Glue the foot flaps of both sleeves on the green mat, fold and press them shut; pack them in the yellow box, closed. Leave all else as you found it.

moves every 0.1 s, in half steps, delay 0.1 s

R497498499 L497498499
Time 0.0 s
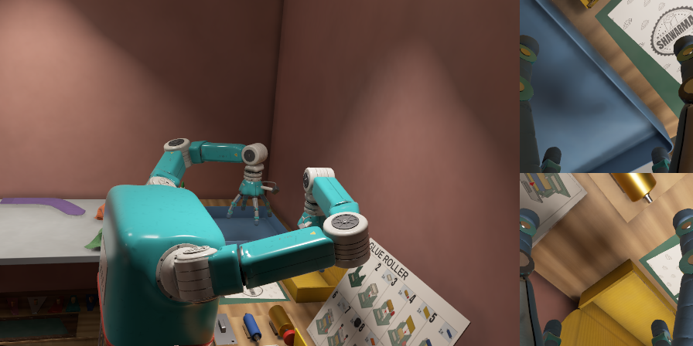C515 R546640584500600500467500594126t500427623i572500623m500572623r428500623e555598514 L503647681500600500534500406126t500573623i573500623m500427623r427500623e437606708

R497492499e503508501 L497492499
R497476499e502508506 L497476499e505498502
R498460501e501498508 L500460500e506490504
R498450501e499488509 L498450501e507480502
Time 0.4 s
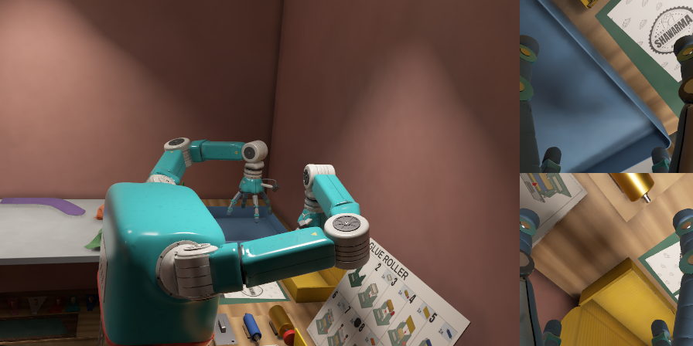C515 R546635584500600500467500594126t500427623i572500623m500572623r428500623e555598515 L503643681500600500534500406126t500573623i573500623m500427623r427500623e437605709

R497446499e498482507 L497446499e506474500
R499452498e498482507 L499452498e506478500
R500460500e498486507 L500460500e506480500
R500468500e498488505 L500468500e503480501
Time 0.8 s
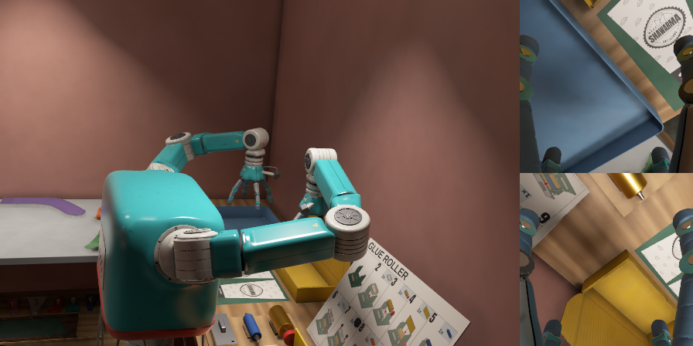C515 R547625584500600500467500594126t500427623i572500623m500572623r428500623e555595516 L503632681500600500534500406126t500573623i573500623m500427623r427500623e439599709

R497482499e502500506 Le503490501
hold
hold
hold
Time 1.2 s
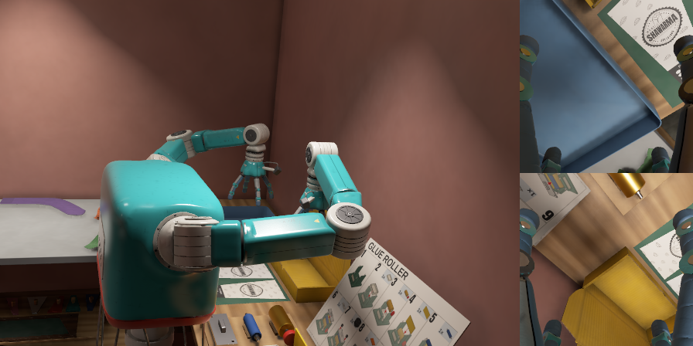C515 R546624584500600500467500594126t500427623i572500623m500572623r428500623e555595517 L503631681500600500534500406126t500573623i573500623m500427623r427500623e439598709

hold
L497494499500528500500e497488499
L497496499500556500500
L498496501500566500500
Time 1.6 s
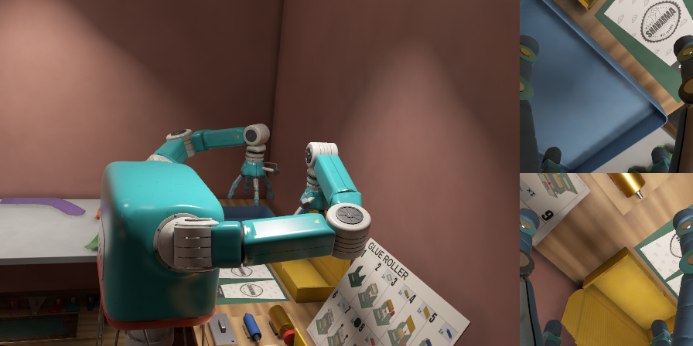C515 R546623584500600500467500594126t500427623i572500623m500572623r428500623e555595517 L503631681500600500520500402126t500573623i573500623m500427623r427500623e439597709

L498496501500568500500
L497498499500566500500e497490499
L499498498500562500500e493478498
L497496499500540500500
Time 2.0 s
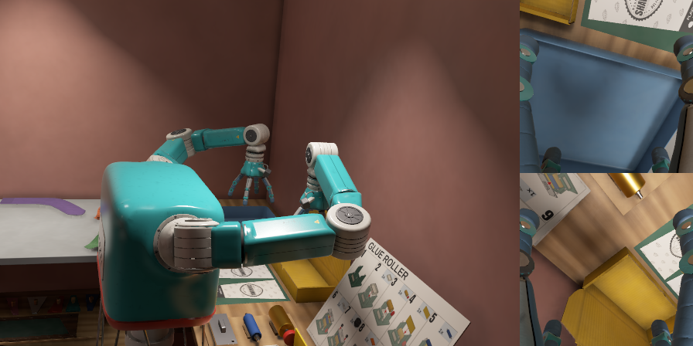C515 R546623584500600500467500594126t500427623i572500623m500572623r428500623e555595517 L503631681499600500465500406126t500573623i573500623m500427623r427500623e438595708

hold
hold
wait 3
L498496501
L497494499
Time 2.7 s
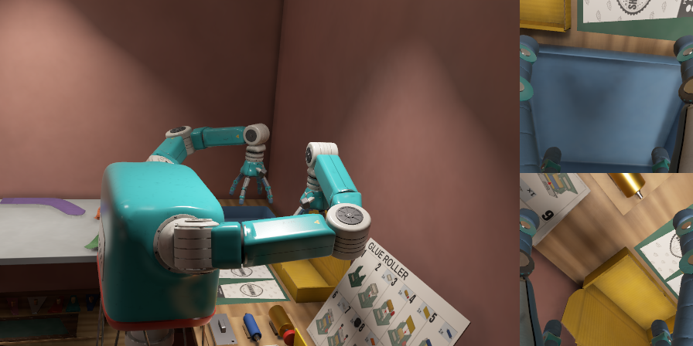C515 R546623584500600500467500594126t500427623i572500623m500572623r428500623e555595517 L503630681499600500460500408126t500573623i573500623m500427623r427500623e438595708

hold
hold
hold
B500500498
B498500491
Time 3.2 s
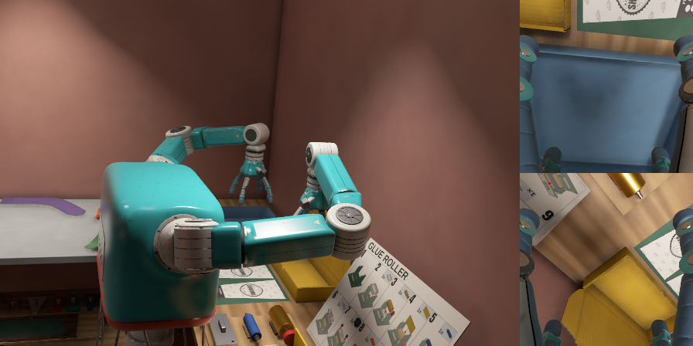C515 R546623584500600500467500594126t500427623i572500623m500572623r428500623e555595517 L503630681499600500460500408126t500573623i573500623m500427623r427500623e438594708

B497500480
B495500469
L499496498 B493499459
R499498498 L501498497 B492498450
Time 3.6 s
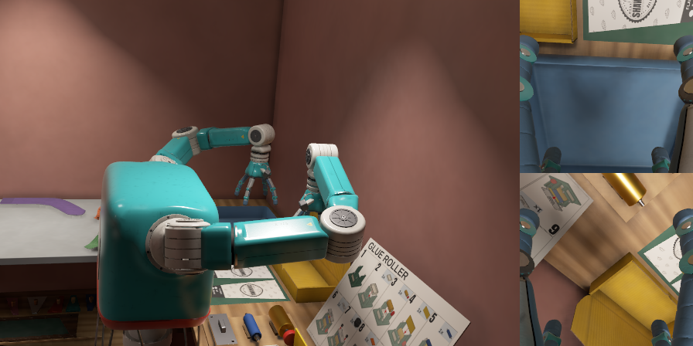C515 R545623576500600500475500597126t500427623i572500623m500572623r428500623e549595509 L510630676500600500453500412126t500573623i573500623m500427623r427500623e447595709

B491496442
B489495434
R499498498 L500498500 B488494425
B488492416
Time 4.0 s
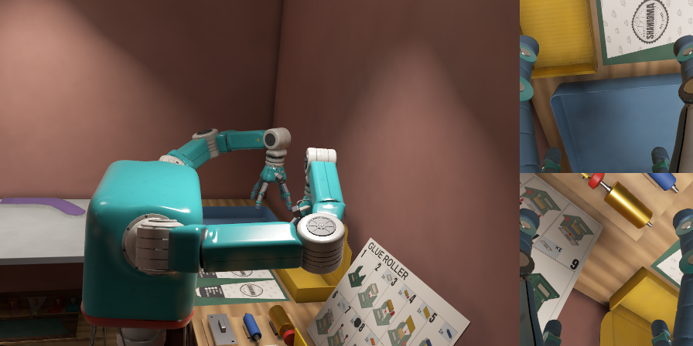C515 R543623563500600500488500599126t500427623i572500623m500572623r428500623e539595498 L521630667499600500441500419126t500573623i573500623m500427623r427500623e461595708

L502498499500502500500 B488490410
L502498499 B487488405
B487486401
B488484398
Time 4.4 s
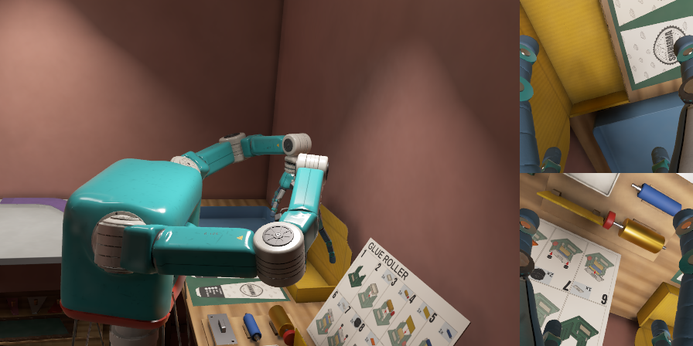C515 R534623541500600500512500599126t500427623i572500623m500572623r428500623e512595477 L537630647500600500424500436126t500573623i573500623m500427623r427500623e491595700

R501498497 L501498497 B489482396
B490480398
B492478404
B493476412
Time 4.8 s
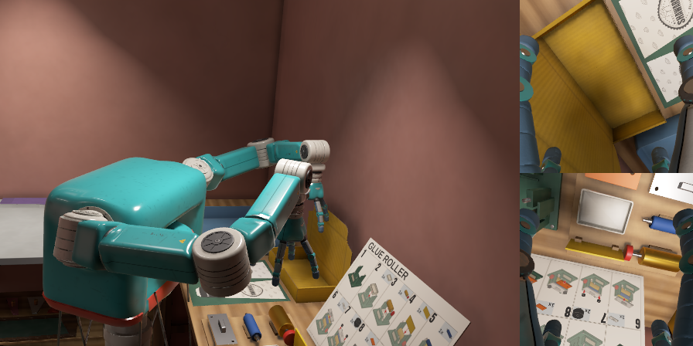C515 R522623522500600500533500594126t500427623i572500623m500572623r428500623e487595464 L549630624500600500411500454126t500573623i573500623m500427623r427500623e516595686

B494474422
B495472434
R501498502 B496470446
L499498503 B498468459
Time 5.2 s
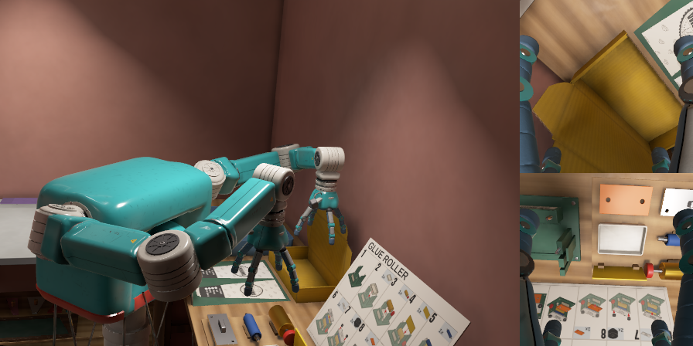C515 R512623509500600500549500587126t500427623i572500623m500572623r428500623e468595458 L556630606500600500405500470126t500573623i573500623m500427623r427500623e533595672

B499467472
B499465490
R500496504 L498498505499498498500 B494465498
B484465498
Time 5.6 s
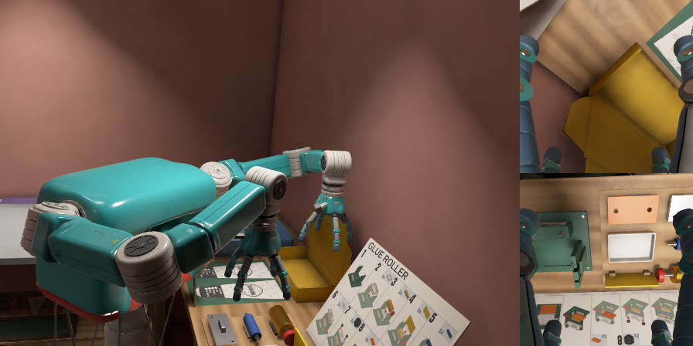C515 R511624507499600500551500586126t500427623i572500623m500572623r428500623e464595458 L556630603500600501404500471126t500573623i573500623m500427623r427500623e534595671

B471467483
B459469477
R494496502 B451470477
B444471476
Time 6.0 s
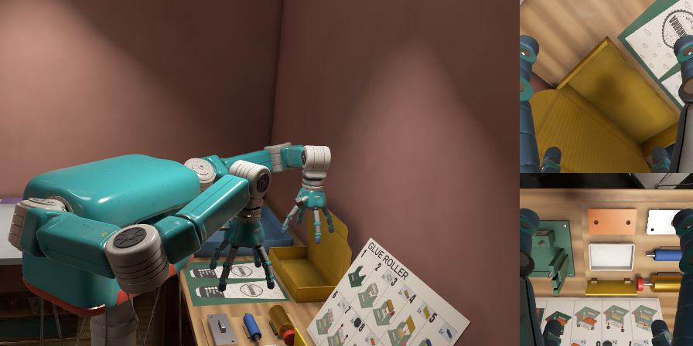C515 R496623517500600500550500587126t500427623i572500623m500572623r428500623e451595467 L540630613500600500405500470126t500573623i573500623m500427623r427500623e518594681

B439472476
L498496501 B436473476
B437474476
B441475476
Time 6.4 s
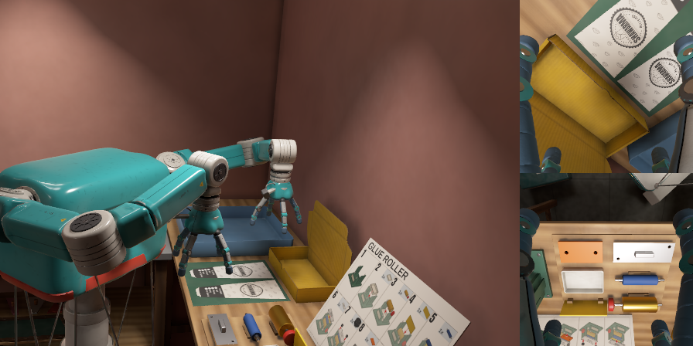C515 R473623530500600500550500587126t500427623i572500623m500572623r428500623e428595480 L517630627500600500405500470126t500573623i573500623m500427623r427500623e495595694

B447476475
B455477475
B466477475
B477478475
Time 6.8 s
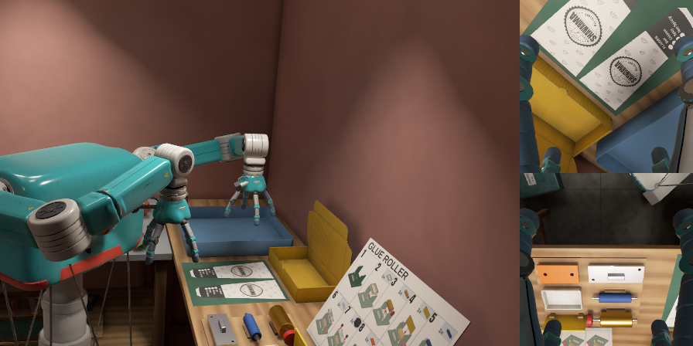C515 R456623540500600500550500587126t500427623i572500623m500572623r428500623e412595489 L500630636501600500405501470126t500573623i573500623m500427623r427500623e479595703

B489478476
B497478481
B499477501
L501498502 B499477526
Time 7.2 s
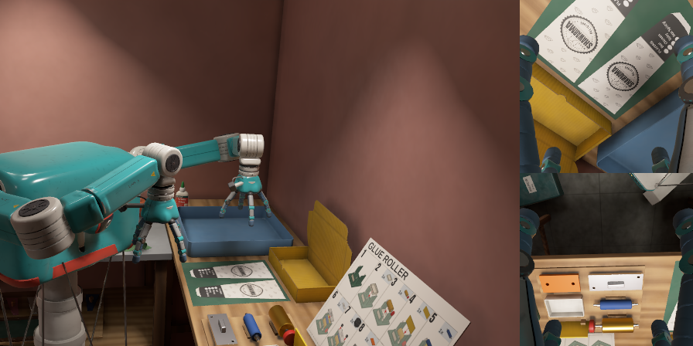C515 R454624537500600500552500586126t500427623i572500623m500572623r428500623e407595489 L500630633500600500404500472126t500573623i573500623m500427623r427500623e479595701

R495494510 L495496510 B499478538
L495496504 B500479546
R502500499 L500498500 B500480557
B500481568
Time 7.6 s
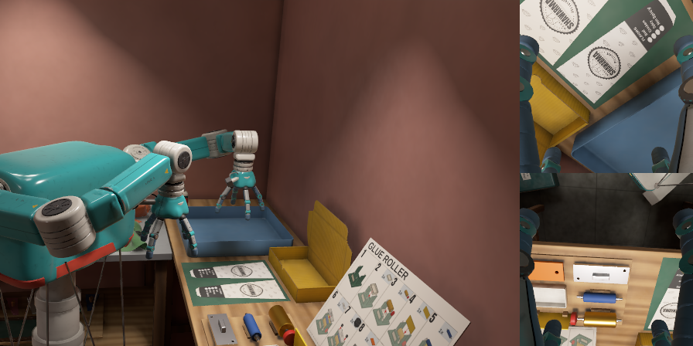C515 R460623549500600500540500592126t500427623i572500623m500572623r428500623e420595494 L493630650500600500408500460126t500573623i573500623m500427623r427500623e463594714

B499484570
R498496501 B500487567
L499498498 B501489572
B501491580
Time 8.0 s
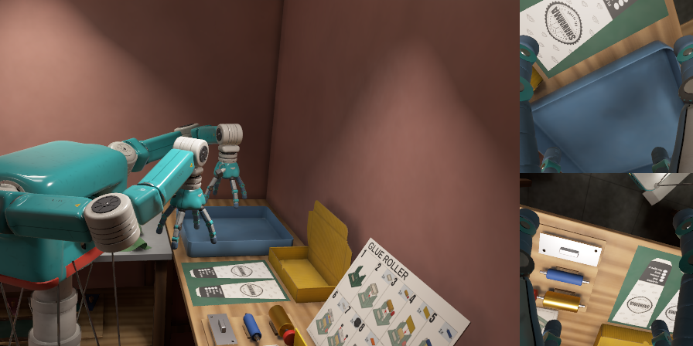C515 R467623568500600500519500598126t500427623i572500623m500572623r428500623e440595506 L478630673500600500419500441126t500573623i573500623m500427623r427500623e435594730

B502493580
L498496501 B503497573
B503499573
B503500572
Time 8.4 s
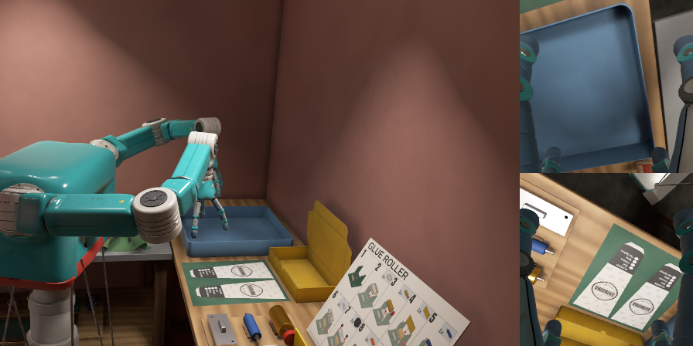C515 R471623589500600500496500600126t500427623i572500623m500572623r428500623e459595523 L458630695500600500435500424126t500573623i573500623m500427623r427500623e403594740

L498498501 B503503563
B502505554
B502507546
L500498500 B502508536
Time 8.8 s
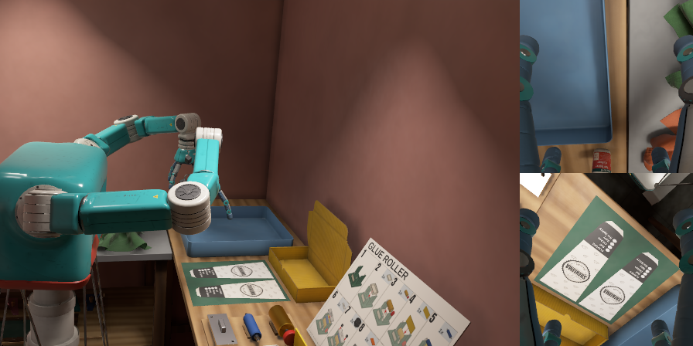C515 R472623605500600500480500598126t500427623i572500623m500572623r428500623e471595538 L440630707500600500449500414126t500573623i573500623m500427623r427500623e379594742

B501510524
B500511513
R497496497 L499496496
hold
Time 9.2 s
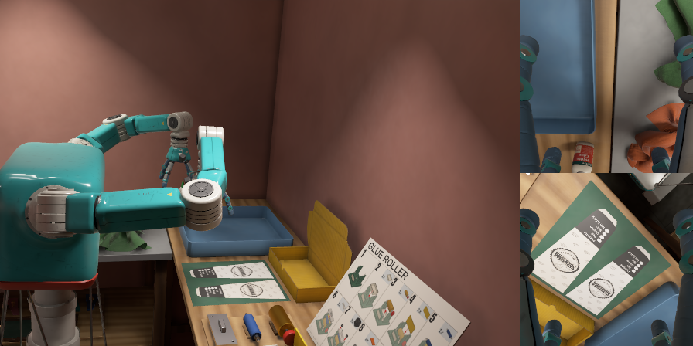C515 R472623610500600500475500597126t500427623i572500623m500572623r428500623e475595542 L436630710500600500453500412126t500573623i573500623m500427623r427500623e373594742

hold
hold
hold
hold
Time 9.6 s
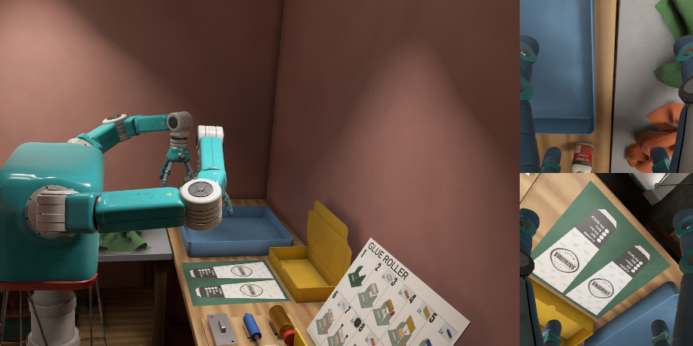C515 R472623610500600500475500597126t500427623i572500623m500572623r428500623e475595542 L436630710500600500453500412126t500573623i573500623m500427623r427500623e373594742

B500500500
L499498496498500501500
L498500494496500500500
L498500488491500499500
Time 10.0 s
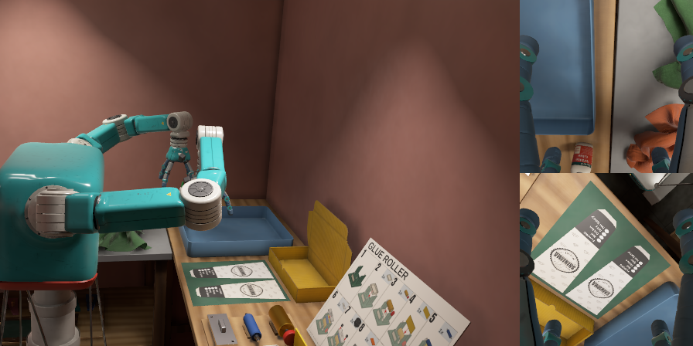C515 R472623610500600500475500597126t500427623i572500623m500572623r428500623e475595542 L436630709500600499453499412126t500573623i573500623m500427623r427500623e373595742

L497500482487500500500e496494500
L497500475483498500500e494494500
L498498471478498499500e490498502
L496498467474496499500e487492500
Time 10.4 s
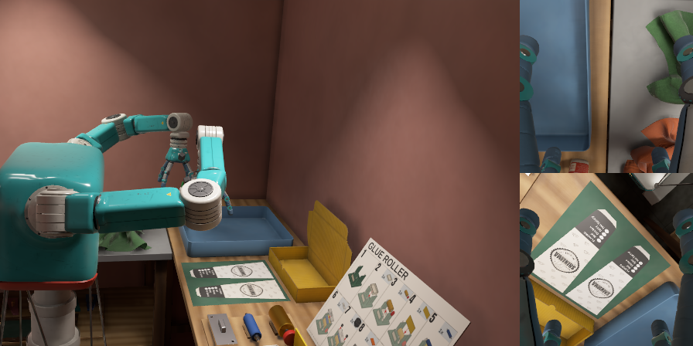C515 R472623610500600500475500597126t500427623i572500623m500572623r428500623e475595542 L436631704500599486453488412126t500573623i573500623m500427623r427500623e372594742

L497496463470494500500e487492500
L499490458466492500500e487494500
L502488454463490499500e487496500
L506482453461488498500e481490501
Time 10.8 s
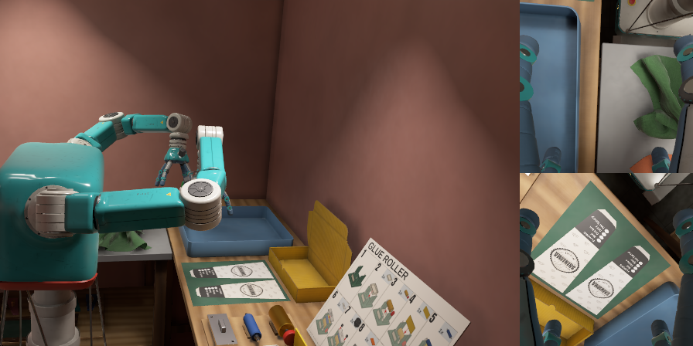C515 R472623610500600500475500597126t500427623i572500623m500572623r428500623e475595542 L436630695501594466457469415126t500573623i573500623m500427623r427500623e370593742

L508474452456482497500e483492500
L513464455452478499500e477488500
L520458461450474497500e480490499
L529452468448468498500e478492499
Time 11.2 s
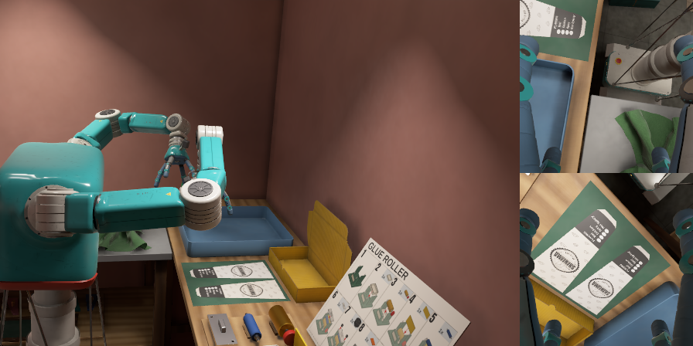C515 R472623610500600500475500597126t500427623i572500623m500572623r428500623e475595542 L439624685510577437468443424126t500573623i573500623m500427623r427500623e366590742

L537446478446462499500e476488498
L544442492447456501500e475484496
L553438510447450501500e473486497
L560438529448444502500e473488497
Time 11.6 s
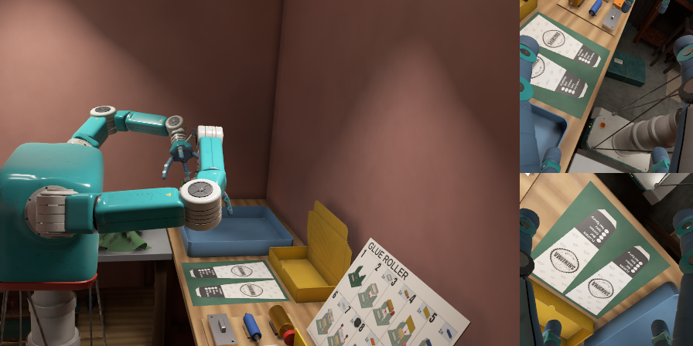C515 R472623610500600500475500597126t500427623i572500623m500572623r428500623e475595542 L449611681533548418488417446126t500573623i573500623m500427623r427500623e361588742

L562444552446438505500e471488496
L562452575447432507500e473490495
L563462600448426511500e468486495
L559478617450422514500e474486495
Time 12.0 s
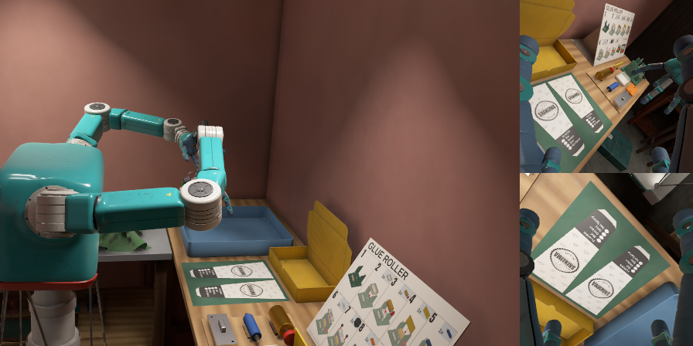C515 R472623610500600500475500597126t500427623i572500623m500572623r428500623e475595542 L465599698574516434512401489126t500573623i573500623m500427623r427500623e354585741

L548492617451422518500
L537508606455428521500
L530516585459436522500
L525518561460442519500
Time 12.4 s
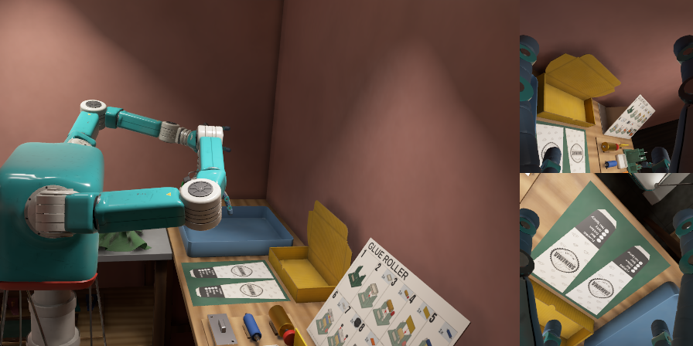C515 R472623610500600500475500597126t500427623i572500623m500572623r428500623e475595542 L475600722596514477521408533126t500573623i573500623m500427623r427500623e351583740

L522518543461444517500
L515520535465446515500
L508520527466450513500
L502518523467450510500
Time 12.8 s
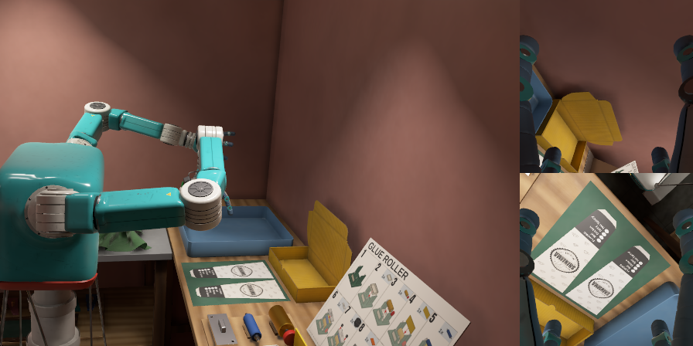C515 R472623610500600500475500597126t500427623i572500623m500572623r428500623e475595542 L479605731597523510512424564126t500573623i573500623m500427623r427500623e356585741

L496516517470450507500
L490514512472450504500
L483514513474450503500
L475518518474450503500e532504499
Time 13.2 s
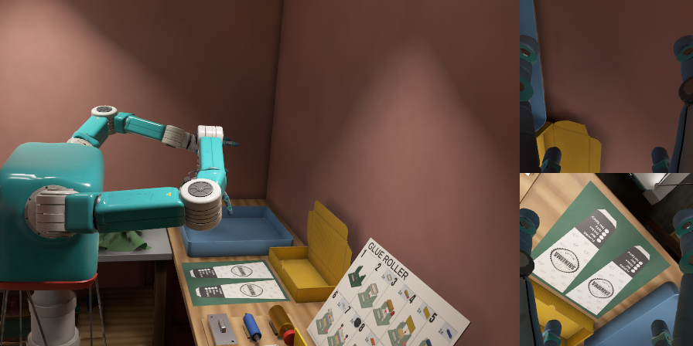C515 R472623610500600500475500597126t500427623i572500623m500572623r428500623e475595542 L478609735588532535491439578126t500573623i573500623m500427623r427500623e361588742

L464526528470446511500e529498498
L452542543466442523500e526492497
L445552553465446532500e519486495
L446550550466456534500e509480495
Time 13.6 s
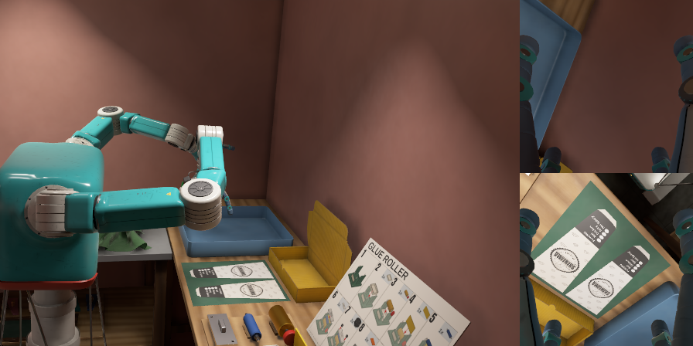C515 R472623610500600500475500597126t500427623i572500623m500572623r428500623e475595542 L467619744559557557462457582126t500573623i573500623m500427623r427500623e368587741

L445542542465464532500e504480494
L445532531466468530500e498478494
L446526522465470526500e498480494
L452518514466472523500e496480495
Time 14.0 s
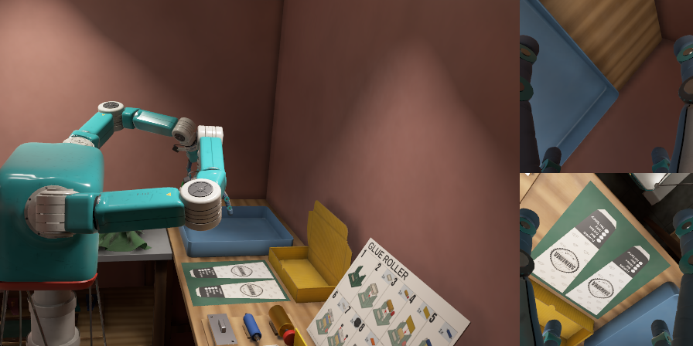C515 R472623610500600500475500597126t500427623i572500623m500572623r428500623e475595542 L457628751533579552451467581126t500573623i573500623m500427623r427500623e368583740

L453514507467476521500e499486496
L458508501468478516500e497488497
L461502498467478514500e494486496
L466498495470480511500e494486496
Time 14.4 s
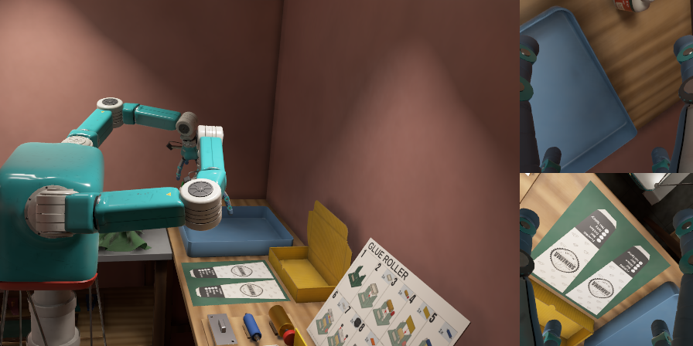C515 R472623610500600500475500597126t500427623i572500623m500572623r428500623e475595542 L446631751511594531439481577126t500573623i573500623m500427623r427500623e367579739

L470496494474484510500e495490498
L476492492475486507500e495492498
L478492491477486507500e497492497
L481492490481488505500e497496499
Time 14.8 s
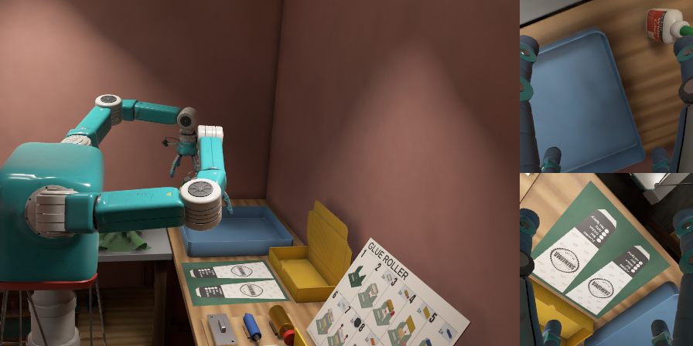C515 R472623610500600500475500597126t500427623i572500623m500572623r428500623e475595542 L440631749503599513431492572126t500573623i573500623m500427623r427500623e366577739

L486490492482490504500e497494499
L487490494486492503500e497494499
L491492493489496500500e497496499
L494494496492496501500
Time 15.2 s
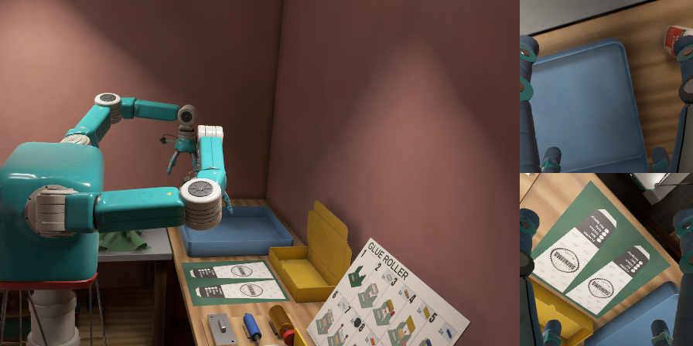C515 R472623610500600500475500597126t500427623i572500623m500572623r428500623e475595542 L438629748500600503428498569126t500573623i573500623m500427623r427500623e365576738

L495494498494498500500
hold
hold
hold
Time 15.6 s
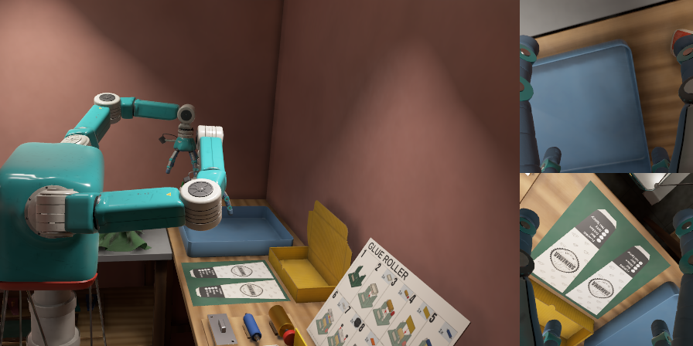C515 R472623610500600500475500597126t500427623i572500623m500572623r428500623e475595542 L437629747500600500427500568126t500573623i573500623m500427623r427500623e365576738

R500498504511478485500t500505500i495500500m500495500r505500500e500476477 L497502520t500495500i495500500m500505500r505500500
R499500509521456471500t500512500i488500500m500488500r512500500e500462453 L495506543t500488500i488500500m500512500r512500500
R498504507525450463500e501480451 L491506550t500488500i488500500m500512500r512500500
R499512509523452459500t500510499i490500499m500490499r510500499 L491506550t500490500i489500500m500511500r511500500
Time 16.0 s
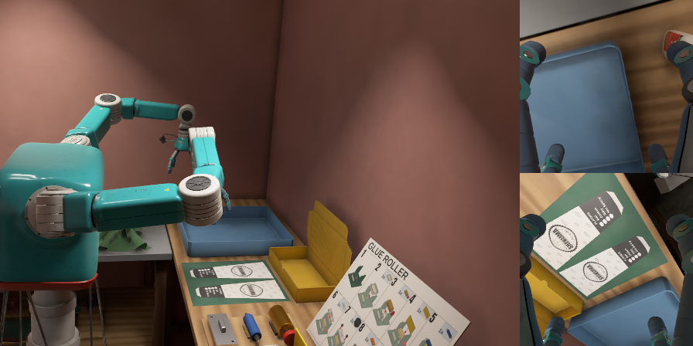C515 R472624612516598514451495587112t500437624i562500624m500562624r438500624e475590535 L436630755500600500427500568112t500563623i563500624m500437624r437500624e365576739

R499522509522452456500t500507499i490500499m500490499r510500499 L493508550t500494500i489500500m500511500r511500500
R499532509519454454500t500506500i489500500m500489500r511500500 L495510549t500495500i489500500m500511500r511500500
R499540509518458451500t500505500i489500500m500488500r512500500e503548467 L492508548t500495500i489500500m500511500r511500500e506504500
R499546509515462448500t500505500i494500500m500494500r506500500 L492508548t500494500i489500500m500511500r511500500e513506500
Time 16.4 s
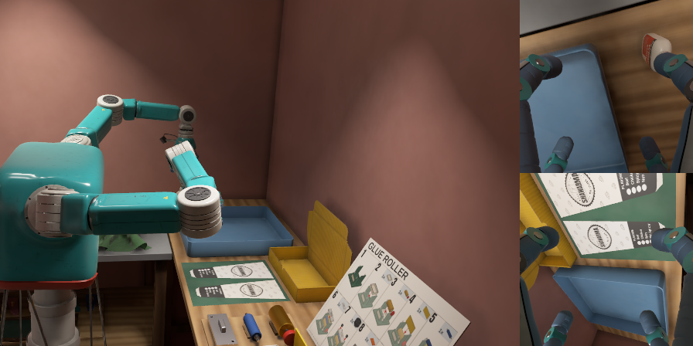C515 R473631614539584538424506565092t500445623i551500623m500551623r449500623e475597527 L435633766500600500427500568092t500555624i550500623m500450623r450500623e367577739

R501556508514464446500t500507500i495500500m500495500r505500500 L492510548t500493500i489500500m500511500r511500500
R502566510511466443500i499500500m500499500r501500500 L492514548501498502500t500492500i488500500m500512500r512500500
R502576510507470440500t500509500i481500497m500480497r520500497 L490516547t500491500i488500500m500512500r512500500
R500586513505472438500t500499500i499500500m500499500r501500500 L489518545t500491500i488500500m500512500r512500500
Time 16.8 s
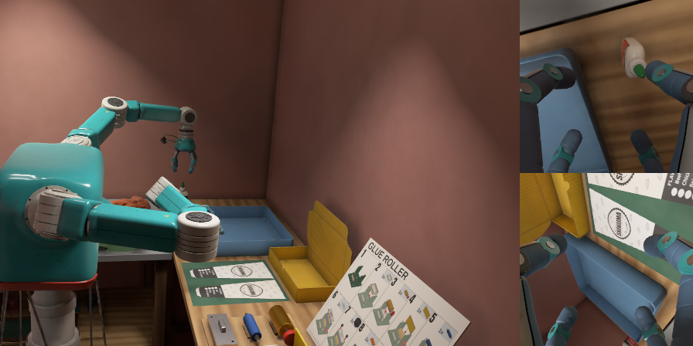C515 R474645617558559556419537545078t500453623i544500623m500544623r456500623e475611522 L433636776499600500426500568070t500546624i538500624m500462624r462500624e371580739

R500594513501474440500t500502500i496500500m500496500r504500500 L488520543t500490500i487500500m500513500r513500500
R502596510499476441500i507500501m500508501r492500501 L489520538t500488500i488500500m500512500r512500500
R498560507501486461500 L491512522t500487500i494500500m500506500r506500500
R497518503501496485500i504500500 L496502508t500487499i496500499m500504499r504500499
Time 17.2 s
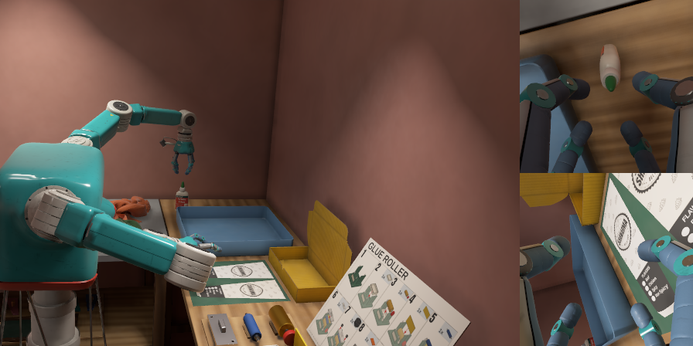C515 R474664619566535566432566533076t500454623i543500623m500543623r457500623e472627522 L432641784499600500426499568044t500533624i525500624m500475624r475500624e374583739

R500496500 Lt500494498i490500497m500510497r510500497
R502496499500500500500 Lt500482492i472500485m500528485r528500485
Lt500497500i496500499m500504499r504500499
R500496500 Lt500486494i484500491m500516491r516500491
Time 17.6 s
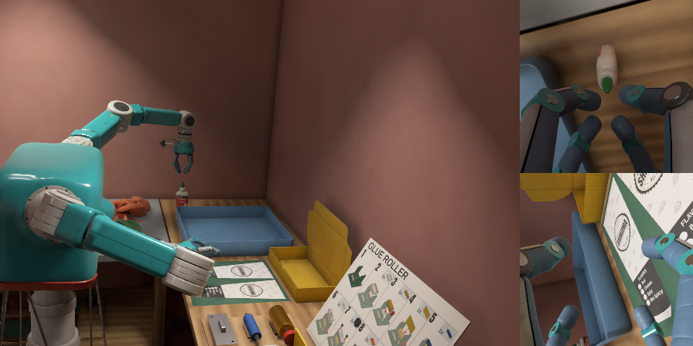C515 R474664619566534567433567533077t500455623i545500623m500545623r455500623e472627522 L432641784499600500426499568015t500519620i509500617m500490617r491500617e374583740

Lt500505504i515500507m500485507r485500507
Li513500505m500487505r487500505
R497494499
Lm500493502
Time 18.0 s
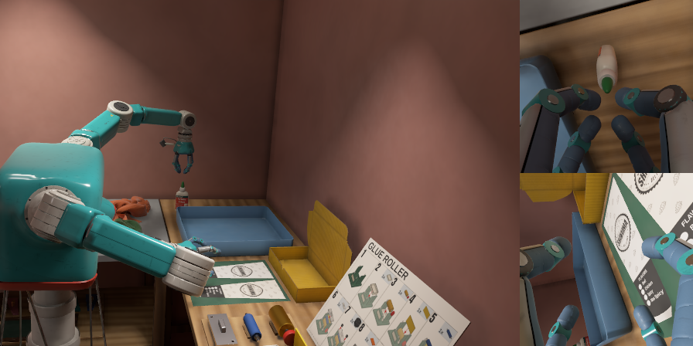C515 R474663619566534567433566533077t500455623i545500623m500545623r455500623e472627522 L431641784499600500426499568028t500521623i520500622m500480622r480500622e374583739

R497494499
hold
hold
hold
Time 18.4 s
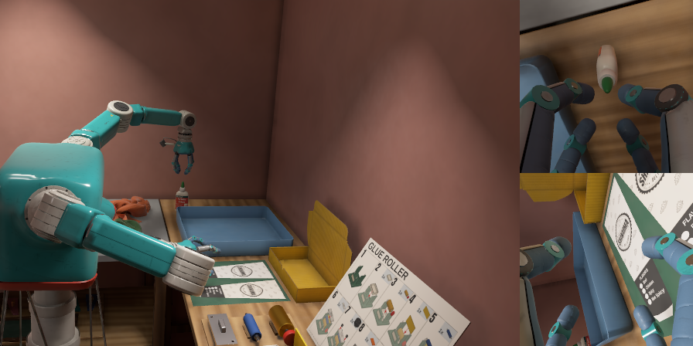C515 R474663619566534566433566533077t500455623i545500623m500545623r455500623e472627522 L431641784499600500426499568031t500522623i522500623m500478623r478500623e374583739

L500524500t500495500i496500500m500505500r504500500
L503548501499500498500
L503552503t500495500i496500500r504500500
L501544502t500495500i495500500m500505500r505500500
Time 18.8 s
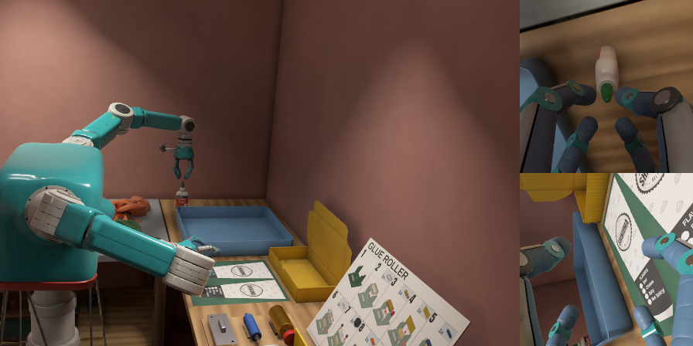C515 R474663619566534566433566533077t500455623i545500623m500545623r455500623e472627522 L432649785500600500426500568023t500518623i519500623m500482623r481500623e375586740

L500536500t500495500m500505500
L500528500t500495500i495500500m500505500r505500500
L498514501t500495500i495500500m500505500r505500500
L497502499t500495500i495500500m500505500r505500500
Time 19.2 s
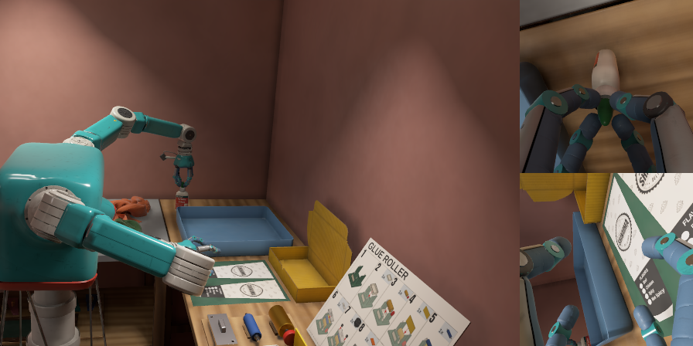C515 R474663619566534566433566533077t500455623i545500623m500545623r455500623e472627522 L433655785500600500426500568012t500512623i515500623m500486623r485500623e376588740

Lt500495500i495500500m500505500r505500500
Lt500500499i495500500m500500499r505500500
Li494500500m500500499r501500500
Lt500492496i491500495m500512494r510500495
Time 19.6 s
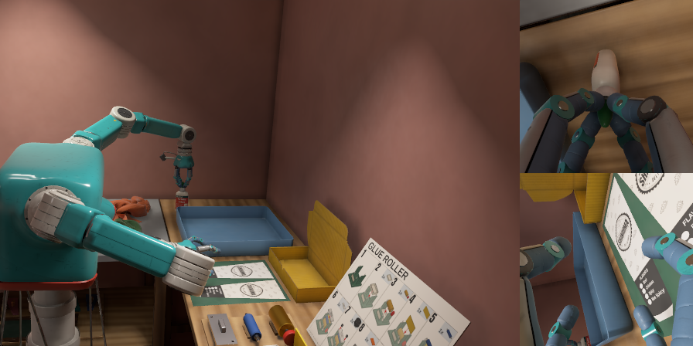C515 R474663619566534566433566533077t500455623i545500623m500545623r455500623e472627522 L432655785500600500426500568011t500511623i511500624m500487624r488500624e376588741

Lt500485492i482500488m500522488r519500488
Lt500480489i475500481m500528482r526500481
Li477500483
Lt500483489m500528481
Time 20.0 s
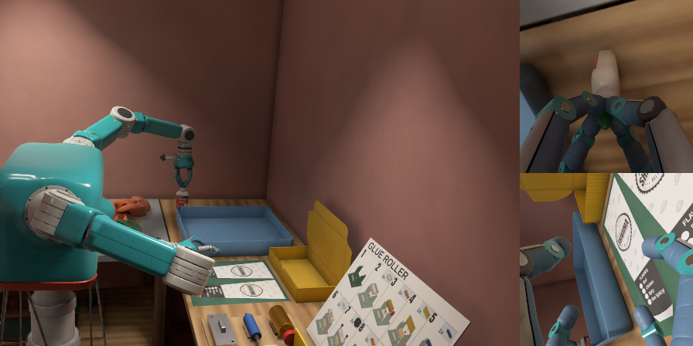C515 R474663619566534566433566533077t500455623i545500623m500545623r455500623e472627522 L432655785500600500426500568006t500507622i508500622m500488623r489500623e376588741

Li480500485
Lt500489494i487500492m500521488r518500489
L500492500
R500496500 L500468500t500489493i487499492m500522487r519499488
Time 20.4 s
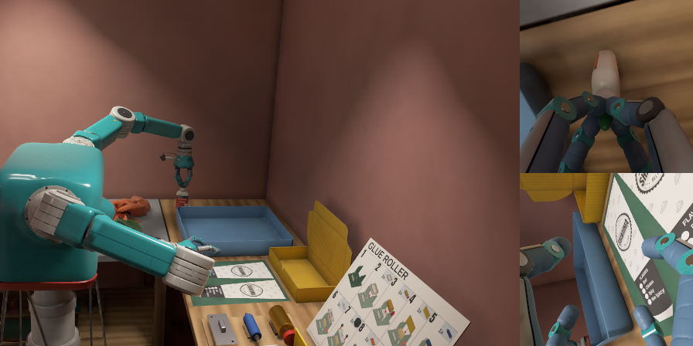C515 R474663619566534566433566533077t500455623i545500623m500545623r455500623e472627522 L432655785500600500426500568006t500507623i508500622m500488624r489500623e376588741

L500440500i487499492r519499488e498474494
R500496500 L499426498
L500426496t500488492i486499491m499524485r520499487
L506440476500498500500t500486491i484499489m499526482r523499485
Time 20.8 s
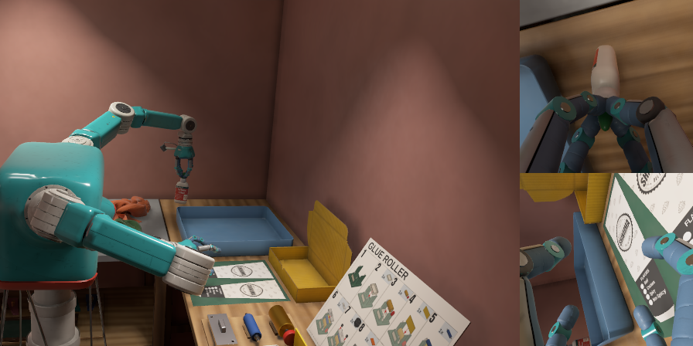C515 R474663619566534566433567533077t500455623i545500623m500545623r455500623e472627522 L432643784500600500426500568006t500507622i508500622m500488624r489500623e375584740

L516452451500494500500t500484490i482499488m499529480r525499483
L526466422502490499500t500484489i481499487m499530479r526499482
L534478398502486499500i481498488m499529480r526498482
L538486385500484500500i482498488m499529480r526498482
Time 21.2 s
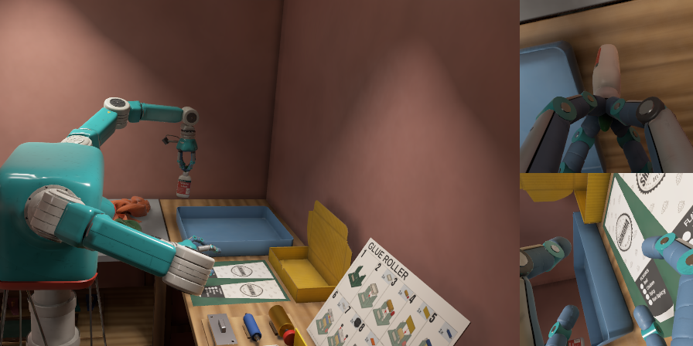C515 R474663619566534566433566533077t500455623i545500623m500545623r455500623e472627522 L438634768500600501422500562005t500507622i507500622m500488624r489500623e371579739

L538488385500484500500i482498488m499529480r526498482e508482493
L540492385500482500500i482498488m499529480r526498482e520480490
L540494385500482500500i482498489m499529480r526498482e528484490
L538496385500484500500i483498489m499529480r526498482e534488489
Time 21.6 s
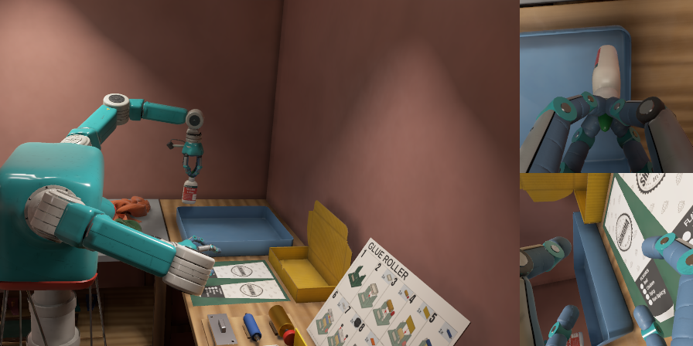C515 R474663619566534566433566533077t500455623i545500623m500545623r455500623e472627522 L447633743500600501415499552005t500506622i507500622m500488624r489500623e375575737

L538496385500484500500i483497488m498529479r526498481e542490487
L538496385499482498500t499484490i483497488m498529479r526498481e549486482
L540496385499482498500t499484490i483497489m498529479r526497482e556486477
L538496385500484500500t499484490i483497489m498529479r526497481e562484471
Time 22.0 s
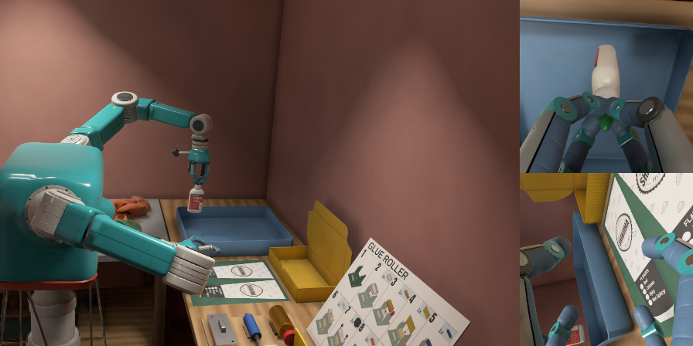C515 R474663619566534566433566533077t500455623i545500623m500545623r455500623e472627522 L456633718500600501409500541005t500506622i507500622m500488623r489500623e385572733

L540498385500484500500t499484489i483497489m498529478r526497481e568484464
L540496385499484498500t499484489i483497489m498530478r526497481e570486459
L538496385499484498500t499484489i484497489m498530478r526497481e570486453
L538496383500482500500t499484490i484496490m498530479r526497482e571488446
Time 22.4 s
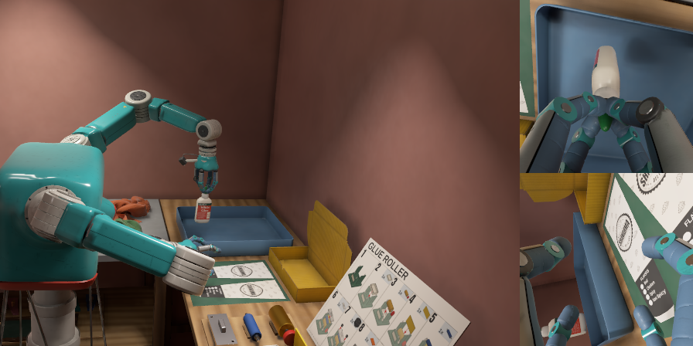C515 R474663619566534566433567533077t500455623i545500623m500545623r455500623e472627522 L465633693500600501405500530005t500506622i507500622m500488623r489500623e400569724

L540498383500482500500t499484489i484496489m498530478r526497481e572490437
L541502387499484498500t499484489i484496490m498530478r526497481e569494434
L537506388499484498500t499484489i484496490m498530478r526497481e567498428
L534520391499484498500t499484489i485496490m498530478r526496481e564506425
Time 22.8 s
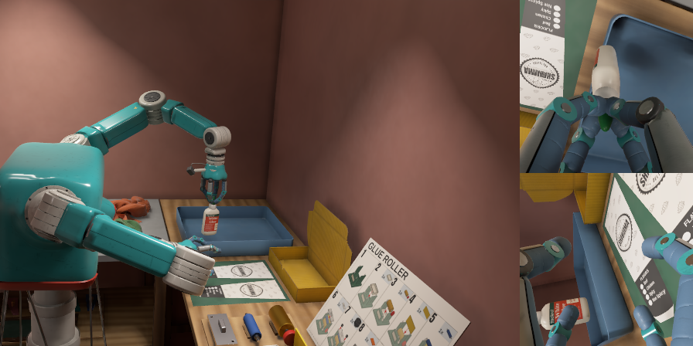C515 R474663619566534566433567533077t500455623i545500623m500545623r455500623e472627522 L474634668500600501401500517005t500506622i507500622m500488623r489500623e416567710

L536536395500486500500t499484489i485496490m498530478r526496481e563520423
L536548397500486500500t499484490i485496491m497530478r526496481e561528417
L534552398499486498500t499485490i485496491m497530478r526496481e554532416
L532552398499486498500t499485490i485496491m497530478r526496481e549540413
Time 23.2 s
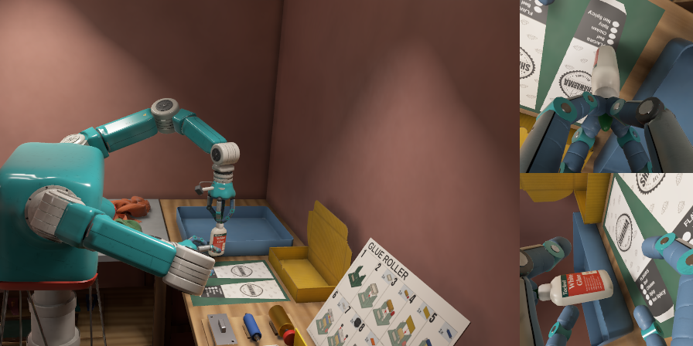C515 R474663619566534566433566533077t500455623i545500623m500545623r455500623e472627522 L482645645500600501400500506005t500507622i508500622m500488623r489500623e429573691

L531548405499486498500t499484489i485496491m497530477r526496481e543542414
L519528442t499484489i485496491m497530477r526496481
L504506482t499484490i486495491m497530477r526496481
Lt499485490i486495491m497530477r527496481
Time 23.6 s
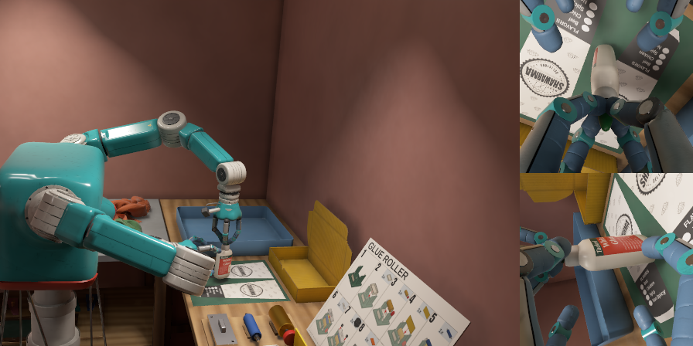C515 R474663619566534566433566533077t500455623i545500623m500545623r455500623e472627522 L487652632500600501400500500005t500507622i508500622m500488623r489500623e435579679

Lt499485489i486495491m497530477r526496481
R501498502t500504500i496500500m500496500r504500500 L499496498t499485490i486495492m497530477r526496481
R518506519t500505500i495500500m500495500r505500500 Lt499485490i486495492m497531477r526496482
R535514536t500505500i495500500m500495500r505500500 Lt499485490i486495492m497531477r526496481
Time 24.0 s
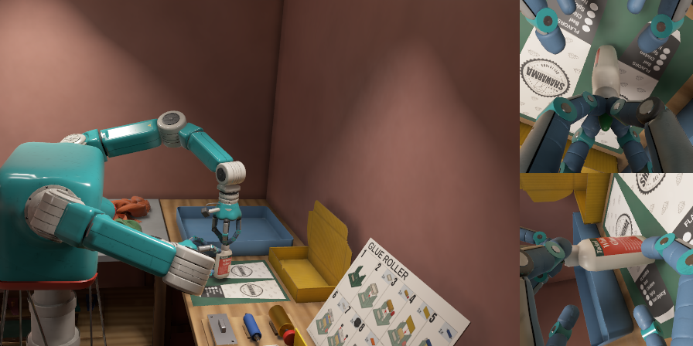C515 R476664621566534566433566533072t500457623i543500623m500543623r457500623e472627523 L487652632500600500400500500005t500507622i508500622m500488623r489500623e435579679

R538518539t500505500i495500500m500495500r505500500 Lt499485490i486495492m497531477r526496481
R535516536t500505500i495500500m500495500r505500500 Lt499485490i486495492m497531477r526496481
R531512531t500505500i495500500m500495500r505500500e503498525 Lt499485490i486495491m497531476r526495481
R522508526t500505500i495500500m500495500r505500500 Lt499485490i486495491m497531476r526495481
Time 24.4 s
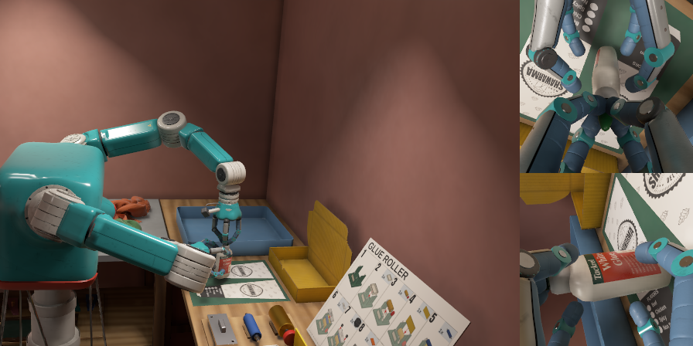C515 R484668629566534566433566533061t500463623i538500623m500538623r462500623e472628529 L487652632500600500400500500005t500507622i508500622m500488623r489500623e435579680

R512504515t500505500i495500500m500495500r505500500 Lt499485490i486495492m497531476r526495481
Rt500505500i495500500m500495500r505500500 Lt499485490i487495492m497531476r526495481
Rt500505500i495500500m500495500r505500500 Lt499485490i487495492m497531476r526495482
Rt500505500i495500500m500495500r505500500 Lt499485490i487495492m497531476r526495481
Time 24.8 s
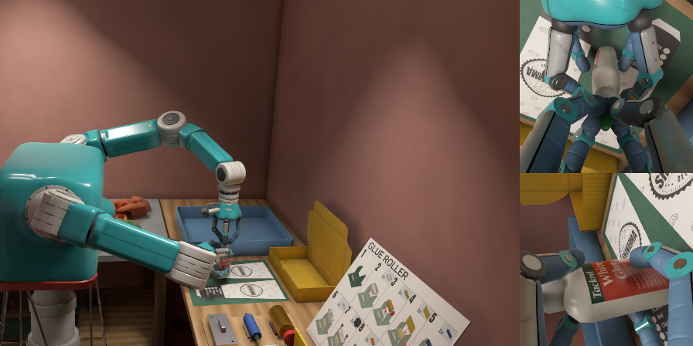C515 R486669631566534567433566533050t500469623i532500623m500532623r468500623e472628531 L487652632500600500400500500005t500507622i508500622m500488623r489500623e435579680

R499498498t500505500i495500500m500495500r505500500 Lt499485490i487495492m497531476r526495481
Rt500505500i495500500m500495500r505500500 Lt499485490i487495492m497531476r526495481
Rt500505500i495500500m500495500r505500500 Lt499485490i487495492m497531476r526495481
Rt500501500i495500500m500499500r501500500 Lt499485490i487495492m497531476r526495481
Rt500504498i494500498m500493497r507500497 Lt499485490i487495492m497531476r526495481
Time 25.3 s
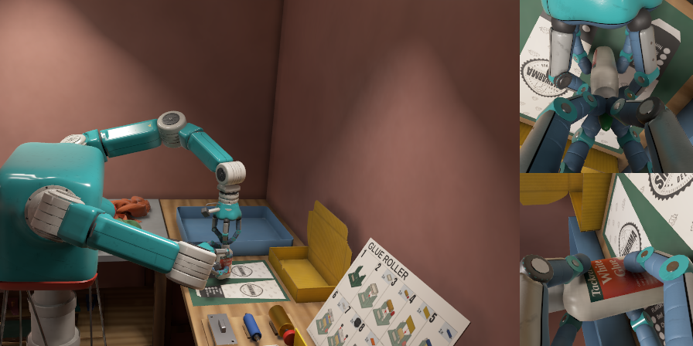C515 R486669631566534567433566533041t500474624i527500624m500529624r471500624e472628530 L487652632500600500400500500005t500507622i508500622m500488623r489500623e435579680

Rt500511495i485500494m500482493r518500493 Lt499485490i487495492m497531475r526495481
Rt500518491i476500488m500473487r527500487 Lt499485490i487495492m497531475r526494481
Rt500518492i476500488m500473487r527500487 Lt499485490i487495492m496531475r526494481
Rm500475488 Lt499485490i487495492m496531475r526494481
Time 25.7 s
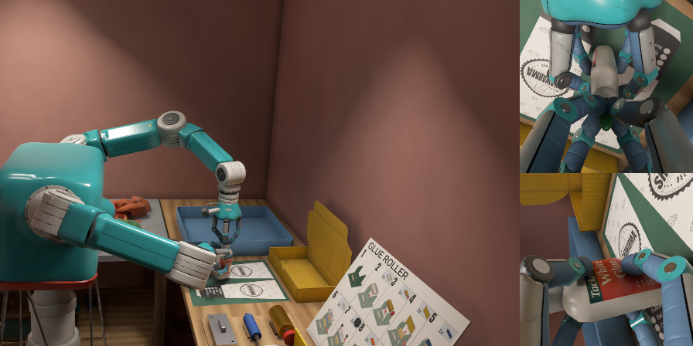C515 R486669631566534566433567533036t500476622i525500622m500526622r474500623e472628530 L487652632500600500400500500005t500507622i508500622m500488623r489500623e435579680

Rt500516493r525500488 Lt499485490i487496492m496531475r526494481
Lt499485490i487496492m496531475r526494481
Lt499485490i487496492m496531475r526494481
L498494501t499485491i487496493m496531476r526494482
L498484501t499485491i487496493m496531476r526494482
L498474501t499485490i487496492m496531475r526494481
L500468500500498500500t498485490i487496492m496531475r527494479
L499462498t498485490i487496492m496531476r528494479
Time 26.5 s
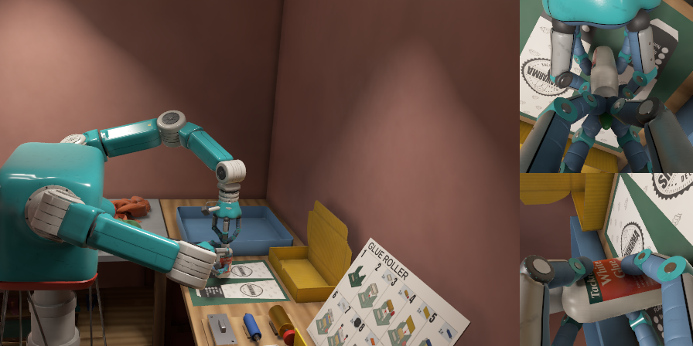C515 R486668631566534567433567533036t500477622i525500622m500526623r474500623e472628530 L486650632500600500400500500005t500507622i508500623m500488623r489500623e435577680

L497464499t498485490i487496493m496531476r525494483
L498466501t498485490i487496493m496531476r525493483
L498458501t498485490i487496493m496531476r525493483
L497452499t498485490i487496492m496531475r525493482
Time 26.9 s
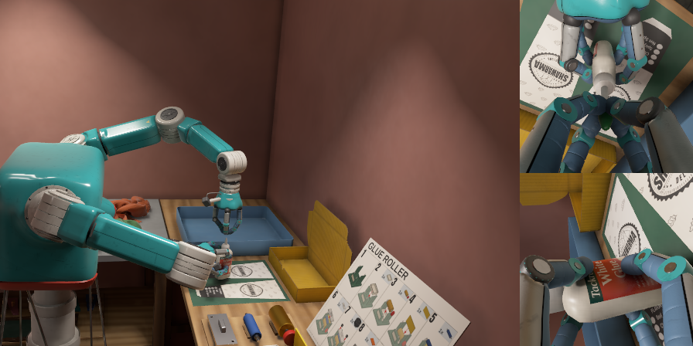C515 R486669631566534566433566533036t500476622i525500622m500526623r474500623e472628530 L487642632500600500400500499005t500507622i508500623m500488623r489500623e433574680

L497466499t498485490i487496492m496531476r525493482e494482496
Lt498485490i487496492m496531476r525493482
Lt498485490i488496493m496531476r525493483
Lt498485490i488496493m496531476r525493483
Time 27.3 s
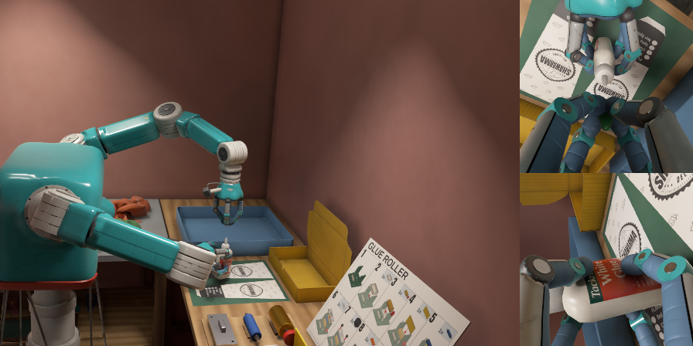C515 R486669631566534566433566533036t500476622i525500622m500526623r474500623e472628530 L487636632500600500400500499005t500507622i508500623m500488623r489500623e433571679

Lt498485490i488496493m496531476r525493483
L497496499t498485490i488496493m496531476r525493483
L485500518492506496500t498485490i488496493m496531476r525493483
L460506553477514489500t498485491i488496493m496530477r524493483
L441512582464518484500t498485491i488496493m496530477r524493483
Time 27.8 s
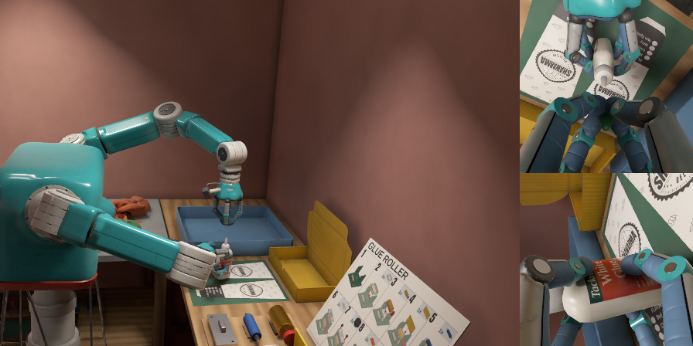C515 R486669631566534567433566533036t500476622i525500622m500526623r474500623e472628530 L485637634502600496400502503005t500507622i508500623m500488623r489500623e429571690

L427524591454522479500t498485490i488496493m496530477r524492483e410524672
L421536591448524475500t498485490i489496493m496530477r524492483e385548671
R493492505513506512500 L418548590446524471500t498485490i489496493m496530477r524492483e368576656
R486486514530516529500 L419560581446524469500t498486490i489496493m496530477r524492483e363592626
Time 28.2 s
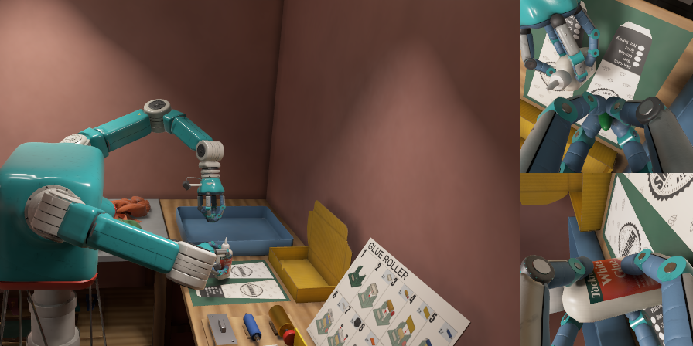C515 R486669631566534566432565534036t500476622i525500622m500526623r474500623e472629530 L470644653516590460404523515005t500507622i508500622m500488623r489500623e405581727

R482484515537520537500 L429566567452522469500t498486490i489496493m496530477r524492483e373588590
R483484513534518534500 L440566552461518470500t498486490i489496493m496530477r524492483
R485484512531516531500 L448566543464516473500t498486491i489496494m497530478r524492484
R483484513536516534500 L461552532473512480500t498486491i489496494m497530477r524492483
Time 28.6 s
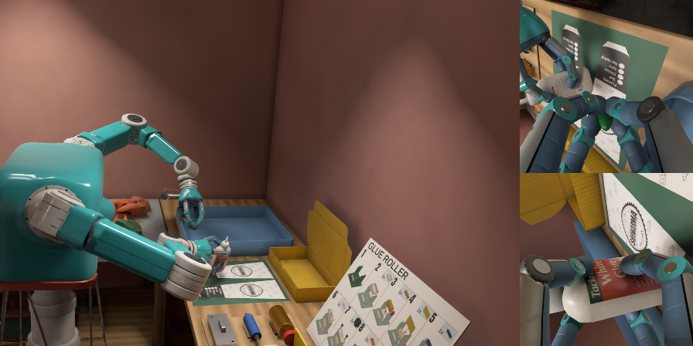C515 R483666634566535566425535557036t500476622i525500622m500526623r474500623e468638531 L456658667526567431415550516005t500507622i508500622m500488623r489500623e381600741

R480484516540520538500i478500490m499476489 L480524516488506490500t498486491i489496494m497530477r524492483
R480482516544522543500 Lt498486491i489496494m497530477r524492483
R481480518547524545500 Lt498486491i489496494m497530477r524492483
R480480520547524545500e465552520 Lt498486491i489497494m497530477r524492483
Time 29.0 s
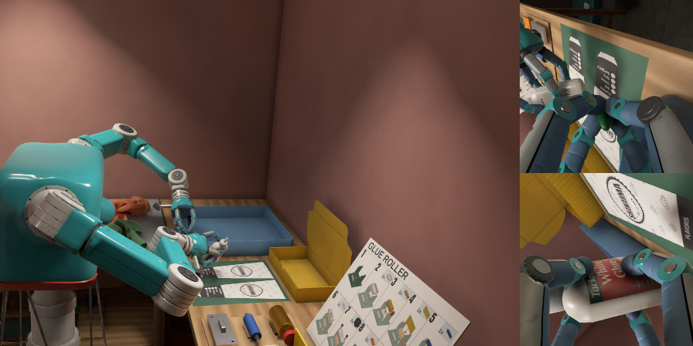C515 R479663638566535567431492572036t500476622i525500622m500526623r474500623e462649534 L452663670528559424419557515005t500507622i508500622m500488623r489500623e378604742

R480482520547522545500e463548522 Lt498486491i489497494m497530477r524491483
R484486514537518535500 Lt498486491i489497494m497530477r524491483
R491492505 Lt498486491i489497494m497530477r524491483
R496494501503502503500 Lt498486491i489497494m497530477r524491483
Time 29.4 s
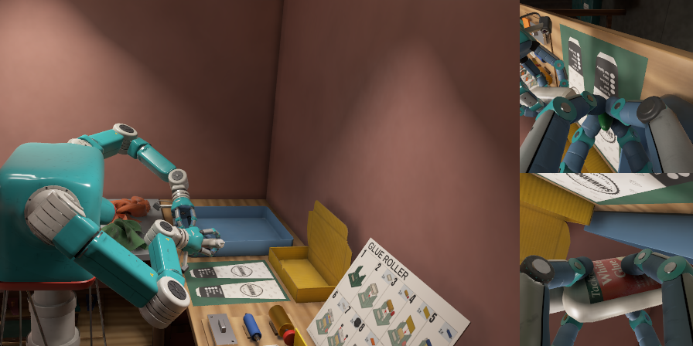C515 R476661641566534567449455573036t500476622i525500622m500526623r474500623e456656537 L452663670528559424419557515005t500507622i508500622m500488623r489500623e378604742

Lt498486491i489497494m497530477r524491483
Lt498486491i489497494m497530477r524491483
Rt500511496i483501494m499482493r518501493 Lt498486491i489497494m497530477r524491483
Rt500508497i488501496m499486495r514501495 Lt498486491i489497494m497530477r524491483
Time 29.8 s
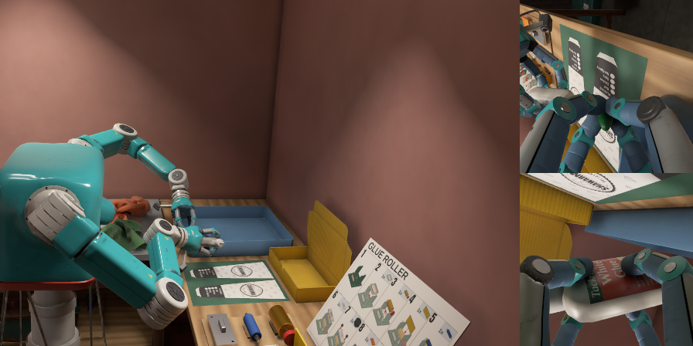C515 R475660642566534567451453573036t500476622i525500622m500526623r474500623e456657537 L452663670527559424419557515005t500507622i508500622m500488623r489500623e378604742

Rt500506498i491501497m499490497r511501496 Lt498486491i489497494m497530477r524491483
Rt500504499i493501498m499492498r508501498 Lt498486491i489497494m497530478r524491484
Rt500503499i495501498m499494498r507501498 Lt498486491i489497494m497530478r524491484
Rt500502499i496500498m499495498r506500498 Lt498486491i489497494m497530477r524491483
R494496502512504508500i497500499m499496499r505500498 Lt498486491i489497494m497530477r524491483
R488498509529512526500t500502499i497500499m499496499r504500498 Lt498486491i489497494m497530477r524491483
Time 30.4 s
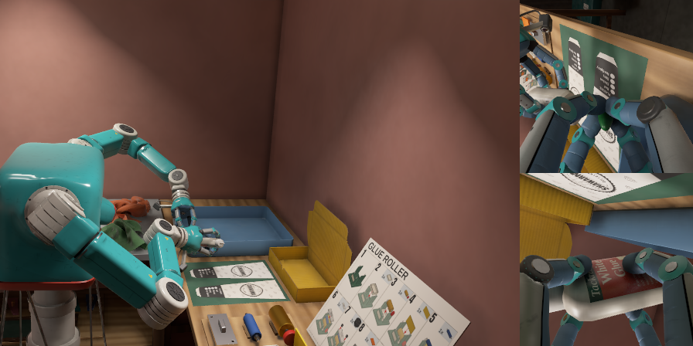C515 R475660642566534567451452573039t500475623i527500623m500527623r473500623e456657537 L452663670527559424419557515005t500507622i508500622m500488623r489500623e378604742

R484498514541518536500i498500500m499497499r504500499 Lt498486491i489497494m497530478r524491484
R482496515546520538500t500501500m499497499 Lt498486491i489497494m497530478r524491484
R482498515547520540500m499497499r503500499 Lt498486491i489497494m497530478r524491484
R482498515547520540500m499497499 Lt498486491i489497494m497530477r524491483
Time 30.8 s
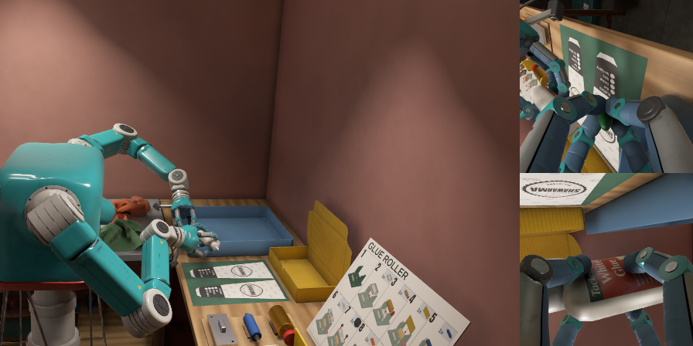C515 R472660645567531568481419555040t500474623i527500623m500527623r473500623e442669542 L452663670527559424419557515005t500507622i508500622m500488623r489500623e378604742

R484496514547518540500i498500499m499497499e437536521 Lt498486491i489497494m497530477r524491483
R484496514546518538500m499498499e437530519 Lt498486491i489497494m497530478r524491484
R486498514546518538500m499498499e433530521 Lt498486491i489497494m497530478r524491484
R485498512549516539500m499498499 Lt498486491i489497494m497530478r524491484
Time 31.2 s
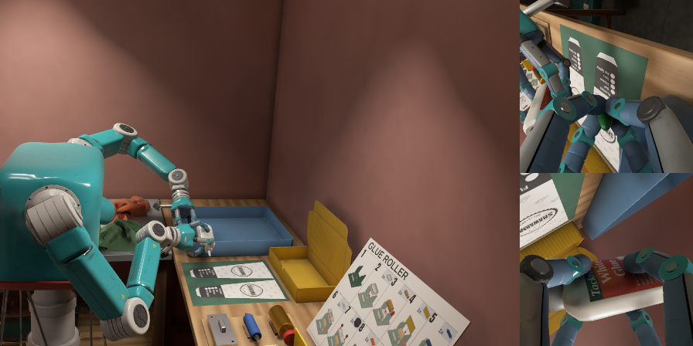C515 R469660648567528569510405528040t500474623i527500623m500528623r472500623e432674545 L452663670527559424419557515005t500507622i508500622m500488623r489500623e378604742

R487496511549516539500m499498500 Lt498486491i489497494m497530478r524491484
R488496509547516540500m499498500e447514518 Lt498486491i489497494m497530478r524491484
R487498511547514540500m499498500e478504508 Lt498486491i489497494m497530478r524491484
R489498511547514540500e497500503 Lt497486491i489497494m497530478r524491484
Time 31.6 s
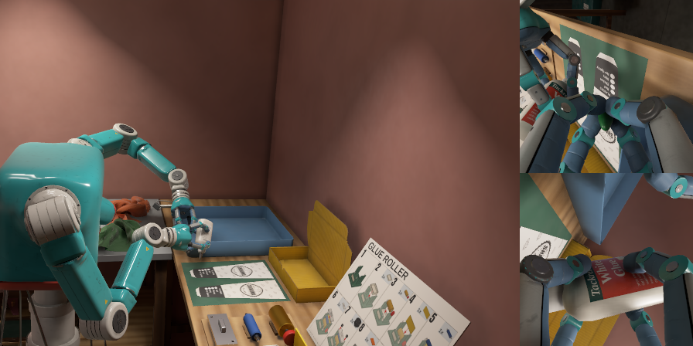C515 R466660651568523570544411486040t500474623i527500623m500528623r472500623e417679550 L452663670527559424419557515005t500507622i508500622m500488623r489500623e378604742

R490498508536512529500e501500502 Lt497486491i489497494m497530478r524491484
R493496505518506515500 Lt497486491i489497494m497530478r524491484
Lt497486491i489497494m497530478r524491484
Lt497486491i489497494m497530478r524491484
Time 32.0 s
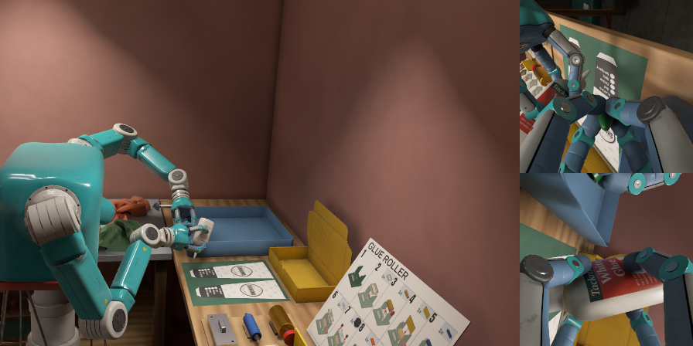C515 R465660652569521569554422469040t500474623i527500623m500528623r472500623e417679551 L452663670527559424419557515005t500507622i508500622m500488623r489500623e378604742

Lt497486491i489497494m497530478r524491484
R497508499 Lt497486491i489497494m497530477r524491483
R495524498 Lt497486491i489497494m497530477r524491483
R492536496 Lt497486491i489497494m497530478r524491484
R492540496 Lt497486491i489497494m497530478r524491484
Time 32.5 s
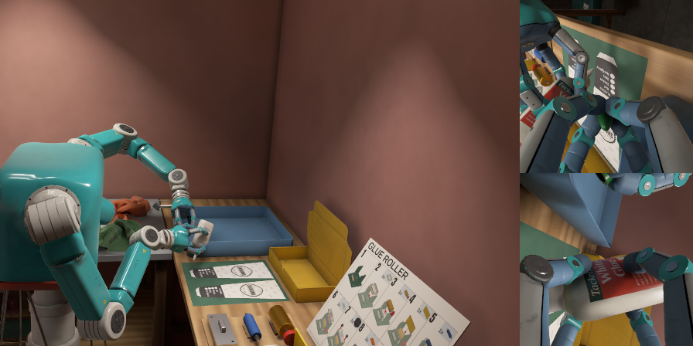C515 R465664652569521569554422469040t500474623i527500623m500528623r472500623e414680549 L452663670527559424419557515005t500507622i508500622m500488623r489500623e378604742

R495532498 Lt497486491i489497494m497530478r524491484
Lt497486491i489497494m497530477r524491483
Lt497486491i489497494m497530477r524491483
Lt497486491i489497494m497530478r524491484
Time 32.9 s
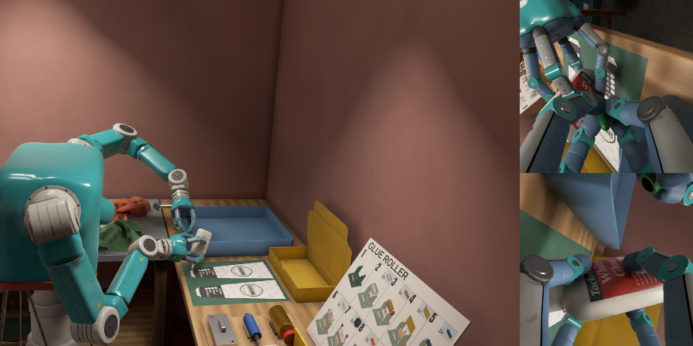C515 R464670651569521569554422469040t500474623i527500623m500528623r472500623e413681548 L452663670527559424419557515005t500507622i508500622m500488623r489500623e378604742

Lt497486491i489497494m497530478r524491484
Rt500505498i494500498m499494498r507500498 Lt497486491i489497494m497530478r524491484
Ri493500498m499493498 Lt497486491i489497494m497530477r524491483
R498498501m499493498r508500498 Lt497486491i489497494m497530477r524491483
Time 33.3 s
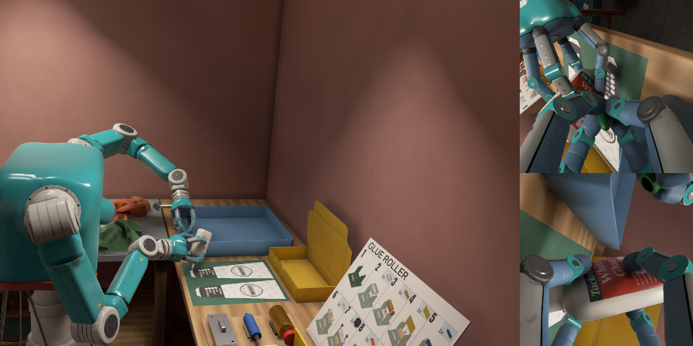C515 R464670651569521569554422469039t500475623i527500623m500527623r473500623e413681548 L452663670527559424419557515005t500507622i508500622m500488623r489500623e378604742

Rm499493498 Lt497486491i489497494m497530478r524491484
R499498498m499493498 Lt497486491i489497494m497530478r524491484
R502496493 Lt497486491i489497494m497530478r524491484
R502496489 Lt497486491i489497494m497530477r524491483
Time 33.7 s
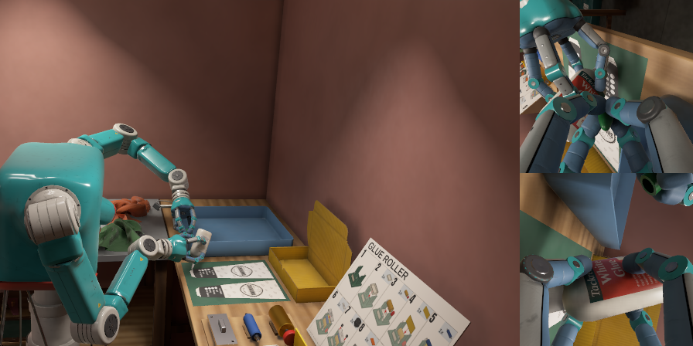C515 R464670651569521569554422469039t500475623i526500623m500527623r473500623e413681548 L452663670527559424419557515005t500507622i508500622m500488623r489500623e378604742

R502498489 Lt497486491i489497494m497530477r524491483
R502498489 Lt497486491i489497494m497530478r524491484
R500496489 Lt497486491i489497494m497530478r524491484
R500496489e510500488 Lt497486491i489497494m497530478r524491484
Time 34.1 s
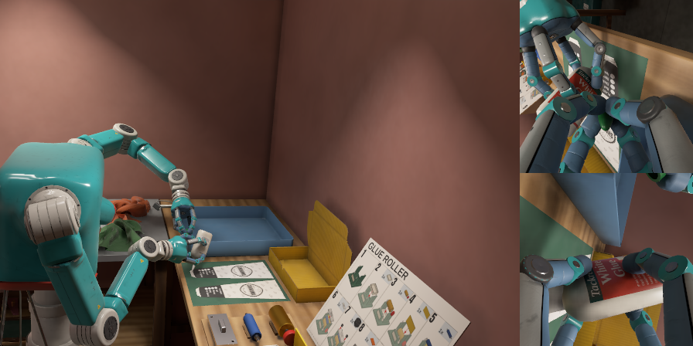C515 R465670649569521569554422469039t500475623i526500623m500527623r473500623e413682545 L452663670527559424419557515005t500507622i508500622m500488623r489500623e378604742

R502498489e510500488 Lt497486491i489497494m497530477r524491483
R503496490 Lt497486491i489497494m497530477r524491483
R502496489 Lt497486491i489497494m497530478r524491484
R502498489 Lt497486491i489497494m497530478r524491484
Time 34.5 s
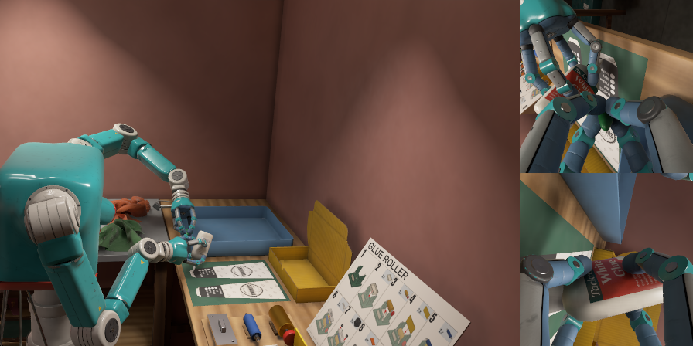C515 R465670647569521570554422469039t500475623i526500623m500527623r473500623e414682543 L452663670527559424419557515005t500507622i508500622m500488623r489500623e378604742

R502498489 Lt497486491i489497494m497530478r524491484
R503496490 Lt497486491i489497494m497530477r524491483
R501496491m499493498 Lt497486491i489497494m497530477r524491483
R501498491m499493498 Lt497486491i489497494m497530477r524491483
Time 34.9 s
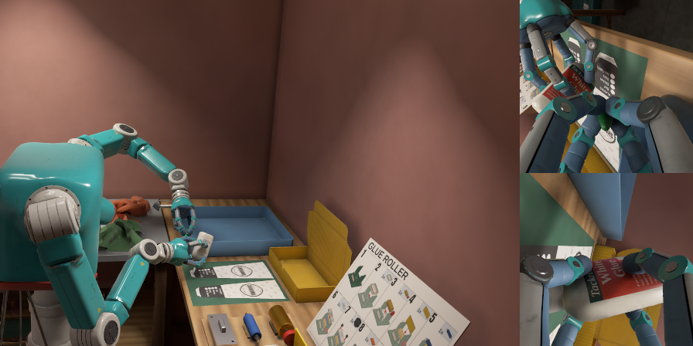C515 R466670644569521569554422469039t500475623i526500623m500527623r473500623e415682541 L452663670527559424419557515005t500507622i508500622m500488623r489500623e378604742

Rm499493498 Lt497486491i489497494m497530478r524491484
Rm499493498 Lt497486491i489497494m497530478r524491484
R498496501m499493498 Lt497486491i489497494m497530477r524491483
Rm499493498 Lt497486491i489497494m497530477r524491483
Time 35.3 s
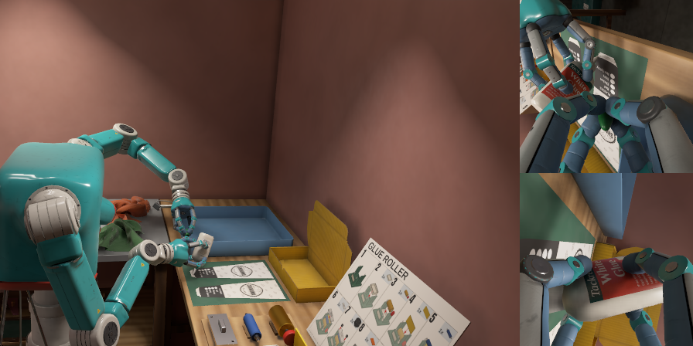C515 R466670643569521569554422469039t500475623i526500623m500527623r473500623e415682540 L452663670527559424419557515005t500507622i508500622m500488623r489500623e378604742

Rt500503499i495499499m499495499r506499499 Lt497486491i489497494m497530477r524491483
Ri496499499m499496499r505499499 Lt497486491i489497494m497530478r524491484
R503492484t500502499i497499499m499496499r504499499 Lt497486491i489497494m497530478r524491484
R510486458i498500499m499497499 Lt497486491i489497494m497530477r524491483
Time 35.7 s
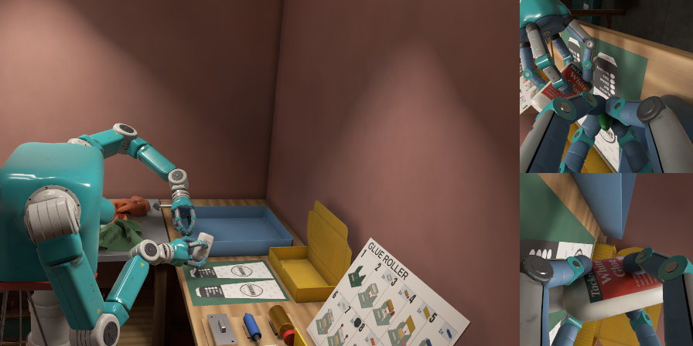C515 R466670643569521569554422469039t500475623i527500623m500527623r473500623e415682539 L452663670527559424419557515005t500507622i508500622m500488623r489500623e378604742

R517486436t500502500m499497499r503499499 Lt497486491i489497494m497530477r524491483
R518492429m499498499e515498432 Lt497486491i489497494m497530477r524491483
R517500432t500502500i498499500m499498499 Lt497486491i489497494m497530478r524491484
R518508434m499498499 Lt497486491i489497494m497530478r524491484
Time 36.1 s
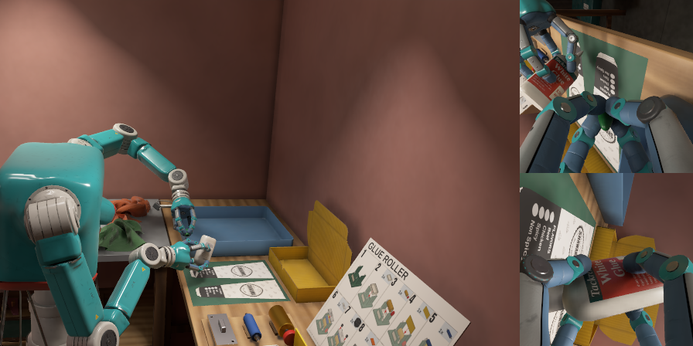C515 R469668632569521569555422470040t500474623i527500623m500528623r472500623e417682529 L452663670527559424419557515005t500507622i508500622m500488623r489500623e378604742

R511508449m499498500 Lt497486491i489497494m497530477r524491483
R504502475m499498499 Lt497486491i489497494m497530477r524491483
Rm499498499 L498498501t497486491i489497494m497530477r524491483
Rm499498499 Lt497486491i489497494m497530478r524491484
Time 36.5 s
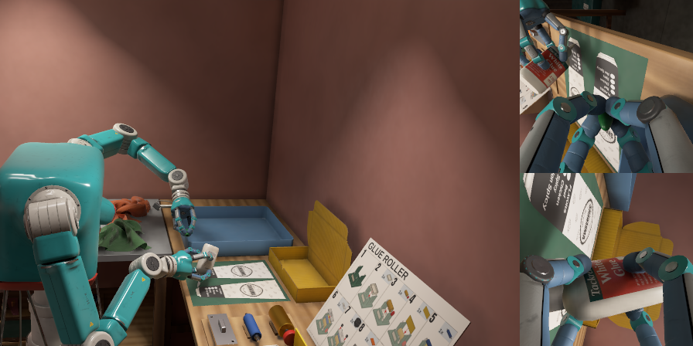C515 R472670621569521570555422470040t500474623i527500623m500528623r472500623e417682519 L452663670527559424419557515005t500507622i508500622m500488623r489500623e378604742

Rm499498500 Lt497486491i489497494m497530478r524491484
Rm499498500 Lt497486491i489497494m497530477r524491483
Rt500503499i496499499m499496500r505499499 Lt497486491i489497494m497530477r524491483
Rt500505498i493499498m499493498r508499498 Lt497486491i489497494m497530477r524491483
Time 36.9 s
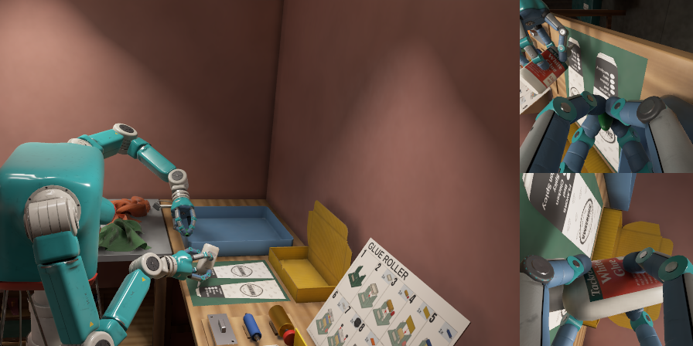C515 R472670621569521569554422469040t500474623i527500623m500528623r472500623e417682519 L452663670527559424419557515005t500507622i508500622m500488623r489500623e378604742

R500498500i493499498m499493498r508499498 Lt497486491i489497494m497530478r524491484
Rm499493497r508499497 Lt497486491i489497494m497530478r524491484
Ri493499498m499493498r508499498 Lt497486491i489497494m497530477r524491483
R499496496i493499498m499493498r507499498 Lt497486491i489497494m497530477r524491483
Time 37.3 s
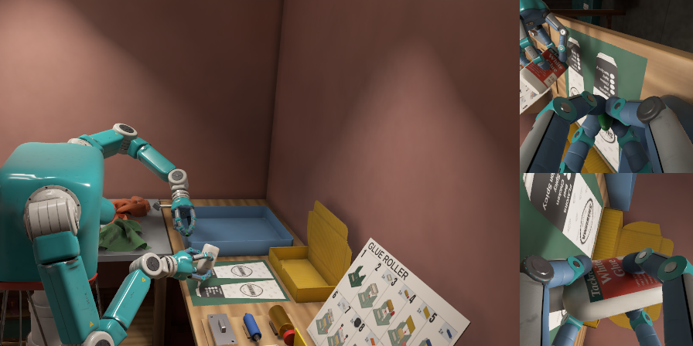C515 R472670621569521569554422469039t500475623i527500623m500527623r473500623e417682519 L452663670527559424419557515005t500507622i508500622m500488623r489500623e378604742

R499498492 Lt497486491i489497494m497530477r524491483
R502498489 Lt497486491i489497494m497530478r524491484
R502496489 Lt497486491i489497494m497530478r524491484
R500496489 Lt497486491i489497494m497530477r524491483
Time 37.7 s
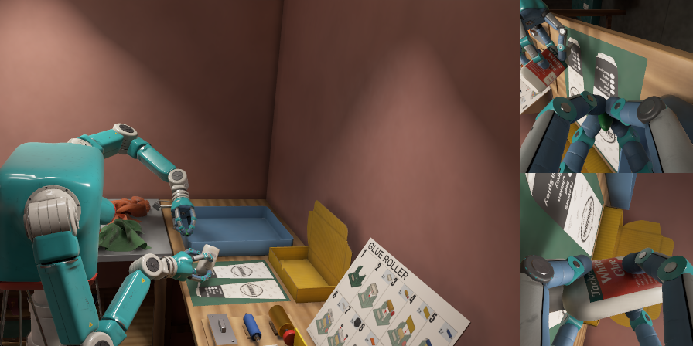C515 R473670620569521569554422469039t500475623i526500623m500527623r473500623e417681518 L452663670527559424419557515005t500507622i508500622m500488623r489500623e378604742

R500498489 Lt497486491i489497494m497530477r524491483
R502498489 Lt497486491i489497494m497530477r524491483
R502498489 Lt497486491i489497494m497530478r524491484
R502496489 Lt497486491i489497494m497530478r524491484
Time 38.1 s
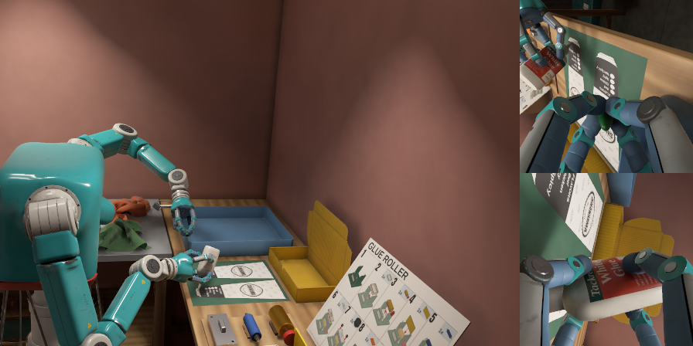C515 R473670618569521570554422469039t500475623i526500623m500527623r473500623e417681515 L452663670527559424419557515005t500507622i508500622m500488623r489500623e378604742

R502496489 Lt497486491i489497494m497530477r524491483
R500496489 Lt497486491i489497494m497530477r524491483
R500498489 Lt497486491i489497494m497530477r524491483
R500498489 Lt497486491i489497494m497530478r524491484
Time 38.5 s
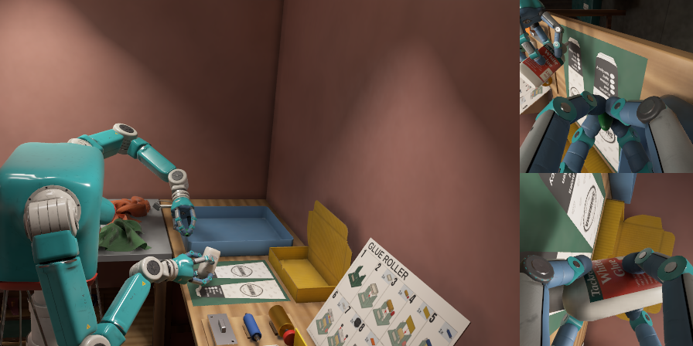C515 R474670615569521569554422469039t500475623i526500623m500527623r473500623e417681512 L452663670527559424419557515005t500507622i508500622m500488623r489500623e378604742

R500496489i494499497m499494498r507499497 Lt497486491i489497494m497530478r524491484
R500496494e507496491 Lt497486491i489497494m497530477r524491483
Ri494499497m499494498r507499497 Lt497486491i489497494m497530477r524491483
Ri494499498m499494498r507499498 Lt497486491i489497494m497530477r524491483
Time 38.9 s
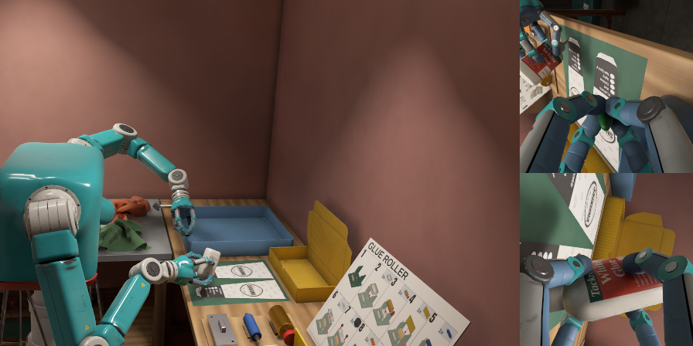C515 R474670613569521569554422469039t500475623i526500622m500527623r473500623e418680511 L452663670527559424419557515005t500507622i508500622m500488623r489500623e378604742

Lt497486491i489497494m497530478r524491484
Ri495499499m499494499r506499499 Lt497486491i489497494m497530478r524491484
Rt500503499i496499499m499496499r505499499 Lt497486491i489497494m497530477r524491483
R500494500497500497500i497499499m499497499r505499499 Lt497486491i489497494m497530477r524491483
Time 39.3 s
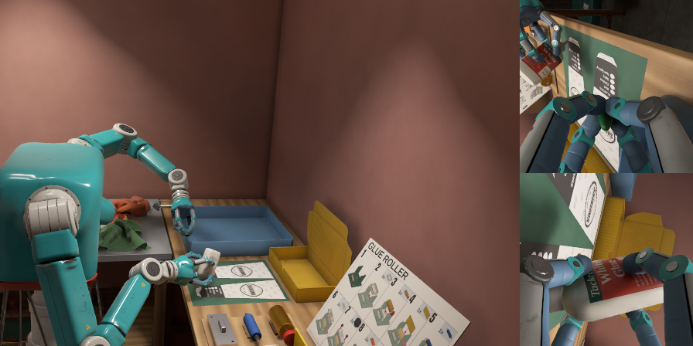C515 R474670614569521569554422469039t500475623i527500622m500527623r473500623e418680511 L452663670527559424419557515005t500507622i508500622m500488623r489500623e378604742

R501482502484496487500t500502499i497499499m499497499r504499499 Lt497486491i489497494m497530477r524491483
R504470505471490474500i498499499m499497499r504499499 Lt497486491i489497494m497530477r524491483
R505474509461486465500m499498499r503499499 Lt497486491i489497494m497530478r524491484
R505484509453484460500i498499500m499498500r503499499 Lt497486491i489497494m497530478r524491484
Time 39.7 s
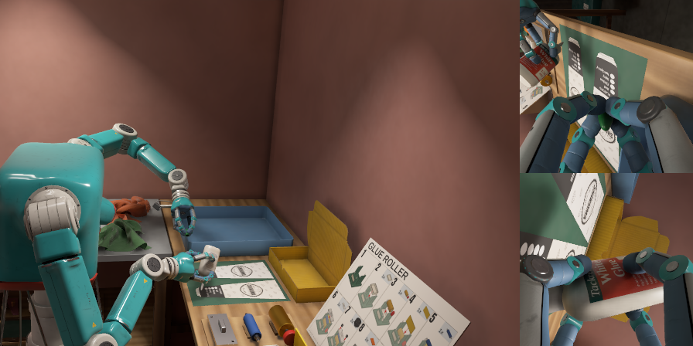C515 R475666614568522570544412484040t500475623i527500622m500528623r472500623e428676510 L452663670527559424419557515005t500507622i508500622m500488623r489500623e378604742

R503490509450484459500t500502500i498499500m499498500r503499499e576456497 Lt497486491i489497494m497530477r524491483
R506490511450484459500i498499500m499498500r503499499e573454501 Lt497486491i489497494m497530477r524491483
R506492511450484459500m499498499r503499499e566452505 Lt497486491i489497494m497530477r524491483
R506494511450482459500m499498499r503499499e562450507 Lt497486491i489497494m497530477r524491483
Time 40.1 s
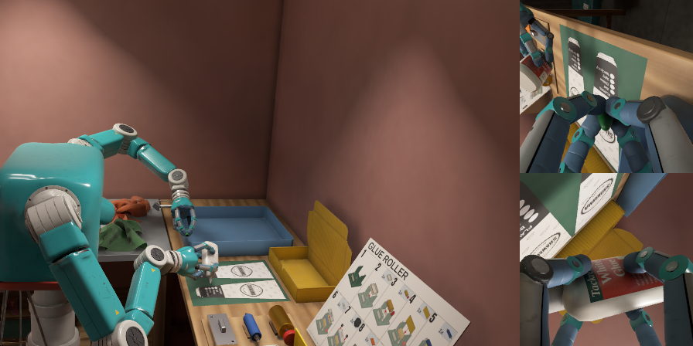C515 R476664617567526569514404523040t500474623i527500623m500528623r472500623e443666510 L452663670527559424419557515005t500507622i508500622m500488623r489500623e378604742

R507496512452482458500e559450510 Lt497486491i489497494m497530477r524491483
R509498514453480460500i498499499m499498499r503499499e558448513 Lt497486491i489497494m497530478r524491484
R507496514453480460500i498499499r503499499e555446516 Lt497486491i489497494m497530478r524491484
R507496512452480458500i498499499r503499499e549444518 Lt497486491i489497494m497530477r524491483
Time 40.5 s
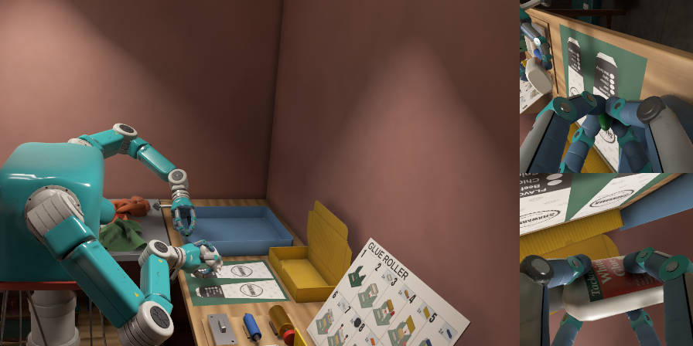C515 R478664619566531568480419556040t500474623i527500623m500528623r472500623e456654513 L452663670527559424419557515005t500507622i508500622m500488623r489500623e378604742

R507496512452480458500i498499500m499498500r502499500e544444522 Lt497486491i489497494m497530477r524491483
R507496512454482464500e541448523 Lt497486491i489497494m497530477r524491483
R505496507473488478500e523468515 Lt497486491i489497494m497530477r524491483
Re508486504 Lt497486491i489497494m497530477r524491483
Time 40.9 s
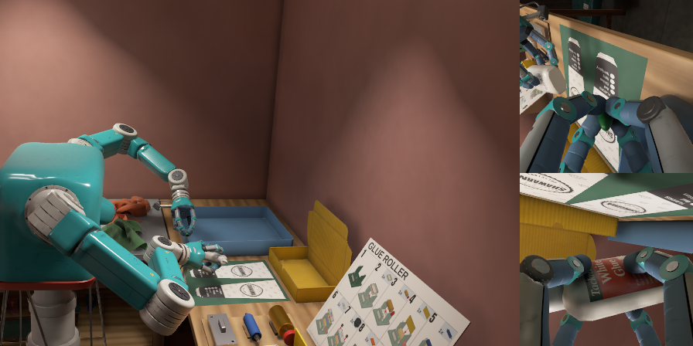C515 R480664622566534567452451573040t500474623i527500623m500528623r472500623e464644517 L452663670527559424419557515005t500507622i508500622m500488623r489500623e378604742

R498498501499500498500 Lt497486491i489497494m497530477r524491483
R498498501 Lt497486491i489497494m497530477r524491483
Lt497486491i489497494m497530477r524491483
R499496498499498498500t500504498i496499498m499496498r506499498 L502494495503498501500t497486491i489497494m497530477r524491483
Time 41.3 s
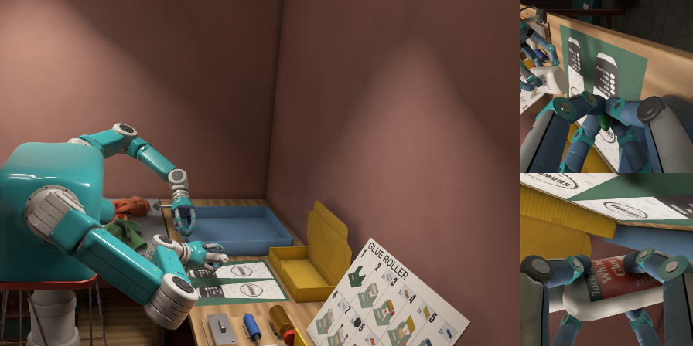C515 R480664623566534567450454573040t500474623i527500623m500528623r472500623e464644517 L452663670527559424419557515005t500507622i508500622m500488623r489500623e378604742

R501498504489494487500t500509496i487499495m499487495r513499495 L518470480514494510500t497486491i489497494m497530477r524491483
R503502509476488477500t500515494i479499491m499479491r521499491 L537444467527490520500t497486491i489497494m497530477r524491483
R506502511471484473500t500517492i476499489m499475489r525499488 L549430458533486526500t497486491i489497494m497530478r524491484
R506504511467482468500i477499489m499476489r524499488 L555430447541482530500t497486491i489497494m497530477r524491483e602412443
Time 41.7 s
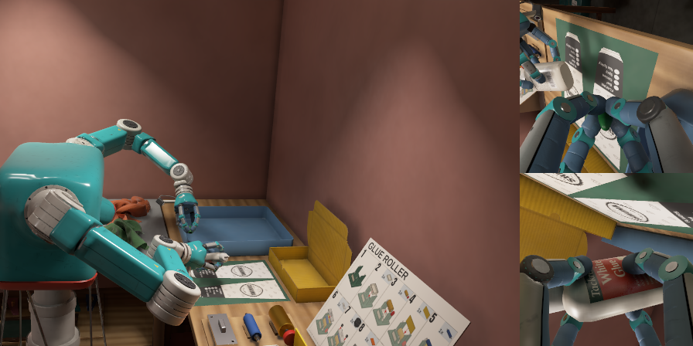C515 R481665624566534567441469574037t500476622i526500622m500526622r474500623e467640520 L458655665524571434413546517005t500507622i508500622m500488623r489500623e389593738

R506504511463482463500i477499489m499477489r524499489 L564430438547478529500t497486491i489497494m497530477r524491483e621404412
R507506512459480460500i477499489m499477489r523499489 L574432423552476530500t497486491i489497494m497530477r524491483e631410381
R509506514458478456500i477499489m499477489r523499489 L579440409554474531500t497486491i489497494m497530477r524491483e631422347
R509504514459478460500i477499489m499477489r523499489 L576454406550474526500t497486491i489497494m497530477r524491483e617444326
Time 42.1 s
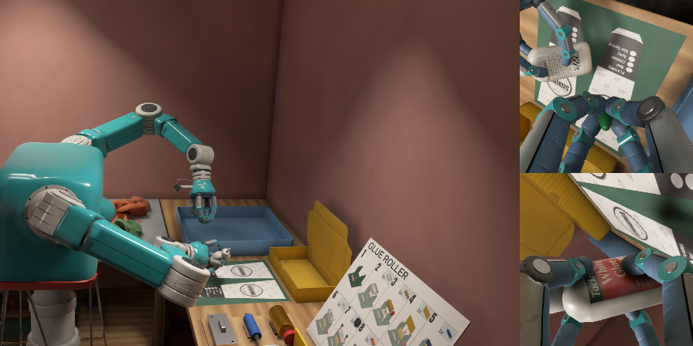C515 R483666626566534567428503570036t500476622i525500622m500526622r474500622e470633524 L470643653515591461404522516005t500507622i508500622m500488623r489500623e410578722

R507504512463482463500i477499489m499477489r523499489 L564470408544476520500t497486491i489497494m497530477r524491483e590468328
R504504511466482466500i477499489m499477489r523499489 L556480415540480515500t497486491i489497494m497530478r524491484
R507504512463480463500i477499489m499477489r523499489 L537486444525488510500t497486491i489497494m497530478r524491484
R509504514459480460500i477499489m499477489r523499489 L514494475t497486491i489497494m497530477r524491483
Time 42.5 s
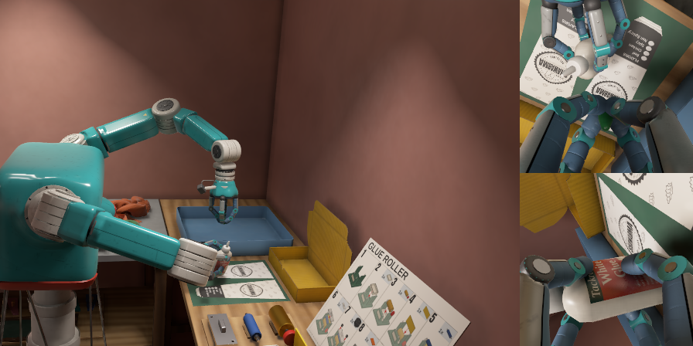C515 R485668629566534567426547549036t500476622i525500622m500526622r474500622e474622532 L486637633501600499400501501005t500507622i508500622m500488623r489500623e432571680

R505502513470486471500i477499489m499477489r523499489 Lt497486491i489497494m497530477r524491483
R500498504487494488500i477499489m499477489r523499489 L496498501499500498500t497486491i489497494m497530477r524491483
Ri477499489m499477489r523499489 Lt497486491i489497494m497530478r524491484
Ri477499489m499477489r523499489 Lt497486491i489497494m497530478r524491484
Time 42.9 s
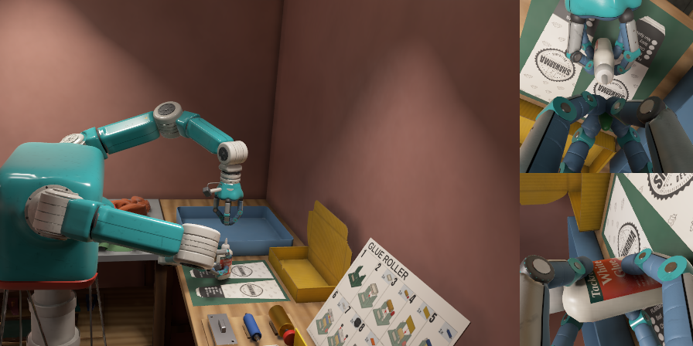C515 R486669631566534567433567532036t500476622i525500622m500526622r474500622e474618535 L487636632500600500400500500005t500507622i508500622m500488623r489500623e432571679

Ri477499489r523499489 L499498503500500500500t497486491i489497494m497530477r524491483
R498502501i477499489r523499489 L498518501t497486491i489497494m497530477r524491483
R498508501i477499489r523499489e498506507 L499544496t497486491i489497494m497530477r524491483
R498512501i477499489r523499489e498508507 L499552496t497486491i489497494m497530478r524491484
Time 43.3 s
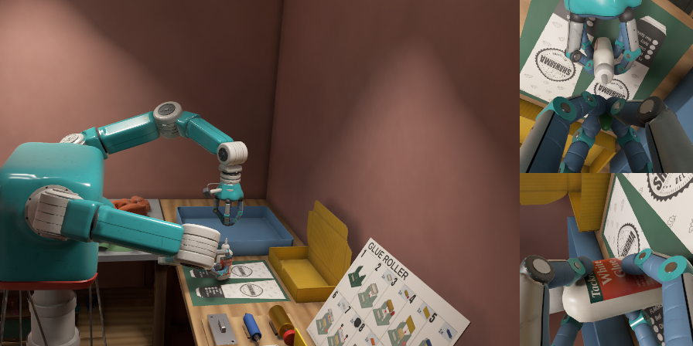C515 R486670631566534567433567532036t500476622i525500622m500526622r474500622e474619536 L487640632500600500400500500005t500507622i508500622m500488623r489500623e433573679

R498510501i477499489r523499489e497512503 L497544499t497486491i489497494m497530478r524491484
R497506499i477499489r523499489e498508501 L497534499t497486491i489497494m497530477r524491483
R497500499i477499489r523499489e499502503 L497528499t497486491i489497494m497530477r524491483
Ri477499489r523499489e499502503 L498526501t497486491i489497494m497530477r524491483
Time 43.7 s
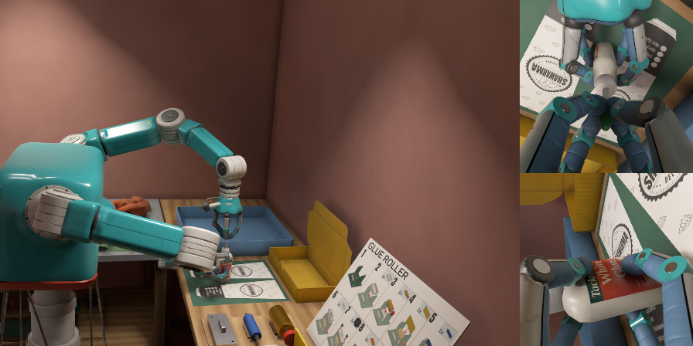C515 R486672631566534567433567533036t500476622i525500622m500526622r474500622e474620536 L487649631500600500400500500005t500507622i508500622m500488623r489500623e435578679

Ri477499489r523499489 L500522500t497486491i489497494m497530478r524491484
Ri477499490m499477490r523498490 L497514499t497486491i489497494m497530478r524491484
Ri477499489r523498489 L498504501t497486491i489497494m497530477r524491483
Ri477499489r523498489 Lt497486491i489497494m497530477r524491483
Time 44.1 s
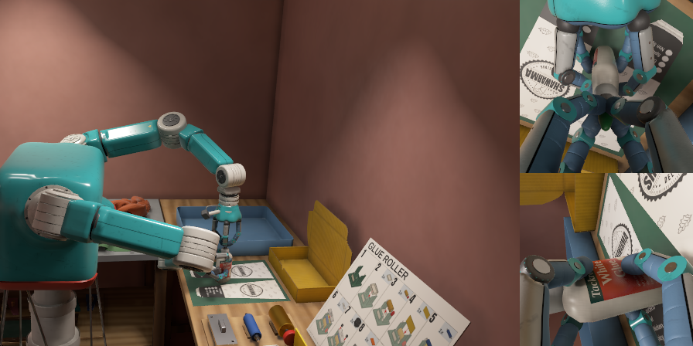C515 R486672631566534567433567533036t500476622i525500622m500526622r474500622e474620536 L487654631500600500400500500005t500507622i508500622m500488623r489500623e436580679

Ri477499489r523498489 Lt497486491i489497494m497530477r524491483
Ri477499489r523498489 Lt497486491i489497494m497530478r524491484
Ri477499489r523498489 L497502499t497486491i489497494m497530478r524491484
R498500501500500500500i477499489r523498489 L497508499t497486491i489497494m497530477r524491483
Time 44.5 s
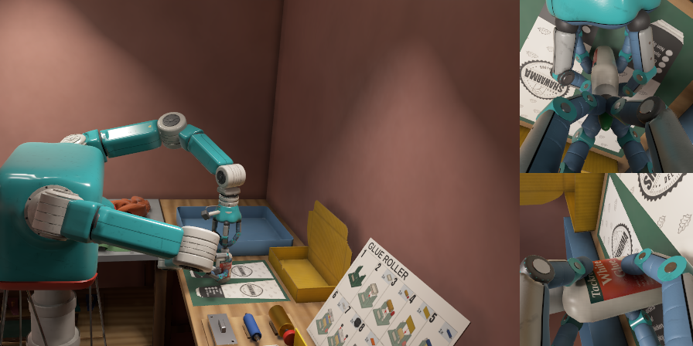C515 R486672631566534567433567533036t500476622i525500622m500526622r474500622e474620536 L487654631500600500400500500005t500507622i508500622m500488623r489500623e436580679

Ri477499489r523498489 L499512498t497486491i489497494m497530477r524491483
Ri477498489r523498489 L500510500t497486491i489497494m497530477r524491483
Ri477498489m499477490r523498490 L498516501t497486491i489497494m497530478r524491484
R498498501i477498489m499477490r523498490 L499520503t497485491i489497494m497530478r524491484
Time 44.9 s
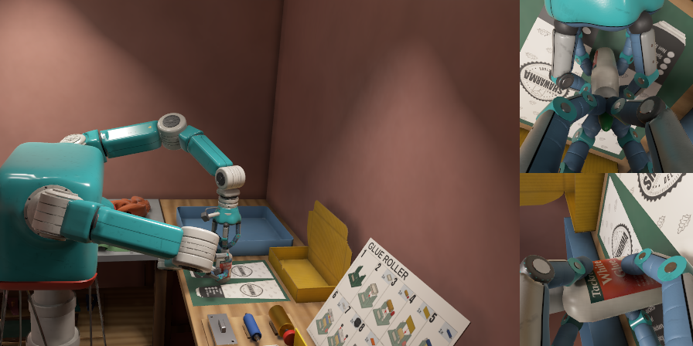C515 R486672631567534567433567533036t500476622i525500622m500526622r474500622e474620536 L487655631501600500400501500005t500507622i508500622m500489623r489500623e436581679

Ri477498489m499477490r523498490 L499526503500508500500t497485491i489497494m497530478r524491484
Ri477498489m499477489r523498489 L499530503501518502500t500484490i479500485m500526484
Ri477498489m499477489r523498490 L500532504501524502500
Ri477498489m499477489r523498490 L501532504501526502500
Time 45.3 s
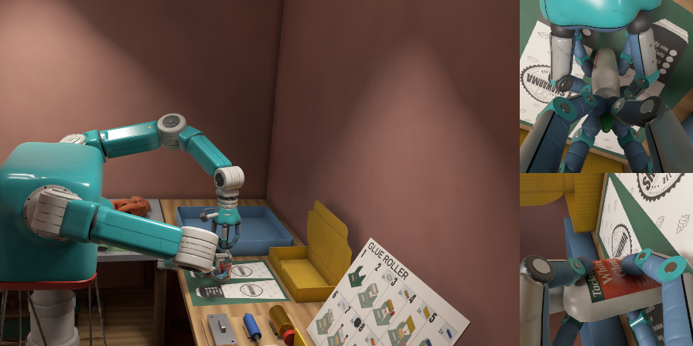C515 R486672631567534567433566533036t500476622i525500622m500526623r474500622e474620536 L486656631501600500400501508005t500507622i507500621m500488623r489500623e436581679

Ri477498489m499477489r523498490 L500532506501524504500
Ri477498489m499477489r523498490 L500534506501520504500
Ri477498489m499477489r523498490
Ri477498489m499477489r523498490
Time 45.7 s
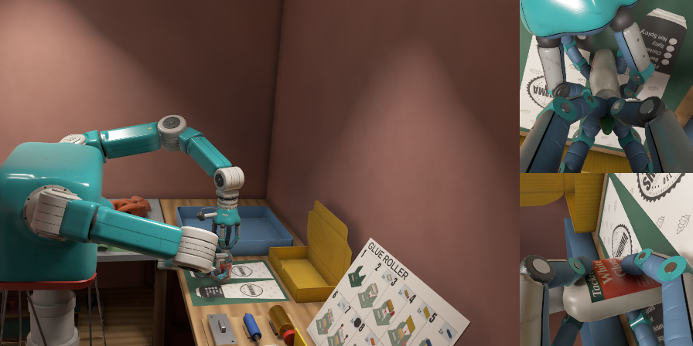C515 R486672631567534567433566534036t500476622i525500622m500526623r475500622e474621536 L487656631502600500403502523005t500507622i507500621m500488623r488500623e436582680

Ri477498489m499477489r523498490 L500534504500502504500
Ri477498489r523498490
Ri477498489r523498490
Ri477498489r523498490 L500534506501500504500
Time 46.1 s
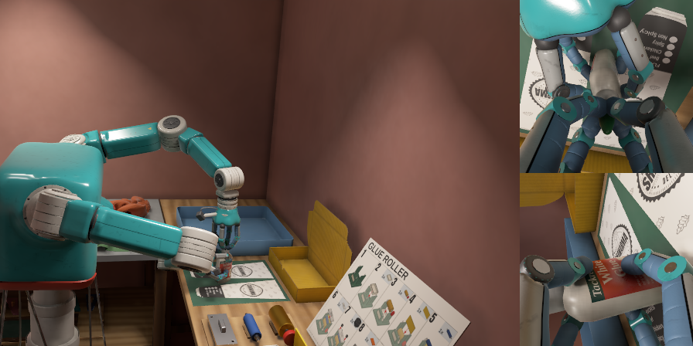C515 R486672631567534567433566534036t500476622i525500622m500526623r475500622e474621536 L487656631502600500403502524005t500507622i507500621m500488623r488500623e436583680

Ri477498489r523498490 L500534506501490504500
Ri477498489r523498490 L500536506501476504500
Ri477498489r523498490 L500536506501468504500
Ri477498489r523498490 L500536506501468504500
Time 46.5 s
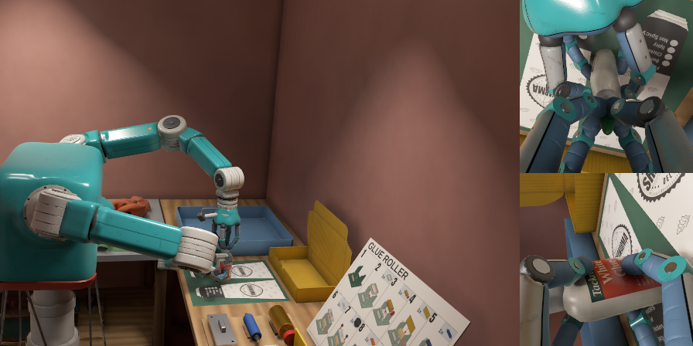C515 R486672631567534567433566534036t500476622i525500622m500526623r475500622e474621536 L487656631502600500401502512005t500507622i506500621m500489623r488500623e436582679

Ri477498489r523498490 L498534507501468504500
Ri477498489r523498490 L498536507501466504500
Ri477498489r523498490 L498536507501470504500
Ri477498489r523498490 L498536507501474504500
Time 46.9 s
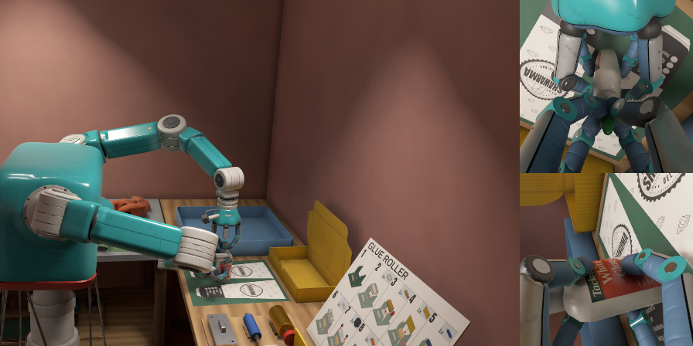C515 R486672631567534567433566533036t500476622i525500622m500526623r474500622e474621536 L487656630502600500401502489005t500507622i506500620m500489623r488500623e436582679

Ri477498489r523498490 L498536507501480504500
Ri477498489r523498490 L498536507501486504500
Ri477498489r523498490
Ri477498489r523498490
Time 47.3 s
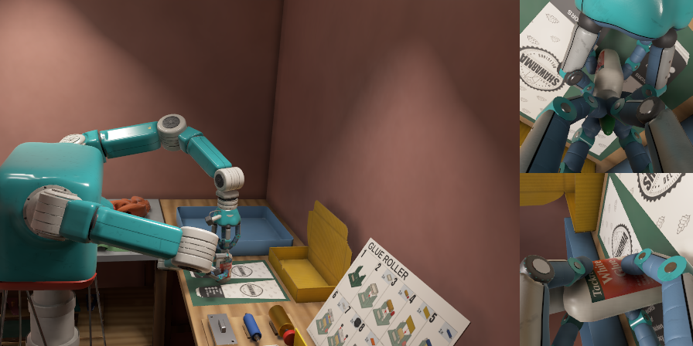C515 R486672631567533567433567533036t500476622i525500622m500526623r474500622e474621536 L487656630502600501403502476005t500507622i506500620m500489623r487500623e436581678

Ri477498489r523498490
Ri477498489r523498490
Ri477498489r523498490
Ri477498489r523498490 L498536507500512504500
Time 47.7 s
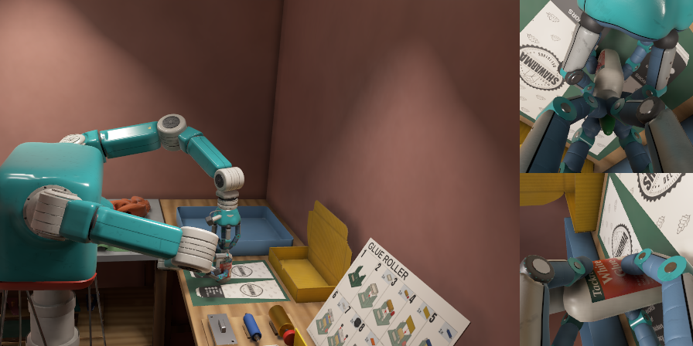C515 R486672631567533567433567533036t500476622i525500622m500526623r474500622e474621536 L487656630502600501403502476005t500507622i506500620m500489623r487500623e436581678

Ri477498489r523498490 L498538507500528504500
Ri477498489r523498490 L498538507500536504500
Ri477498489r523498490 L498536507500538504500
Ri477498489r523498490 L498536507500536504500
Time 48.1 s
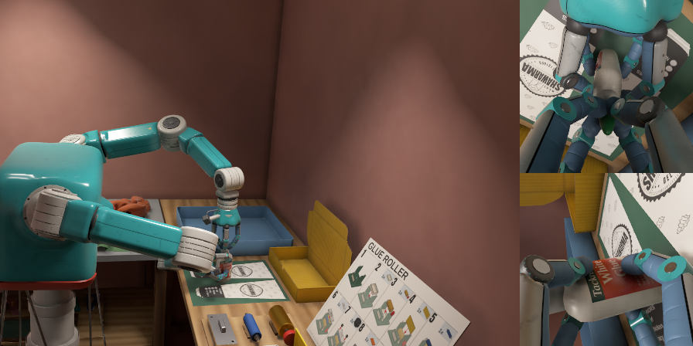C515 R486672631567534567433566533036t500476622i525500622m500526623r475500622e474621536 L487656630502600500400502495005t500507622i506500620m500489622r488500622e436583680

Ri477498489r523498490 L500536506500534504500
Ri477498489r523498490 L500538506500530504500
Ri477498489r522498490 L500536506500526504500
Ri477498489r522498490 L500536506500518504500
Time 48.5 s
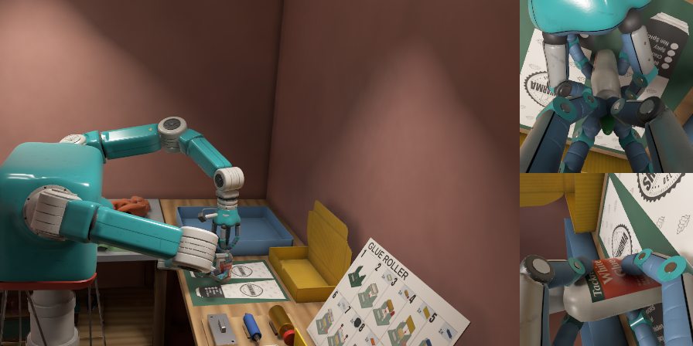C515 R486672631567534567433566534036t500476622i525500622m500526623r475500622e474621536 L487656631502600500402502518005t500507622i506500620m500489622r488500622e436584681

Ri477498489r522498490
Ri477498489r522498490
Ri477498489r522498490
Ri477498489r522498490
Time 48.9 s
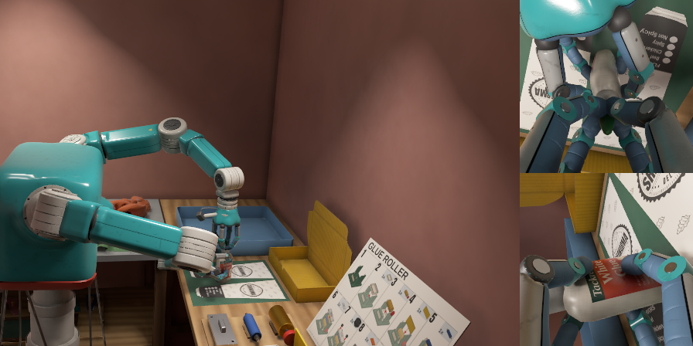C515 R486672631567534567433566534036t500476622i525500622m500526623r475500622e474621536 L487656631502600500403502523005t500507622i506500620m500489622r488500622e436584681

Ri477498489r522498490
Ri477498489r522498490
Ri477498489r522497490 L500538506501490504500
Ri477498489r522497490 L500536506501476504500
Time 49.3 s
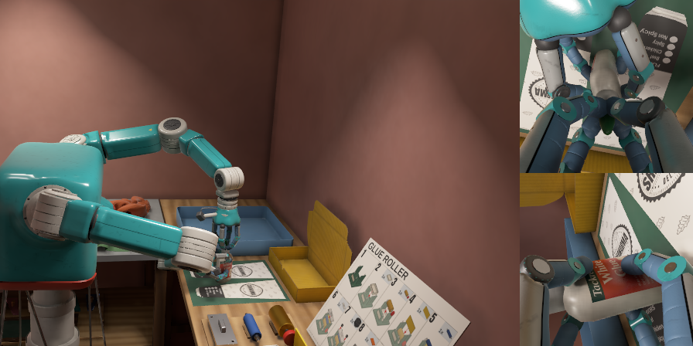C515 R486672631567534567433566534036t500476622i525500622m500526623r475500622e474621536 L487656631502600500403502523005t500507622i506500620m500489622r488500622e436584681

Ri477498489r522497490 L500536506501470504500
Ri477498489r522497490 L500536506501468504500
Ri477498489r522497490 L498536507501478504500
Ri477498489r522497490
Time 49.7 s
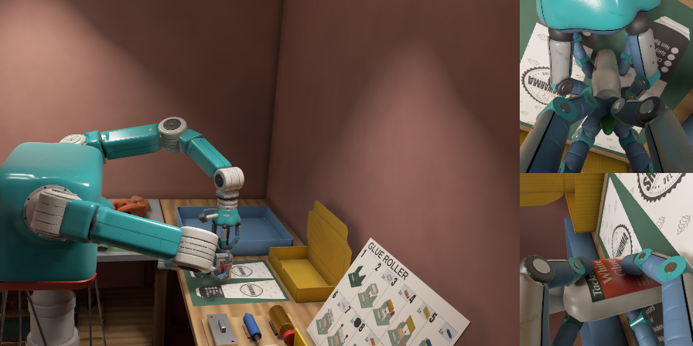C515 R486672631567534567433566533036t500476622i525500622m500526623r475500622e474620536 L487656630502600500400502504005t500507622i506500620m500489622r487500622e436584680

Ri477498489r522497490 L498536507500498504500
Ri477498489r522497490 L498538507
Ri477497489r522497490
Ri477497489r522497490
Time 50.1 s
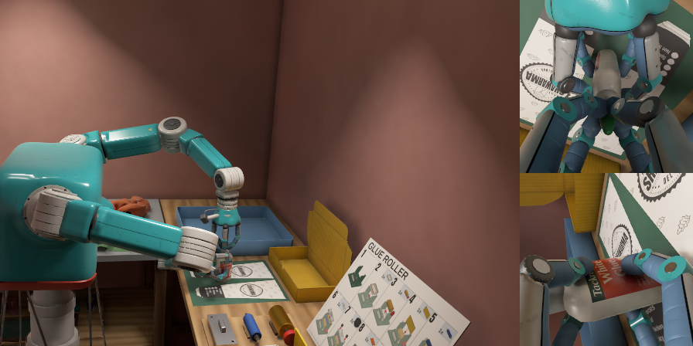C515 R486672631567534567433567533036t500476622i525500622m500526623r475500622e474620536 L487656630502600500400502500005t500507622i506500620m500489622r487500622e436584680

Ri477497489r522497490
Ri477497489r522497490
Ri477497489r522497490 L503500501500500500500
Ri477497489r522497490 L501508504501500502500
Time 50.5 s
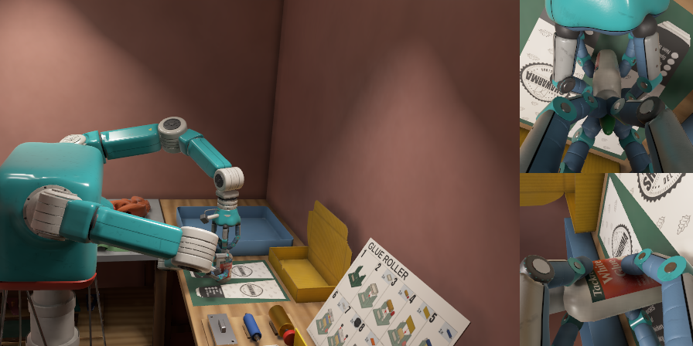C515 R486672631567533567433567533036t500476622i525500622m500526623r474500622e474621536 L487656630502600500400502500005t500507622i506500620m500489623r487500623e436583680

Ri477497489r522497490 L500522504499500503500
Ri477497489r522497490 L495520504500500504500
Ri477497489m500476489r522497490 L498518505
Ri477497489r523497490 L500516506
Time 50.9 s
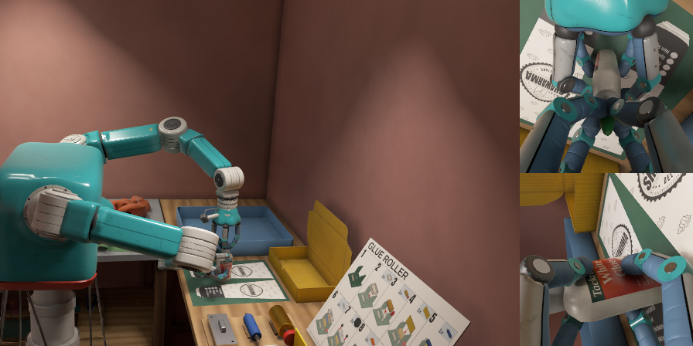C515 R486672631567534567433566533036t500476622i525500622m500526623r474500622e474620536 L487656631501600500400501500004t500506622i506500620m500488623r487500623e436584680

Ri477497489r522497490
Ri477497489r523497490
Ri477497489r523497490
Ri477497489r523497490 L500498500500500500500
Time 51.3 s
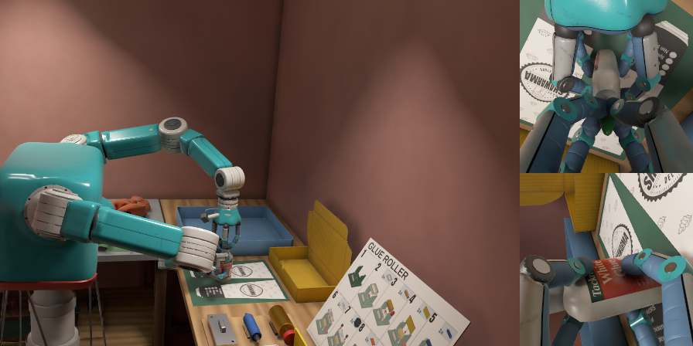C515 R486672631566534567433566533036t500476622i525500622m500526623r474500623e474620536 L487656631501600500400501500004t500506622i506500620m500488623r487500623e436584681

Ri477497489r523497490
Ri477497489r523497490
Ri477497489r523497490
Ri477497489r523497490 L498496501
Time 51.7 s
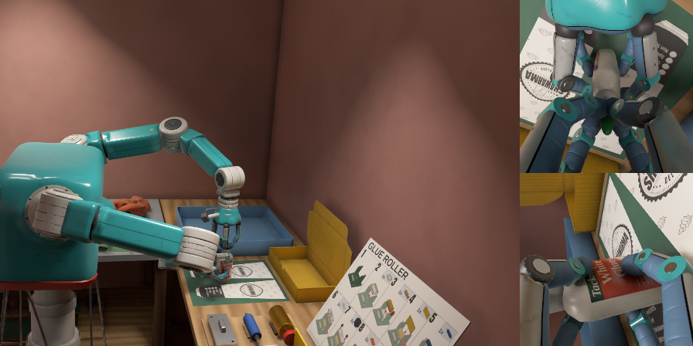C515 R486672631566534567433566533036t500476622i525500622m500526623r474500623e474620536 L487655631501600500400501500004t500506622i506500620m500488624r487500623e436584681

Ri477497489r523497490
Ri477497489r523497490
Ri477497489r523497490 L499498498t500486490i482500487
Ri477497489r523497490 Lt500487490i483500487
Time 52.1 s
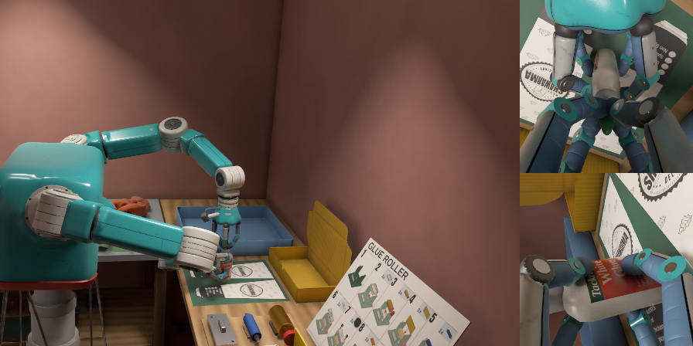C515 R486672631566534567433566533036t500476622i525500622m500526623r474500623e474620536 L487655631501600500400501500004t500506622i506500620m500488624r487500623e436583681

Ri477497489r523497490 L498496501m500527482
Ri477497489r523497490 Lt500487491
Ri477497489r523497490 Lt500489491i485500487
Ri477497489r523497490 Lt500488492i484500488
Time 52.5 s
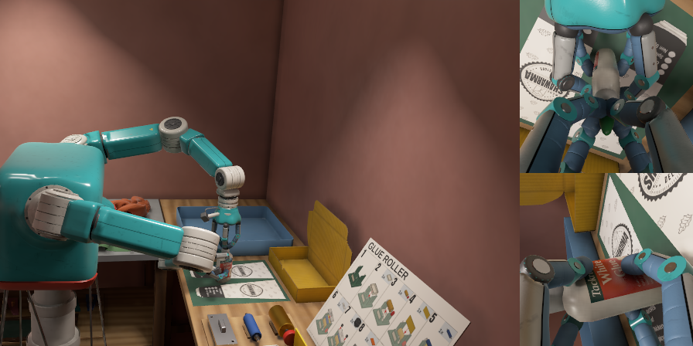C515 R486672631566534567433566533036t500476622i525500622m500526623r474500623e474620536 L487655631501600500400501500004t500506621i506500620m500488624r487500623e436583681

Ri477497489r523497490 Lt500493495i490500493m500518490r518500491
Ri477497489r523497490 Lt500500499i499500499m500505498r504500498
Ri477497489r523497490 Lt500503500i504500501m500499500r499500500
Ri477497489r523497490 Lt500504500i505500501m500497500r498500500
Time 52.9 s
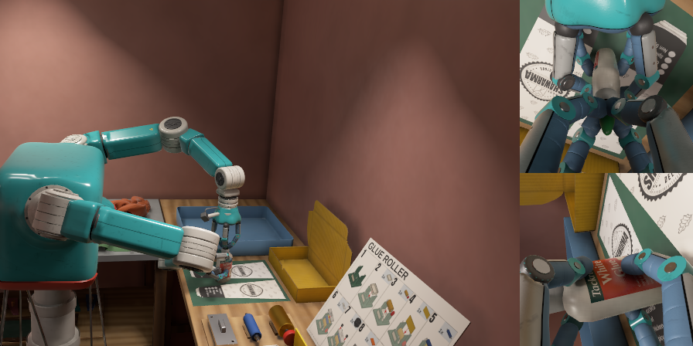C515 R486672631566534567433566533036t500476622i525500622m500526623r474500623e474620536 L487655631501600500400501500007t500508621i507500620m500488624r486500624e436583681

Ri477497489r523497490 Lt500504500i505500501m500496500r497500500
Ri477497489r523497490 Lt500504500i504500500m500496500r496500500
Ri477497489r523497489 Lt500503500m500496500
Ri477497489r523497489 Lt500504501i503500501m500498500r499500500
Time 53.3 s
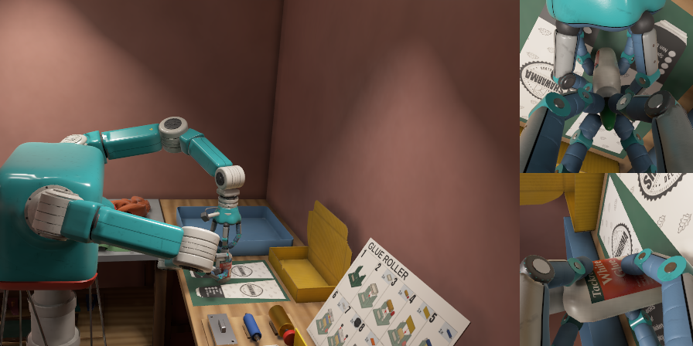C515 R486672631566534567433567533036t500476622i525500622m500526623r474500623e474620536 L487655631501600500400501500015t500513621i512500621m500484624r483500624e436583681

Ri477497489r523497490 L497502499i504500502
Ri477497489r523497490 L499512503t500503501m500500499
Ri477497489r523497490 L500516504501500502500t500502501i503500501
Ri477497489r523497490 L501504504
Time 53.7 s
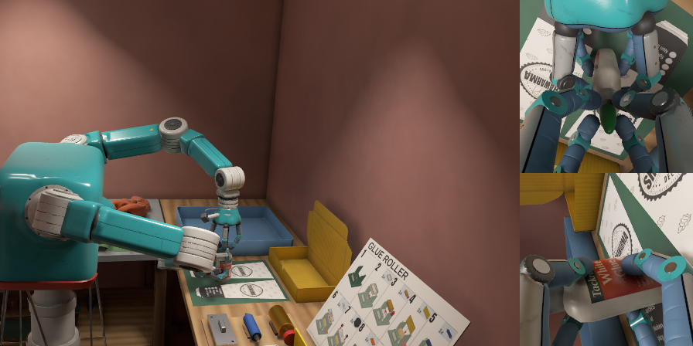C515 R486672631566534567433567533036t500476622i525500622m500526623r474500623e474620536 L487657631501600500400501500020t500516622i516500622m500483623r483500624e437585681

Ri477497489r523497490 L501492502t500500501i501500501
Ri477497489r523497490 L501490502
Ri477497489r523497490
Ri477497489r523497490 L498496501r501500500
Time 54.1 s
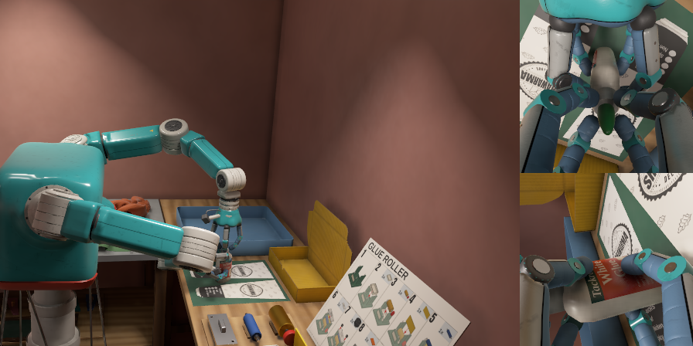C515 R486672631566534567433567533036t500476622i525500622m500526623r474500623e474620536 L487657632500600500400500500021t500517623i517500623m500483623r483500624e437585681

Ri477497489r523497490
Ri477497489r523497490
Ri477497489r523497490
Ri477497489r523497490 L499494498t500494500i494500500m500504501r506500500
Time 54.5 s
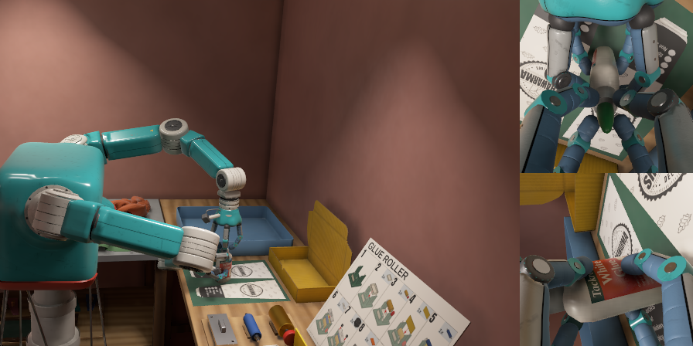C515 R486672631566534567433567533036t500476622i525500622m500526623r474500623e474620536 L487657632500600500400500500020t500517623i517500624m500483623r483500623e436585681

Ri477497489r523497490 L498486494500500496500
Ri477497489r523497490 L497480491t500494500i494500500m500505500r506500500
Ri477497489r523497490 L498486494t500494499i493500499m500507499r507500499
Ri477497489r523497490 Lt500499499i494500499m500507499r502500499
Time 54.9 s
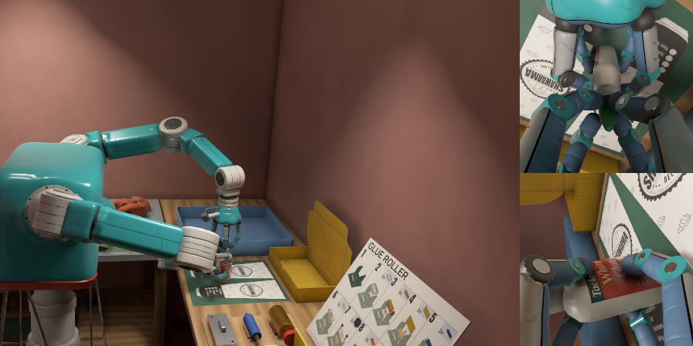C515 R486672631566534567433567533036t500476622i525500622m500526623r474500623e474620536 L487654631502600501400502500011t500511624i512500624m500487624r487500625e436583681

Rt500516493i477497489r523497490 Li494500499m500502499
Ri477497489r523497490 Lt500491495i489500493m500511493r515500492
Ri477497489r523497490 Lt500481489i477500484m500523484r528500482
Ri477497489r523497490 Lt500479487i475500480m500526481r531500478
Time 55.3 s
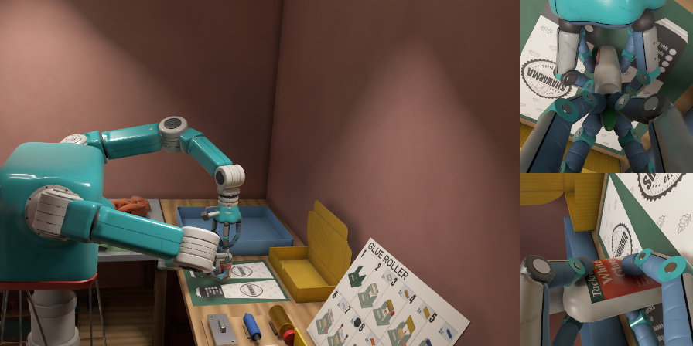C515 R486672631566534567433566533036t500476622i525500622m500526623r474500623e474620536 L487654631502600501400502500007t500510623i508500623m500489623r487500624e436583681

Ri477497489r523496490 Lt500481488i476500482m500525483r530500479
Ri477497489r523496490
Ri477497489r523496490 Li477500483
Ri477497489r523496490 L498504501m499525483
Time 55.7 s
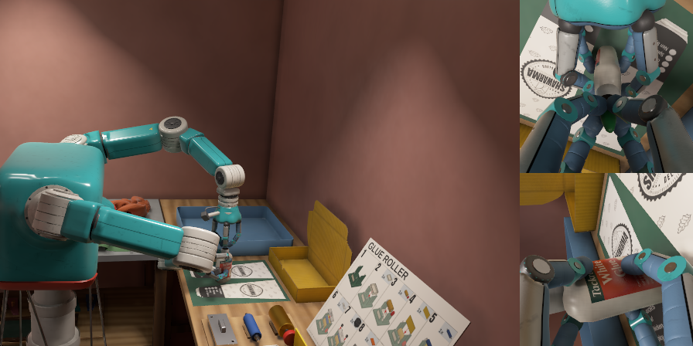C515 R486672631566534567433566533036t500476622i525500622m500526623r474500623e474620536 L487654631502600501400502500006t500509623i507500622m500490622r488500624e436583681

Ri477497489r523496490 L500510500
Ri477497489r523496490 L499512498
Ri477497489r523496490 L499510498i476500482m499525482r531500478
Ri477497489r523496490 L498516501t500479486i473500479m499528479r534500474
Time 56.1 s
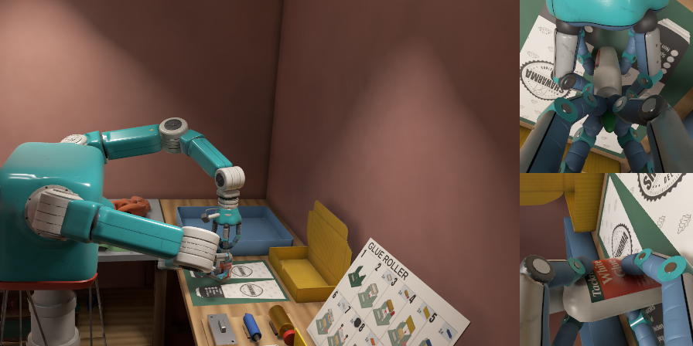C515 R486672631566534567433566533036t500476622i525500622m500526623r475500623e474620536 L487656631502600501400502500006t500509623i508500622m500490622r488500624e436584681

Ri477497489r523496490 L498520501t500476483i470500475m499531475r536500470
Ri477497489r522496490 L500526500t500475481i468500471m500533472r537500469
Ri477496489r522496490 L500530500
Ri477496489r522496490 L501532502r536500470
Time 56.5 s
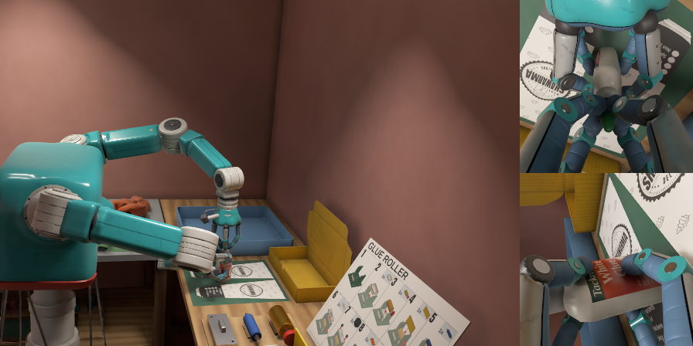C515 R486672631567534567433566533036t500476622i525500622m500526623r475500623e474620536 L487656631503600501400503500005t500509623i508500622m500490622r489500623e437584681

Ri477496489r522496490 L501534502498500501500
Ri477496489r522496490
Ri477496489r522496490 L501536502
Ri477496489r522496490
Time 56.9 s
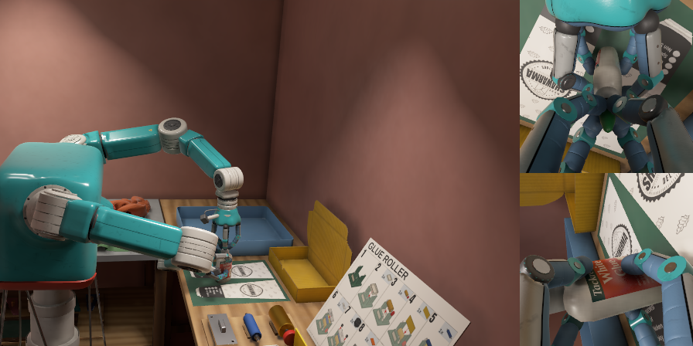C515 R486672631567533567433567533036t500476622i525500622m500526623r475500622e474621536 L487656631503600501400503500005t500509622i508500622m500490622r489500623e437585681

Ri477496489r522496490
Ri477496489r522496490
Ri477496489r522496490
Ri477496489r522496490 L503502501500500500500t500483489i477500483m500523484r526500483
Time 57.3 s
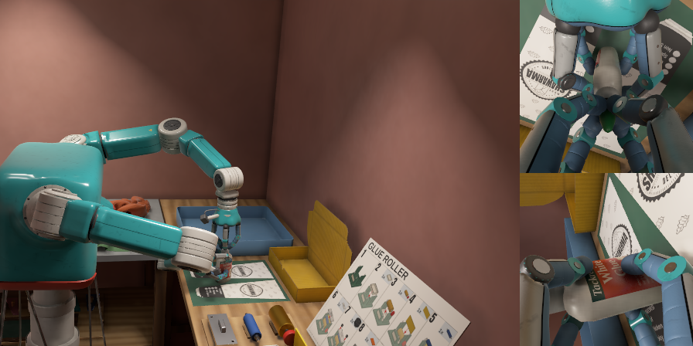C515 R486672631567533567433566533036t500476622i525500622m500526623r475500622e474621536 L487656631503600501400503499005t500509622i508500622m500490622r489500623e437585681

Ri477496489r522496490 L501506502t500496498i494500497m500506497r507500497
Ri477496489r522496490 L500512500498500501500t500501500i501500500m500499500r500500499
Ri477496489r522496490 Lt500502500i502500500m500498500r498500500
Ri477496489r522496490 Lt500503500i503500500m500497500r497500500
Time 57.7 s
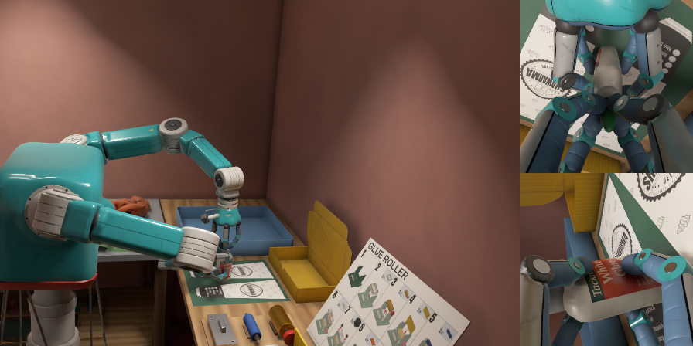C515 R486672631566534567433566533036t500476622i525500622m500526623r475500622e474620536 L487656631503600501400503500008t500511623i509500623m500489622r488500623e436584681

Ri477496489r522496490 Lt500505500i506500500m500495500r495500501
Ri477496489r522496490 L498508501499500503500t500506500i507500500m500494500r494500501
Ri477496489r522496490 L498506501500500504500t500505500i506500500m500496501r492500502
Ri477496489r522496490 L499500498498500507500t500502500r491500503
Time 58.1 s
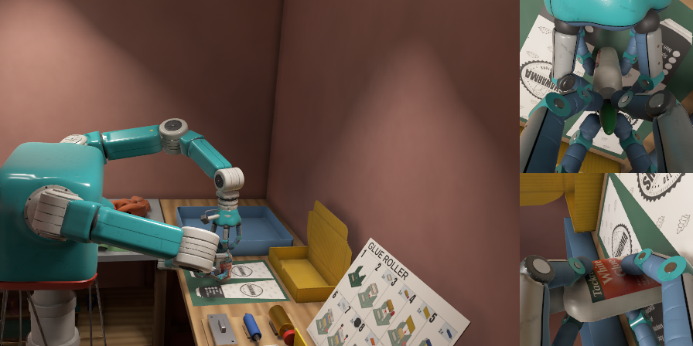C515 R486672631566534567433566533036t500476622i525500622m500526623r475500622e474620536 L487657631502600500400502499019t500517623i515500623m500484622r487500621e437585681

Ri477496489r522496490 L499488498
Ri477496489r523496490 L498474501r498500501
Ri477496489r523496490 L498466501r502500500
Ri477496489r523496490 L500466500
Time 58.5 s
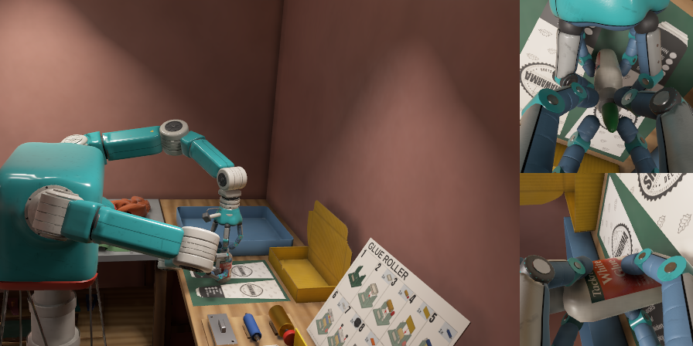C515 R486672631566534567433567533036t500476622i525500622m500526623r474500623e474620536 L487654631499600499400499499022t500518623i518500623m500483623r479500624e436584681

Ri477496489r523496490 L500472500r503500499
Ri477496489m501477489r523496490 L498480501
Ri477496489r523496490
Ri477496489r523496490 L497496499
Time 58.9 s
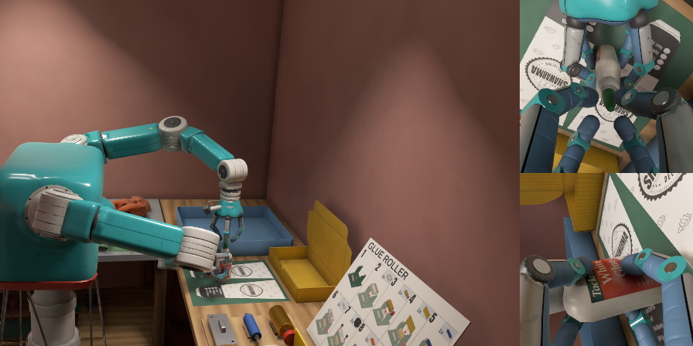C515 R486672631566534567433567533036t500476622i525500622m500526623r474500623e474620536 L487649631499600499400499499022t500518623i518500623m500483623r482500623e436582681

Ri477496489r523496490
Ri477496489r523496490
Ri477496489r523496490 Lt500495500i496500500m500505500r504500500
Ri477496489r523496490 L499496503
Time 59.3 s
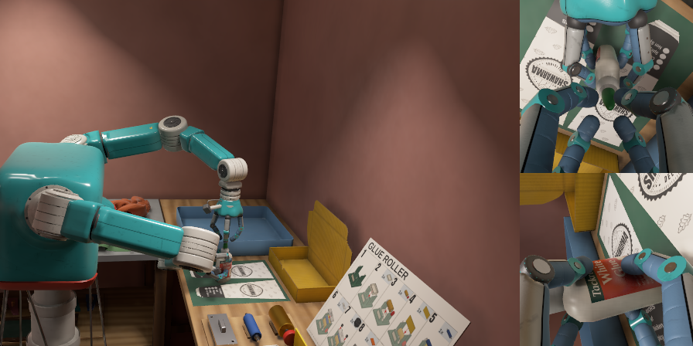C515 R486672631566534567433567533036t500476622i525500622m500526623r474500623e474620536 L487649631499600499400499499022t500518623i518500623m500483623r482500623e436582681

Ri477496489r523496490 L498496505t500495500m500505500r504500500
Ri477496489r523496490 Lt500495500i496500500m500506500r505500500
Ri477496489r523496490 Lt500495500i496500500m500506500r505500500
Ri477496489r523496490 Lt500495500i496500500m500506499r505500500
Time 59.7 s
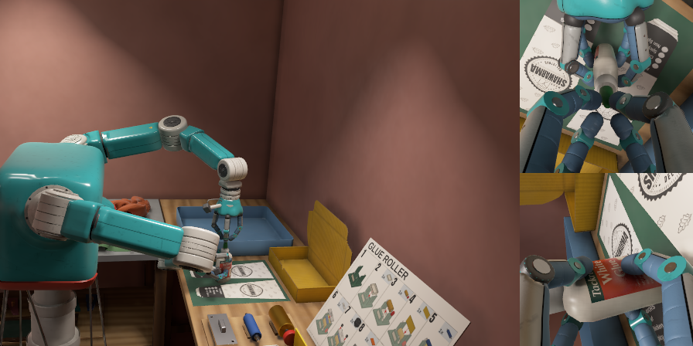C515 R486672631566534567433567533036t500476622i525500622m500526623r474500623e474620536 L487649632499600499400499499009t500511623i514500623m500489624r487500623e436582682

Ri477496489m501477489r523496490 Lt500495500i496500500m500506499r505500500
Ri477496489r523496490 Lt500495500i496500500m500506500r505500500
Ri477496489r523496490 Lt500495500i495500500r505500500
Ri477496489r523496490 Li495500500r507500499
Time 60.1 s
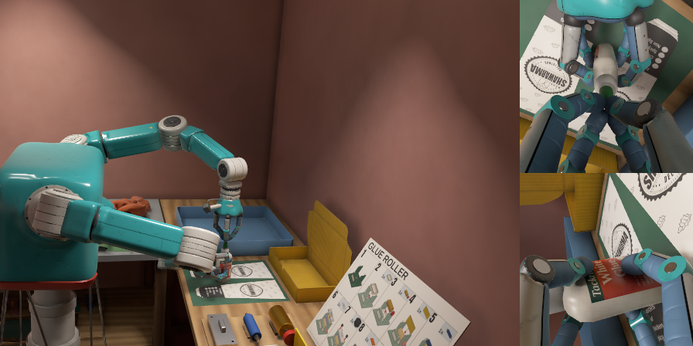C515 R486672631566534567433567533036t500476622i525500622m500526623r474500623e474620536 L487649632499600499400499499000t500506624i510500623m500493624r491500624e436582682

Ri477496489r523496490 Li494500500
Ri477496489r523496490 L497498499t500496498i496500498m500506497r506500497
Ri477496489r523496490 L497504499t500494497i493500496m500508496r508500496
Ri477496489r523496490 L498510501
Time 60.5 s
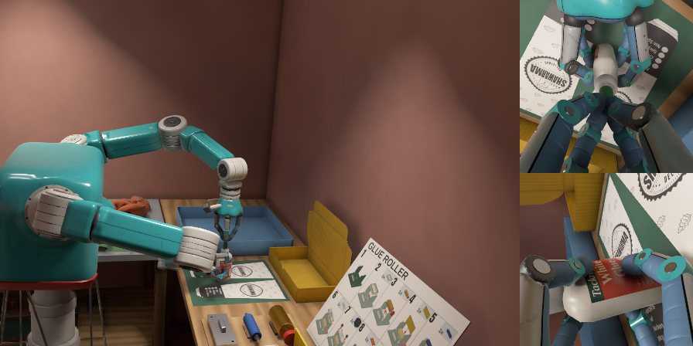C515 R486672631566534567433567533036t500476622i525500622m500526623r474500623e474620536 L487649632499600499400499499000t500506625i509500625m500494625r492500625e436582682

Ri477496489r523496490 L498512501t500490495i488500494m500514496r513500493
Ri477496489r523496490 L498516501m500514496
Ri477496489r523496490 L498522501i489500494
Ri477496489r523496490 L497528503
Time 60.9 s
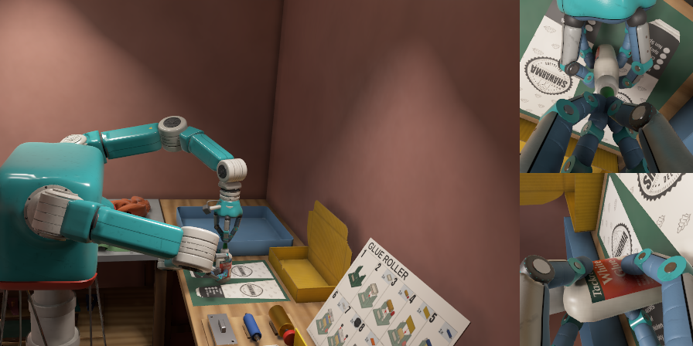C515 R486672631566534567433567533036t500476622i525500622m500526623r474500623e474620536 L487650631500600499400500499000t500505625i508500624m500496626r493500625e436583682

Ri477496489r523496490 L497532503
Ri477496489r523496490 L495534504
Ri477496489r522496490 L495536504
Ri477496489r522496490 L496538506
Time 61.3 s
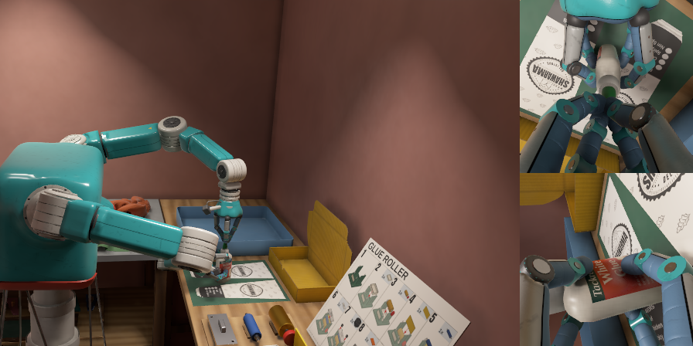C515 R486672631567533567433567533036t500476622i525500622m500526623r474500623e474621536 L487650631501600499400501499000t500505624i508500624m500497626r493500624e436583682

Ri477496489r522496490
Ri477496489r522496490
Ri477496489r522496490
Ri477496489r522496490
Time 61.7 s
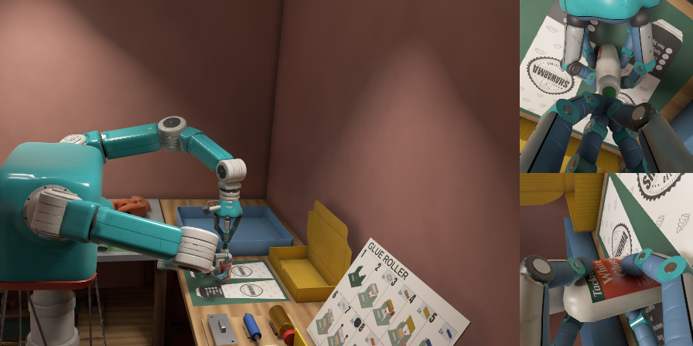C515 R486672631567533567433567533036t500476622i525500622m500526623r474500623e474621536 L487650631501600499400501499000t500505624i508500624m500497626r493500624e436583682

Ri477496489r522496490
Ri477496489r522496490
Ri477496489r522496490
Ri477496489r522496490
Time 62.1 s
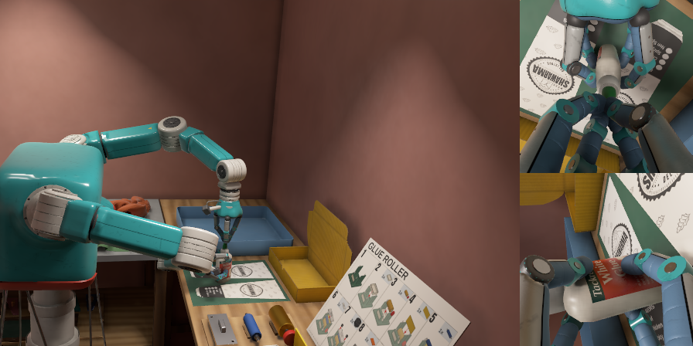C515 R486672631567533567433567533036t500476622i525500622m500526623r474500623e474621536 L487650631501600499400501499000t500505624i508500624m500497626r493500624e436583682

Ri477496489r522496490 L496538506
Ri477496489r522496490 L496540506
Ri477496489r522496490 L496542506
Ri477496489r522496490
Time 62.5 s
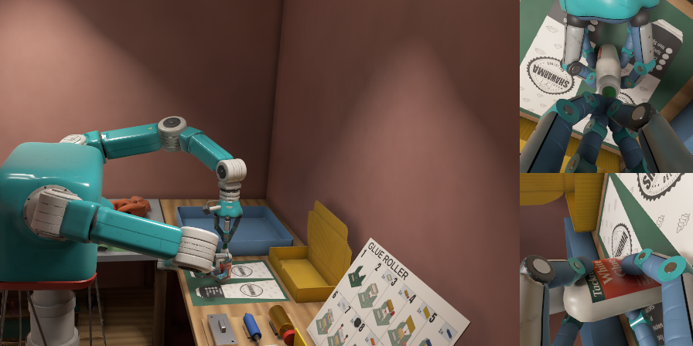C515 R486672631567533567433567533036t500476622i525500622m500526623r474500623e474621536 L487650631501600499400501499000t500505624i508500624m500497627r493500624e436583682

Ri477496489r522496490 L496544506
Ri477496489r522496490 L496546506
Ri477496489r522496490
Ri477496489r522496490
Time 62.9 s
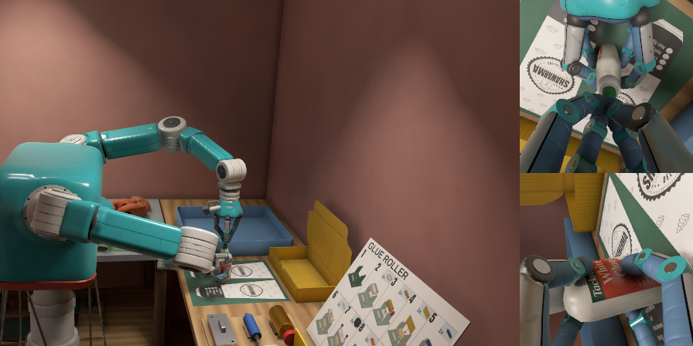C515 R486672631567533567433567533036t500476622i525500622m500526623r475500623e474621536 L487650631501600499400501499000t500505624i508500624m500497626r493500624e436583682

Ri477496489r522496490
Ri477496489r522496490
Ri477496489r522496490
Ri477496489r522496490
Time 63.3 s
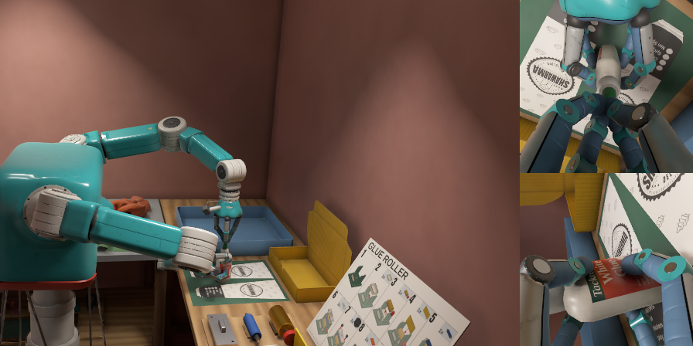C515 R486672631567533567433566533036t500476622i525500622m500526623r475500623e474621536 L487650631501600499400501499000t500505624i509500624m500498626r493500624e436584682

Ri477496489m501477490r522496490
Ri477496489m501477490r522496490 L498532501t500494497i494500497m500509496r506500498
Ri477496489m501477490r522496490 L498514501t500499500i499500500m500502499r500500501
Ri477496489r522496490 L498498501t500502500i502500501m500498498r497500501
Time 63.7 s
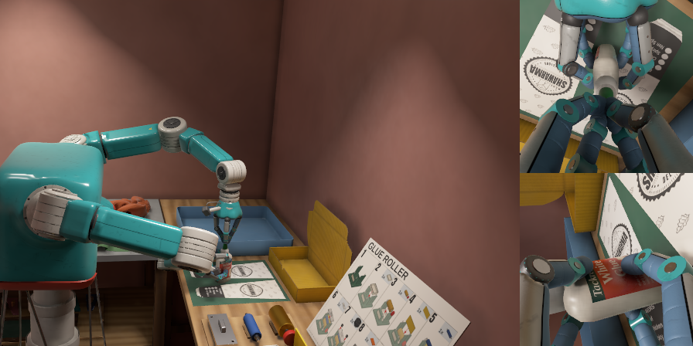C515 R486672631567534567433566533036t500476622i525500622m500526623r475500623e474621536 L487651631500600499400500499000t500505625i507500623m500497627r495500622e436584682

Ri477496489m501477489r522496490 L498496501t500502500i504500501m500496498r495500501
Ri477496489m501477489r522496490 Lt500503499i506500501m500495498r495500500
Ri477496489m501477490r522496490 L497498499t500506500i507500500m500492499r495500500
Ri477496489m501477490r522495490 L499500498t500513499i512500500m500485499r487500500
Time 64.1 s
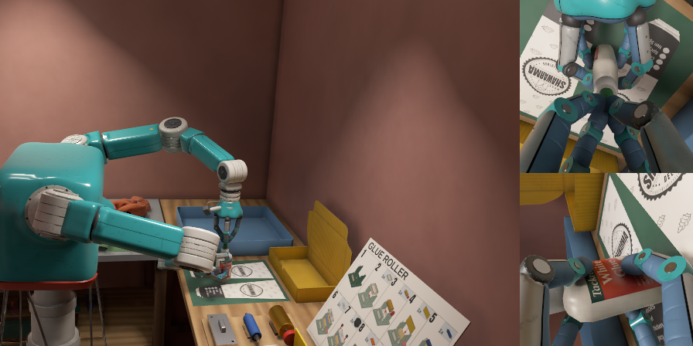C515 R486672631566534567433567533036t500476622i525500622m500526623r474500623e474620536 L487651632499600499400499499001t500508624i511500624m500494624r491500623e436584682

Ri477496489m501477490r522495490 L499504498t500510499i508500499m500488499r491500500
Ri477496489m501477490r522495490 L498508501i505500500
Ri477496489m501477490r522495490 L498512501i501500500
Ri477496489m501477489r522495490 L498512501
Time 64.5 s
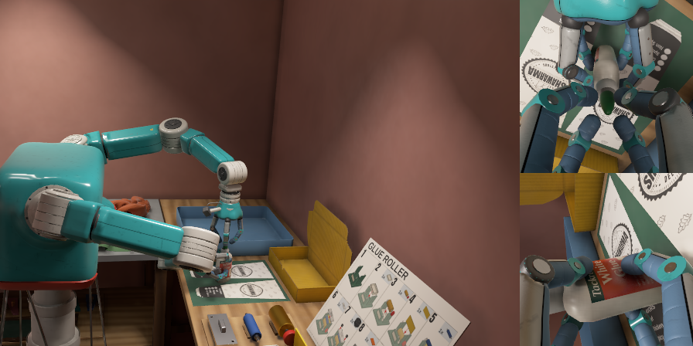C515 R486672631566534567433567533036t500476622i525500622m500526623r474500623e474620536 L487652632499600499400499499023t500519623i519500623m500482623r481500623e436585682

Ri477496489m501477489r522495490 L497508499
Ri477496489m501477490r522495490 L497506499
Ri477496489m501477490r522495490
Ri477496489m501477489r522495490
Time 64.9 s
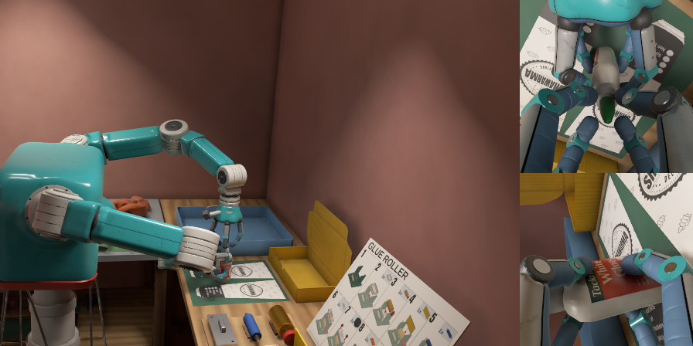C515 R486672631566534567433567533036t500476622i525500622m500526623r474500623e474620536 L487654632499600499400499500024t500519623i519500624m500481623r481500623e437586682

Ri477496489m501477489r522495490
Ri477496489m501477489r522495490
Ri477496489m501477490r522495490 Lt500494500i494500500m500505500r506500500
Ri477496489m501477490r522495490 L498496501
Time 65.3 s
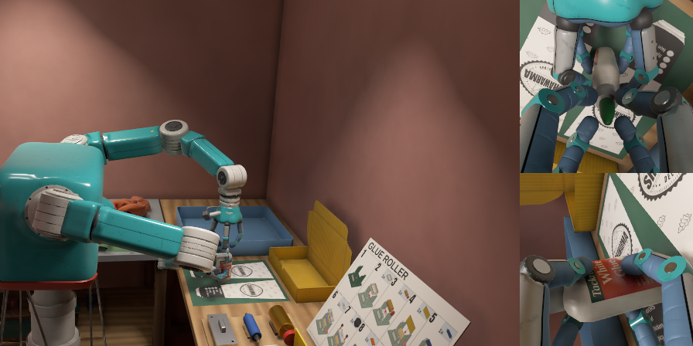C515 R486672631566534567433567533036t500476622i525500622m500526623r474500623e474620536 L487654632499600499400499499024t500519623i519500624m500481623r481500623e437586682

Ri477496489m501477489r522495490 Lt500494500i494500500m500505500
Ri477496489m501477489r522495490 L497496499t500494500i494500500m500505500r506500500
Ri477496489m501477489r522495490 Lt500495500i494500500m500505500r506500500
Ri477496489m501477489r522495490 Lt500494500i494500500m500505500r506500500
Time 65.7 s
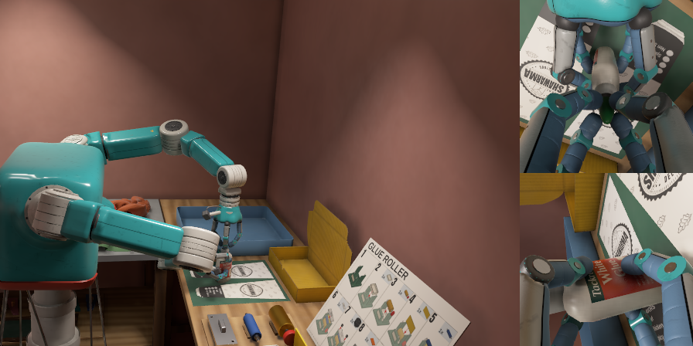C515 R486672631566534567433567533036t500476622i525500622m500526623r474500623e474620536 L487654632499600499400499499011t500511624i512500624m500487623r488500624e437586682

Ri477496489m501477489r522495490 Lt500500499i493500499m500506499r502500499
Ri477496489m501477489r522495490 Lt500494497i491500495m500507496r509500495
Ri477496489m501477489r522495490 Lt500487492i482500488m500517489r519500488
Ri477496489m501477489r522495490 Lt500483490i478500484m500521486r524500485
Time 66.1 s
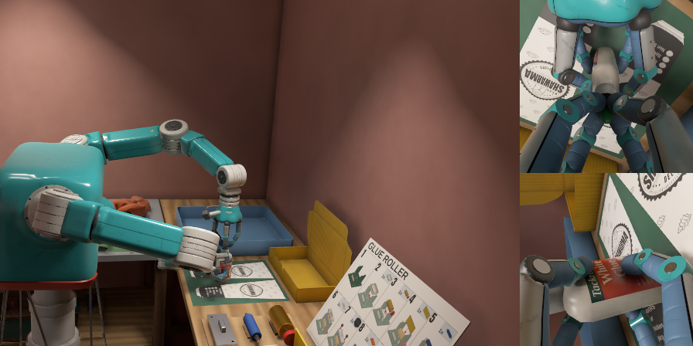C515 R486672631566534567433567533036t500476622i525500622m500526623r474500623e474620536 L487654632499600499400499499007t500510624i509500624m500489624r489500624e437586682

Ri477496489m501477489r522495490 Lt500486492i481500488m500518489r520500488
Ri477495489m501477489r522495490 Lt500487492r520500488
Ri477495489m501477489r522495490
Ri477495489m501477489r522495490
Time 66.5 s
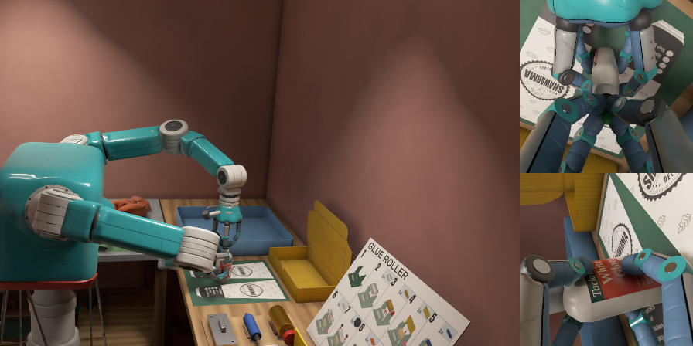C515 R486672631566534567433567533036t500476622i525500622m500526623r474500623e474620536 L487654632499600499400499499005t500509623i509500623m500490623r490500623e437586682

Ri477495489m501477489r522495490
Ri477495489m501477489r522495490
Ri477495489m501477489r522495490
Ri477495489m501477489r522495490
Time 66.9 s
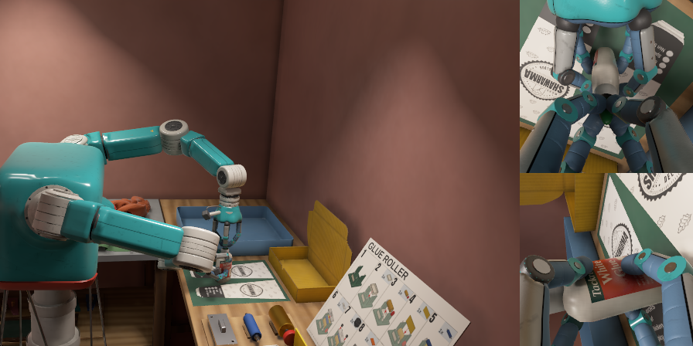C515 R486672631566534567433567533036t500476622i525500622m500526623r474500623e474620536 L487654632499600499400499499005t500509623i509500623m500490623r490500623e437586682

Ri477495489m501477489r522495490
Ri477495489m501477489r522495490
Ri477495489m501477489r522495490
Ri477495489m501477489r522495490 L498500501t500484490i477500484m499522486r524500484
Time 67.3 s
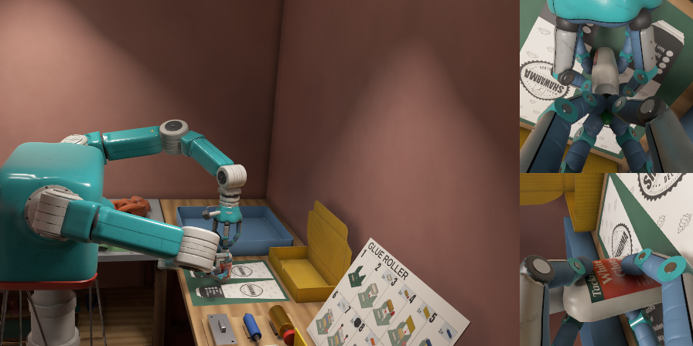C515 R486672631566534567433567533036t500476622i525500622m500526623r474500623e474620536 L487654632499600499400499499005t500509623i509500623m500490623r490500623e437586682

Ri477495489m501477489r522495490 L498504501t500482488i474500481m499524483r527500481
Ri477495489m501477489r522495490 L498510501t500481487i473500479m499525481r528500479
Ri477495489m501477489r522495490 L498516501t500479485i470500476m499528478r531500476
Ri477495489m501477489r522495490 L498520501t500477483i468500472m499531475r533500472
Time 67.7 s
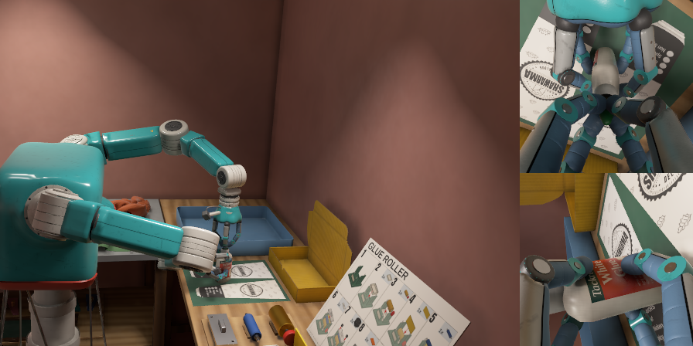C515 R486672631566534567433567533036t500476622i525500622m500526623r474500623e474620536 L487655631500600499400500499004t500508623i508500623m500490622r490500623e437586682

Ri477495489m501477489r522495490 L499524503t500475481i466500470m499532473r535500470
Ri477495488m501477489r522495490 L499530503m500532472
Ri477495488m501477489r522495490 L499532503
Ri477495488m501477489r522495490 L500534504
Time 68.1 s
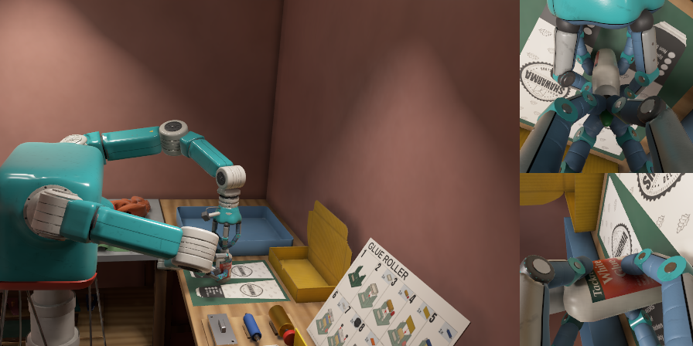C515 R486672631567534567433567533036t500476622i525500622m500526623r475500623e474620536 L487655631500600499400500499004t500508623i508500623m500491622r490500623e437587682

Ri477495488m501477489r522495490 L500536504
Ri477495488m501477489r522495490
Ri477495488m501477489r522495490
Ri477495488m501477489r522495490
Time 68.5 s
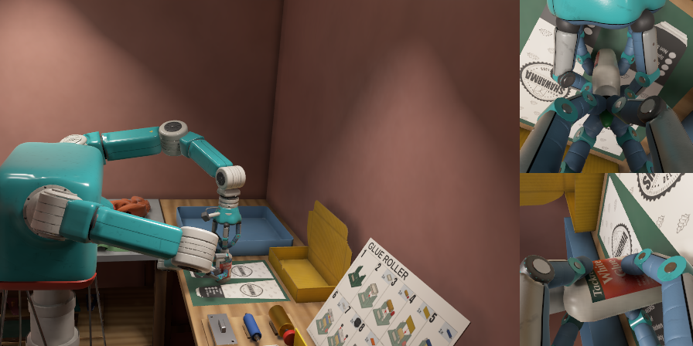C515 R486672631567533567433566533036t500476622i525500622m500526623r475500623e474621536 L487655631500600499400500499004t500508623i508500623m500491622r490500623e437587682

Ri477495488m501477489r522495490
Ri477495488m501477489r522495490
Rt500511496i484497494m501485494r515497495 L500532504
Rt500503499i496499499m500496499r504499499 L500524504
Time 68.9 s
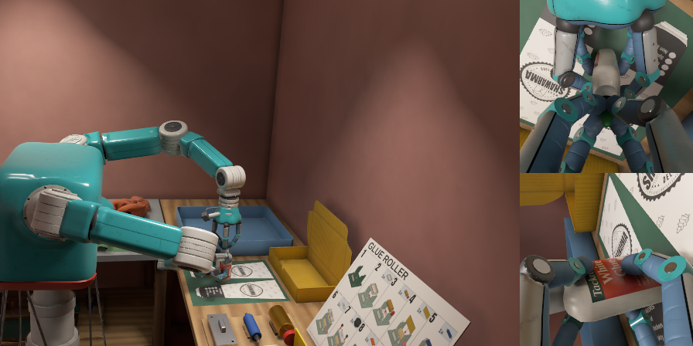C515 R486672631567533567433566533036t500476622i525500622m500526623r475500623e474621536 L487655631500600499400500499004t500508623i508500623m500491622r490500623e437587682

Rt500499500i501500500m500501500r499500500 L500514504
Rt500498500i502500500m500502500r498500500 L499510503
Rt500497500i503500500m500503500r497500500 L499506503
Rt500495500i505500500m500505500r495500500 L499504503
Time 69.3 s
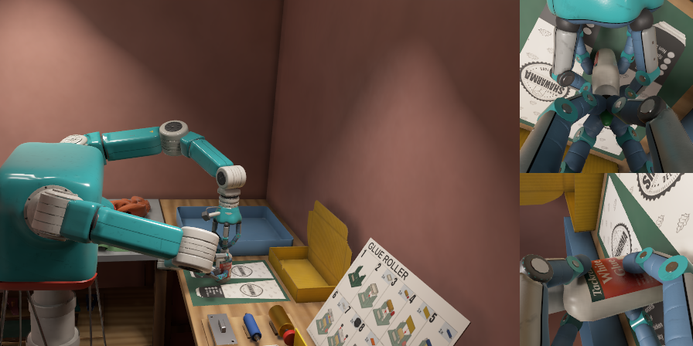C515 R486672631566534567433566533041t500473623i528500623m500528623r472500623e474620536 L487655631499600499400499499004t500508623i508500623m500491622r491500623e437586682

Rt500484500i515500500m500515500r485500500 L501500502
Rt500484500i515500500m500513500r487500500 L501496502
R496494495t500490500i510500500m500509500r491500500 L498492501
R480478480i503500500 L498482501t500476482i467500471m500532474r534500471
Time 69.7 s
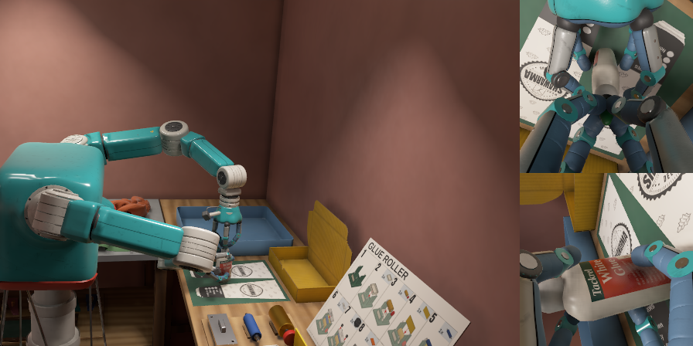C515 R486672631566534567433567533068t500459623i540500623m500540623r460500623e474620536 L487654632499600499400499499004t500508623i508500623m500491622r491500623e437586682

R466464466 L498468501t500481487i474500480m500525482r527500480
R460458462501500502500 L498460501t500482488i474500481m500524483r527500481
R463460463501502508500 L495456510i473500480m500526482r528500480
R469462469501508521500 L488456530t500479485i470500476m500529478r531500476
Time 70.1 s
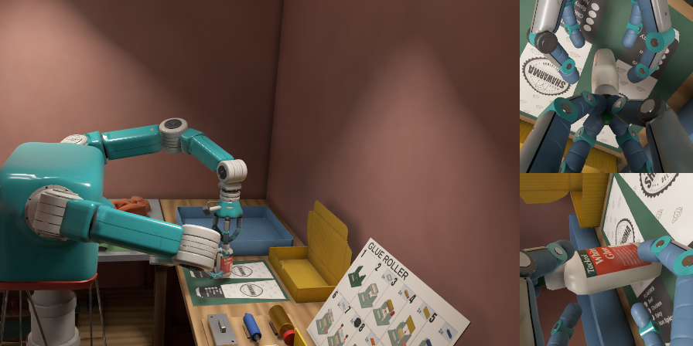C515 R479665624566535567432565533070t500458623i541500623m500541623r459500623e475616530 L487648632499600499400499499004t500508623i508500623m500490622r490500623e435583683

R478464476503514535500 L479456553500502500500t500477483i468500472m500531474r533500472e477466547
R487466481500522551500 L471458577500510500500t500475481i466500469m500533471r535500469
R492472484500528562500e503454490 L465462594500516500500
R493482488496532563500 L462466599501518502500i466500470
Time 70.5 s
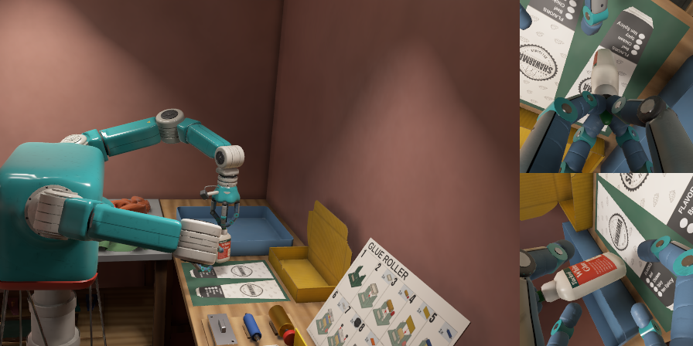C515 R475658619560554559420542543070t500458623i541500623m500542623r459500623e476608526 L482640645500600500400500504004t500508623i508500623m500490622r490500623e428576698

R493492488491534563500 L462466599501518502500
R493500488489538562500 L462470599500516500500e443486575
R493508488486540559500 L463478601500516500500e440490569
R494516489482542556500 L463486601501514502500e439498565
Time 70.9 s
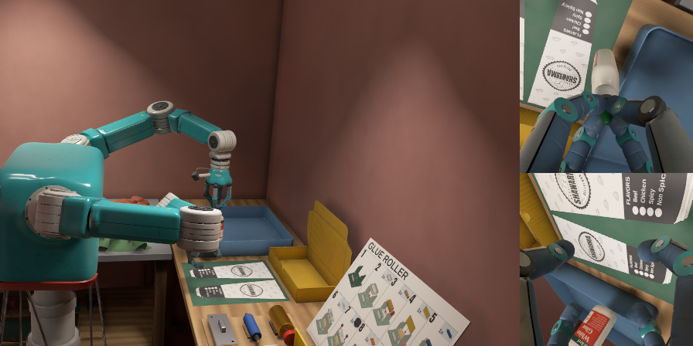C515 R474658616542581540423508564070t500458623i541500623m500542623r459500623e476602528 L474633667500600500401500517004t500508623i508500623m500490622r491500623e415574714

R493524488481544552500 L463494601501514502500e438504562
R493532488477548547500 L463496601500514500500e436506556
R493542488476552545500 L459496603500514500500e434510552
R493550488475552541500 L459496603501514502500e436510545
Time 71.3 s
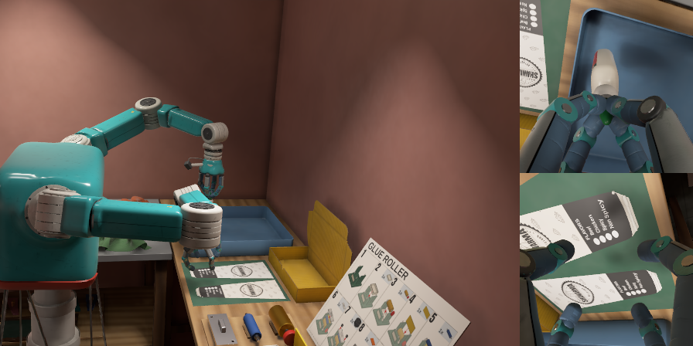C515 R473665613517597516450495586070t500458623i541500623m500542623r459500623e476606535 L466633690499600500404499528004t500508623i508500623m500491622r491500623e401575727

R495548487478546532500 L463496601501516502500e437504536
R497530491485528518500 L463496601500516500500
L461496602500514500500
L459496603500514500500
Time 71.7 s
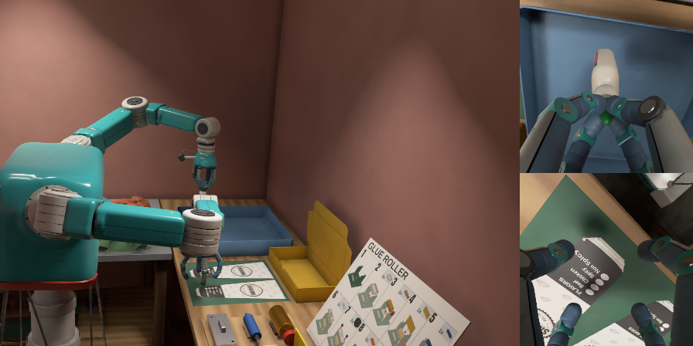C515 R472674610499600500476500597070t500458623i541500623m500542623r459500623e475610539 L458633713499600500408499539004t500508623i508500623m500491622r491500623e387577734

L463496601500514500500
L463496601500514500500
L463496601500514500500
L461496602501516502500e467502508
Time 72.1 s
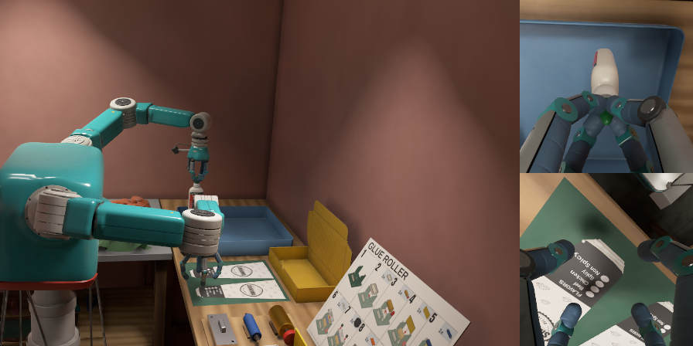C515 R471674610500600500476500597070t500458623i541500623m500542623r459500623e475610539 L450633736499600500412499548004t500508623i508500623m500491622r491500623e377579738

L463498601501516502500e476500505
L463500601500514500500
L462502604500514500500
L461504602500516500500
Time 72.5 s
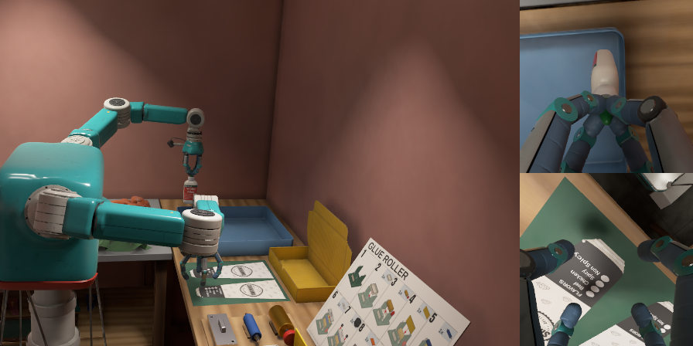C515 R471674610500600500476500597070t500458623i541500623m500542623r459500623e475610539 L442633758499600500418499557004t500508623i508500623m500491622r491500623e372580739

L463506601500516500500
L464510599500514500500
L467516589502512499500
L481530552502508499500
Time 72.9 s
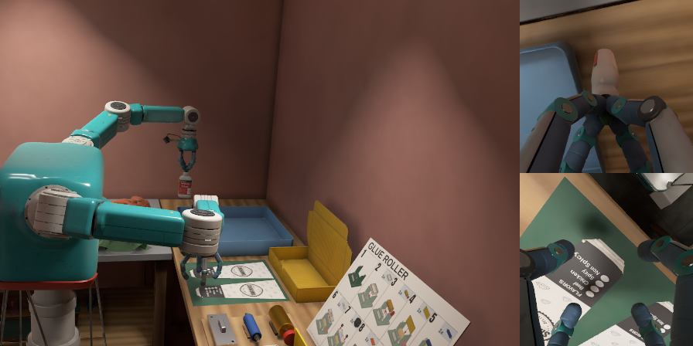C515 R471673610500600500476500597070t500458623i541500623m500542623r459500623e475610539 L435635778499600500424499565004t500508623i508500623m500491622r491500623e374583740

L492540518
L498546501
L497548499e501508502
L499546498
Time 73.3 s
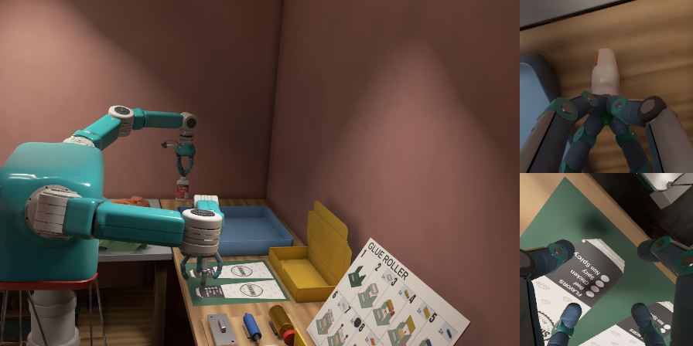C515 R471673610500600500476500597070t500458623i541500623m500542623r459500623e475610539 L433644785499600500426499568004t500508623i508500623m500491622r491500623e376587741

L499540498t500476482m500533471
L497532499
L497518499
hold
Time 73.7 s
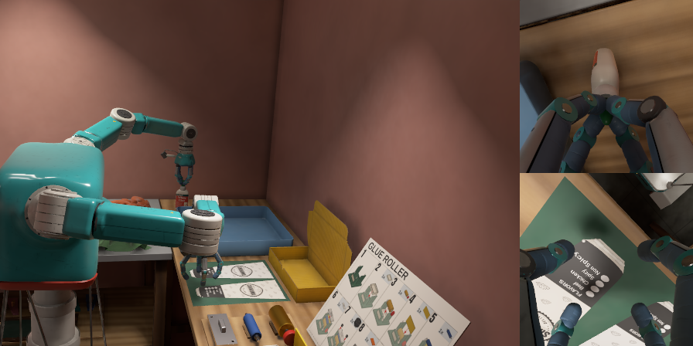C515 R471673611500600500476500597070t500458623i541500623m500542623r459500623e475610539 L433654785499600501426499568004t500508623i508500623m500491622r491500623e376590741

hold
R498498501
L498498501
hold
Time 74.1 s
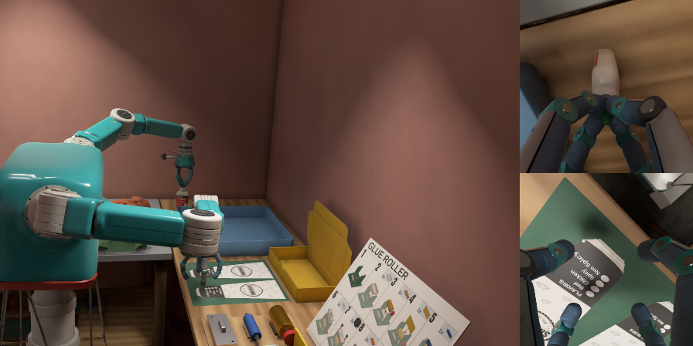C515 R471673611500600500476500597070t500458623i541500623m500542623r459500623e475610539 L433655785499600501426499568004t500508623i508500623m500491622r491500623e376590741

Rt500502500i498500500m500498500r502500500 Lt500478484i469499474m500531474r532499473
Rt500510500i490500500m500490500r510500500 Lt500489494i484500490m500516490r517500490
Rt500512500i488500500m500488500r512500500 Lt500501500i500500501m500500501r500500501
Rt500512500i488500500m500488500r512500500 Lt500502500i502500500m500498500r498500500
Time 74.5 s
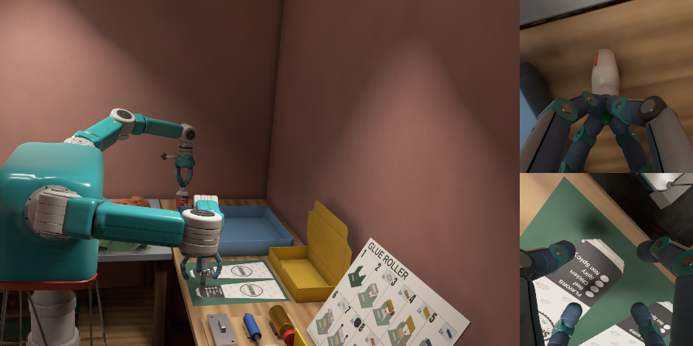C515 R471673611500600500476500597061t500463623i537500623m500537623r463500623e475610539 L433655785499600501426499568005t500509623i509500623m500490622r490500623e376590741

Rt500510500i490500500m500490500r510500500 Lt500503500i502500500m500497500r497500500
Rt500514496i480500493m500479493r520500493 Lt500503499i503500499m500497499r497500499
Rt500504500i496500500m500496500r504500500 Lt500509500i510500499m500490500r491500499
Rt500511496i485500494m500484494r516500494 Lt500512500i514500499m500488500r488500499
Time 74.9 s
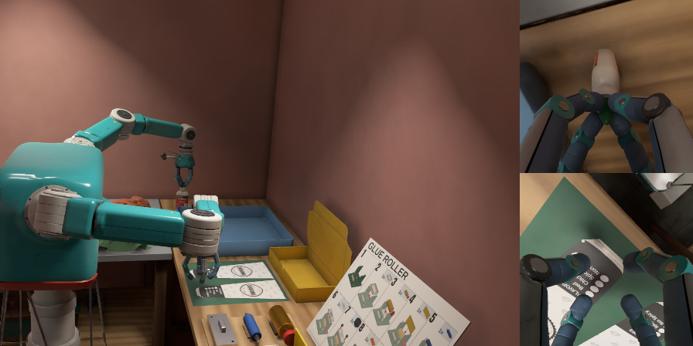C515 R471674611500600500476500597029t500478622i521500621m500520621r480500621e475610539 L433655785499600501426499568012t500513623i512500623m500487622r487500623e376590741

Rt500497502i505500503m500505503r495500503 Li511500500m500491501r490500500
Lt500505500
Rm500508503 Li502500501
Lm500499500
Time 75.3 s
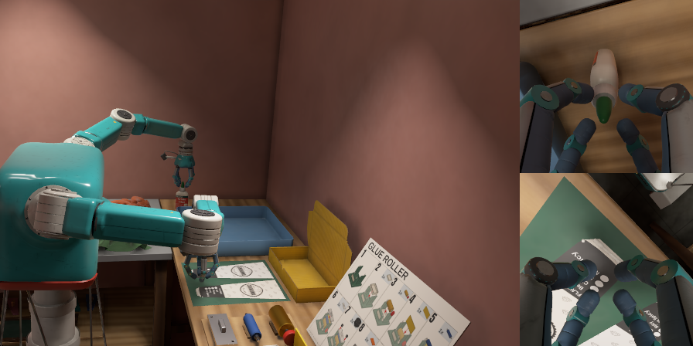C515 R471673611500600500476500597030t500477623i521500622m500521623r479500622e475610539 L433655785499600501426499568033t500523623i524500623m500477623r477500623e376590741

hold
hold
L498494501
R500502500 L498488501
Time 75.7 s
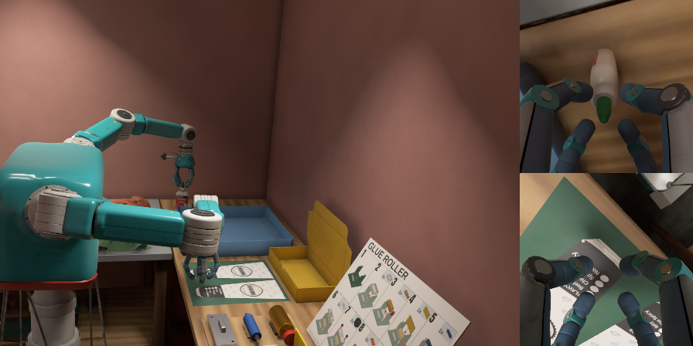C515 R471673611500600500476500597034t500476623i524500623m500524623r477500623e475610539 L433655785499600501426499568033t500523623i524500624m500477623r476500623e376590741

R500508500 L499478498
R497512499 L499466498
R497512499 L499456498
R497512499 L500446483500496500500
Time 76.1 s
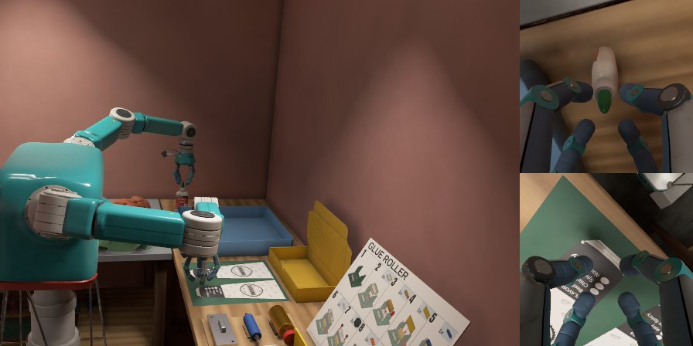C515 R471676611500600500476500597034t500476623i524500623m500524623r477500623e475612539 L433650785499600501426499568033t500523623i524500624m500477623r476500623e376588741

R499512498 L505438457500490500500
R499510498 L513450425500480500500
R498510501 L517474398502472499500
R498508501 L519492386502468499500
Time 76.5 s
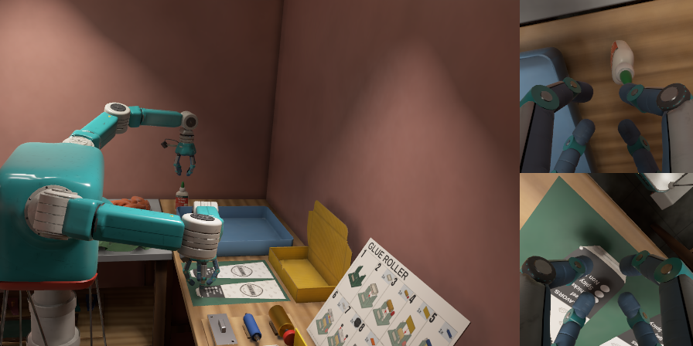C515 R471679610500600500476500597034t500476623i524500623m500524623r477500623e475614539 L435639773499600501419499559033t500523623i524500624m500477623r476500623e369583740

L520500382500466500500e486484497
L521504379499466498500
L519508380499466498500
L518512382499468498500
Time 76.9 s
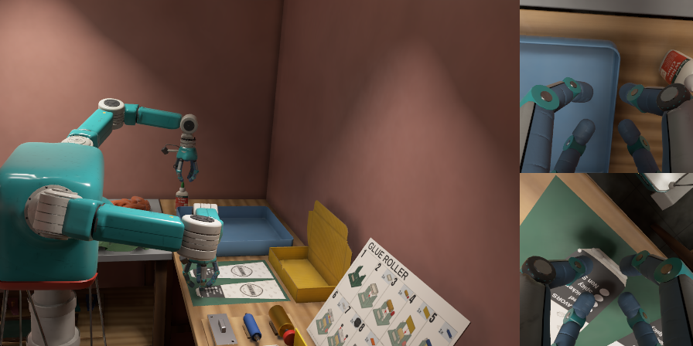C515 R471680611500600500476500597034t500476623i524500623m500524623r477500623e475614539 L439639750499600501409499541033t500523623i524500624m500476623r476500623e368581740

L521514383500468500500
L522516383500466500500e542494493
L521520383499466498500e550496490
L519526384499468498500e555500488
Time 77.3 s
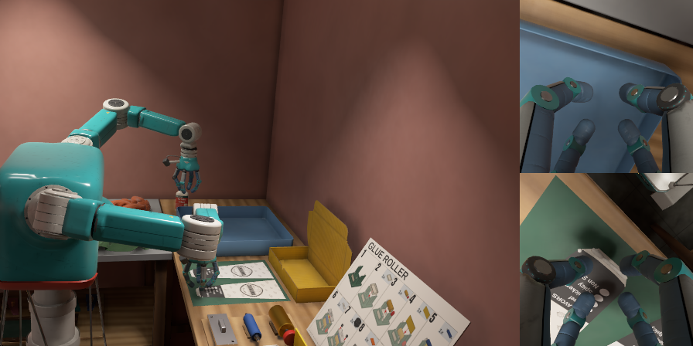C515 R471680611500600500476500597034t500476623i524500623m500524623r477500623e475614539 L444643724499600501402499517033t500523623i524500624m500476623r476500623e374580739

L518530387499468498500e566502482
L519532386500468500500
L519534386500468500500
L520538388499468498500
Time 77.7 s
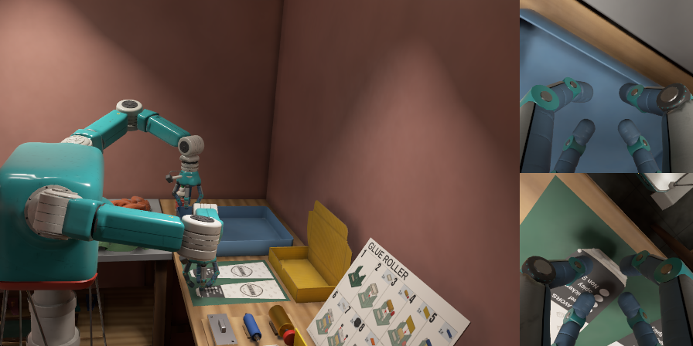C515 R471680611500600500476500597034t500476623i524500623m500524623r477500623e475614539 L449651696499600501400499491033t500523623i524500624m500476623r476500623e392581734

L519540390499468498500e585512458
L512528423499478498500
L503510467499490498500
L499500496
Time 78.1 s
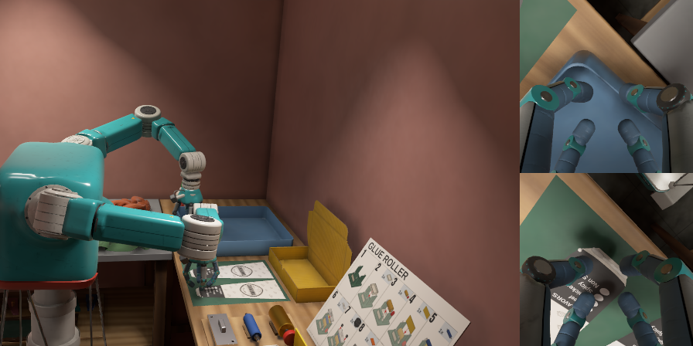C515 R472680610500600500476500597034t500476623i524500623m500524623r477500623e475614539 L453658676500600500404500473033t500523623i524500624m500476623r476500623e405583727

hold
hold
hold
Rt500511500i513500500m500490500r499500500
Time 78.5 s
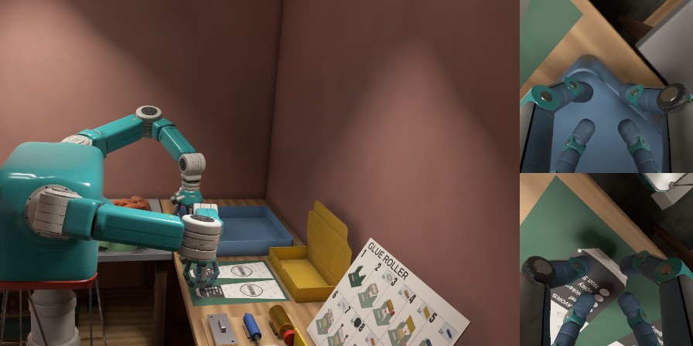C515 R471680611500600500476500597034t500476623i524500623m500524623r477500623e475614539 L453658677500600500404500472033t500523623i524500624m500476623r476500623e405583727

hold
Rt500509500
Rr499500500
hold
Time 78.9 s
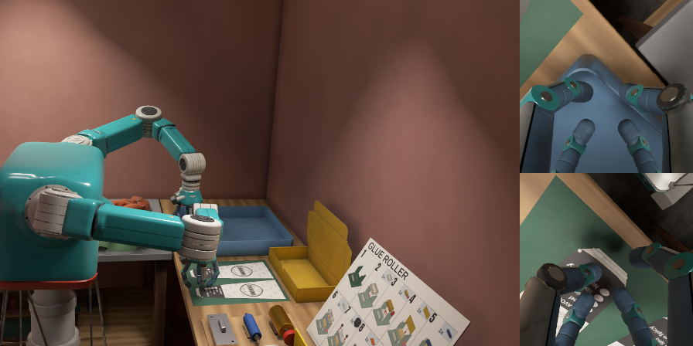C515 R471680611500600500476500597015t500486623i535500623m500515623r476500623e475614539 L453658677500600500404500472033t500523623i524500624m500476623r476500623e405583727

Rm500499500
hold
hold
hold
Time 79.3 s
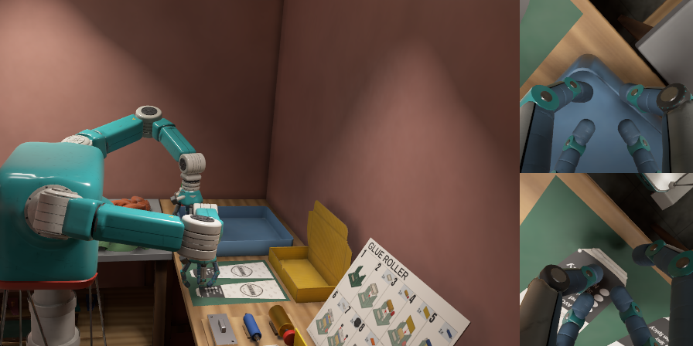C515 R471680611500600500476500597014t500487623i536500623m500514623r475500623e475614539 L453658677500600500404500472033t500523623i524500624m500476623r476500623e405583727

R500500500
R504508500
R506514500
R507516502501500502500
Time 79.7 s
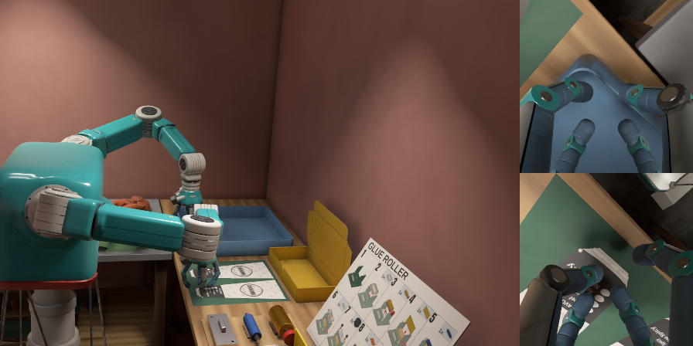C515 R472681611500600500476500597013t500487623i536500623m500514623r475500623e474615540 L453658677500600500404500472033t500523623i524500624m500476623r476500623e405583727

R504512500
R500506500
R498502501
R498502501
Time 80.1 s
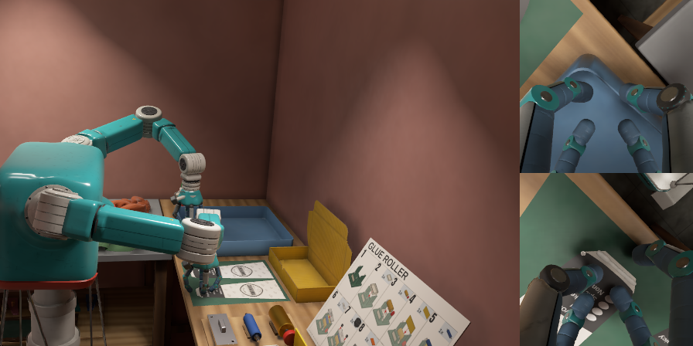C515 R473684611499600500476499597013t500487623i536500623m500514623r475500623e474616540 L453658677500600500404500472033t500523623i524500624m500476623r476500623e405583727

hold
hold
hold
hold
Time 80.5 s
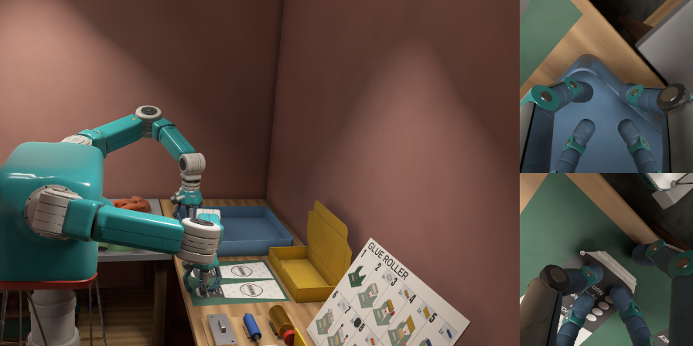C515 R473684611499600500476499597013t500487623i536500623m500514623r475500623e474616540 L453658677500600500404500472033t500523623i524500624m500476623r476500623e405583727

R490500497
R476500494
R466500489
R464502488500498500500 L497496499
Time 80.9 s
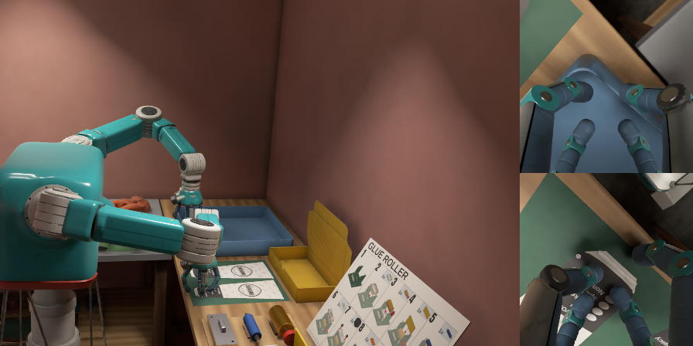C515 R470684610499600501476499597013t500487623i536500623m500514623r475500623e474617539 L453658677500600500404500472033t500523623i524500624m500476623r476500623e405583727

R464502488498496501500
R464502488
R471502492
R483502496
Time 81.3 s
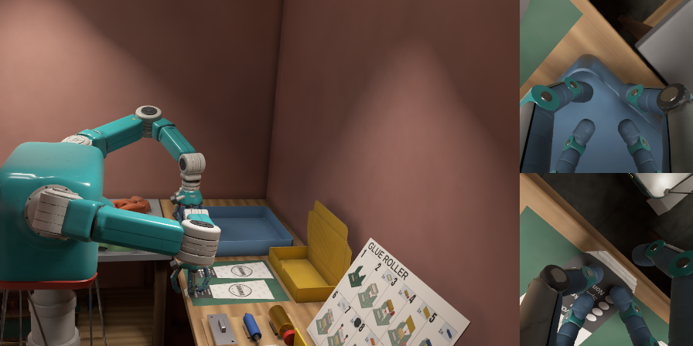C515 R463684608499600500474500597013t500487623i536500623m500514623r475500623e474617538 L453658677500600500404500472033t500523623i524500624m500476623r476500623e405583727

hold
R497502497
hold
R497502497500498500500
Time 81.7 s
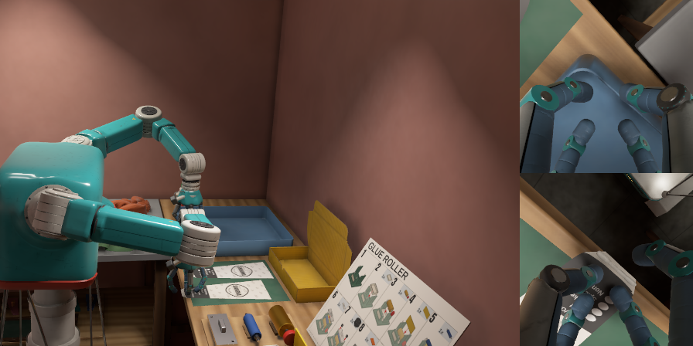C515 R462684608499600500474500597013t500487623i536500623m500514623r475500623e474617538 L453658677500600500404500472033t500523623i524500624m500476623r476500623e405583727

R495502498
R495502498504500492500
R492502496507500478500
R490502497508500465500
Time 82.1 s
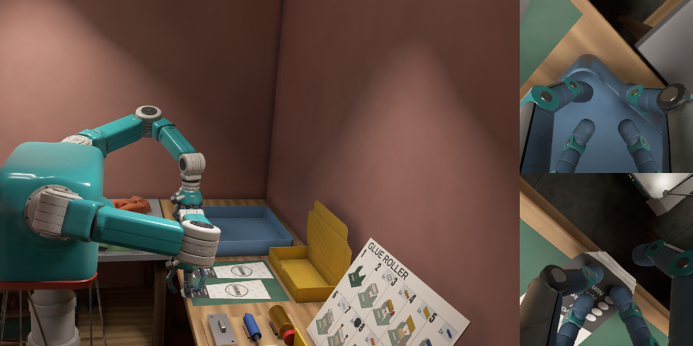C515 R462684608504600502473499596013t500487623i536500623m500514623r475500623e474617537 L453658677500600500404500472033t500523623i524500624m500476623r476500623e405583727

R490502495510500458500
R490504495512500457500t500499500
R490504495512500457500
R490506497511502455500t500498500
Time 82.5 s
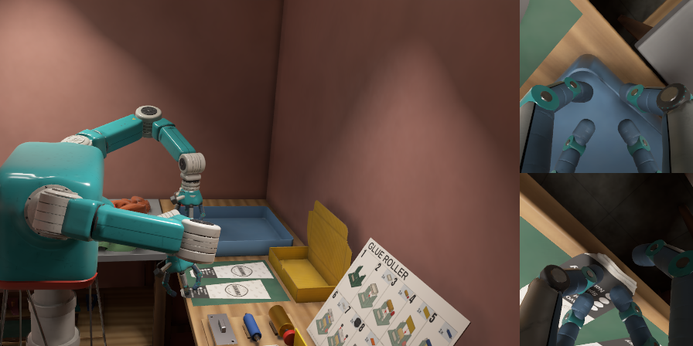C515 R461684608534594510473499596013t500487623i536500623m500514623r475500623e474617540 L453658677500600500404500472033t500523623i524500624m500476623r476500623e405583727

R490506497513502455500t500497501m500499500
R492504496510500464500m500500501
Rt500497502
Rm500501501
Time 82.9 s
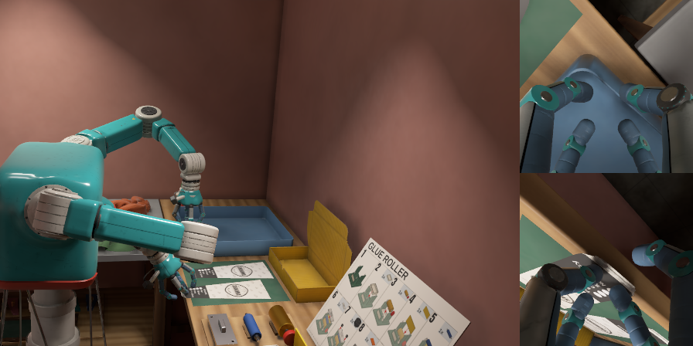C515 R460684608559579517473499596013t500486623i536500623m500513623r475500623e473620545 L453658677500600500404500472033t500523623i524500624m500476623r476500623e405583727

hold
Rt500501500m500502500
Ri485500501
Ri486500501m500503500
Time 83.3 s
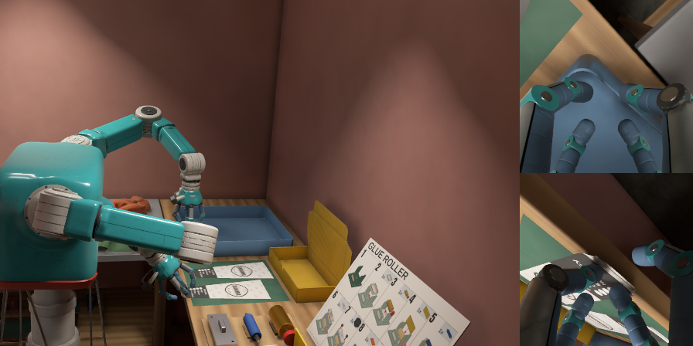C515 R460684608559579517473499596012t500487623i536500623m500513623r475500623e473620545 L453658677500600500404500472033t500523623i524500624m500476623r476500623e405583727

Rt500500501i485500500
Rt500499501i488500499
Rt500498501
Rt500496501m500499500
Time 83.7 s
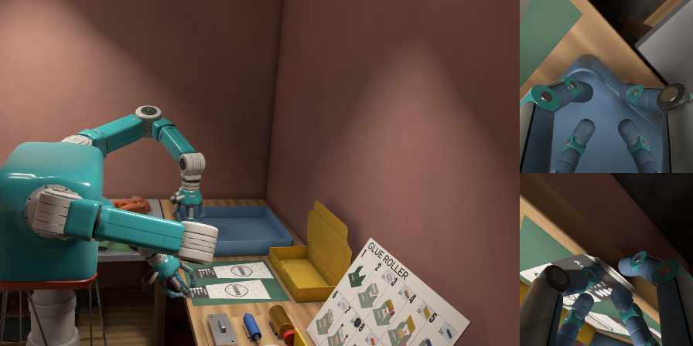C515 R460684607559579517473500596014t500488623i520500624m500515623r475500623e473620545 L453658677500600500404500472033t500523623i524500624m500476623r476500623e405583727

Rm500498500
Rt500495502m500497501
Rm500496501
hold
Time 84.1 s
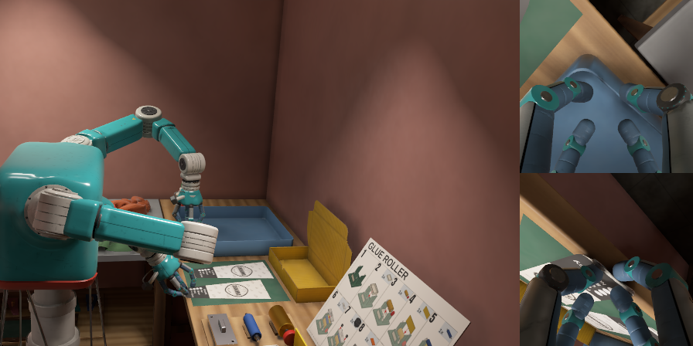C515 R460684608559579517473499596013t500486623i517500623m500513623r475500623e473620546 L453658677500600500404500472033t500523623i524500624m500476623r476500623e405583727

hold
Rt500498501m500499499
Rt500499500m500501498
R503502497496500508500
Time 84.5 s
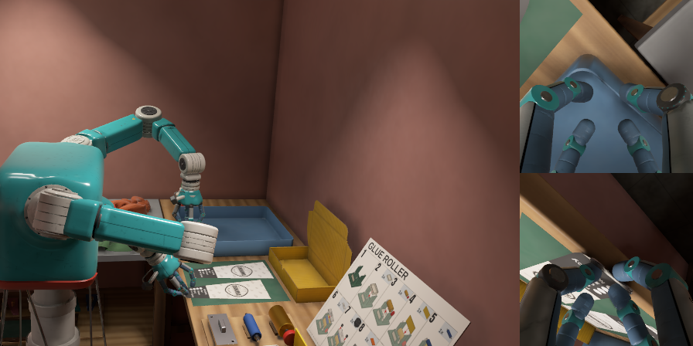C515 R460684608559579517473499596012t500486624i516500623m500511624r475500623e473620545 L453658677500600500404500472033t500523623i524500624m500476623r476500623e405583727

R504502499492500524500t500501499m500503500
R506500500489500538500t500501500m500502501
R506498500489500545500t500501501
R507500502489500545500t500500502
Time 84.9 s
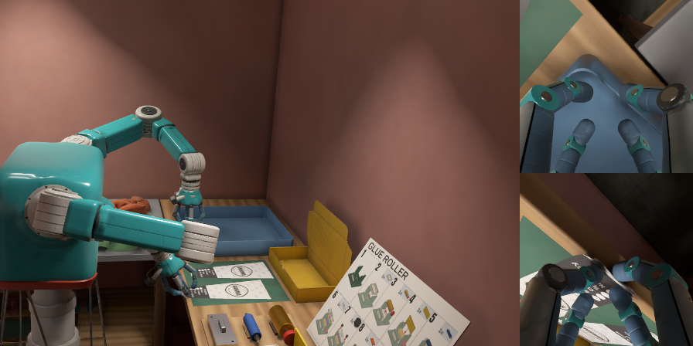C515 R461684608542590512473500596012t500488622i516500623m500513622r475500623e474617540 L453658677500600500404500472033t500523623i524500624m500476623r476500623e405583727

R507500502489500545500t500499502m500502502
R505500502489500545500t500497502
R506500504488500543500t500495502m500501501
R505500502491500538500t500494501m500501500
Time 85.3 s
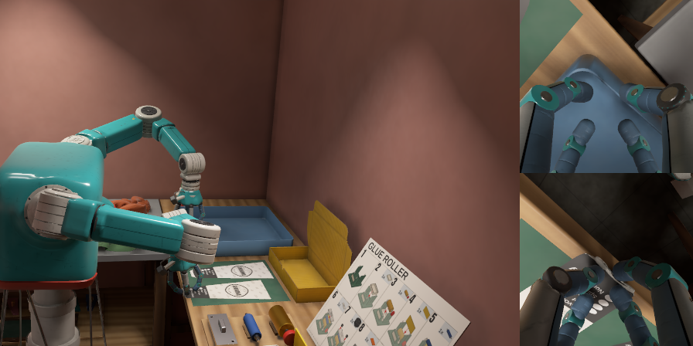C515 R462684608510599503474500596012t500488624i516500623m500513624r475500623e474616538 L453658677500600500404500472033t500523623i524500624m500476623r476500623e405583727

R504500500493500528500t500496500m500501500
R502498499497500516500t500499500e501500502
R499498498498500507500t500501500
hold
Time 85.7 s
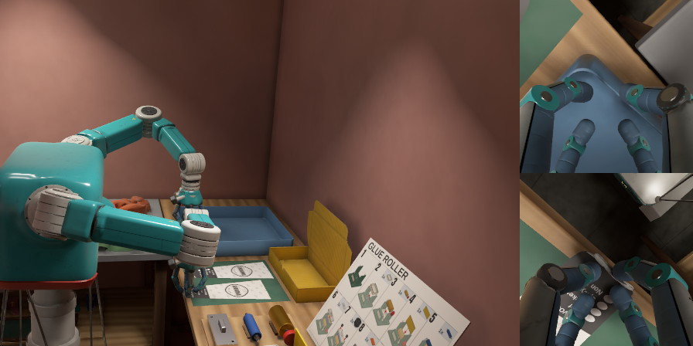C515 R462684608493600499474499596015t500485624i516500623m500514624r476500623e474616538 L453658677500600500404500472033t500523623i524500624m500476623r476500623e405583727

R497500499
hold
Ri494500500r506500501
hold
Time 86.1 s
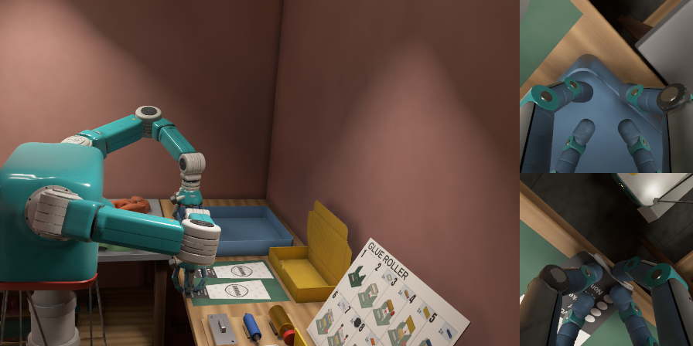C515 R462684608493600499474499596014t500486624i516500623m500514624r476500623e474616538 L453658677500600500404500472033t500523623i524500624m500476623r476500623e405583727

Ri494500500
Rr503500500
hold
hold
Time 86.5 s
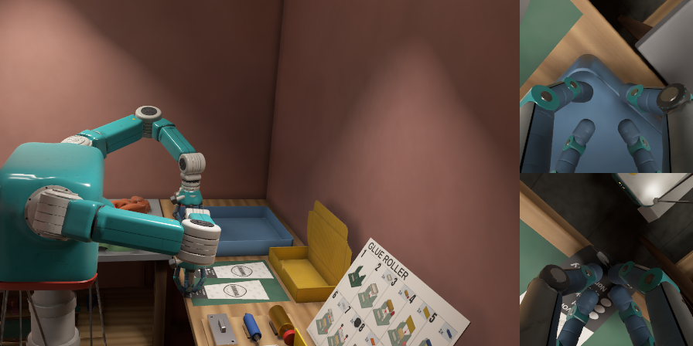C515 R462684608493600499474499596014t500486624i511500624m500514624r481500623e474616538 L453658677500600500404500472033t500523623i524500624m500476623r476500623e405583727

hold
hold
hold
hold
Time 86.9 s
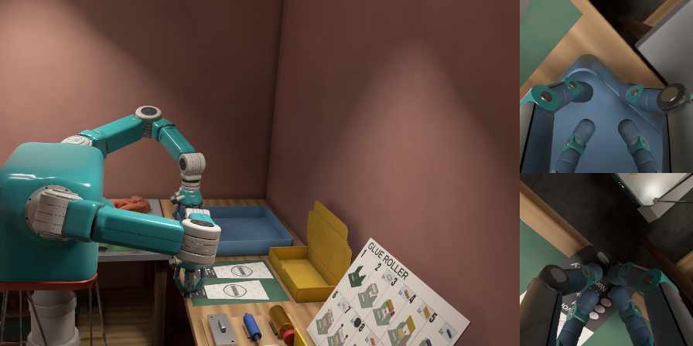C515 R462684608493600499474499596014t500486624i511500624m500514624r481500623e474616538 L453658677500600500404500472033t500523623i524500624m500476623r476500623e405583727

R504500500
R511500502
R514500503
R514500503501500497500
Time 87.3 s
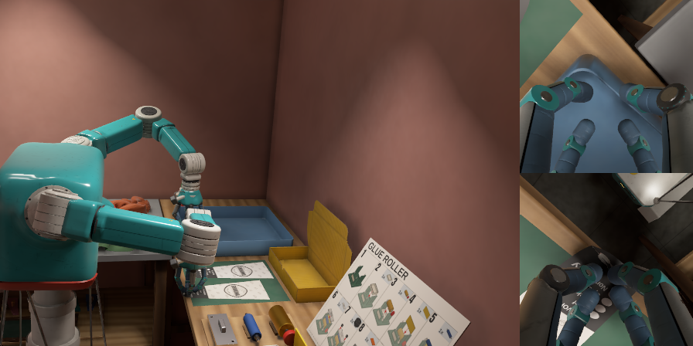C515 R464684608493600498474500596014t500486624i511500624m500514624r482500623e474617539 L453658677500600500404500472033t500523623i524500624m500476623r476500623e405583727

R507500502504500492500
R502502499503500486500
R497500499504500482500
R497500499505500479500
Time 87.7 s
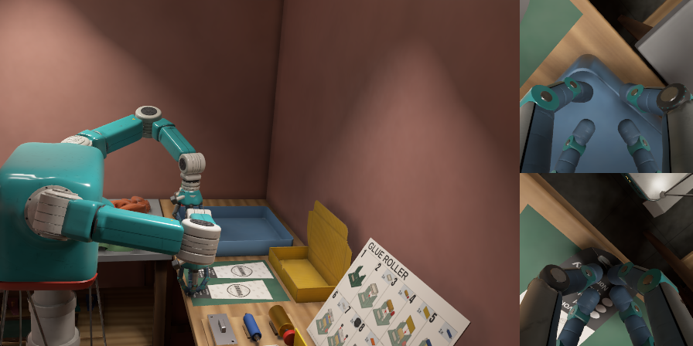C515 R465684609500600500473500596014t500486624i511500624m500514624r482500623e474616538 L453658677500600500404500472033t500523623i524500624m500476623r476500623e405583727

R497500499506500481500
R499500498504500488500
hold
R500502500501500497500
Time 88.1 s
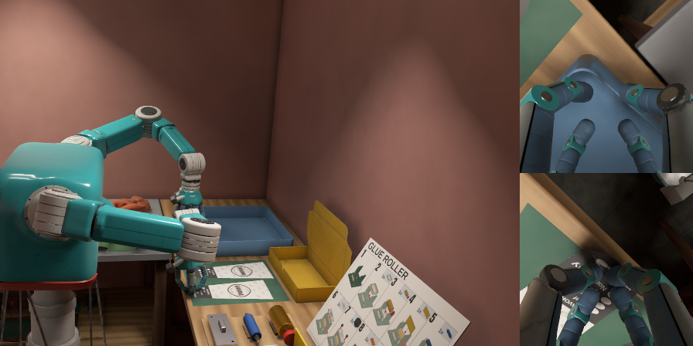C515 R465684609510599504473499596014t500486624i510500623m500514624r482500623e475615538 L453658677500600500404500472033t500523623i524500624m500476623r476500623e405583727

hold
hold
hold
R502490499t500506499i495500500m500494499r505500500
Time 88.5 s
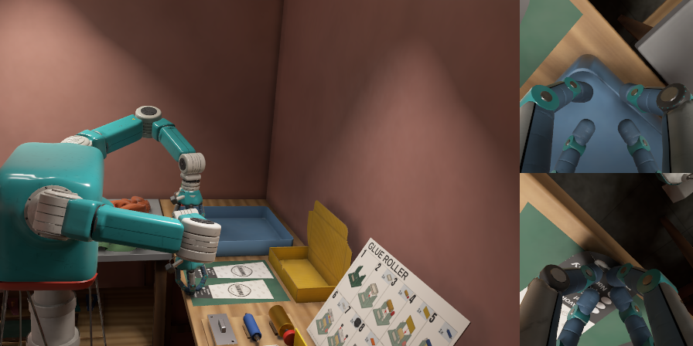C515 R465684609511599504473499596014t500486624i510500623m500514624r482500623e475615538 L453658677500600500404500472033t500523623i524500624m500476623r476500623e405583727

R502480499498500501500
R492478496495500510500t500506500i495500500m500494500r505500500
R481484494494500519500t500505500i493500502m500495500r505500500
R483494496497500514500t500505500i493500501m500494500r505500500
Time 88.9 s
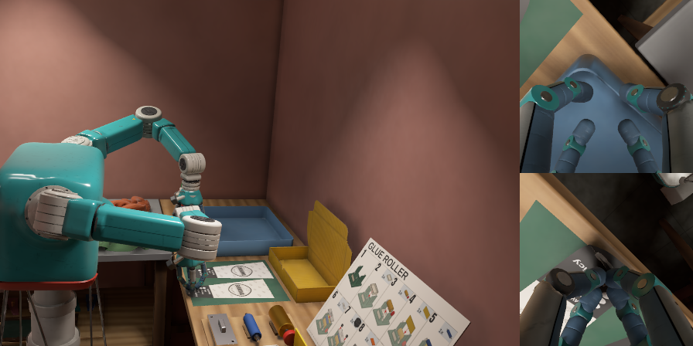C515 R464681609506600502473500596005t500491624i507500624m500509624r486500623e475614538 L453658677500600500404500472033t500523623i524500624m500476623r476500623e405583727

R493502498t500507499i491500499m500493500r506500500
R497510499t500505499i496500496m500494499r506500500
R497514499t500505498m500495498r506500499
R497512499i495500495m500494497r504500498
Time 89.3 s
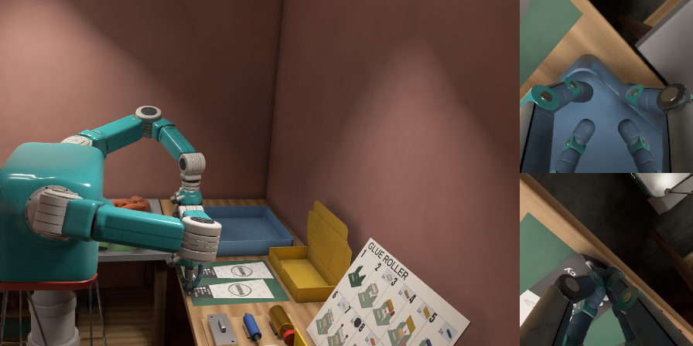C515 R463682608502600501473500596001t500493625i506500627m500507626r491500624e475615538 L453658677500600500404500472033t500523623i524500624m500476623r476500623e405583727

R500508500t500521486i466500480m500470480r525500482
Rt500534470i449500452m500455453r540500457
Rt500540455i445500425m500452429r543500437
Rt500539456i447500421r542500439
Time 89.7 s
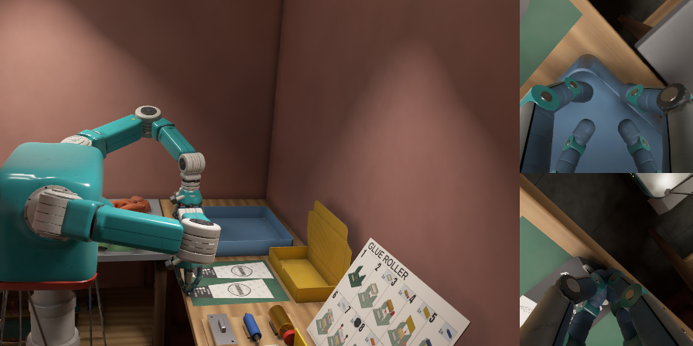C515 R462683608502600501473500596000t500496624i505500627m500505625r495500622e475616538 L453658677500600500404500472033t500523623i524500624m500476623r476500623e405583727

R502506499500500500500t500538457m500454430r541500440
hold
Rt500537458i447500422
hold
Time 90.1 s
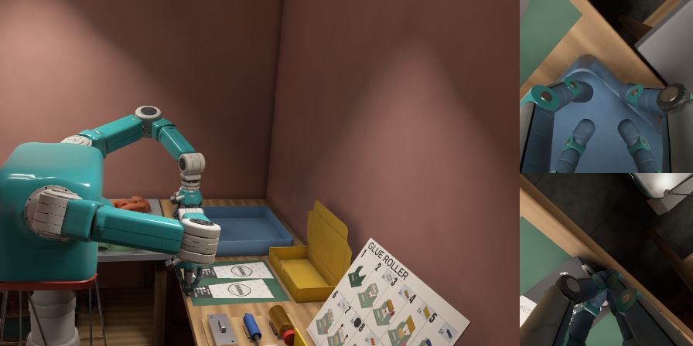C515 R462683608501600501473500596000t500496623i504500627m500504624r495500622e474616538 L453658677500600500404500472033t500523623i524500624m500476623r476500623e405583727

R502504499i458500423m500456430
R502502499t500534465i458500434m500457441r540500450
Rt500530472i460500446m500460452r536500460
Rt500525478i464500458m500465463r531500470
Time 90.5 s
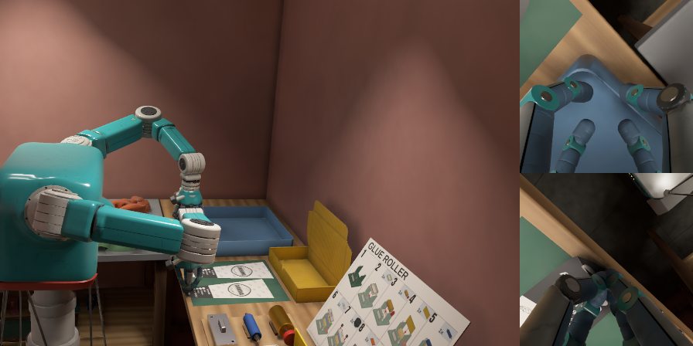C515 R462683608501600501473500596000t500496623i504500627m500504624r495500622e475616538 L453658677500600500404500472033t500523623i524500624m500476623r476500623e405583727

Rt500528476i455500457m500461460r533500467
Rt500537459i446500428m500455432r541500441
Rt500529472m500458450
Rt500506492m500479482
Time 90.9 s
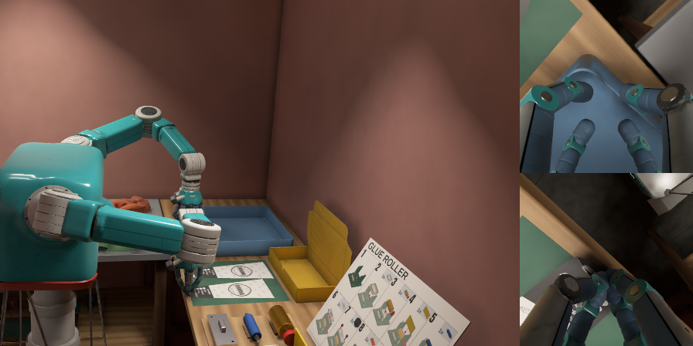C515 R463683608501600501473500596000t500496623i504500626m500504624r495500621e475616538 L453658677500600500404500472033t500523623i524500624m500476623r476500623e405583727

Rt500485501m500512501
Rt500487501i447500427m500511501
Rm500511500r539500442
Rm500506499
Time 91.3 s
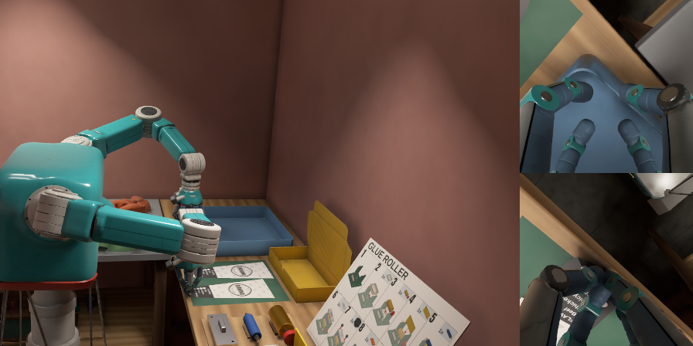C515 R463683608501600501473500596013t500486623i502500626m500512624r497500620e475616538 L453658677500600500404500472033t500523623i524500624m500476623r476500623e405583727

hold
hold
hold
Rr539500442
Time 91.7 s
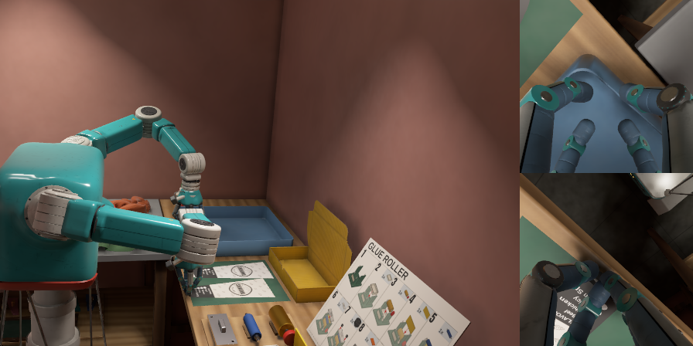C515 R463683608501600501473500596022t500482623i502500626m500518623r497500621e475616538 L453658677500600500404500472033t500523623i524500624m500476623r476500623e405583727

hold
hold
R500494500
R500488500
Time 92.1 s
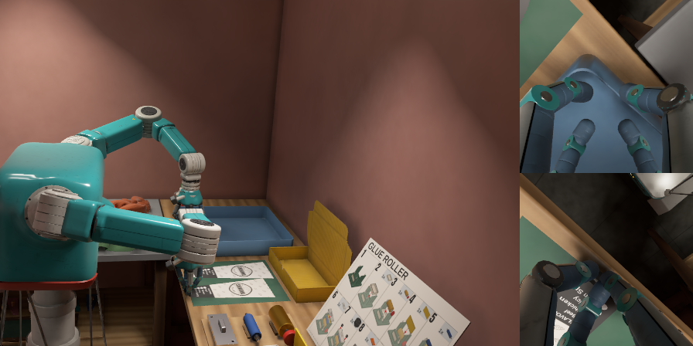C515 R463683608501600501473500596022t500482623i502500626m500518623r497500621e475616538 L453658677500600500404500472033t500523623i524500624m500476623r476500623e405583727

R503484501501496502500
R507486502499492503500
R504492500499494503500
hold
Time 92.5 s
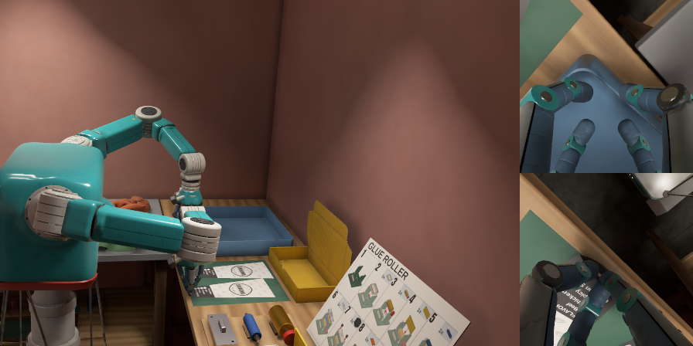C515 R464681608500600500470500595022t500482623i502500626m500518623r497500621e475614538 L453658677500600500404500472033t500523623i524500624m500476623r476500623e405583727

hold
hold
hold
hold
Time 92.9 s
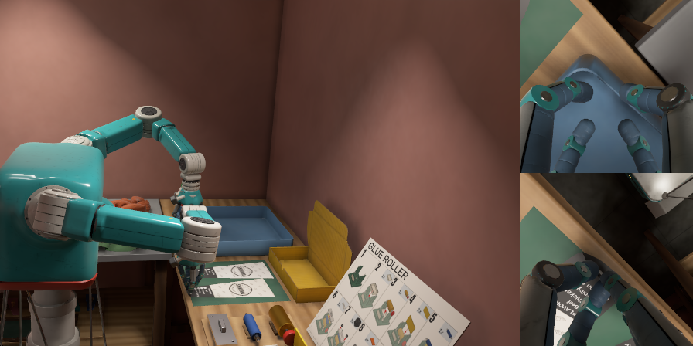C515 R464681608499600500469499595022t500482623i502500626m500518623r497500621e475615538 L453658677500600500404500472033t500523623i524500624m500476623r476500623e405583727

hold
hold
Rt500501500i462500466m500499500r524500478
Ri491500494r494500499
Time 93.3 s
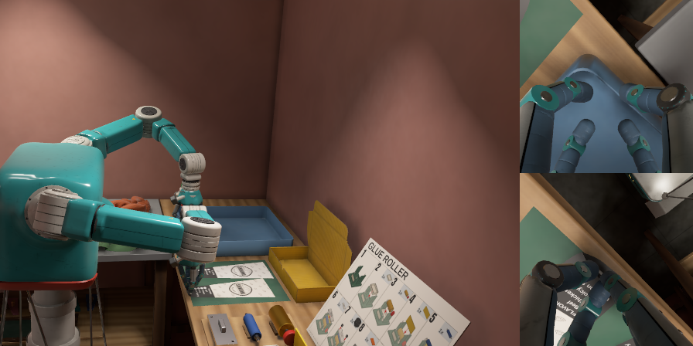C515 R464681608499600500469499595022t500482623i502500626m500518623r497500621e475615538 L453658677500600500404500472033t500523623i524500624m500476623r476500623e405583727

Ri511500503r488500501
Ri511500503r486500502
Ri510500502r486500503
Ri504500500
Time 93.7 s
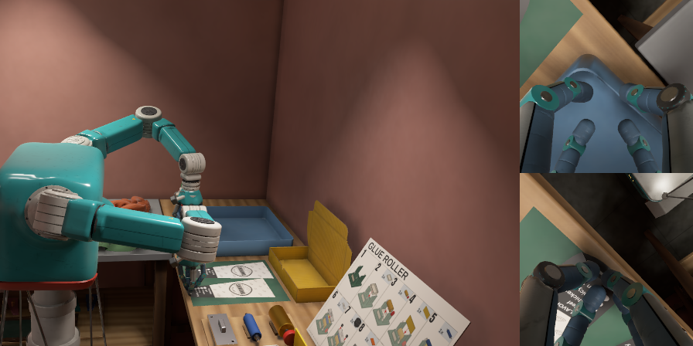C515 R464681608499600500469499595021t500483623i508500627m500517623r485500622e475615538 L453658677500600500404500472033t500523623i524500624m500476623r476500623e405583727

Ri500500498r495500501
Ri497500497
Ri495500496
Ri494500495
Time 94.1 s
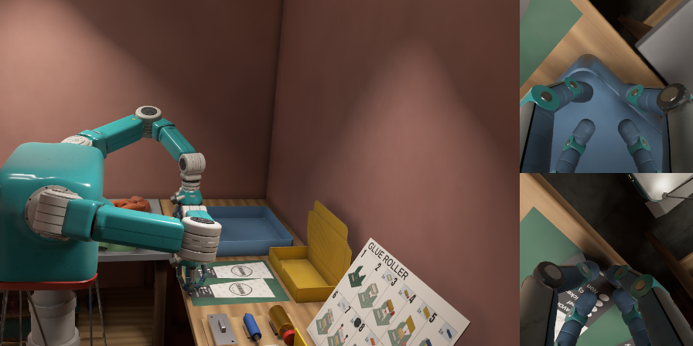C515 R464681608499600500469499595021t500483623i508500625m500517623r479500623e475615538 L453658677500600500404500472033t500523623i524500624m500476623r476500623e405583727

Ri495500495
Ri497500497
R500498500501500497500
R502500499500500489500
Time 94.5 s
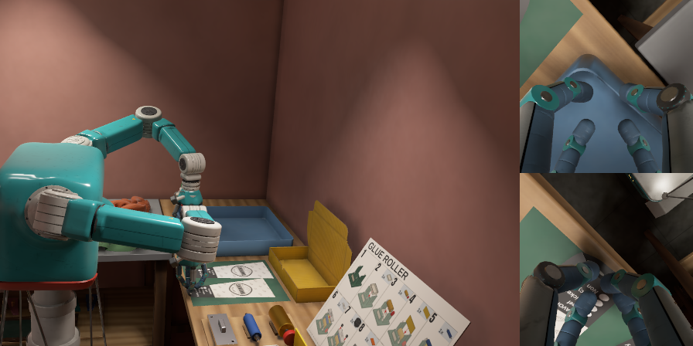C515 R464681608500600500469499595021t500483623i502500620m500517623r479500623e475615538 L453658677500600500404500472033t500523623i524500624m500476623r476500623e405583727

R504502500500500483500
R501506502501500487500
R498510501500500494500
R499510498
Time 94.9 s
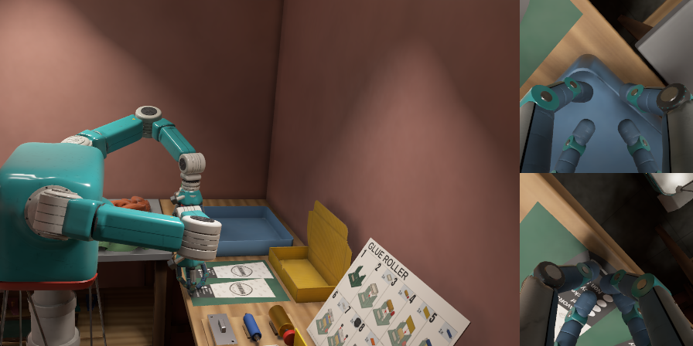C515 R465683608509600501469502595021t500483623i502500620m500517623r479500623e475615539 L453658677500600500404500472033t500523623i524500624m500476623r476500623e405583727

R499510498
R497512499
R497514499
hold
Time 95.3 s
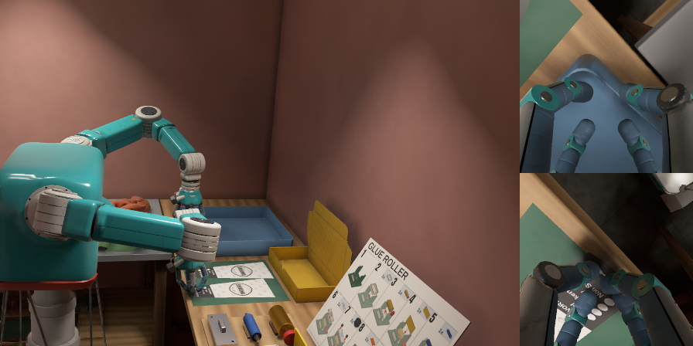C515 R465684609509600501469502595021t500483623i502500620m500517623r479500623e474615539 L453658677500600500404500472033t500523623i524500624m500476623r476500623e405583727

R499514498t500502500m500500501
Rm500500502
Rt500503500
Rm500501503
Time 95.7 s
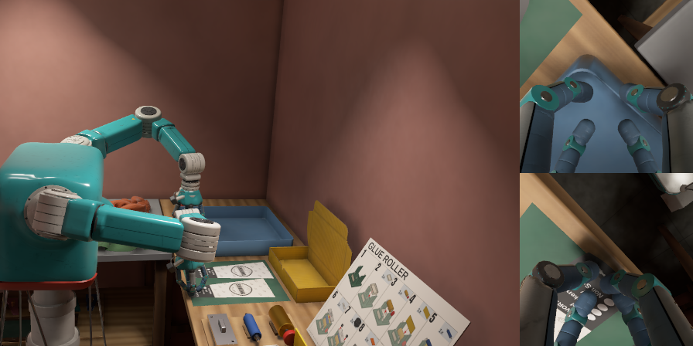C515 R465684609509600501469502595020t500483623i502500620m500516623r479500623e474615539 L453658677500600500404500472033t500523623i524500624m500476623r476500623e405583727

Rt500504499
Rt500505499m500502503
Rt500505498m500504502
Rt500502499m500505502
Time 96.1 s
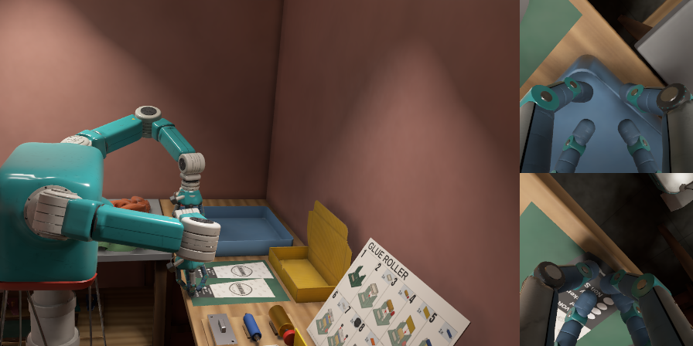C515 R465684609509600501469502595019t500483624i502500620m500515624r479500623e474615539 L453658677500600500404500472033t500523623i524500624m500476623r476500623e405583727

Rt500501499m500506501
Rm500507501
Rm500507501
Rt500501500m500507502
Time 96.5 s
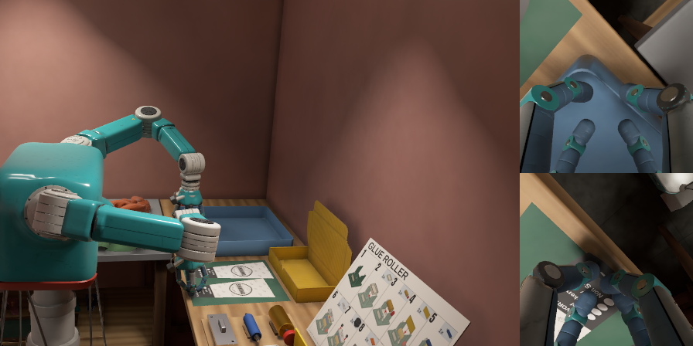C515 R465684608509600501469502595020t500483623i502500620m500517622r479500623e474615539 L453658677500600500404500472033t500523623i524500624m500476623r476500623e405583727

Rm500506503
Rt500500501m500505504
Rt500500502m500501504
Rm500499503
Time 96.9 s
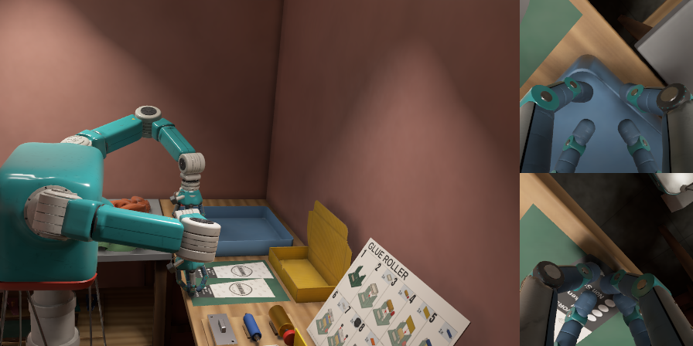C515 R465684608509600501469502595020t500484623i502500620m500518622r479500623e474615539 L453658677500600500404500472033t500523623i524500624m500476623r476500623e405583727

Rm500499503
Rm500500503
Rt500501499m500501502
Rt500502498m500503501
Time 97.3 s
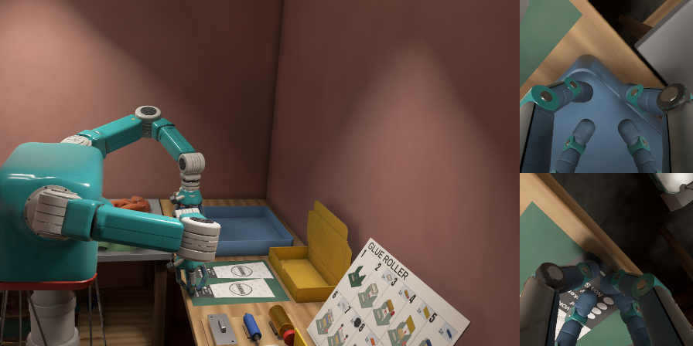C515 R465684609509600501469502595019t500482625i502500620m500515624r479500623e474615539 L453658677500600500404500472033t500523623i524500624m500476623r476500623e405583727

Rt500502498m500506500
Rt500502499m500508499
Rm500509500
Rt500502500
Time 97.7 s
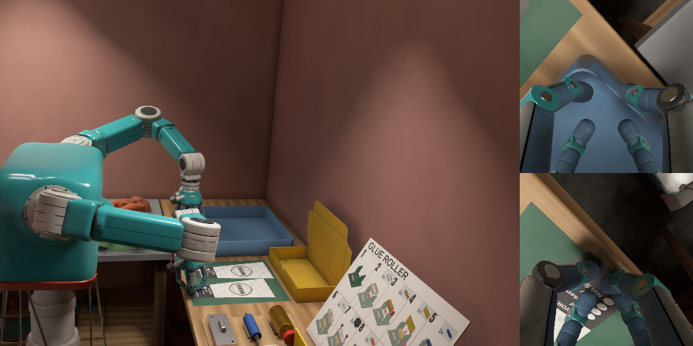C515 R465684608509600501469502595020t500483623i502500620m500517622r479500623e474615539 L453658677500600500404500472033t500523623i524500624m500476623r476500623e405583727

Rm500501502
Rt500499502m500499502
R496512501498500501500t500498503m500498502
R498514501496500500500t500498503m500498502
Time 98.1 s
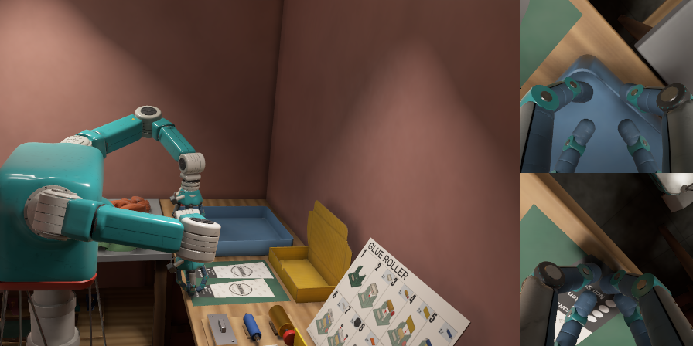C515 R465684608510600500469503595020t500484623i502500620m500518622r479500623e474615540 L453658677500600500404500472033t500523623i524500624m500476623r476500623e405583727

R497514499t500497502m500499501
hold
Rt500498500
Rt500498499
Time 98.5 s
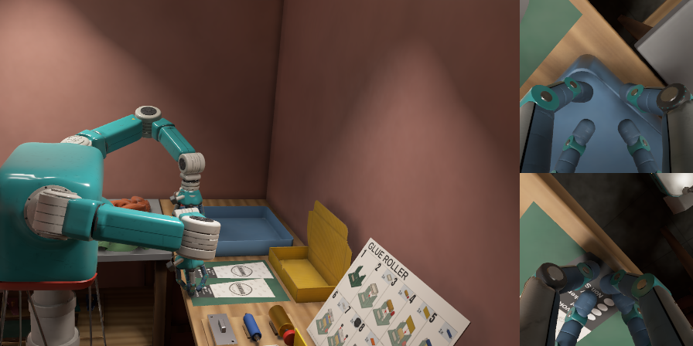C515 R465684609510599499469505595020t500483624i502500620m500516623r479500623e474615541 L453658677500600500404500472033t500523623i524500624m500476623r476500623e405583727

Rt500499498m500501502
Rt500500498m500502502
Rt500501499m500504504
Rt500502500m500506505
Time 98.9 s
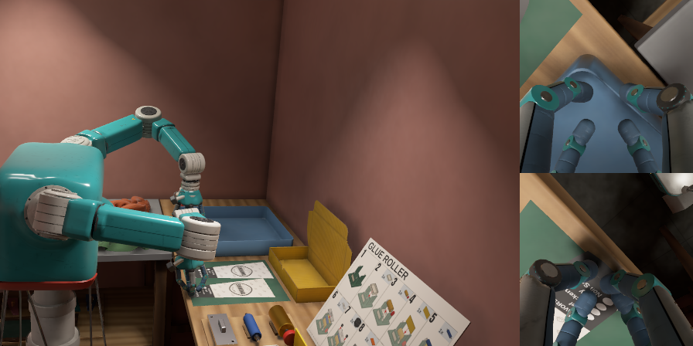C515 R465684609510599499469504595020t500481622i502500620m500515622r479500623e474615541 L453658677500600500404500472033t500523623i524500624m500476623r476500623e405583727

Rt500502501m500507505
Rm500510505
R500508494m500512505
R500502494m500514505e501494502
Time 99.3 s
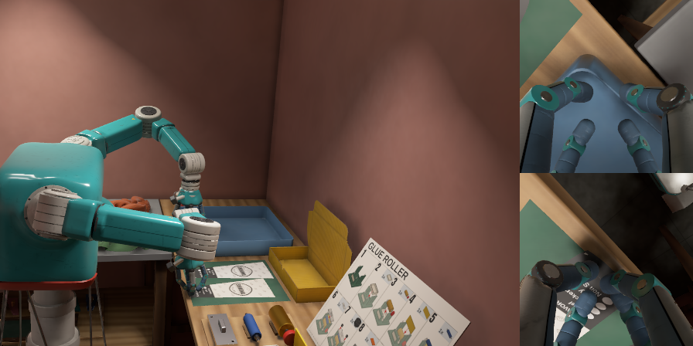C515 R465684609510599500469503595019t500483623i502500620m500515623r479500623e474615540 L453658677500600500404500472033t500523623i524500624m500476623r476500623e405583727

R500496494501500502500m500515505
R499492496503500501500m500515504
R497488499m500504500
R500482500501500502500m500495498
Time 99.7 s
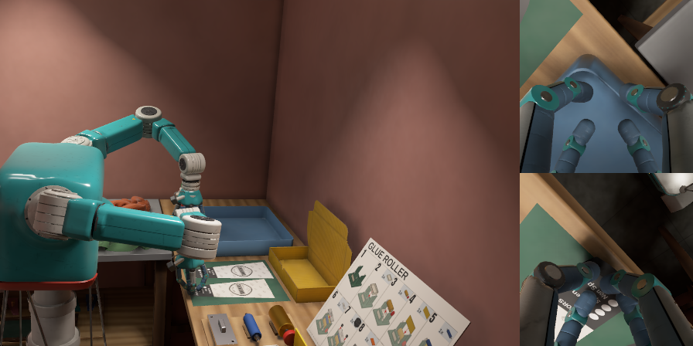C515 R465683608509600501469502595029t500483623i502500620m500526627r479500623e475613539 L453658677500600500404500472033t500523623i524500624m500476623r476500623e405583727

R508480504498500507500m500491497
R508486504496500508500
Rm500496498
hold
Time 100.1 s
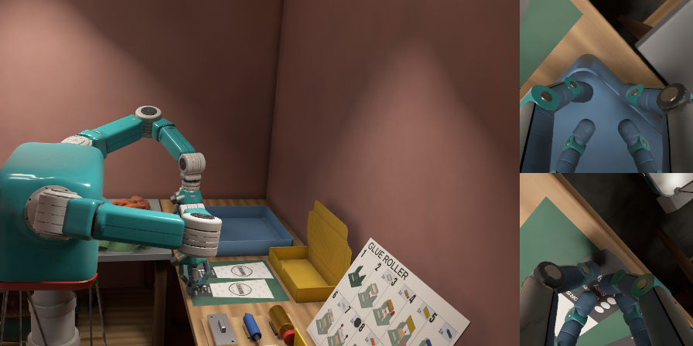C515 R466680609505600499469502595022t500483623i502500620m500518624r479500623e475612539 L453658677500600500404500472033t500523623i524500624m500476623r476500623e405583727

R503496501
R515492505498500507500
R522488509497500510500
R515492505
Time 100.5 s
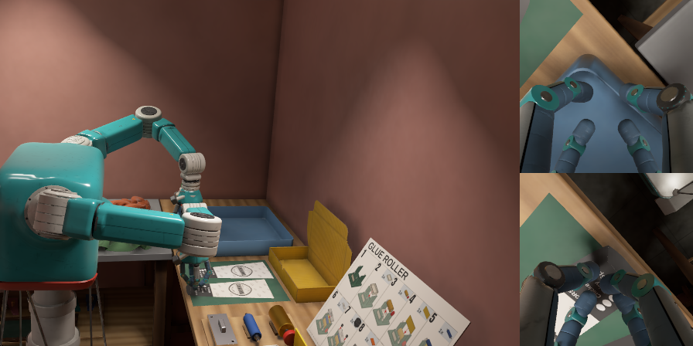C515 R468679610502600498469502595020t500483623i502500620m500517623r479500623e475612540 L453658677500600500404500472033t500523623i524500624m500476623r476500623e405583727

R503496501
hold
hold
R509504512503510501500t500501500i514500503m500499500r506500500
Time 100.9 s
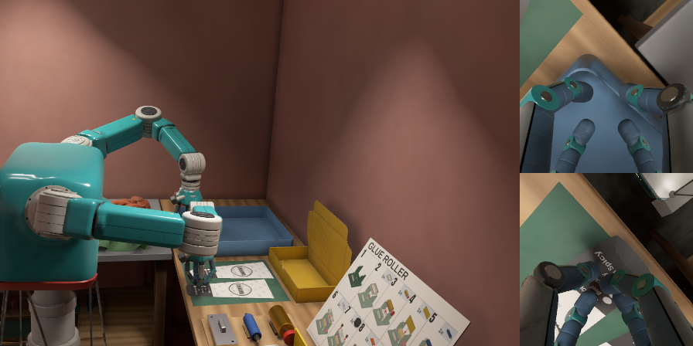C515 R469679610501600498469502595020t500483623i502500620m500517623r479500623e475612540 L453658677500600500404500472033t500523623i524500624m500476623r476500623e405583727

R518510521503516503500
R531516520503510503500i512500503r505500500
R542518516
R533518509
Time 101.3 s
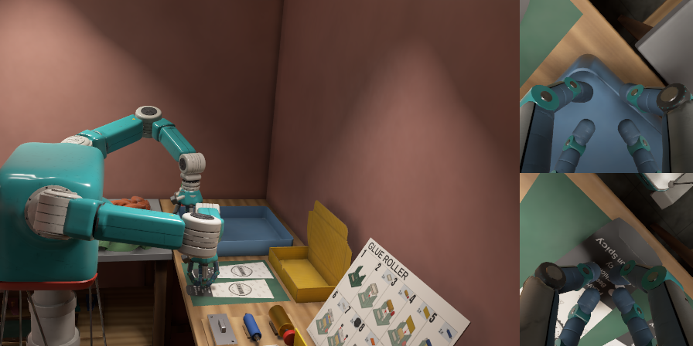C515 R475682614499600500476500597019t500484623i514500623m500516623r484500623e474615543 L453658677500600500404500472033t500523623i524500624m500476623r476500623e405583727

R516514503
R504508500
R497506499
R483506494500498500500
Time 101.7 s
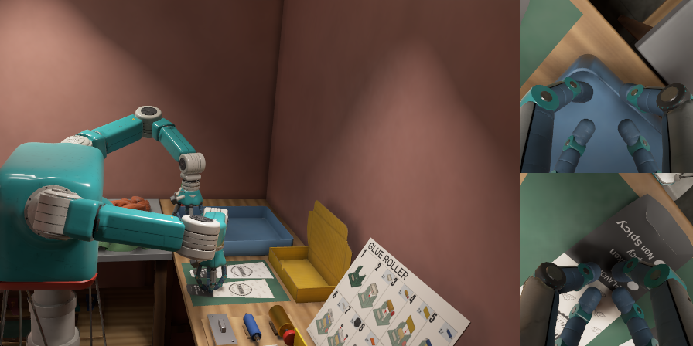C515 R478684615499600500476500597018t500484623i516500623m500516623r484500623e474616544 L453658677500600500404500472033t500523623i524500624m500476623r476500623e405583727

R466506489500494500500
R447506484
R437506481
R445506484
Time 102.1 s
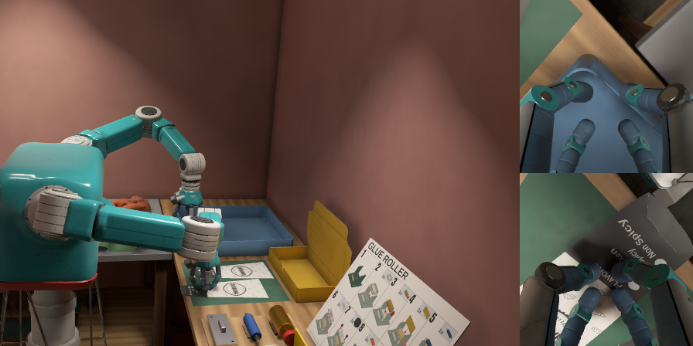C515 R471684613500600500474500596018t500484623i515500623m500516623r484500623e474616542 L453658677500600500404500472033t500523623i524500624m500476623r476500623e405583727

R462504489
R476504492
R488502496i501500500
R495496498
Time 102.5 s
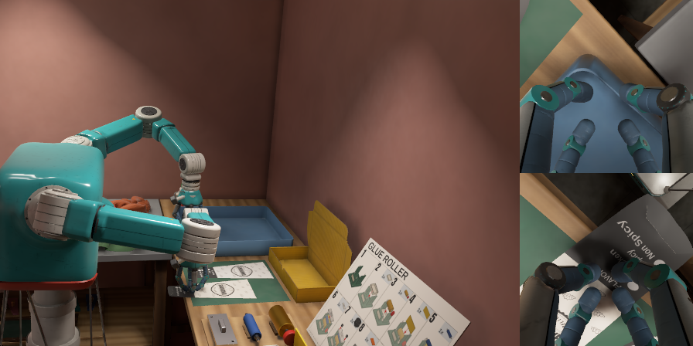C515 R464684611500600500474500596018t500484623i515500623m500516623r484500623e474617541 L453658677500600500404500472033t500523623i524500624m500476623r476500623e405583727

R497486497e502488499
R492472495e503480497
R485464495e503480497
R486476497
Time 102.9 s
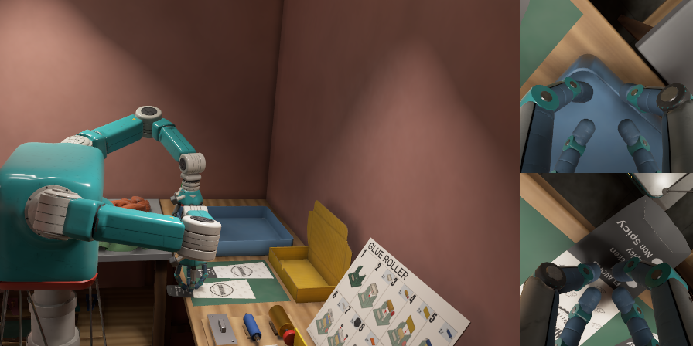C515 R463680610499600500474500596018t500484623i516500623m500516623r484500623e475613540 L453658677500600500404500472033t500523623i524500624m500476623r476500623e405583727

hold
R498496501
hold
hold
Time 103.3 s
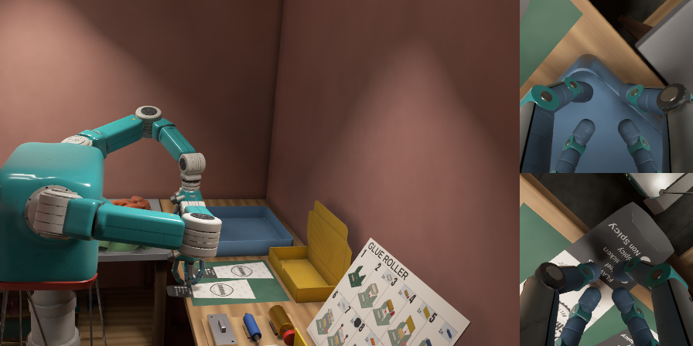C515 R462678610499600500474500597018t500484623i516500623m500516623r484500623e475613540 L453658677500600500404500472033t500523623i524500624m500476623r476500623e405583727

hold
R499498498t500480500i514500500m500514500r511500499
Rt500473500m500515501
Rt500475500i515500500m500516501
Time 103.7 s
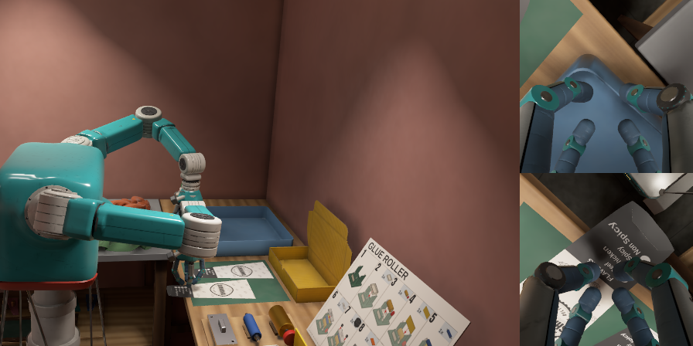C515 R462678610499600500474500596032t500475624i521500623m500521623r488500623e475613540 L453658677500600500404500472033t500523623i524500624m500476623r476500623e405583727

Rt500486499i516500500m500518500
Rm500516499
Ri508500500
hold
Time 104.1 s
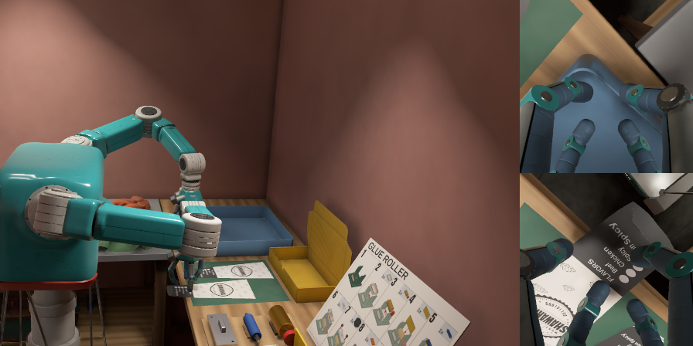C515 R462678610499600500474500596071t500456623i538500623m500540623r495500622e475613540 L453658677500600500404500472033t500523623i524500624m500476623r476500623e405583727

Rm500503500
hold
hold
R486496497504500482500
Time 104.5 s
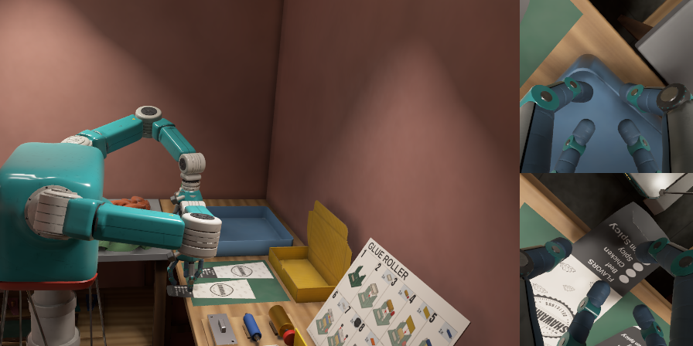C515 R462678610499600500474500596075t500455623i539500623m500544623r495500622e475613540 L453658677500600500404500472033t500523623i524500624m500476623r476500623e405583727

R473496495509502462500
R467494493511502455500
R469496492511502455500
R470498494511502455500
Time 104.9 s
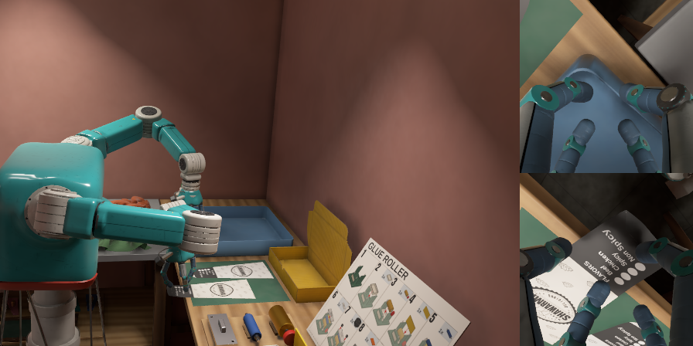C515 R458678609525597506475500597076t500455623i540500623m500545623r495500622e475611543 L453658677500600500404500472033t500523623i524500624m500476623r476500623e405583727

R472502493512500457500
R474508495510500458500
R481512494509500462500
R495514498507500474500
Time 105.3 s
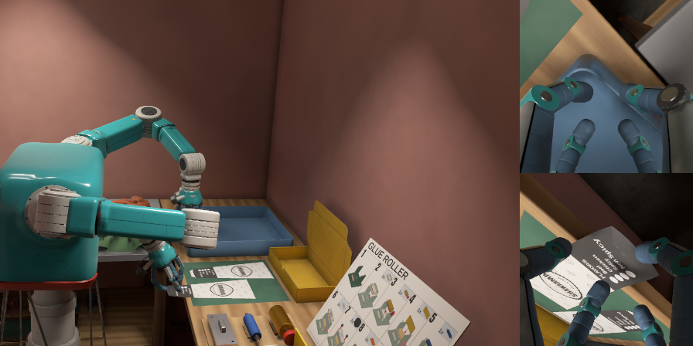C515 R454679608551585513475500597076t500455623i540500623m500545623r495500622e473613550 L453658677500600500404500472033t500523623i524500624m500476623r476500623e405583727

R509512501503500486500
R521502505502502493500
R524492506
R515490505500500500500
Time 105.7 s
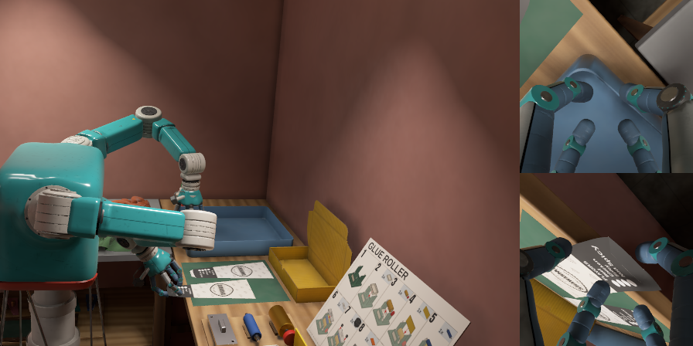C515 R456681609562576516475500597076t500455623i540500623m500545623r495500622e472615553 L453658677500600500404500472033t500523623i524500624m500476623r476500623e405583727

R504494500
hold
hold
Ri491500500
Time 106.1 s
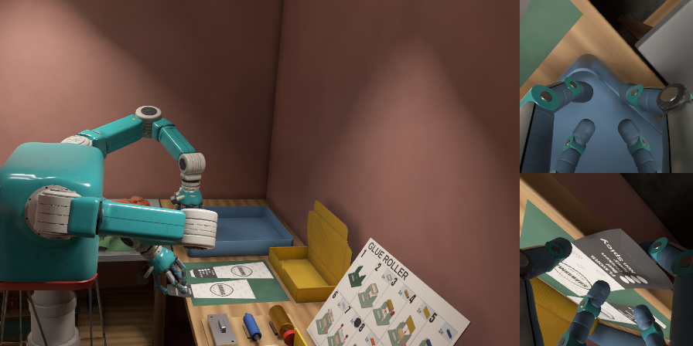C515 R457680609562577516475500597076t500455623i540500623m500545623r495500622e472614553 L453658677500600500404500472033t500523623i524500624m500476623r476500623e405583727

Ri489500503
Ri489500503
Ri487500502
Ri484500499
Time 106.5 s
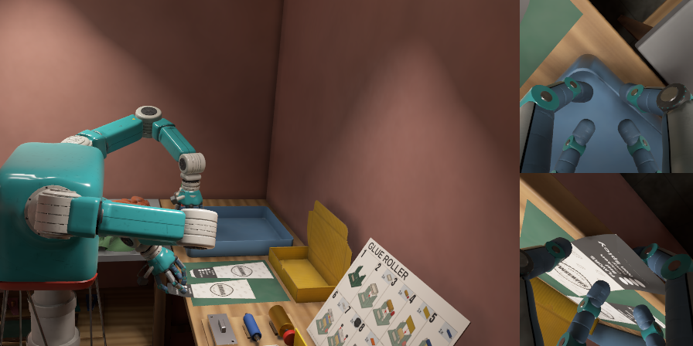C515 R457680609562577516475500597076t500455623i530500626m500545623r495500622e472614553 L453658677500600500404500472033t500523623i524500624m500476623r476500623e405583727

Ri482500497
Ri481500495
Ri484500495
Ri489500496
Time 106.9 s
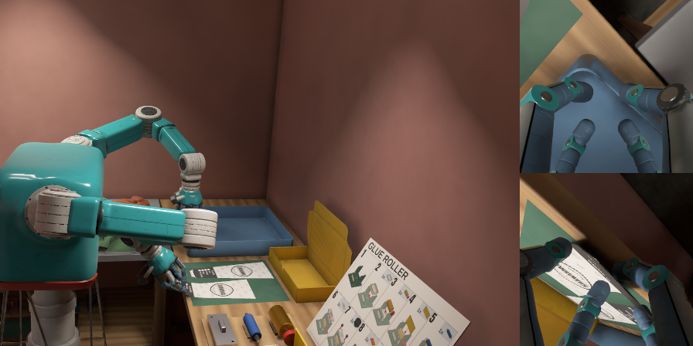C515 R457680609562577516475500597076t500455623i511500623m500545623r495500622e472614553 L453658677500600500404500472033t500523623i524500624m500476623r476500623e405583727

hold
hold
hold
R507462502
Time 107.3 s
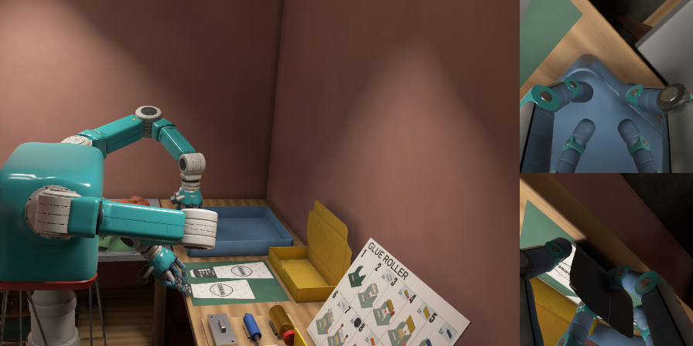C515 R457680609562577516475500597076t500456623i507500622m500545623r494500623e472614553 L453658677500600500404500472033t500523623i524500624m500476623r476500623e405583727

R517428504e508448488
R519414506e508436486
R521412505e504438483
R530408506e502438478
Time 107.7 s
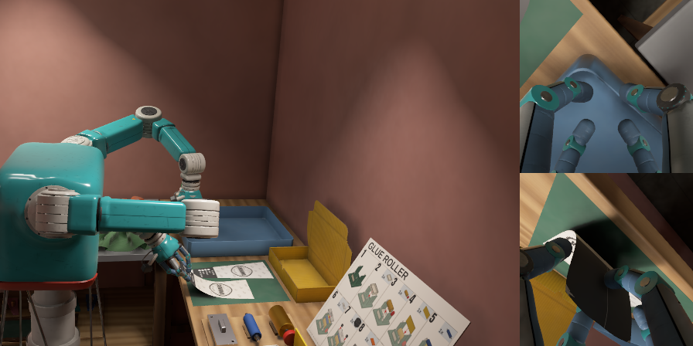C515 R461666610562577516475500597076t500455623i507500622m500545623r494500623e474602550 L453658677500600500404500472033t500523623i524500624m500476623r476500623e405583727

R538402509e502432471 Le500500500
R543398512
R549392512500498500500
R551394505500492500500
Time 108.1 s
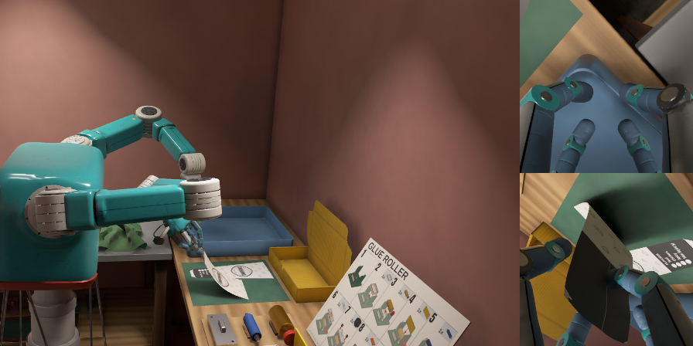C515 R470645613562577516475500597076t500455623i507500622m500545623r493500623e473587543 L453658677500600500404500472033t500523623i524500624m500476623r476500623e405583727

R554396495499488498500
R554402484501482497500
R549410476502474499500
R538432460502466499500
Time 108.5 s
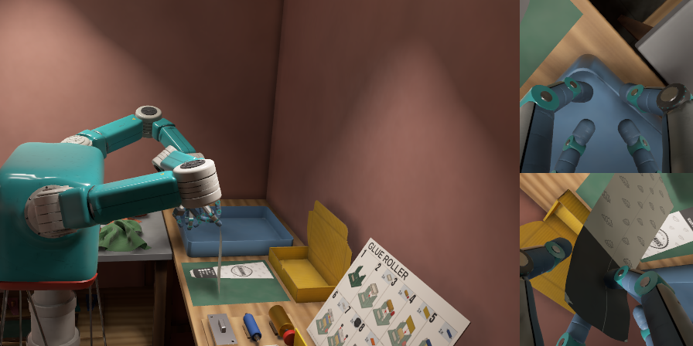C515 R481623611560576523464500593076t500455623i507500622m500545623r493500623e472578528 L453658677500600500404500472033t500523623i524500624m500476623r476500623e405583727

R525456448501460497500 L500498494
R516472439501454497500 L509508460
R510480434501452497500 L521518424
R508486431502452499500 L525528407
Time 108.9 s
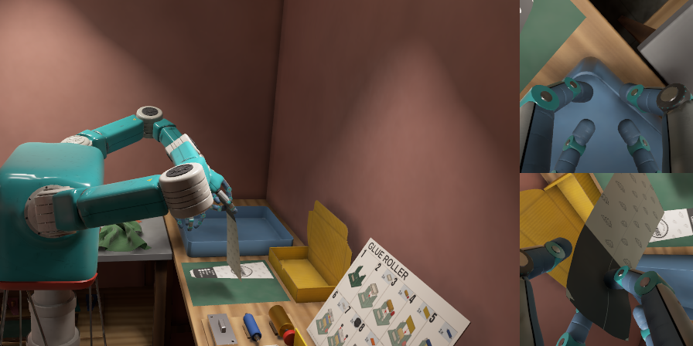C515 R487614600551576541437499578076t500455623i507500622m500545623r493500623e467579503 L454660671500600500404500472033t500523623i524500624m500476623r476500623e412585723

R508486431500450500500 L522536411
R506486431499450498500e444510408 L520546416
R507486433501450497500 L519554420
R509484433501452497500 L519560425e550538432
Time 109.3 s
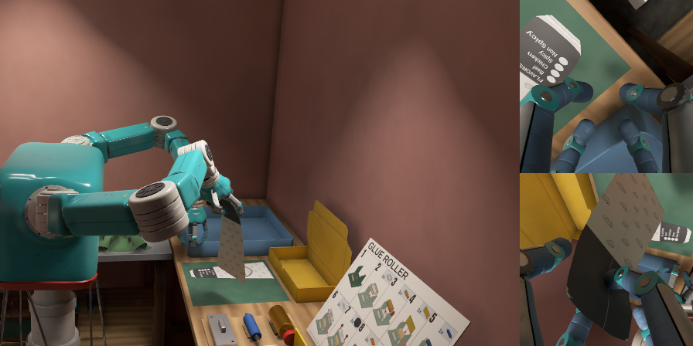C515 R488612585533575557414499550076t500455623i507500622m500545623r493500623e456582483 L460669652500600500404500472033t500523623i524500624m500476623r476500623e426592709

R509486437501454497500 L518558434
R502490461501470497500 L511536460
L501510487
L498498501
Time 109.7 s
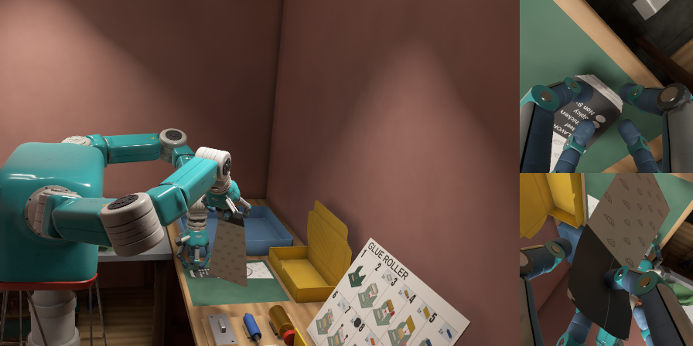C515 R490610575517574565403500526076t500455623i507500622m500545623r493500623e450585476 L463679640500600500404500472033t500523623i524500624m500476623r476500623e432598700

R498498501
hold
hold
hold
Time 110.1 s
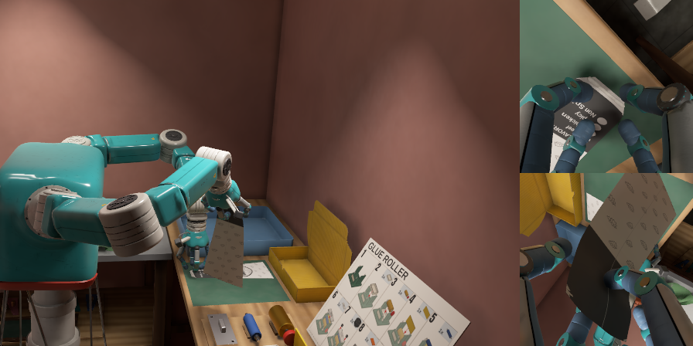C515 R490610575517574565403500526076t500455623i507500622m500545623r493500623e450585476 L463680640500600500404500472033t500523623i524500624m500476623r476500623e432598700

hold
hold
hold
hold
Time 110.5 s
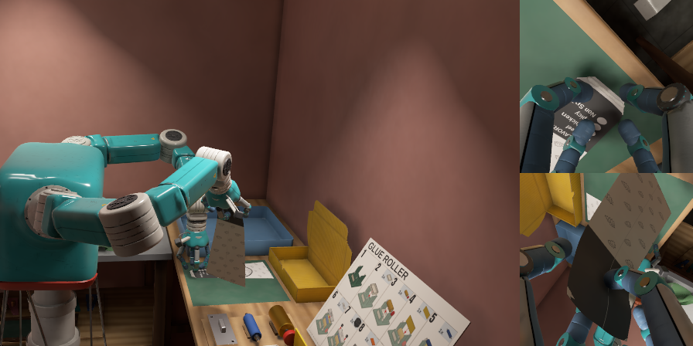C515 R490610575517574565403500526076t500455623i507500622m500545623r493500623e450585476 L463679640500600500404500472033t500523623i524500624m500476623r476500623e432598700

hold
hold
hold
hold
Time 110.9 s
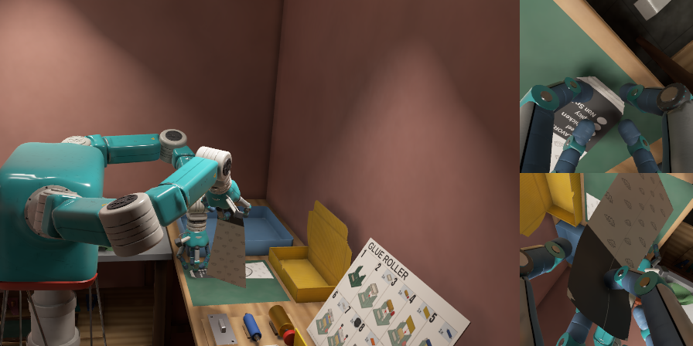C515 R490610575517574565403500526076t500455623i507500622m500545623r493500623e450585476 L463679640500600500404500472033t500523623i524500624m500476623r476500623e432598700

hold
hold
hold
hold
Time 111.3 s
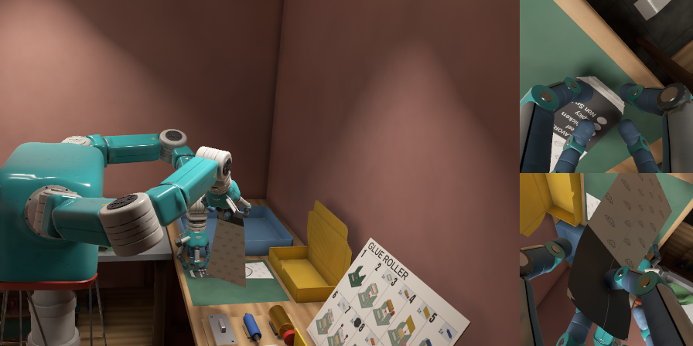C515 R490610575517574565403500526076t500455623i507500622m500545623r493500623e450585476 L463679640500600500404500472033t500523623i524500624m500476623r476500623e432597700

hold
hold
hold
Lt500508500i493500499m500499500r507500500
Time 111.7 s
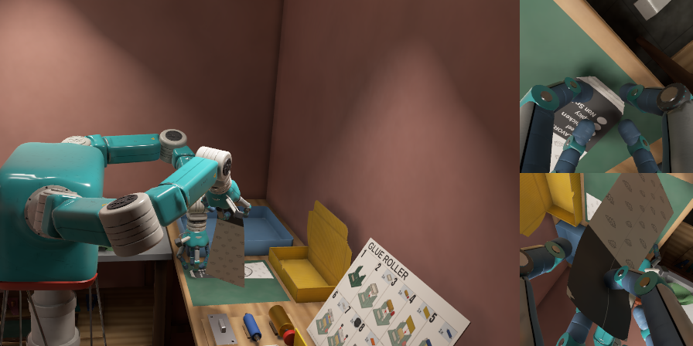C515 R490610575517574565403500526076t500455623i507500622m500545623r493500623e450585476 L463679640500600500404500472033t500523623i524500624m500476623r476500623e432597700

Lt500513500i489500499r510500500
Li490500500r510500500
Li494500500m500499500
hold
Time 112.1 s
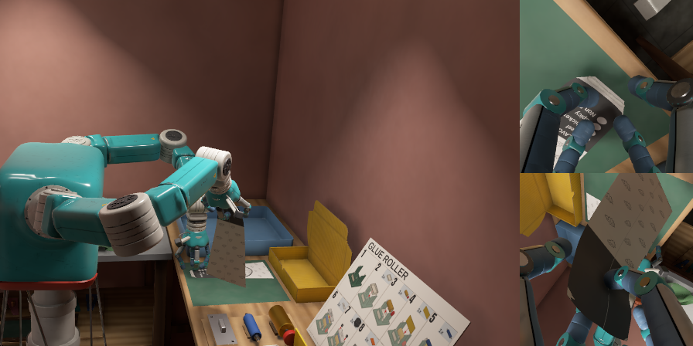C515 R490610575517574565403500526076t500455623i507500622m500545623r493500623e450585476 L463679640500600500404500472046t500535623i515500623m500476623r485500623e432598700

hold
hold
hold
hold
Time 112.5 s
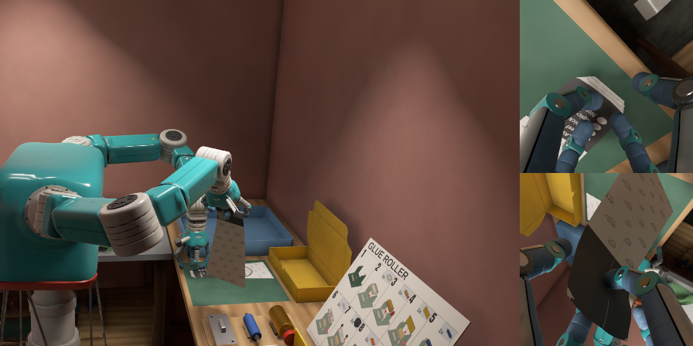C515 R490610575517574565403500526076t500455623i507500622m500545623r493500623e450585476 L463679640500600500404500472048t500536623i514500623m500475623r487500623e432598700

hold
L500500500
L504506499
L506510498501500502500
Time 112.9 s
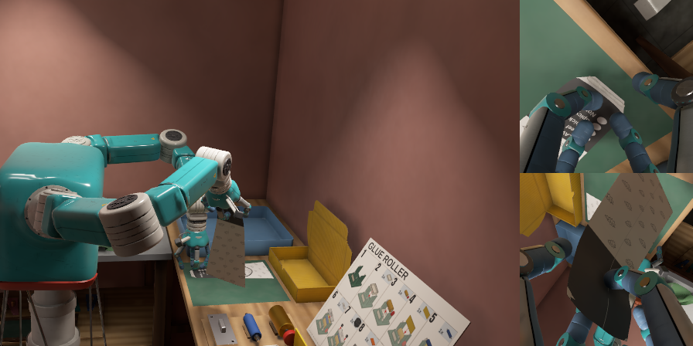C515 R490610575517574565403500526076t500455623i507500622m500545623r493500623e450585476 L463680640500600500404500472048t500536623i513500623m500475623r487500623e432598700

L506510500
L506508500501502502500
L502504499
L499502498
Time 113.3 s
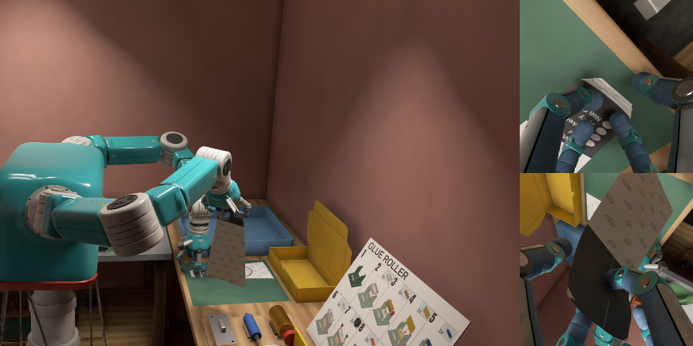C515 R490610575517574565403500526076t500455623i507500622m500545623r493500623e450585476 L465682640498600500404499473048t500536623i513500623m500475623r487500623e433600698

L497502499
L498502501
L498502501
hold
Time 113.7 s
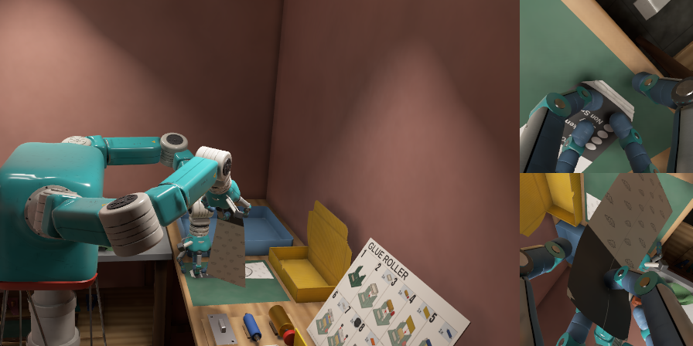C515 R490610575517574565403500526076t500455623i507500622m500545623r493500623e450585476 L465683640499600500404499473048t500536623i513500623m500475623r487500623e433600698

hold
L491500499
L477500496
L467500491
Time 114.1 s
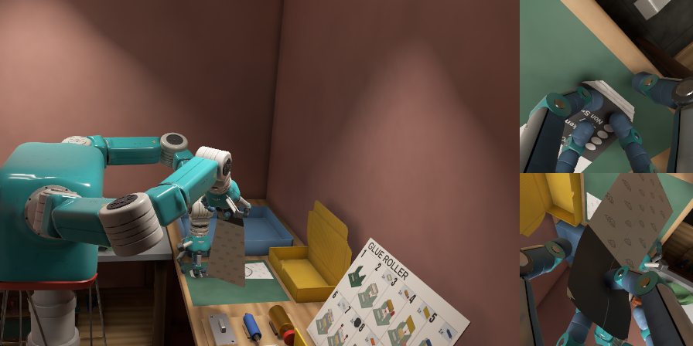C515 R490610575517574565403500526076t500455623i507500622m500545623r493500623e450585476 L464683640499600500404499473048t500536623i513500623m500475623r487500623e432600699

L462500491500502500500
L462500491
L462500491
L469500492
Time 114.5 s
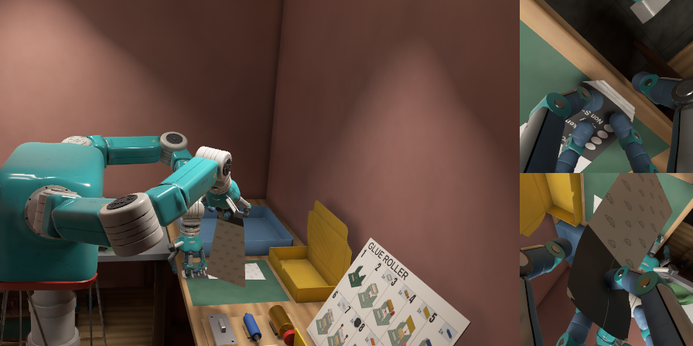C515 R490610575517574565403500526076t500455623i507500622m500545623r493500623e450585476 L456683638499600500404499474048t500536623i513500623m500475623r487500623e432600700

hold
hold
hold
hold
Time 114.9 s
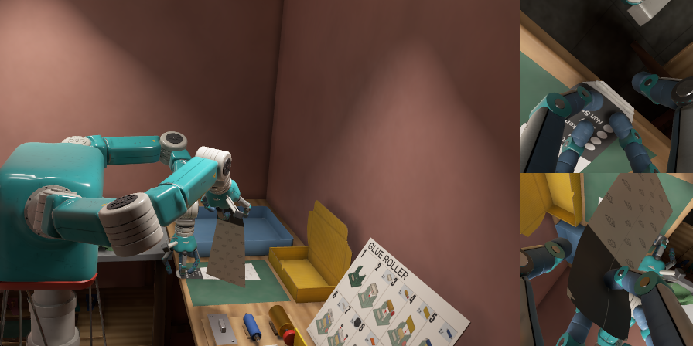C515 R490610575517574565403500526076t500455623i507500622m500545623r493500623e450585476 L454683637499600500404499474048t500536623i513500623m500475623r487500623e432600700

L496502500503502497500
L493502498506502483500
L491502499508500471500
L490502497509500462500
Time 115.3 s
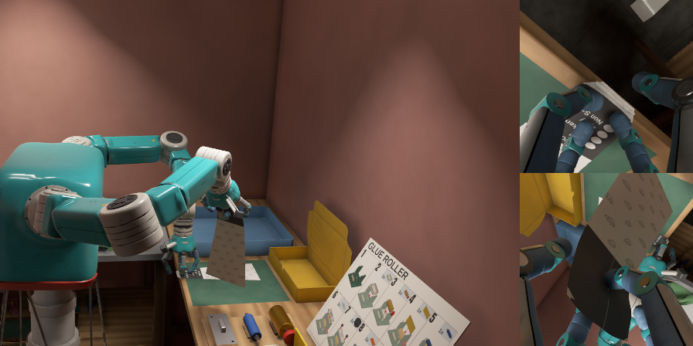C515 R490610575517574565403500526076t500455623i507500622m500545623r493500623e450585476 L454683637508600503404508474048t500536623i513500623m500475623r487500623e432598699

L490502497512500457500
L490504497511500455500i501500501
L490504497511500455500i502500502e515512467
L490504497511500455500i503500502
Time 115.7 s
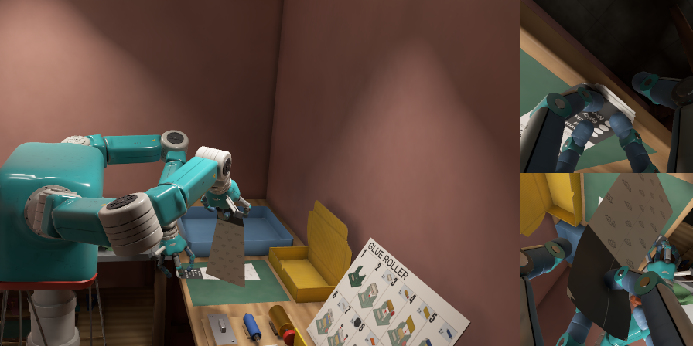C515 R490610575517574565403500526076t500455623i507500622m500545623r493500623e450585476 L453683637534593510410536476048t500536623i512500622m500475623r487500623e434598695

L490504497512502457500i505500503r500500501
L493502498507500472500i506500503
Li508500503r499500501
hold
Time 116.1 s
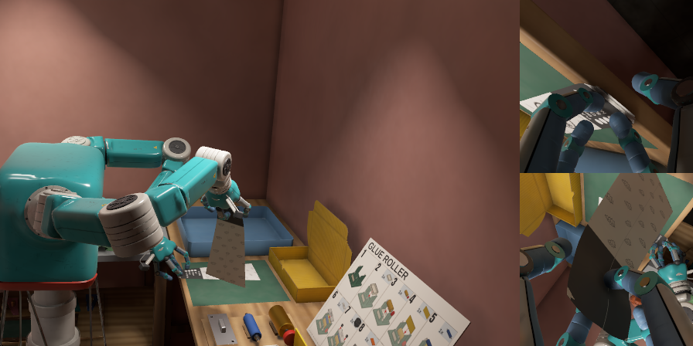C515 R490610575517574565403500526076t500455623i507500622m500545623r493500623e450585476 L452684637559579517424561480048t500536623i512500623m500475623r487500623e437603687

L500500500i502500500r499500499
Lt500491500i502500500
Lt500479500i503500500r498500499
Lt500480500i503500501r499500500
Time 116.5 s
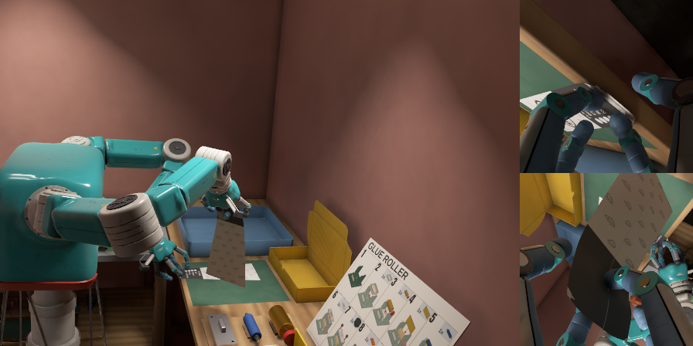C515 R490610575517574565403500526076t500455623i507500622m500545623r493500623e450585476 L452684637559579517424561480044t500532623i513500622m500475623r487500623e437603687

Li504500502r500500501
Li504500503
Lr501500501
Li504500504
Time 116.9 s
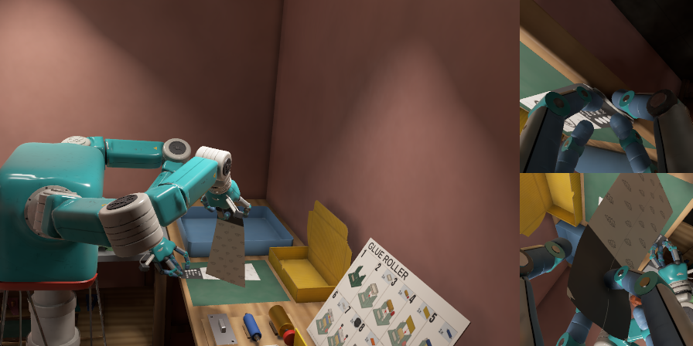C515 R490610575517574565403500526076t500455623i507500622m500545623r493500623e450585476 L452684637559579517424561480027t500515623i513500623m500475623r486500623e437603687

Li505500504
Lr501500500
Li507500503
Li508500501
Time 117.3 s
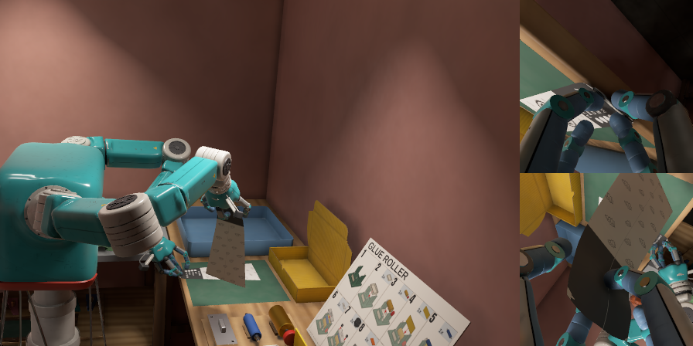C515 R489610575517574565403500526076t500455623i507500622m500545623r493500623e450585476 L452683637559579517424561480027t500515623i512500624m500475623r487500624e437603687

Li510500500r500500499
Li510500500r499500500
Li510500500r499500500
L500500500499500503500i506500501r498500500
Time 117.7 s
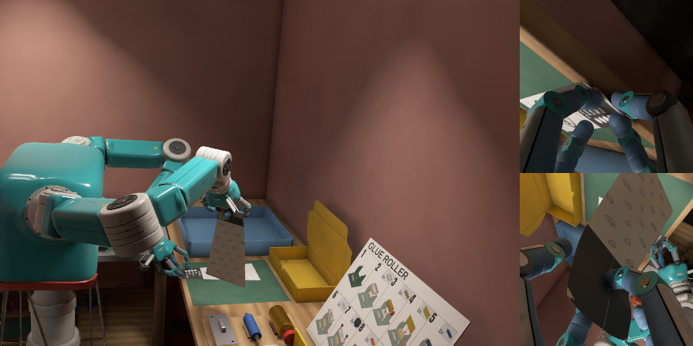C515 R490610575517574565403500526076t500455623i507500622m500545623r493500623e450585476 L452684637559579517424561480027t500515623i517500622m500475623r488500623e437603687

L502500499496500517500i501500502r497500500
L503498501493500533500i493500502r497500501
L506498504490500542500i489500500e486470537
L507500506489500545500i489500500r500500501
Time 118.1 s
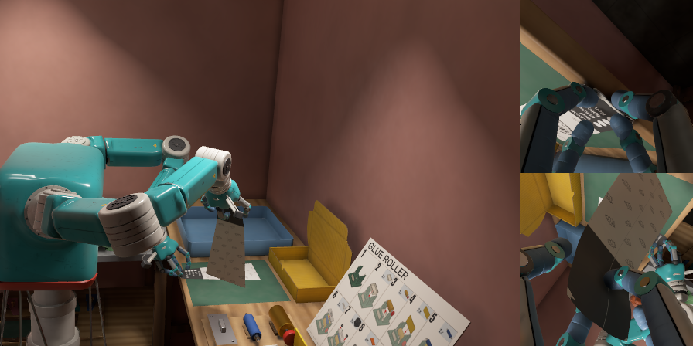C515 R490610575517574565403500526076t500455623i507500622m500545623r493500623e450585476 L452683636546588513415548478027t500515623i517500624m500475623r485500623e435598693

L507502506490500547500i488500499r501500500
L506502504490500547500r502500500
L505502502489500545500i499500500r503500499
L504502505489498540500i507500500r504500499
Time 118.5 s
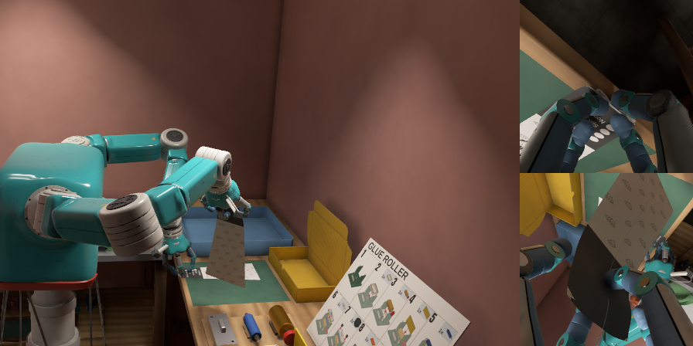C515 R490610575517574565403500526076t500455623i507500622m500545623r493500623e450585476 L453683637514599505404515475027t500515623i505500623m500475623r486500623e433597698

L503502503491498533500i511500500
L501498502493500522500i509500500r501500500
L497498499496502512500i505500501
L497500499i501500501r498500501
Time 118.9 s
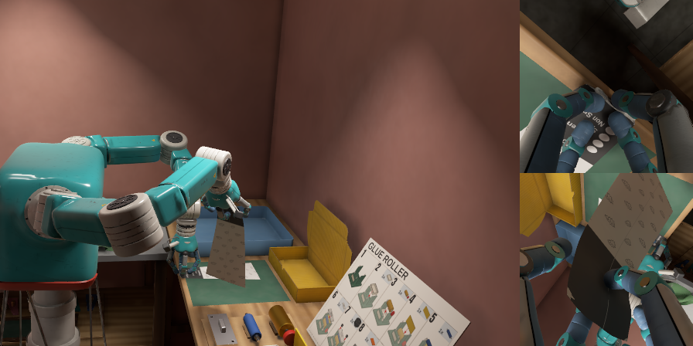C515 R490610575517574565403500526076t500455623i507500622m500545623r493500623e450585476 L454683637494600499404494474026t500515623i514500623m500475622r488500623e432599699

L497500499501500502500
Li499500500r499500500
Lt500495500m500506501
hold
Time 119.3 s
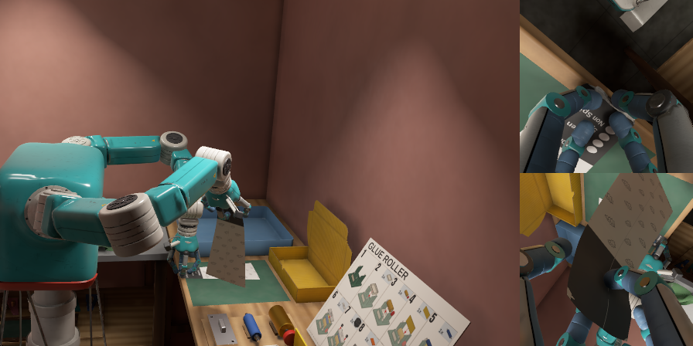C515 R490610575517574565403500526076t500455623i507500622m500545623r493500623e450585476 L454683637493600499404493474026t500515623i514500623m500476622r487500623e432599699

hold
hold
hold
hold
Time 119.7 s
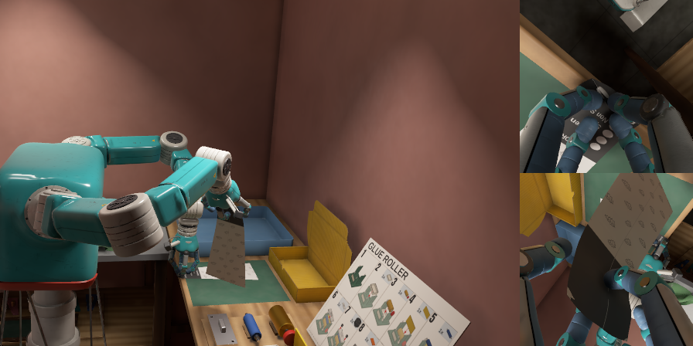C515 R490610575517574565403500526076t500455623i507500622m500545623r493500623e450585476 L454683637493600499404493474016t500511623i514500623m500481623r487500623e432599699

hold
hold
hold
hold
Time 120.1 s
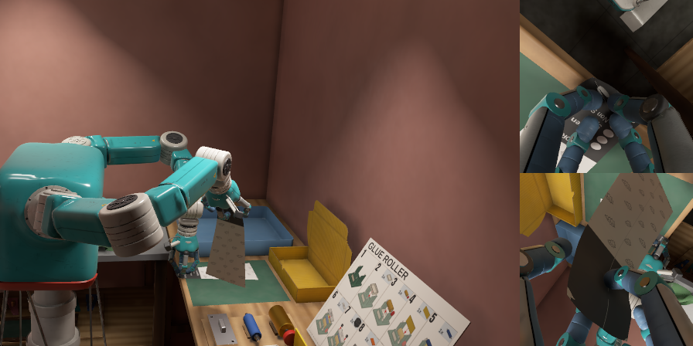C515 R490610575517574565403500526076t500455623i507500622m500545623r493500623e450585476 L454683637493600499404493474016t500511623i514500623m500482623r487500623e432599699

hold
L503502501
L510502503
L512500504
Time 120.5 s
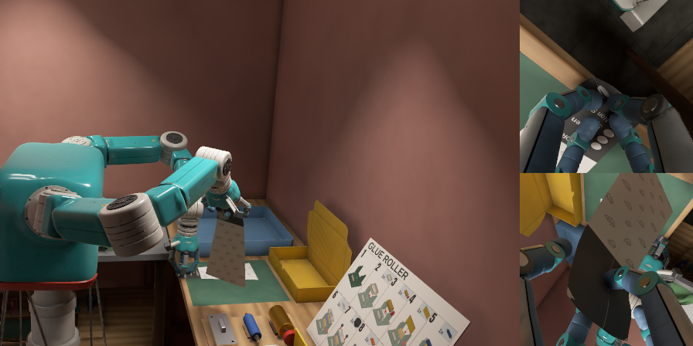C515 R490610575517574565403500526076t500455623i507500622m500545623r493500623e450585476 L455683637493600499404493474014t500511623i514500623m500483622r487500623e432599699

L512500504
L508502504502500493500e502494495
L500502500505500485500
L497502499506500481500
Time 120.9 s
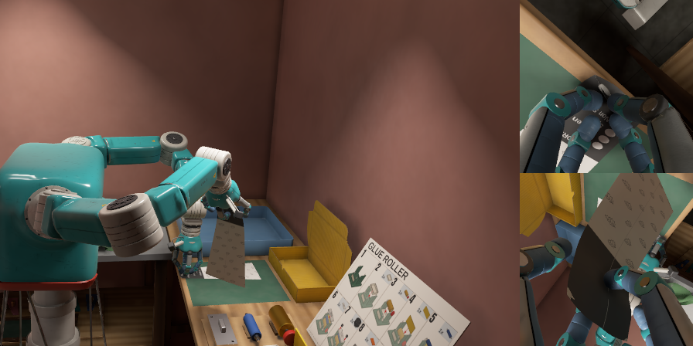C515 R489610575517574565403500526076t500455623i507500622m500545623r493500623e450585476 L457683638496600500403496474014t500511623i514500623m500483622r487500623e433598698

L497500499505500479500
L498500501504500482500
L498502501504500488500
hold
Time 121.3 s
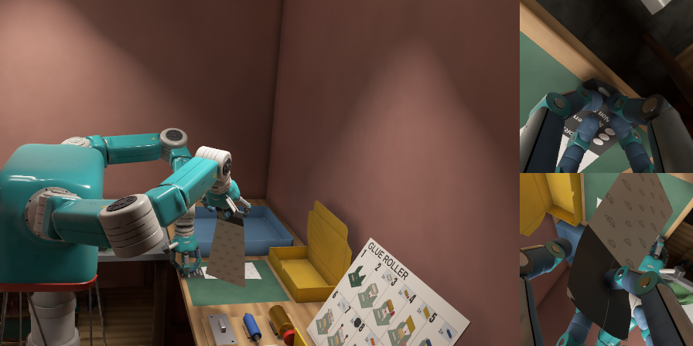C515 R490610575517574565403500526076t500455623i507500622m500545623r493500623e450585476 L457683638509599503404510474014t500510623i514500623m500482623r487500623e433596698

L500502500501500497500
hold
hold
hold
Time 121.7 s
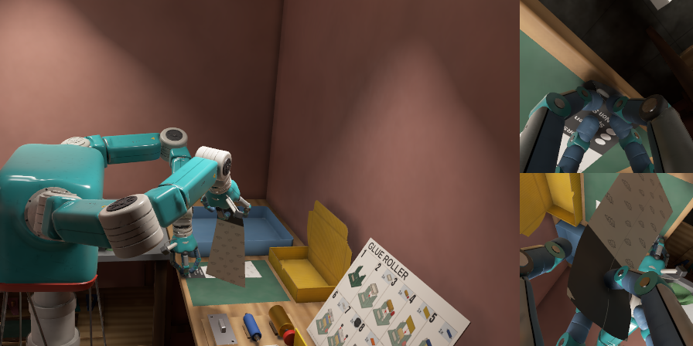C515 R489610575517574565403500526076t500455623i507500622m500545623r493500623e450585476 L457683638511599504404512474014t500509623i513500623m500482623r487500623e433596698

L498496501
L498490501
L500486500
L497484499499500503500
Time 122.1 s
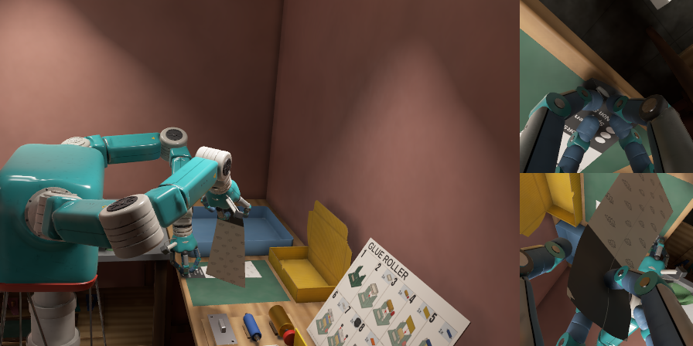C515 R490610575517574565403500526076t500455623i507500622m500545623r493500623e450585476 L457682638511599504404512474014t500510623i513500623m500482623r487500623e432595698

L489488500496494512500
L485492501496490518500
L492496501498494511500
hold
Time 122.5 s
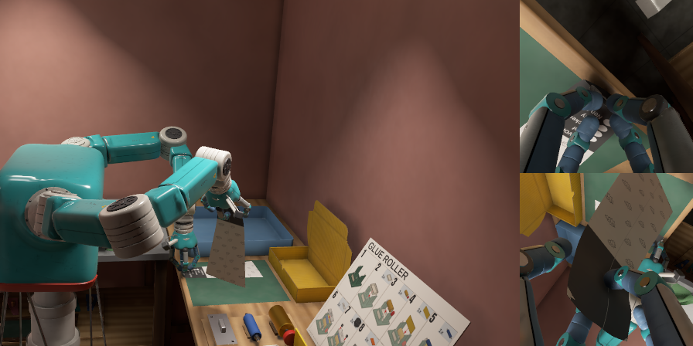C515 R490610575517574565403500526076t500455623i507500622m500545623r493500623e450585476 L455680638502600502405503470014t500510623i513500623m500482623r487500623e432595699

hold
L496496500499498503500
L496496500498496505500
hold
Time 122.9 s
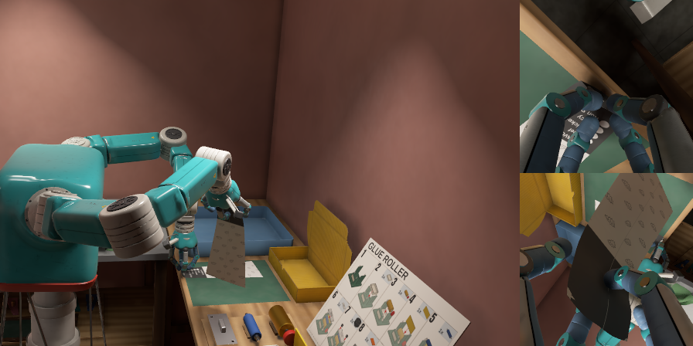C515 R490610575517574565403500526076t500455623i507500622m500545623r493500623e450585476 L454680638500600501405500468014t500510623i513500623m500482623r487500623e432596699

hold
Lt500492497i503500500m500497500r496500500
hold
Lm500497500r497500500
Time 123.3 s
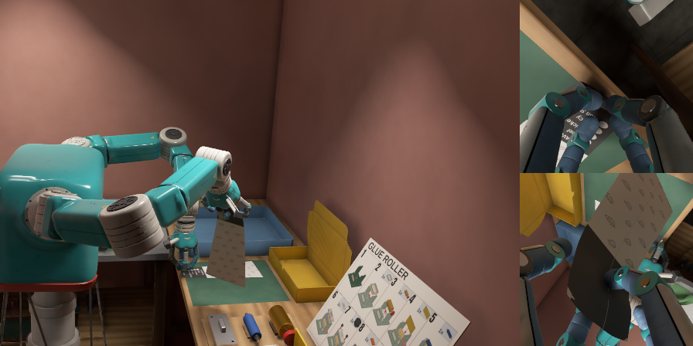C515 R490610575517574565403500526076t500455623i507500622m500545623r493500623e450585476 L454680638500600501405500468011t500504621i515500623m500480623r485500623e432596699

hold
hold
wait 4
L496500500500500489500
L496502500502500482500
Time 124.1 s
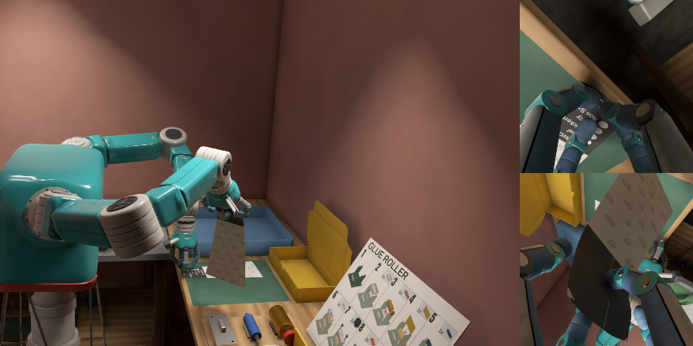C515 R490610575517574565403500526076t500455623i507500622m500545623r493500623e450585476 L454680638500600501405501468010t500502620i516500623m500479623r484500623e432595700

L498502501501500487500
L503504501
L504504500
L504504500
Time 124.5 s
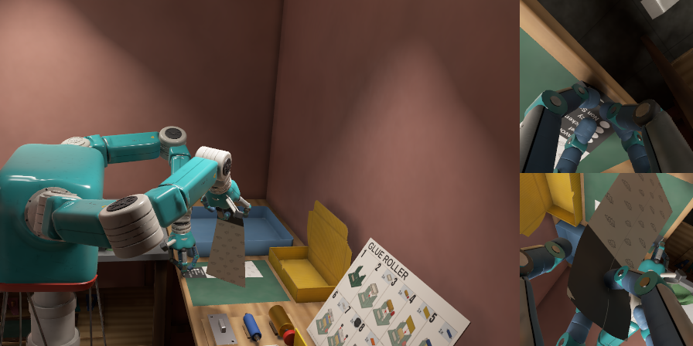C515 R490610575517574565403500526076t500455623i507500622m500545623r493500623e450585476 L455681638508600502406508468010t500502620i516500623m500479623r484500623e432595700

L503504501
L501506502
L501506502
L502506499
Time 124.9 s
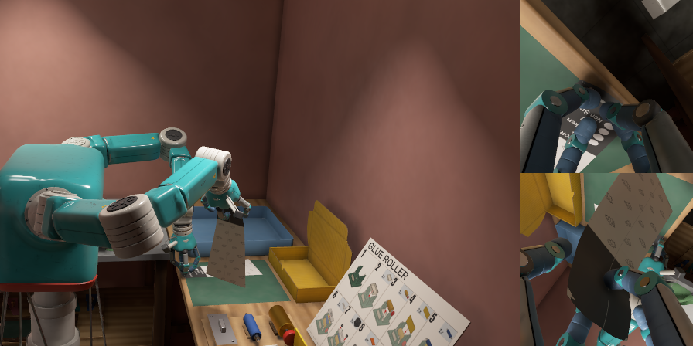C515 R490610575517574565403500526076t500455623i507500622m500545623r493500623e450585476 L455683638508600502406508468010t500502620i516500623m500479623r484500623e432597700

L500508500
L500512500
L498514501i502500501
Li503500502r500500502
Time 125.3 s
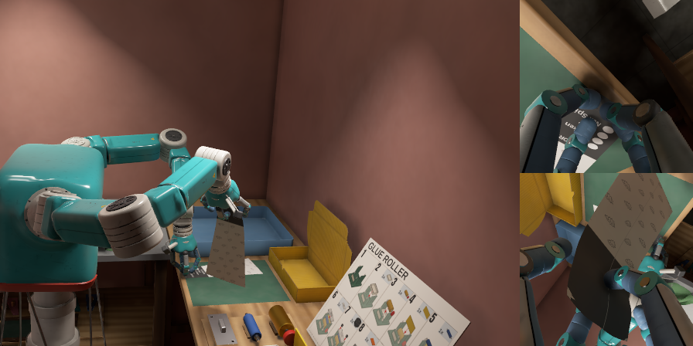C515 R489610575518574565403500526076t500455623i507500622m500545623r493500623e450585476 L456683638509600502406509468010t500502620i515500622m500479623r483500622e432597699

L499512503500500500500i504500503r500500503
Li505500504
Li506500504r500500503
L500514500i507500504
hold
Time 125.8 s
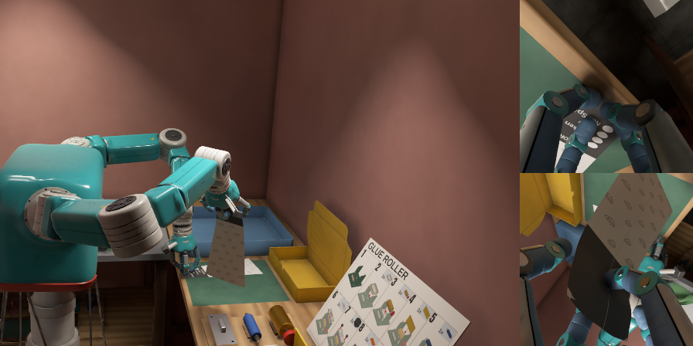C515 R489610575518574565403500526076t500455623i507500622m500545623r493500623e450585476 L456683638509600502406509468010t500502620i516500624m500479623r484500624e432597699

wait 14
L500516500501500502500
L500516500503500501500
L500516500503500501500
hold
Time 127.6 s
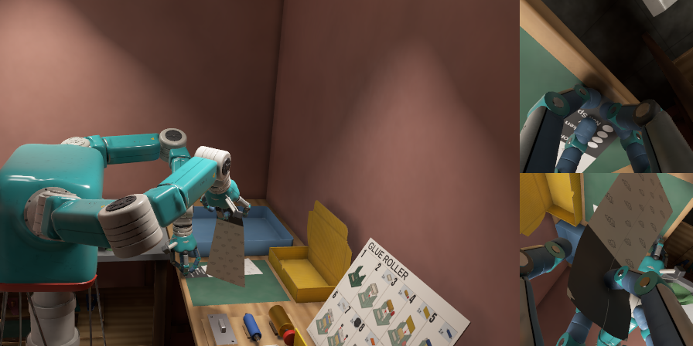C515 R489610575518574565403500526076t500455623i507500622m500545623r493500623e450585476 L456683638509600503406509468010t500502620i515500624m500479623r484500624e432597698

hold
hold
L499510503
L499504503
L500498500498500501500i501500499r498500498
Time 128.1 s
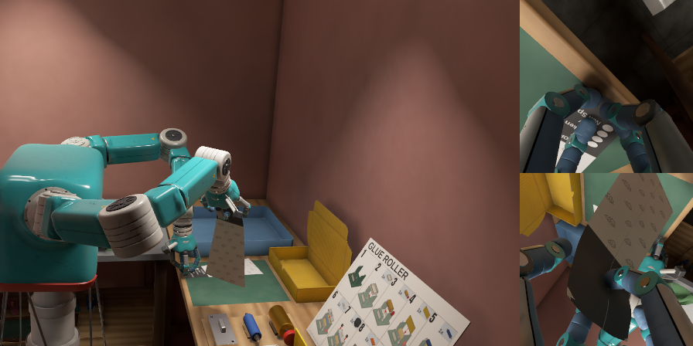C515 R489610575517574565403500526076t500455623i507500622m500545623r493500623e450585476 L456683638508600504406509468010t500502620i516500624m500479623r485500625e432597699

L500492500497500499500i502500498r498500498
L500486500497500499500
L498484501i501500499r499500500
Li500500501
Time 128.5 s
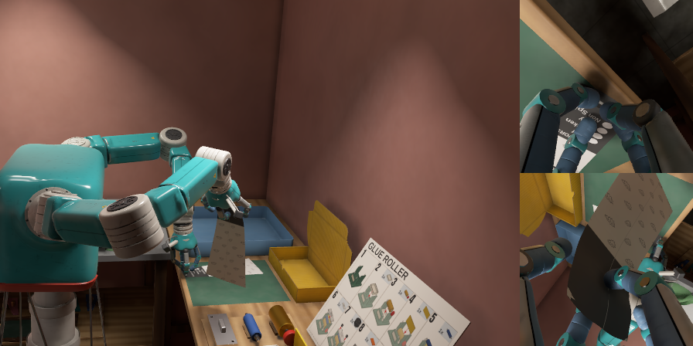C515 R490610575517574565403500526076t500455623i507500622m500545623r493500623e450585476 L456681639509600502406509468010t500502620i517500622m500479623r483500623e432596700

L497494499
hold
L500498500
L503496501
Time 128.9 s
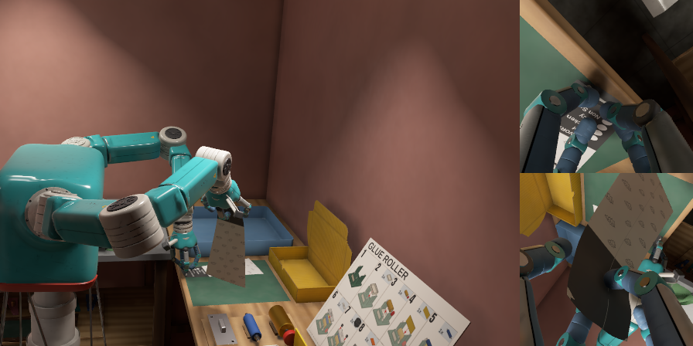C515 R490610575517574565403500526076t500455623i507500622m500545623r493500623e450585476 L456680638509600502406509468010t500502620i517500624m500479623r483500623e431595700

L505494502
hold
hold
Li497500500r504500500
Li491500500r509500500
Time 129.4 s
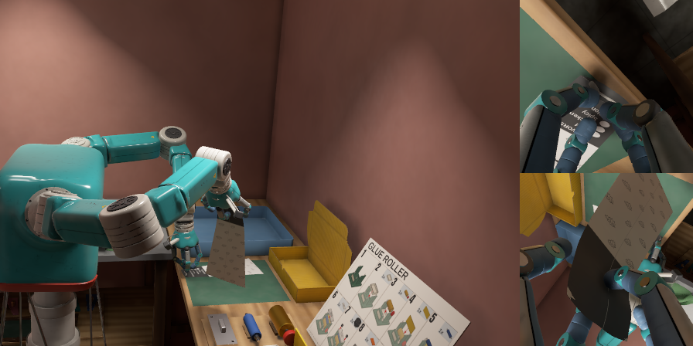C515 R490610575517574565403500526076t500455623i507500622m500545623r493500623e450585476 L457680639509600502406509468010t500502620i517500624m500479623r483500623e431595700

Lr508500500
hold
hold
Li498500499
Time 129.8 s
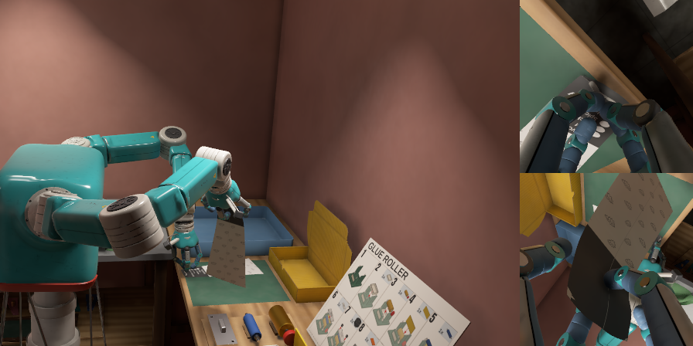C515 R490610575517574565403500526076t500455623i507500622m500545623r493500623e450585476 L457680639509600502406509468010t500502620i510500624m500479623r490500624e431595700

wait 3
L498498490497500499500
L499498481495500498500
L499500485
L500506496
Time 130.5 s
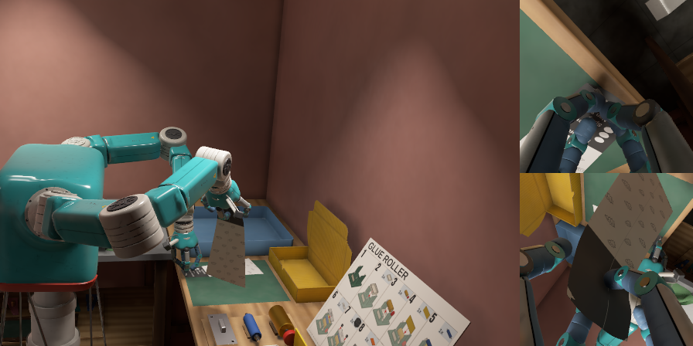C515 R490610575517574565403500526076t500455623i507500622m500545623r493500623e450585476 L457680636510600500406509468010t500502620i510500624m500479623r490500624e432596699

L500508500
L501506502
L501506502
L500506500
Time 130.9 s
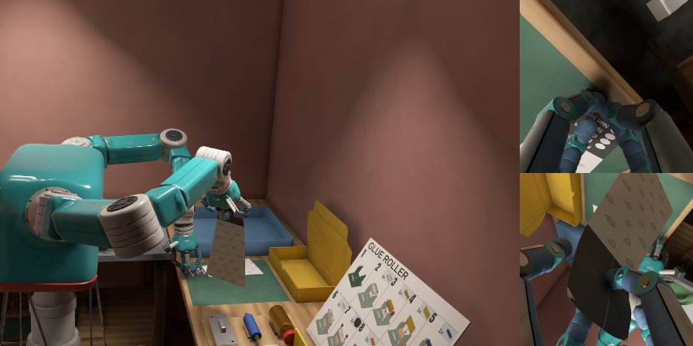C515 R490610575517574565403500526076t500455623i507500622m500545623r493500623e450585476 L457682636509600500406509468010t500502620i510500624m500479623r490500624e432597699

L500504500
L500504500
L500508500
L498510501
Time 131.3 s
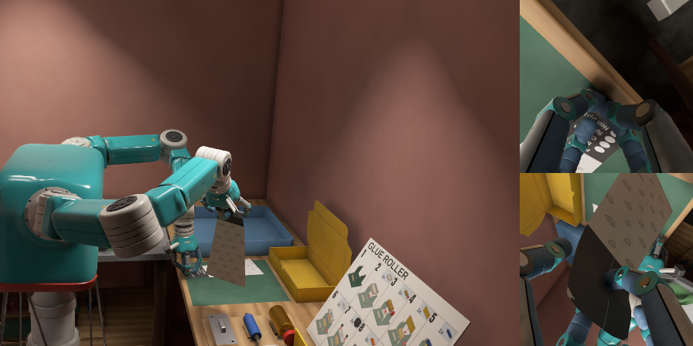C515 R489610575518574565403500526076t500455623i507500622m500545623r493500623e450585476 L457683636510600500406509468010t500502620i510500624m500479623r490500624e432598699

L498512501
hold
Lr504500500
Lr506500499
Lr507500499
Lr509500498
Lr509500497
L499512498r510500496
hold
Lr510500495
Lr510500494
Lr506500496
Lr503500498
Lr501500500
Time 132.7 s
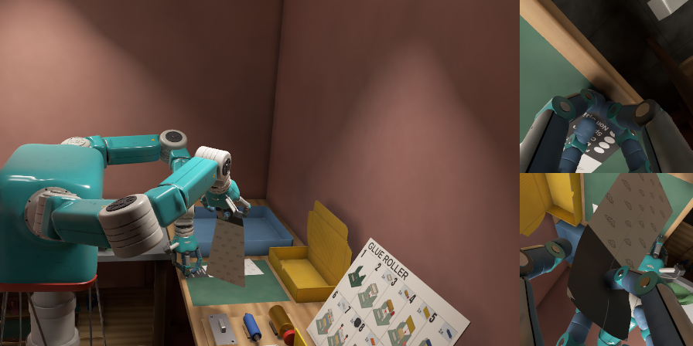C515 R489610575517574565403500526076t500455623i507500622m500545623r493500623e450585476 L457683636510600500406509468010t500502620i510500624m500479623r491500623e432598699

hold
hold
hold
hold
Lr501500500
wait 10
L498510501503500503500
L498510501506500504500
L498510501505500502500
hold
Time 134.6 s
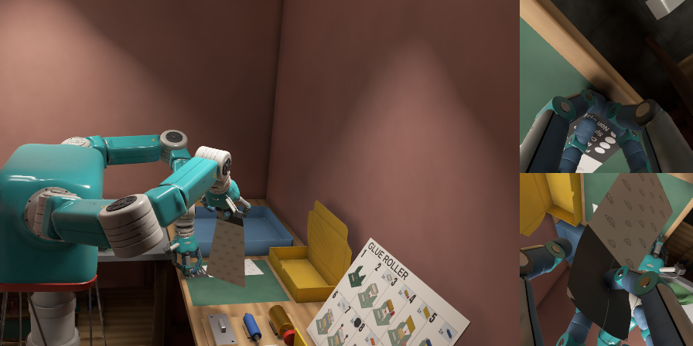C515 R489610575517574565403500526076t500455623i507500622m500545623r493500623e450585476 L457683636509600502406509468010t500502620i510500623m500479623r490500623e433598697

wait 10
L497506503
L497500503
L499494503497500499500
L498490501493500498500
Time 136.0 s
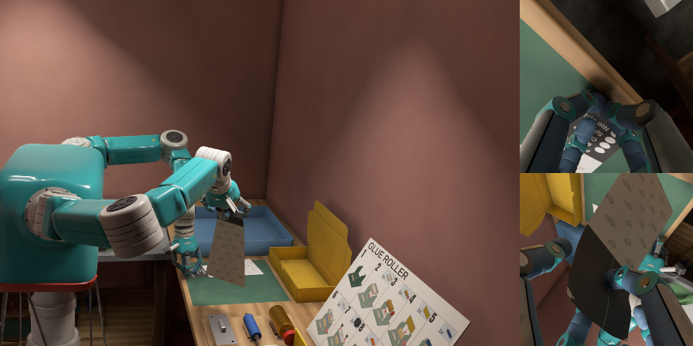C515 R490610575517574565403500526076t500455623i507500622m500545623r493500623e450585476 L457683636509600502406509468010t500502620i510500624m500479623r490500624e433598698

L498484501
L499480503
L507480508500500504500
L516484515497500510500
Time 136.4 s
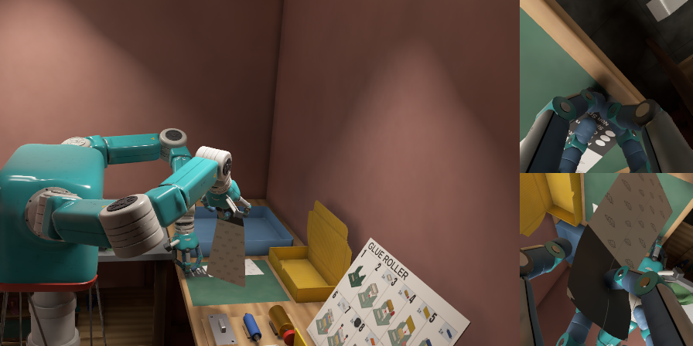C515 R490610575517574565403500526076t500455623i507500622m500545623r493500623e450585476 L458680637509600499406508468010t500502620i511500624m500479623r490500624e431596700

L522488518495500510500
L519494516497500510500
L510496509498500507500
hold
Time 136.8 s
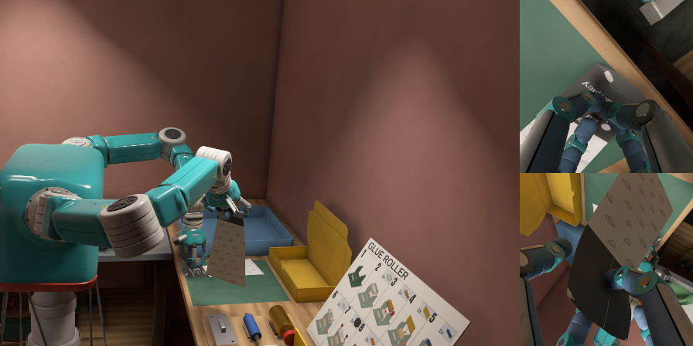C515 R490610575517574565403500526076t500455623i507500622m500545623r493500623e450585476 L462678640501600497405500468010t500502620i511500624m500479623r490500624e430597702

hold
L486498492509500497500
L475500486519500493500e515482467
L475506484518500491500e517486460
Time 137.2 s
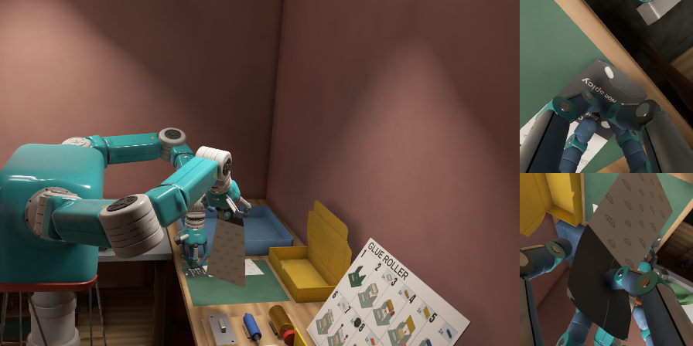C515 R490610575517574565403500526076t500455623i507500622m500545623r493500623e450585476 L461678640502600499405501468010t500502620i511500624m500479623r490500624e431596701

L480512486514500493500e515494465
L487516494
L495510498504500499500
L497510499
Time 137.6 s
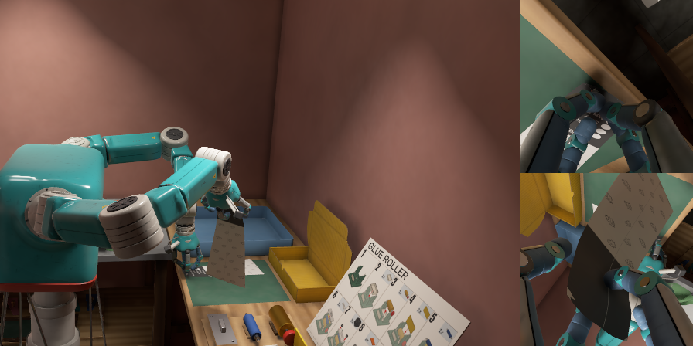C515 R490610575517574565403500526076t500455623i507500622m500545623r493500623e450585476 L457681638506599510406509468010t500502620i511500624m500479623r490500624e434595694

L498510501
L498512501
L498510501
L498510501
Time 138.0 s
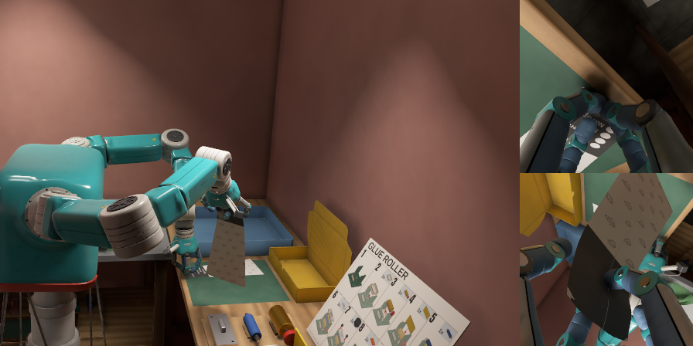C515 R489610575517574565403500526076t500455623i507500622m500545623r493500623e450585476 L457683637507599510406510469010t500502620i509500623m500479623r489500624e434596694

hold
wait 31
L497504503
L497500503
L499494503
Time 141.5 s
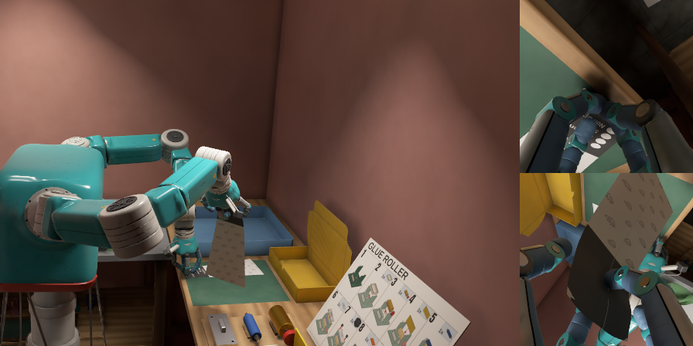C515 R490610575517574565403500526076t500455623i507500622m500545623r493500623e450585476 L457683637507599510406509469010t500502620i510500623m500479623r490500624e434596694

L498490501
L498484501
L501480502498500501500
L511480507493500505500
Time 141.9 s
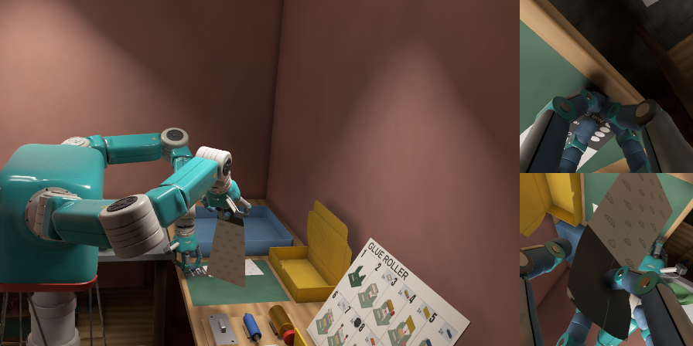C515 R490610575517574565403500526076t500455623i507500622m500545623r493500623e450585476 L457680638506599510406509468010t500502620i511500624m500479623r490500624e434595695

L519484512488500507500
L523490515486500507500
L520494514489500506500
L511494507493500505500
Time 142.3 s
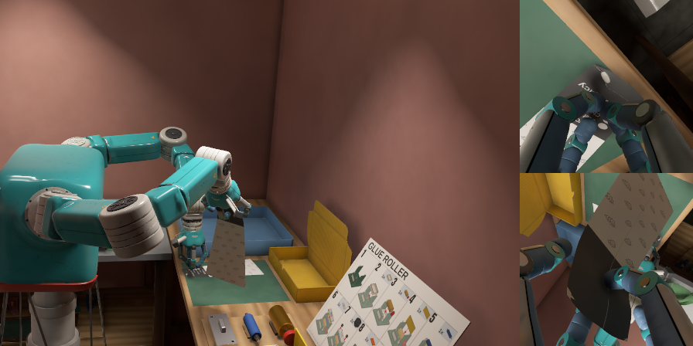C515 R490610575517574565403500526076t500455623i507500622m500545623r493500623e450585476 L461678640501600502405502468010t500502620i511500624m500479623r490500624e432595699

L503496501
hold
hold
L498500490t500517503i508500499m500503500r492500499
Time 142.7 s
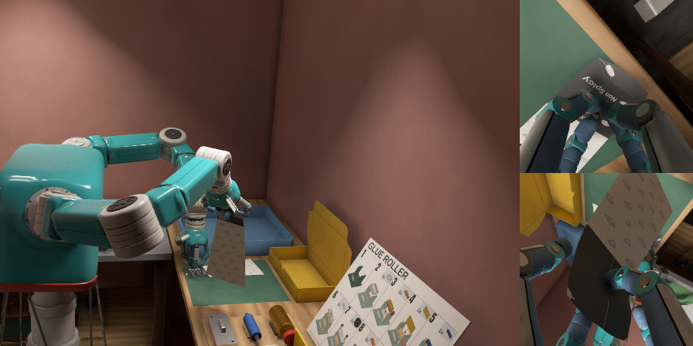C515 R490610575517574565403500526076t500455623i507500622m500545623r493500623e450585476 L462678641500600500405500468010t500502620i511500624m500479623r490500624e431596700

L499502481t500518503i509500499m500502500r491500499
L500502477501500497500
L499504479
L498504488
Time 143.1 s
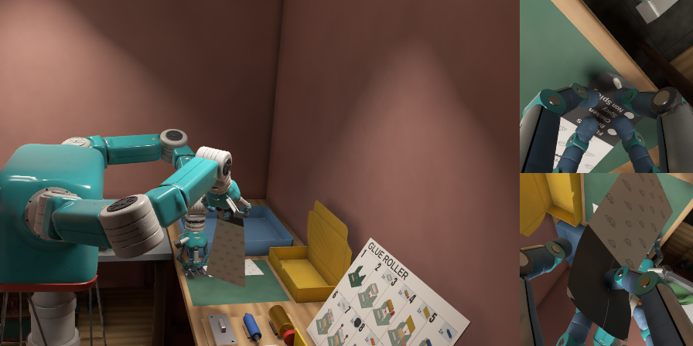C515 R490610575517574565403500526076t500455623i507500622m500545623r493500623e450585476 L462679636501600500405501468025t500519623i519500623m500480623r482500623e433597697

L499504496
L500506500r499500500
L499508498
L497506499
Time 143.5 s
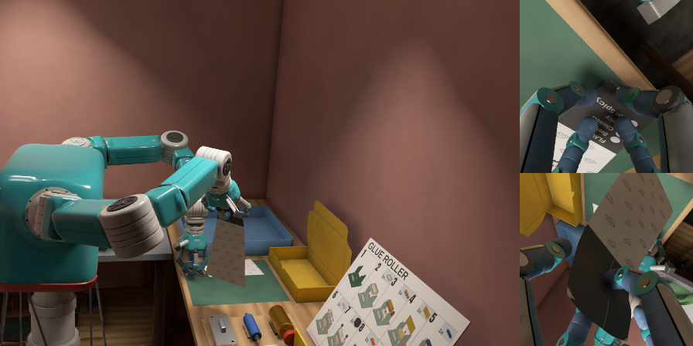C515 R490610575517574565403500526076t500455623i507500622m500545623r493500623e450585476 L462681636501600500405501468026t500520623i519500623m500480623r480500623e434598696

L498506501e501502497
L498508501e502502495
L497506499
L497506499
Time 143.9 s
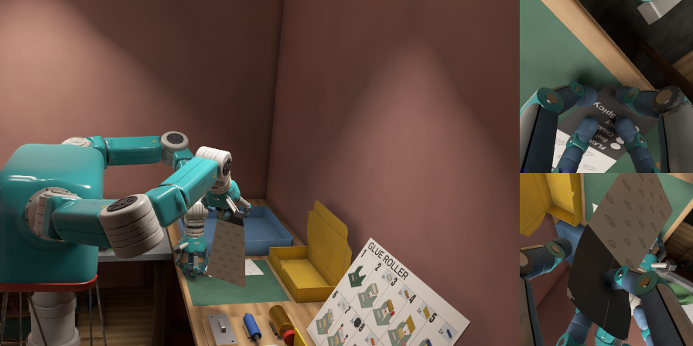C515 R490610575517574565403500526076t500455623i507500622m500545623r493500623e450586476 L462683636501600500405501468026t500520623i519500623m500480623r480500623e434599696

L498506501
L498506501
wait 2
Lt500487499
hold
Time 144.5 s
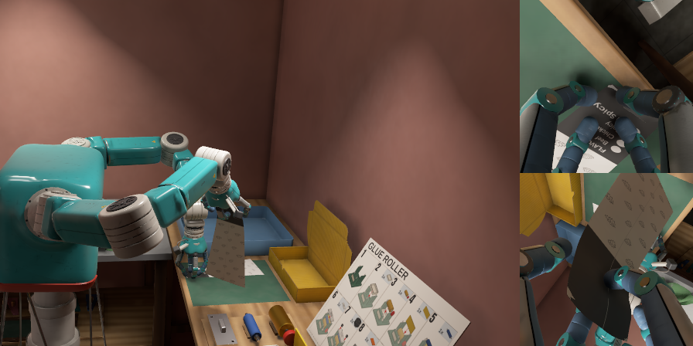C515 R489610575517574565403500526076t500455623i507500622m500545623r493500623e450585476 L462683636501600500405501468026t500520623i519500623m500481623r480500623e434599696

Lt500488499
Lt500492499
hold
hold
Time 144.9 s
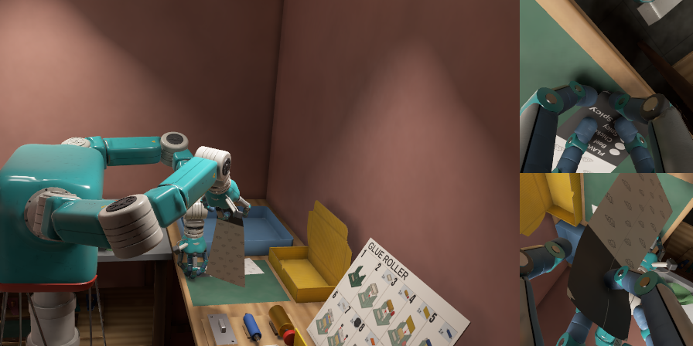C515 R489610575518574565403500526076t500455623i507500622m500545623r493500623e450586476 L462683635501600500405501468018t500511624i519500623m500479624r480500623e434599696

hold
hold
hold
L501508502503500490500
L499510503506500483500
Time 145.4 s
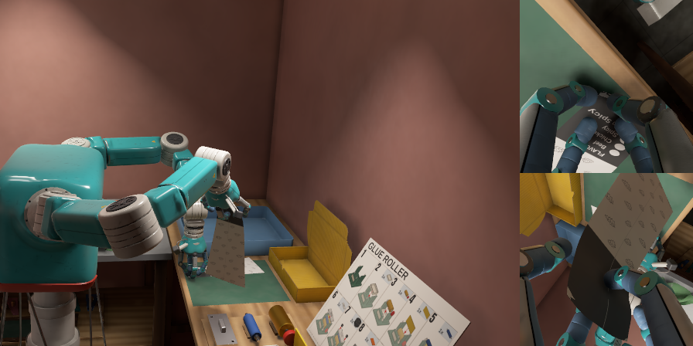C515 R489610575517574565403500526076t500455623i507500622m500545623r493500623e450586476 L462683635503600501405503468015t500508623i519500623m500480624r480500623e434599696

L499510503508500480500
L499512503506498483500
L501512502505498490500
Lt500501501i501500501
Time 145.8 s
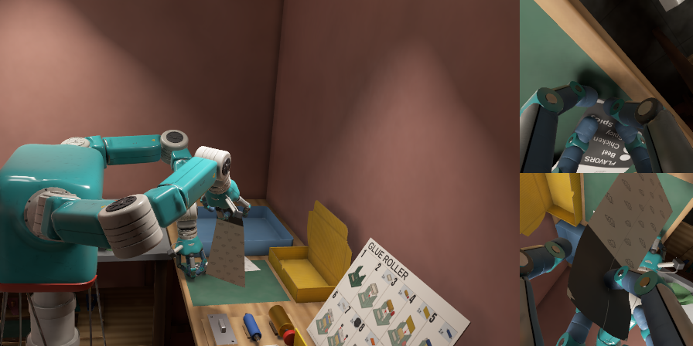C515 R489610575518574565403500526076t500455623i507500622m500545623r493500623e450585476 L462683635514599505406515468012t500506622i519500623m500480623r480500623e434597695

hold
Lt500502501i502499501
Li502499501
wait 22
L501504504
L501498504
L501492504
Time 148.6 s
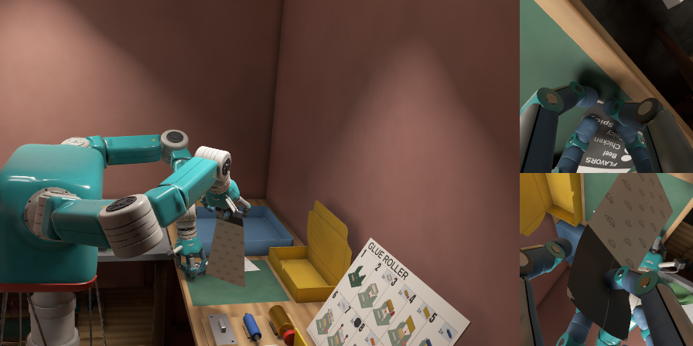C515 R489610575517574565403500526076t500455623i507500622m500545623r493500623e450586476 L462683635514599505406515468012t500506622i519500623m500480623r480500623e434597694

L499484503499500498500
L498476501
L501472502500500500500e496476501
L502476512497500510500e493486511
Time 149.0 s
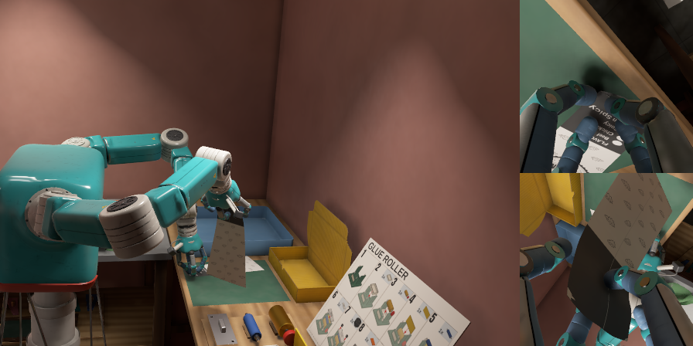C515 R490610575517574565403500526076t500455623i507500622m500545623r493500623e450586477 L462680636515599505407516468014t500507623i520500623m500480623r480500623e434594695

L503486518495500515500e491496521
Le494500513
L499498503
L499496498501500502500
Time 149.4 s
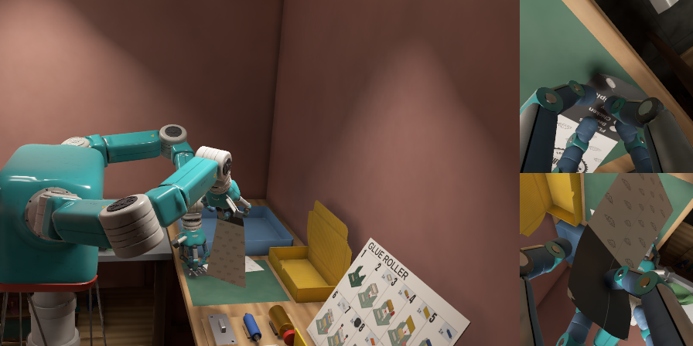C515 R490610575517574565403500526076t500455623i507500622m500545623r493500623e450586477 L462678638509600502406509468014t500507623i520500623m500480623r480500623e432593698

hold
hold
hold
hold
Re500490500 L500496511496500508500
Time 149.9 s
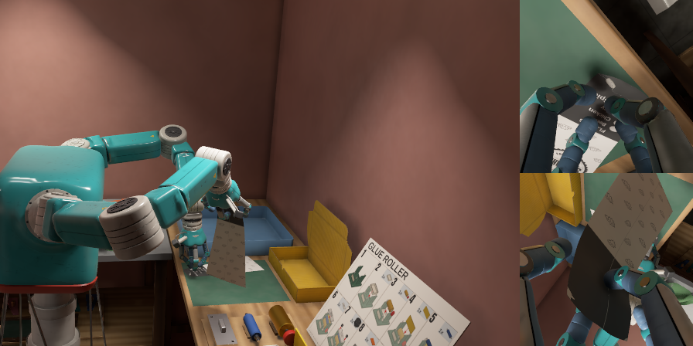C515 R490610575517574565403500526076t500455623i507500622m500545623r493500623e450586477 L463677638508600503406508468014t500507623i520500623m500480623r480500623e432593697

L503496520495500515500
L504496516496500512500
L498500507
R499496498
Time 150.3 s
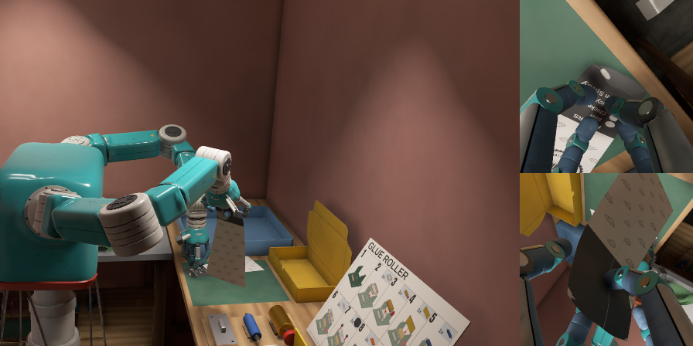C515 R490610575517574565403500526076t500455623i507500622m500545623r493500623e450585476 L463677641500600500405500468014t500507623i520500623m500480623r480500623e432594699

hold
hold
hold
L517504511500490500500t500508500i496500500m500504500r504500500
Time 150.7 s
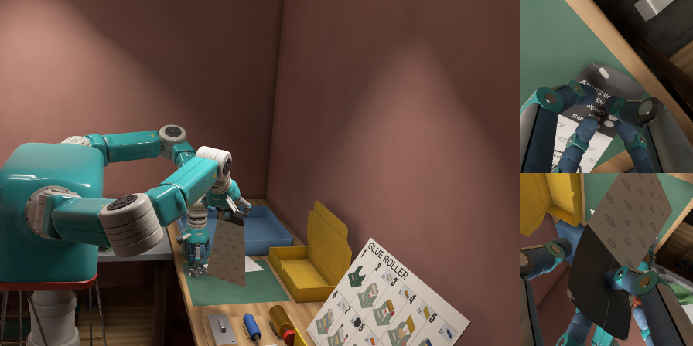C515 R490610575517574565403500526076t500455623i507500622m500545623r493500623e450585476 L463677641500600500405500468014t500507623i520500623m500480623r480500623e431594700

L534510522501480502500
L537514525501476502500t500507500i496500500r504500500
L533516520500478500500
L522516513499484498500
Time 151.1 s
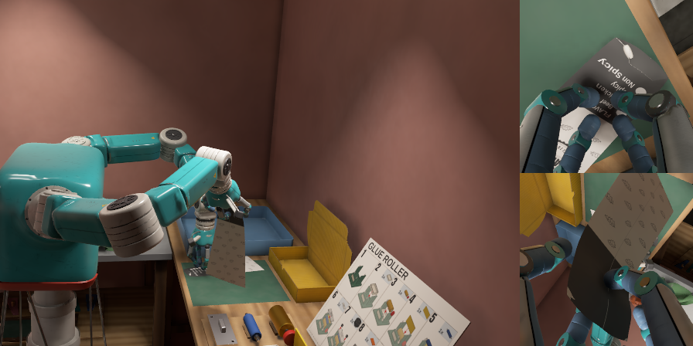C515 R490610575517574565403500526076t500455623i507500622m500545623r493500623e450585476 L471681646499600500412499453018t500515623i516500623m500484623r484500623e432597700

L512514508499490498500
L504510505
L500508500500498500500
L497506499
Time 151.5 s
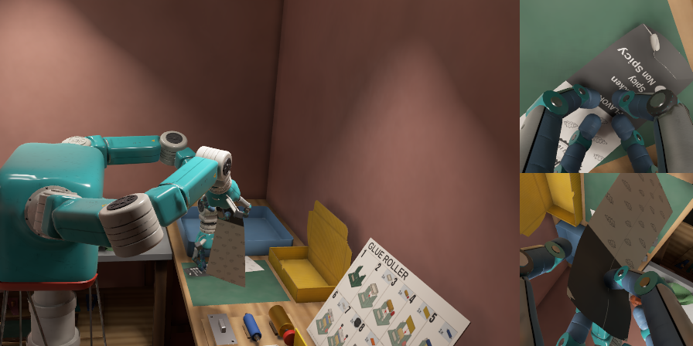C515 R490609575518574565403500526076t500455623i507500622m500545623r493500623e450585476 L472683647500600499414499449018t500516623i516500623m500484623r484500623e432599700

L496508500500502500500
L490508497500510500500
L480508492501516502500
L465508487501522502500
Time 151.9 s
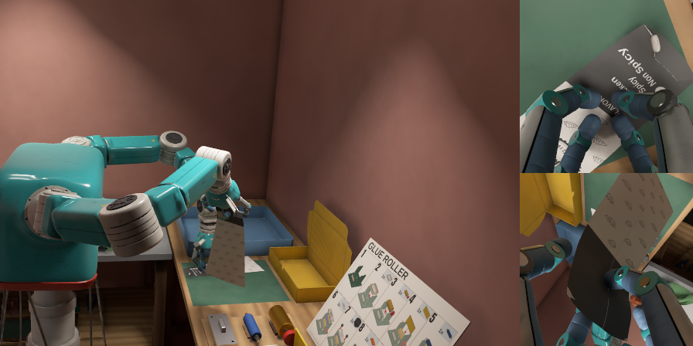C515 R490610575517574565403500526076t500455623i507500622m500545623r493500623e450585476 L472683647500600499412500453018t500516623i516500623m500484623r484500623e432599700

L455508483501526502500e501494497
L448506481501524502500
L446506482501522502500
L454506485499516503500
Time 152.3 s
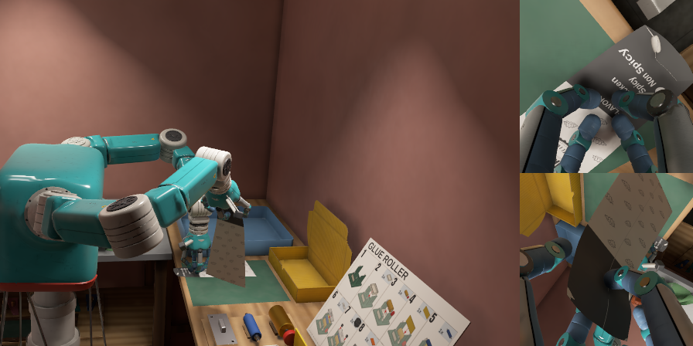C515 R490610575517574565403500526076t500455623i507500622m500545623r493500623e450585476 L462683642501600500405501470018t500515623i516500623m500484623r484500623e431597700

L466506489499508503500
L478506493
L488504496
L493496498
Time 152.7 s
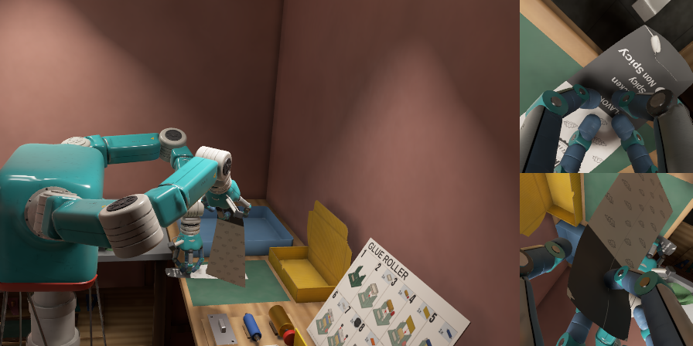C515 R490610575517574565403500526076t500455623i507500622m500545623r493500623e450585476 L458683641500600499404500473018t500515623i516500623m500484623r484500623e431597701

L493488498m500501500
L486474497
L479464495
L484474497
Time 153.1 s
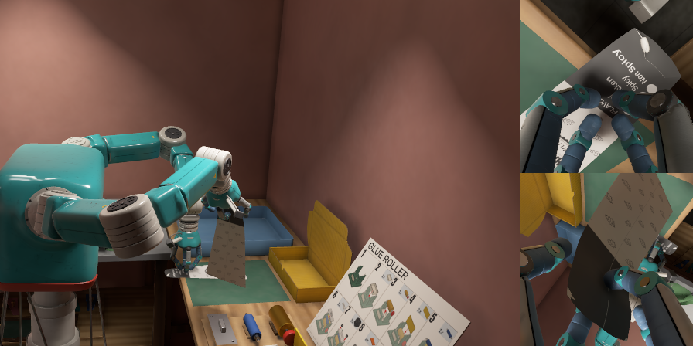C515 R490610575517574565403500526076t500455623i507500622m500545623r493500623e450585476 L455679640500600499404499473017t500516623i516500623m500485623r484500623e431594701

L493490498
hold
hold
Lt500509500i511500500m500509500r489500500
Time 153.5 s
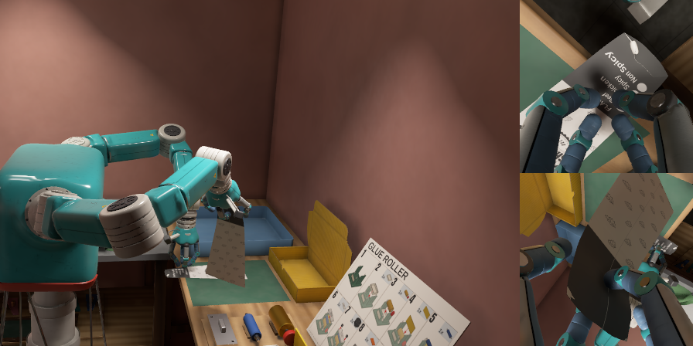C515 R490610575517574565403500526076t500455623i507500622m500545623r493500623e450585476 L455678640499600499404499473017t500516623i516500623m500485623r484500623e430593702

Lt500524500i514500500m500510499r485500501
Li515500500r484500501
Li517500500r483500500
Li518500500r483500500
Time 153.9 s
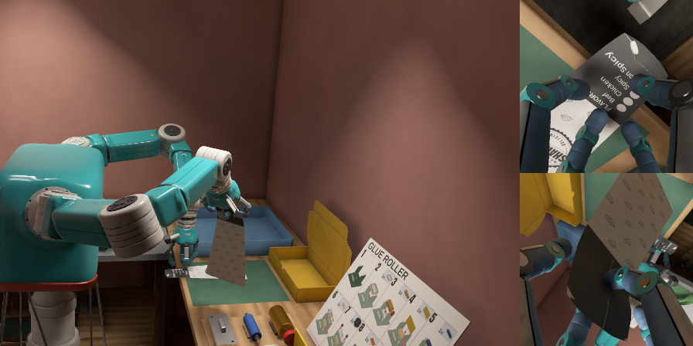C515 R490610575517574565403500526076t500455623i507500622m500545623r493500623e450585476 L455678640499600499404499473031t500538623i531500624m500494622r469500624e430593702

Lr487500499
hold
hold
hold
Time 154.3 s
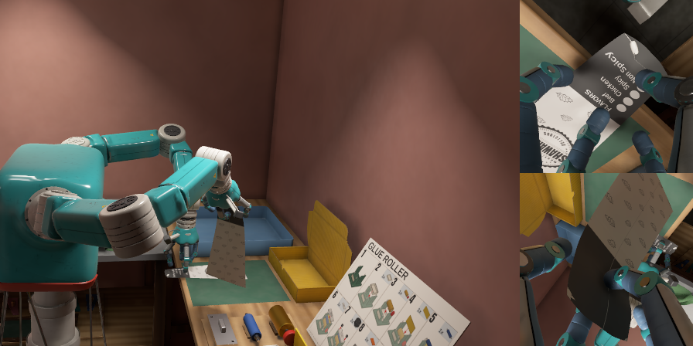C515 R490610575517574565403500526076t500455623i507500622m500545623r493500623e450585476 L455678640499600499404499473031t500539623i544500623m500495622r456500623e430593702

L489496498506502481500
L478494493511502462500
L473492491513502455500
L474496493512500453500
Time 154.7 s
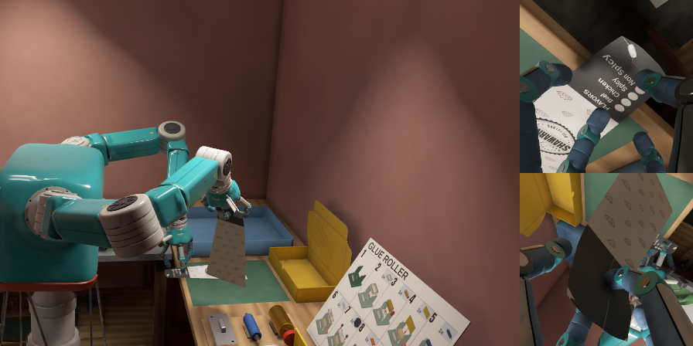C515 R490610575517574565403500526076t500455623i507500622m500545623r493500623e450585476 L451677639521597506406522476031t500539623i545500623m500495622r456500623e431590699

L474500493510500453500e519504459
L473502491510500453500
L475506490511500455500
L480514492509500462500
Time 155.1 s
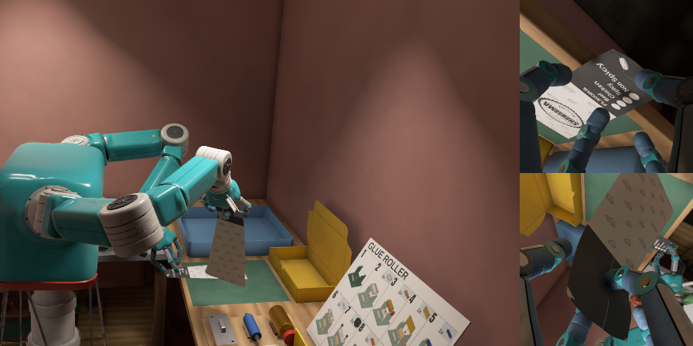C515 R490610575517574565403500526076t500455623i507500622m500545623r493500623e450585476 L447678638553584514419554479031t500539623i545500623m500495622r456500623e436594689

L490520497505500474500
R498496501 L503522501502500489500
L515510505
L524496506e497488510
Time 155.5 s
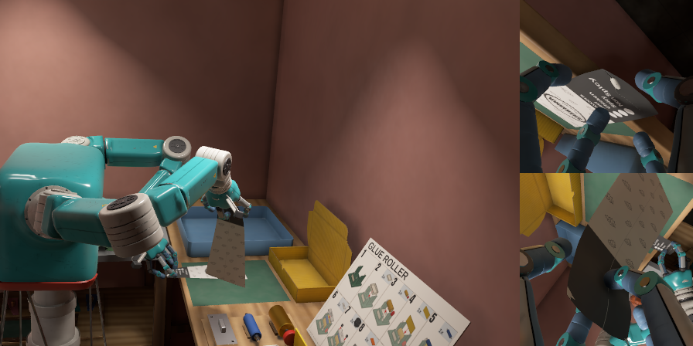C515 R490610575517574565403500526076t500455623i507500622m500545623r493500623e450585476 L447682638562577516426564481031t500539623i545500623m500495622r456500623e438600684

L524484506e496476506
L519480506
L510484503
L503492501499500498500
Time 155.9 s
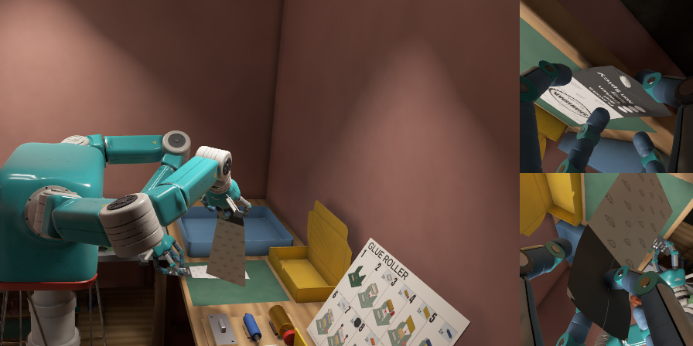C515 R490609575517574565403500526076t500455623i507500622m500545623r493500623e450585476 L451679639562577517426564481031t500539623i545500623m500495622r456500623e437596686

hold
hold
Lt500491500
Lt500477502
hold
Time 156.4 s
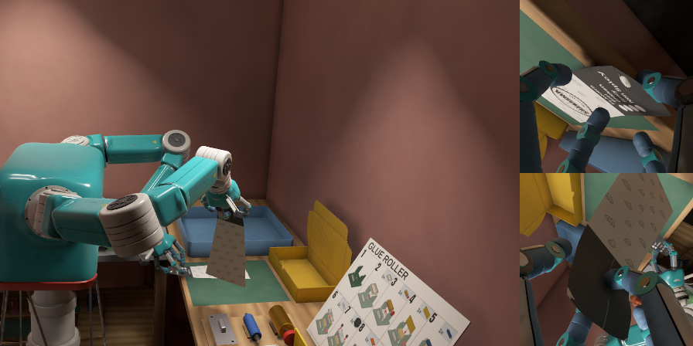C515 R490610575517574565403500526076t500455623i507500622m500545623r493500623e450585476 L452679639562576516426564480030t500538623i545500623m500495622r456500623e437596686

Lt500477499
Lt500480495
hold
hold
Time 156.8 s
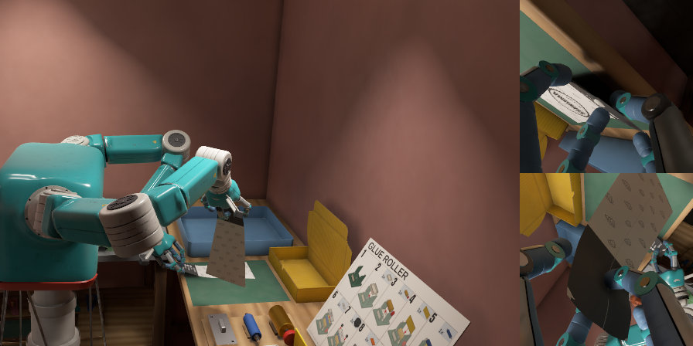C515 R490610575517574565403500526076t500455623i507500622m500545623r493500623e450585476 L452679639562577516426564480002t500510623i545500623m500495622r456500623e437596686

hold
hold
hold
L507462502
L517426504
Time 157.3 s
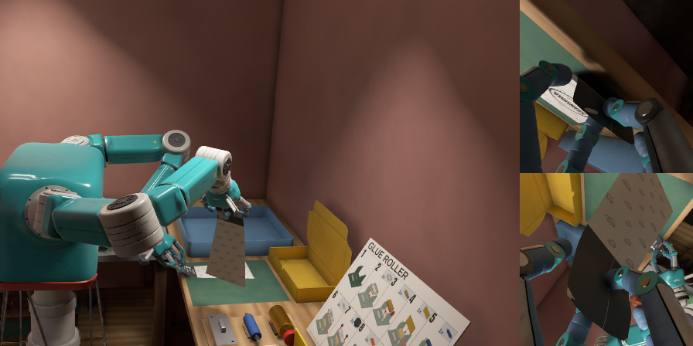C515 R490610575517574565403500526076t500455623i507500622m500545623r493500623e450585476 L452676639562576516426564481000t500506622i545500623m500492623r456500623e436593687

L521412505e478422521
L524412506e473420519
L531406508
L538398511
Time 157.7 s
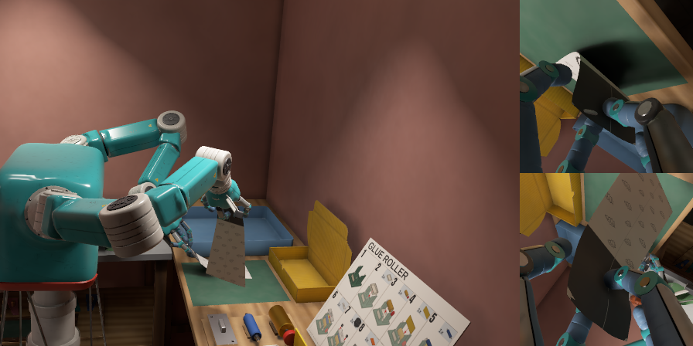C515 R490609575517574565403500526076t500455623i507500622m500545623r493500623e450585476 L458657641562577516426564481000t500506622i545500623m500492623r456500623e430576693

L545396513
L551394511502504499500
L555392503502512499500e453442524
L556394496500520500500e456452521
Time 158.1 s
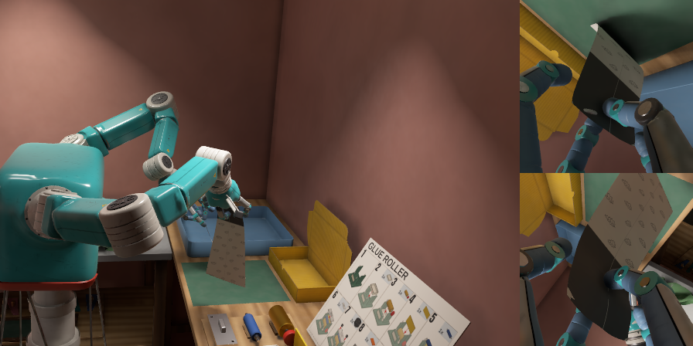C515 R490609575517574565403500526076t500455623i507500622m500545623r493500623e450585476 L469634643563576514425565484000t500506622i545500623m500492623r456500623e420563700

L556404490500528500500
L556416485500536500500
L554442478500544500500
L550466473499548498500
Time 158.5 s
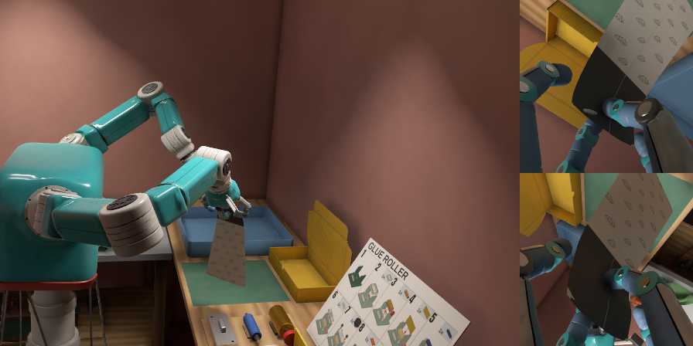C515 R490610575517574565403500526076t500455623i507500622m500545623r493500623e450585476 L481616639564576497424564503000t500506622i545500623m500492623r456500623e415559704

L546484470499550498500
L544492469499550498500
L543494467500550500500
L544494469500550500500
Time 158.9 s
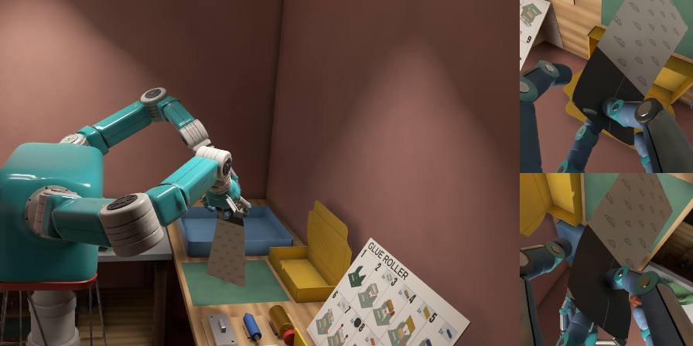C515 R490610575517574565403500526076t500455623i507500622m500545623r493500623e450585476 L491614632559576473430565530000t500505622i545500623m500492623r456500623e418566705

L544494469499552498500
L544494469499552498500
L546492468499552498500
L547492465501550497500
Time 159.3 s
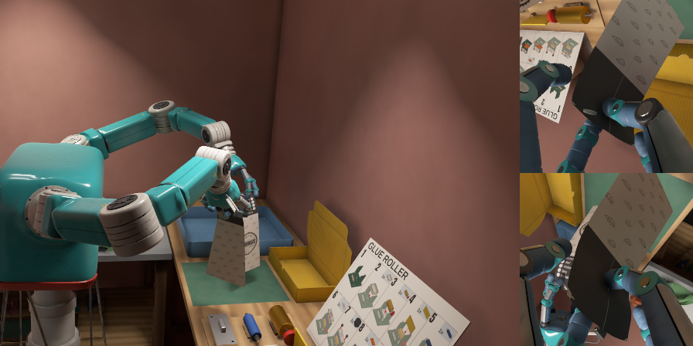C515 R490609575517574565403500526076t500455623i507500622m500545623r493500623e450585476 L501613624545575452447566553000t500505622i545500623m500492623r456500623e426576702

L547492465501552497500
L544492469499550498500
L537494473499542498500
L532492477499534498500
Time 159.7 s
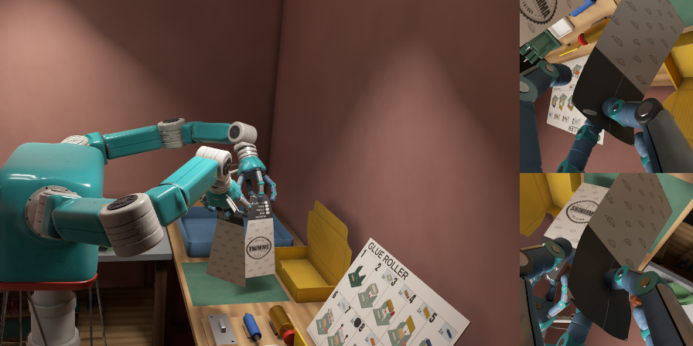C515 R490610575517574565403500526076t500455623i507500622m500545623r493500623e450585476 L510612618528575440467566567000t500505622i545500623m500492623r456500623e433585691

L529492481499530498500
L519494487499520498500
hold
hold
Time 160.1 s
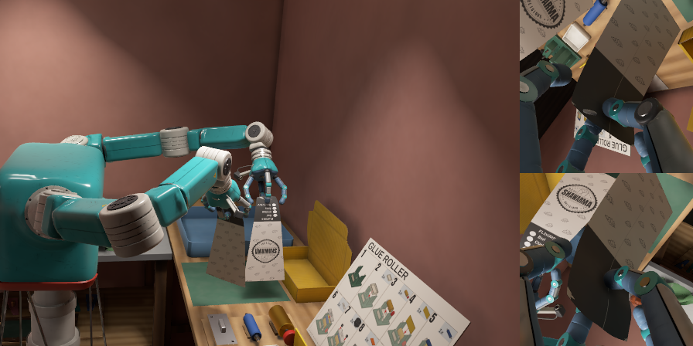C515 R490610575517574565403500526076t500455623i507500622m500545623r493500623e450585476 L514612614517575435480567572000t500505622i545500623m500492623r456500623e438587673

hold
hold
hold
L498498501
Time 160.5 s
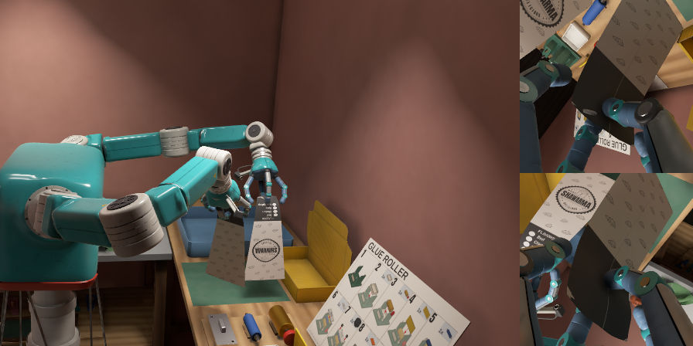C515 R490610575517574565403500526076t500455623i507500622m500545623r493500623e450585476 L515611614518574436480567572000t500505622i545500623m500492623r456500623e438587673

hold
hold
L497496499500502500500
hold
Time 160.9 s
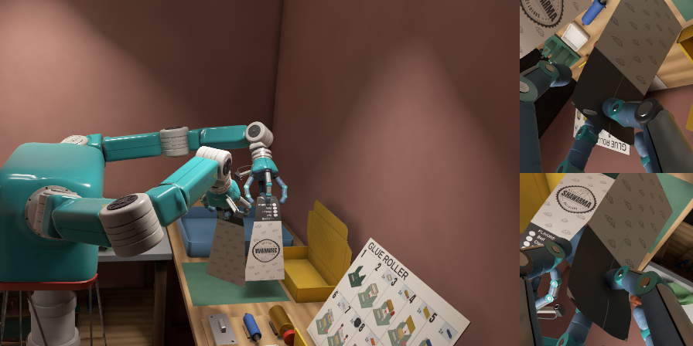C515 R490610575517574565403500526076t500455623i507500622m500545623r493500623e450585476 L515612614517575436480567572000t500505622i545500623m500492623r456500623e438587673

hold
hold
hold
hold
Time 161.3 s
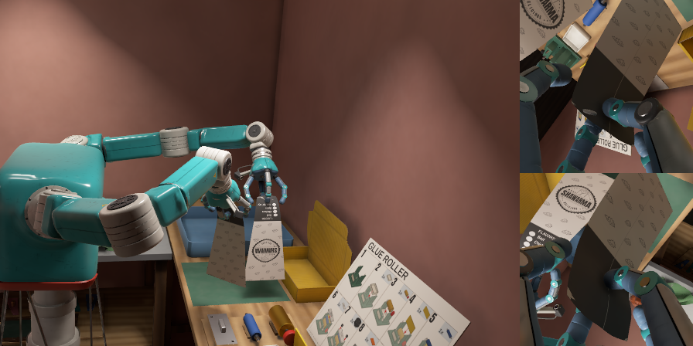C515 R490610575517574565403500526076t500455623i507500622m500545623r493500623e450585476 L515611614517574435481567572000t500505622i545500623m500492623r456500623e438587673

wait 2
B507500500
B520500500
B534500500
B545500501
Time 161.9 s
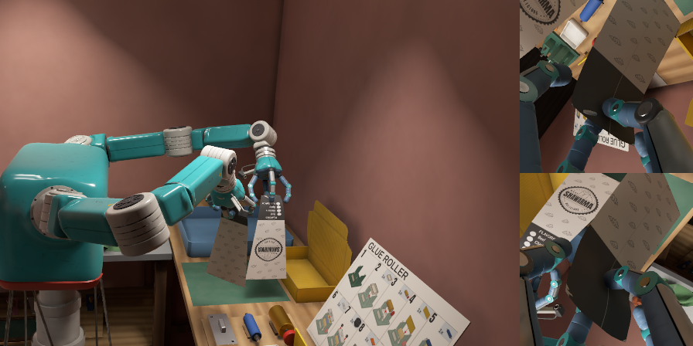C515 R497609577518574565403500526076t500455623i507500622m500545623r493500623e458585479 L522611616517574436481567572000t500505622i545500623m500492623r456500623e447587675

B553500501
B556500501
B555500501
B549500501
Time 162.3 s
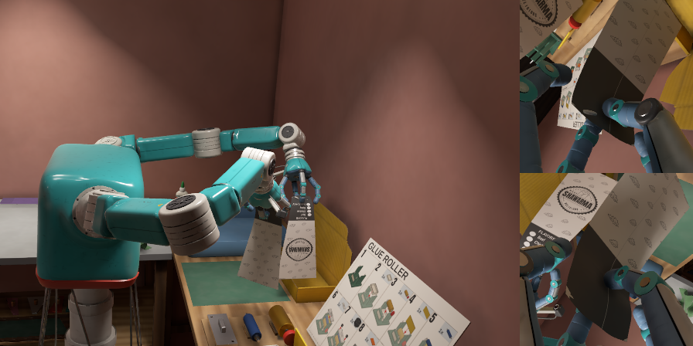C515 R521610583517574565403500526076t500455623i507500622m500545623r493500623e481585485 L546612623517574435480567572000t500505622i545500623m500492623r456500623e469587681

L496496500 B538500502
B524500501
hold
hold
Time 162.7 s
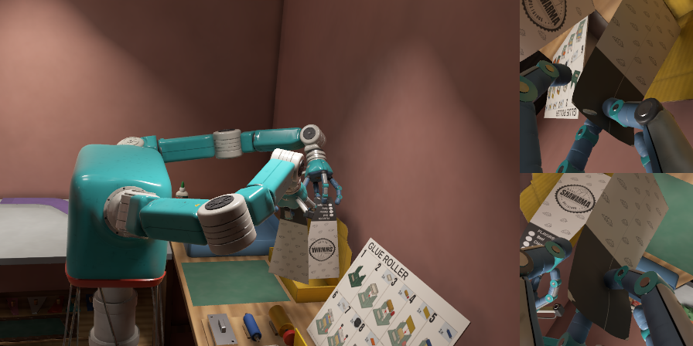C515 R531610586517574565403500525076t500455623i507500622m500545623r493500623e492585488 L556612626517574435480567572000t500505622i545500623m500492623r456500623e479587684

hold
hold
hold
hold
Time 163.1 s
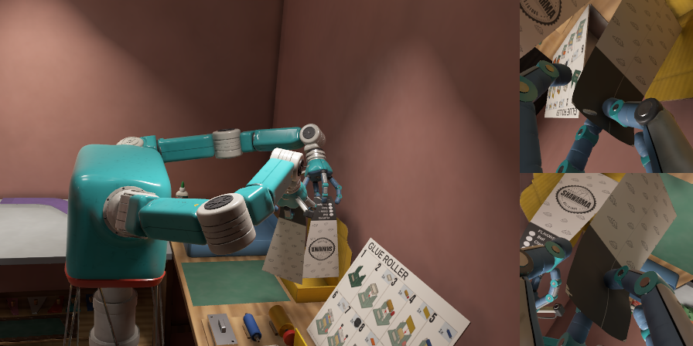C515 R531610586517574565403500525076t500455623i507500622m500545623r493500623e492585488 L556612626517574436480567572000t500505622i545500623m500492623r456500623e480588684

hold
hold
hold
hold
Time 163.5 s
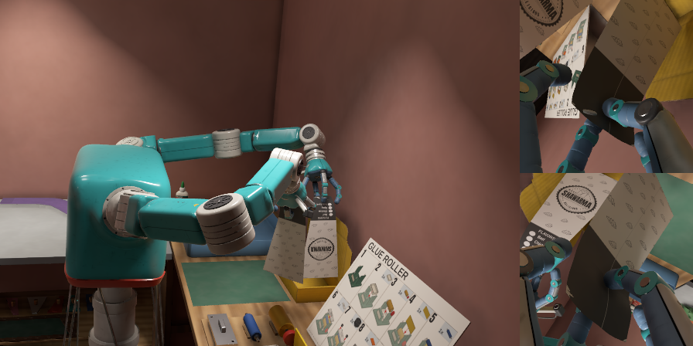C515 R531610586517574565403500525076t500455623i507500622m500545623r493500623e492585488 L556612626517574436480567572000t500505622i545500623m500492623r456500623e479588684

hold
hold
hold
hold
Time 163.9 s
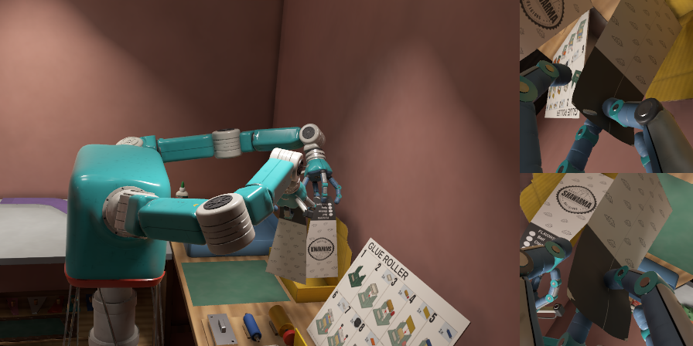C515 R531610586517574565403500526076t500455623i507500622m500545623r493500623e492585488 L556612626517574436480567572000t500505622i545500623m500492623r456500623e479588684

hold
hold
hold
hold
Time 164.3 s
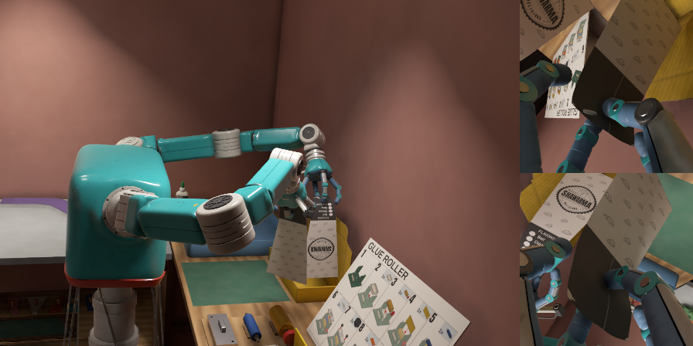C515 R531610586517574565403500526076t500455623i507500622m500545623r493500623e492585488 L556612626517574436480567572000t500505622i545500623m500492623r456500623e479588684

hold
hold
hold
hold
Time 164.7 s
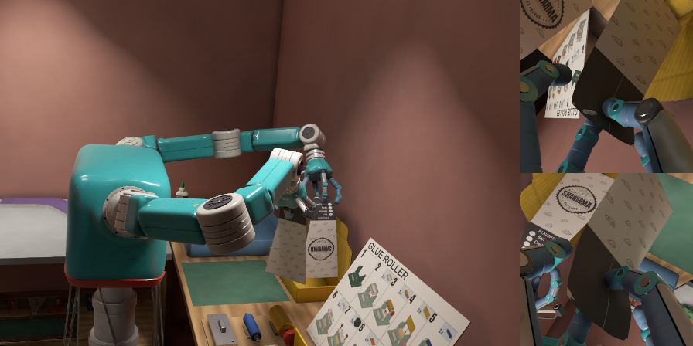C515 R531610586517574565403500525076t500455623i507500622m500545623r493500623e492585488 L556612626517574436480567572000t500505622i545500623m500492623r456500623e479588684

hold
L494498500
L489500500
L492502501
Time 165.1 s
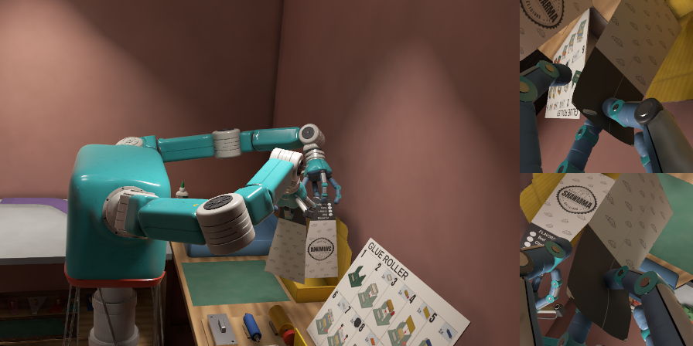C515 R531610586517574565403500525076t500455623i507500622m500545623r493500623e492585488 L555612626517574436480567572000t500505622i545500623m500492623r456500623e479588686

L496504500
L499532492
L500562487
L496570506500502500500
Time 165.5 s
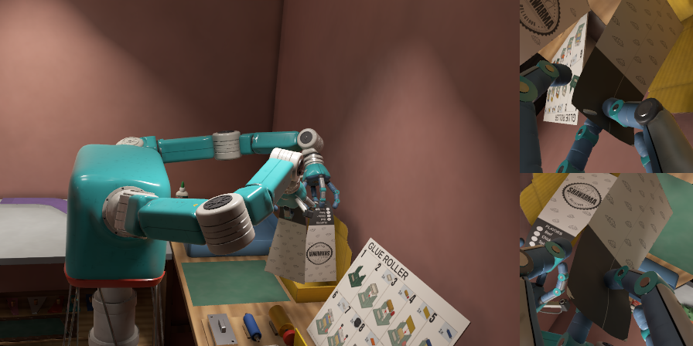C515 R531610586517574565403500526076t500455623i507500622m500545623r493500623e492585488 L555619625517575436480567572000t500505622i545500623m500492623r456500623e480592687

L490560531
L485546557502500499500
L480536572504500500500e485514568
L478536579507500502500
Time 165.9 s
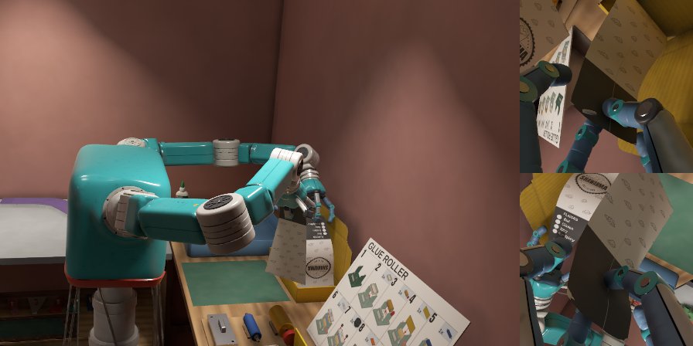C515 R531609586517574565403500525076t500455623i507500622m500545623r493500623e492585488 L552631635517576437481566573000t500505622i545500623m500492623r456500623e477599700

L480538578507500502500
L480544572508500504500
L481550569510500505500
L483556562514500503500
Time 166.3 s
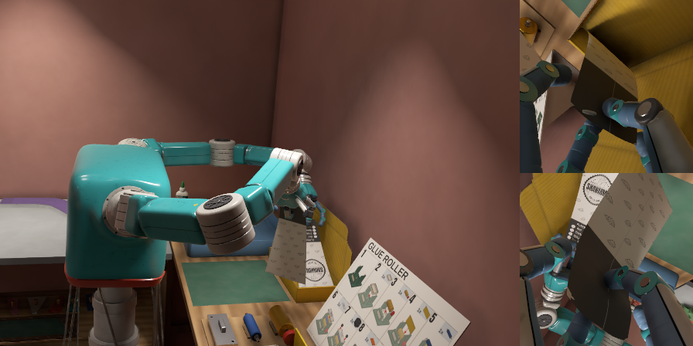C515 R531610586517574565403500526076t500455623i507500622m500545623r493500623e492585488 L549641652515580441479561577000t500505622i545500623m500492623r456500623e473603711

L483562558516500503500e488514526
L487566550517500504500e489514517
L487570545519500506500e495518508
L488576536521502505500e503520497
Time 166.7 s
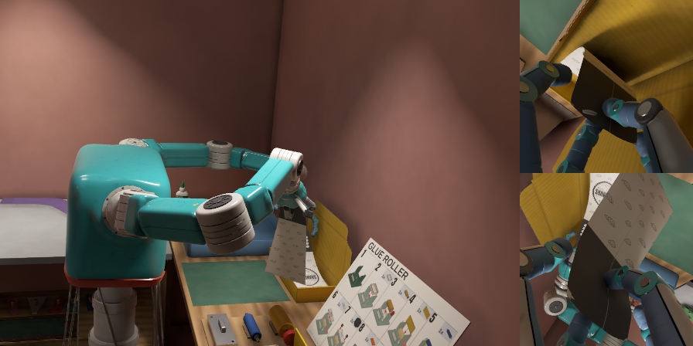C515 R531610586517574565403500526076t500455623i507500622m500545623r493500623e492585488 L546655662513586451478551583000t500505622i545500623m500492623r456500623e471605715

L492576529521502505500
L493580522524500506500
L492578518524500506500
L495546508516500503500
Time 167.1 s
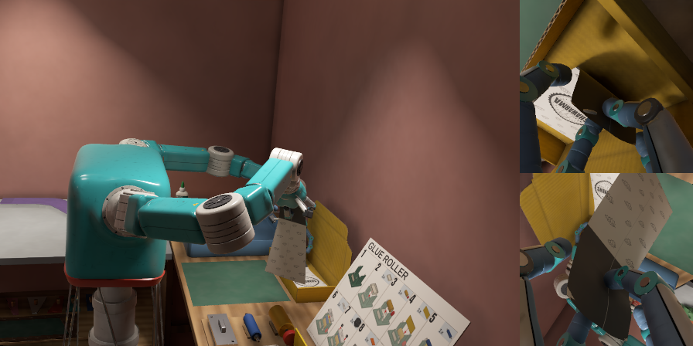C515 R531610586517574565403500526076t500455623i507500622m500545623r493500623e492585488 L544675669508594468476534591000t500505622i545500623m500492623r456500623e472612711

hold
hold
Lt500496498
L500498500t500508501m500491500
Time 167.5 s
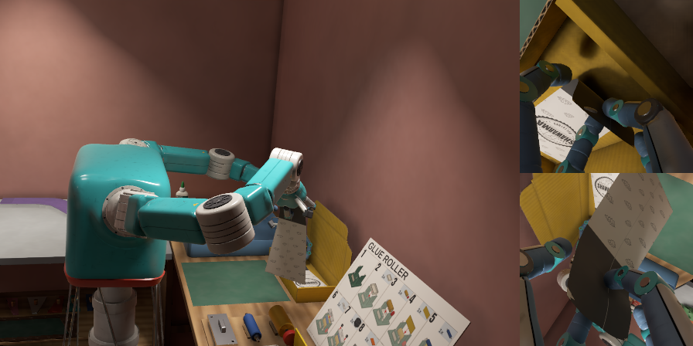C515 R531610586517574565403500526076t500455623i507500622m500545623r493500623e492585488 L544677669508595470476531592000t500505622i545500623m500492623r456500623e472612711

Lm500489500
Lt500509502m500489500
Lt500510502m500487500
L498498501t500510502m500486500
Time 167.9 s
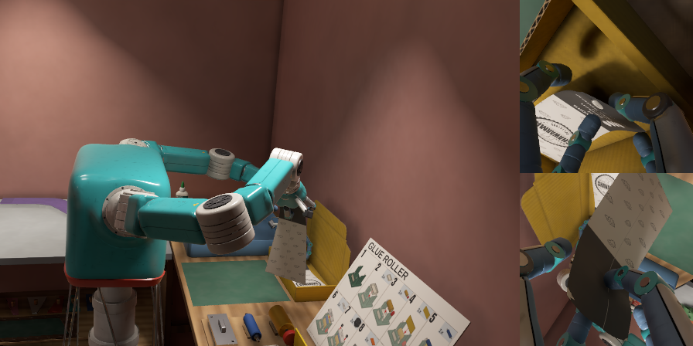C515 R531609586517574565403500526076t500455623i507500622m500545623r493500623e492585488 L544677669508595470476531592020t500514623i545500623m500481623r456500623e473612711

Lm500485500
Lt500501500m500483500
Lt500493498
Lt500487497
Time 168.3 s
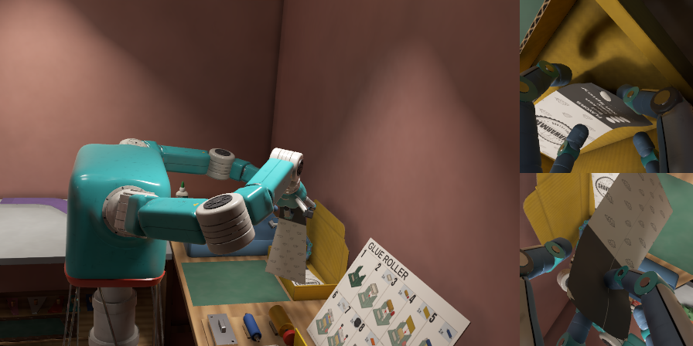C515 R531610586517574565403500526076t500455623i507500622m500545623r493500623e492585488 L544677670508595470476531592042t500519624i545500623m500464623r456500623e473612711

Lt500493499
Lt500498500
Lt500502501
hold
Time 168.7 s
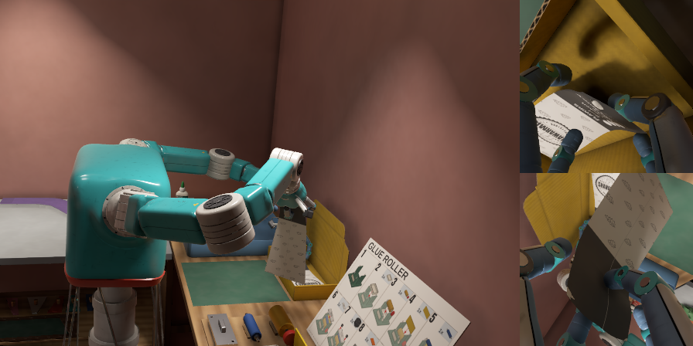C515 R531610586517574565403500526076t500455623i507500622m500545623r493500623e492585488 L544677669508595470476531592038t500512623i545500623m500460623r456500623e472612711

hold
R506494538500492500500 L497490503
R515492575498486501500 L496480506
R520494593497484499500 L497470514
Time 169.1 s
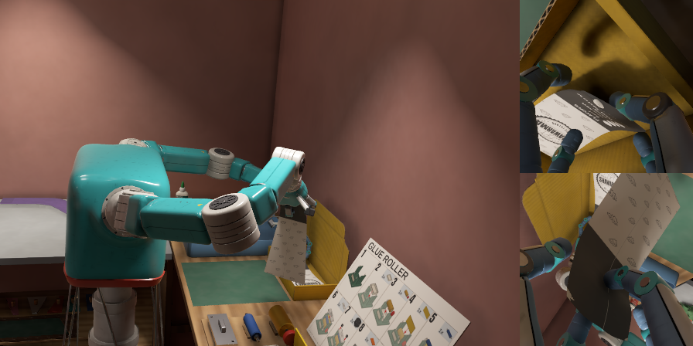C515 R533609594513575565402500520076t500455623i507500622m500545623r493500623e499586495 L544675670508595470476531592039t500513623i545500623m500460623r456500623e472612712

R517494592497484499500 L496460517
R516494588500482500500 L493448522
R516498588500482500500e543504586 L491442527501500502500e491464521
R519502591500484500500e535502589 L491432533e487456522
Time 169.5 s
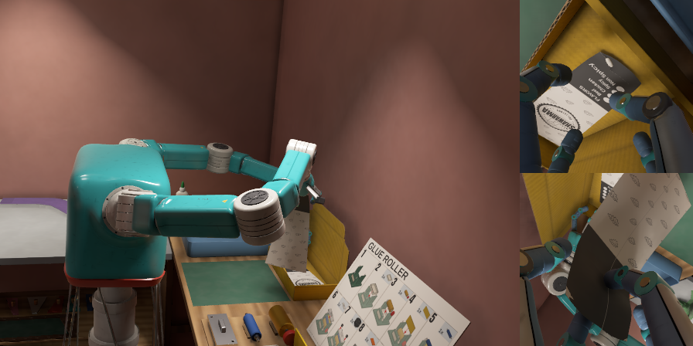C515 R537609614504575566400500507076t500455623i507500622m500545623r493500623e510587514 L543665675508595470476531592039t500513623i545500623m500460623r456500623e470606716

R518502589499484498500e530502593 L490420529
R516504590499484498500 L492404518
R516506590502484499500 L492400507499500498500
R518508587502484499500 L478412510499498492500
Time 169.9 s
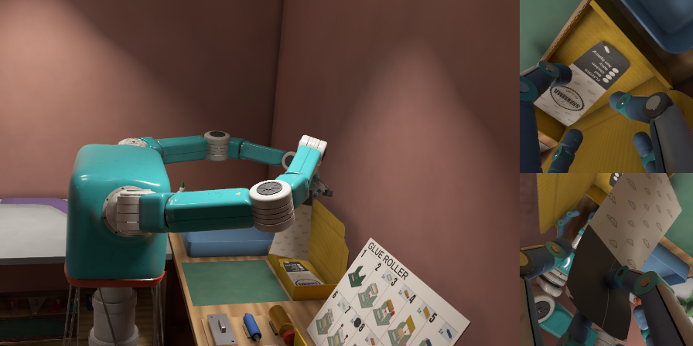C515 R540610632497576565400500496076t500455623i507500622m500545623r493500623e515588530 L541649679508595470476531592039t500513623i545500623m500460623r456500623e468598719

R518510587502484499500 L456426521496494484500
R516512590502484499500 L432448534493492477500
R515512586502484499500 L417464542492492473500e393478596
R515512574502486499500 L420476538493494475500
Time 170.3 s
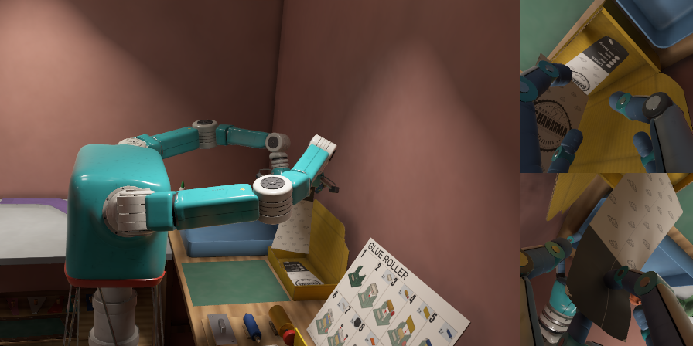C515 R544614654487575565402500481076t500455623i507500622m500545623r493500623e515592559 L529634686525591467477538589039t500513623i545500623m500460623r456500623e450589737

R514512561502490499500 L430482530493494477500
R515510552502492499500 L435482526494494479500
R508504533 L427478534493494477500
L415476540494492472500
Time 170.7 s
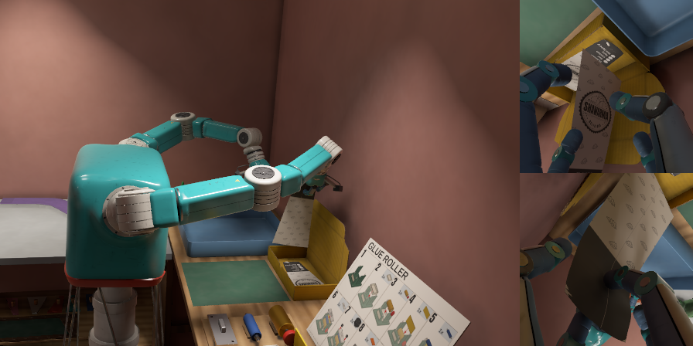C515 R547617665482574565403499474076t500455623i507500622m500545623r493500623e508591578 L514630694543583465480546586039t500513623i545500623m500460623r456500623e428587749

R501496497499500498500 L435482526494494479500
hold
L498498501
hold
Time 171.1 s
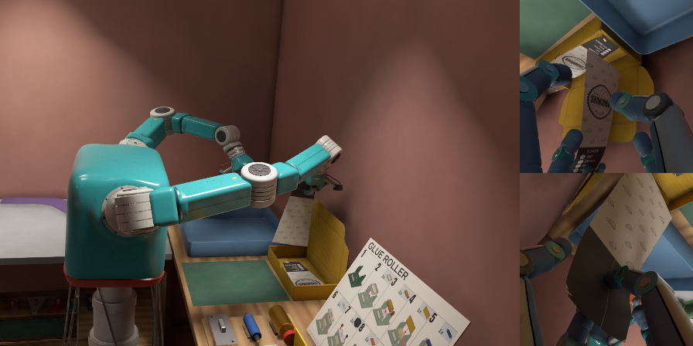C515 R547617665483575564403500474076t500455623i507500622m500545623r493500623e507591579 L506628697551578464482551584039t500513623i545500623m500460623r456500623e415586751

hold
R496496500
hold
hold
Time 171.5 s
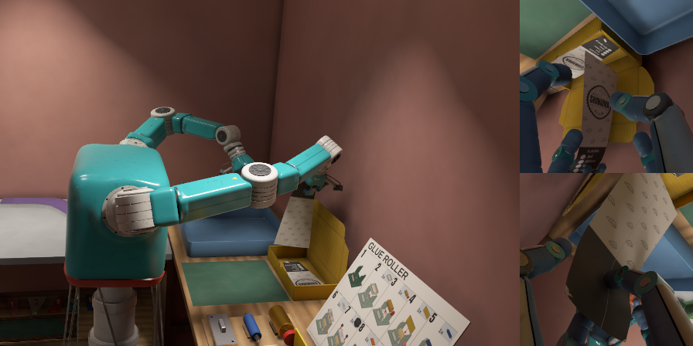C515 R547617665483575564403500474076t500455623i507500622m500545623r493500623e507591579 L506628697551578464482550584039t500513623i545500623m500460623r456500623e415586751

hold
hold
hold
hold
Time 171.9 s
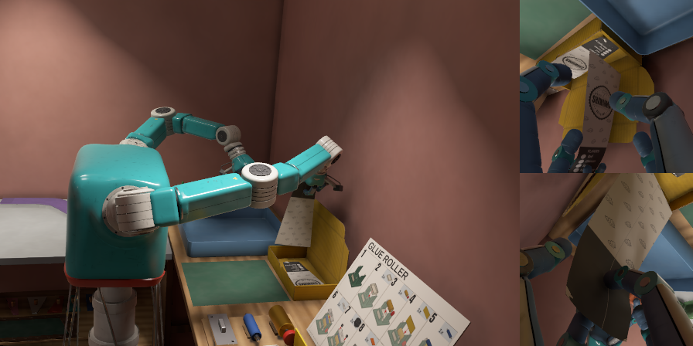C515 R547617665483575564403500474076t500455623i507500622m500545623r493500623e507591579 L506628697551578464482550584039t500513623i545500623m500460623r456500623e415586751

hold
hold
hold
hold
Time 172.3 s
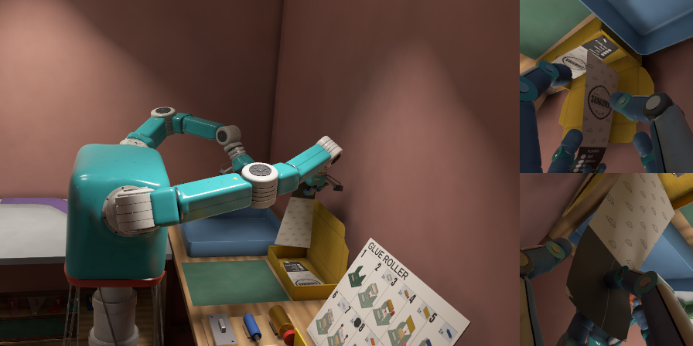C515 R547617665483575564403500474076t500455623i507500622m500545623r493500623e507591579 L506628697551578464482550584039t500513623i545500623m500460623r456500623e415586751

hold
hold
R498500505502506495500
R495502510504510492500
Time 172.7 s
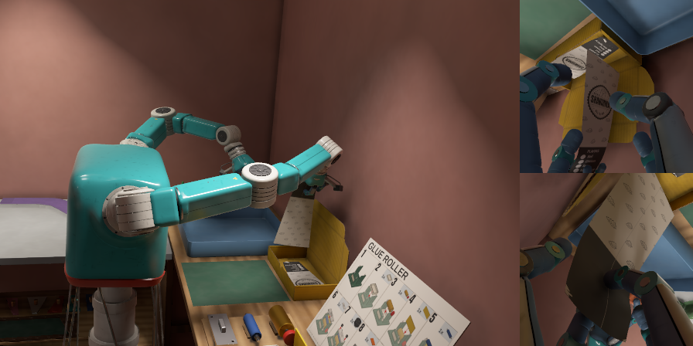C515 R547617666485574565403502476076t500455623i507500622m500545623r493500623e508592577 L506628697551578464482550584039t500513623i545500623m500460623r456500623e415586751

R493504511503512490500
R492502512503510490500
R494502507502506495500
hold
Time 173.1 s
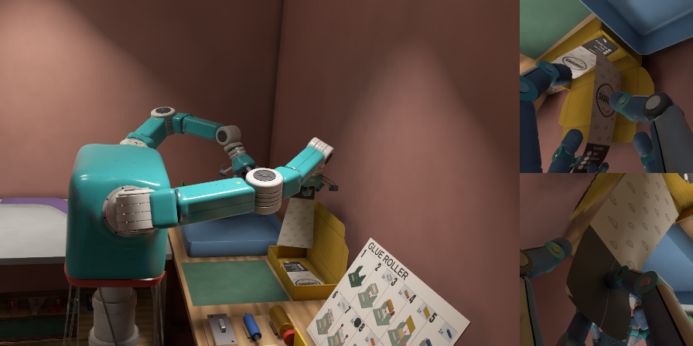C515 R546618668494574567402508483076t500455623i507500622m500545623r493500623e511593573 L506628697551578464482550584039t500513623i545500623m500460623r456500623e415586751

hold
hold
hold
hold
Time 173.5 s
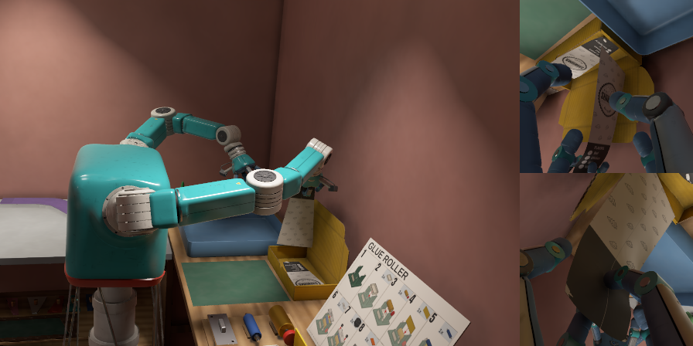C515 R546618668494574567402508483076t500455623i507500622m500545623r493500623e511593572 L506628697551578464482550584039t500513623i545500623m500460623r456500623e415586751

R498494501
hold
hold
hold
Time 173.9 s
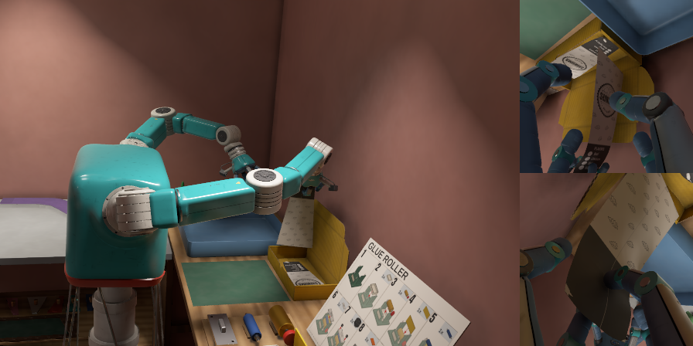C515 R546618668494574567402508483076t500455623i507500622m500545623r493500623e510593573 L506628697551578464482550584039t500513623i545500623m500460623r456500623e415586751

hold
hold
hold
R493530503e502510495 Le498500501
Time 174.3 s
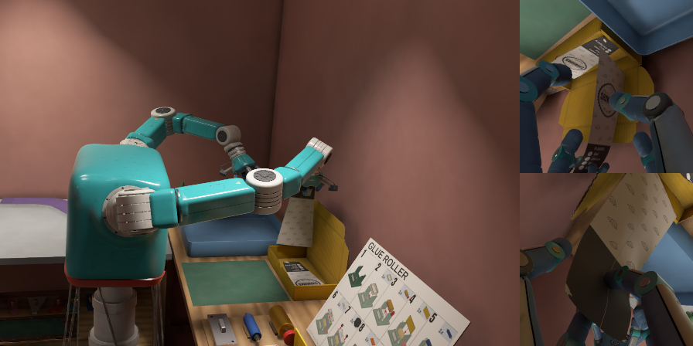C515 R546618668494574567402508483076t500455623i507500622m500545623r493500623e510593573 L506628697551578464482550584039t500513623i545500623m500460623r456500623e415586751

R491562505
R494572496
R500560483497500499500
R504548460
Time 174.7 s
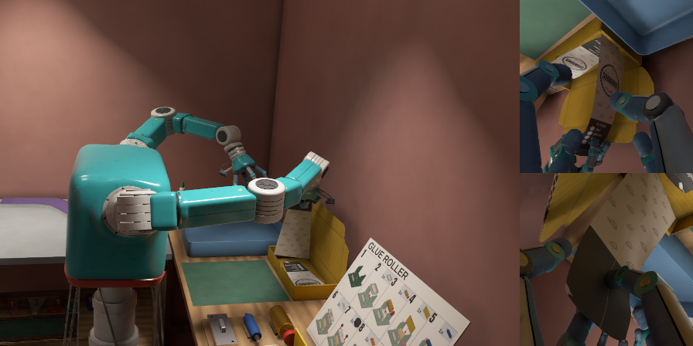C515 R545632667494574567402508483076t500455623i507500622m500545623r493500623e512600569 L506628697551578464482550584039t500513623i545500623m500460623r456500623e415586751

R506538442497500499500
R509536433496500500500
R511536432493500498500e513514442
R510540436490500497500e508510446
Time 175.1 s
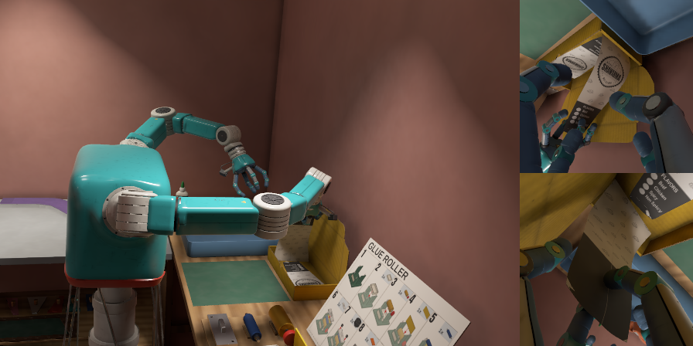C515 R547640655495576565402508483076t500455623i507500622m500545623r493500623e515604559 L506628697551578464482550584039t500513623i545500623m500460623r456500623e415586751

R511544438490500497500e506512453
R511550443489498498500e504514464
R510554447486498497500
R510560453482500496500
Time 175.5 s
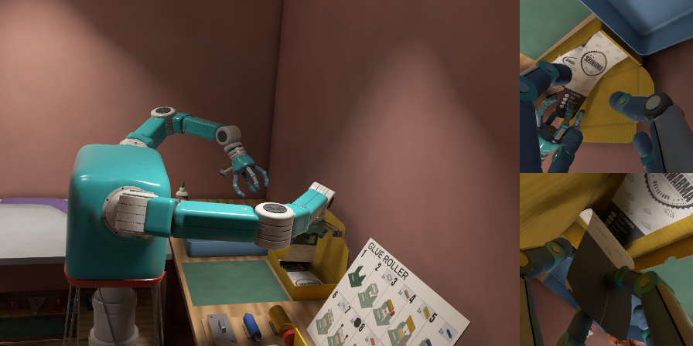C515 R551652641497582557402509481076t500455623i507500622m500545623r493500623e517607547 L506628697551578464482550584039t500513623i545500623m500460623r456500623e415586751

R508564459479500495500
R506564466479500495500
R505568473476500494500
R504570477476500494500
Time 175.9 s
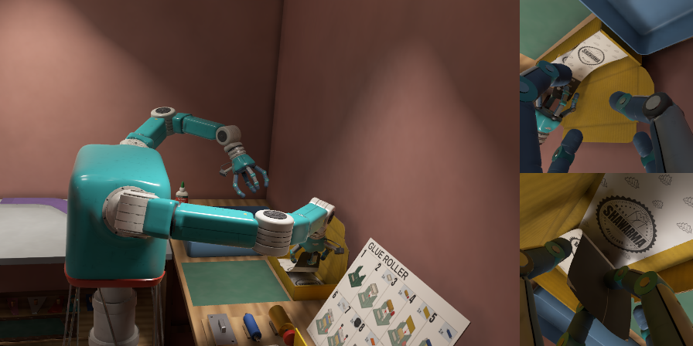C515 R552668632500590543403509480076t500455623i507500622m500545623r493500623e517611547 L506628697551578464482550584039t500513623i545500623m500460623r456500623e415586751

R502568482476500494500e497510527
R500542489483500496500
hold
R500496500
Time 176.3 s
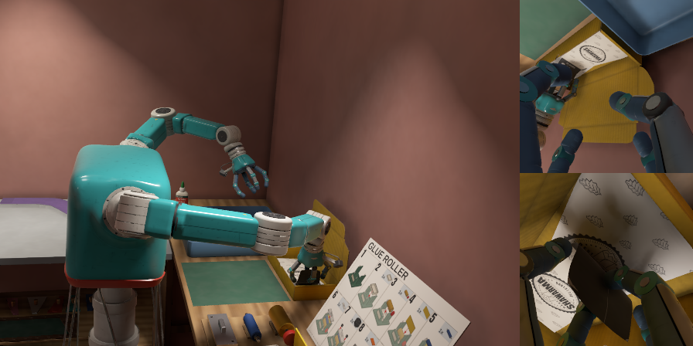C515 R553678630503595532403510479076t500455623i507500622m500545623r493500623e516612551 L506628697551578464482550584039t500513623i545500623m500460623r456500623e415586751

hold
hold
hold
hold
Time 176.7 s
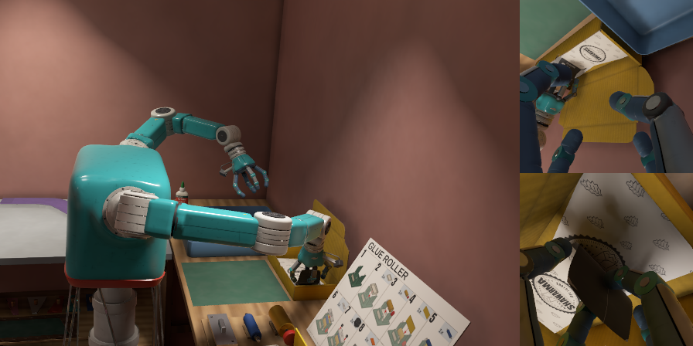C515 R553678630503595532403510479076t500455623i507500622m500545623r493500623e516612551 L506628697551578464482550584039t500513623i545500623m500460623r456500623e415586751

Ri511500500r489500500
hold
Ri511500500r489500500
Ri514500501r487500500
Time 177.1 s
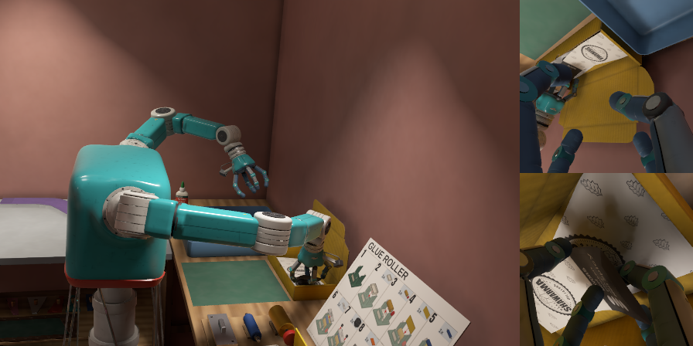C515 R553678630503595532403510479076t500455623i515500622m500545623r484500623e516612551 L506628697551578464482550584039t500513623i545500623m500460623r456500623e415586751

Ri516500501r486500500
Ri515500501r484500500
Rr486500501
hold
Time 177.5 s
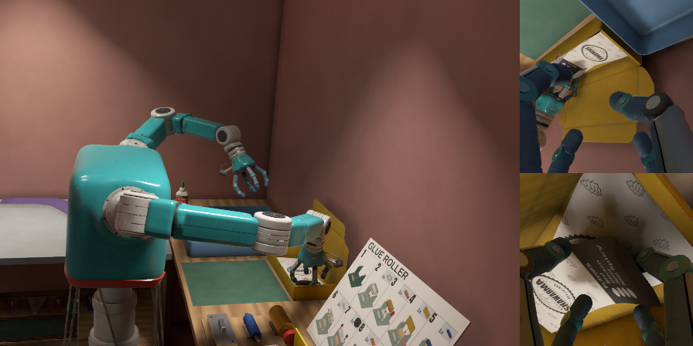C515 R553678630503595532403510479076t500455623i531500623m500545623r469500623e516612551 L506628697551578464482550584039t500513623i545500623m500460623r456500623e415586751

Rr495500500
hold
Ri501500500
hold
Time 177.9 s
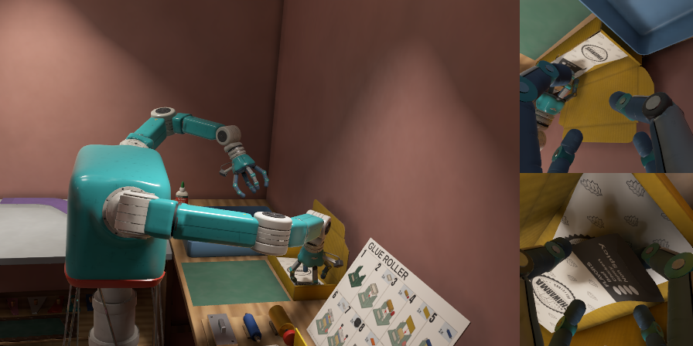C515 R553678630503595532403510479076t500455623i533500623m500545623r464500623e516612551 L506628697551578464482550584039t500513623i545500623m500460623r456500623e415586751

R497492499t500504500i496500500m500496500r504500500 L500498500502502499500t500510500i496500500m500504500r504500500
R494462496t500512500i490500500m500488500r512500500 L513502501504506499500i488500500m500512500r512500500
R493428492t500512500m500488500 L528504500505512496500r512500500
R491414486t500512500i495500500m500488500r510500500 L534506500507514495500i488500500m500512500r512500500
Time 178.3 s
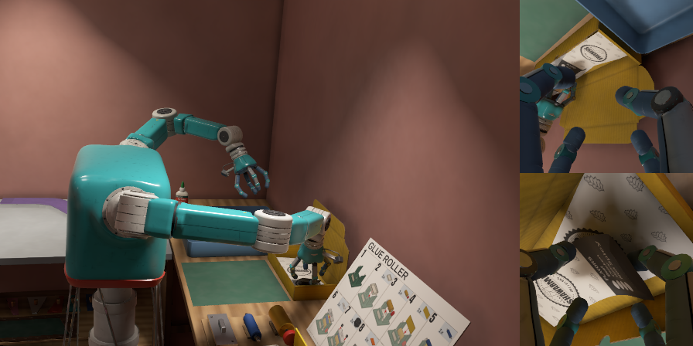C515 R553670629503595532403510479059t500464623i526500623m500537623r472500623e517608549 L509629697550578464487549586040t500522623i537500624m500468623r464500623e418587751

R489418481500502500500t500512500i497500500m500488500r505500500 L534506500507514495500i487500500m500505500r512500500e534506494
R490424478501510504500t500505499i494500498m500494498r506500498 L534508500507514495500i489500500m500505500r511500500e533502492
R491434476505522507500t500517493i472500487m500474489r526500487 L534506500508514493500i494500500m500504500r505500500e531508493
R495450476507540512500t500504500i499500500m500495500r501500500 L535508502508512493500t500499500m500501500r501500500
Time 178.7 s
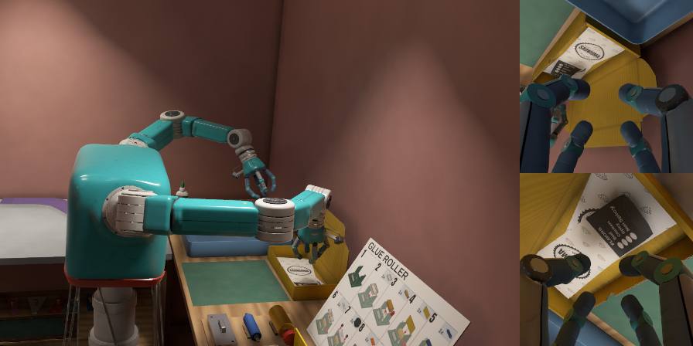C515 R551654625503594534401508487034t500476622i517500621m500524621r482500621e517600542 L517631697550579463498544590034t500523623i525500624m500475623r475500623e425589750

R502462476511556517500r495500502 L535506502507512495500t500500499i498500500m500502500r502500500
R506470476511564519500t500506499i497500499m500492498r504500499e497482465 L534506500507514495500t500500499
R511474477512566521500t500498501i508500502m500504502r493500502e496484467 L534506500507514495500t500501500m500502500
R511474479513564523500i506500502r495500502e497490474 L534506500507514495500
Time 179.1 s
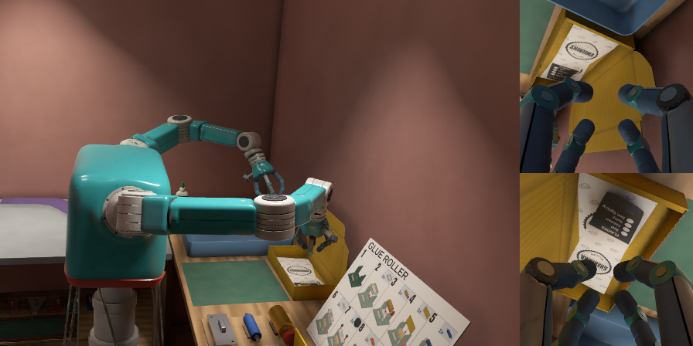C515 R552647620507592539405494532019t500483621i514500620m500515620r486500620e516596534 L525633698549579462509539592032t500523623i523500624m500477623r477500623e432592748

R513476478515564522500e497490474 L535508502506514493500
R518480478515562524500e494490472 L535508502506514493500
R520480480515562524500 L535506502507514495500
R523484481516562526500 L534504500507512495500t500499500
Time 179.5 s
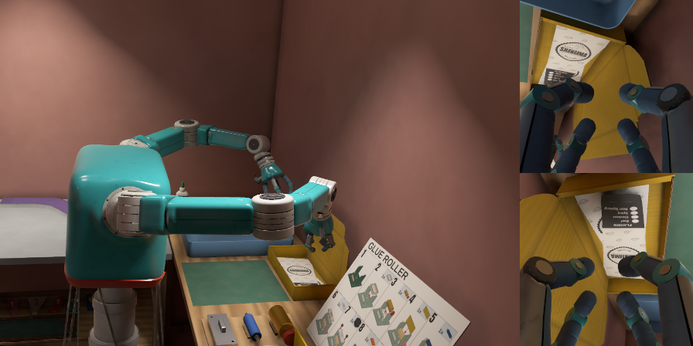C515 R556644616510589544429476566031t500478623i522500623m500522623r478500623e516594530 L532636698548579461519535592032t500523623i523500624m500477623r477500623e438594746

R523484481517560528500r499500500 L536504499506512493500
R525488482517560528500 L534506500508514493500
R530488482517560528500 L534508500509514495500
R532490484519560529500 L535506502507514495500
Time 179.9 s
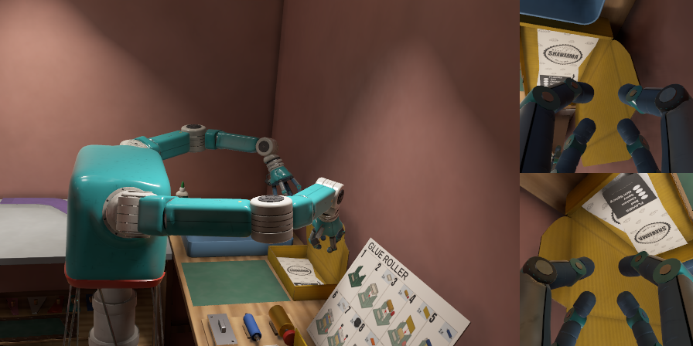C515 R562641612514586549472456585032t500477623i523500623m500523623r477500623e515594526 L540637698547579460529528591031t500522623i523500624m500477623r477500623e445597742

R535494485519558529500e497500491 L534506500506514493500
R537496484520558531500 L534506500506514493500
R537496486520558531500 L535506502506514493500
R541500485521558533500 L535506502506514493500
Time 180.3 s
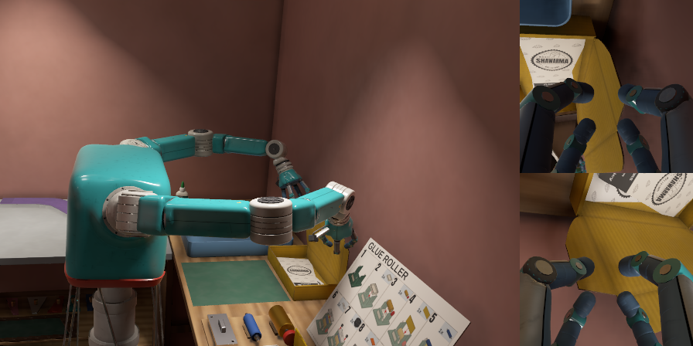C515 R571640608519581555527442577032t500477623i523500623m500523623r477500623e515595524 L549640699546579459541522588031t500522623i523500624m500477623r477500623e454601736

R540500487520552531500 L532506501506512493500
R523498493513532519500 L519502499
R506498498 L504498499502502499500
R497496499500502500500
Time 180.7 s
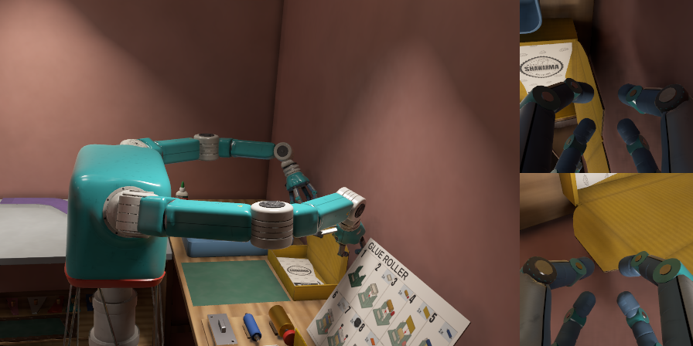C515 R577641607521579558553441561032t500477623i523500623m500523623r477500623e515597524 L554641699545579459547518586031t500522623i523500624m500477623r477500623e458603732

hold
hold
R502516512t500503500i496500500m500496500r504500500 L507510491t500496500i495500500m500504500r504500500
R504532522t500504500i495500500m500495500r505500500 L514524480t500495500i494500500m500505500r505500500
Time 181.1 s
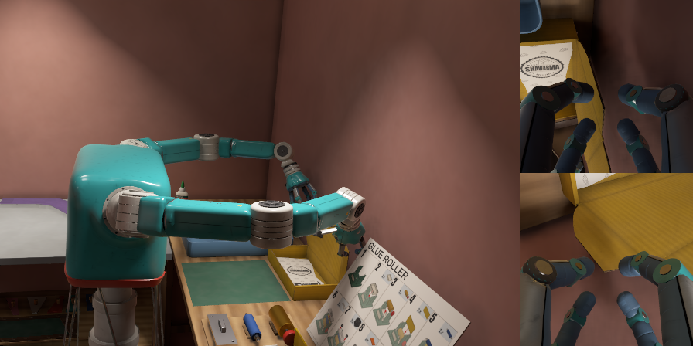C515 R577642608521579558553441561031t500478623i522500623m500522623r478500623e515598525 L555642698545579459547518586030t500522623i522500624m500478623r478500623e458603731

R502536523i495500500r505500500 L513530478t500495500i494500500m500505500r505500500e511510485
R498524518t500504500i495500500m500495500r505500500 L506522483t500495500i494500499m500505500r505500500
R494512513t500504500i495500500m500495500r505500500 L500510489t500495500i494500499m500505500r505500500
R496508506t500504500i495500500m500495500r505500500 L499510492t500495500i494500500m500505500r505500500
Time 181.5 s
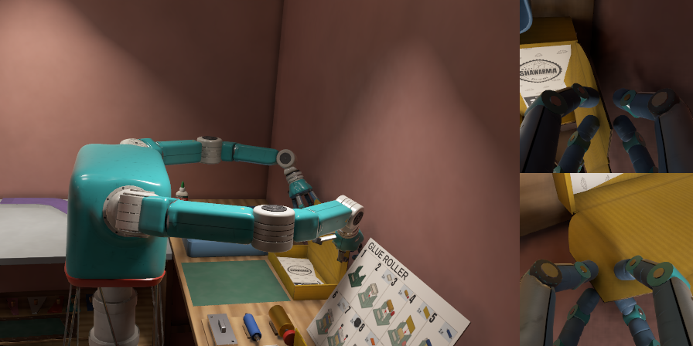C515 R577648612521579558553441561020t500483623i517500623m500517623r483500623e516601529 L557647694545579459547518586018t500515623i515500623m500484623r483500623e461605729

R499504503t500504501i494500500m500495500r505500500 Lt500495500i495500500m500506500r505500500
R498500501t500504501i494500500m500495500r505500500 Lt500495500i495500500m500506500r506500500
Rt500505500i494500500m500495500r506500500 Lt500495500i494500500m500506500r506500500
R496496500500502500500t500506500i494500500m500494500r506500500 L496496500500498500500t500495500i494500500m500506500r506500500
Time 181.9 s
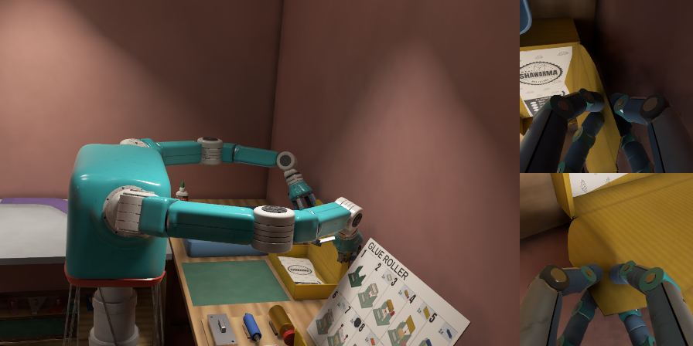C515 R577649612521579558553441561010t500488624i511500624m500511624r489500624e516601529 L557648694545579459547518586007t500510624i510500624m500489624r489500624e461606729

R494496500500514500500t500506500i494500500m500494500r506500500e497480493 L493496498500484500500t500500499i499500499m500503499r506500499
R489496500501530502500t500506500i499500499m500499499r501500499 L490498495500468500500t500496498i494500497m500505497r505500497
R483498500500542506500t500503498i493500496m500493496r507500496 L486498492498456505500t500494496i491500495m500508495r508500495
R482498503500552513500t500504496i490500494m500491494r510500494 L486496490493448511500i492500496
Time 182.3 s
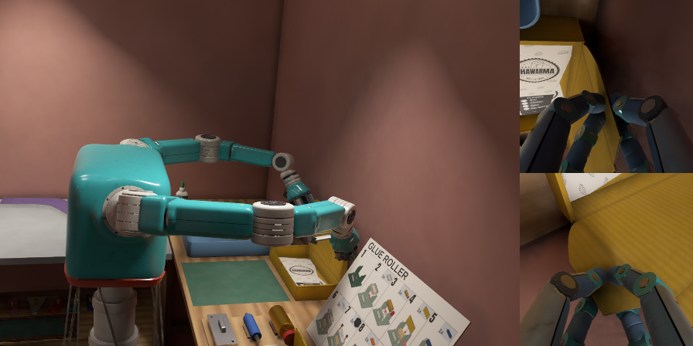C515 R576649612529579554563442552005t500492625i510500625m500510624r490500625e516598528 L556648693551579466532519593006t500510624i509500624m500491624r491500624e459604731

R482496503503560520500r511500494e498480507 L485496489489440515500e499466498
R481496505507564525500i491500495m500492496r509500495e499468520 L486494486483436517500r506500497e504466492
R481496507512564527500t500502499e498464524 L488494485478434517500i494500497
R483496511516564526500 L490496485473434514500
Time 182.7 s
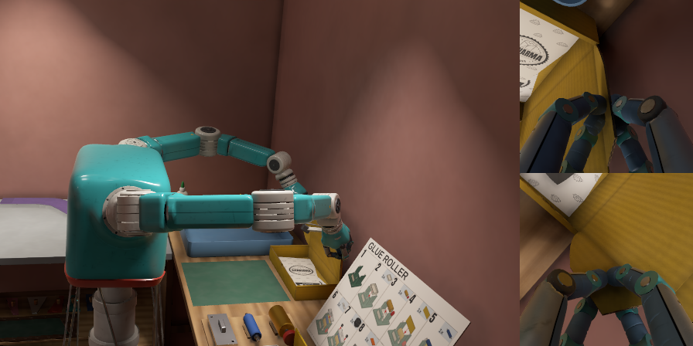C515 R572649613538583541588454511002t500492622i509500624m500508623r491500624e515589531 L553648691553583482481532593005t500509623i508500623m500491623r492500623e459596731

R483498513522564524500 L491496482472434510500
R486496514524564519500 L494496479470438507500
R489496515525562514500m500494497 L497496480472438500500
R491498516523560511500 L500498483475440496500
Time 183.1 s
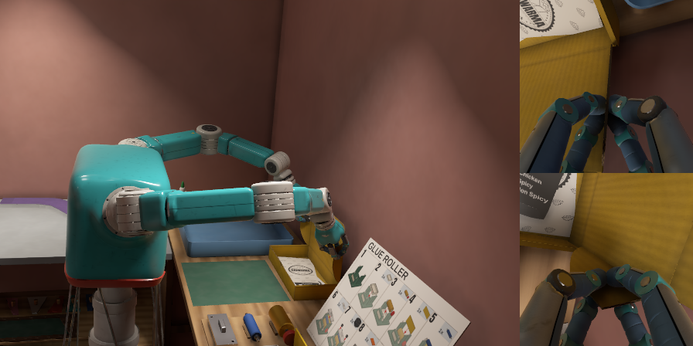C515 R570649616544583535587470462002t500492623i508500623m500508623r491500623e515587534 L552648687555583490441547566004t500509623i508500623m500491623r492500623e460595729

R493498515522554507500 L501498485479446495500
R494498513518546502500e501496521 L501496487485454495500e511496485
R495498510511532500500 L500496489492468495500e510494488
R498496505504516500500 L500496494497482497500
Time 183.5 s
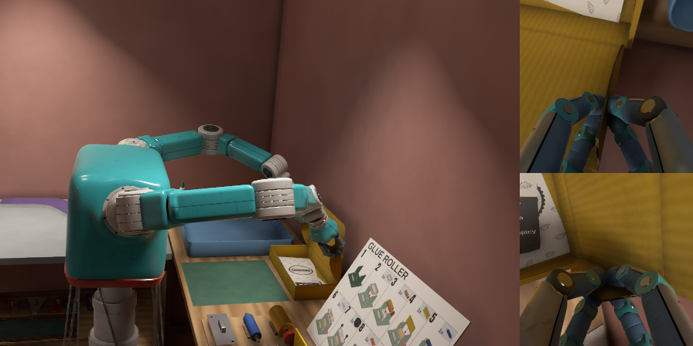C515 R569649618552580529571478434003t500491623i509500624m500508623r491500623e515586537 L552648685559581499426555539004t500509623i508500623m500491623r491500623e461595728

R499496503
R499496503500502500500t500504498m500495498
hold
hold
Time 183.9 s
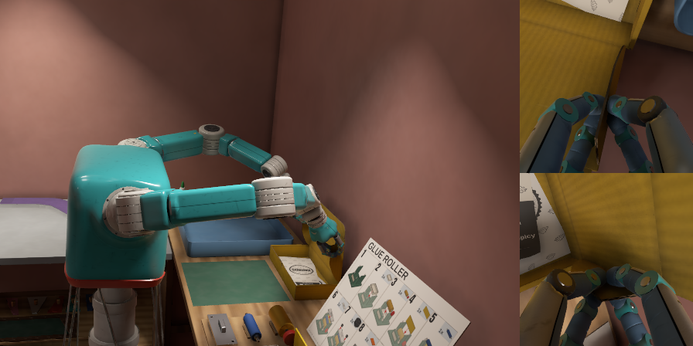C515 R569649618553580527568478430003t500491623i509500624m500508623r491500623e515586539 L552648685560580501424556535004t500508623i508500623m500491623r491500623e462594727

R498496501498498501500t500503498i493500497m500496498r506500497 L499496498501502502500t500497498i496501497m500506497r505501497
R497496499494494500500t500501499i498500499m500499499r502500499 L497496499506506504500t500499499i498500499m500502499r502500499
R499496496485480499500t500499500i501500500m500501500r499500500 L497498503514520508500t500501500i501500500m500499500r499500500
R501496491478466498500t500498500i502500500m500502500r498500500 L496496508522534509500t500502500i502500500m500498500r498500500
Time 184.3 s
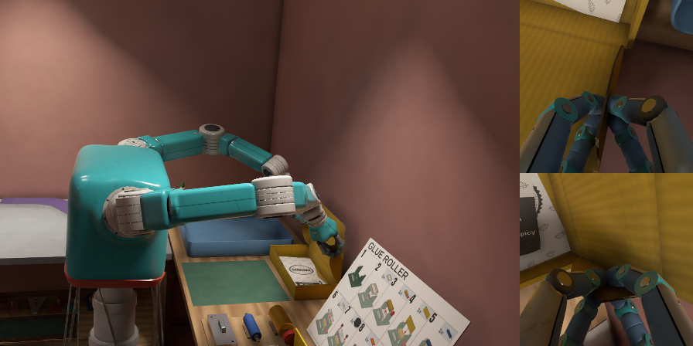C515 R569649618552582525572474436004t500491623i509500624m500509623r490500623e515586540 L552648685557582502425551542005t500509623i509500623m500491624r491500623e463594726

R504496488474456493500t500496500i504500500m500503500r496500500 L496494512526544507500t500503500i503500500m500496500r496500500
R504492483473450491500t500495500i505500500m500504500r495500500e497486491 L495492515527550505500t500504500i505500500m500495500r495500500
R500486483477452489500t500489500i512500499m500513500r487500500e496486484 L493488515524548502500t500512500i512500500m500489500r487500500
R497478482481458488500i510500499m500511500r487500499e495488476 L489478517521544499500t500513500r489500500
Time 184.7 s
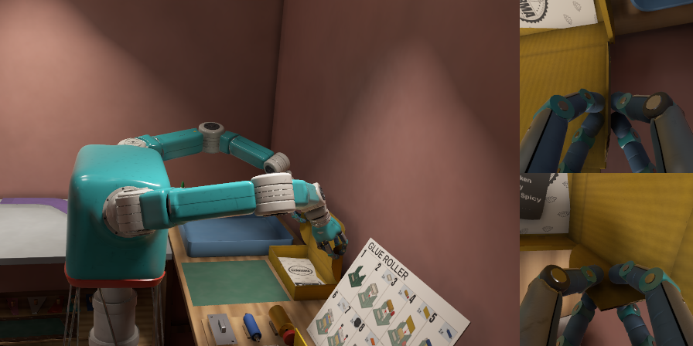C515 R570648615548584527587460470015t500485623i514500624m500513623r485500623e515583537 L552647688555584499444537574016t500515623i514500623m500486623r486500623e461592727

R492472479486466490500r492500499e493486470 L484470514516534498500t500508500r492500500
R489460476490476491500r498500500e490478467 L478462517512524498500t500502500r497500500
R484452474493484494500e487474464 L474454516510516498500t500498500
R481450473494490496500e484468468 L471448515507510497500
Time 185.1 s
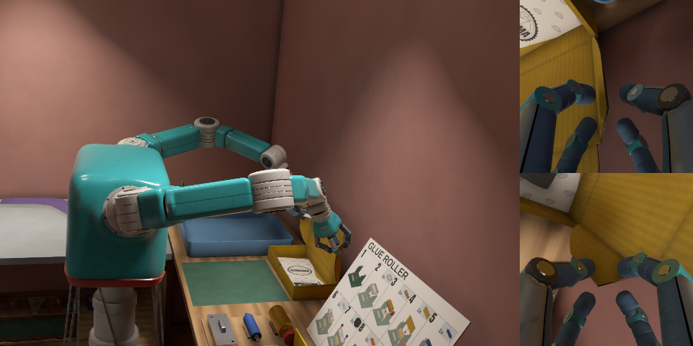C515 R568642611548583529588453490030t500479623i522500623m500522623r477500623e513581533 L548641691555583496460530587031t500523623i521500623m500479623r478500623e457589730

R487466481497496497500e490482480 L482464509t500499500
Re497496493 L493486503502502499500
R500498500500500500500
hold
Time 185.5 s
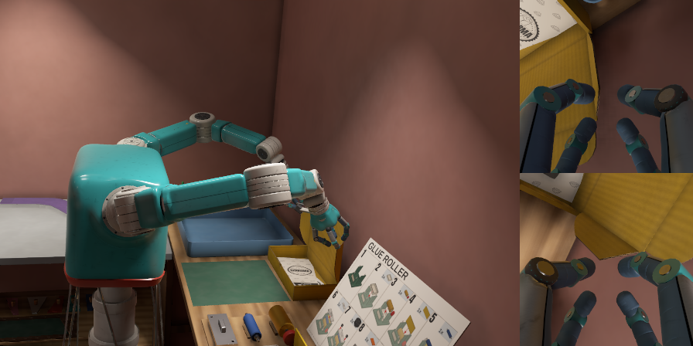C515 R567637608548583529587451494030t500478623i522500623m500522623r478500623e511576528 L545635693556583497464528589029t500522623i522500623m500479623r478500623e453585733

R499496498503502501500t500495500i505500500m500505500r495500500 L499496503500502500500t500504500i504500500m500496500r496500500
R510492492519512510500t500492500i507500500m500507500r493500500 L504494511503522497500t500508500i507500500m500492500r493500500
R522490485537524518500r493500500 L511494524506544493500t500507500i507500500r493500500
R527490481545530524500 L515492529507554489500
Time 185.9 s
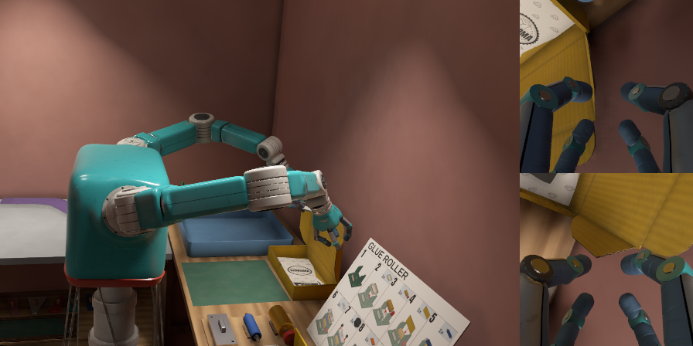C515 R569636607545581536589459480042t500472623i527500623m500527623r473500623e511579524 L547635695557581490479526594041t500528623i527500623m500473623r473500623e452587735

R525490482545530528500t500499500 L514490527506554487500
R523488483543528531500 L514488527507554485500
R526488484543528531500 L516490526508554482500
R527490481542528533500e499528479 L517490528508554480500
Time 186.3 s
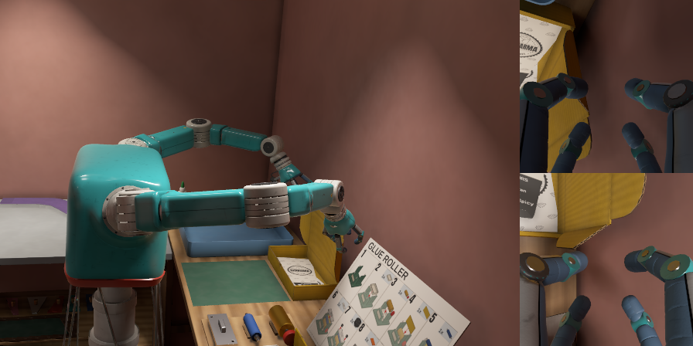C515 R575634603537576553587491451045t500471623i529500623m500529623r471500623e511586517 L551633701558576471520521596045t500529623i529500623m500471624r471500623e450593738

R526498484538524533500 L514498525507550478500
R516530496522514519500 L511532513505530485500
R506562504 L508562499e505532496
R500548506 L504548494
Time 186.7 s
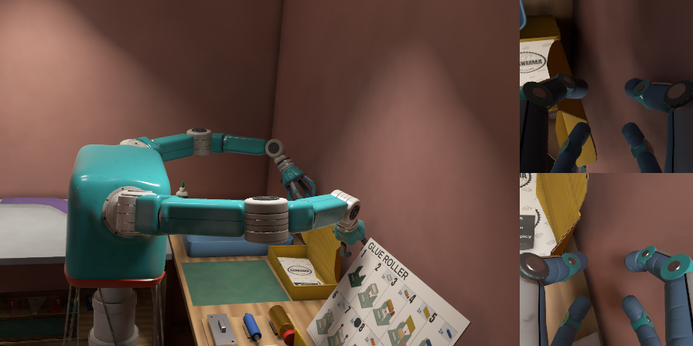C515 R579640602532571562580514442045t500471623i529500623m500529623r471500623e512593516 L554640704557571460544515589045t500529623i529500623m500471624r471500623e451602738

R498516501500500500500
hold
hold
R496518517499496503500 L501516485500504504500
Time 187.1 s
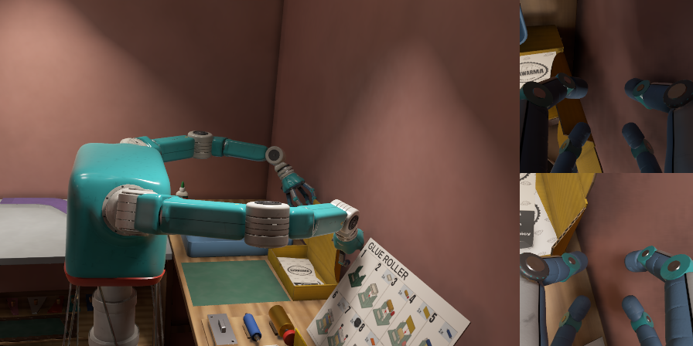C515 R579643602532571562580515442045t500471623i529500623m500529623r471500623e512594517 L554642704558571460543514589045t500529623i529500623m500471624r471500623e451602738

R491538533498494507500 L502532471498506507500
R487532533495490515500 L499526468497510514500
R483508523494486519500 L494508472494514519500
R482498522494484519500 L493496470494514519500
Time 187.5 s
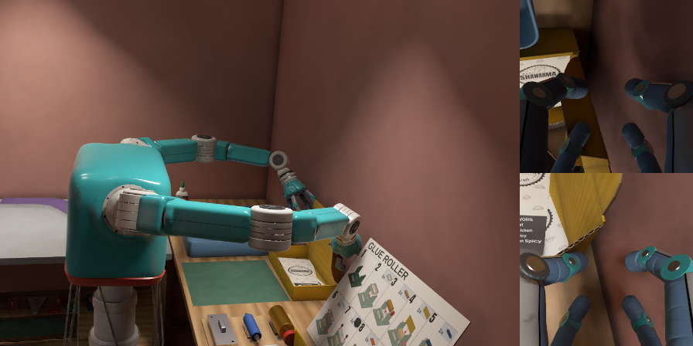C515 R577649608523575562582520446044t500471623i529500623m500529623r471500623e514598522 L554647698549575456547520586045t500529623i529500623m500471623r471500623e454605735

R485498523496486517500 L498498471496512518500
R490498525496490512500 L503498473497510514500
R494498524499494509500 L506498476499508509500m500499500
R496498517500496504500t500498501 L503496484
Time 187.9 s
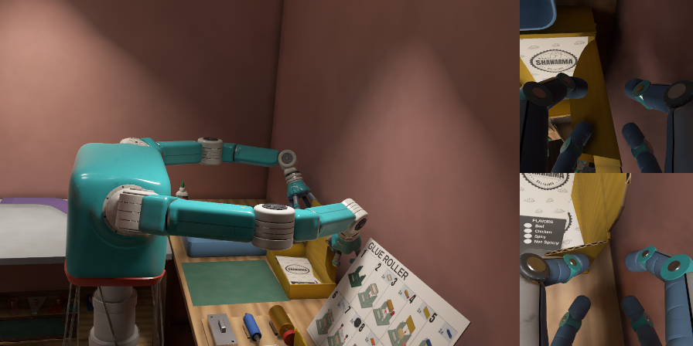C515 R574649613507579561584528454043t500473622i529500623m500529623r471500623e516601532 L554648692535579449552529580042t500529623i529500623m500473623r471500623e462605727

Rt500497501 Lm500496500
hold
Rt500496501 Lm500496501
hold
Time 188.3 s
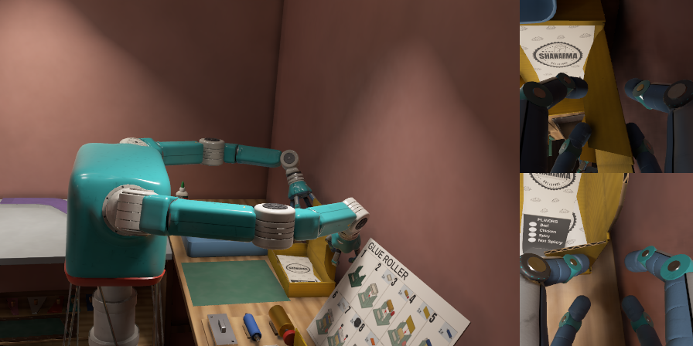C515 R573650614506579561584529454043t500472623i529500623m500529623r471500623e517601533 L554648691534579449552529580044t500529623i529500623m500471622r471500623e463605726

hold
Rt500496501
hold
L500498500498500501500t500497500i496500500m500502500r503500500
L504498499494508502500t500495500i494500500m500505500r505500500
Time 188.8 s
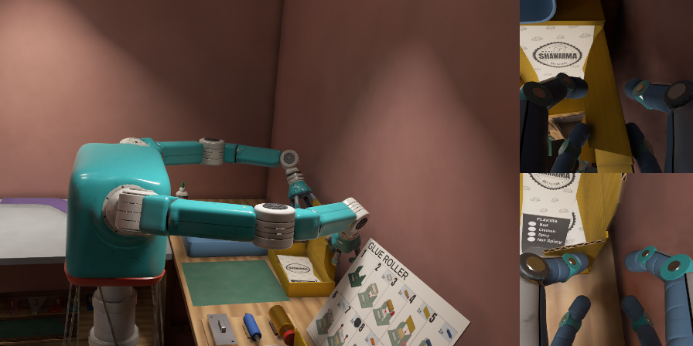C515 R574650614506579561584529454044t500471623i529500623m500529623r471500623e517601533 L554648691534579449552529580045t500529623i529500623m500470623r471500623e463606726

L507496495491514503500
Rt500496501 L508496493493512503500t500495500i494500500m500505500r502500500
L505496492t500495500i494500500m500505500r499500500
L505496490497502499500t500495500i494500500m500505500
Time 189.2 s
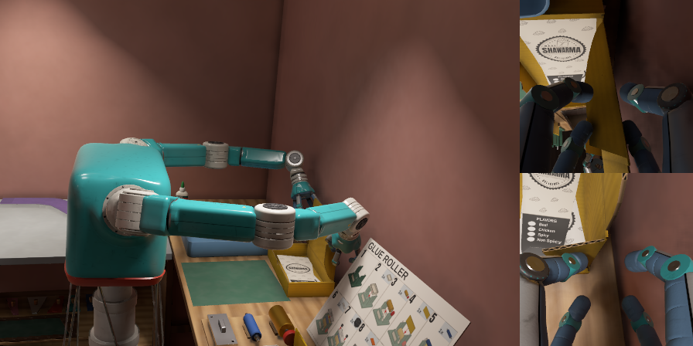C515 R574650614506579561584529454045t500471623i529500623m500529623r471500623e517601533 L556648690528577443558534574034t500522623i522500624m500475623r474500623e467607720

R496496501 L505498492t500495500i494500500m500505500
L505498492498500501500t500495500i494500500m500505500
L505498490498500501500t500501500i494500500m500505500
Rt500497501 L505498490498500501500t500502500i494500500m500505500
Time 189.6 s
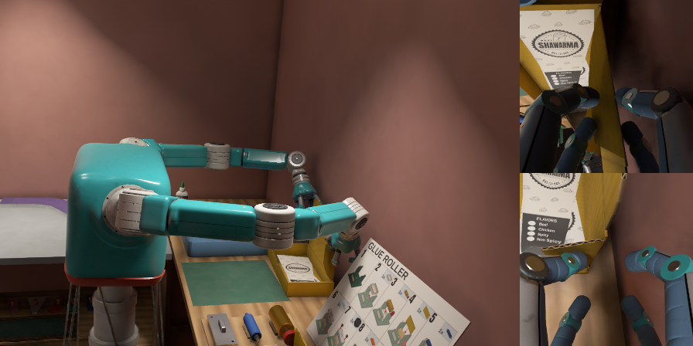C515 R573650614506579561584529454045t500470623i529500623m500529623r471500623e517601533 L557648688528576441558535573024t500518623i515500624m500480623r473500623e469607717

L505498492498500501500i494500500m500505500
L504498494i494500499m500505500
Rt500498501 L503498497i493500499m500505500
R497498503 L501496497i494500500m500500499
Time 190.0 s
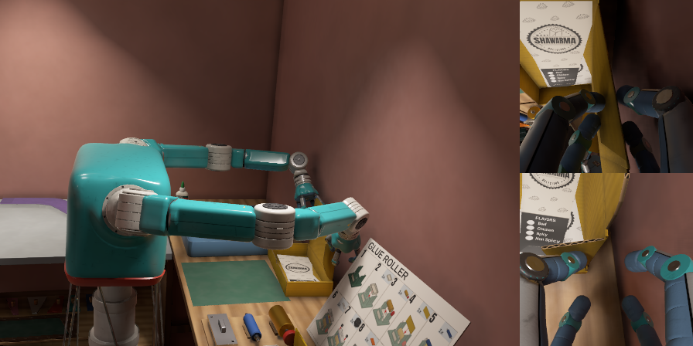C515 R573649614506579561584529454046t500470623i529500623m500529623r471500623e517601533 L558648687528576441558536573021t500520623i509500623m500485624r473500623e471607715

R498498505501500502500 L502496495500498500500i494500500m500499500
R496498506 L501498491500496500500t500496499i496500497m500505498r505500499
R496498508503498501500 L500498487499496498500t500492497i491500494m500510496r510500497
R496500508503498503500 L497498486500496500500t500493497i493500494
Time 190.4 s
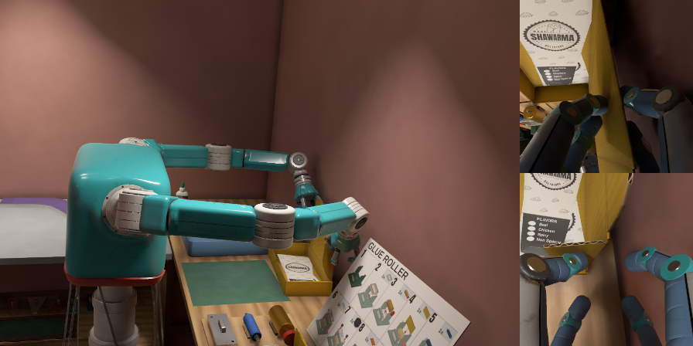C515 R573650615505578562584530455044t500471623i529500623m500529623r471500623e517601534 L559648685530575441556536575016t500518623i505500623m500489622r476500622e470608716

R495498508 L498496488500496500500t500496498i495500497m500505498r504500499
R494498507501498502500 L498496490t500496498i495500497m500504498r499500500
R496498506 L497496491500498500500t500495498i494500497m500504498
Li492500495m500506497r503500498
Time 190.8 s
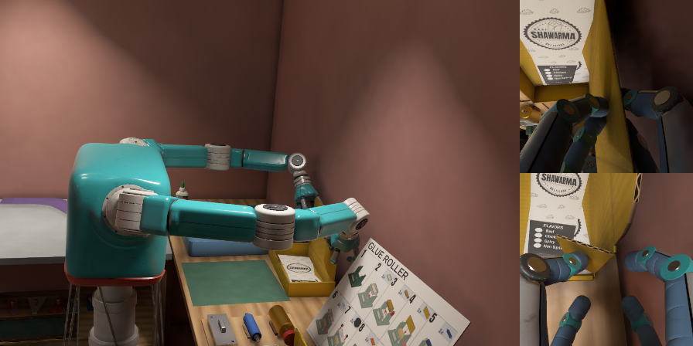C515 R572650616503578563584532457045t500471624i529500623m500529623r471500623e517602535 L559648684531575442554536576013t500518622i506500622m500491621r480500621e469608717

Lt500496498i494500496m500504498r502500499
Lt500499499i497500498m500501499r499500500
Lt500498499i496500498m500502499r499500501
Rt500504500i497500500m500497500r503500500 Lt500497499
R497496510500502500500t500507499i496500500m500496500r505500500 L502496499t500498500i497500499m500501500r499500501
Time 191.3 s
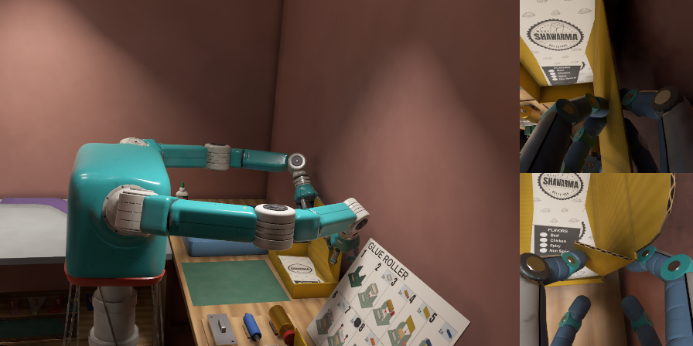C515 R572650617503578563584532457045t500470624i529500623m500529623r471500623e517602535 L558648684531576442554536576013t500518622i506500622m500491621r480500621e469608718

R496496518501504502500t500507499i495500500m500496500 L503496501
R496496525501502504500t500507499i501500500m500496500r505500500 L504496500500502500500i496500498
R499498526504500505500t500505500m500496500r505500500 L503496501t500497499i495500498m500503499r501500500
R500496523506498504500t500505500m500496500r505500500 L502494499498502501500
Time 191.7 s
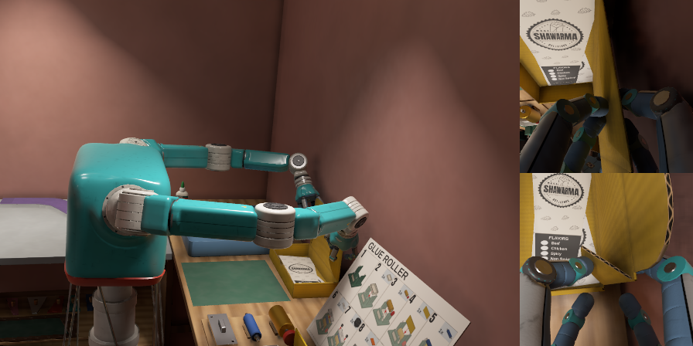C515 R572650621502577564583535456031t500479623i527500623m500524623r477500623e517603540 L559648684530576442554536576013t500517623i506500622m500491622r479500622e470608715

R499496520505498502500t500504500m500495500r505500500 L504494499
R499496513503500497500t500504500m500501500r505500500 L501494497501500497500
R496496512504500492500t500504500r505500500 L498494494503500490500i494500497m500503499r501500500
R495498504504500482500t500504501m500501500r505500500 L490498495504500482500t500497499i493500496m500504498r502500499e472498551
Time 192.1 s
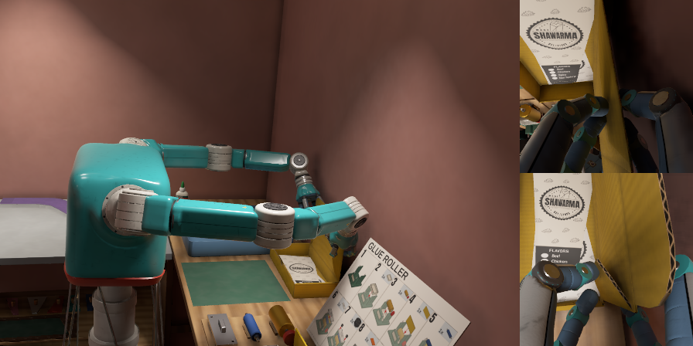C515 R572649625502575566584535458026t500484623i529500623m500524623r482500623e517604542 L560647684532575442555535576012t500517623i506500623m500491622r480500622e470608716

R487500499507498472500t500504501r505500500e499492451 L480500492507500474500t500496499i492500496m500505498r503500499e456502565
R480502492508498465500t500504500r505500500 L472504489508498465500e446506572
R479502489510500458500t500506500r506500500 L471506485509498456500t500496498i493500496r502500499e442510567
R476514488510500453500t500506500r506500500 L469516486512498453500e444512557
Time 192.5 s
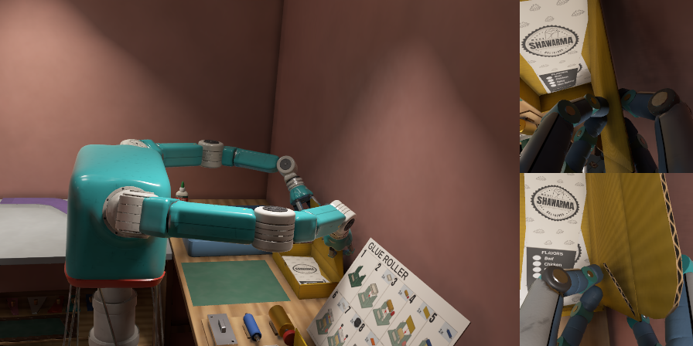C515 R570650624520568570590515460022t500488624i529500623m500524623r488500624e516602529 L556649682551568447561515578011t500517623i505500623m500492622r480500622e459609731

R478514487512498451500t500506500r506500500 L471516485512500453500e454508543
R481516488511498462500t500501499r506500500 L474518486509500462500i494500497e466502530
R485510493509496473500r506500500e496504478 L483510489506500470500r503500499e482494515
R485512495507496478500t500505497i496500499m500495498r505500497e493544470 L488512492506500476500e490496508
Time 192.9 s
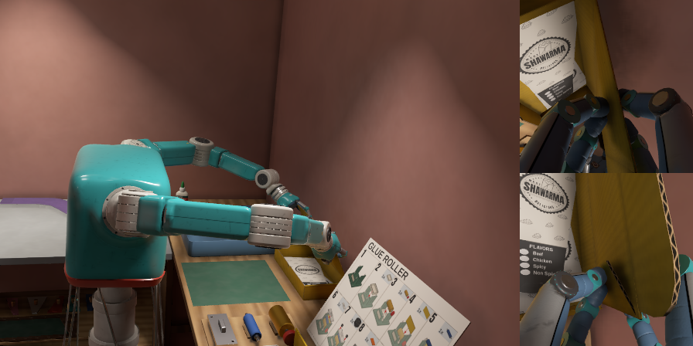C515 R566654622537555575592491462019t500491624i529500623m500524623r493500624e514599522 L551652679569554452561491579011t500517623i505500623m500492622r480500622e451608738

R489510493506498476500t500509496i491500497m500490496r509500494e489574466 L488512492506500476500i493500496m500505497r504500498e486518509
R491514493507500472500t500510496i489500497m500489496r510500493e482598462 L488516490505500474500t500495498i492500495m500506497r505500498
R493516492508500469500t500506497i495500499m500494498r506500496e477602468 L488518492507498472500i491500495m500507496r506500498
R497508493505500479500e486560484 L494508496505498479500
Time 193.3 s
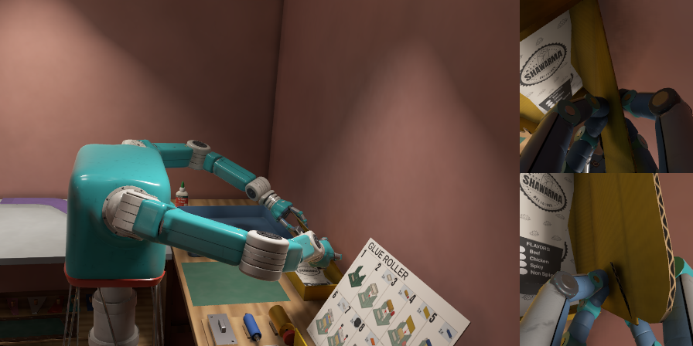C515 R564657620545543578589476462010t500494623i521500621m500517621r494500623e511617514 L549655677578543455558477578011t500517623i506500622m500492621r480500621e446618740

R503500497502500493500t500506497e497512497 L501500502r505500498
R509490501497500510500 L510490503498500507500
R512486504495500521500 L514486503495500521500
R515480507493500526500 L517480506495500526500
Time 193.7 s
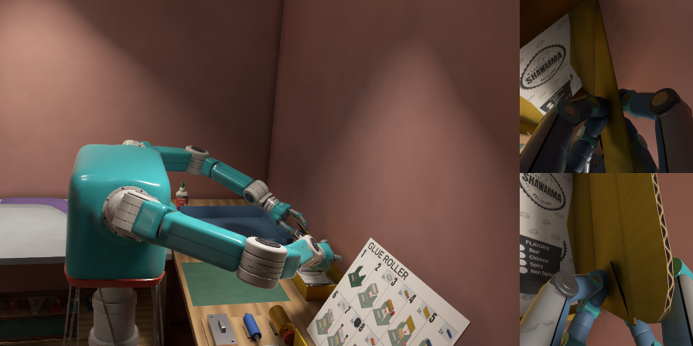C515 R566656620543545578590480462010t500494623i521500621m500517621r494500623e513610517 L550655677576546454559480578011t500516623i506500623m500492621r481500621e449613739

R507488512494498524500 L515482507495498521500
R508488505494500517500t500505498i501500500m500499500r506500497 L513484506496498517500m500505497r503500499e522458483
R511492502495502515500i502500500m500500501r505500497e498378597 L510488503495500515500t500496498i492500496m500504498r502500499e514484491
R516488498497502514500i501500500m500499500r506500497e487392609 L511484502497500514500i491500495m500505497r503500499e511502494
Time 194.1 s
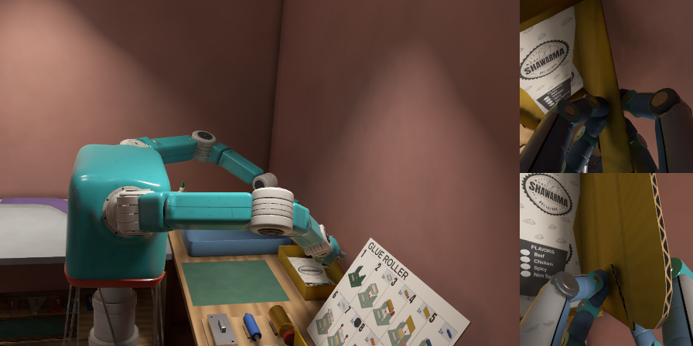C515 R568654622536553576592490463011t500494623i521500621m500518622r494500623e515591527 L553652679570554453560490579011t500516623i506500623m500492621r481500621e453603736

R517484494495502515500m500499500r505500498e481422599 L510488503495500515500t500497499i493500497m500503499r501500500e509512490
R517484494494502513500r505500497e481450575 L510490503495500515500i493500496
R514488497495500515500e487476556 L511488502497500516500
R515488501494500519500e494494541 L514488503496500518500m500504498r502500499
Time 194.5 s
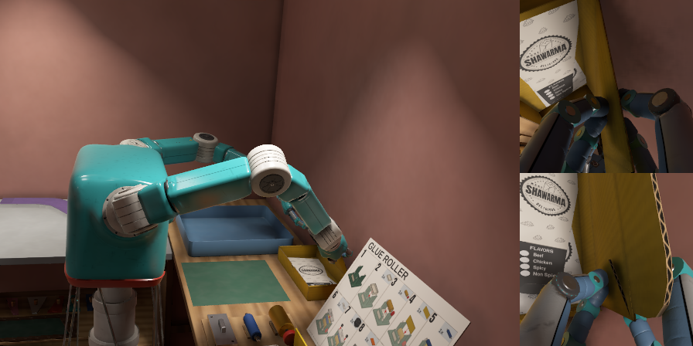C515 R571652622530560575593500463012t500494624i522500621m500518622r493500623e511572550 L556650679563561451561501579012t500517623i505500623m500492622r480500622e456604733

R513490501494500519500e500506523 L514488503496500517500
R506494500496502512500e502506510 L507492502497500510500
hold
hold
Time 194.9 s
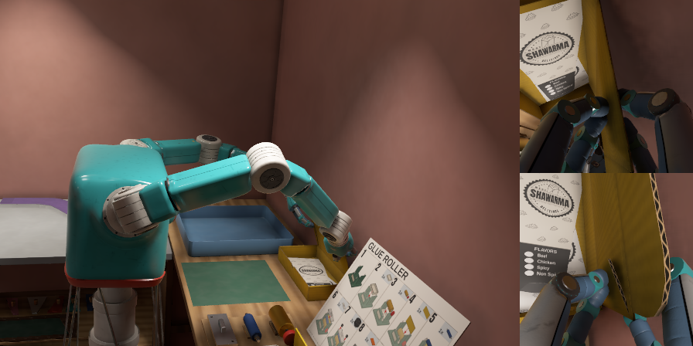C515 R573651622524564573592508462012t500494624i522500621m500519622r493500623e510573554 L558649680557564449561508579011t500517623i506500623m500492622r480500622e459605731

hold
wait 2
Lt500502500i502500500m500497501r502500500
Lt500504500m500498500
hold
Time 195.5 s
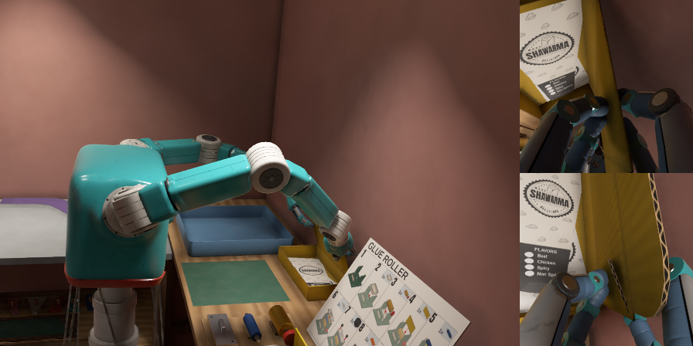C515 R573651622524564573592508462012t500494624i522500621m500519622r493500623e511573553 L558649680558564450561508579015t500518623i507500623m500490622r481500622e459605731

Li505500502m500495502r502500500
Lt500499500r502500500
Li505500502
Li505500502m500495502r502500500
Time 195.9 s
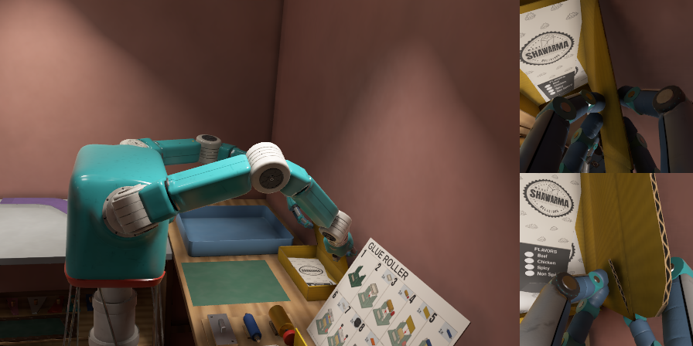C515 R573651622524564573592508462012t500494624i522500621m500519622r493500623e511573553 L558649680558564450561508579020t500520623i511500624m500486624r481500623e459605731

Li505500502m500495502
Li505500501r501500500
Li505500501m500495501
Li505500501m500495501r500500501
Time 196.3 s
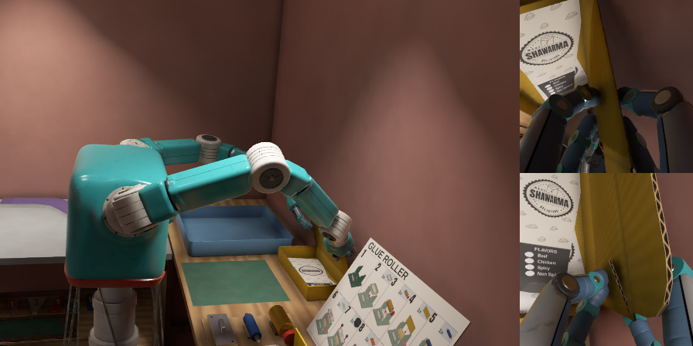C515 R573651622524564573592508462012t500494624i522500621m500519622r493500623e511573553 L558649680558564450561508579024t500519623i517500626m500481626r481500623e459605731

Li505500501m500495501
Li505500501m500495501r499500500
Li505500501m500495501
Li505500501m500495501r498500500
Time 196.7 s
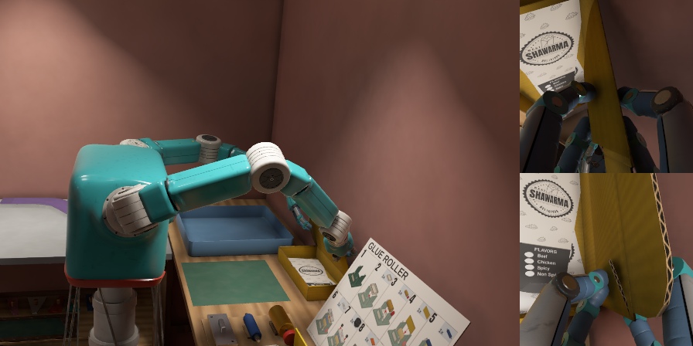C515 R573651622524564573592508462012t500494624i522500621m500519622r493500623e511573553 L558649680558564450561508579030t500519623i523500627m500475627r480500624e459605731

Rt500501499i499500501m500502500r499500500 Li505500501m500495501r498500500
Rt500498500r498500500 Li505500501m500495501r499500499
Rr498500500 Li505500501m500495501r501500499
Rt500493503i501500501m500502500r495500502 Li505500501m500495501
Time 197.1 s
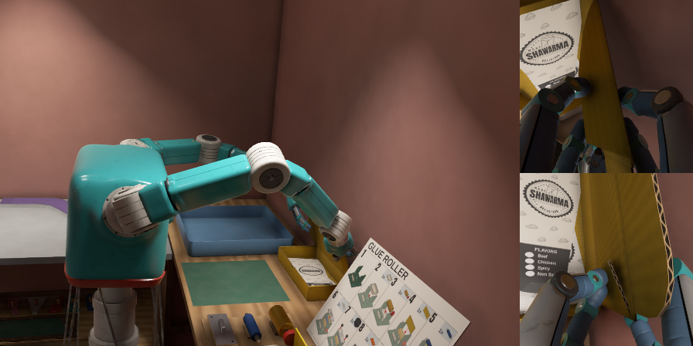C515 R573651622524564573592508462015t500492624i522500622m500520622r491500623e511572553 L558649680558564450561508579036t500519623i529500628m500470628r479500623e459605731

Rt500493503m500501500 Li505500501m500495501
Rt500493503i502500501m500499500r495500502 Li505500500m500495500r501500500
Rt500493502i502500501m500499500r495500502 Li505500500m500495500
Rt500493502r495500502 Li505500500m500495500
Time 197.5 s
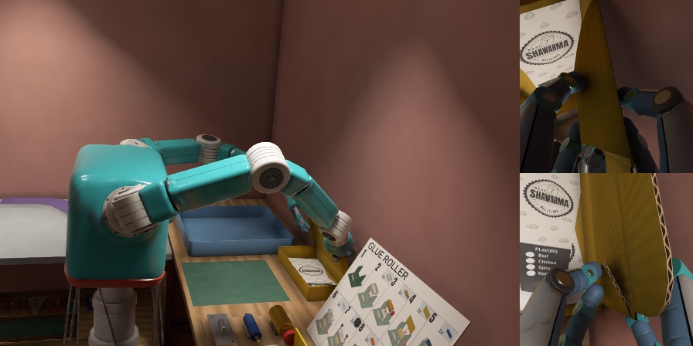C515 R573651622524564573592508462023t500485627i523500623m500521623r487500625e511572553 L558649680558564450561508579040t500519623i534500629m500465629r479500623e459605731

Rt500493502i499500500r495500502 Li505500500m500495500r502500500
Rt500493502i499500500m500498499r495500502 Li505500500m500495500
Rt500493502m500497499r495500502 Li505500500m500495500
Rt500493501r495500501 Li505500500m500495500r502500500
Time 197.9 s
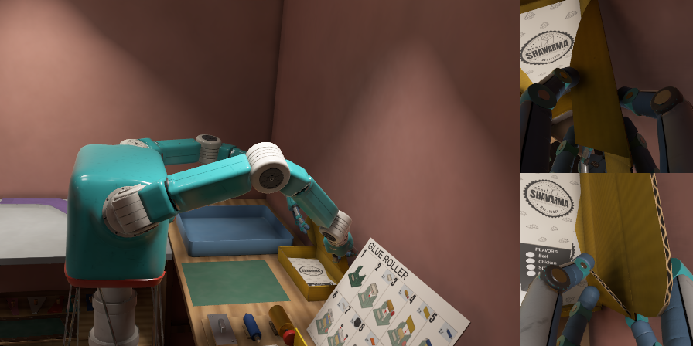C515 R573651622524564573592508462032t500475629i523500624m500521622r480500628e511572553 L558649680558564450561507579046t500519623i540500629m500459629r480500623e459605731

Rt500493501r495500501 Li505500500m500495500r501500500
Rt500493501r495500501 Li505500500m500495500
Rt500493501r495500501 Li505500500m500495500r499500500
Rt500493500m500499499r495500501 Li505500500m500495500
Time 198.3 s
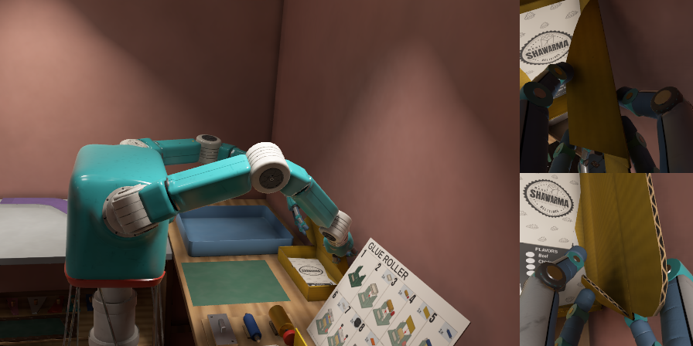C515 R573651622524564573592508462040t500466631i523500624m500520622r475500629e511572553 L558649680558564450561507579052t500519623i546500629m500453629r481500623e459605731

Rt500493501r495500501 Li505500500m500495500
Rt500493500m500500499r495500501 Li505500500m500495500
Rt500493500m500501501r495500501 Li505500499m500495499
Rt500493500m500502501r495500501 Li505500499m500495499
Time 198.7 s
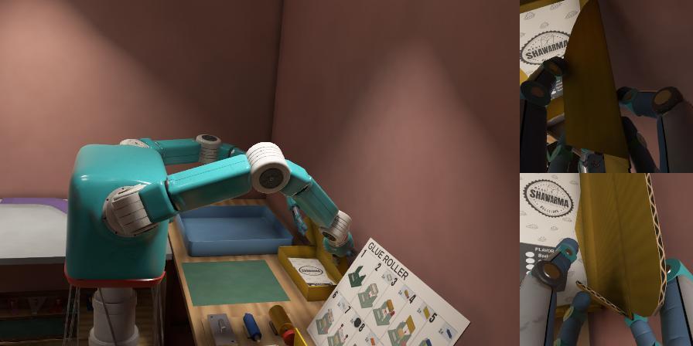C515 R573651622524564573592508462048t500458631i523500624m500520622r469500630e511572553 L558649680558564450561507579058t500519623i551500629m500448629r480500623e459605731

Rt500493500r495500501 Li505500499m500495499
Rt500493499m500500501r495500500 Li505500499m500495499
Rt500493499m500499500r495500500 Li505500499m500495499
Rt500493499m500499500r495500500 Li505500499m500495499
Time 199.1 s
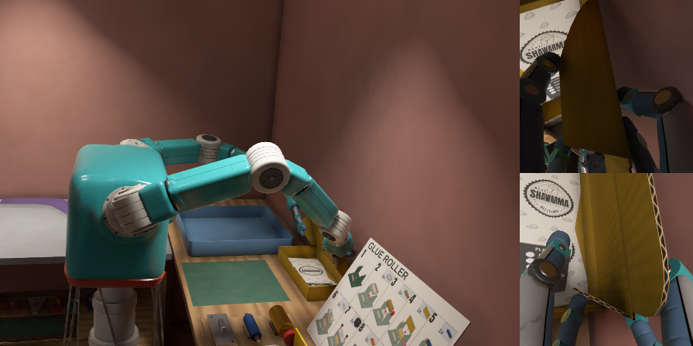C515 R573651622524564573592508462058t500449631i523500624m500521623r463500631e511572553 L558649680558564450561507579063t500519623i557500628m500442628r480500623e459605731

Rt500493498r495500500 Li505500499m500495499
Rt500494499r495500500 Li505500499m500495499
Rt500494499r495500500 Li505500499m500495499
Rt500493498r495500500 Li505500499m500495499
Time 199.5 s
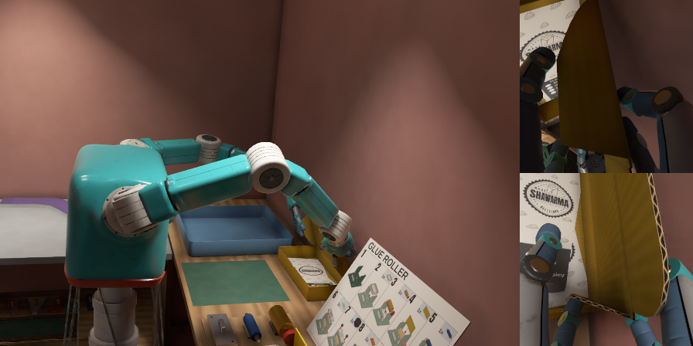C515 R573651622524564573592508462066t500441629i523500624m500520623r457500631e511572553 L558649680558564450561507579068t500519623i562500627m500437627r480500623e459605731

Rt500499500r495500500 Li505500499m500495499
R497496499499498498500t500488495r480500496 L496494501i509500497m500492497
R495490491499498496500t500489495r480500496 L493488509
R491480482497496493500t500491495r481500495 L485480518
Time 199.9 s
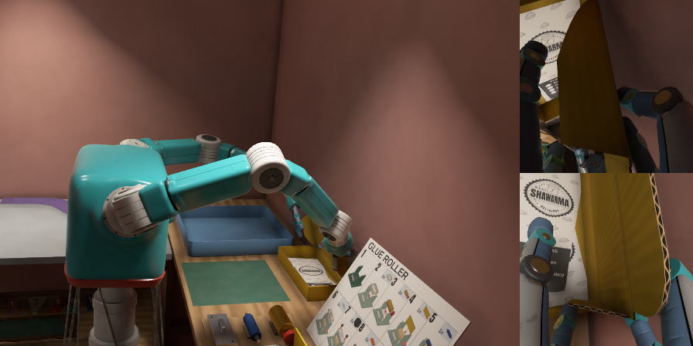C515 R573650622524564572593506463076t500431626i523500624m500520623r443500629e510572553 L558649681558564450561508579076t500519623i570500625m500430624r480500623e458604731

R488466468495490487500r485500494 L474468527
R484456457493482481500 L462456531i501500499
R479446448492476473500 L458444535
R477436444490472467500 L456436538
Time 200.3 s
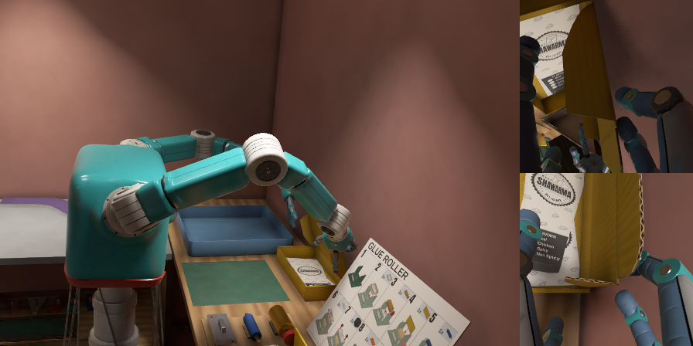C515 R571644614525565572596494472079t500428623i523500624m500520623r430500624e508566547 L552642686558564450561507579078t500519623i572500624m500428623r480500623e453601736

R479424450487468464500 L459424534
R483426459487468466500r499500500 L466426528e466464519
R492454478492482479500e484480468 L480454516e482474509
R498484490 L493484505
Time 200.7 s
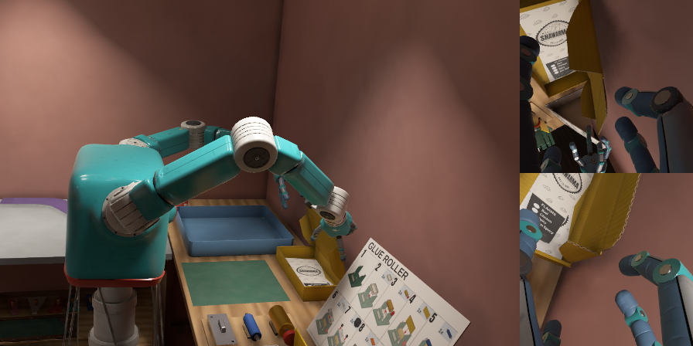C515 R567628604525564572595468495079t500428623i523500624m500520623r427500623e501555534 L544627693558564450561507579078t500519623i572500623m500427623r480500623e443593742

hold
hold
R495492510489482483500t500506501i494500500m500496501r505500500 L503494484504498500500t500503500i495500500m500505500r498500500
R494488517476462464500t500520500m500496500r512500500e499494520 L505492468511496502500i488500500m500512500
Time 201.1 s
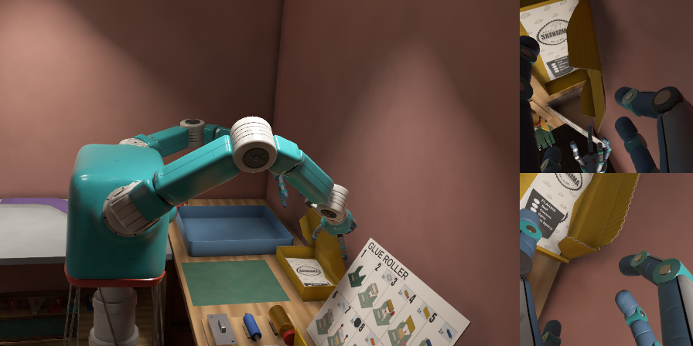C515 R567628605525565571593463501078t500429623i522500624m500520623r428500623e501555534 L544627692558565451560507579077t500519623i571500623m500429624r480500623e444592742

R495486521472456459500t500520500i494500500m500495501e497494520 L508492463514494503500i488500500
R493486522472456459500t500518499i493500500m500495500r510500500e497496516 L508492465512494504500i489500499m500510499
R493486522472454459500t500514499i495500499r510500499e499498515 L508490463512494504500i489500499m500510499
R495486521472452459500t500513499r511500499e501500515 L508490463514494503500i489500500m500511500
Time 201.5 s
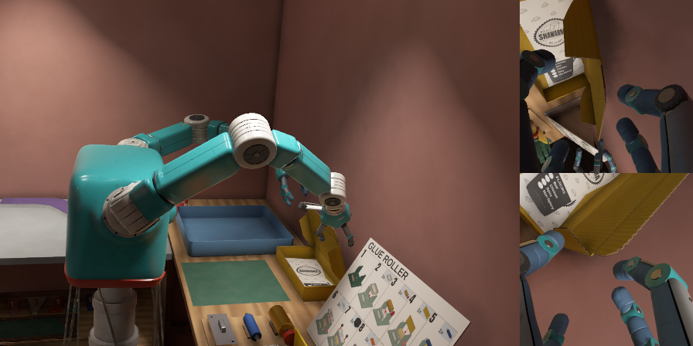C515 R566626609523572565571442540049t500452623i515500624m500515624r442500623e501554538 L546626685558571460557501582066t500522623i556500623m500443623r478500623e449586737

R493488522471450462500t500512500r511500500e502502512 L508492463514494503500i488500500m500512500
R492488520472450464500t500512500i499500500r512500500e507506508 L506492466514494503500i487500500m500512500
R494486519475452467500t500512500r513500500e505506509 L506492466512494504500i488500500m500512500
R494486519475450467500t500512500r512500500e505508513 L508492463512494504500i488500500m500512500
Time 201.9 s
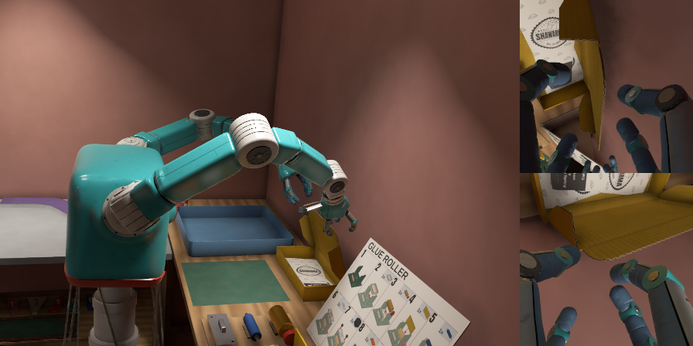C515 R565624614521579558532439572033t500467623i513500623m500513623r456500623e502555540 L548625677557576470553494584052t500522623i542500623m500456623r478500623e455581730

R492488520473448467500t500512500r512500500e507510514 L508490463514494503500i488500500m500512500
R493488522474448469500t500512500r512500500 L508490465515496505500i488500500m500512500
R495486521474446469500t500512500r512500500 L508490463512496504500i488500500m500512500
R495488521474446471500t500505500r512500500 L506492464512494504500i489500500m500512500
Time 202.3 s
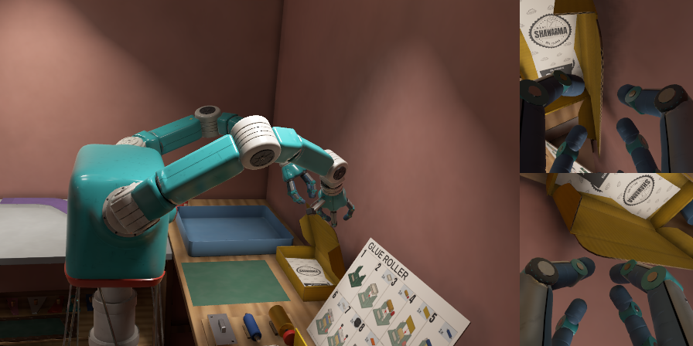C515 R564622618519585549486453587018t500482623i513500623m500513623r469500623e503556544 L550624669555581480550487585039t500522623i529500623m500470623r478500623e461577722

R493488522475446473500t500505500r512500500 L506492466514494503500t500489496i486500495m500514495r515500493
R492486520476444475500r512500500 L508492465514494503500t500500501i497500500m500503500r501500500
R492486520476442475500t500501499i499500499m500498499r505500499 L508492463512494504500t500502501i499500501m500502501r498500501e523478447
R493488522476442477500t500509496i488500494m500487494r510500495 L508490463512494504500e521482447
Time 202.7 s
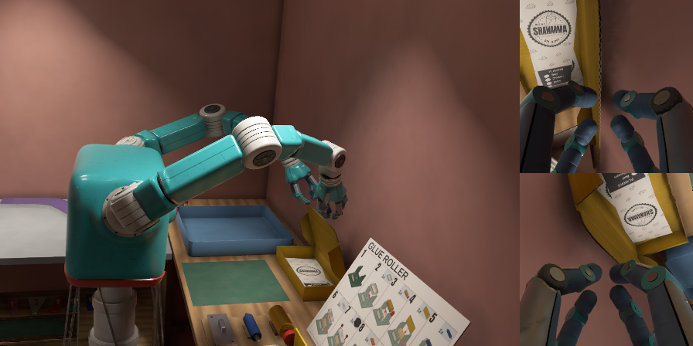C515 R563620623518590541442476578014t500486623i513500623m500513623r481500623e503558550 L552623662553584490547480586028t500519623i521500622m500478622r482500622e466573712

R493486522477442479500t500501500i501500500m500500499r504500500 L508490463512496504500m500500501e521488447
R494488519480446480500t500504498i494500497m500494497r507500497 L506492466512496504500e520494450
R495492510487466488500t500509494i486500491m500486491r516500492 L503494480
Rt500497501i504500502m500504502r501500501 L499496492
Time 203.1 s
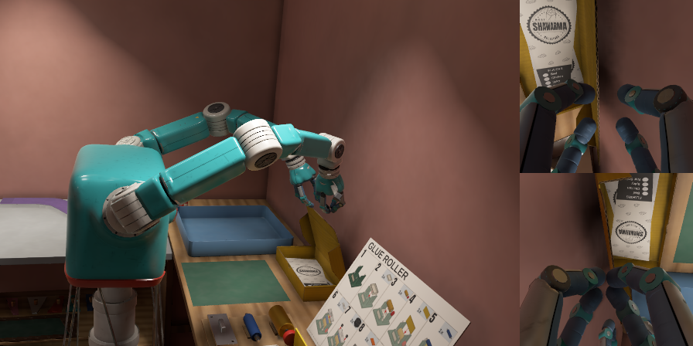C515 R562618626516593534416495554001t500492620i507500620m500507620r490500620e504560556 L554622655551586498545475586030t500522623i522500623m500478624r479500623e470571702

R498496501500498500500t500495503i506500503 L497496499500500500500
hold
hold
Rr499500501 L507518495500498500500
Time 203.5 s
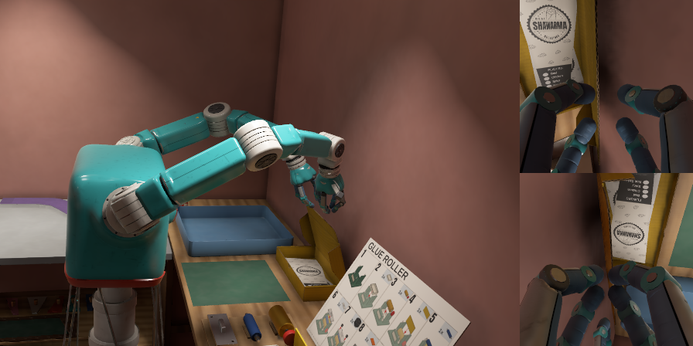C515 R562618626516593534415495553012t500487623i512500623m500512623r488500622e504561556 L554622655551586499545475586030t500522623i522500623m500478624r479500623e470571702

L514540491
L514542493
L511530496
L506518500
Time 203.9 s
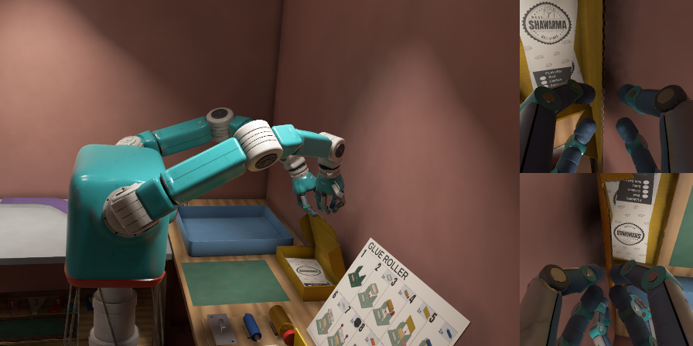C515 R562618626516593534415495553012t500487623i513500623m500513623r487500623e504560556 L557630654551586499544475586030t500522623i522500623m500478624r479500623e473576699

L502510499
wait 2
L497498499
hold
Lt500495500i495500500m500505500r505500500
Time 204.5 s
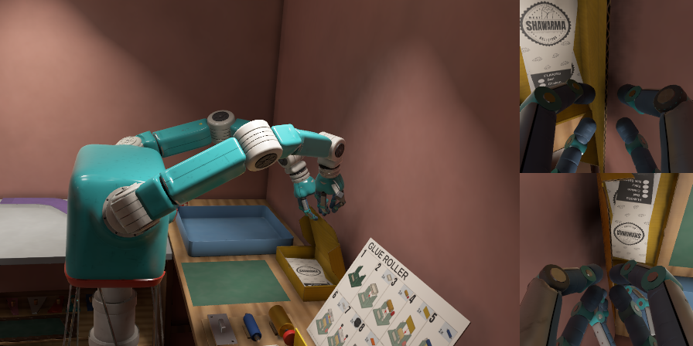C515 R562618626516593534415495553013t500487623i513500623m500513623r487500623e504560556 L558632654551586499544475586030t500522623i522500623m500478624r479500623e474577699

Lt500494500i494500500m500506500
L498496501502500499500t500494500i494500500r506500500
Lt500494500i494500500m500506500r506500500
Lt500494500i494500500m500506500r506500500
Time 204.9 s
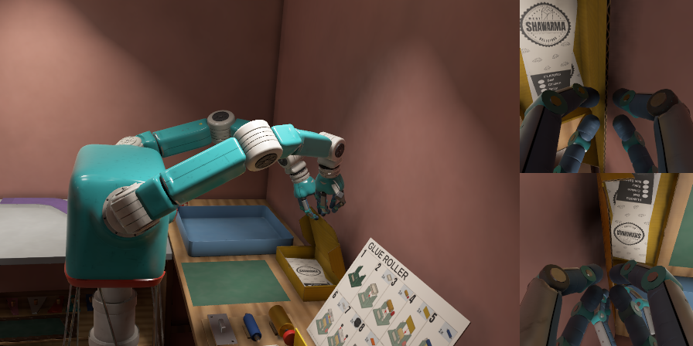C515 R562618626516593534415495553013t500487623i513500623m500513623r487500623e504560556 L558632654551586500544474586018t500515624i516500624m500484624r484500624e473577699

Lt500494500i494500500m500506500r506500500
Lt500494499i493500499m500507499r506500499
Lt500494499i493500499m500507499r506500499
L497498499500498496500i493500499m500506499r506500499
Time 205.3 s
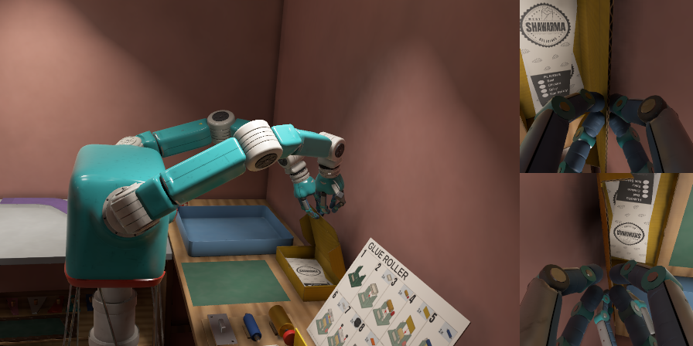C515 R562618626516593534415495553013t500487623i513500623m500513623r487500623e504560556 L558632654551586500544474586006t500509623i510500624m500490624r490500623e473577699

L496500500507496472500t500499499i497500499m500502499r501500499
L493504498513494448500t500495497i492500495m500507496r507500496
L489506498513496442500t500491494i487500491m500513492r512500492
L490504495510498447500t500488493i484500489m500516490r516500490e497496503
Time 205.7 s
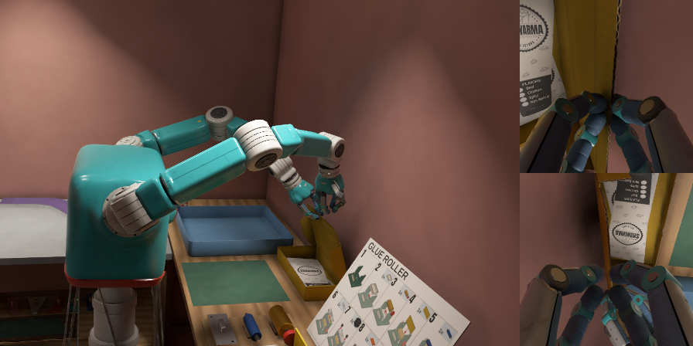C515 R562618626516593534415495553013t500487623i513500623m500513623r487500623e504560556 L557633654574567507531456584004t500509623i509500624m500491624r491500623e471574701

L492506495511500449500i484500490m500515491r515500491
L492506495512500451500t500489494
L492508496512500457500
L493510498511502462500
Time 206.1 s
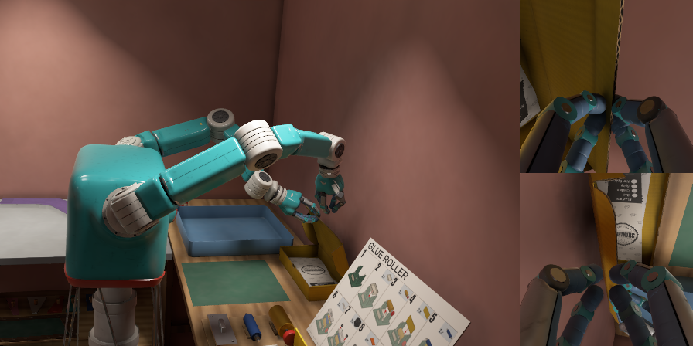C515 R562618626516593534415495553013t500487623i513500623m500513623r487500623e504561556 L555635653592538512514441580004t500509623i509500623m500491623r491500623e473579701

L494512496511504466500
L495516498512502470500
L497516499512502474500
L500516500511502477500
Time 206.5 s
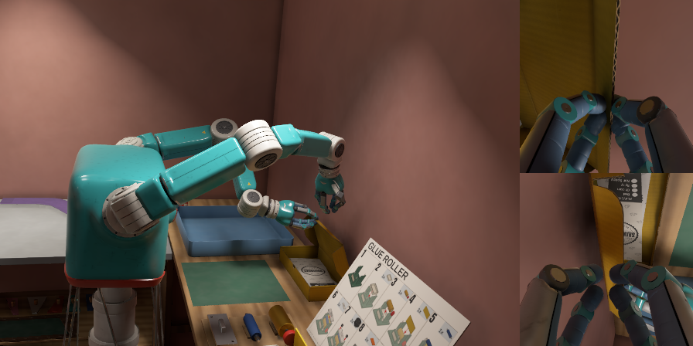C515 R562618626516593534415495553013t500487623i513500623m500513623r487500623e504560556 L555638653598516512502433574003t500508623i509500623m500492623r491500623e476586699

L502518499511502479500e511530483
L506522500512500481500e511532479
L509522501511500483500e510534481
L510522503508500488500i486501492m500512493r514501492e508528482
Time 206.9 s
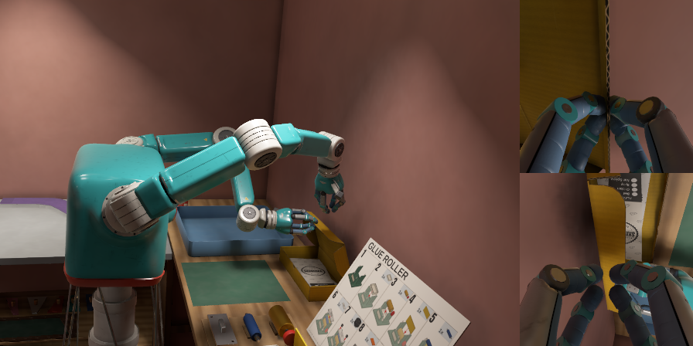C515 R562618626516593534415495553013t500487623i513500623m500513623r487500623e504560556 L555641653599500513491428569001t500508623i507500623m500493622r492500622e478593696

R507500502 L510520503509498490500e506526483
R523504504500498500500 L509516501508498493500
R527514505 L502514499505498496500
R516526503500498500500 L495516498
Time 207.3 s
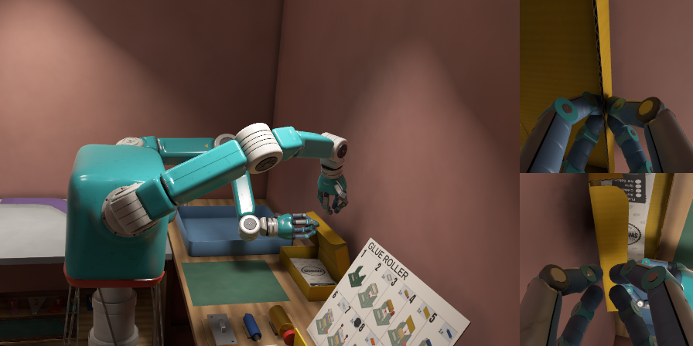C515 R566620627516593534415495552013t500487623i513500623m500513623r487500623e506564559 L557643654599492514485426565001t500507623i508500623m500492623r492500623e479597693

R504534499 L485518495
R499544498 L473518491i485501492m500514492r514501492
R499558498 L466522489502500506500i485501491r514501491
R500572500 L466526489i485501491r514501492
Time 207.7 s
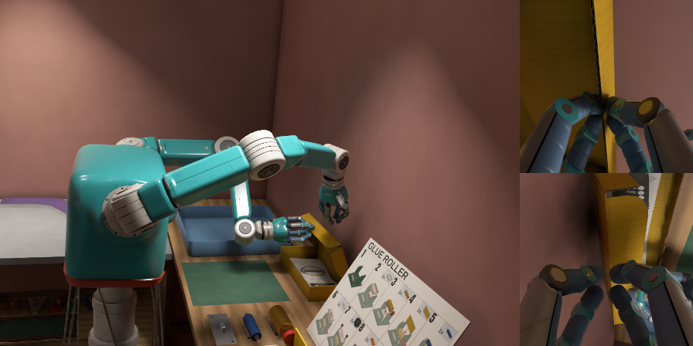C515 R566630627516593534415495552013t500487623i513500623m500513623r487500623e508568558 L551646652599492514485426565001t500507622i508500623m500492623r491500623e479599693

R500574500 L469528490
R500570500 L471528492
R499558498 L478524491
R499544498 L485520495
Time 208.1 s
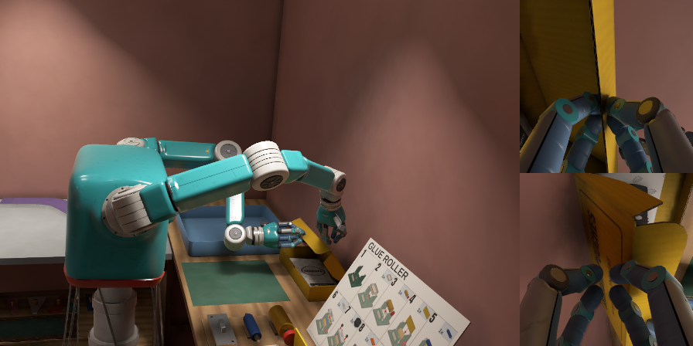C515 R566645627516593534415495552013t500487623i513500623m500513623r487500623e510575559 L545651650599492514485425565001t500507622i508500623m500492623r491500622e480603692

R500528500 L490514497
R500516500
R500508500
Ri502500501 L504502500
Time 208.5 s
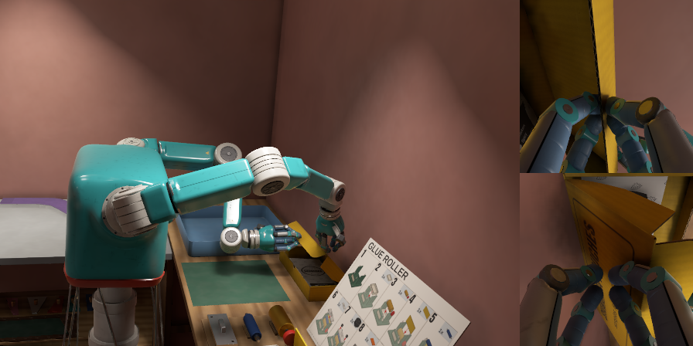C515 R566650627516593534415496552013t500487623i511500622m500513623r487500623e511577559 L543652650599492513486425565001t500507622i508500623m500492623r491500622e480604692

Ri503500501
hold
Ri504500502
Lt500500501i503500500m500497500r502500500
Ri505500502
L506500500
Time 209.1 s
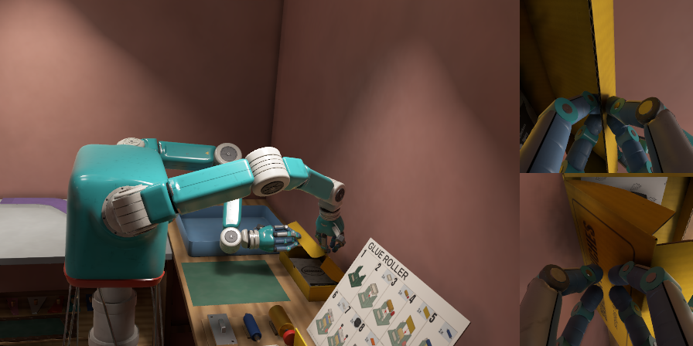C515 R566650627516593534415496552013t500487623i512500623m500513623r487500623e511577559 L543653650599493513486425565004t500508624i510500624m500490623r491500623e480604692

Li503500500m500497500
Lt500498499i503500500m500497500
Ri504500501
Ri504500501 Lt500499500i503500500m500497500
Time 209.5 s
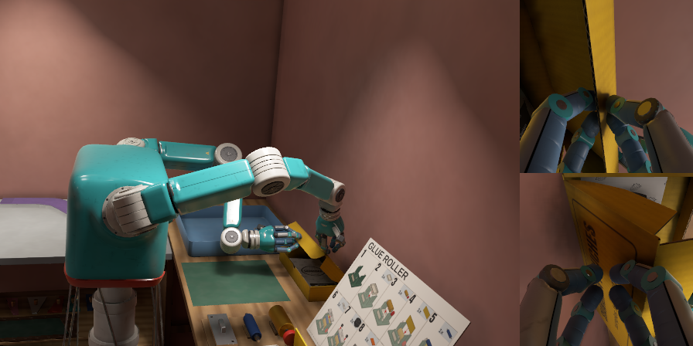C515 R566650627515593534415495552013t500487623i514500623m500513623r487500623e511577559 L543653650599493513486425565007t500507624i513500624m500487623r491500623e480604692

Li503500500m500497500
hold
Li503500500m500497500
Ri501500501 Li503500500m500497500
hold
Lt500499499i503500499m500497499
R497500499i500500499 L501500502501500502500i515500500m500485500
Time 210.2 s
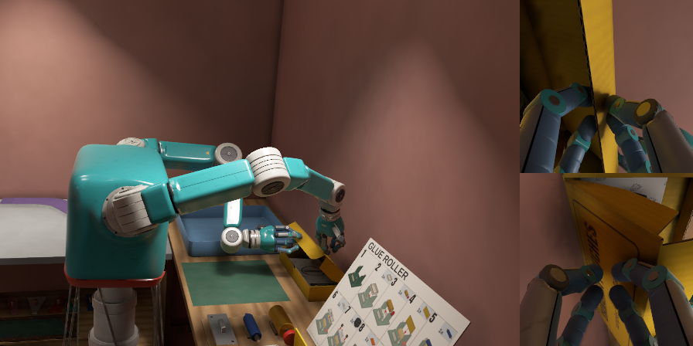C515 R566650627515593534415495552013t500487623i515500624m500513623r487500623e511577559 L544653650599494514486425565012t500508624i518500624m500482623r491500623e480604692

R497504499 L500504500501498504500i515500500m500485500
R496508500i500500499 L500508500502498510500i517500501m500483501
R493510498 L500514500501496519500i512500500m500488500e500488500
R490508497i500500501 L500514500500494523500m500492500e500484500
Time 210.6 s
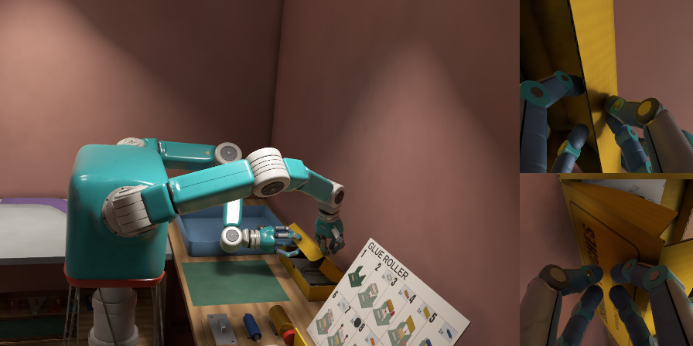C515 R565652627516593534415496552013t500487623i514500623m500513623r487500623e511577559 L543655650599501515491424564029t500507623i535500624m500465624r491500623e480603692

R490508497 L500516500502492527500e500488500
R490508497 L503516501500490530500e500488500
R490508497 L503516501501490532500
R490508497 L503516501499492532500
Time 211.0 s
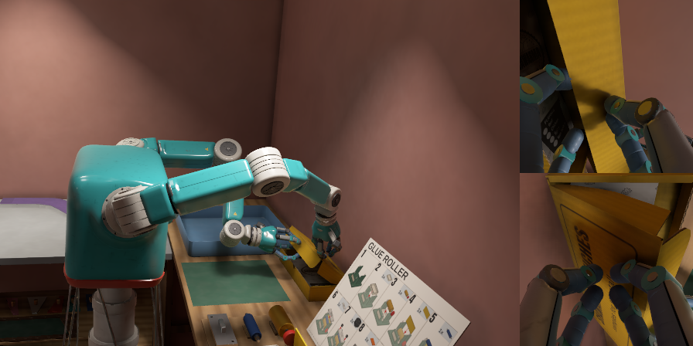C515 R563654626516593534415496552013t500487623i513500624m500513623r487500623e511577558 L543657649596517520501423564033t500507623i540500624m500461623r491500623e480600691

R493508498 L503518503497492531500
R496510500 L507518506497492527500i494500499r501500501
R495510498i500500499 L511520507501492519500i488500498
R493508498 L511518507502492510500i484500497
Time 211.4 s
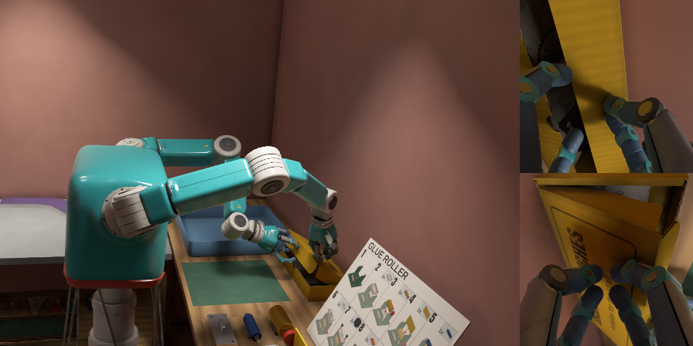C515 R561656626516593534415495552013t500487623i514500624m500513623r487500623e511576557 L542661649590536524512426566032t500507623i542500624m500461623r492500623e479598692

R494506500 L507518506502494506500
R496510500 L507520506501494504500
R493512498 L507522506501494502500
R490512497 L506522504500496500500
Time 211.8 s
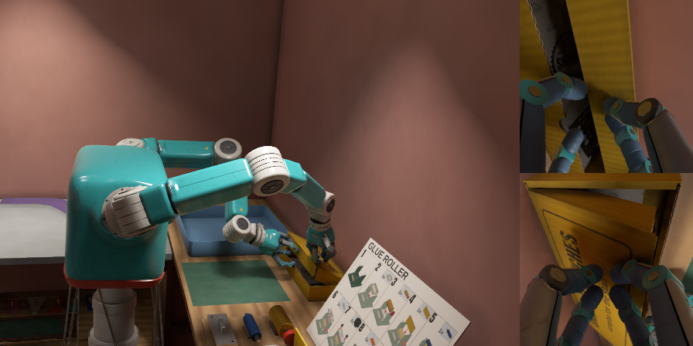C515 R560659625516593534415495552013t500487623i513500623m500513623r487500623e511576557 L542665649588539529511425566032t500506623i529500621m500461623r492500623e480601690

R490512497i500500501 L501518504500496500500
R490514497 L501518502i511500502
R493514498 L498518501499496503500
R493514498i502500501 L498516501500496504500m500496500
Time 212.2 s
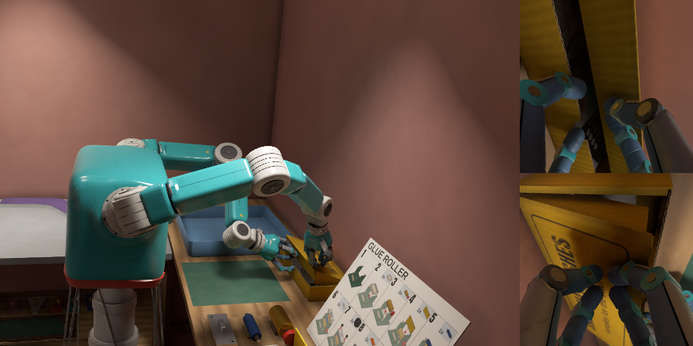C515 R558661625516593534415496552013t500487623i510500622m500513623r487500623e511576557 L541668649587539531510426566029t500506623i531500622m500464623r492500623e480604689

R493516498i504500502 L498520501500498506500i515500503m500493501
R494514500i505500502 L501518502500500504500i517500502m500488501
R496506501i505500502 L501508504i505500501m500494501r501500500
Ri505500502 Li497500500m500501500
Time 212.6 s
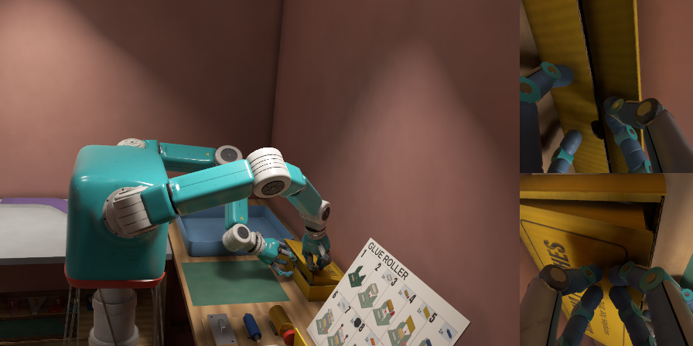C515 R557664625516593534415495552013t500487623i512500623m500513623r487500623e511577557 L540672649585542531512426567037t500506623i546500624m500456624r492500623e480606689

Ri505500502 Li494500499m500504500
hold
Ri505500502 Lm500503500
hold
R497500499i505500502 L501498502
Ri506500502 L498498501
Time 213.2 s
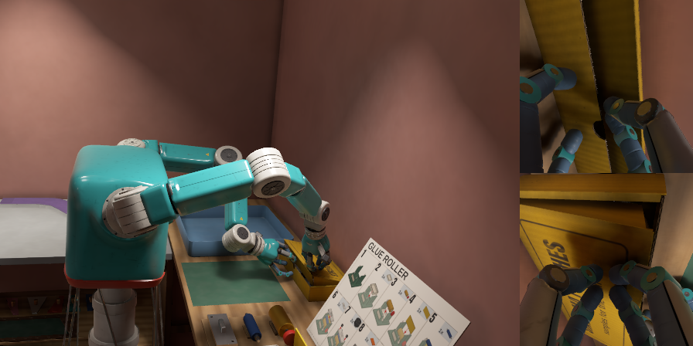C515 R557664625516593534415495552013t500487623i512500623m500513623r487500623e511577557 L540672649585542531512426567033t500506623i540500623m500460624r492500623e480606689

R495504498 L491496499
R495508498 L482492496e500492496
R493512498 L472486493
R495514498 L464478488
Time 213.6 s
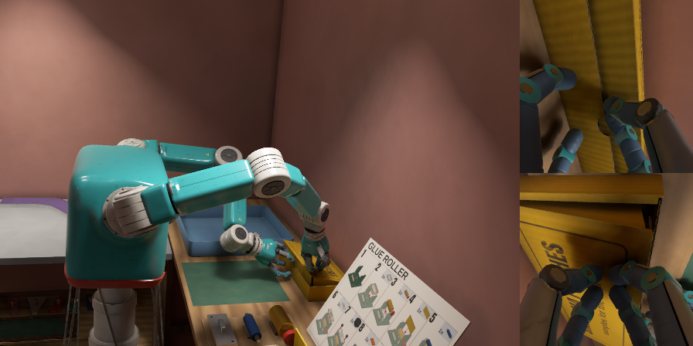C515 R556665625515593534415495552013t500487623i513500623m500513623r487500623e511577557 L538672648585542531512426567033t500507623i540500623m500460624r492500624e480605688

R495514498i505500502 L459470488
R495510498 L462462491
L472466493
R498500501 L486482497
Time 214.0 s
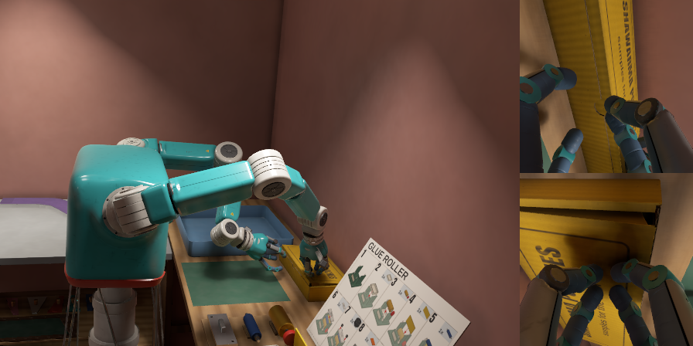C515 R556669624515593534415495552013t500487623i514500623m500513623r487500623e512578558 L530666646585542531512426566033t500507623i540500623m500460624r492500624e480601689

Ri503500502
Ri503500501
hold
Ri502500501
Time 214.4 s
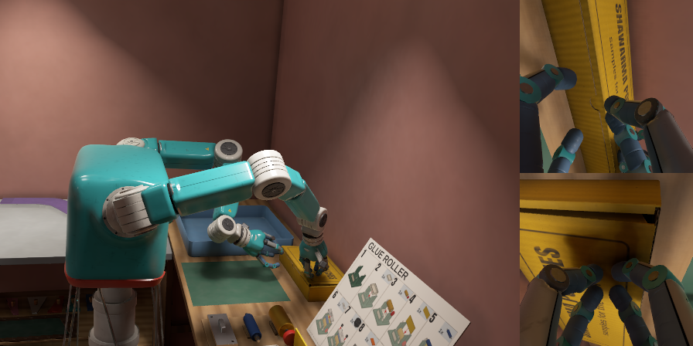C515 R556669624515593534415495552013t500487623i515500624m500513623r487500623e512578558 L529665646585542531512426566033t500507623i540500623m500460624r492500624e480600689

R497500499i501500501
R497504499
R497506499i501500500
R498506501i501500500
R498506501i501500500
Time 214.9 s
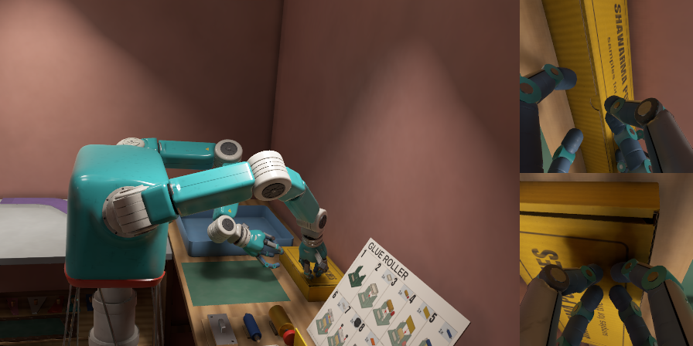C515 R555670624515593534415495552013t500487623i514500623m500513623r487500623e512579558 L529665646585542531512426566033t500507623i540500623m500460624r492500624e480600689

R498506501
R497504499i501500501
R497504499
R500504500
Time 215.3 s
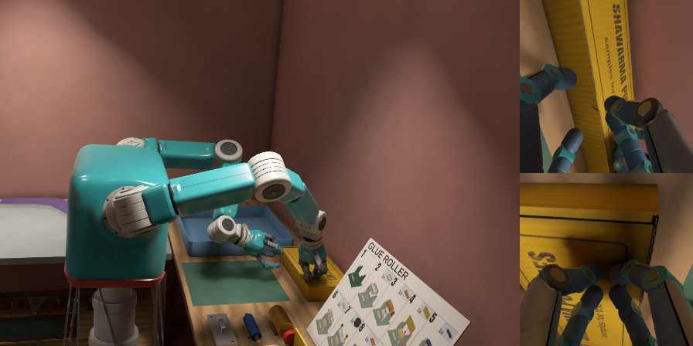C515 R555672624515593534415495552013t500487623i513500623m500513623r487500623e512580558 L529665646585542531512426566033t500507623i540500623m500460624r492500624e480600689

R500506500
R498506501
R498508501i504500502
R500496500
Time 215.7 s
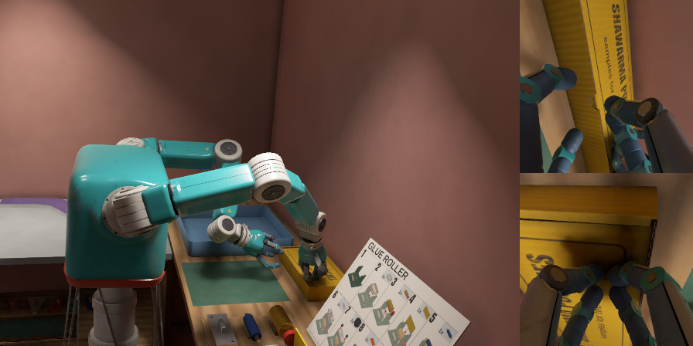C515 R555672624516593534415496552012t500487623i511500622m500513623r487500623e512580559 L529665646585542531512426566033t500507623i540500623m500460624r492500624e480600689

hold
Ri505500502
Ri505500502
hold
Ri505500502
R497484499t500492500i515500502m500509500r492500500 L498484501t500517500i486500500m500513499r482500499
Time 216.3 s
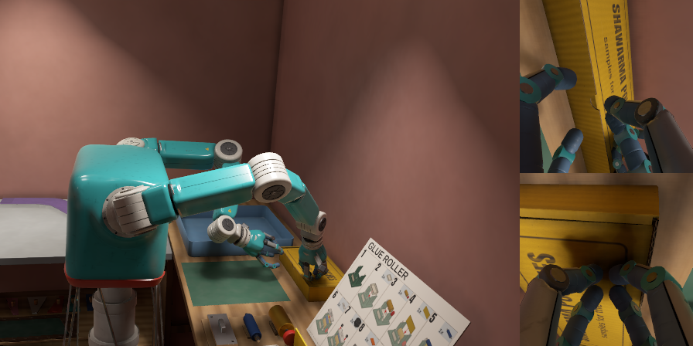C515 R555672624515593534415495552013t500487623i512500623m500513623r487500623e512580558 L529665646585542531512426566033t500507623i540500623m500460624r492500624e480600689

R497458497t500483500i526500501m500517500r483500500 L496462501t500524500i492500500m500508499r476500499
R493438492t500483500i521500499m500518500r482500500 L491448503
R489432487i510500499 L485446506m500501500r487500500
R487436481i501500499 L480450510
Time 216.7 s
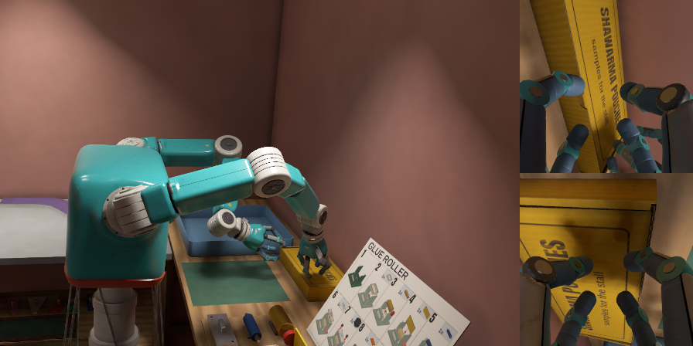C515 R555663623516593534415495552043t500471623i533500624m500527623r473500623e510572555 L528657647585542531512426567047t500529624i532500623m500468623r472500623e479594691

R485438476 L479450512
R483440472 L473452514
R481442471 L468454516
R480442469i499500500 L466456519
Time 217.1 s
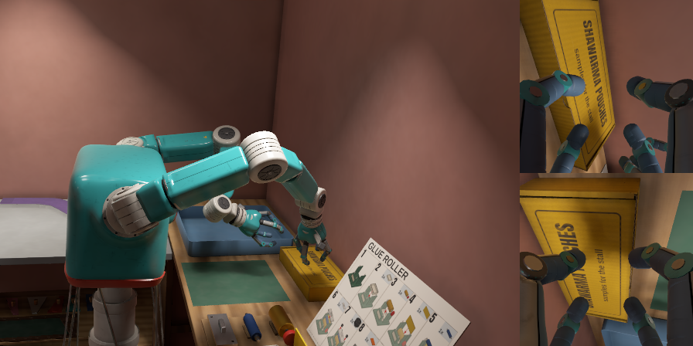C515 R552650618516593534415495552050t500468623i533500623m500532623r468500623e506562548 L523647649585542531512426566049t500531623i532500623m500468623r469500623e477587696

R480442469 L466456519
R485454476 L473466514
R491478488 L485484506e495484504
hold
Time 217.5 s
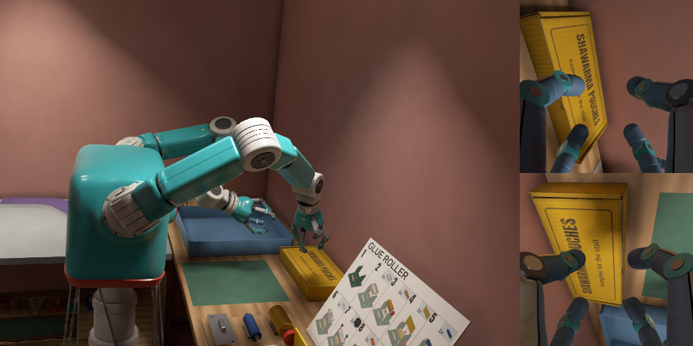C515 R548640612516593534415495552050t500468623i532500623m500532623r468500623e503556542 L516640653585542531512426566049t500531623i532500623m500468623r469500623e475582700

hold
hold
hold
hold
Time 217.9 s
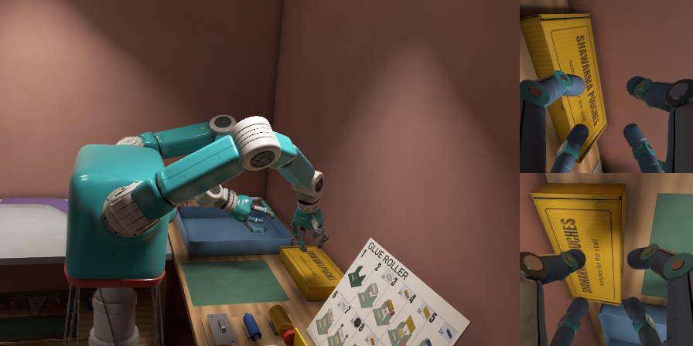C515 R548640612515593534415495552050t500468623i532500623m500532623r468500623e503556542 L516640653585542531512426566049t500531623i532500623m500468623r469500623e475581699

hold
hold
R497496499
hold
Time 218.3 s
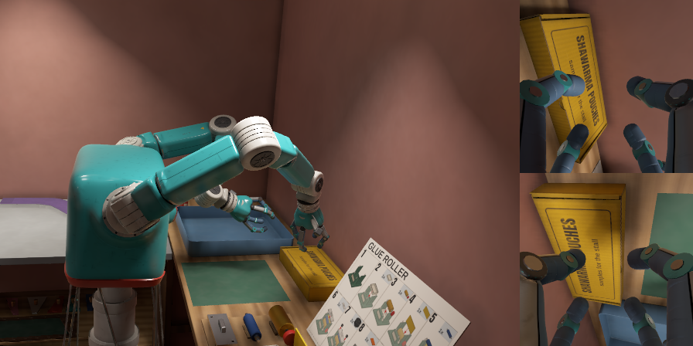C515 R548640612515593534415495552050t500468623i532500623m500532623r468500623e503556542 L516640653585542531512426566049t500531623i532500623m500468623r469500623e475581699

hold
hold
hold
hold
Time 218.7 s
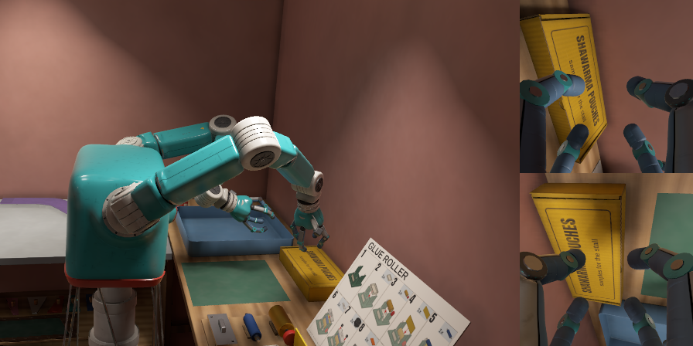C515 R548640612515593534415495552050t500468623i532500623m500532623r468500623e503556542 L516640653585542531512426566049t500531623i532500623m500468623r469500623e475581699

done
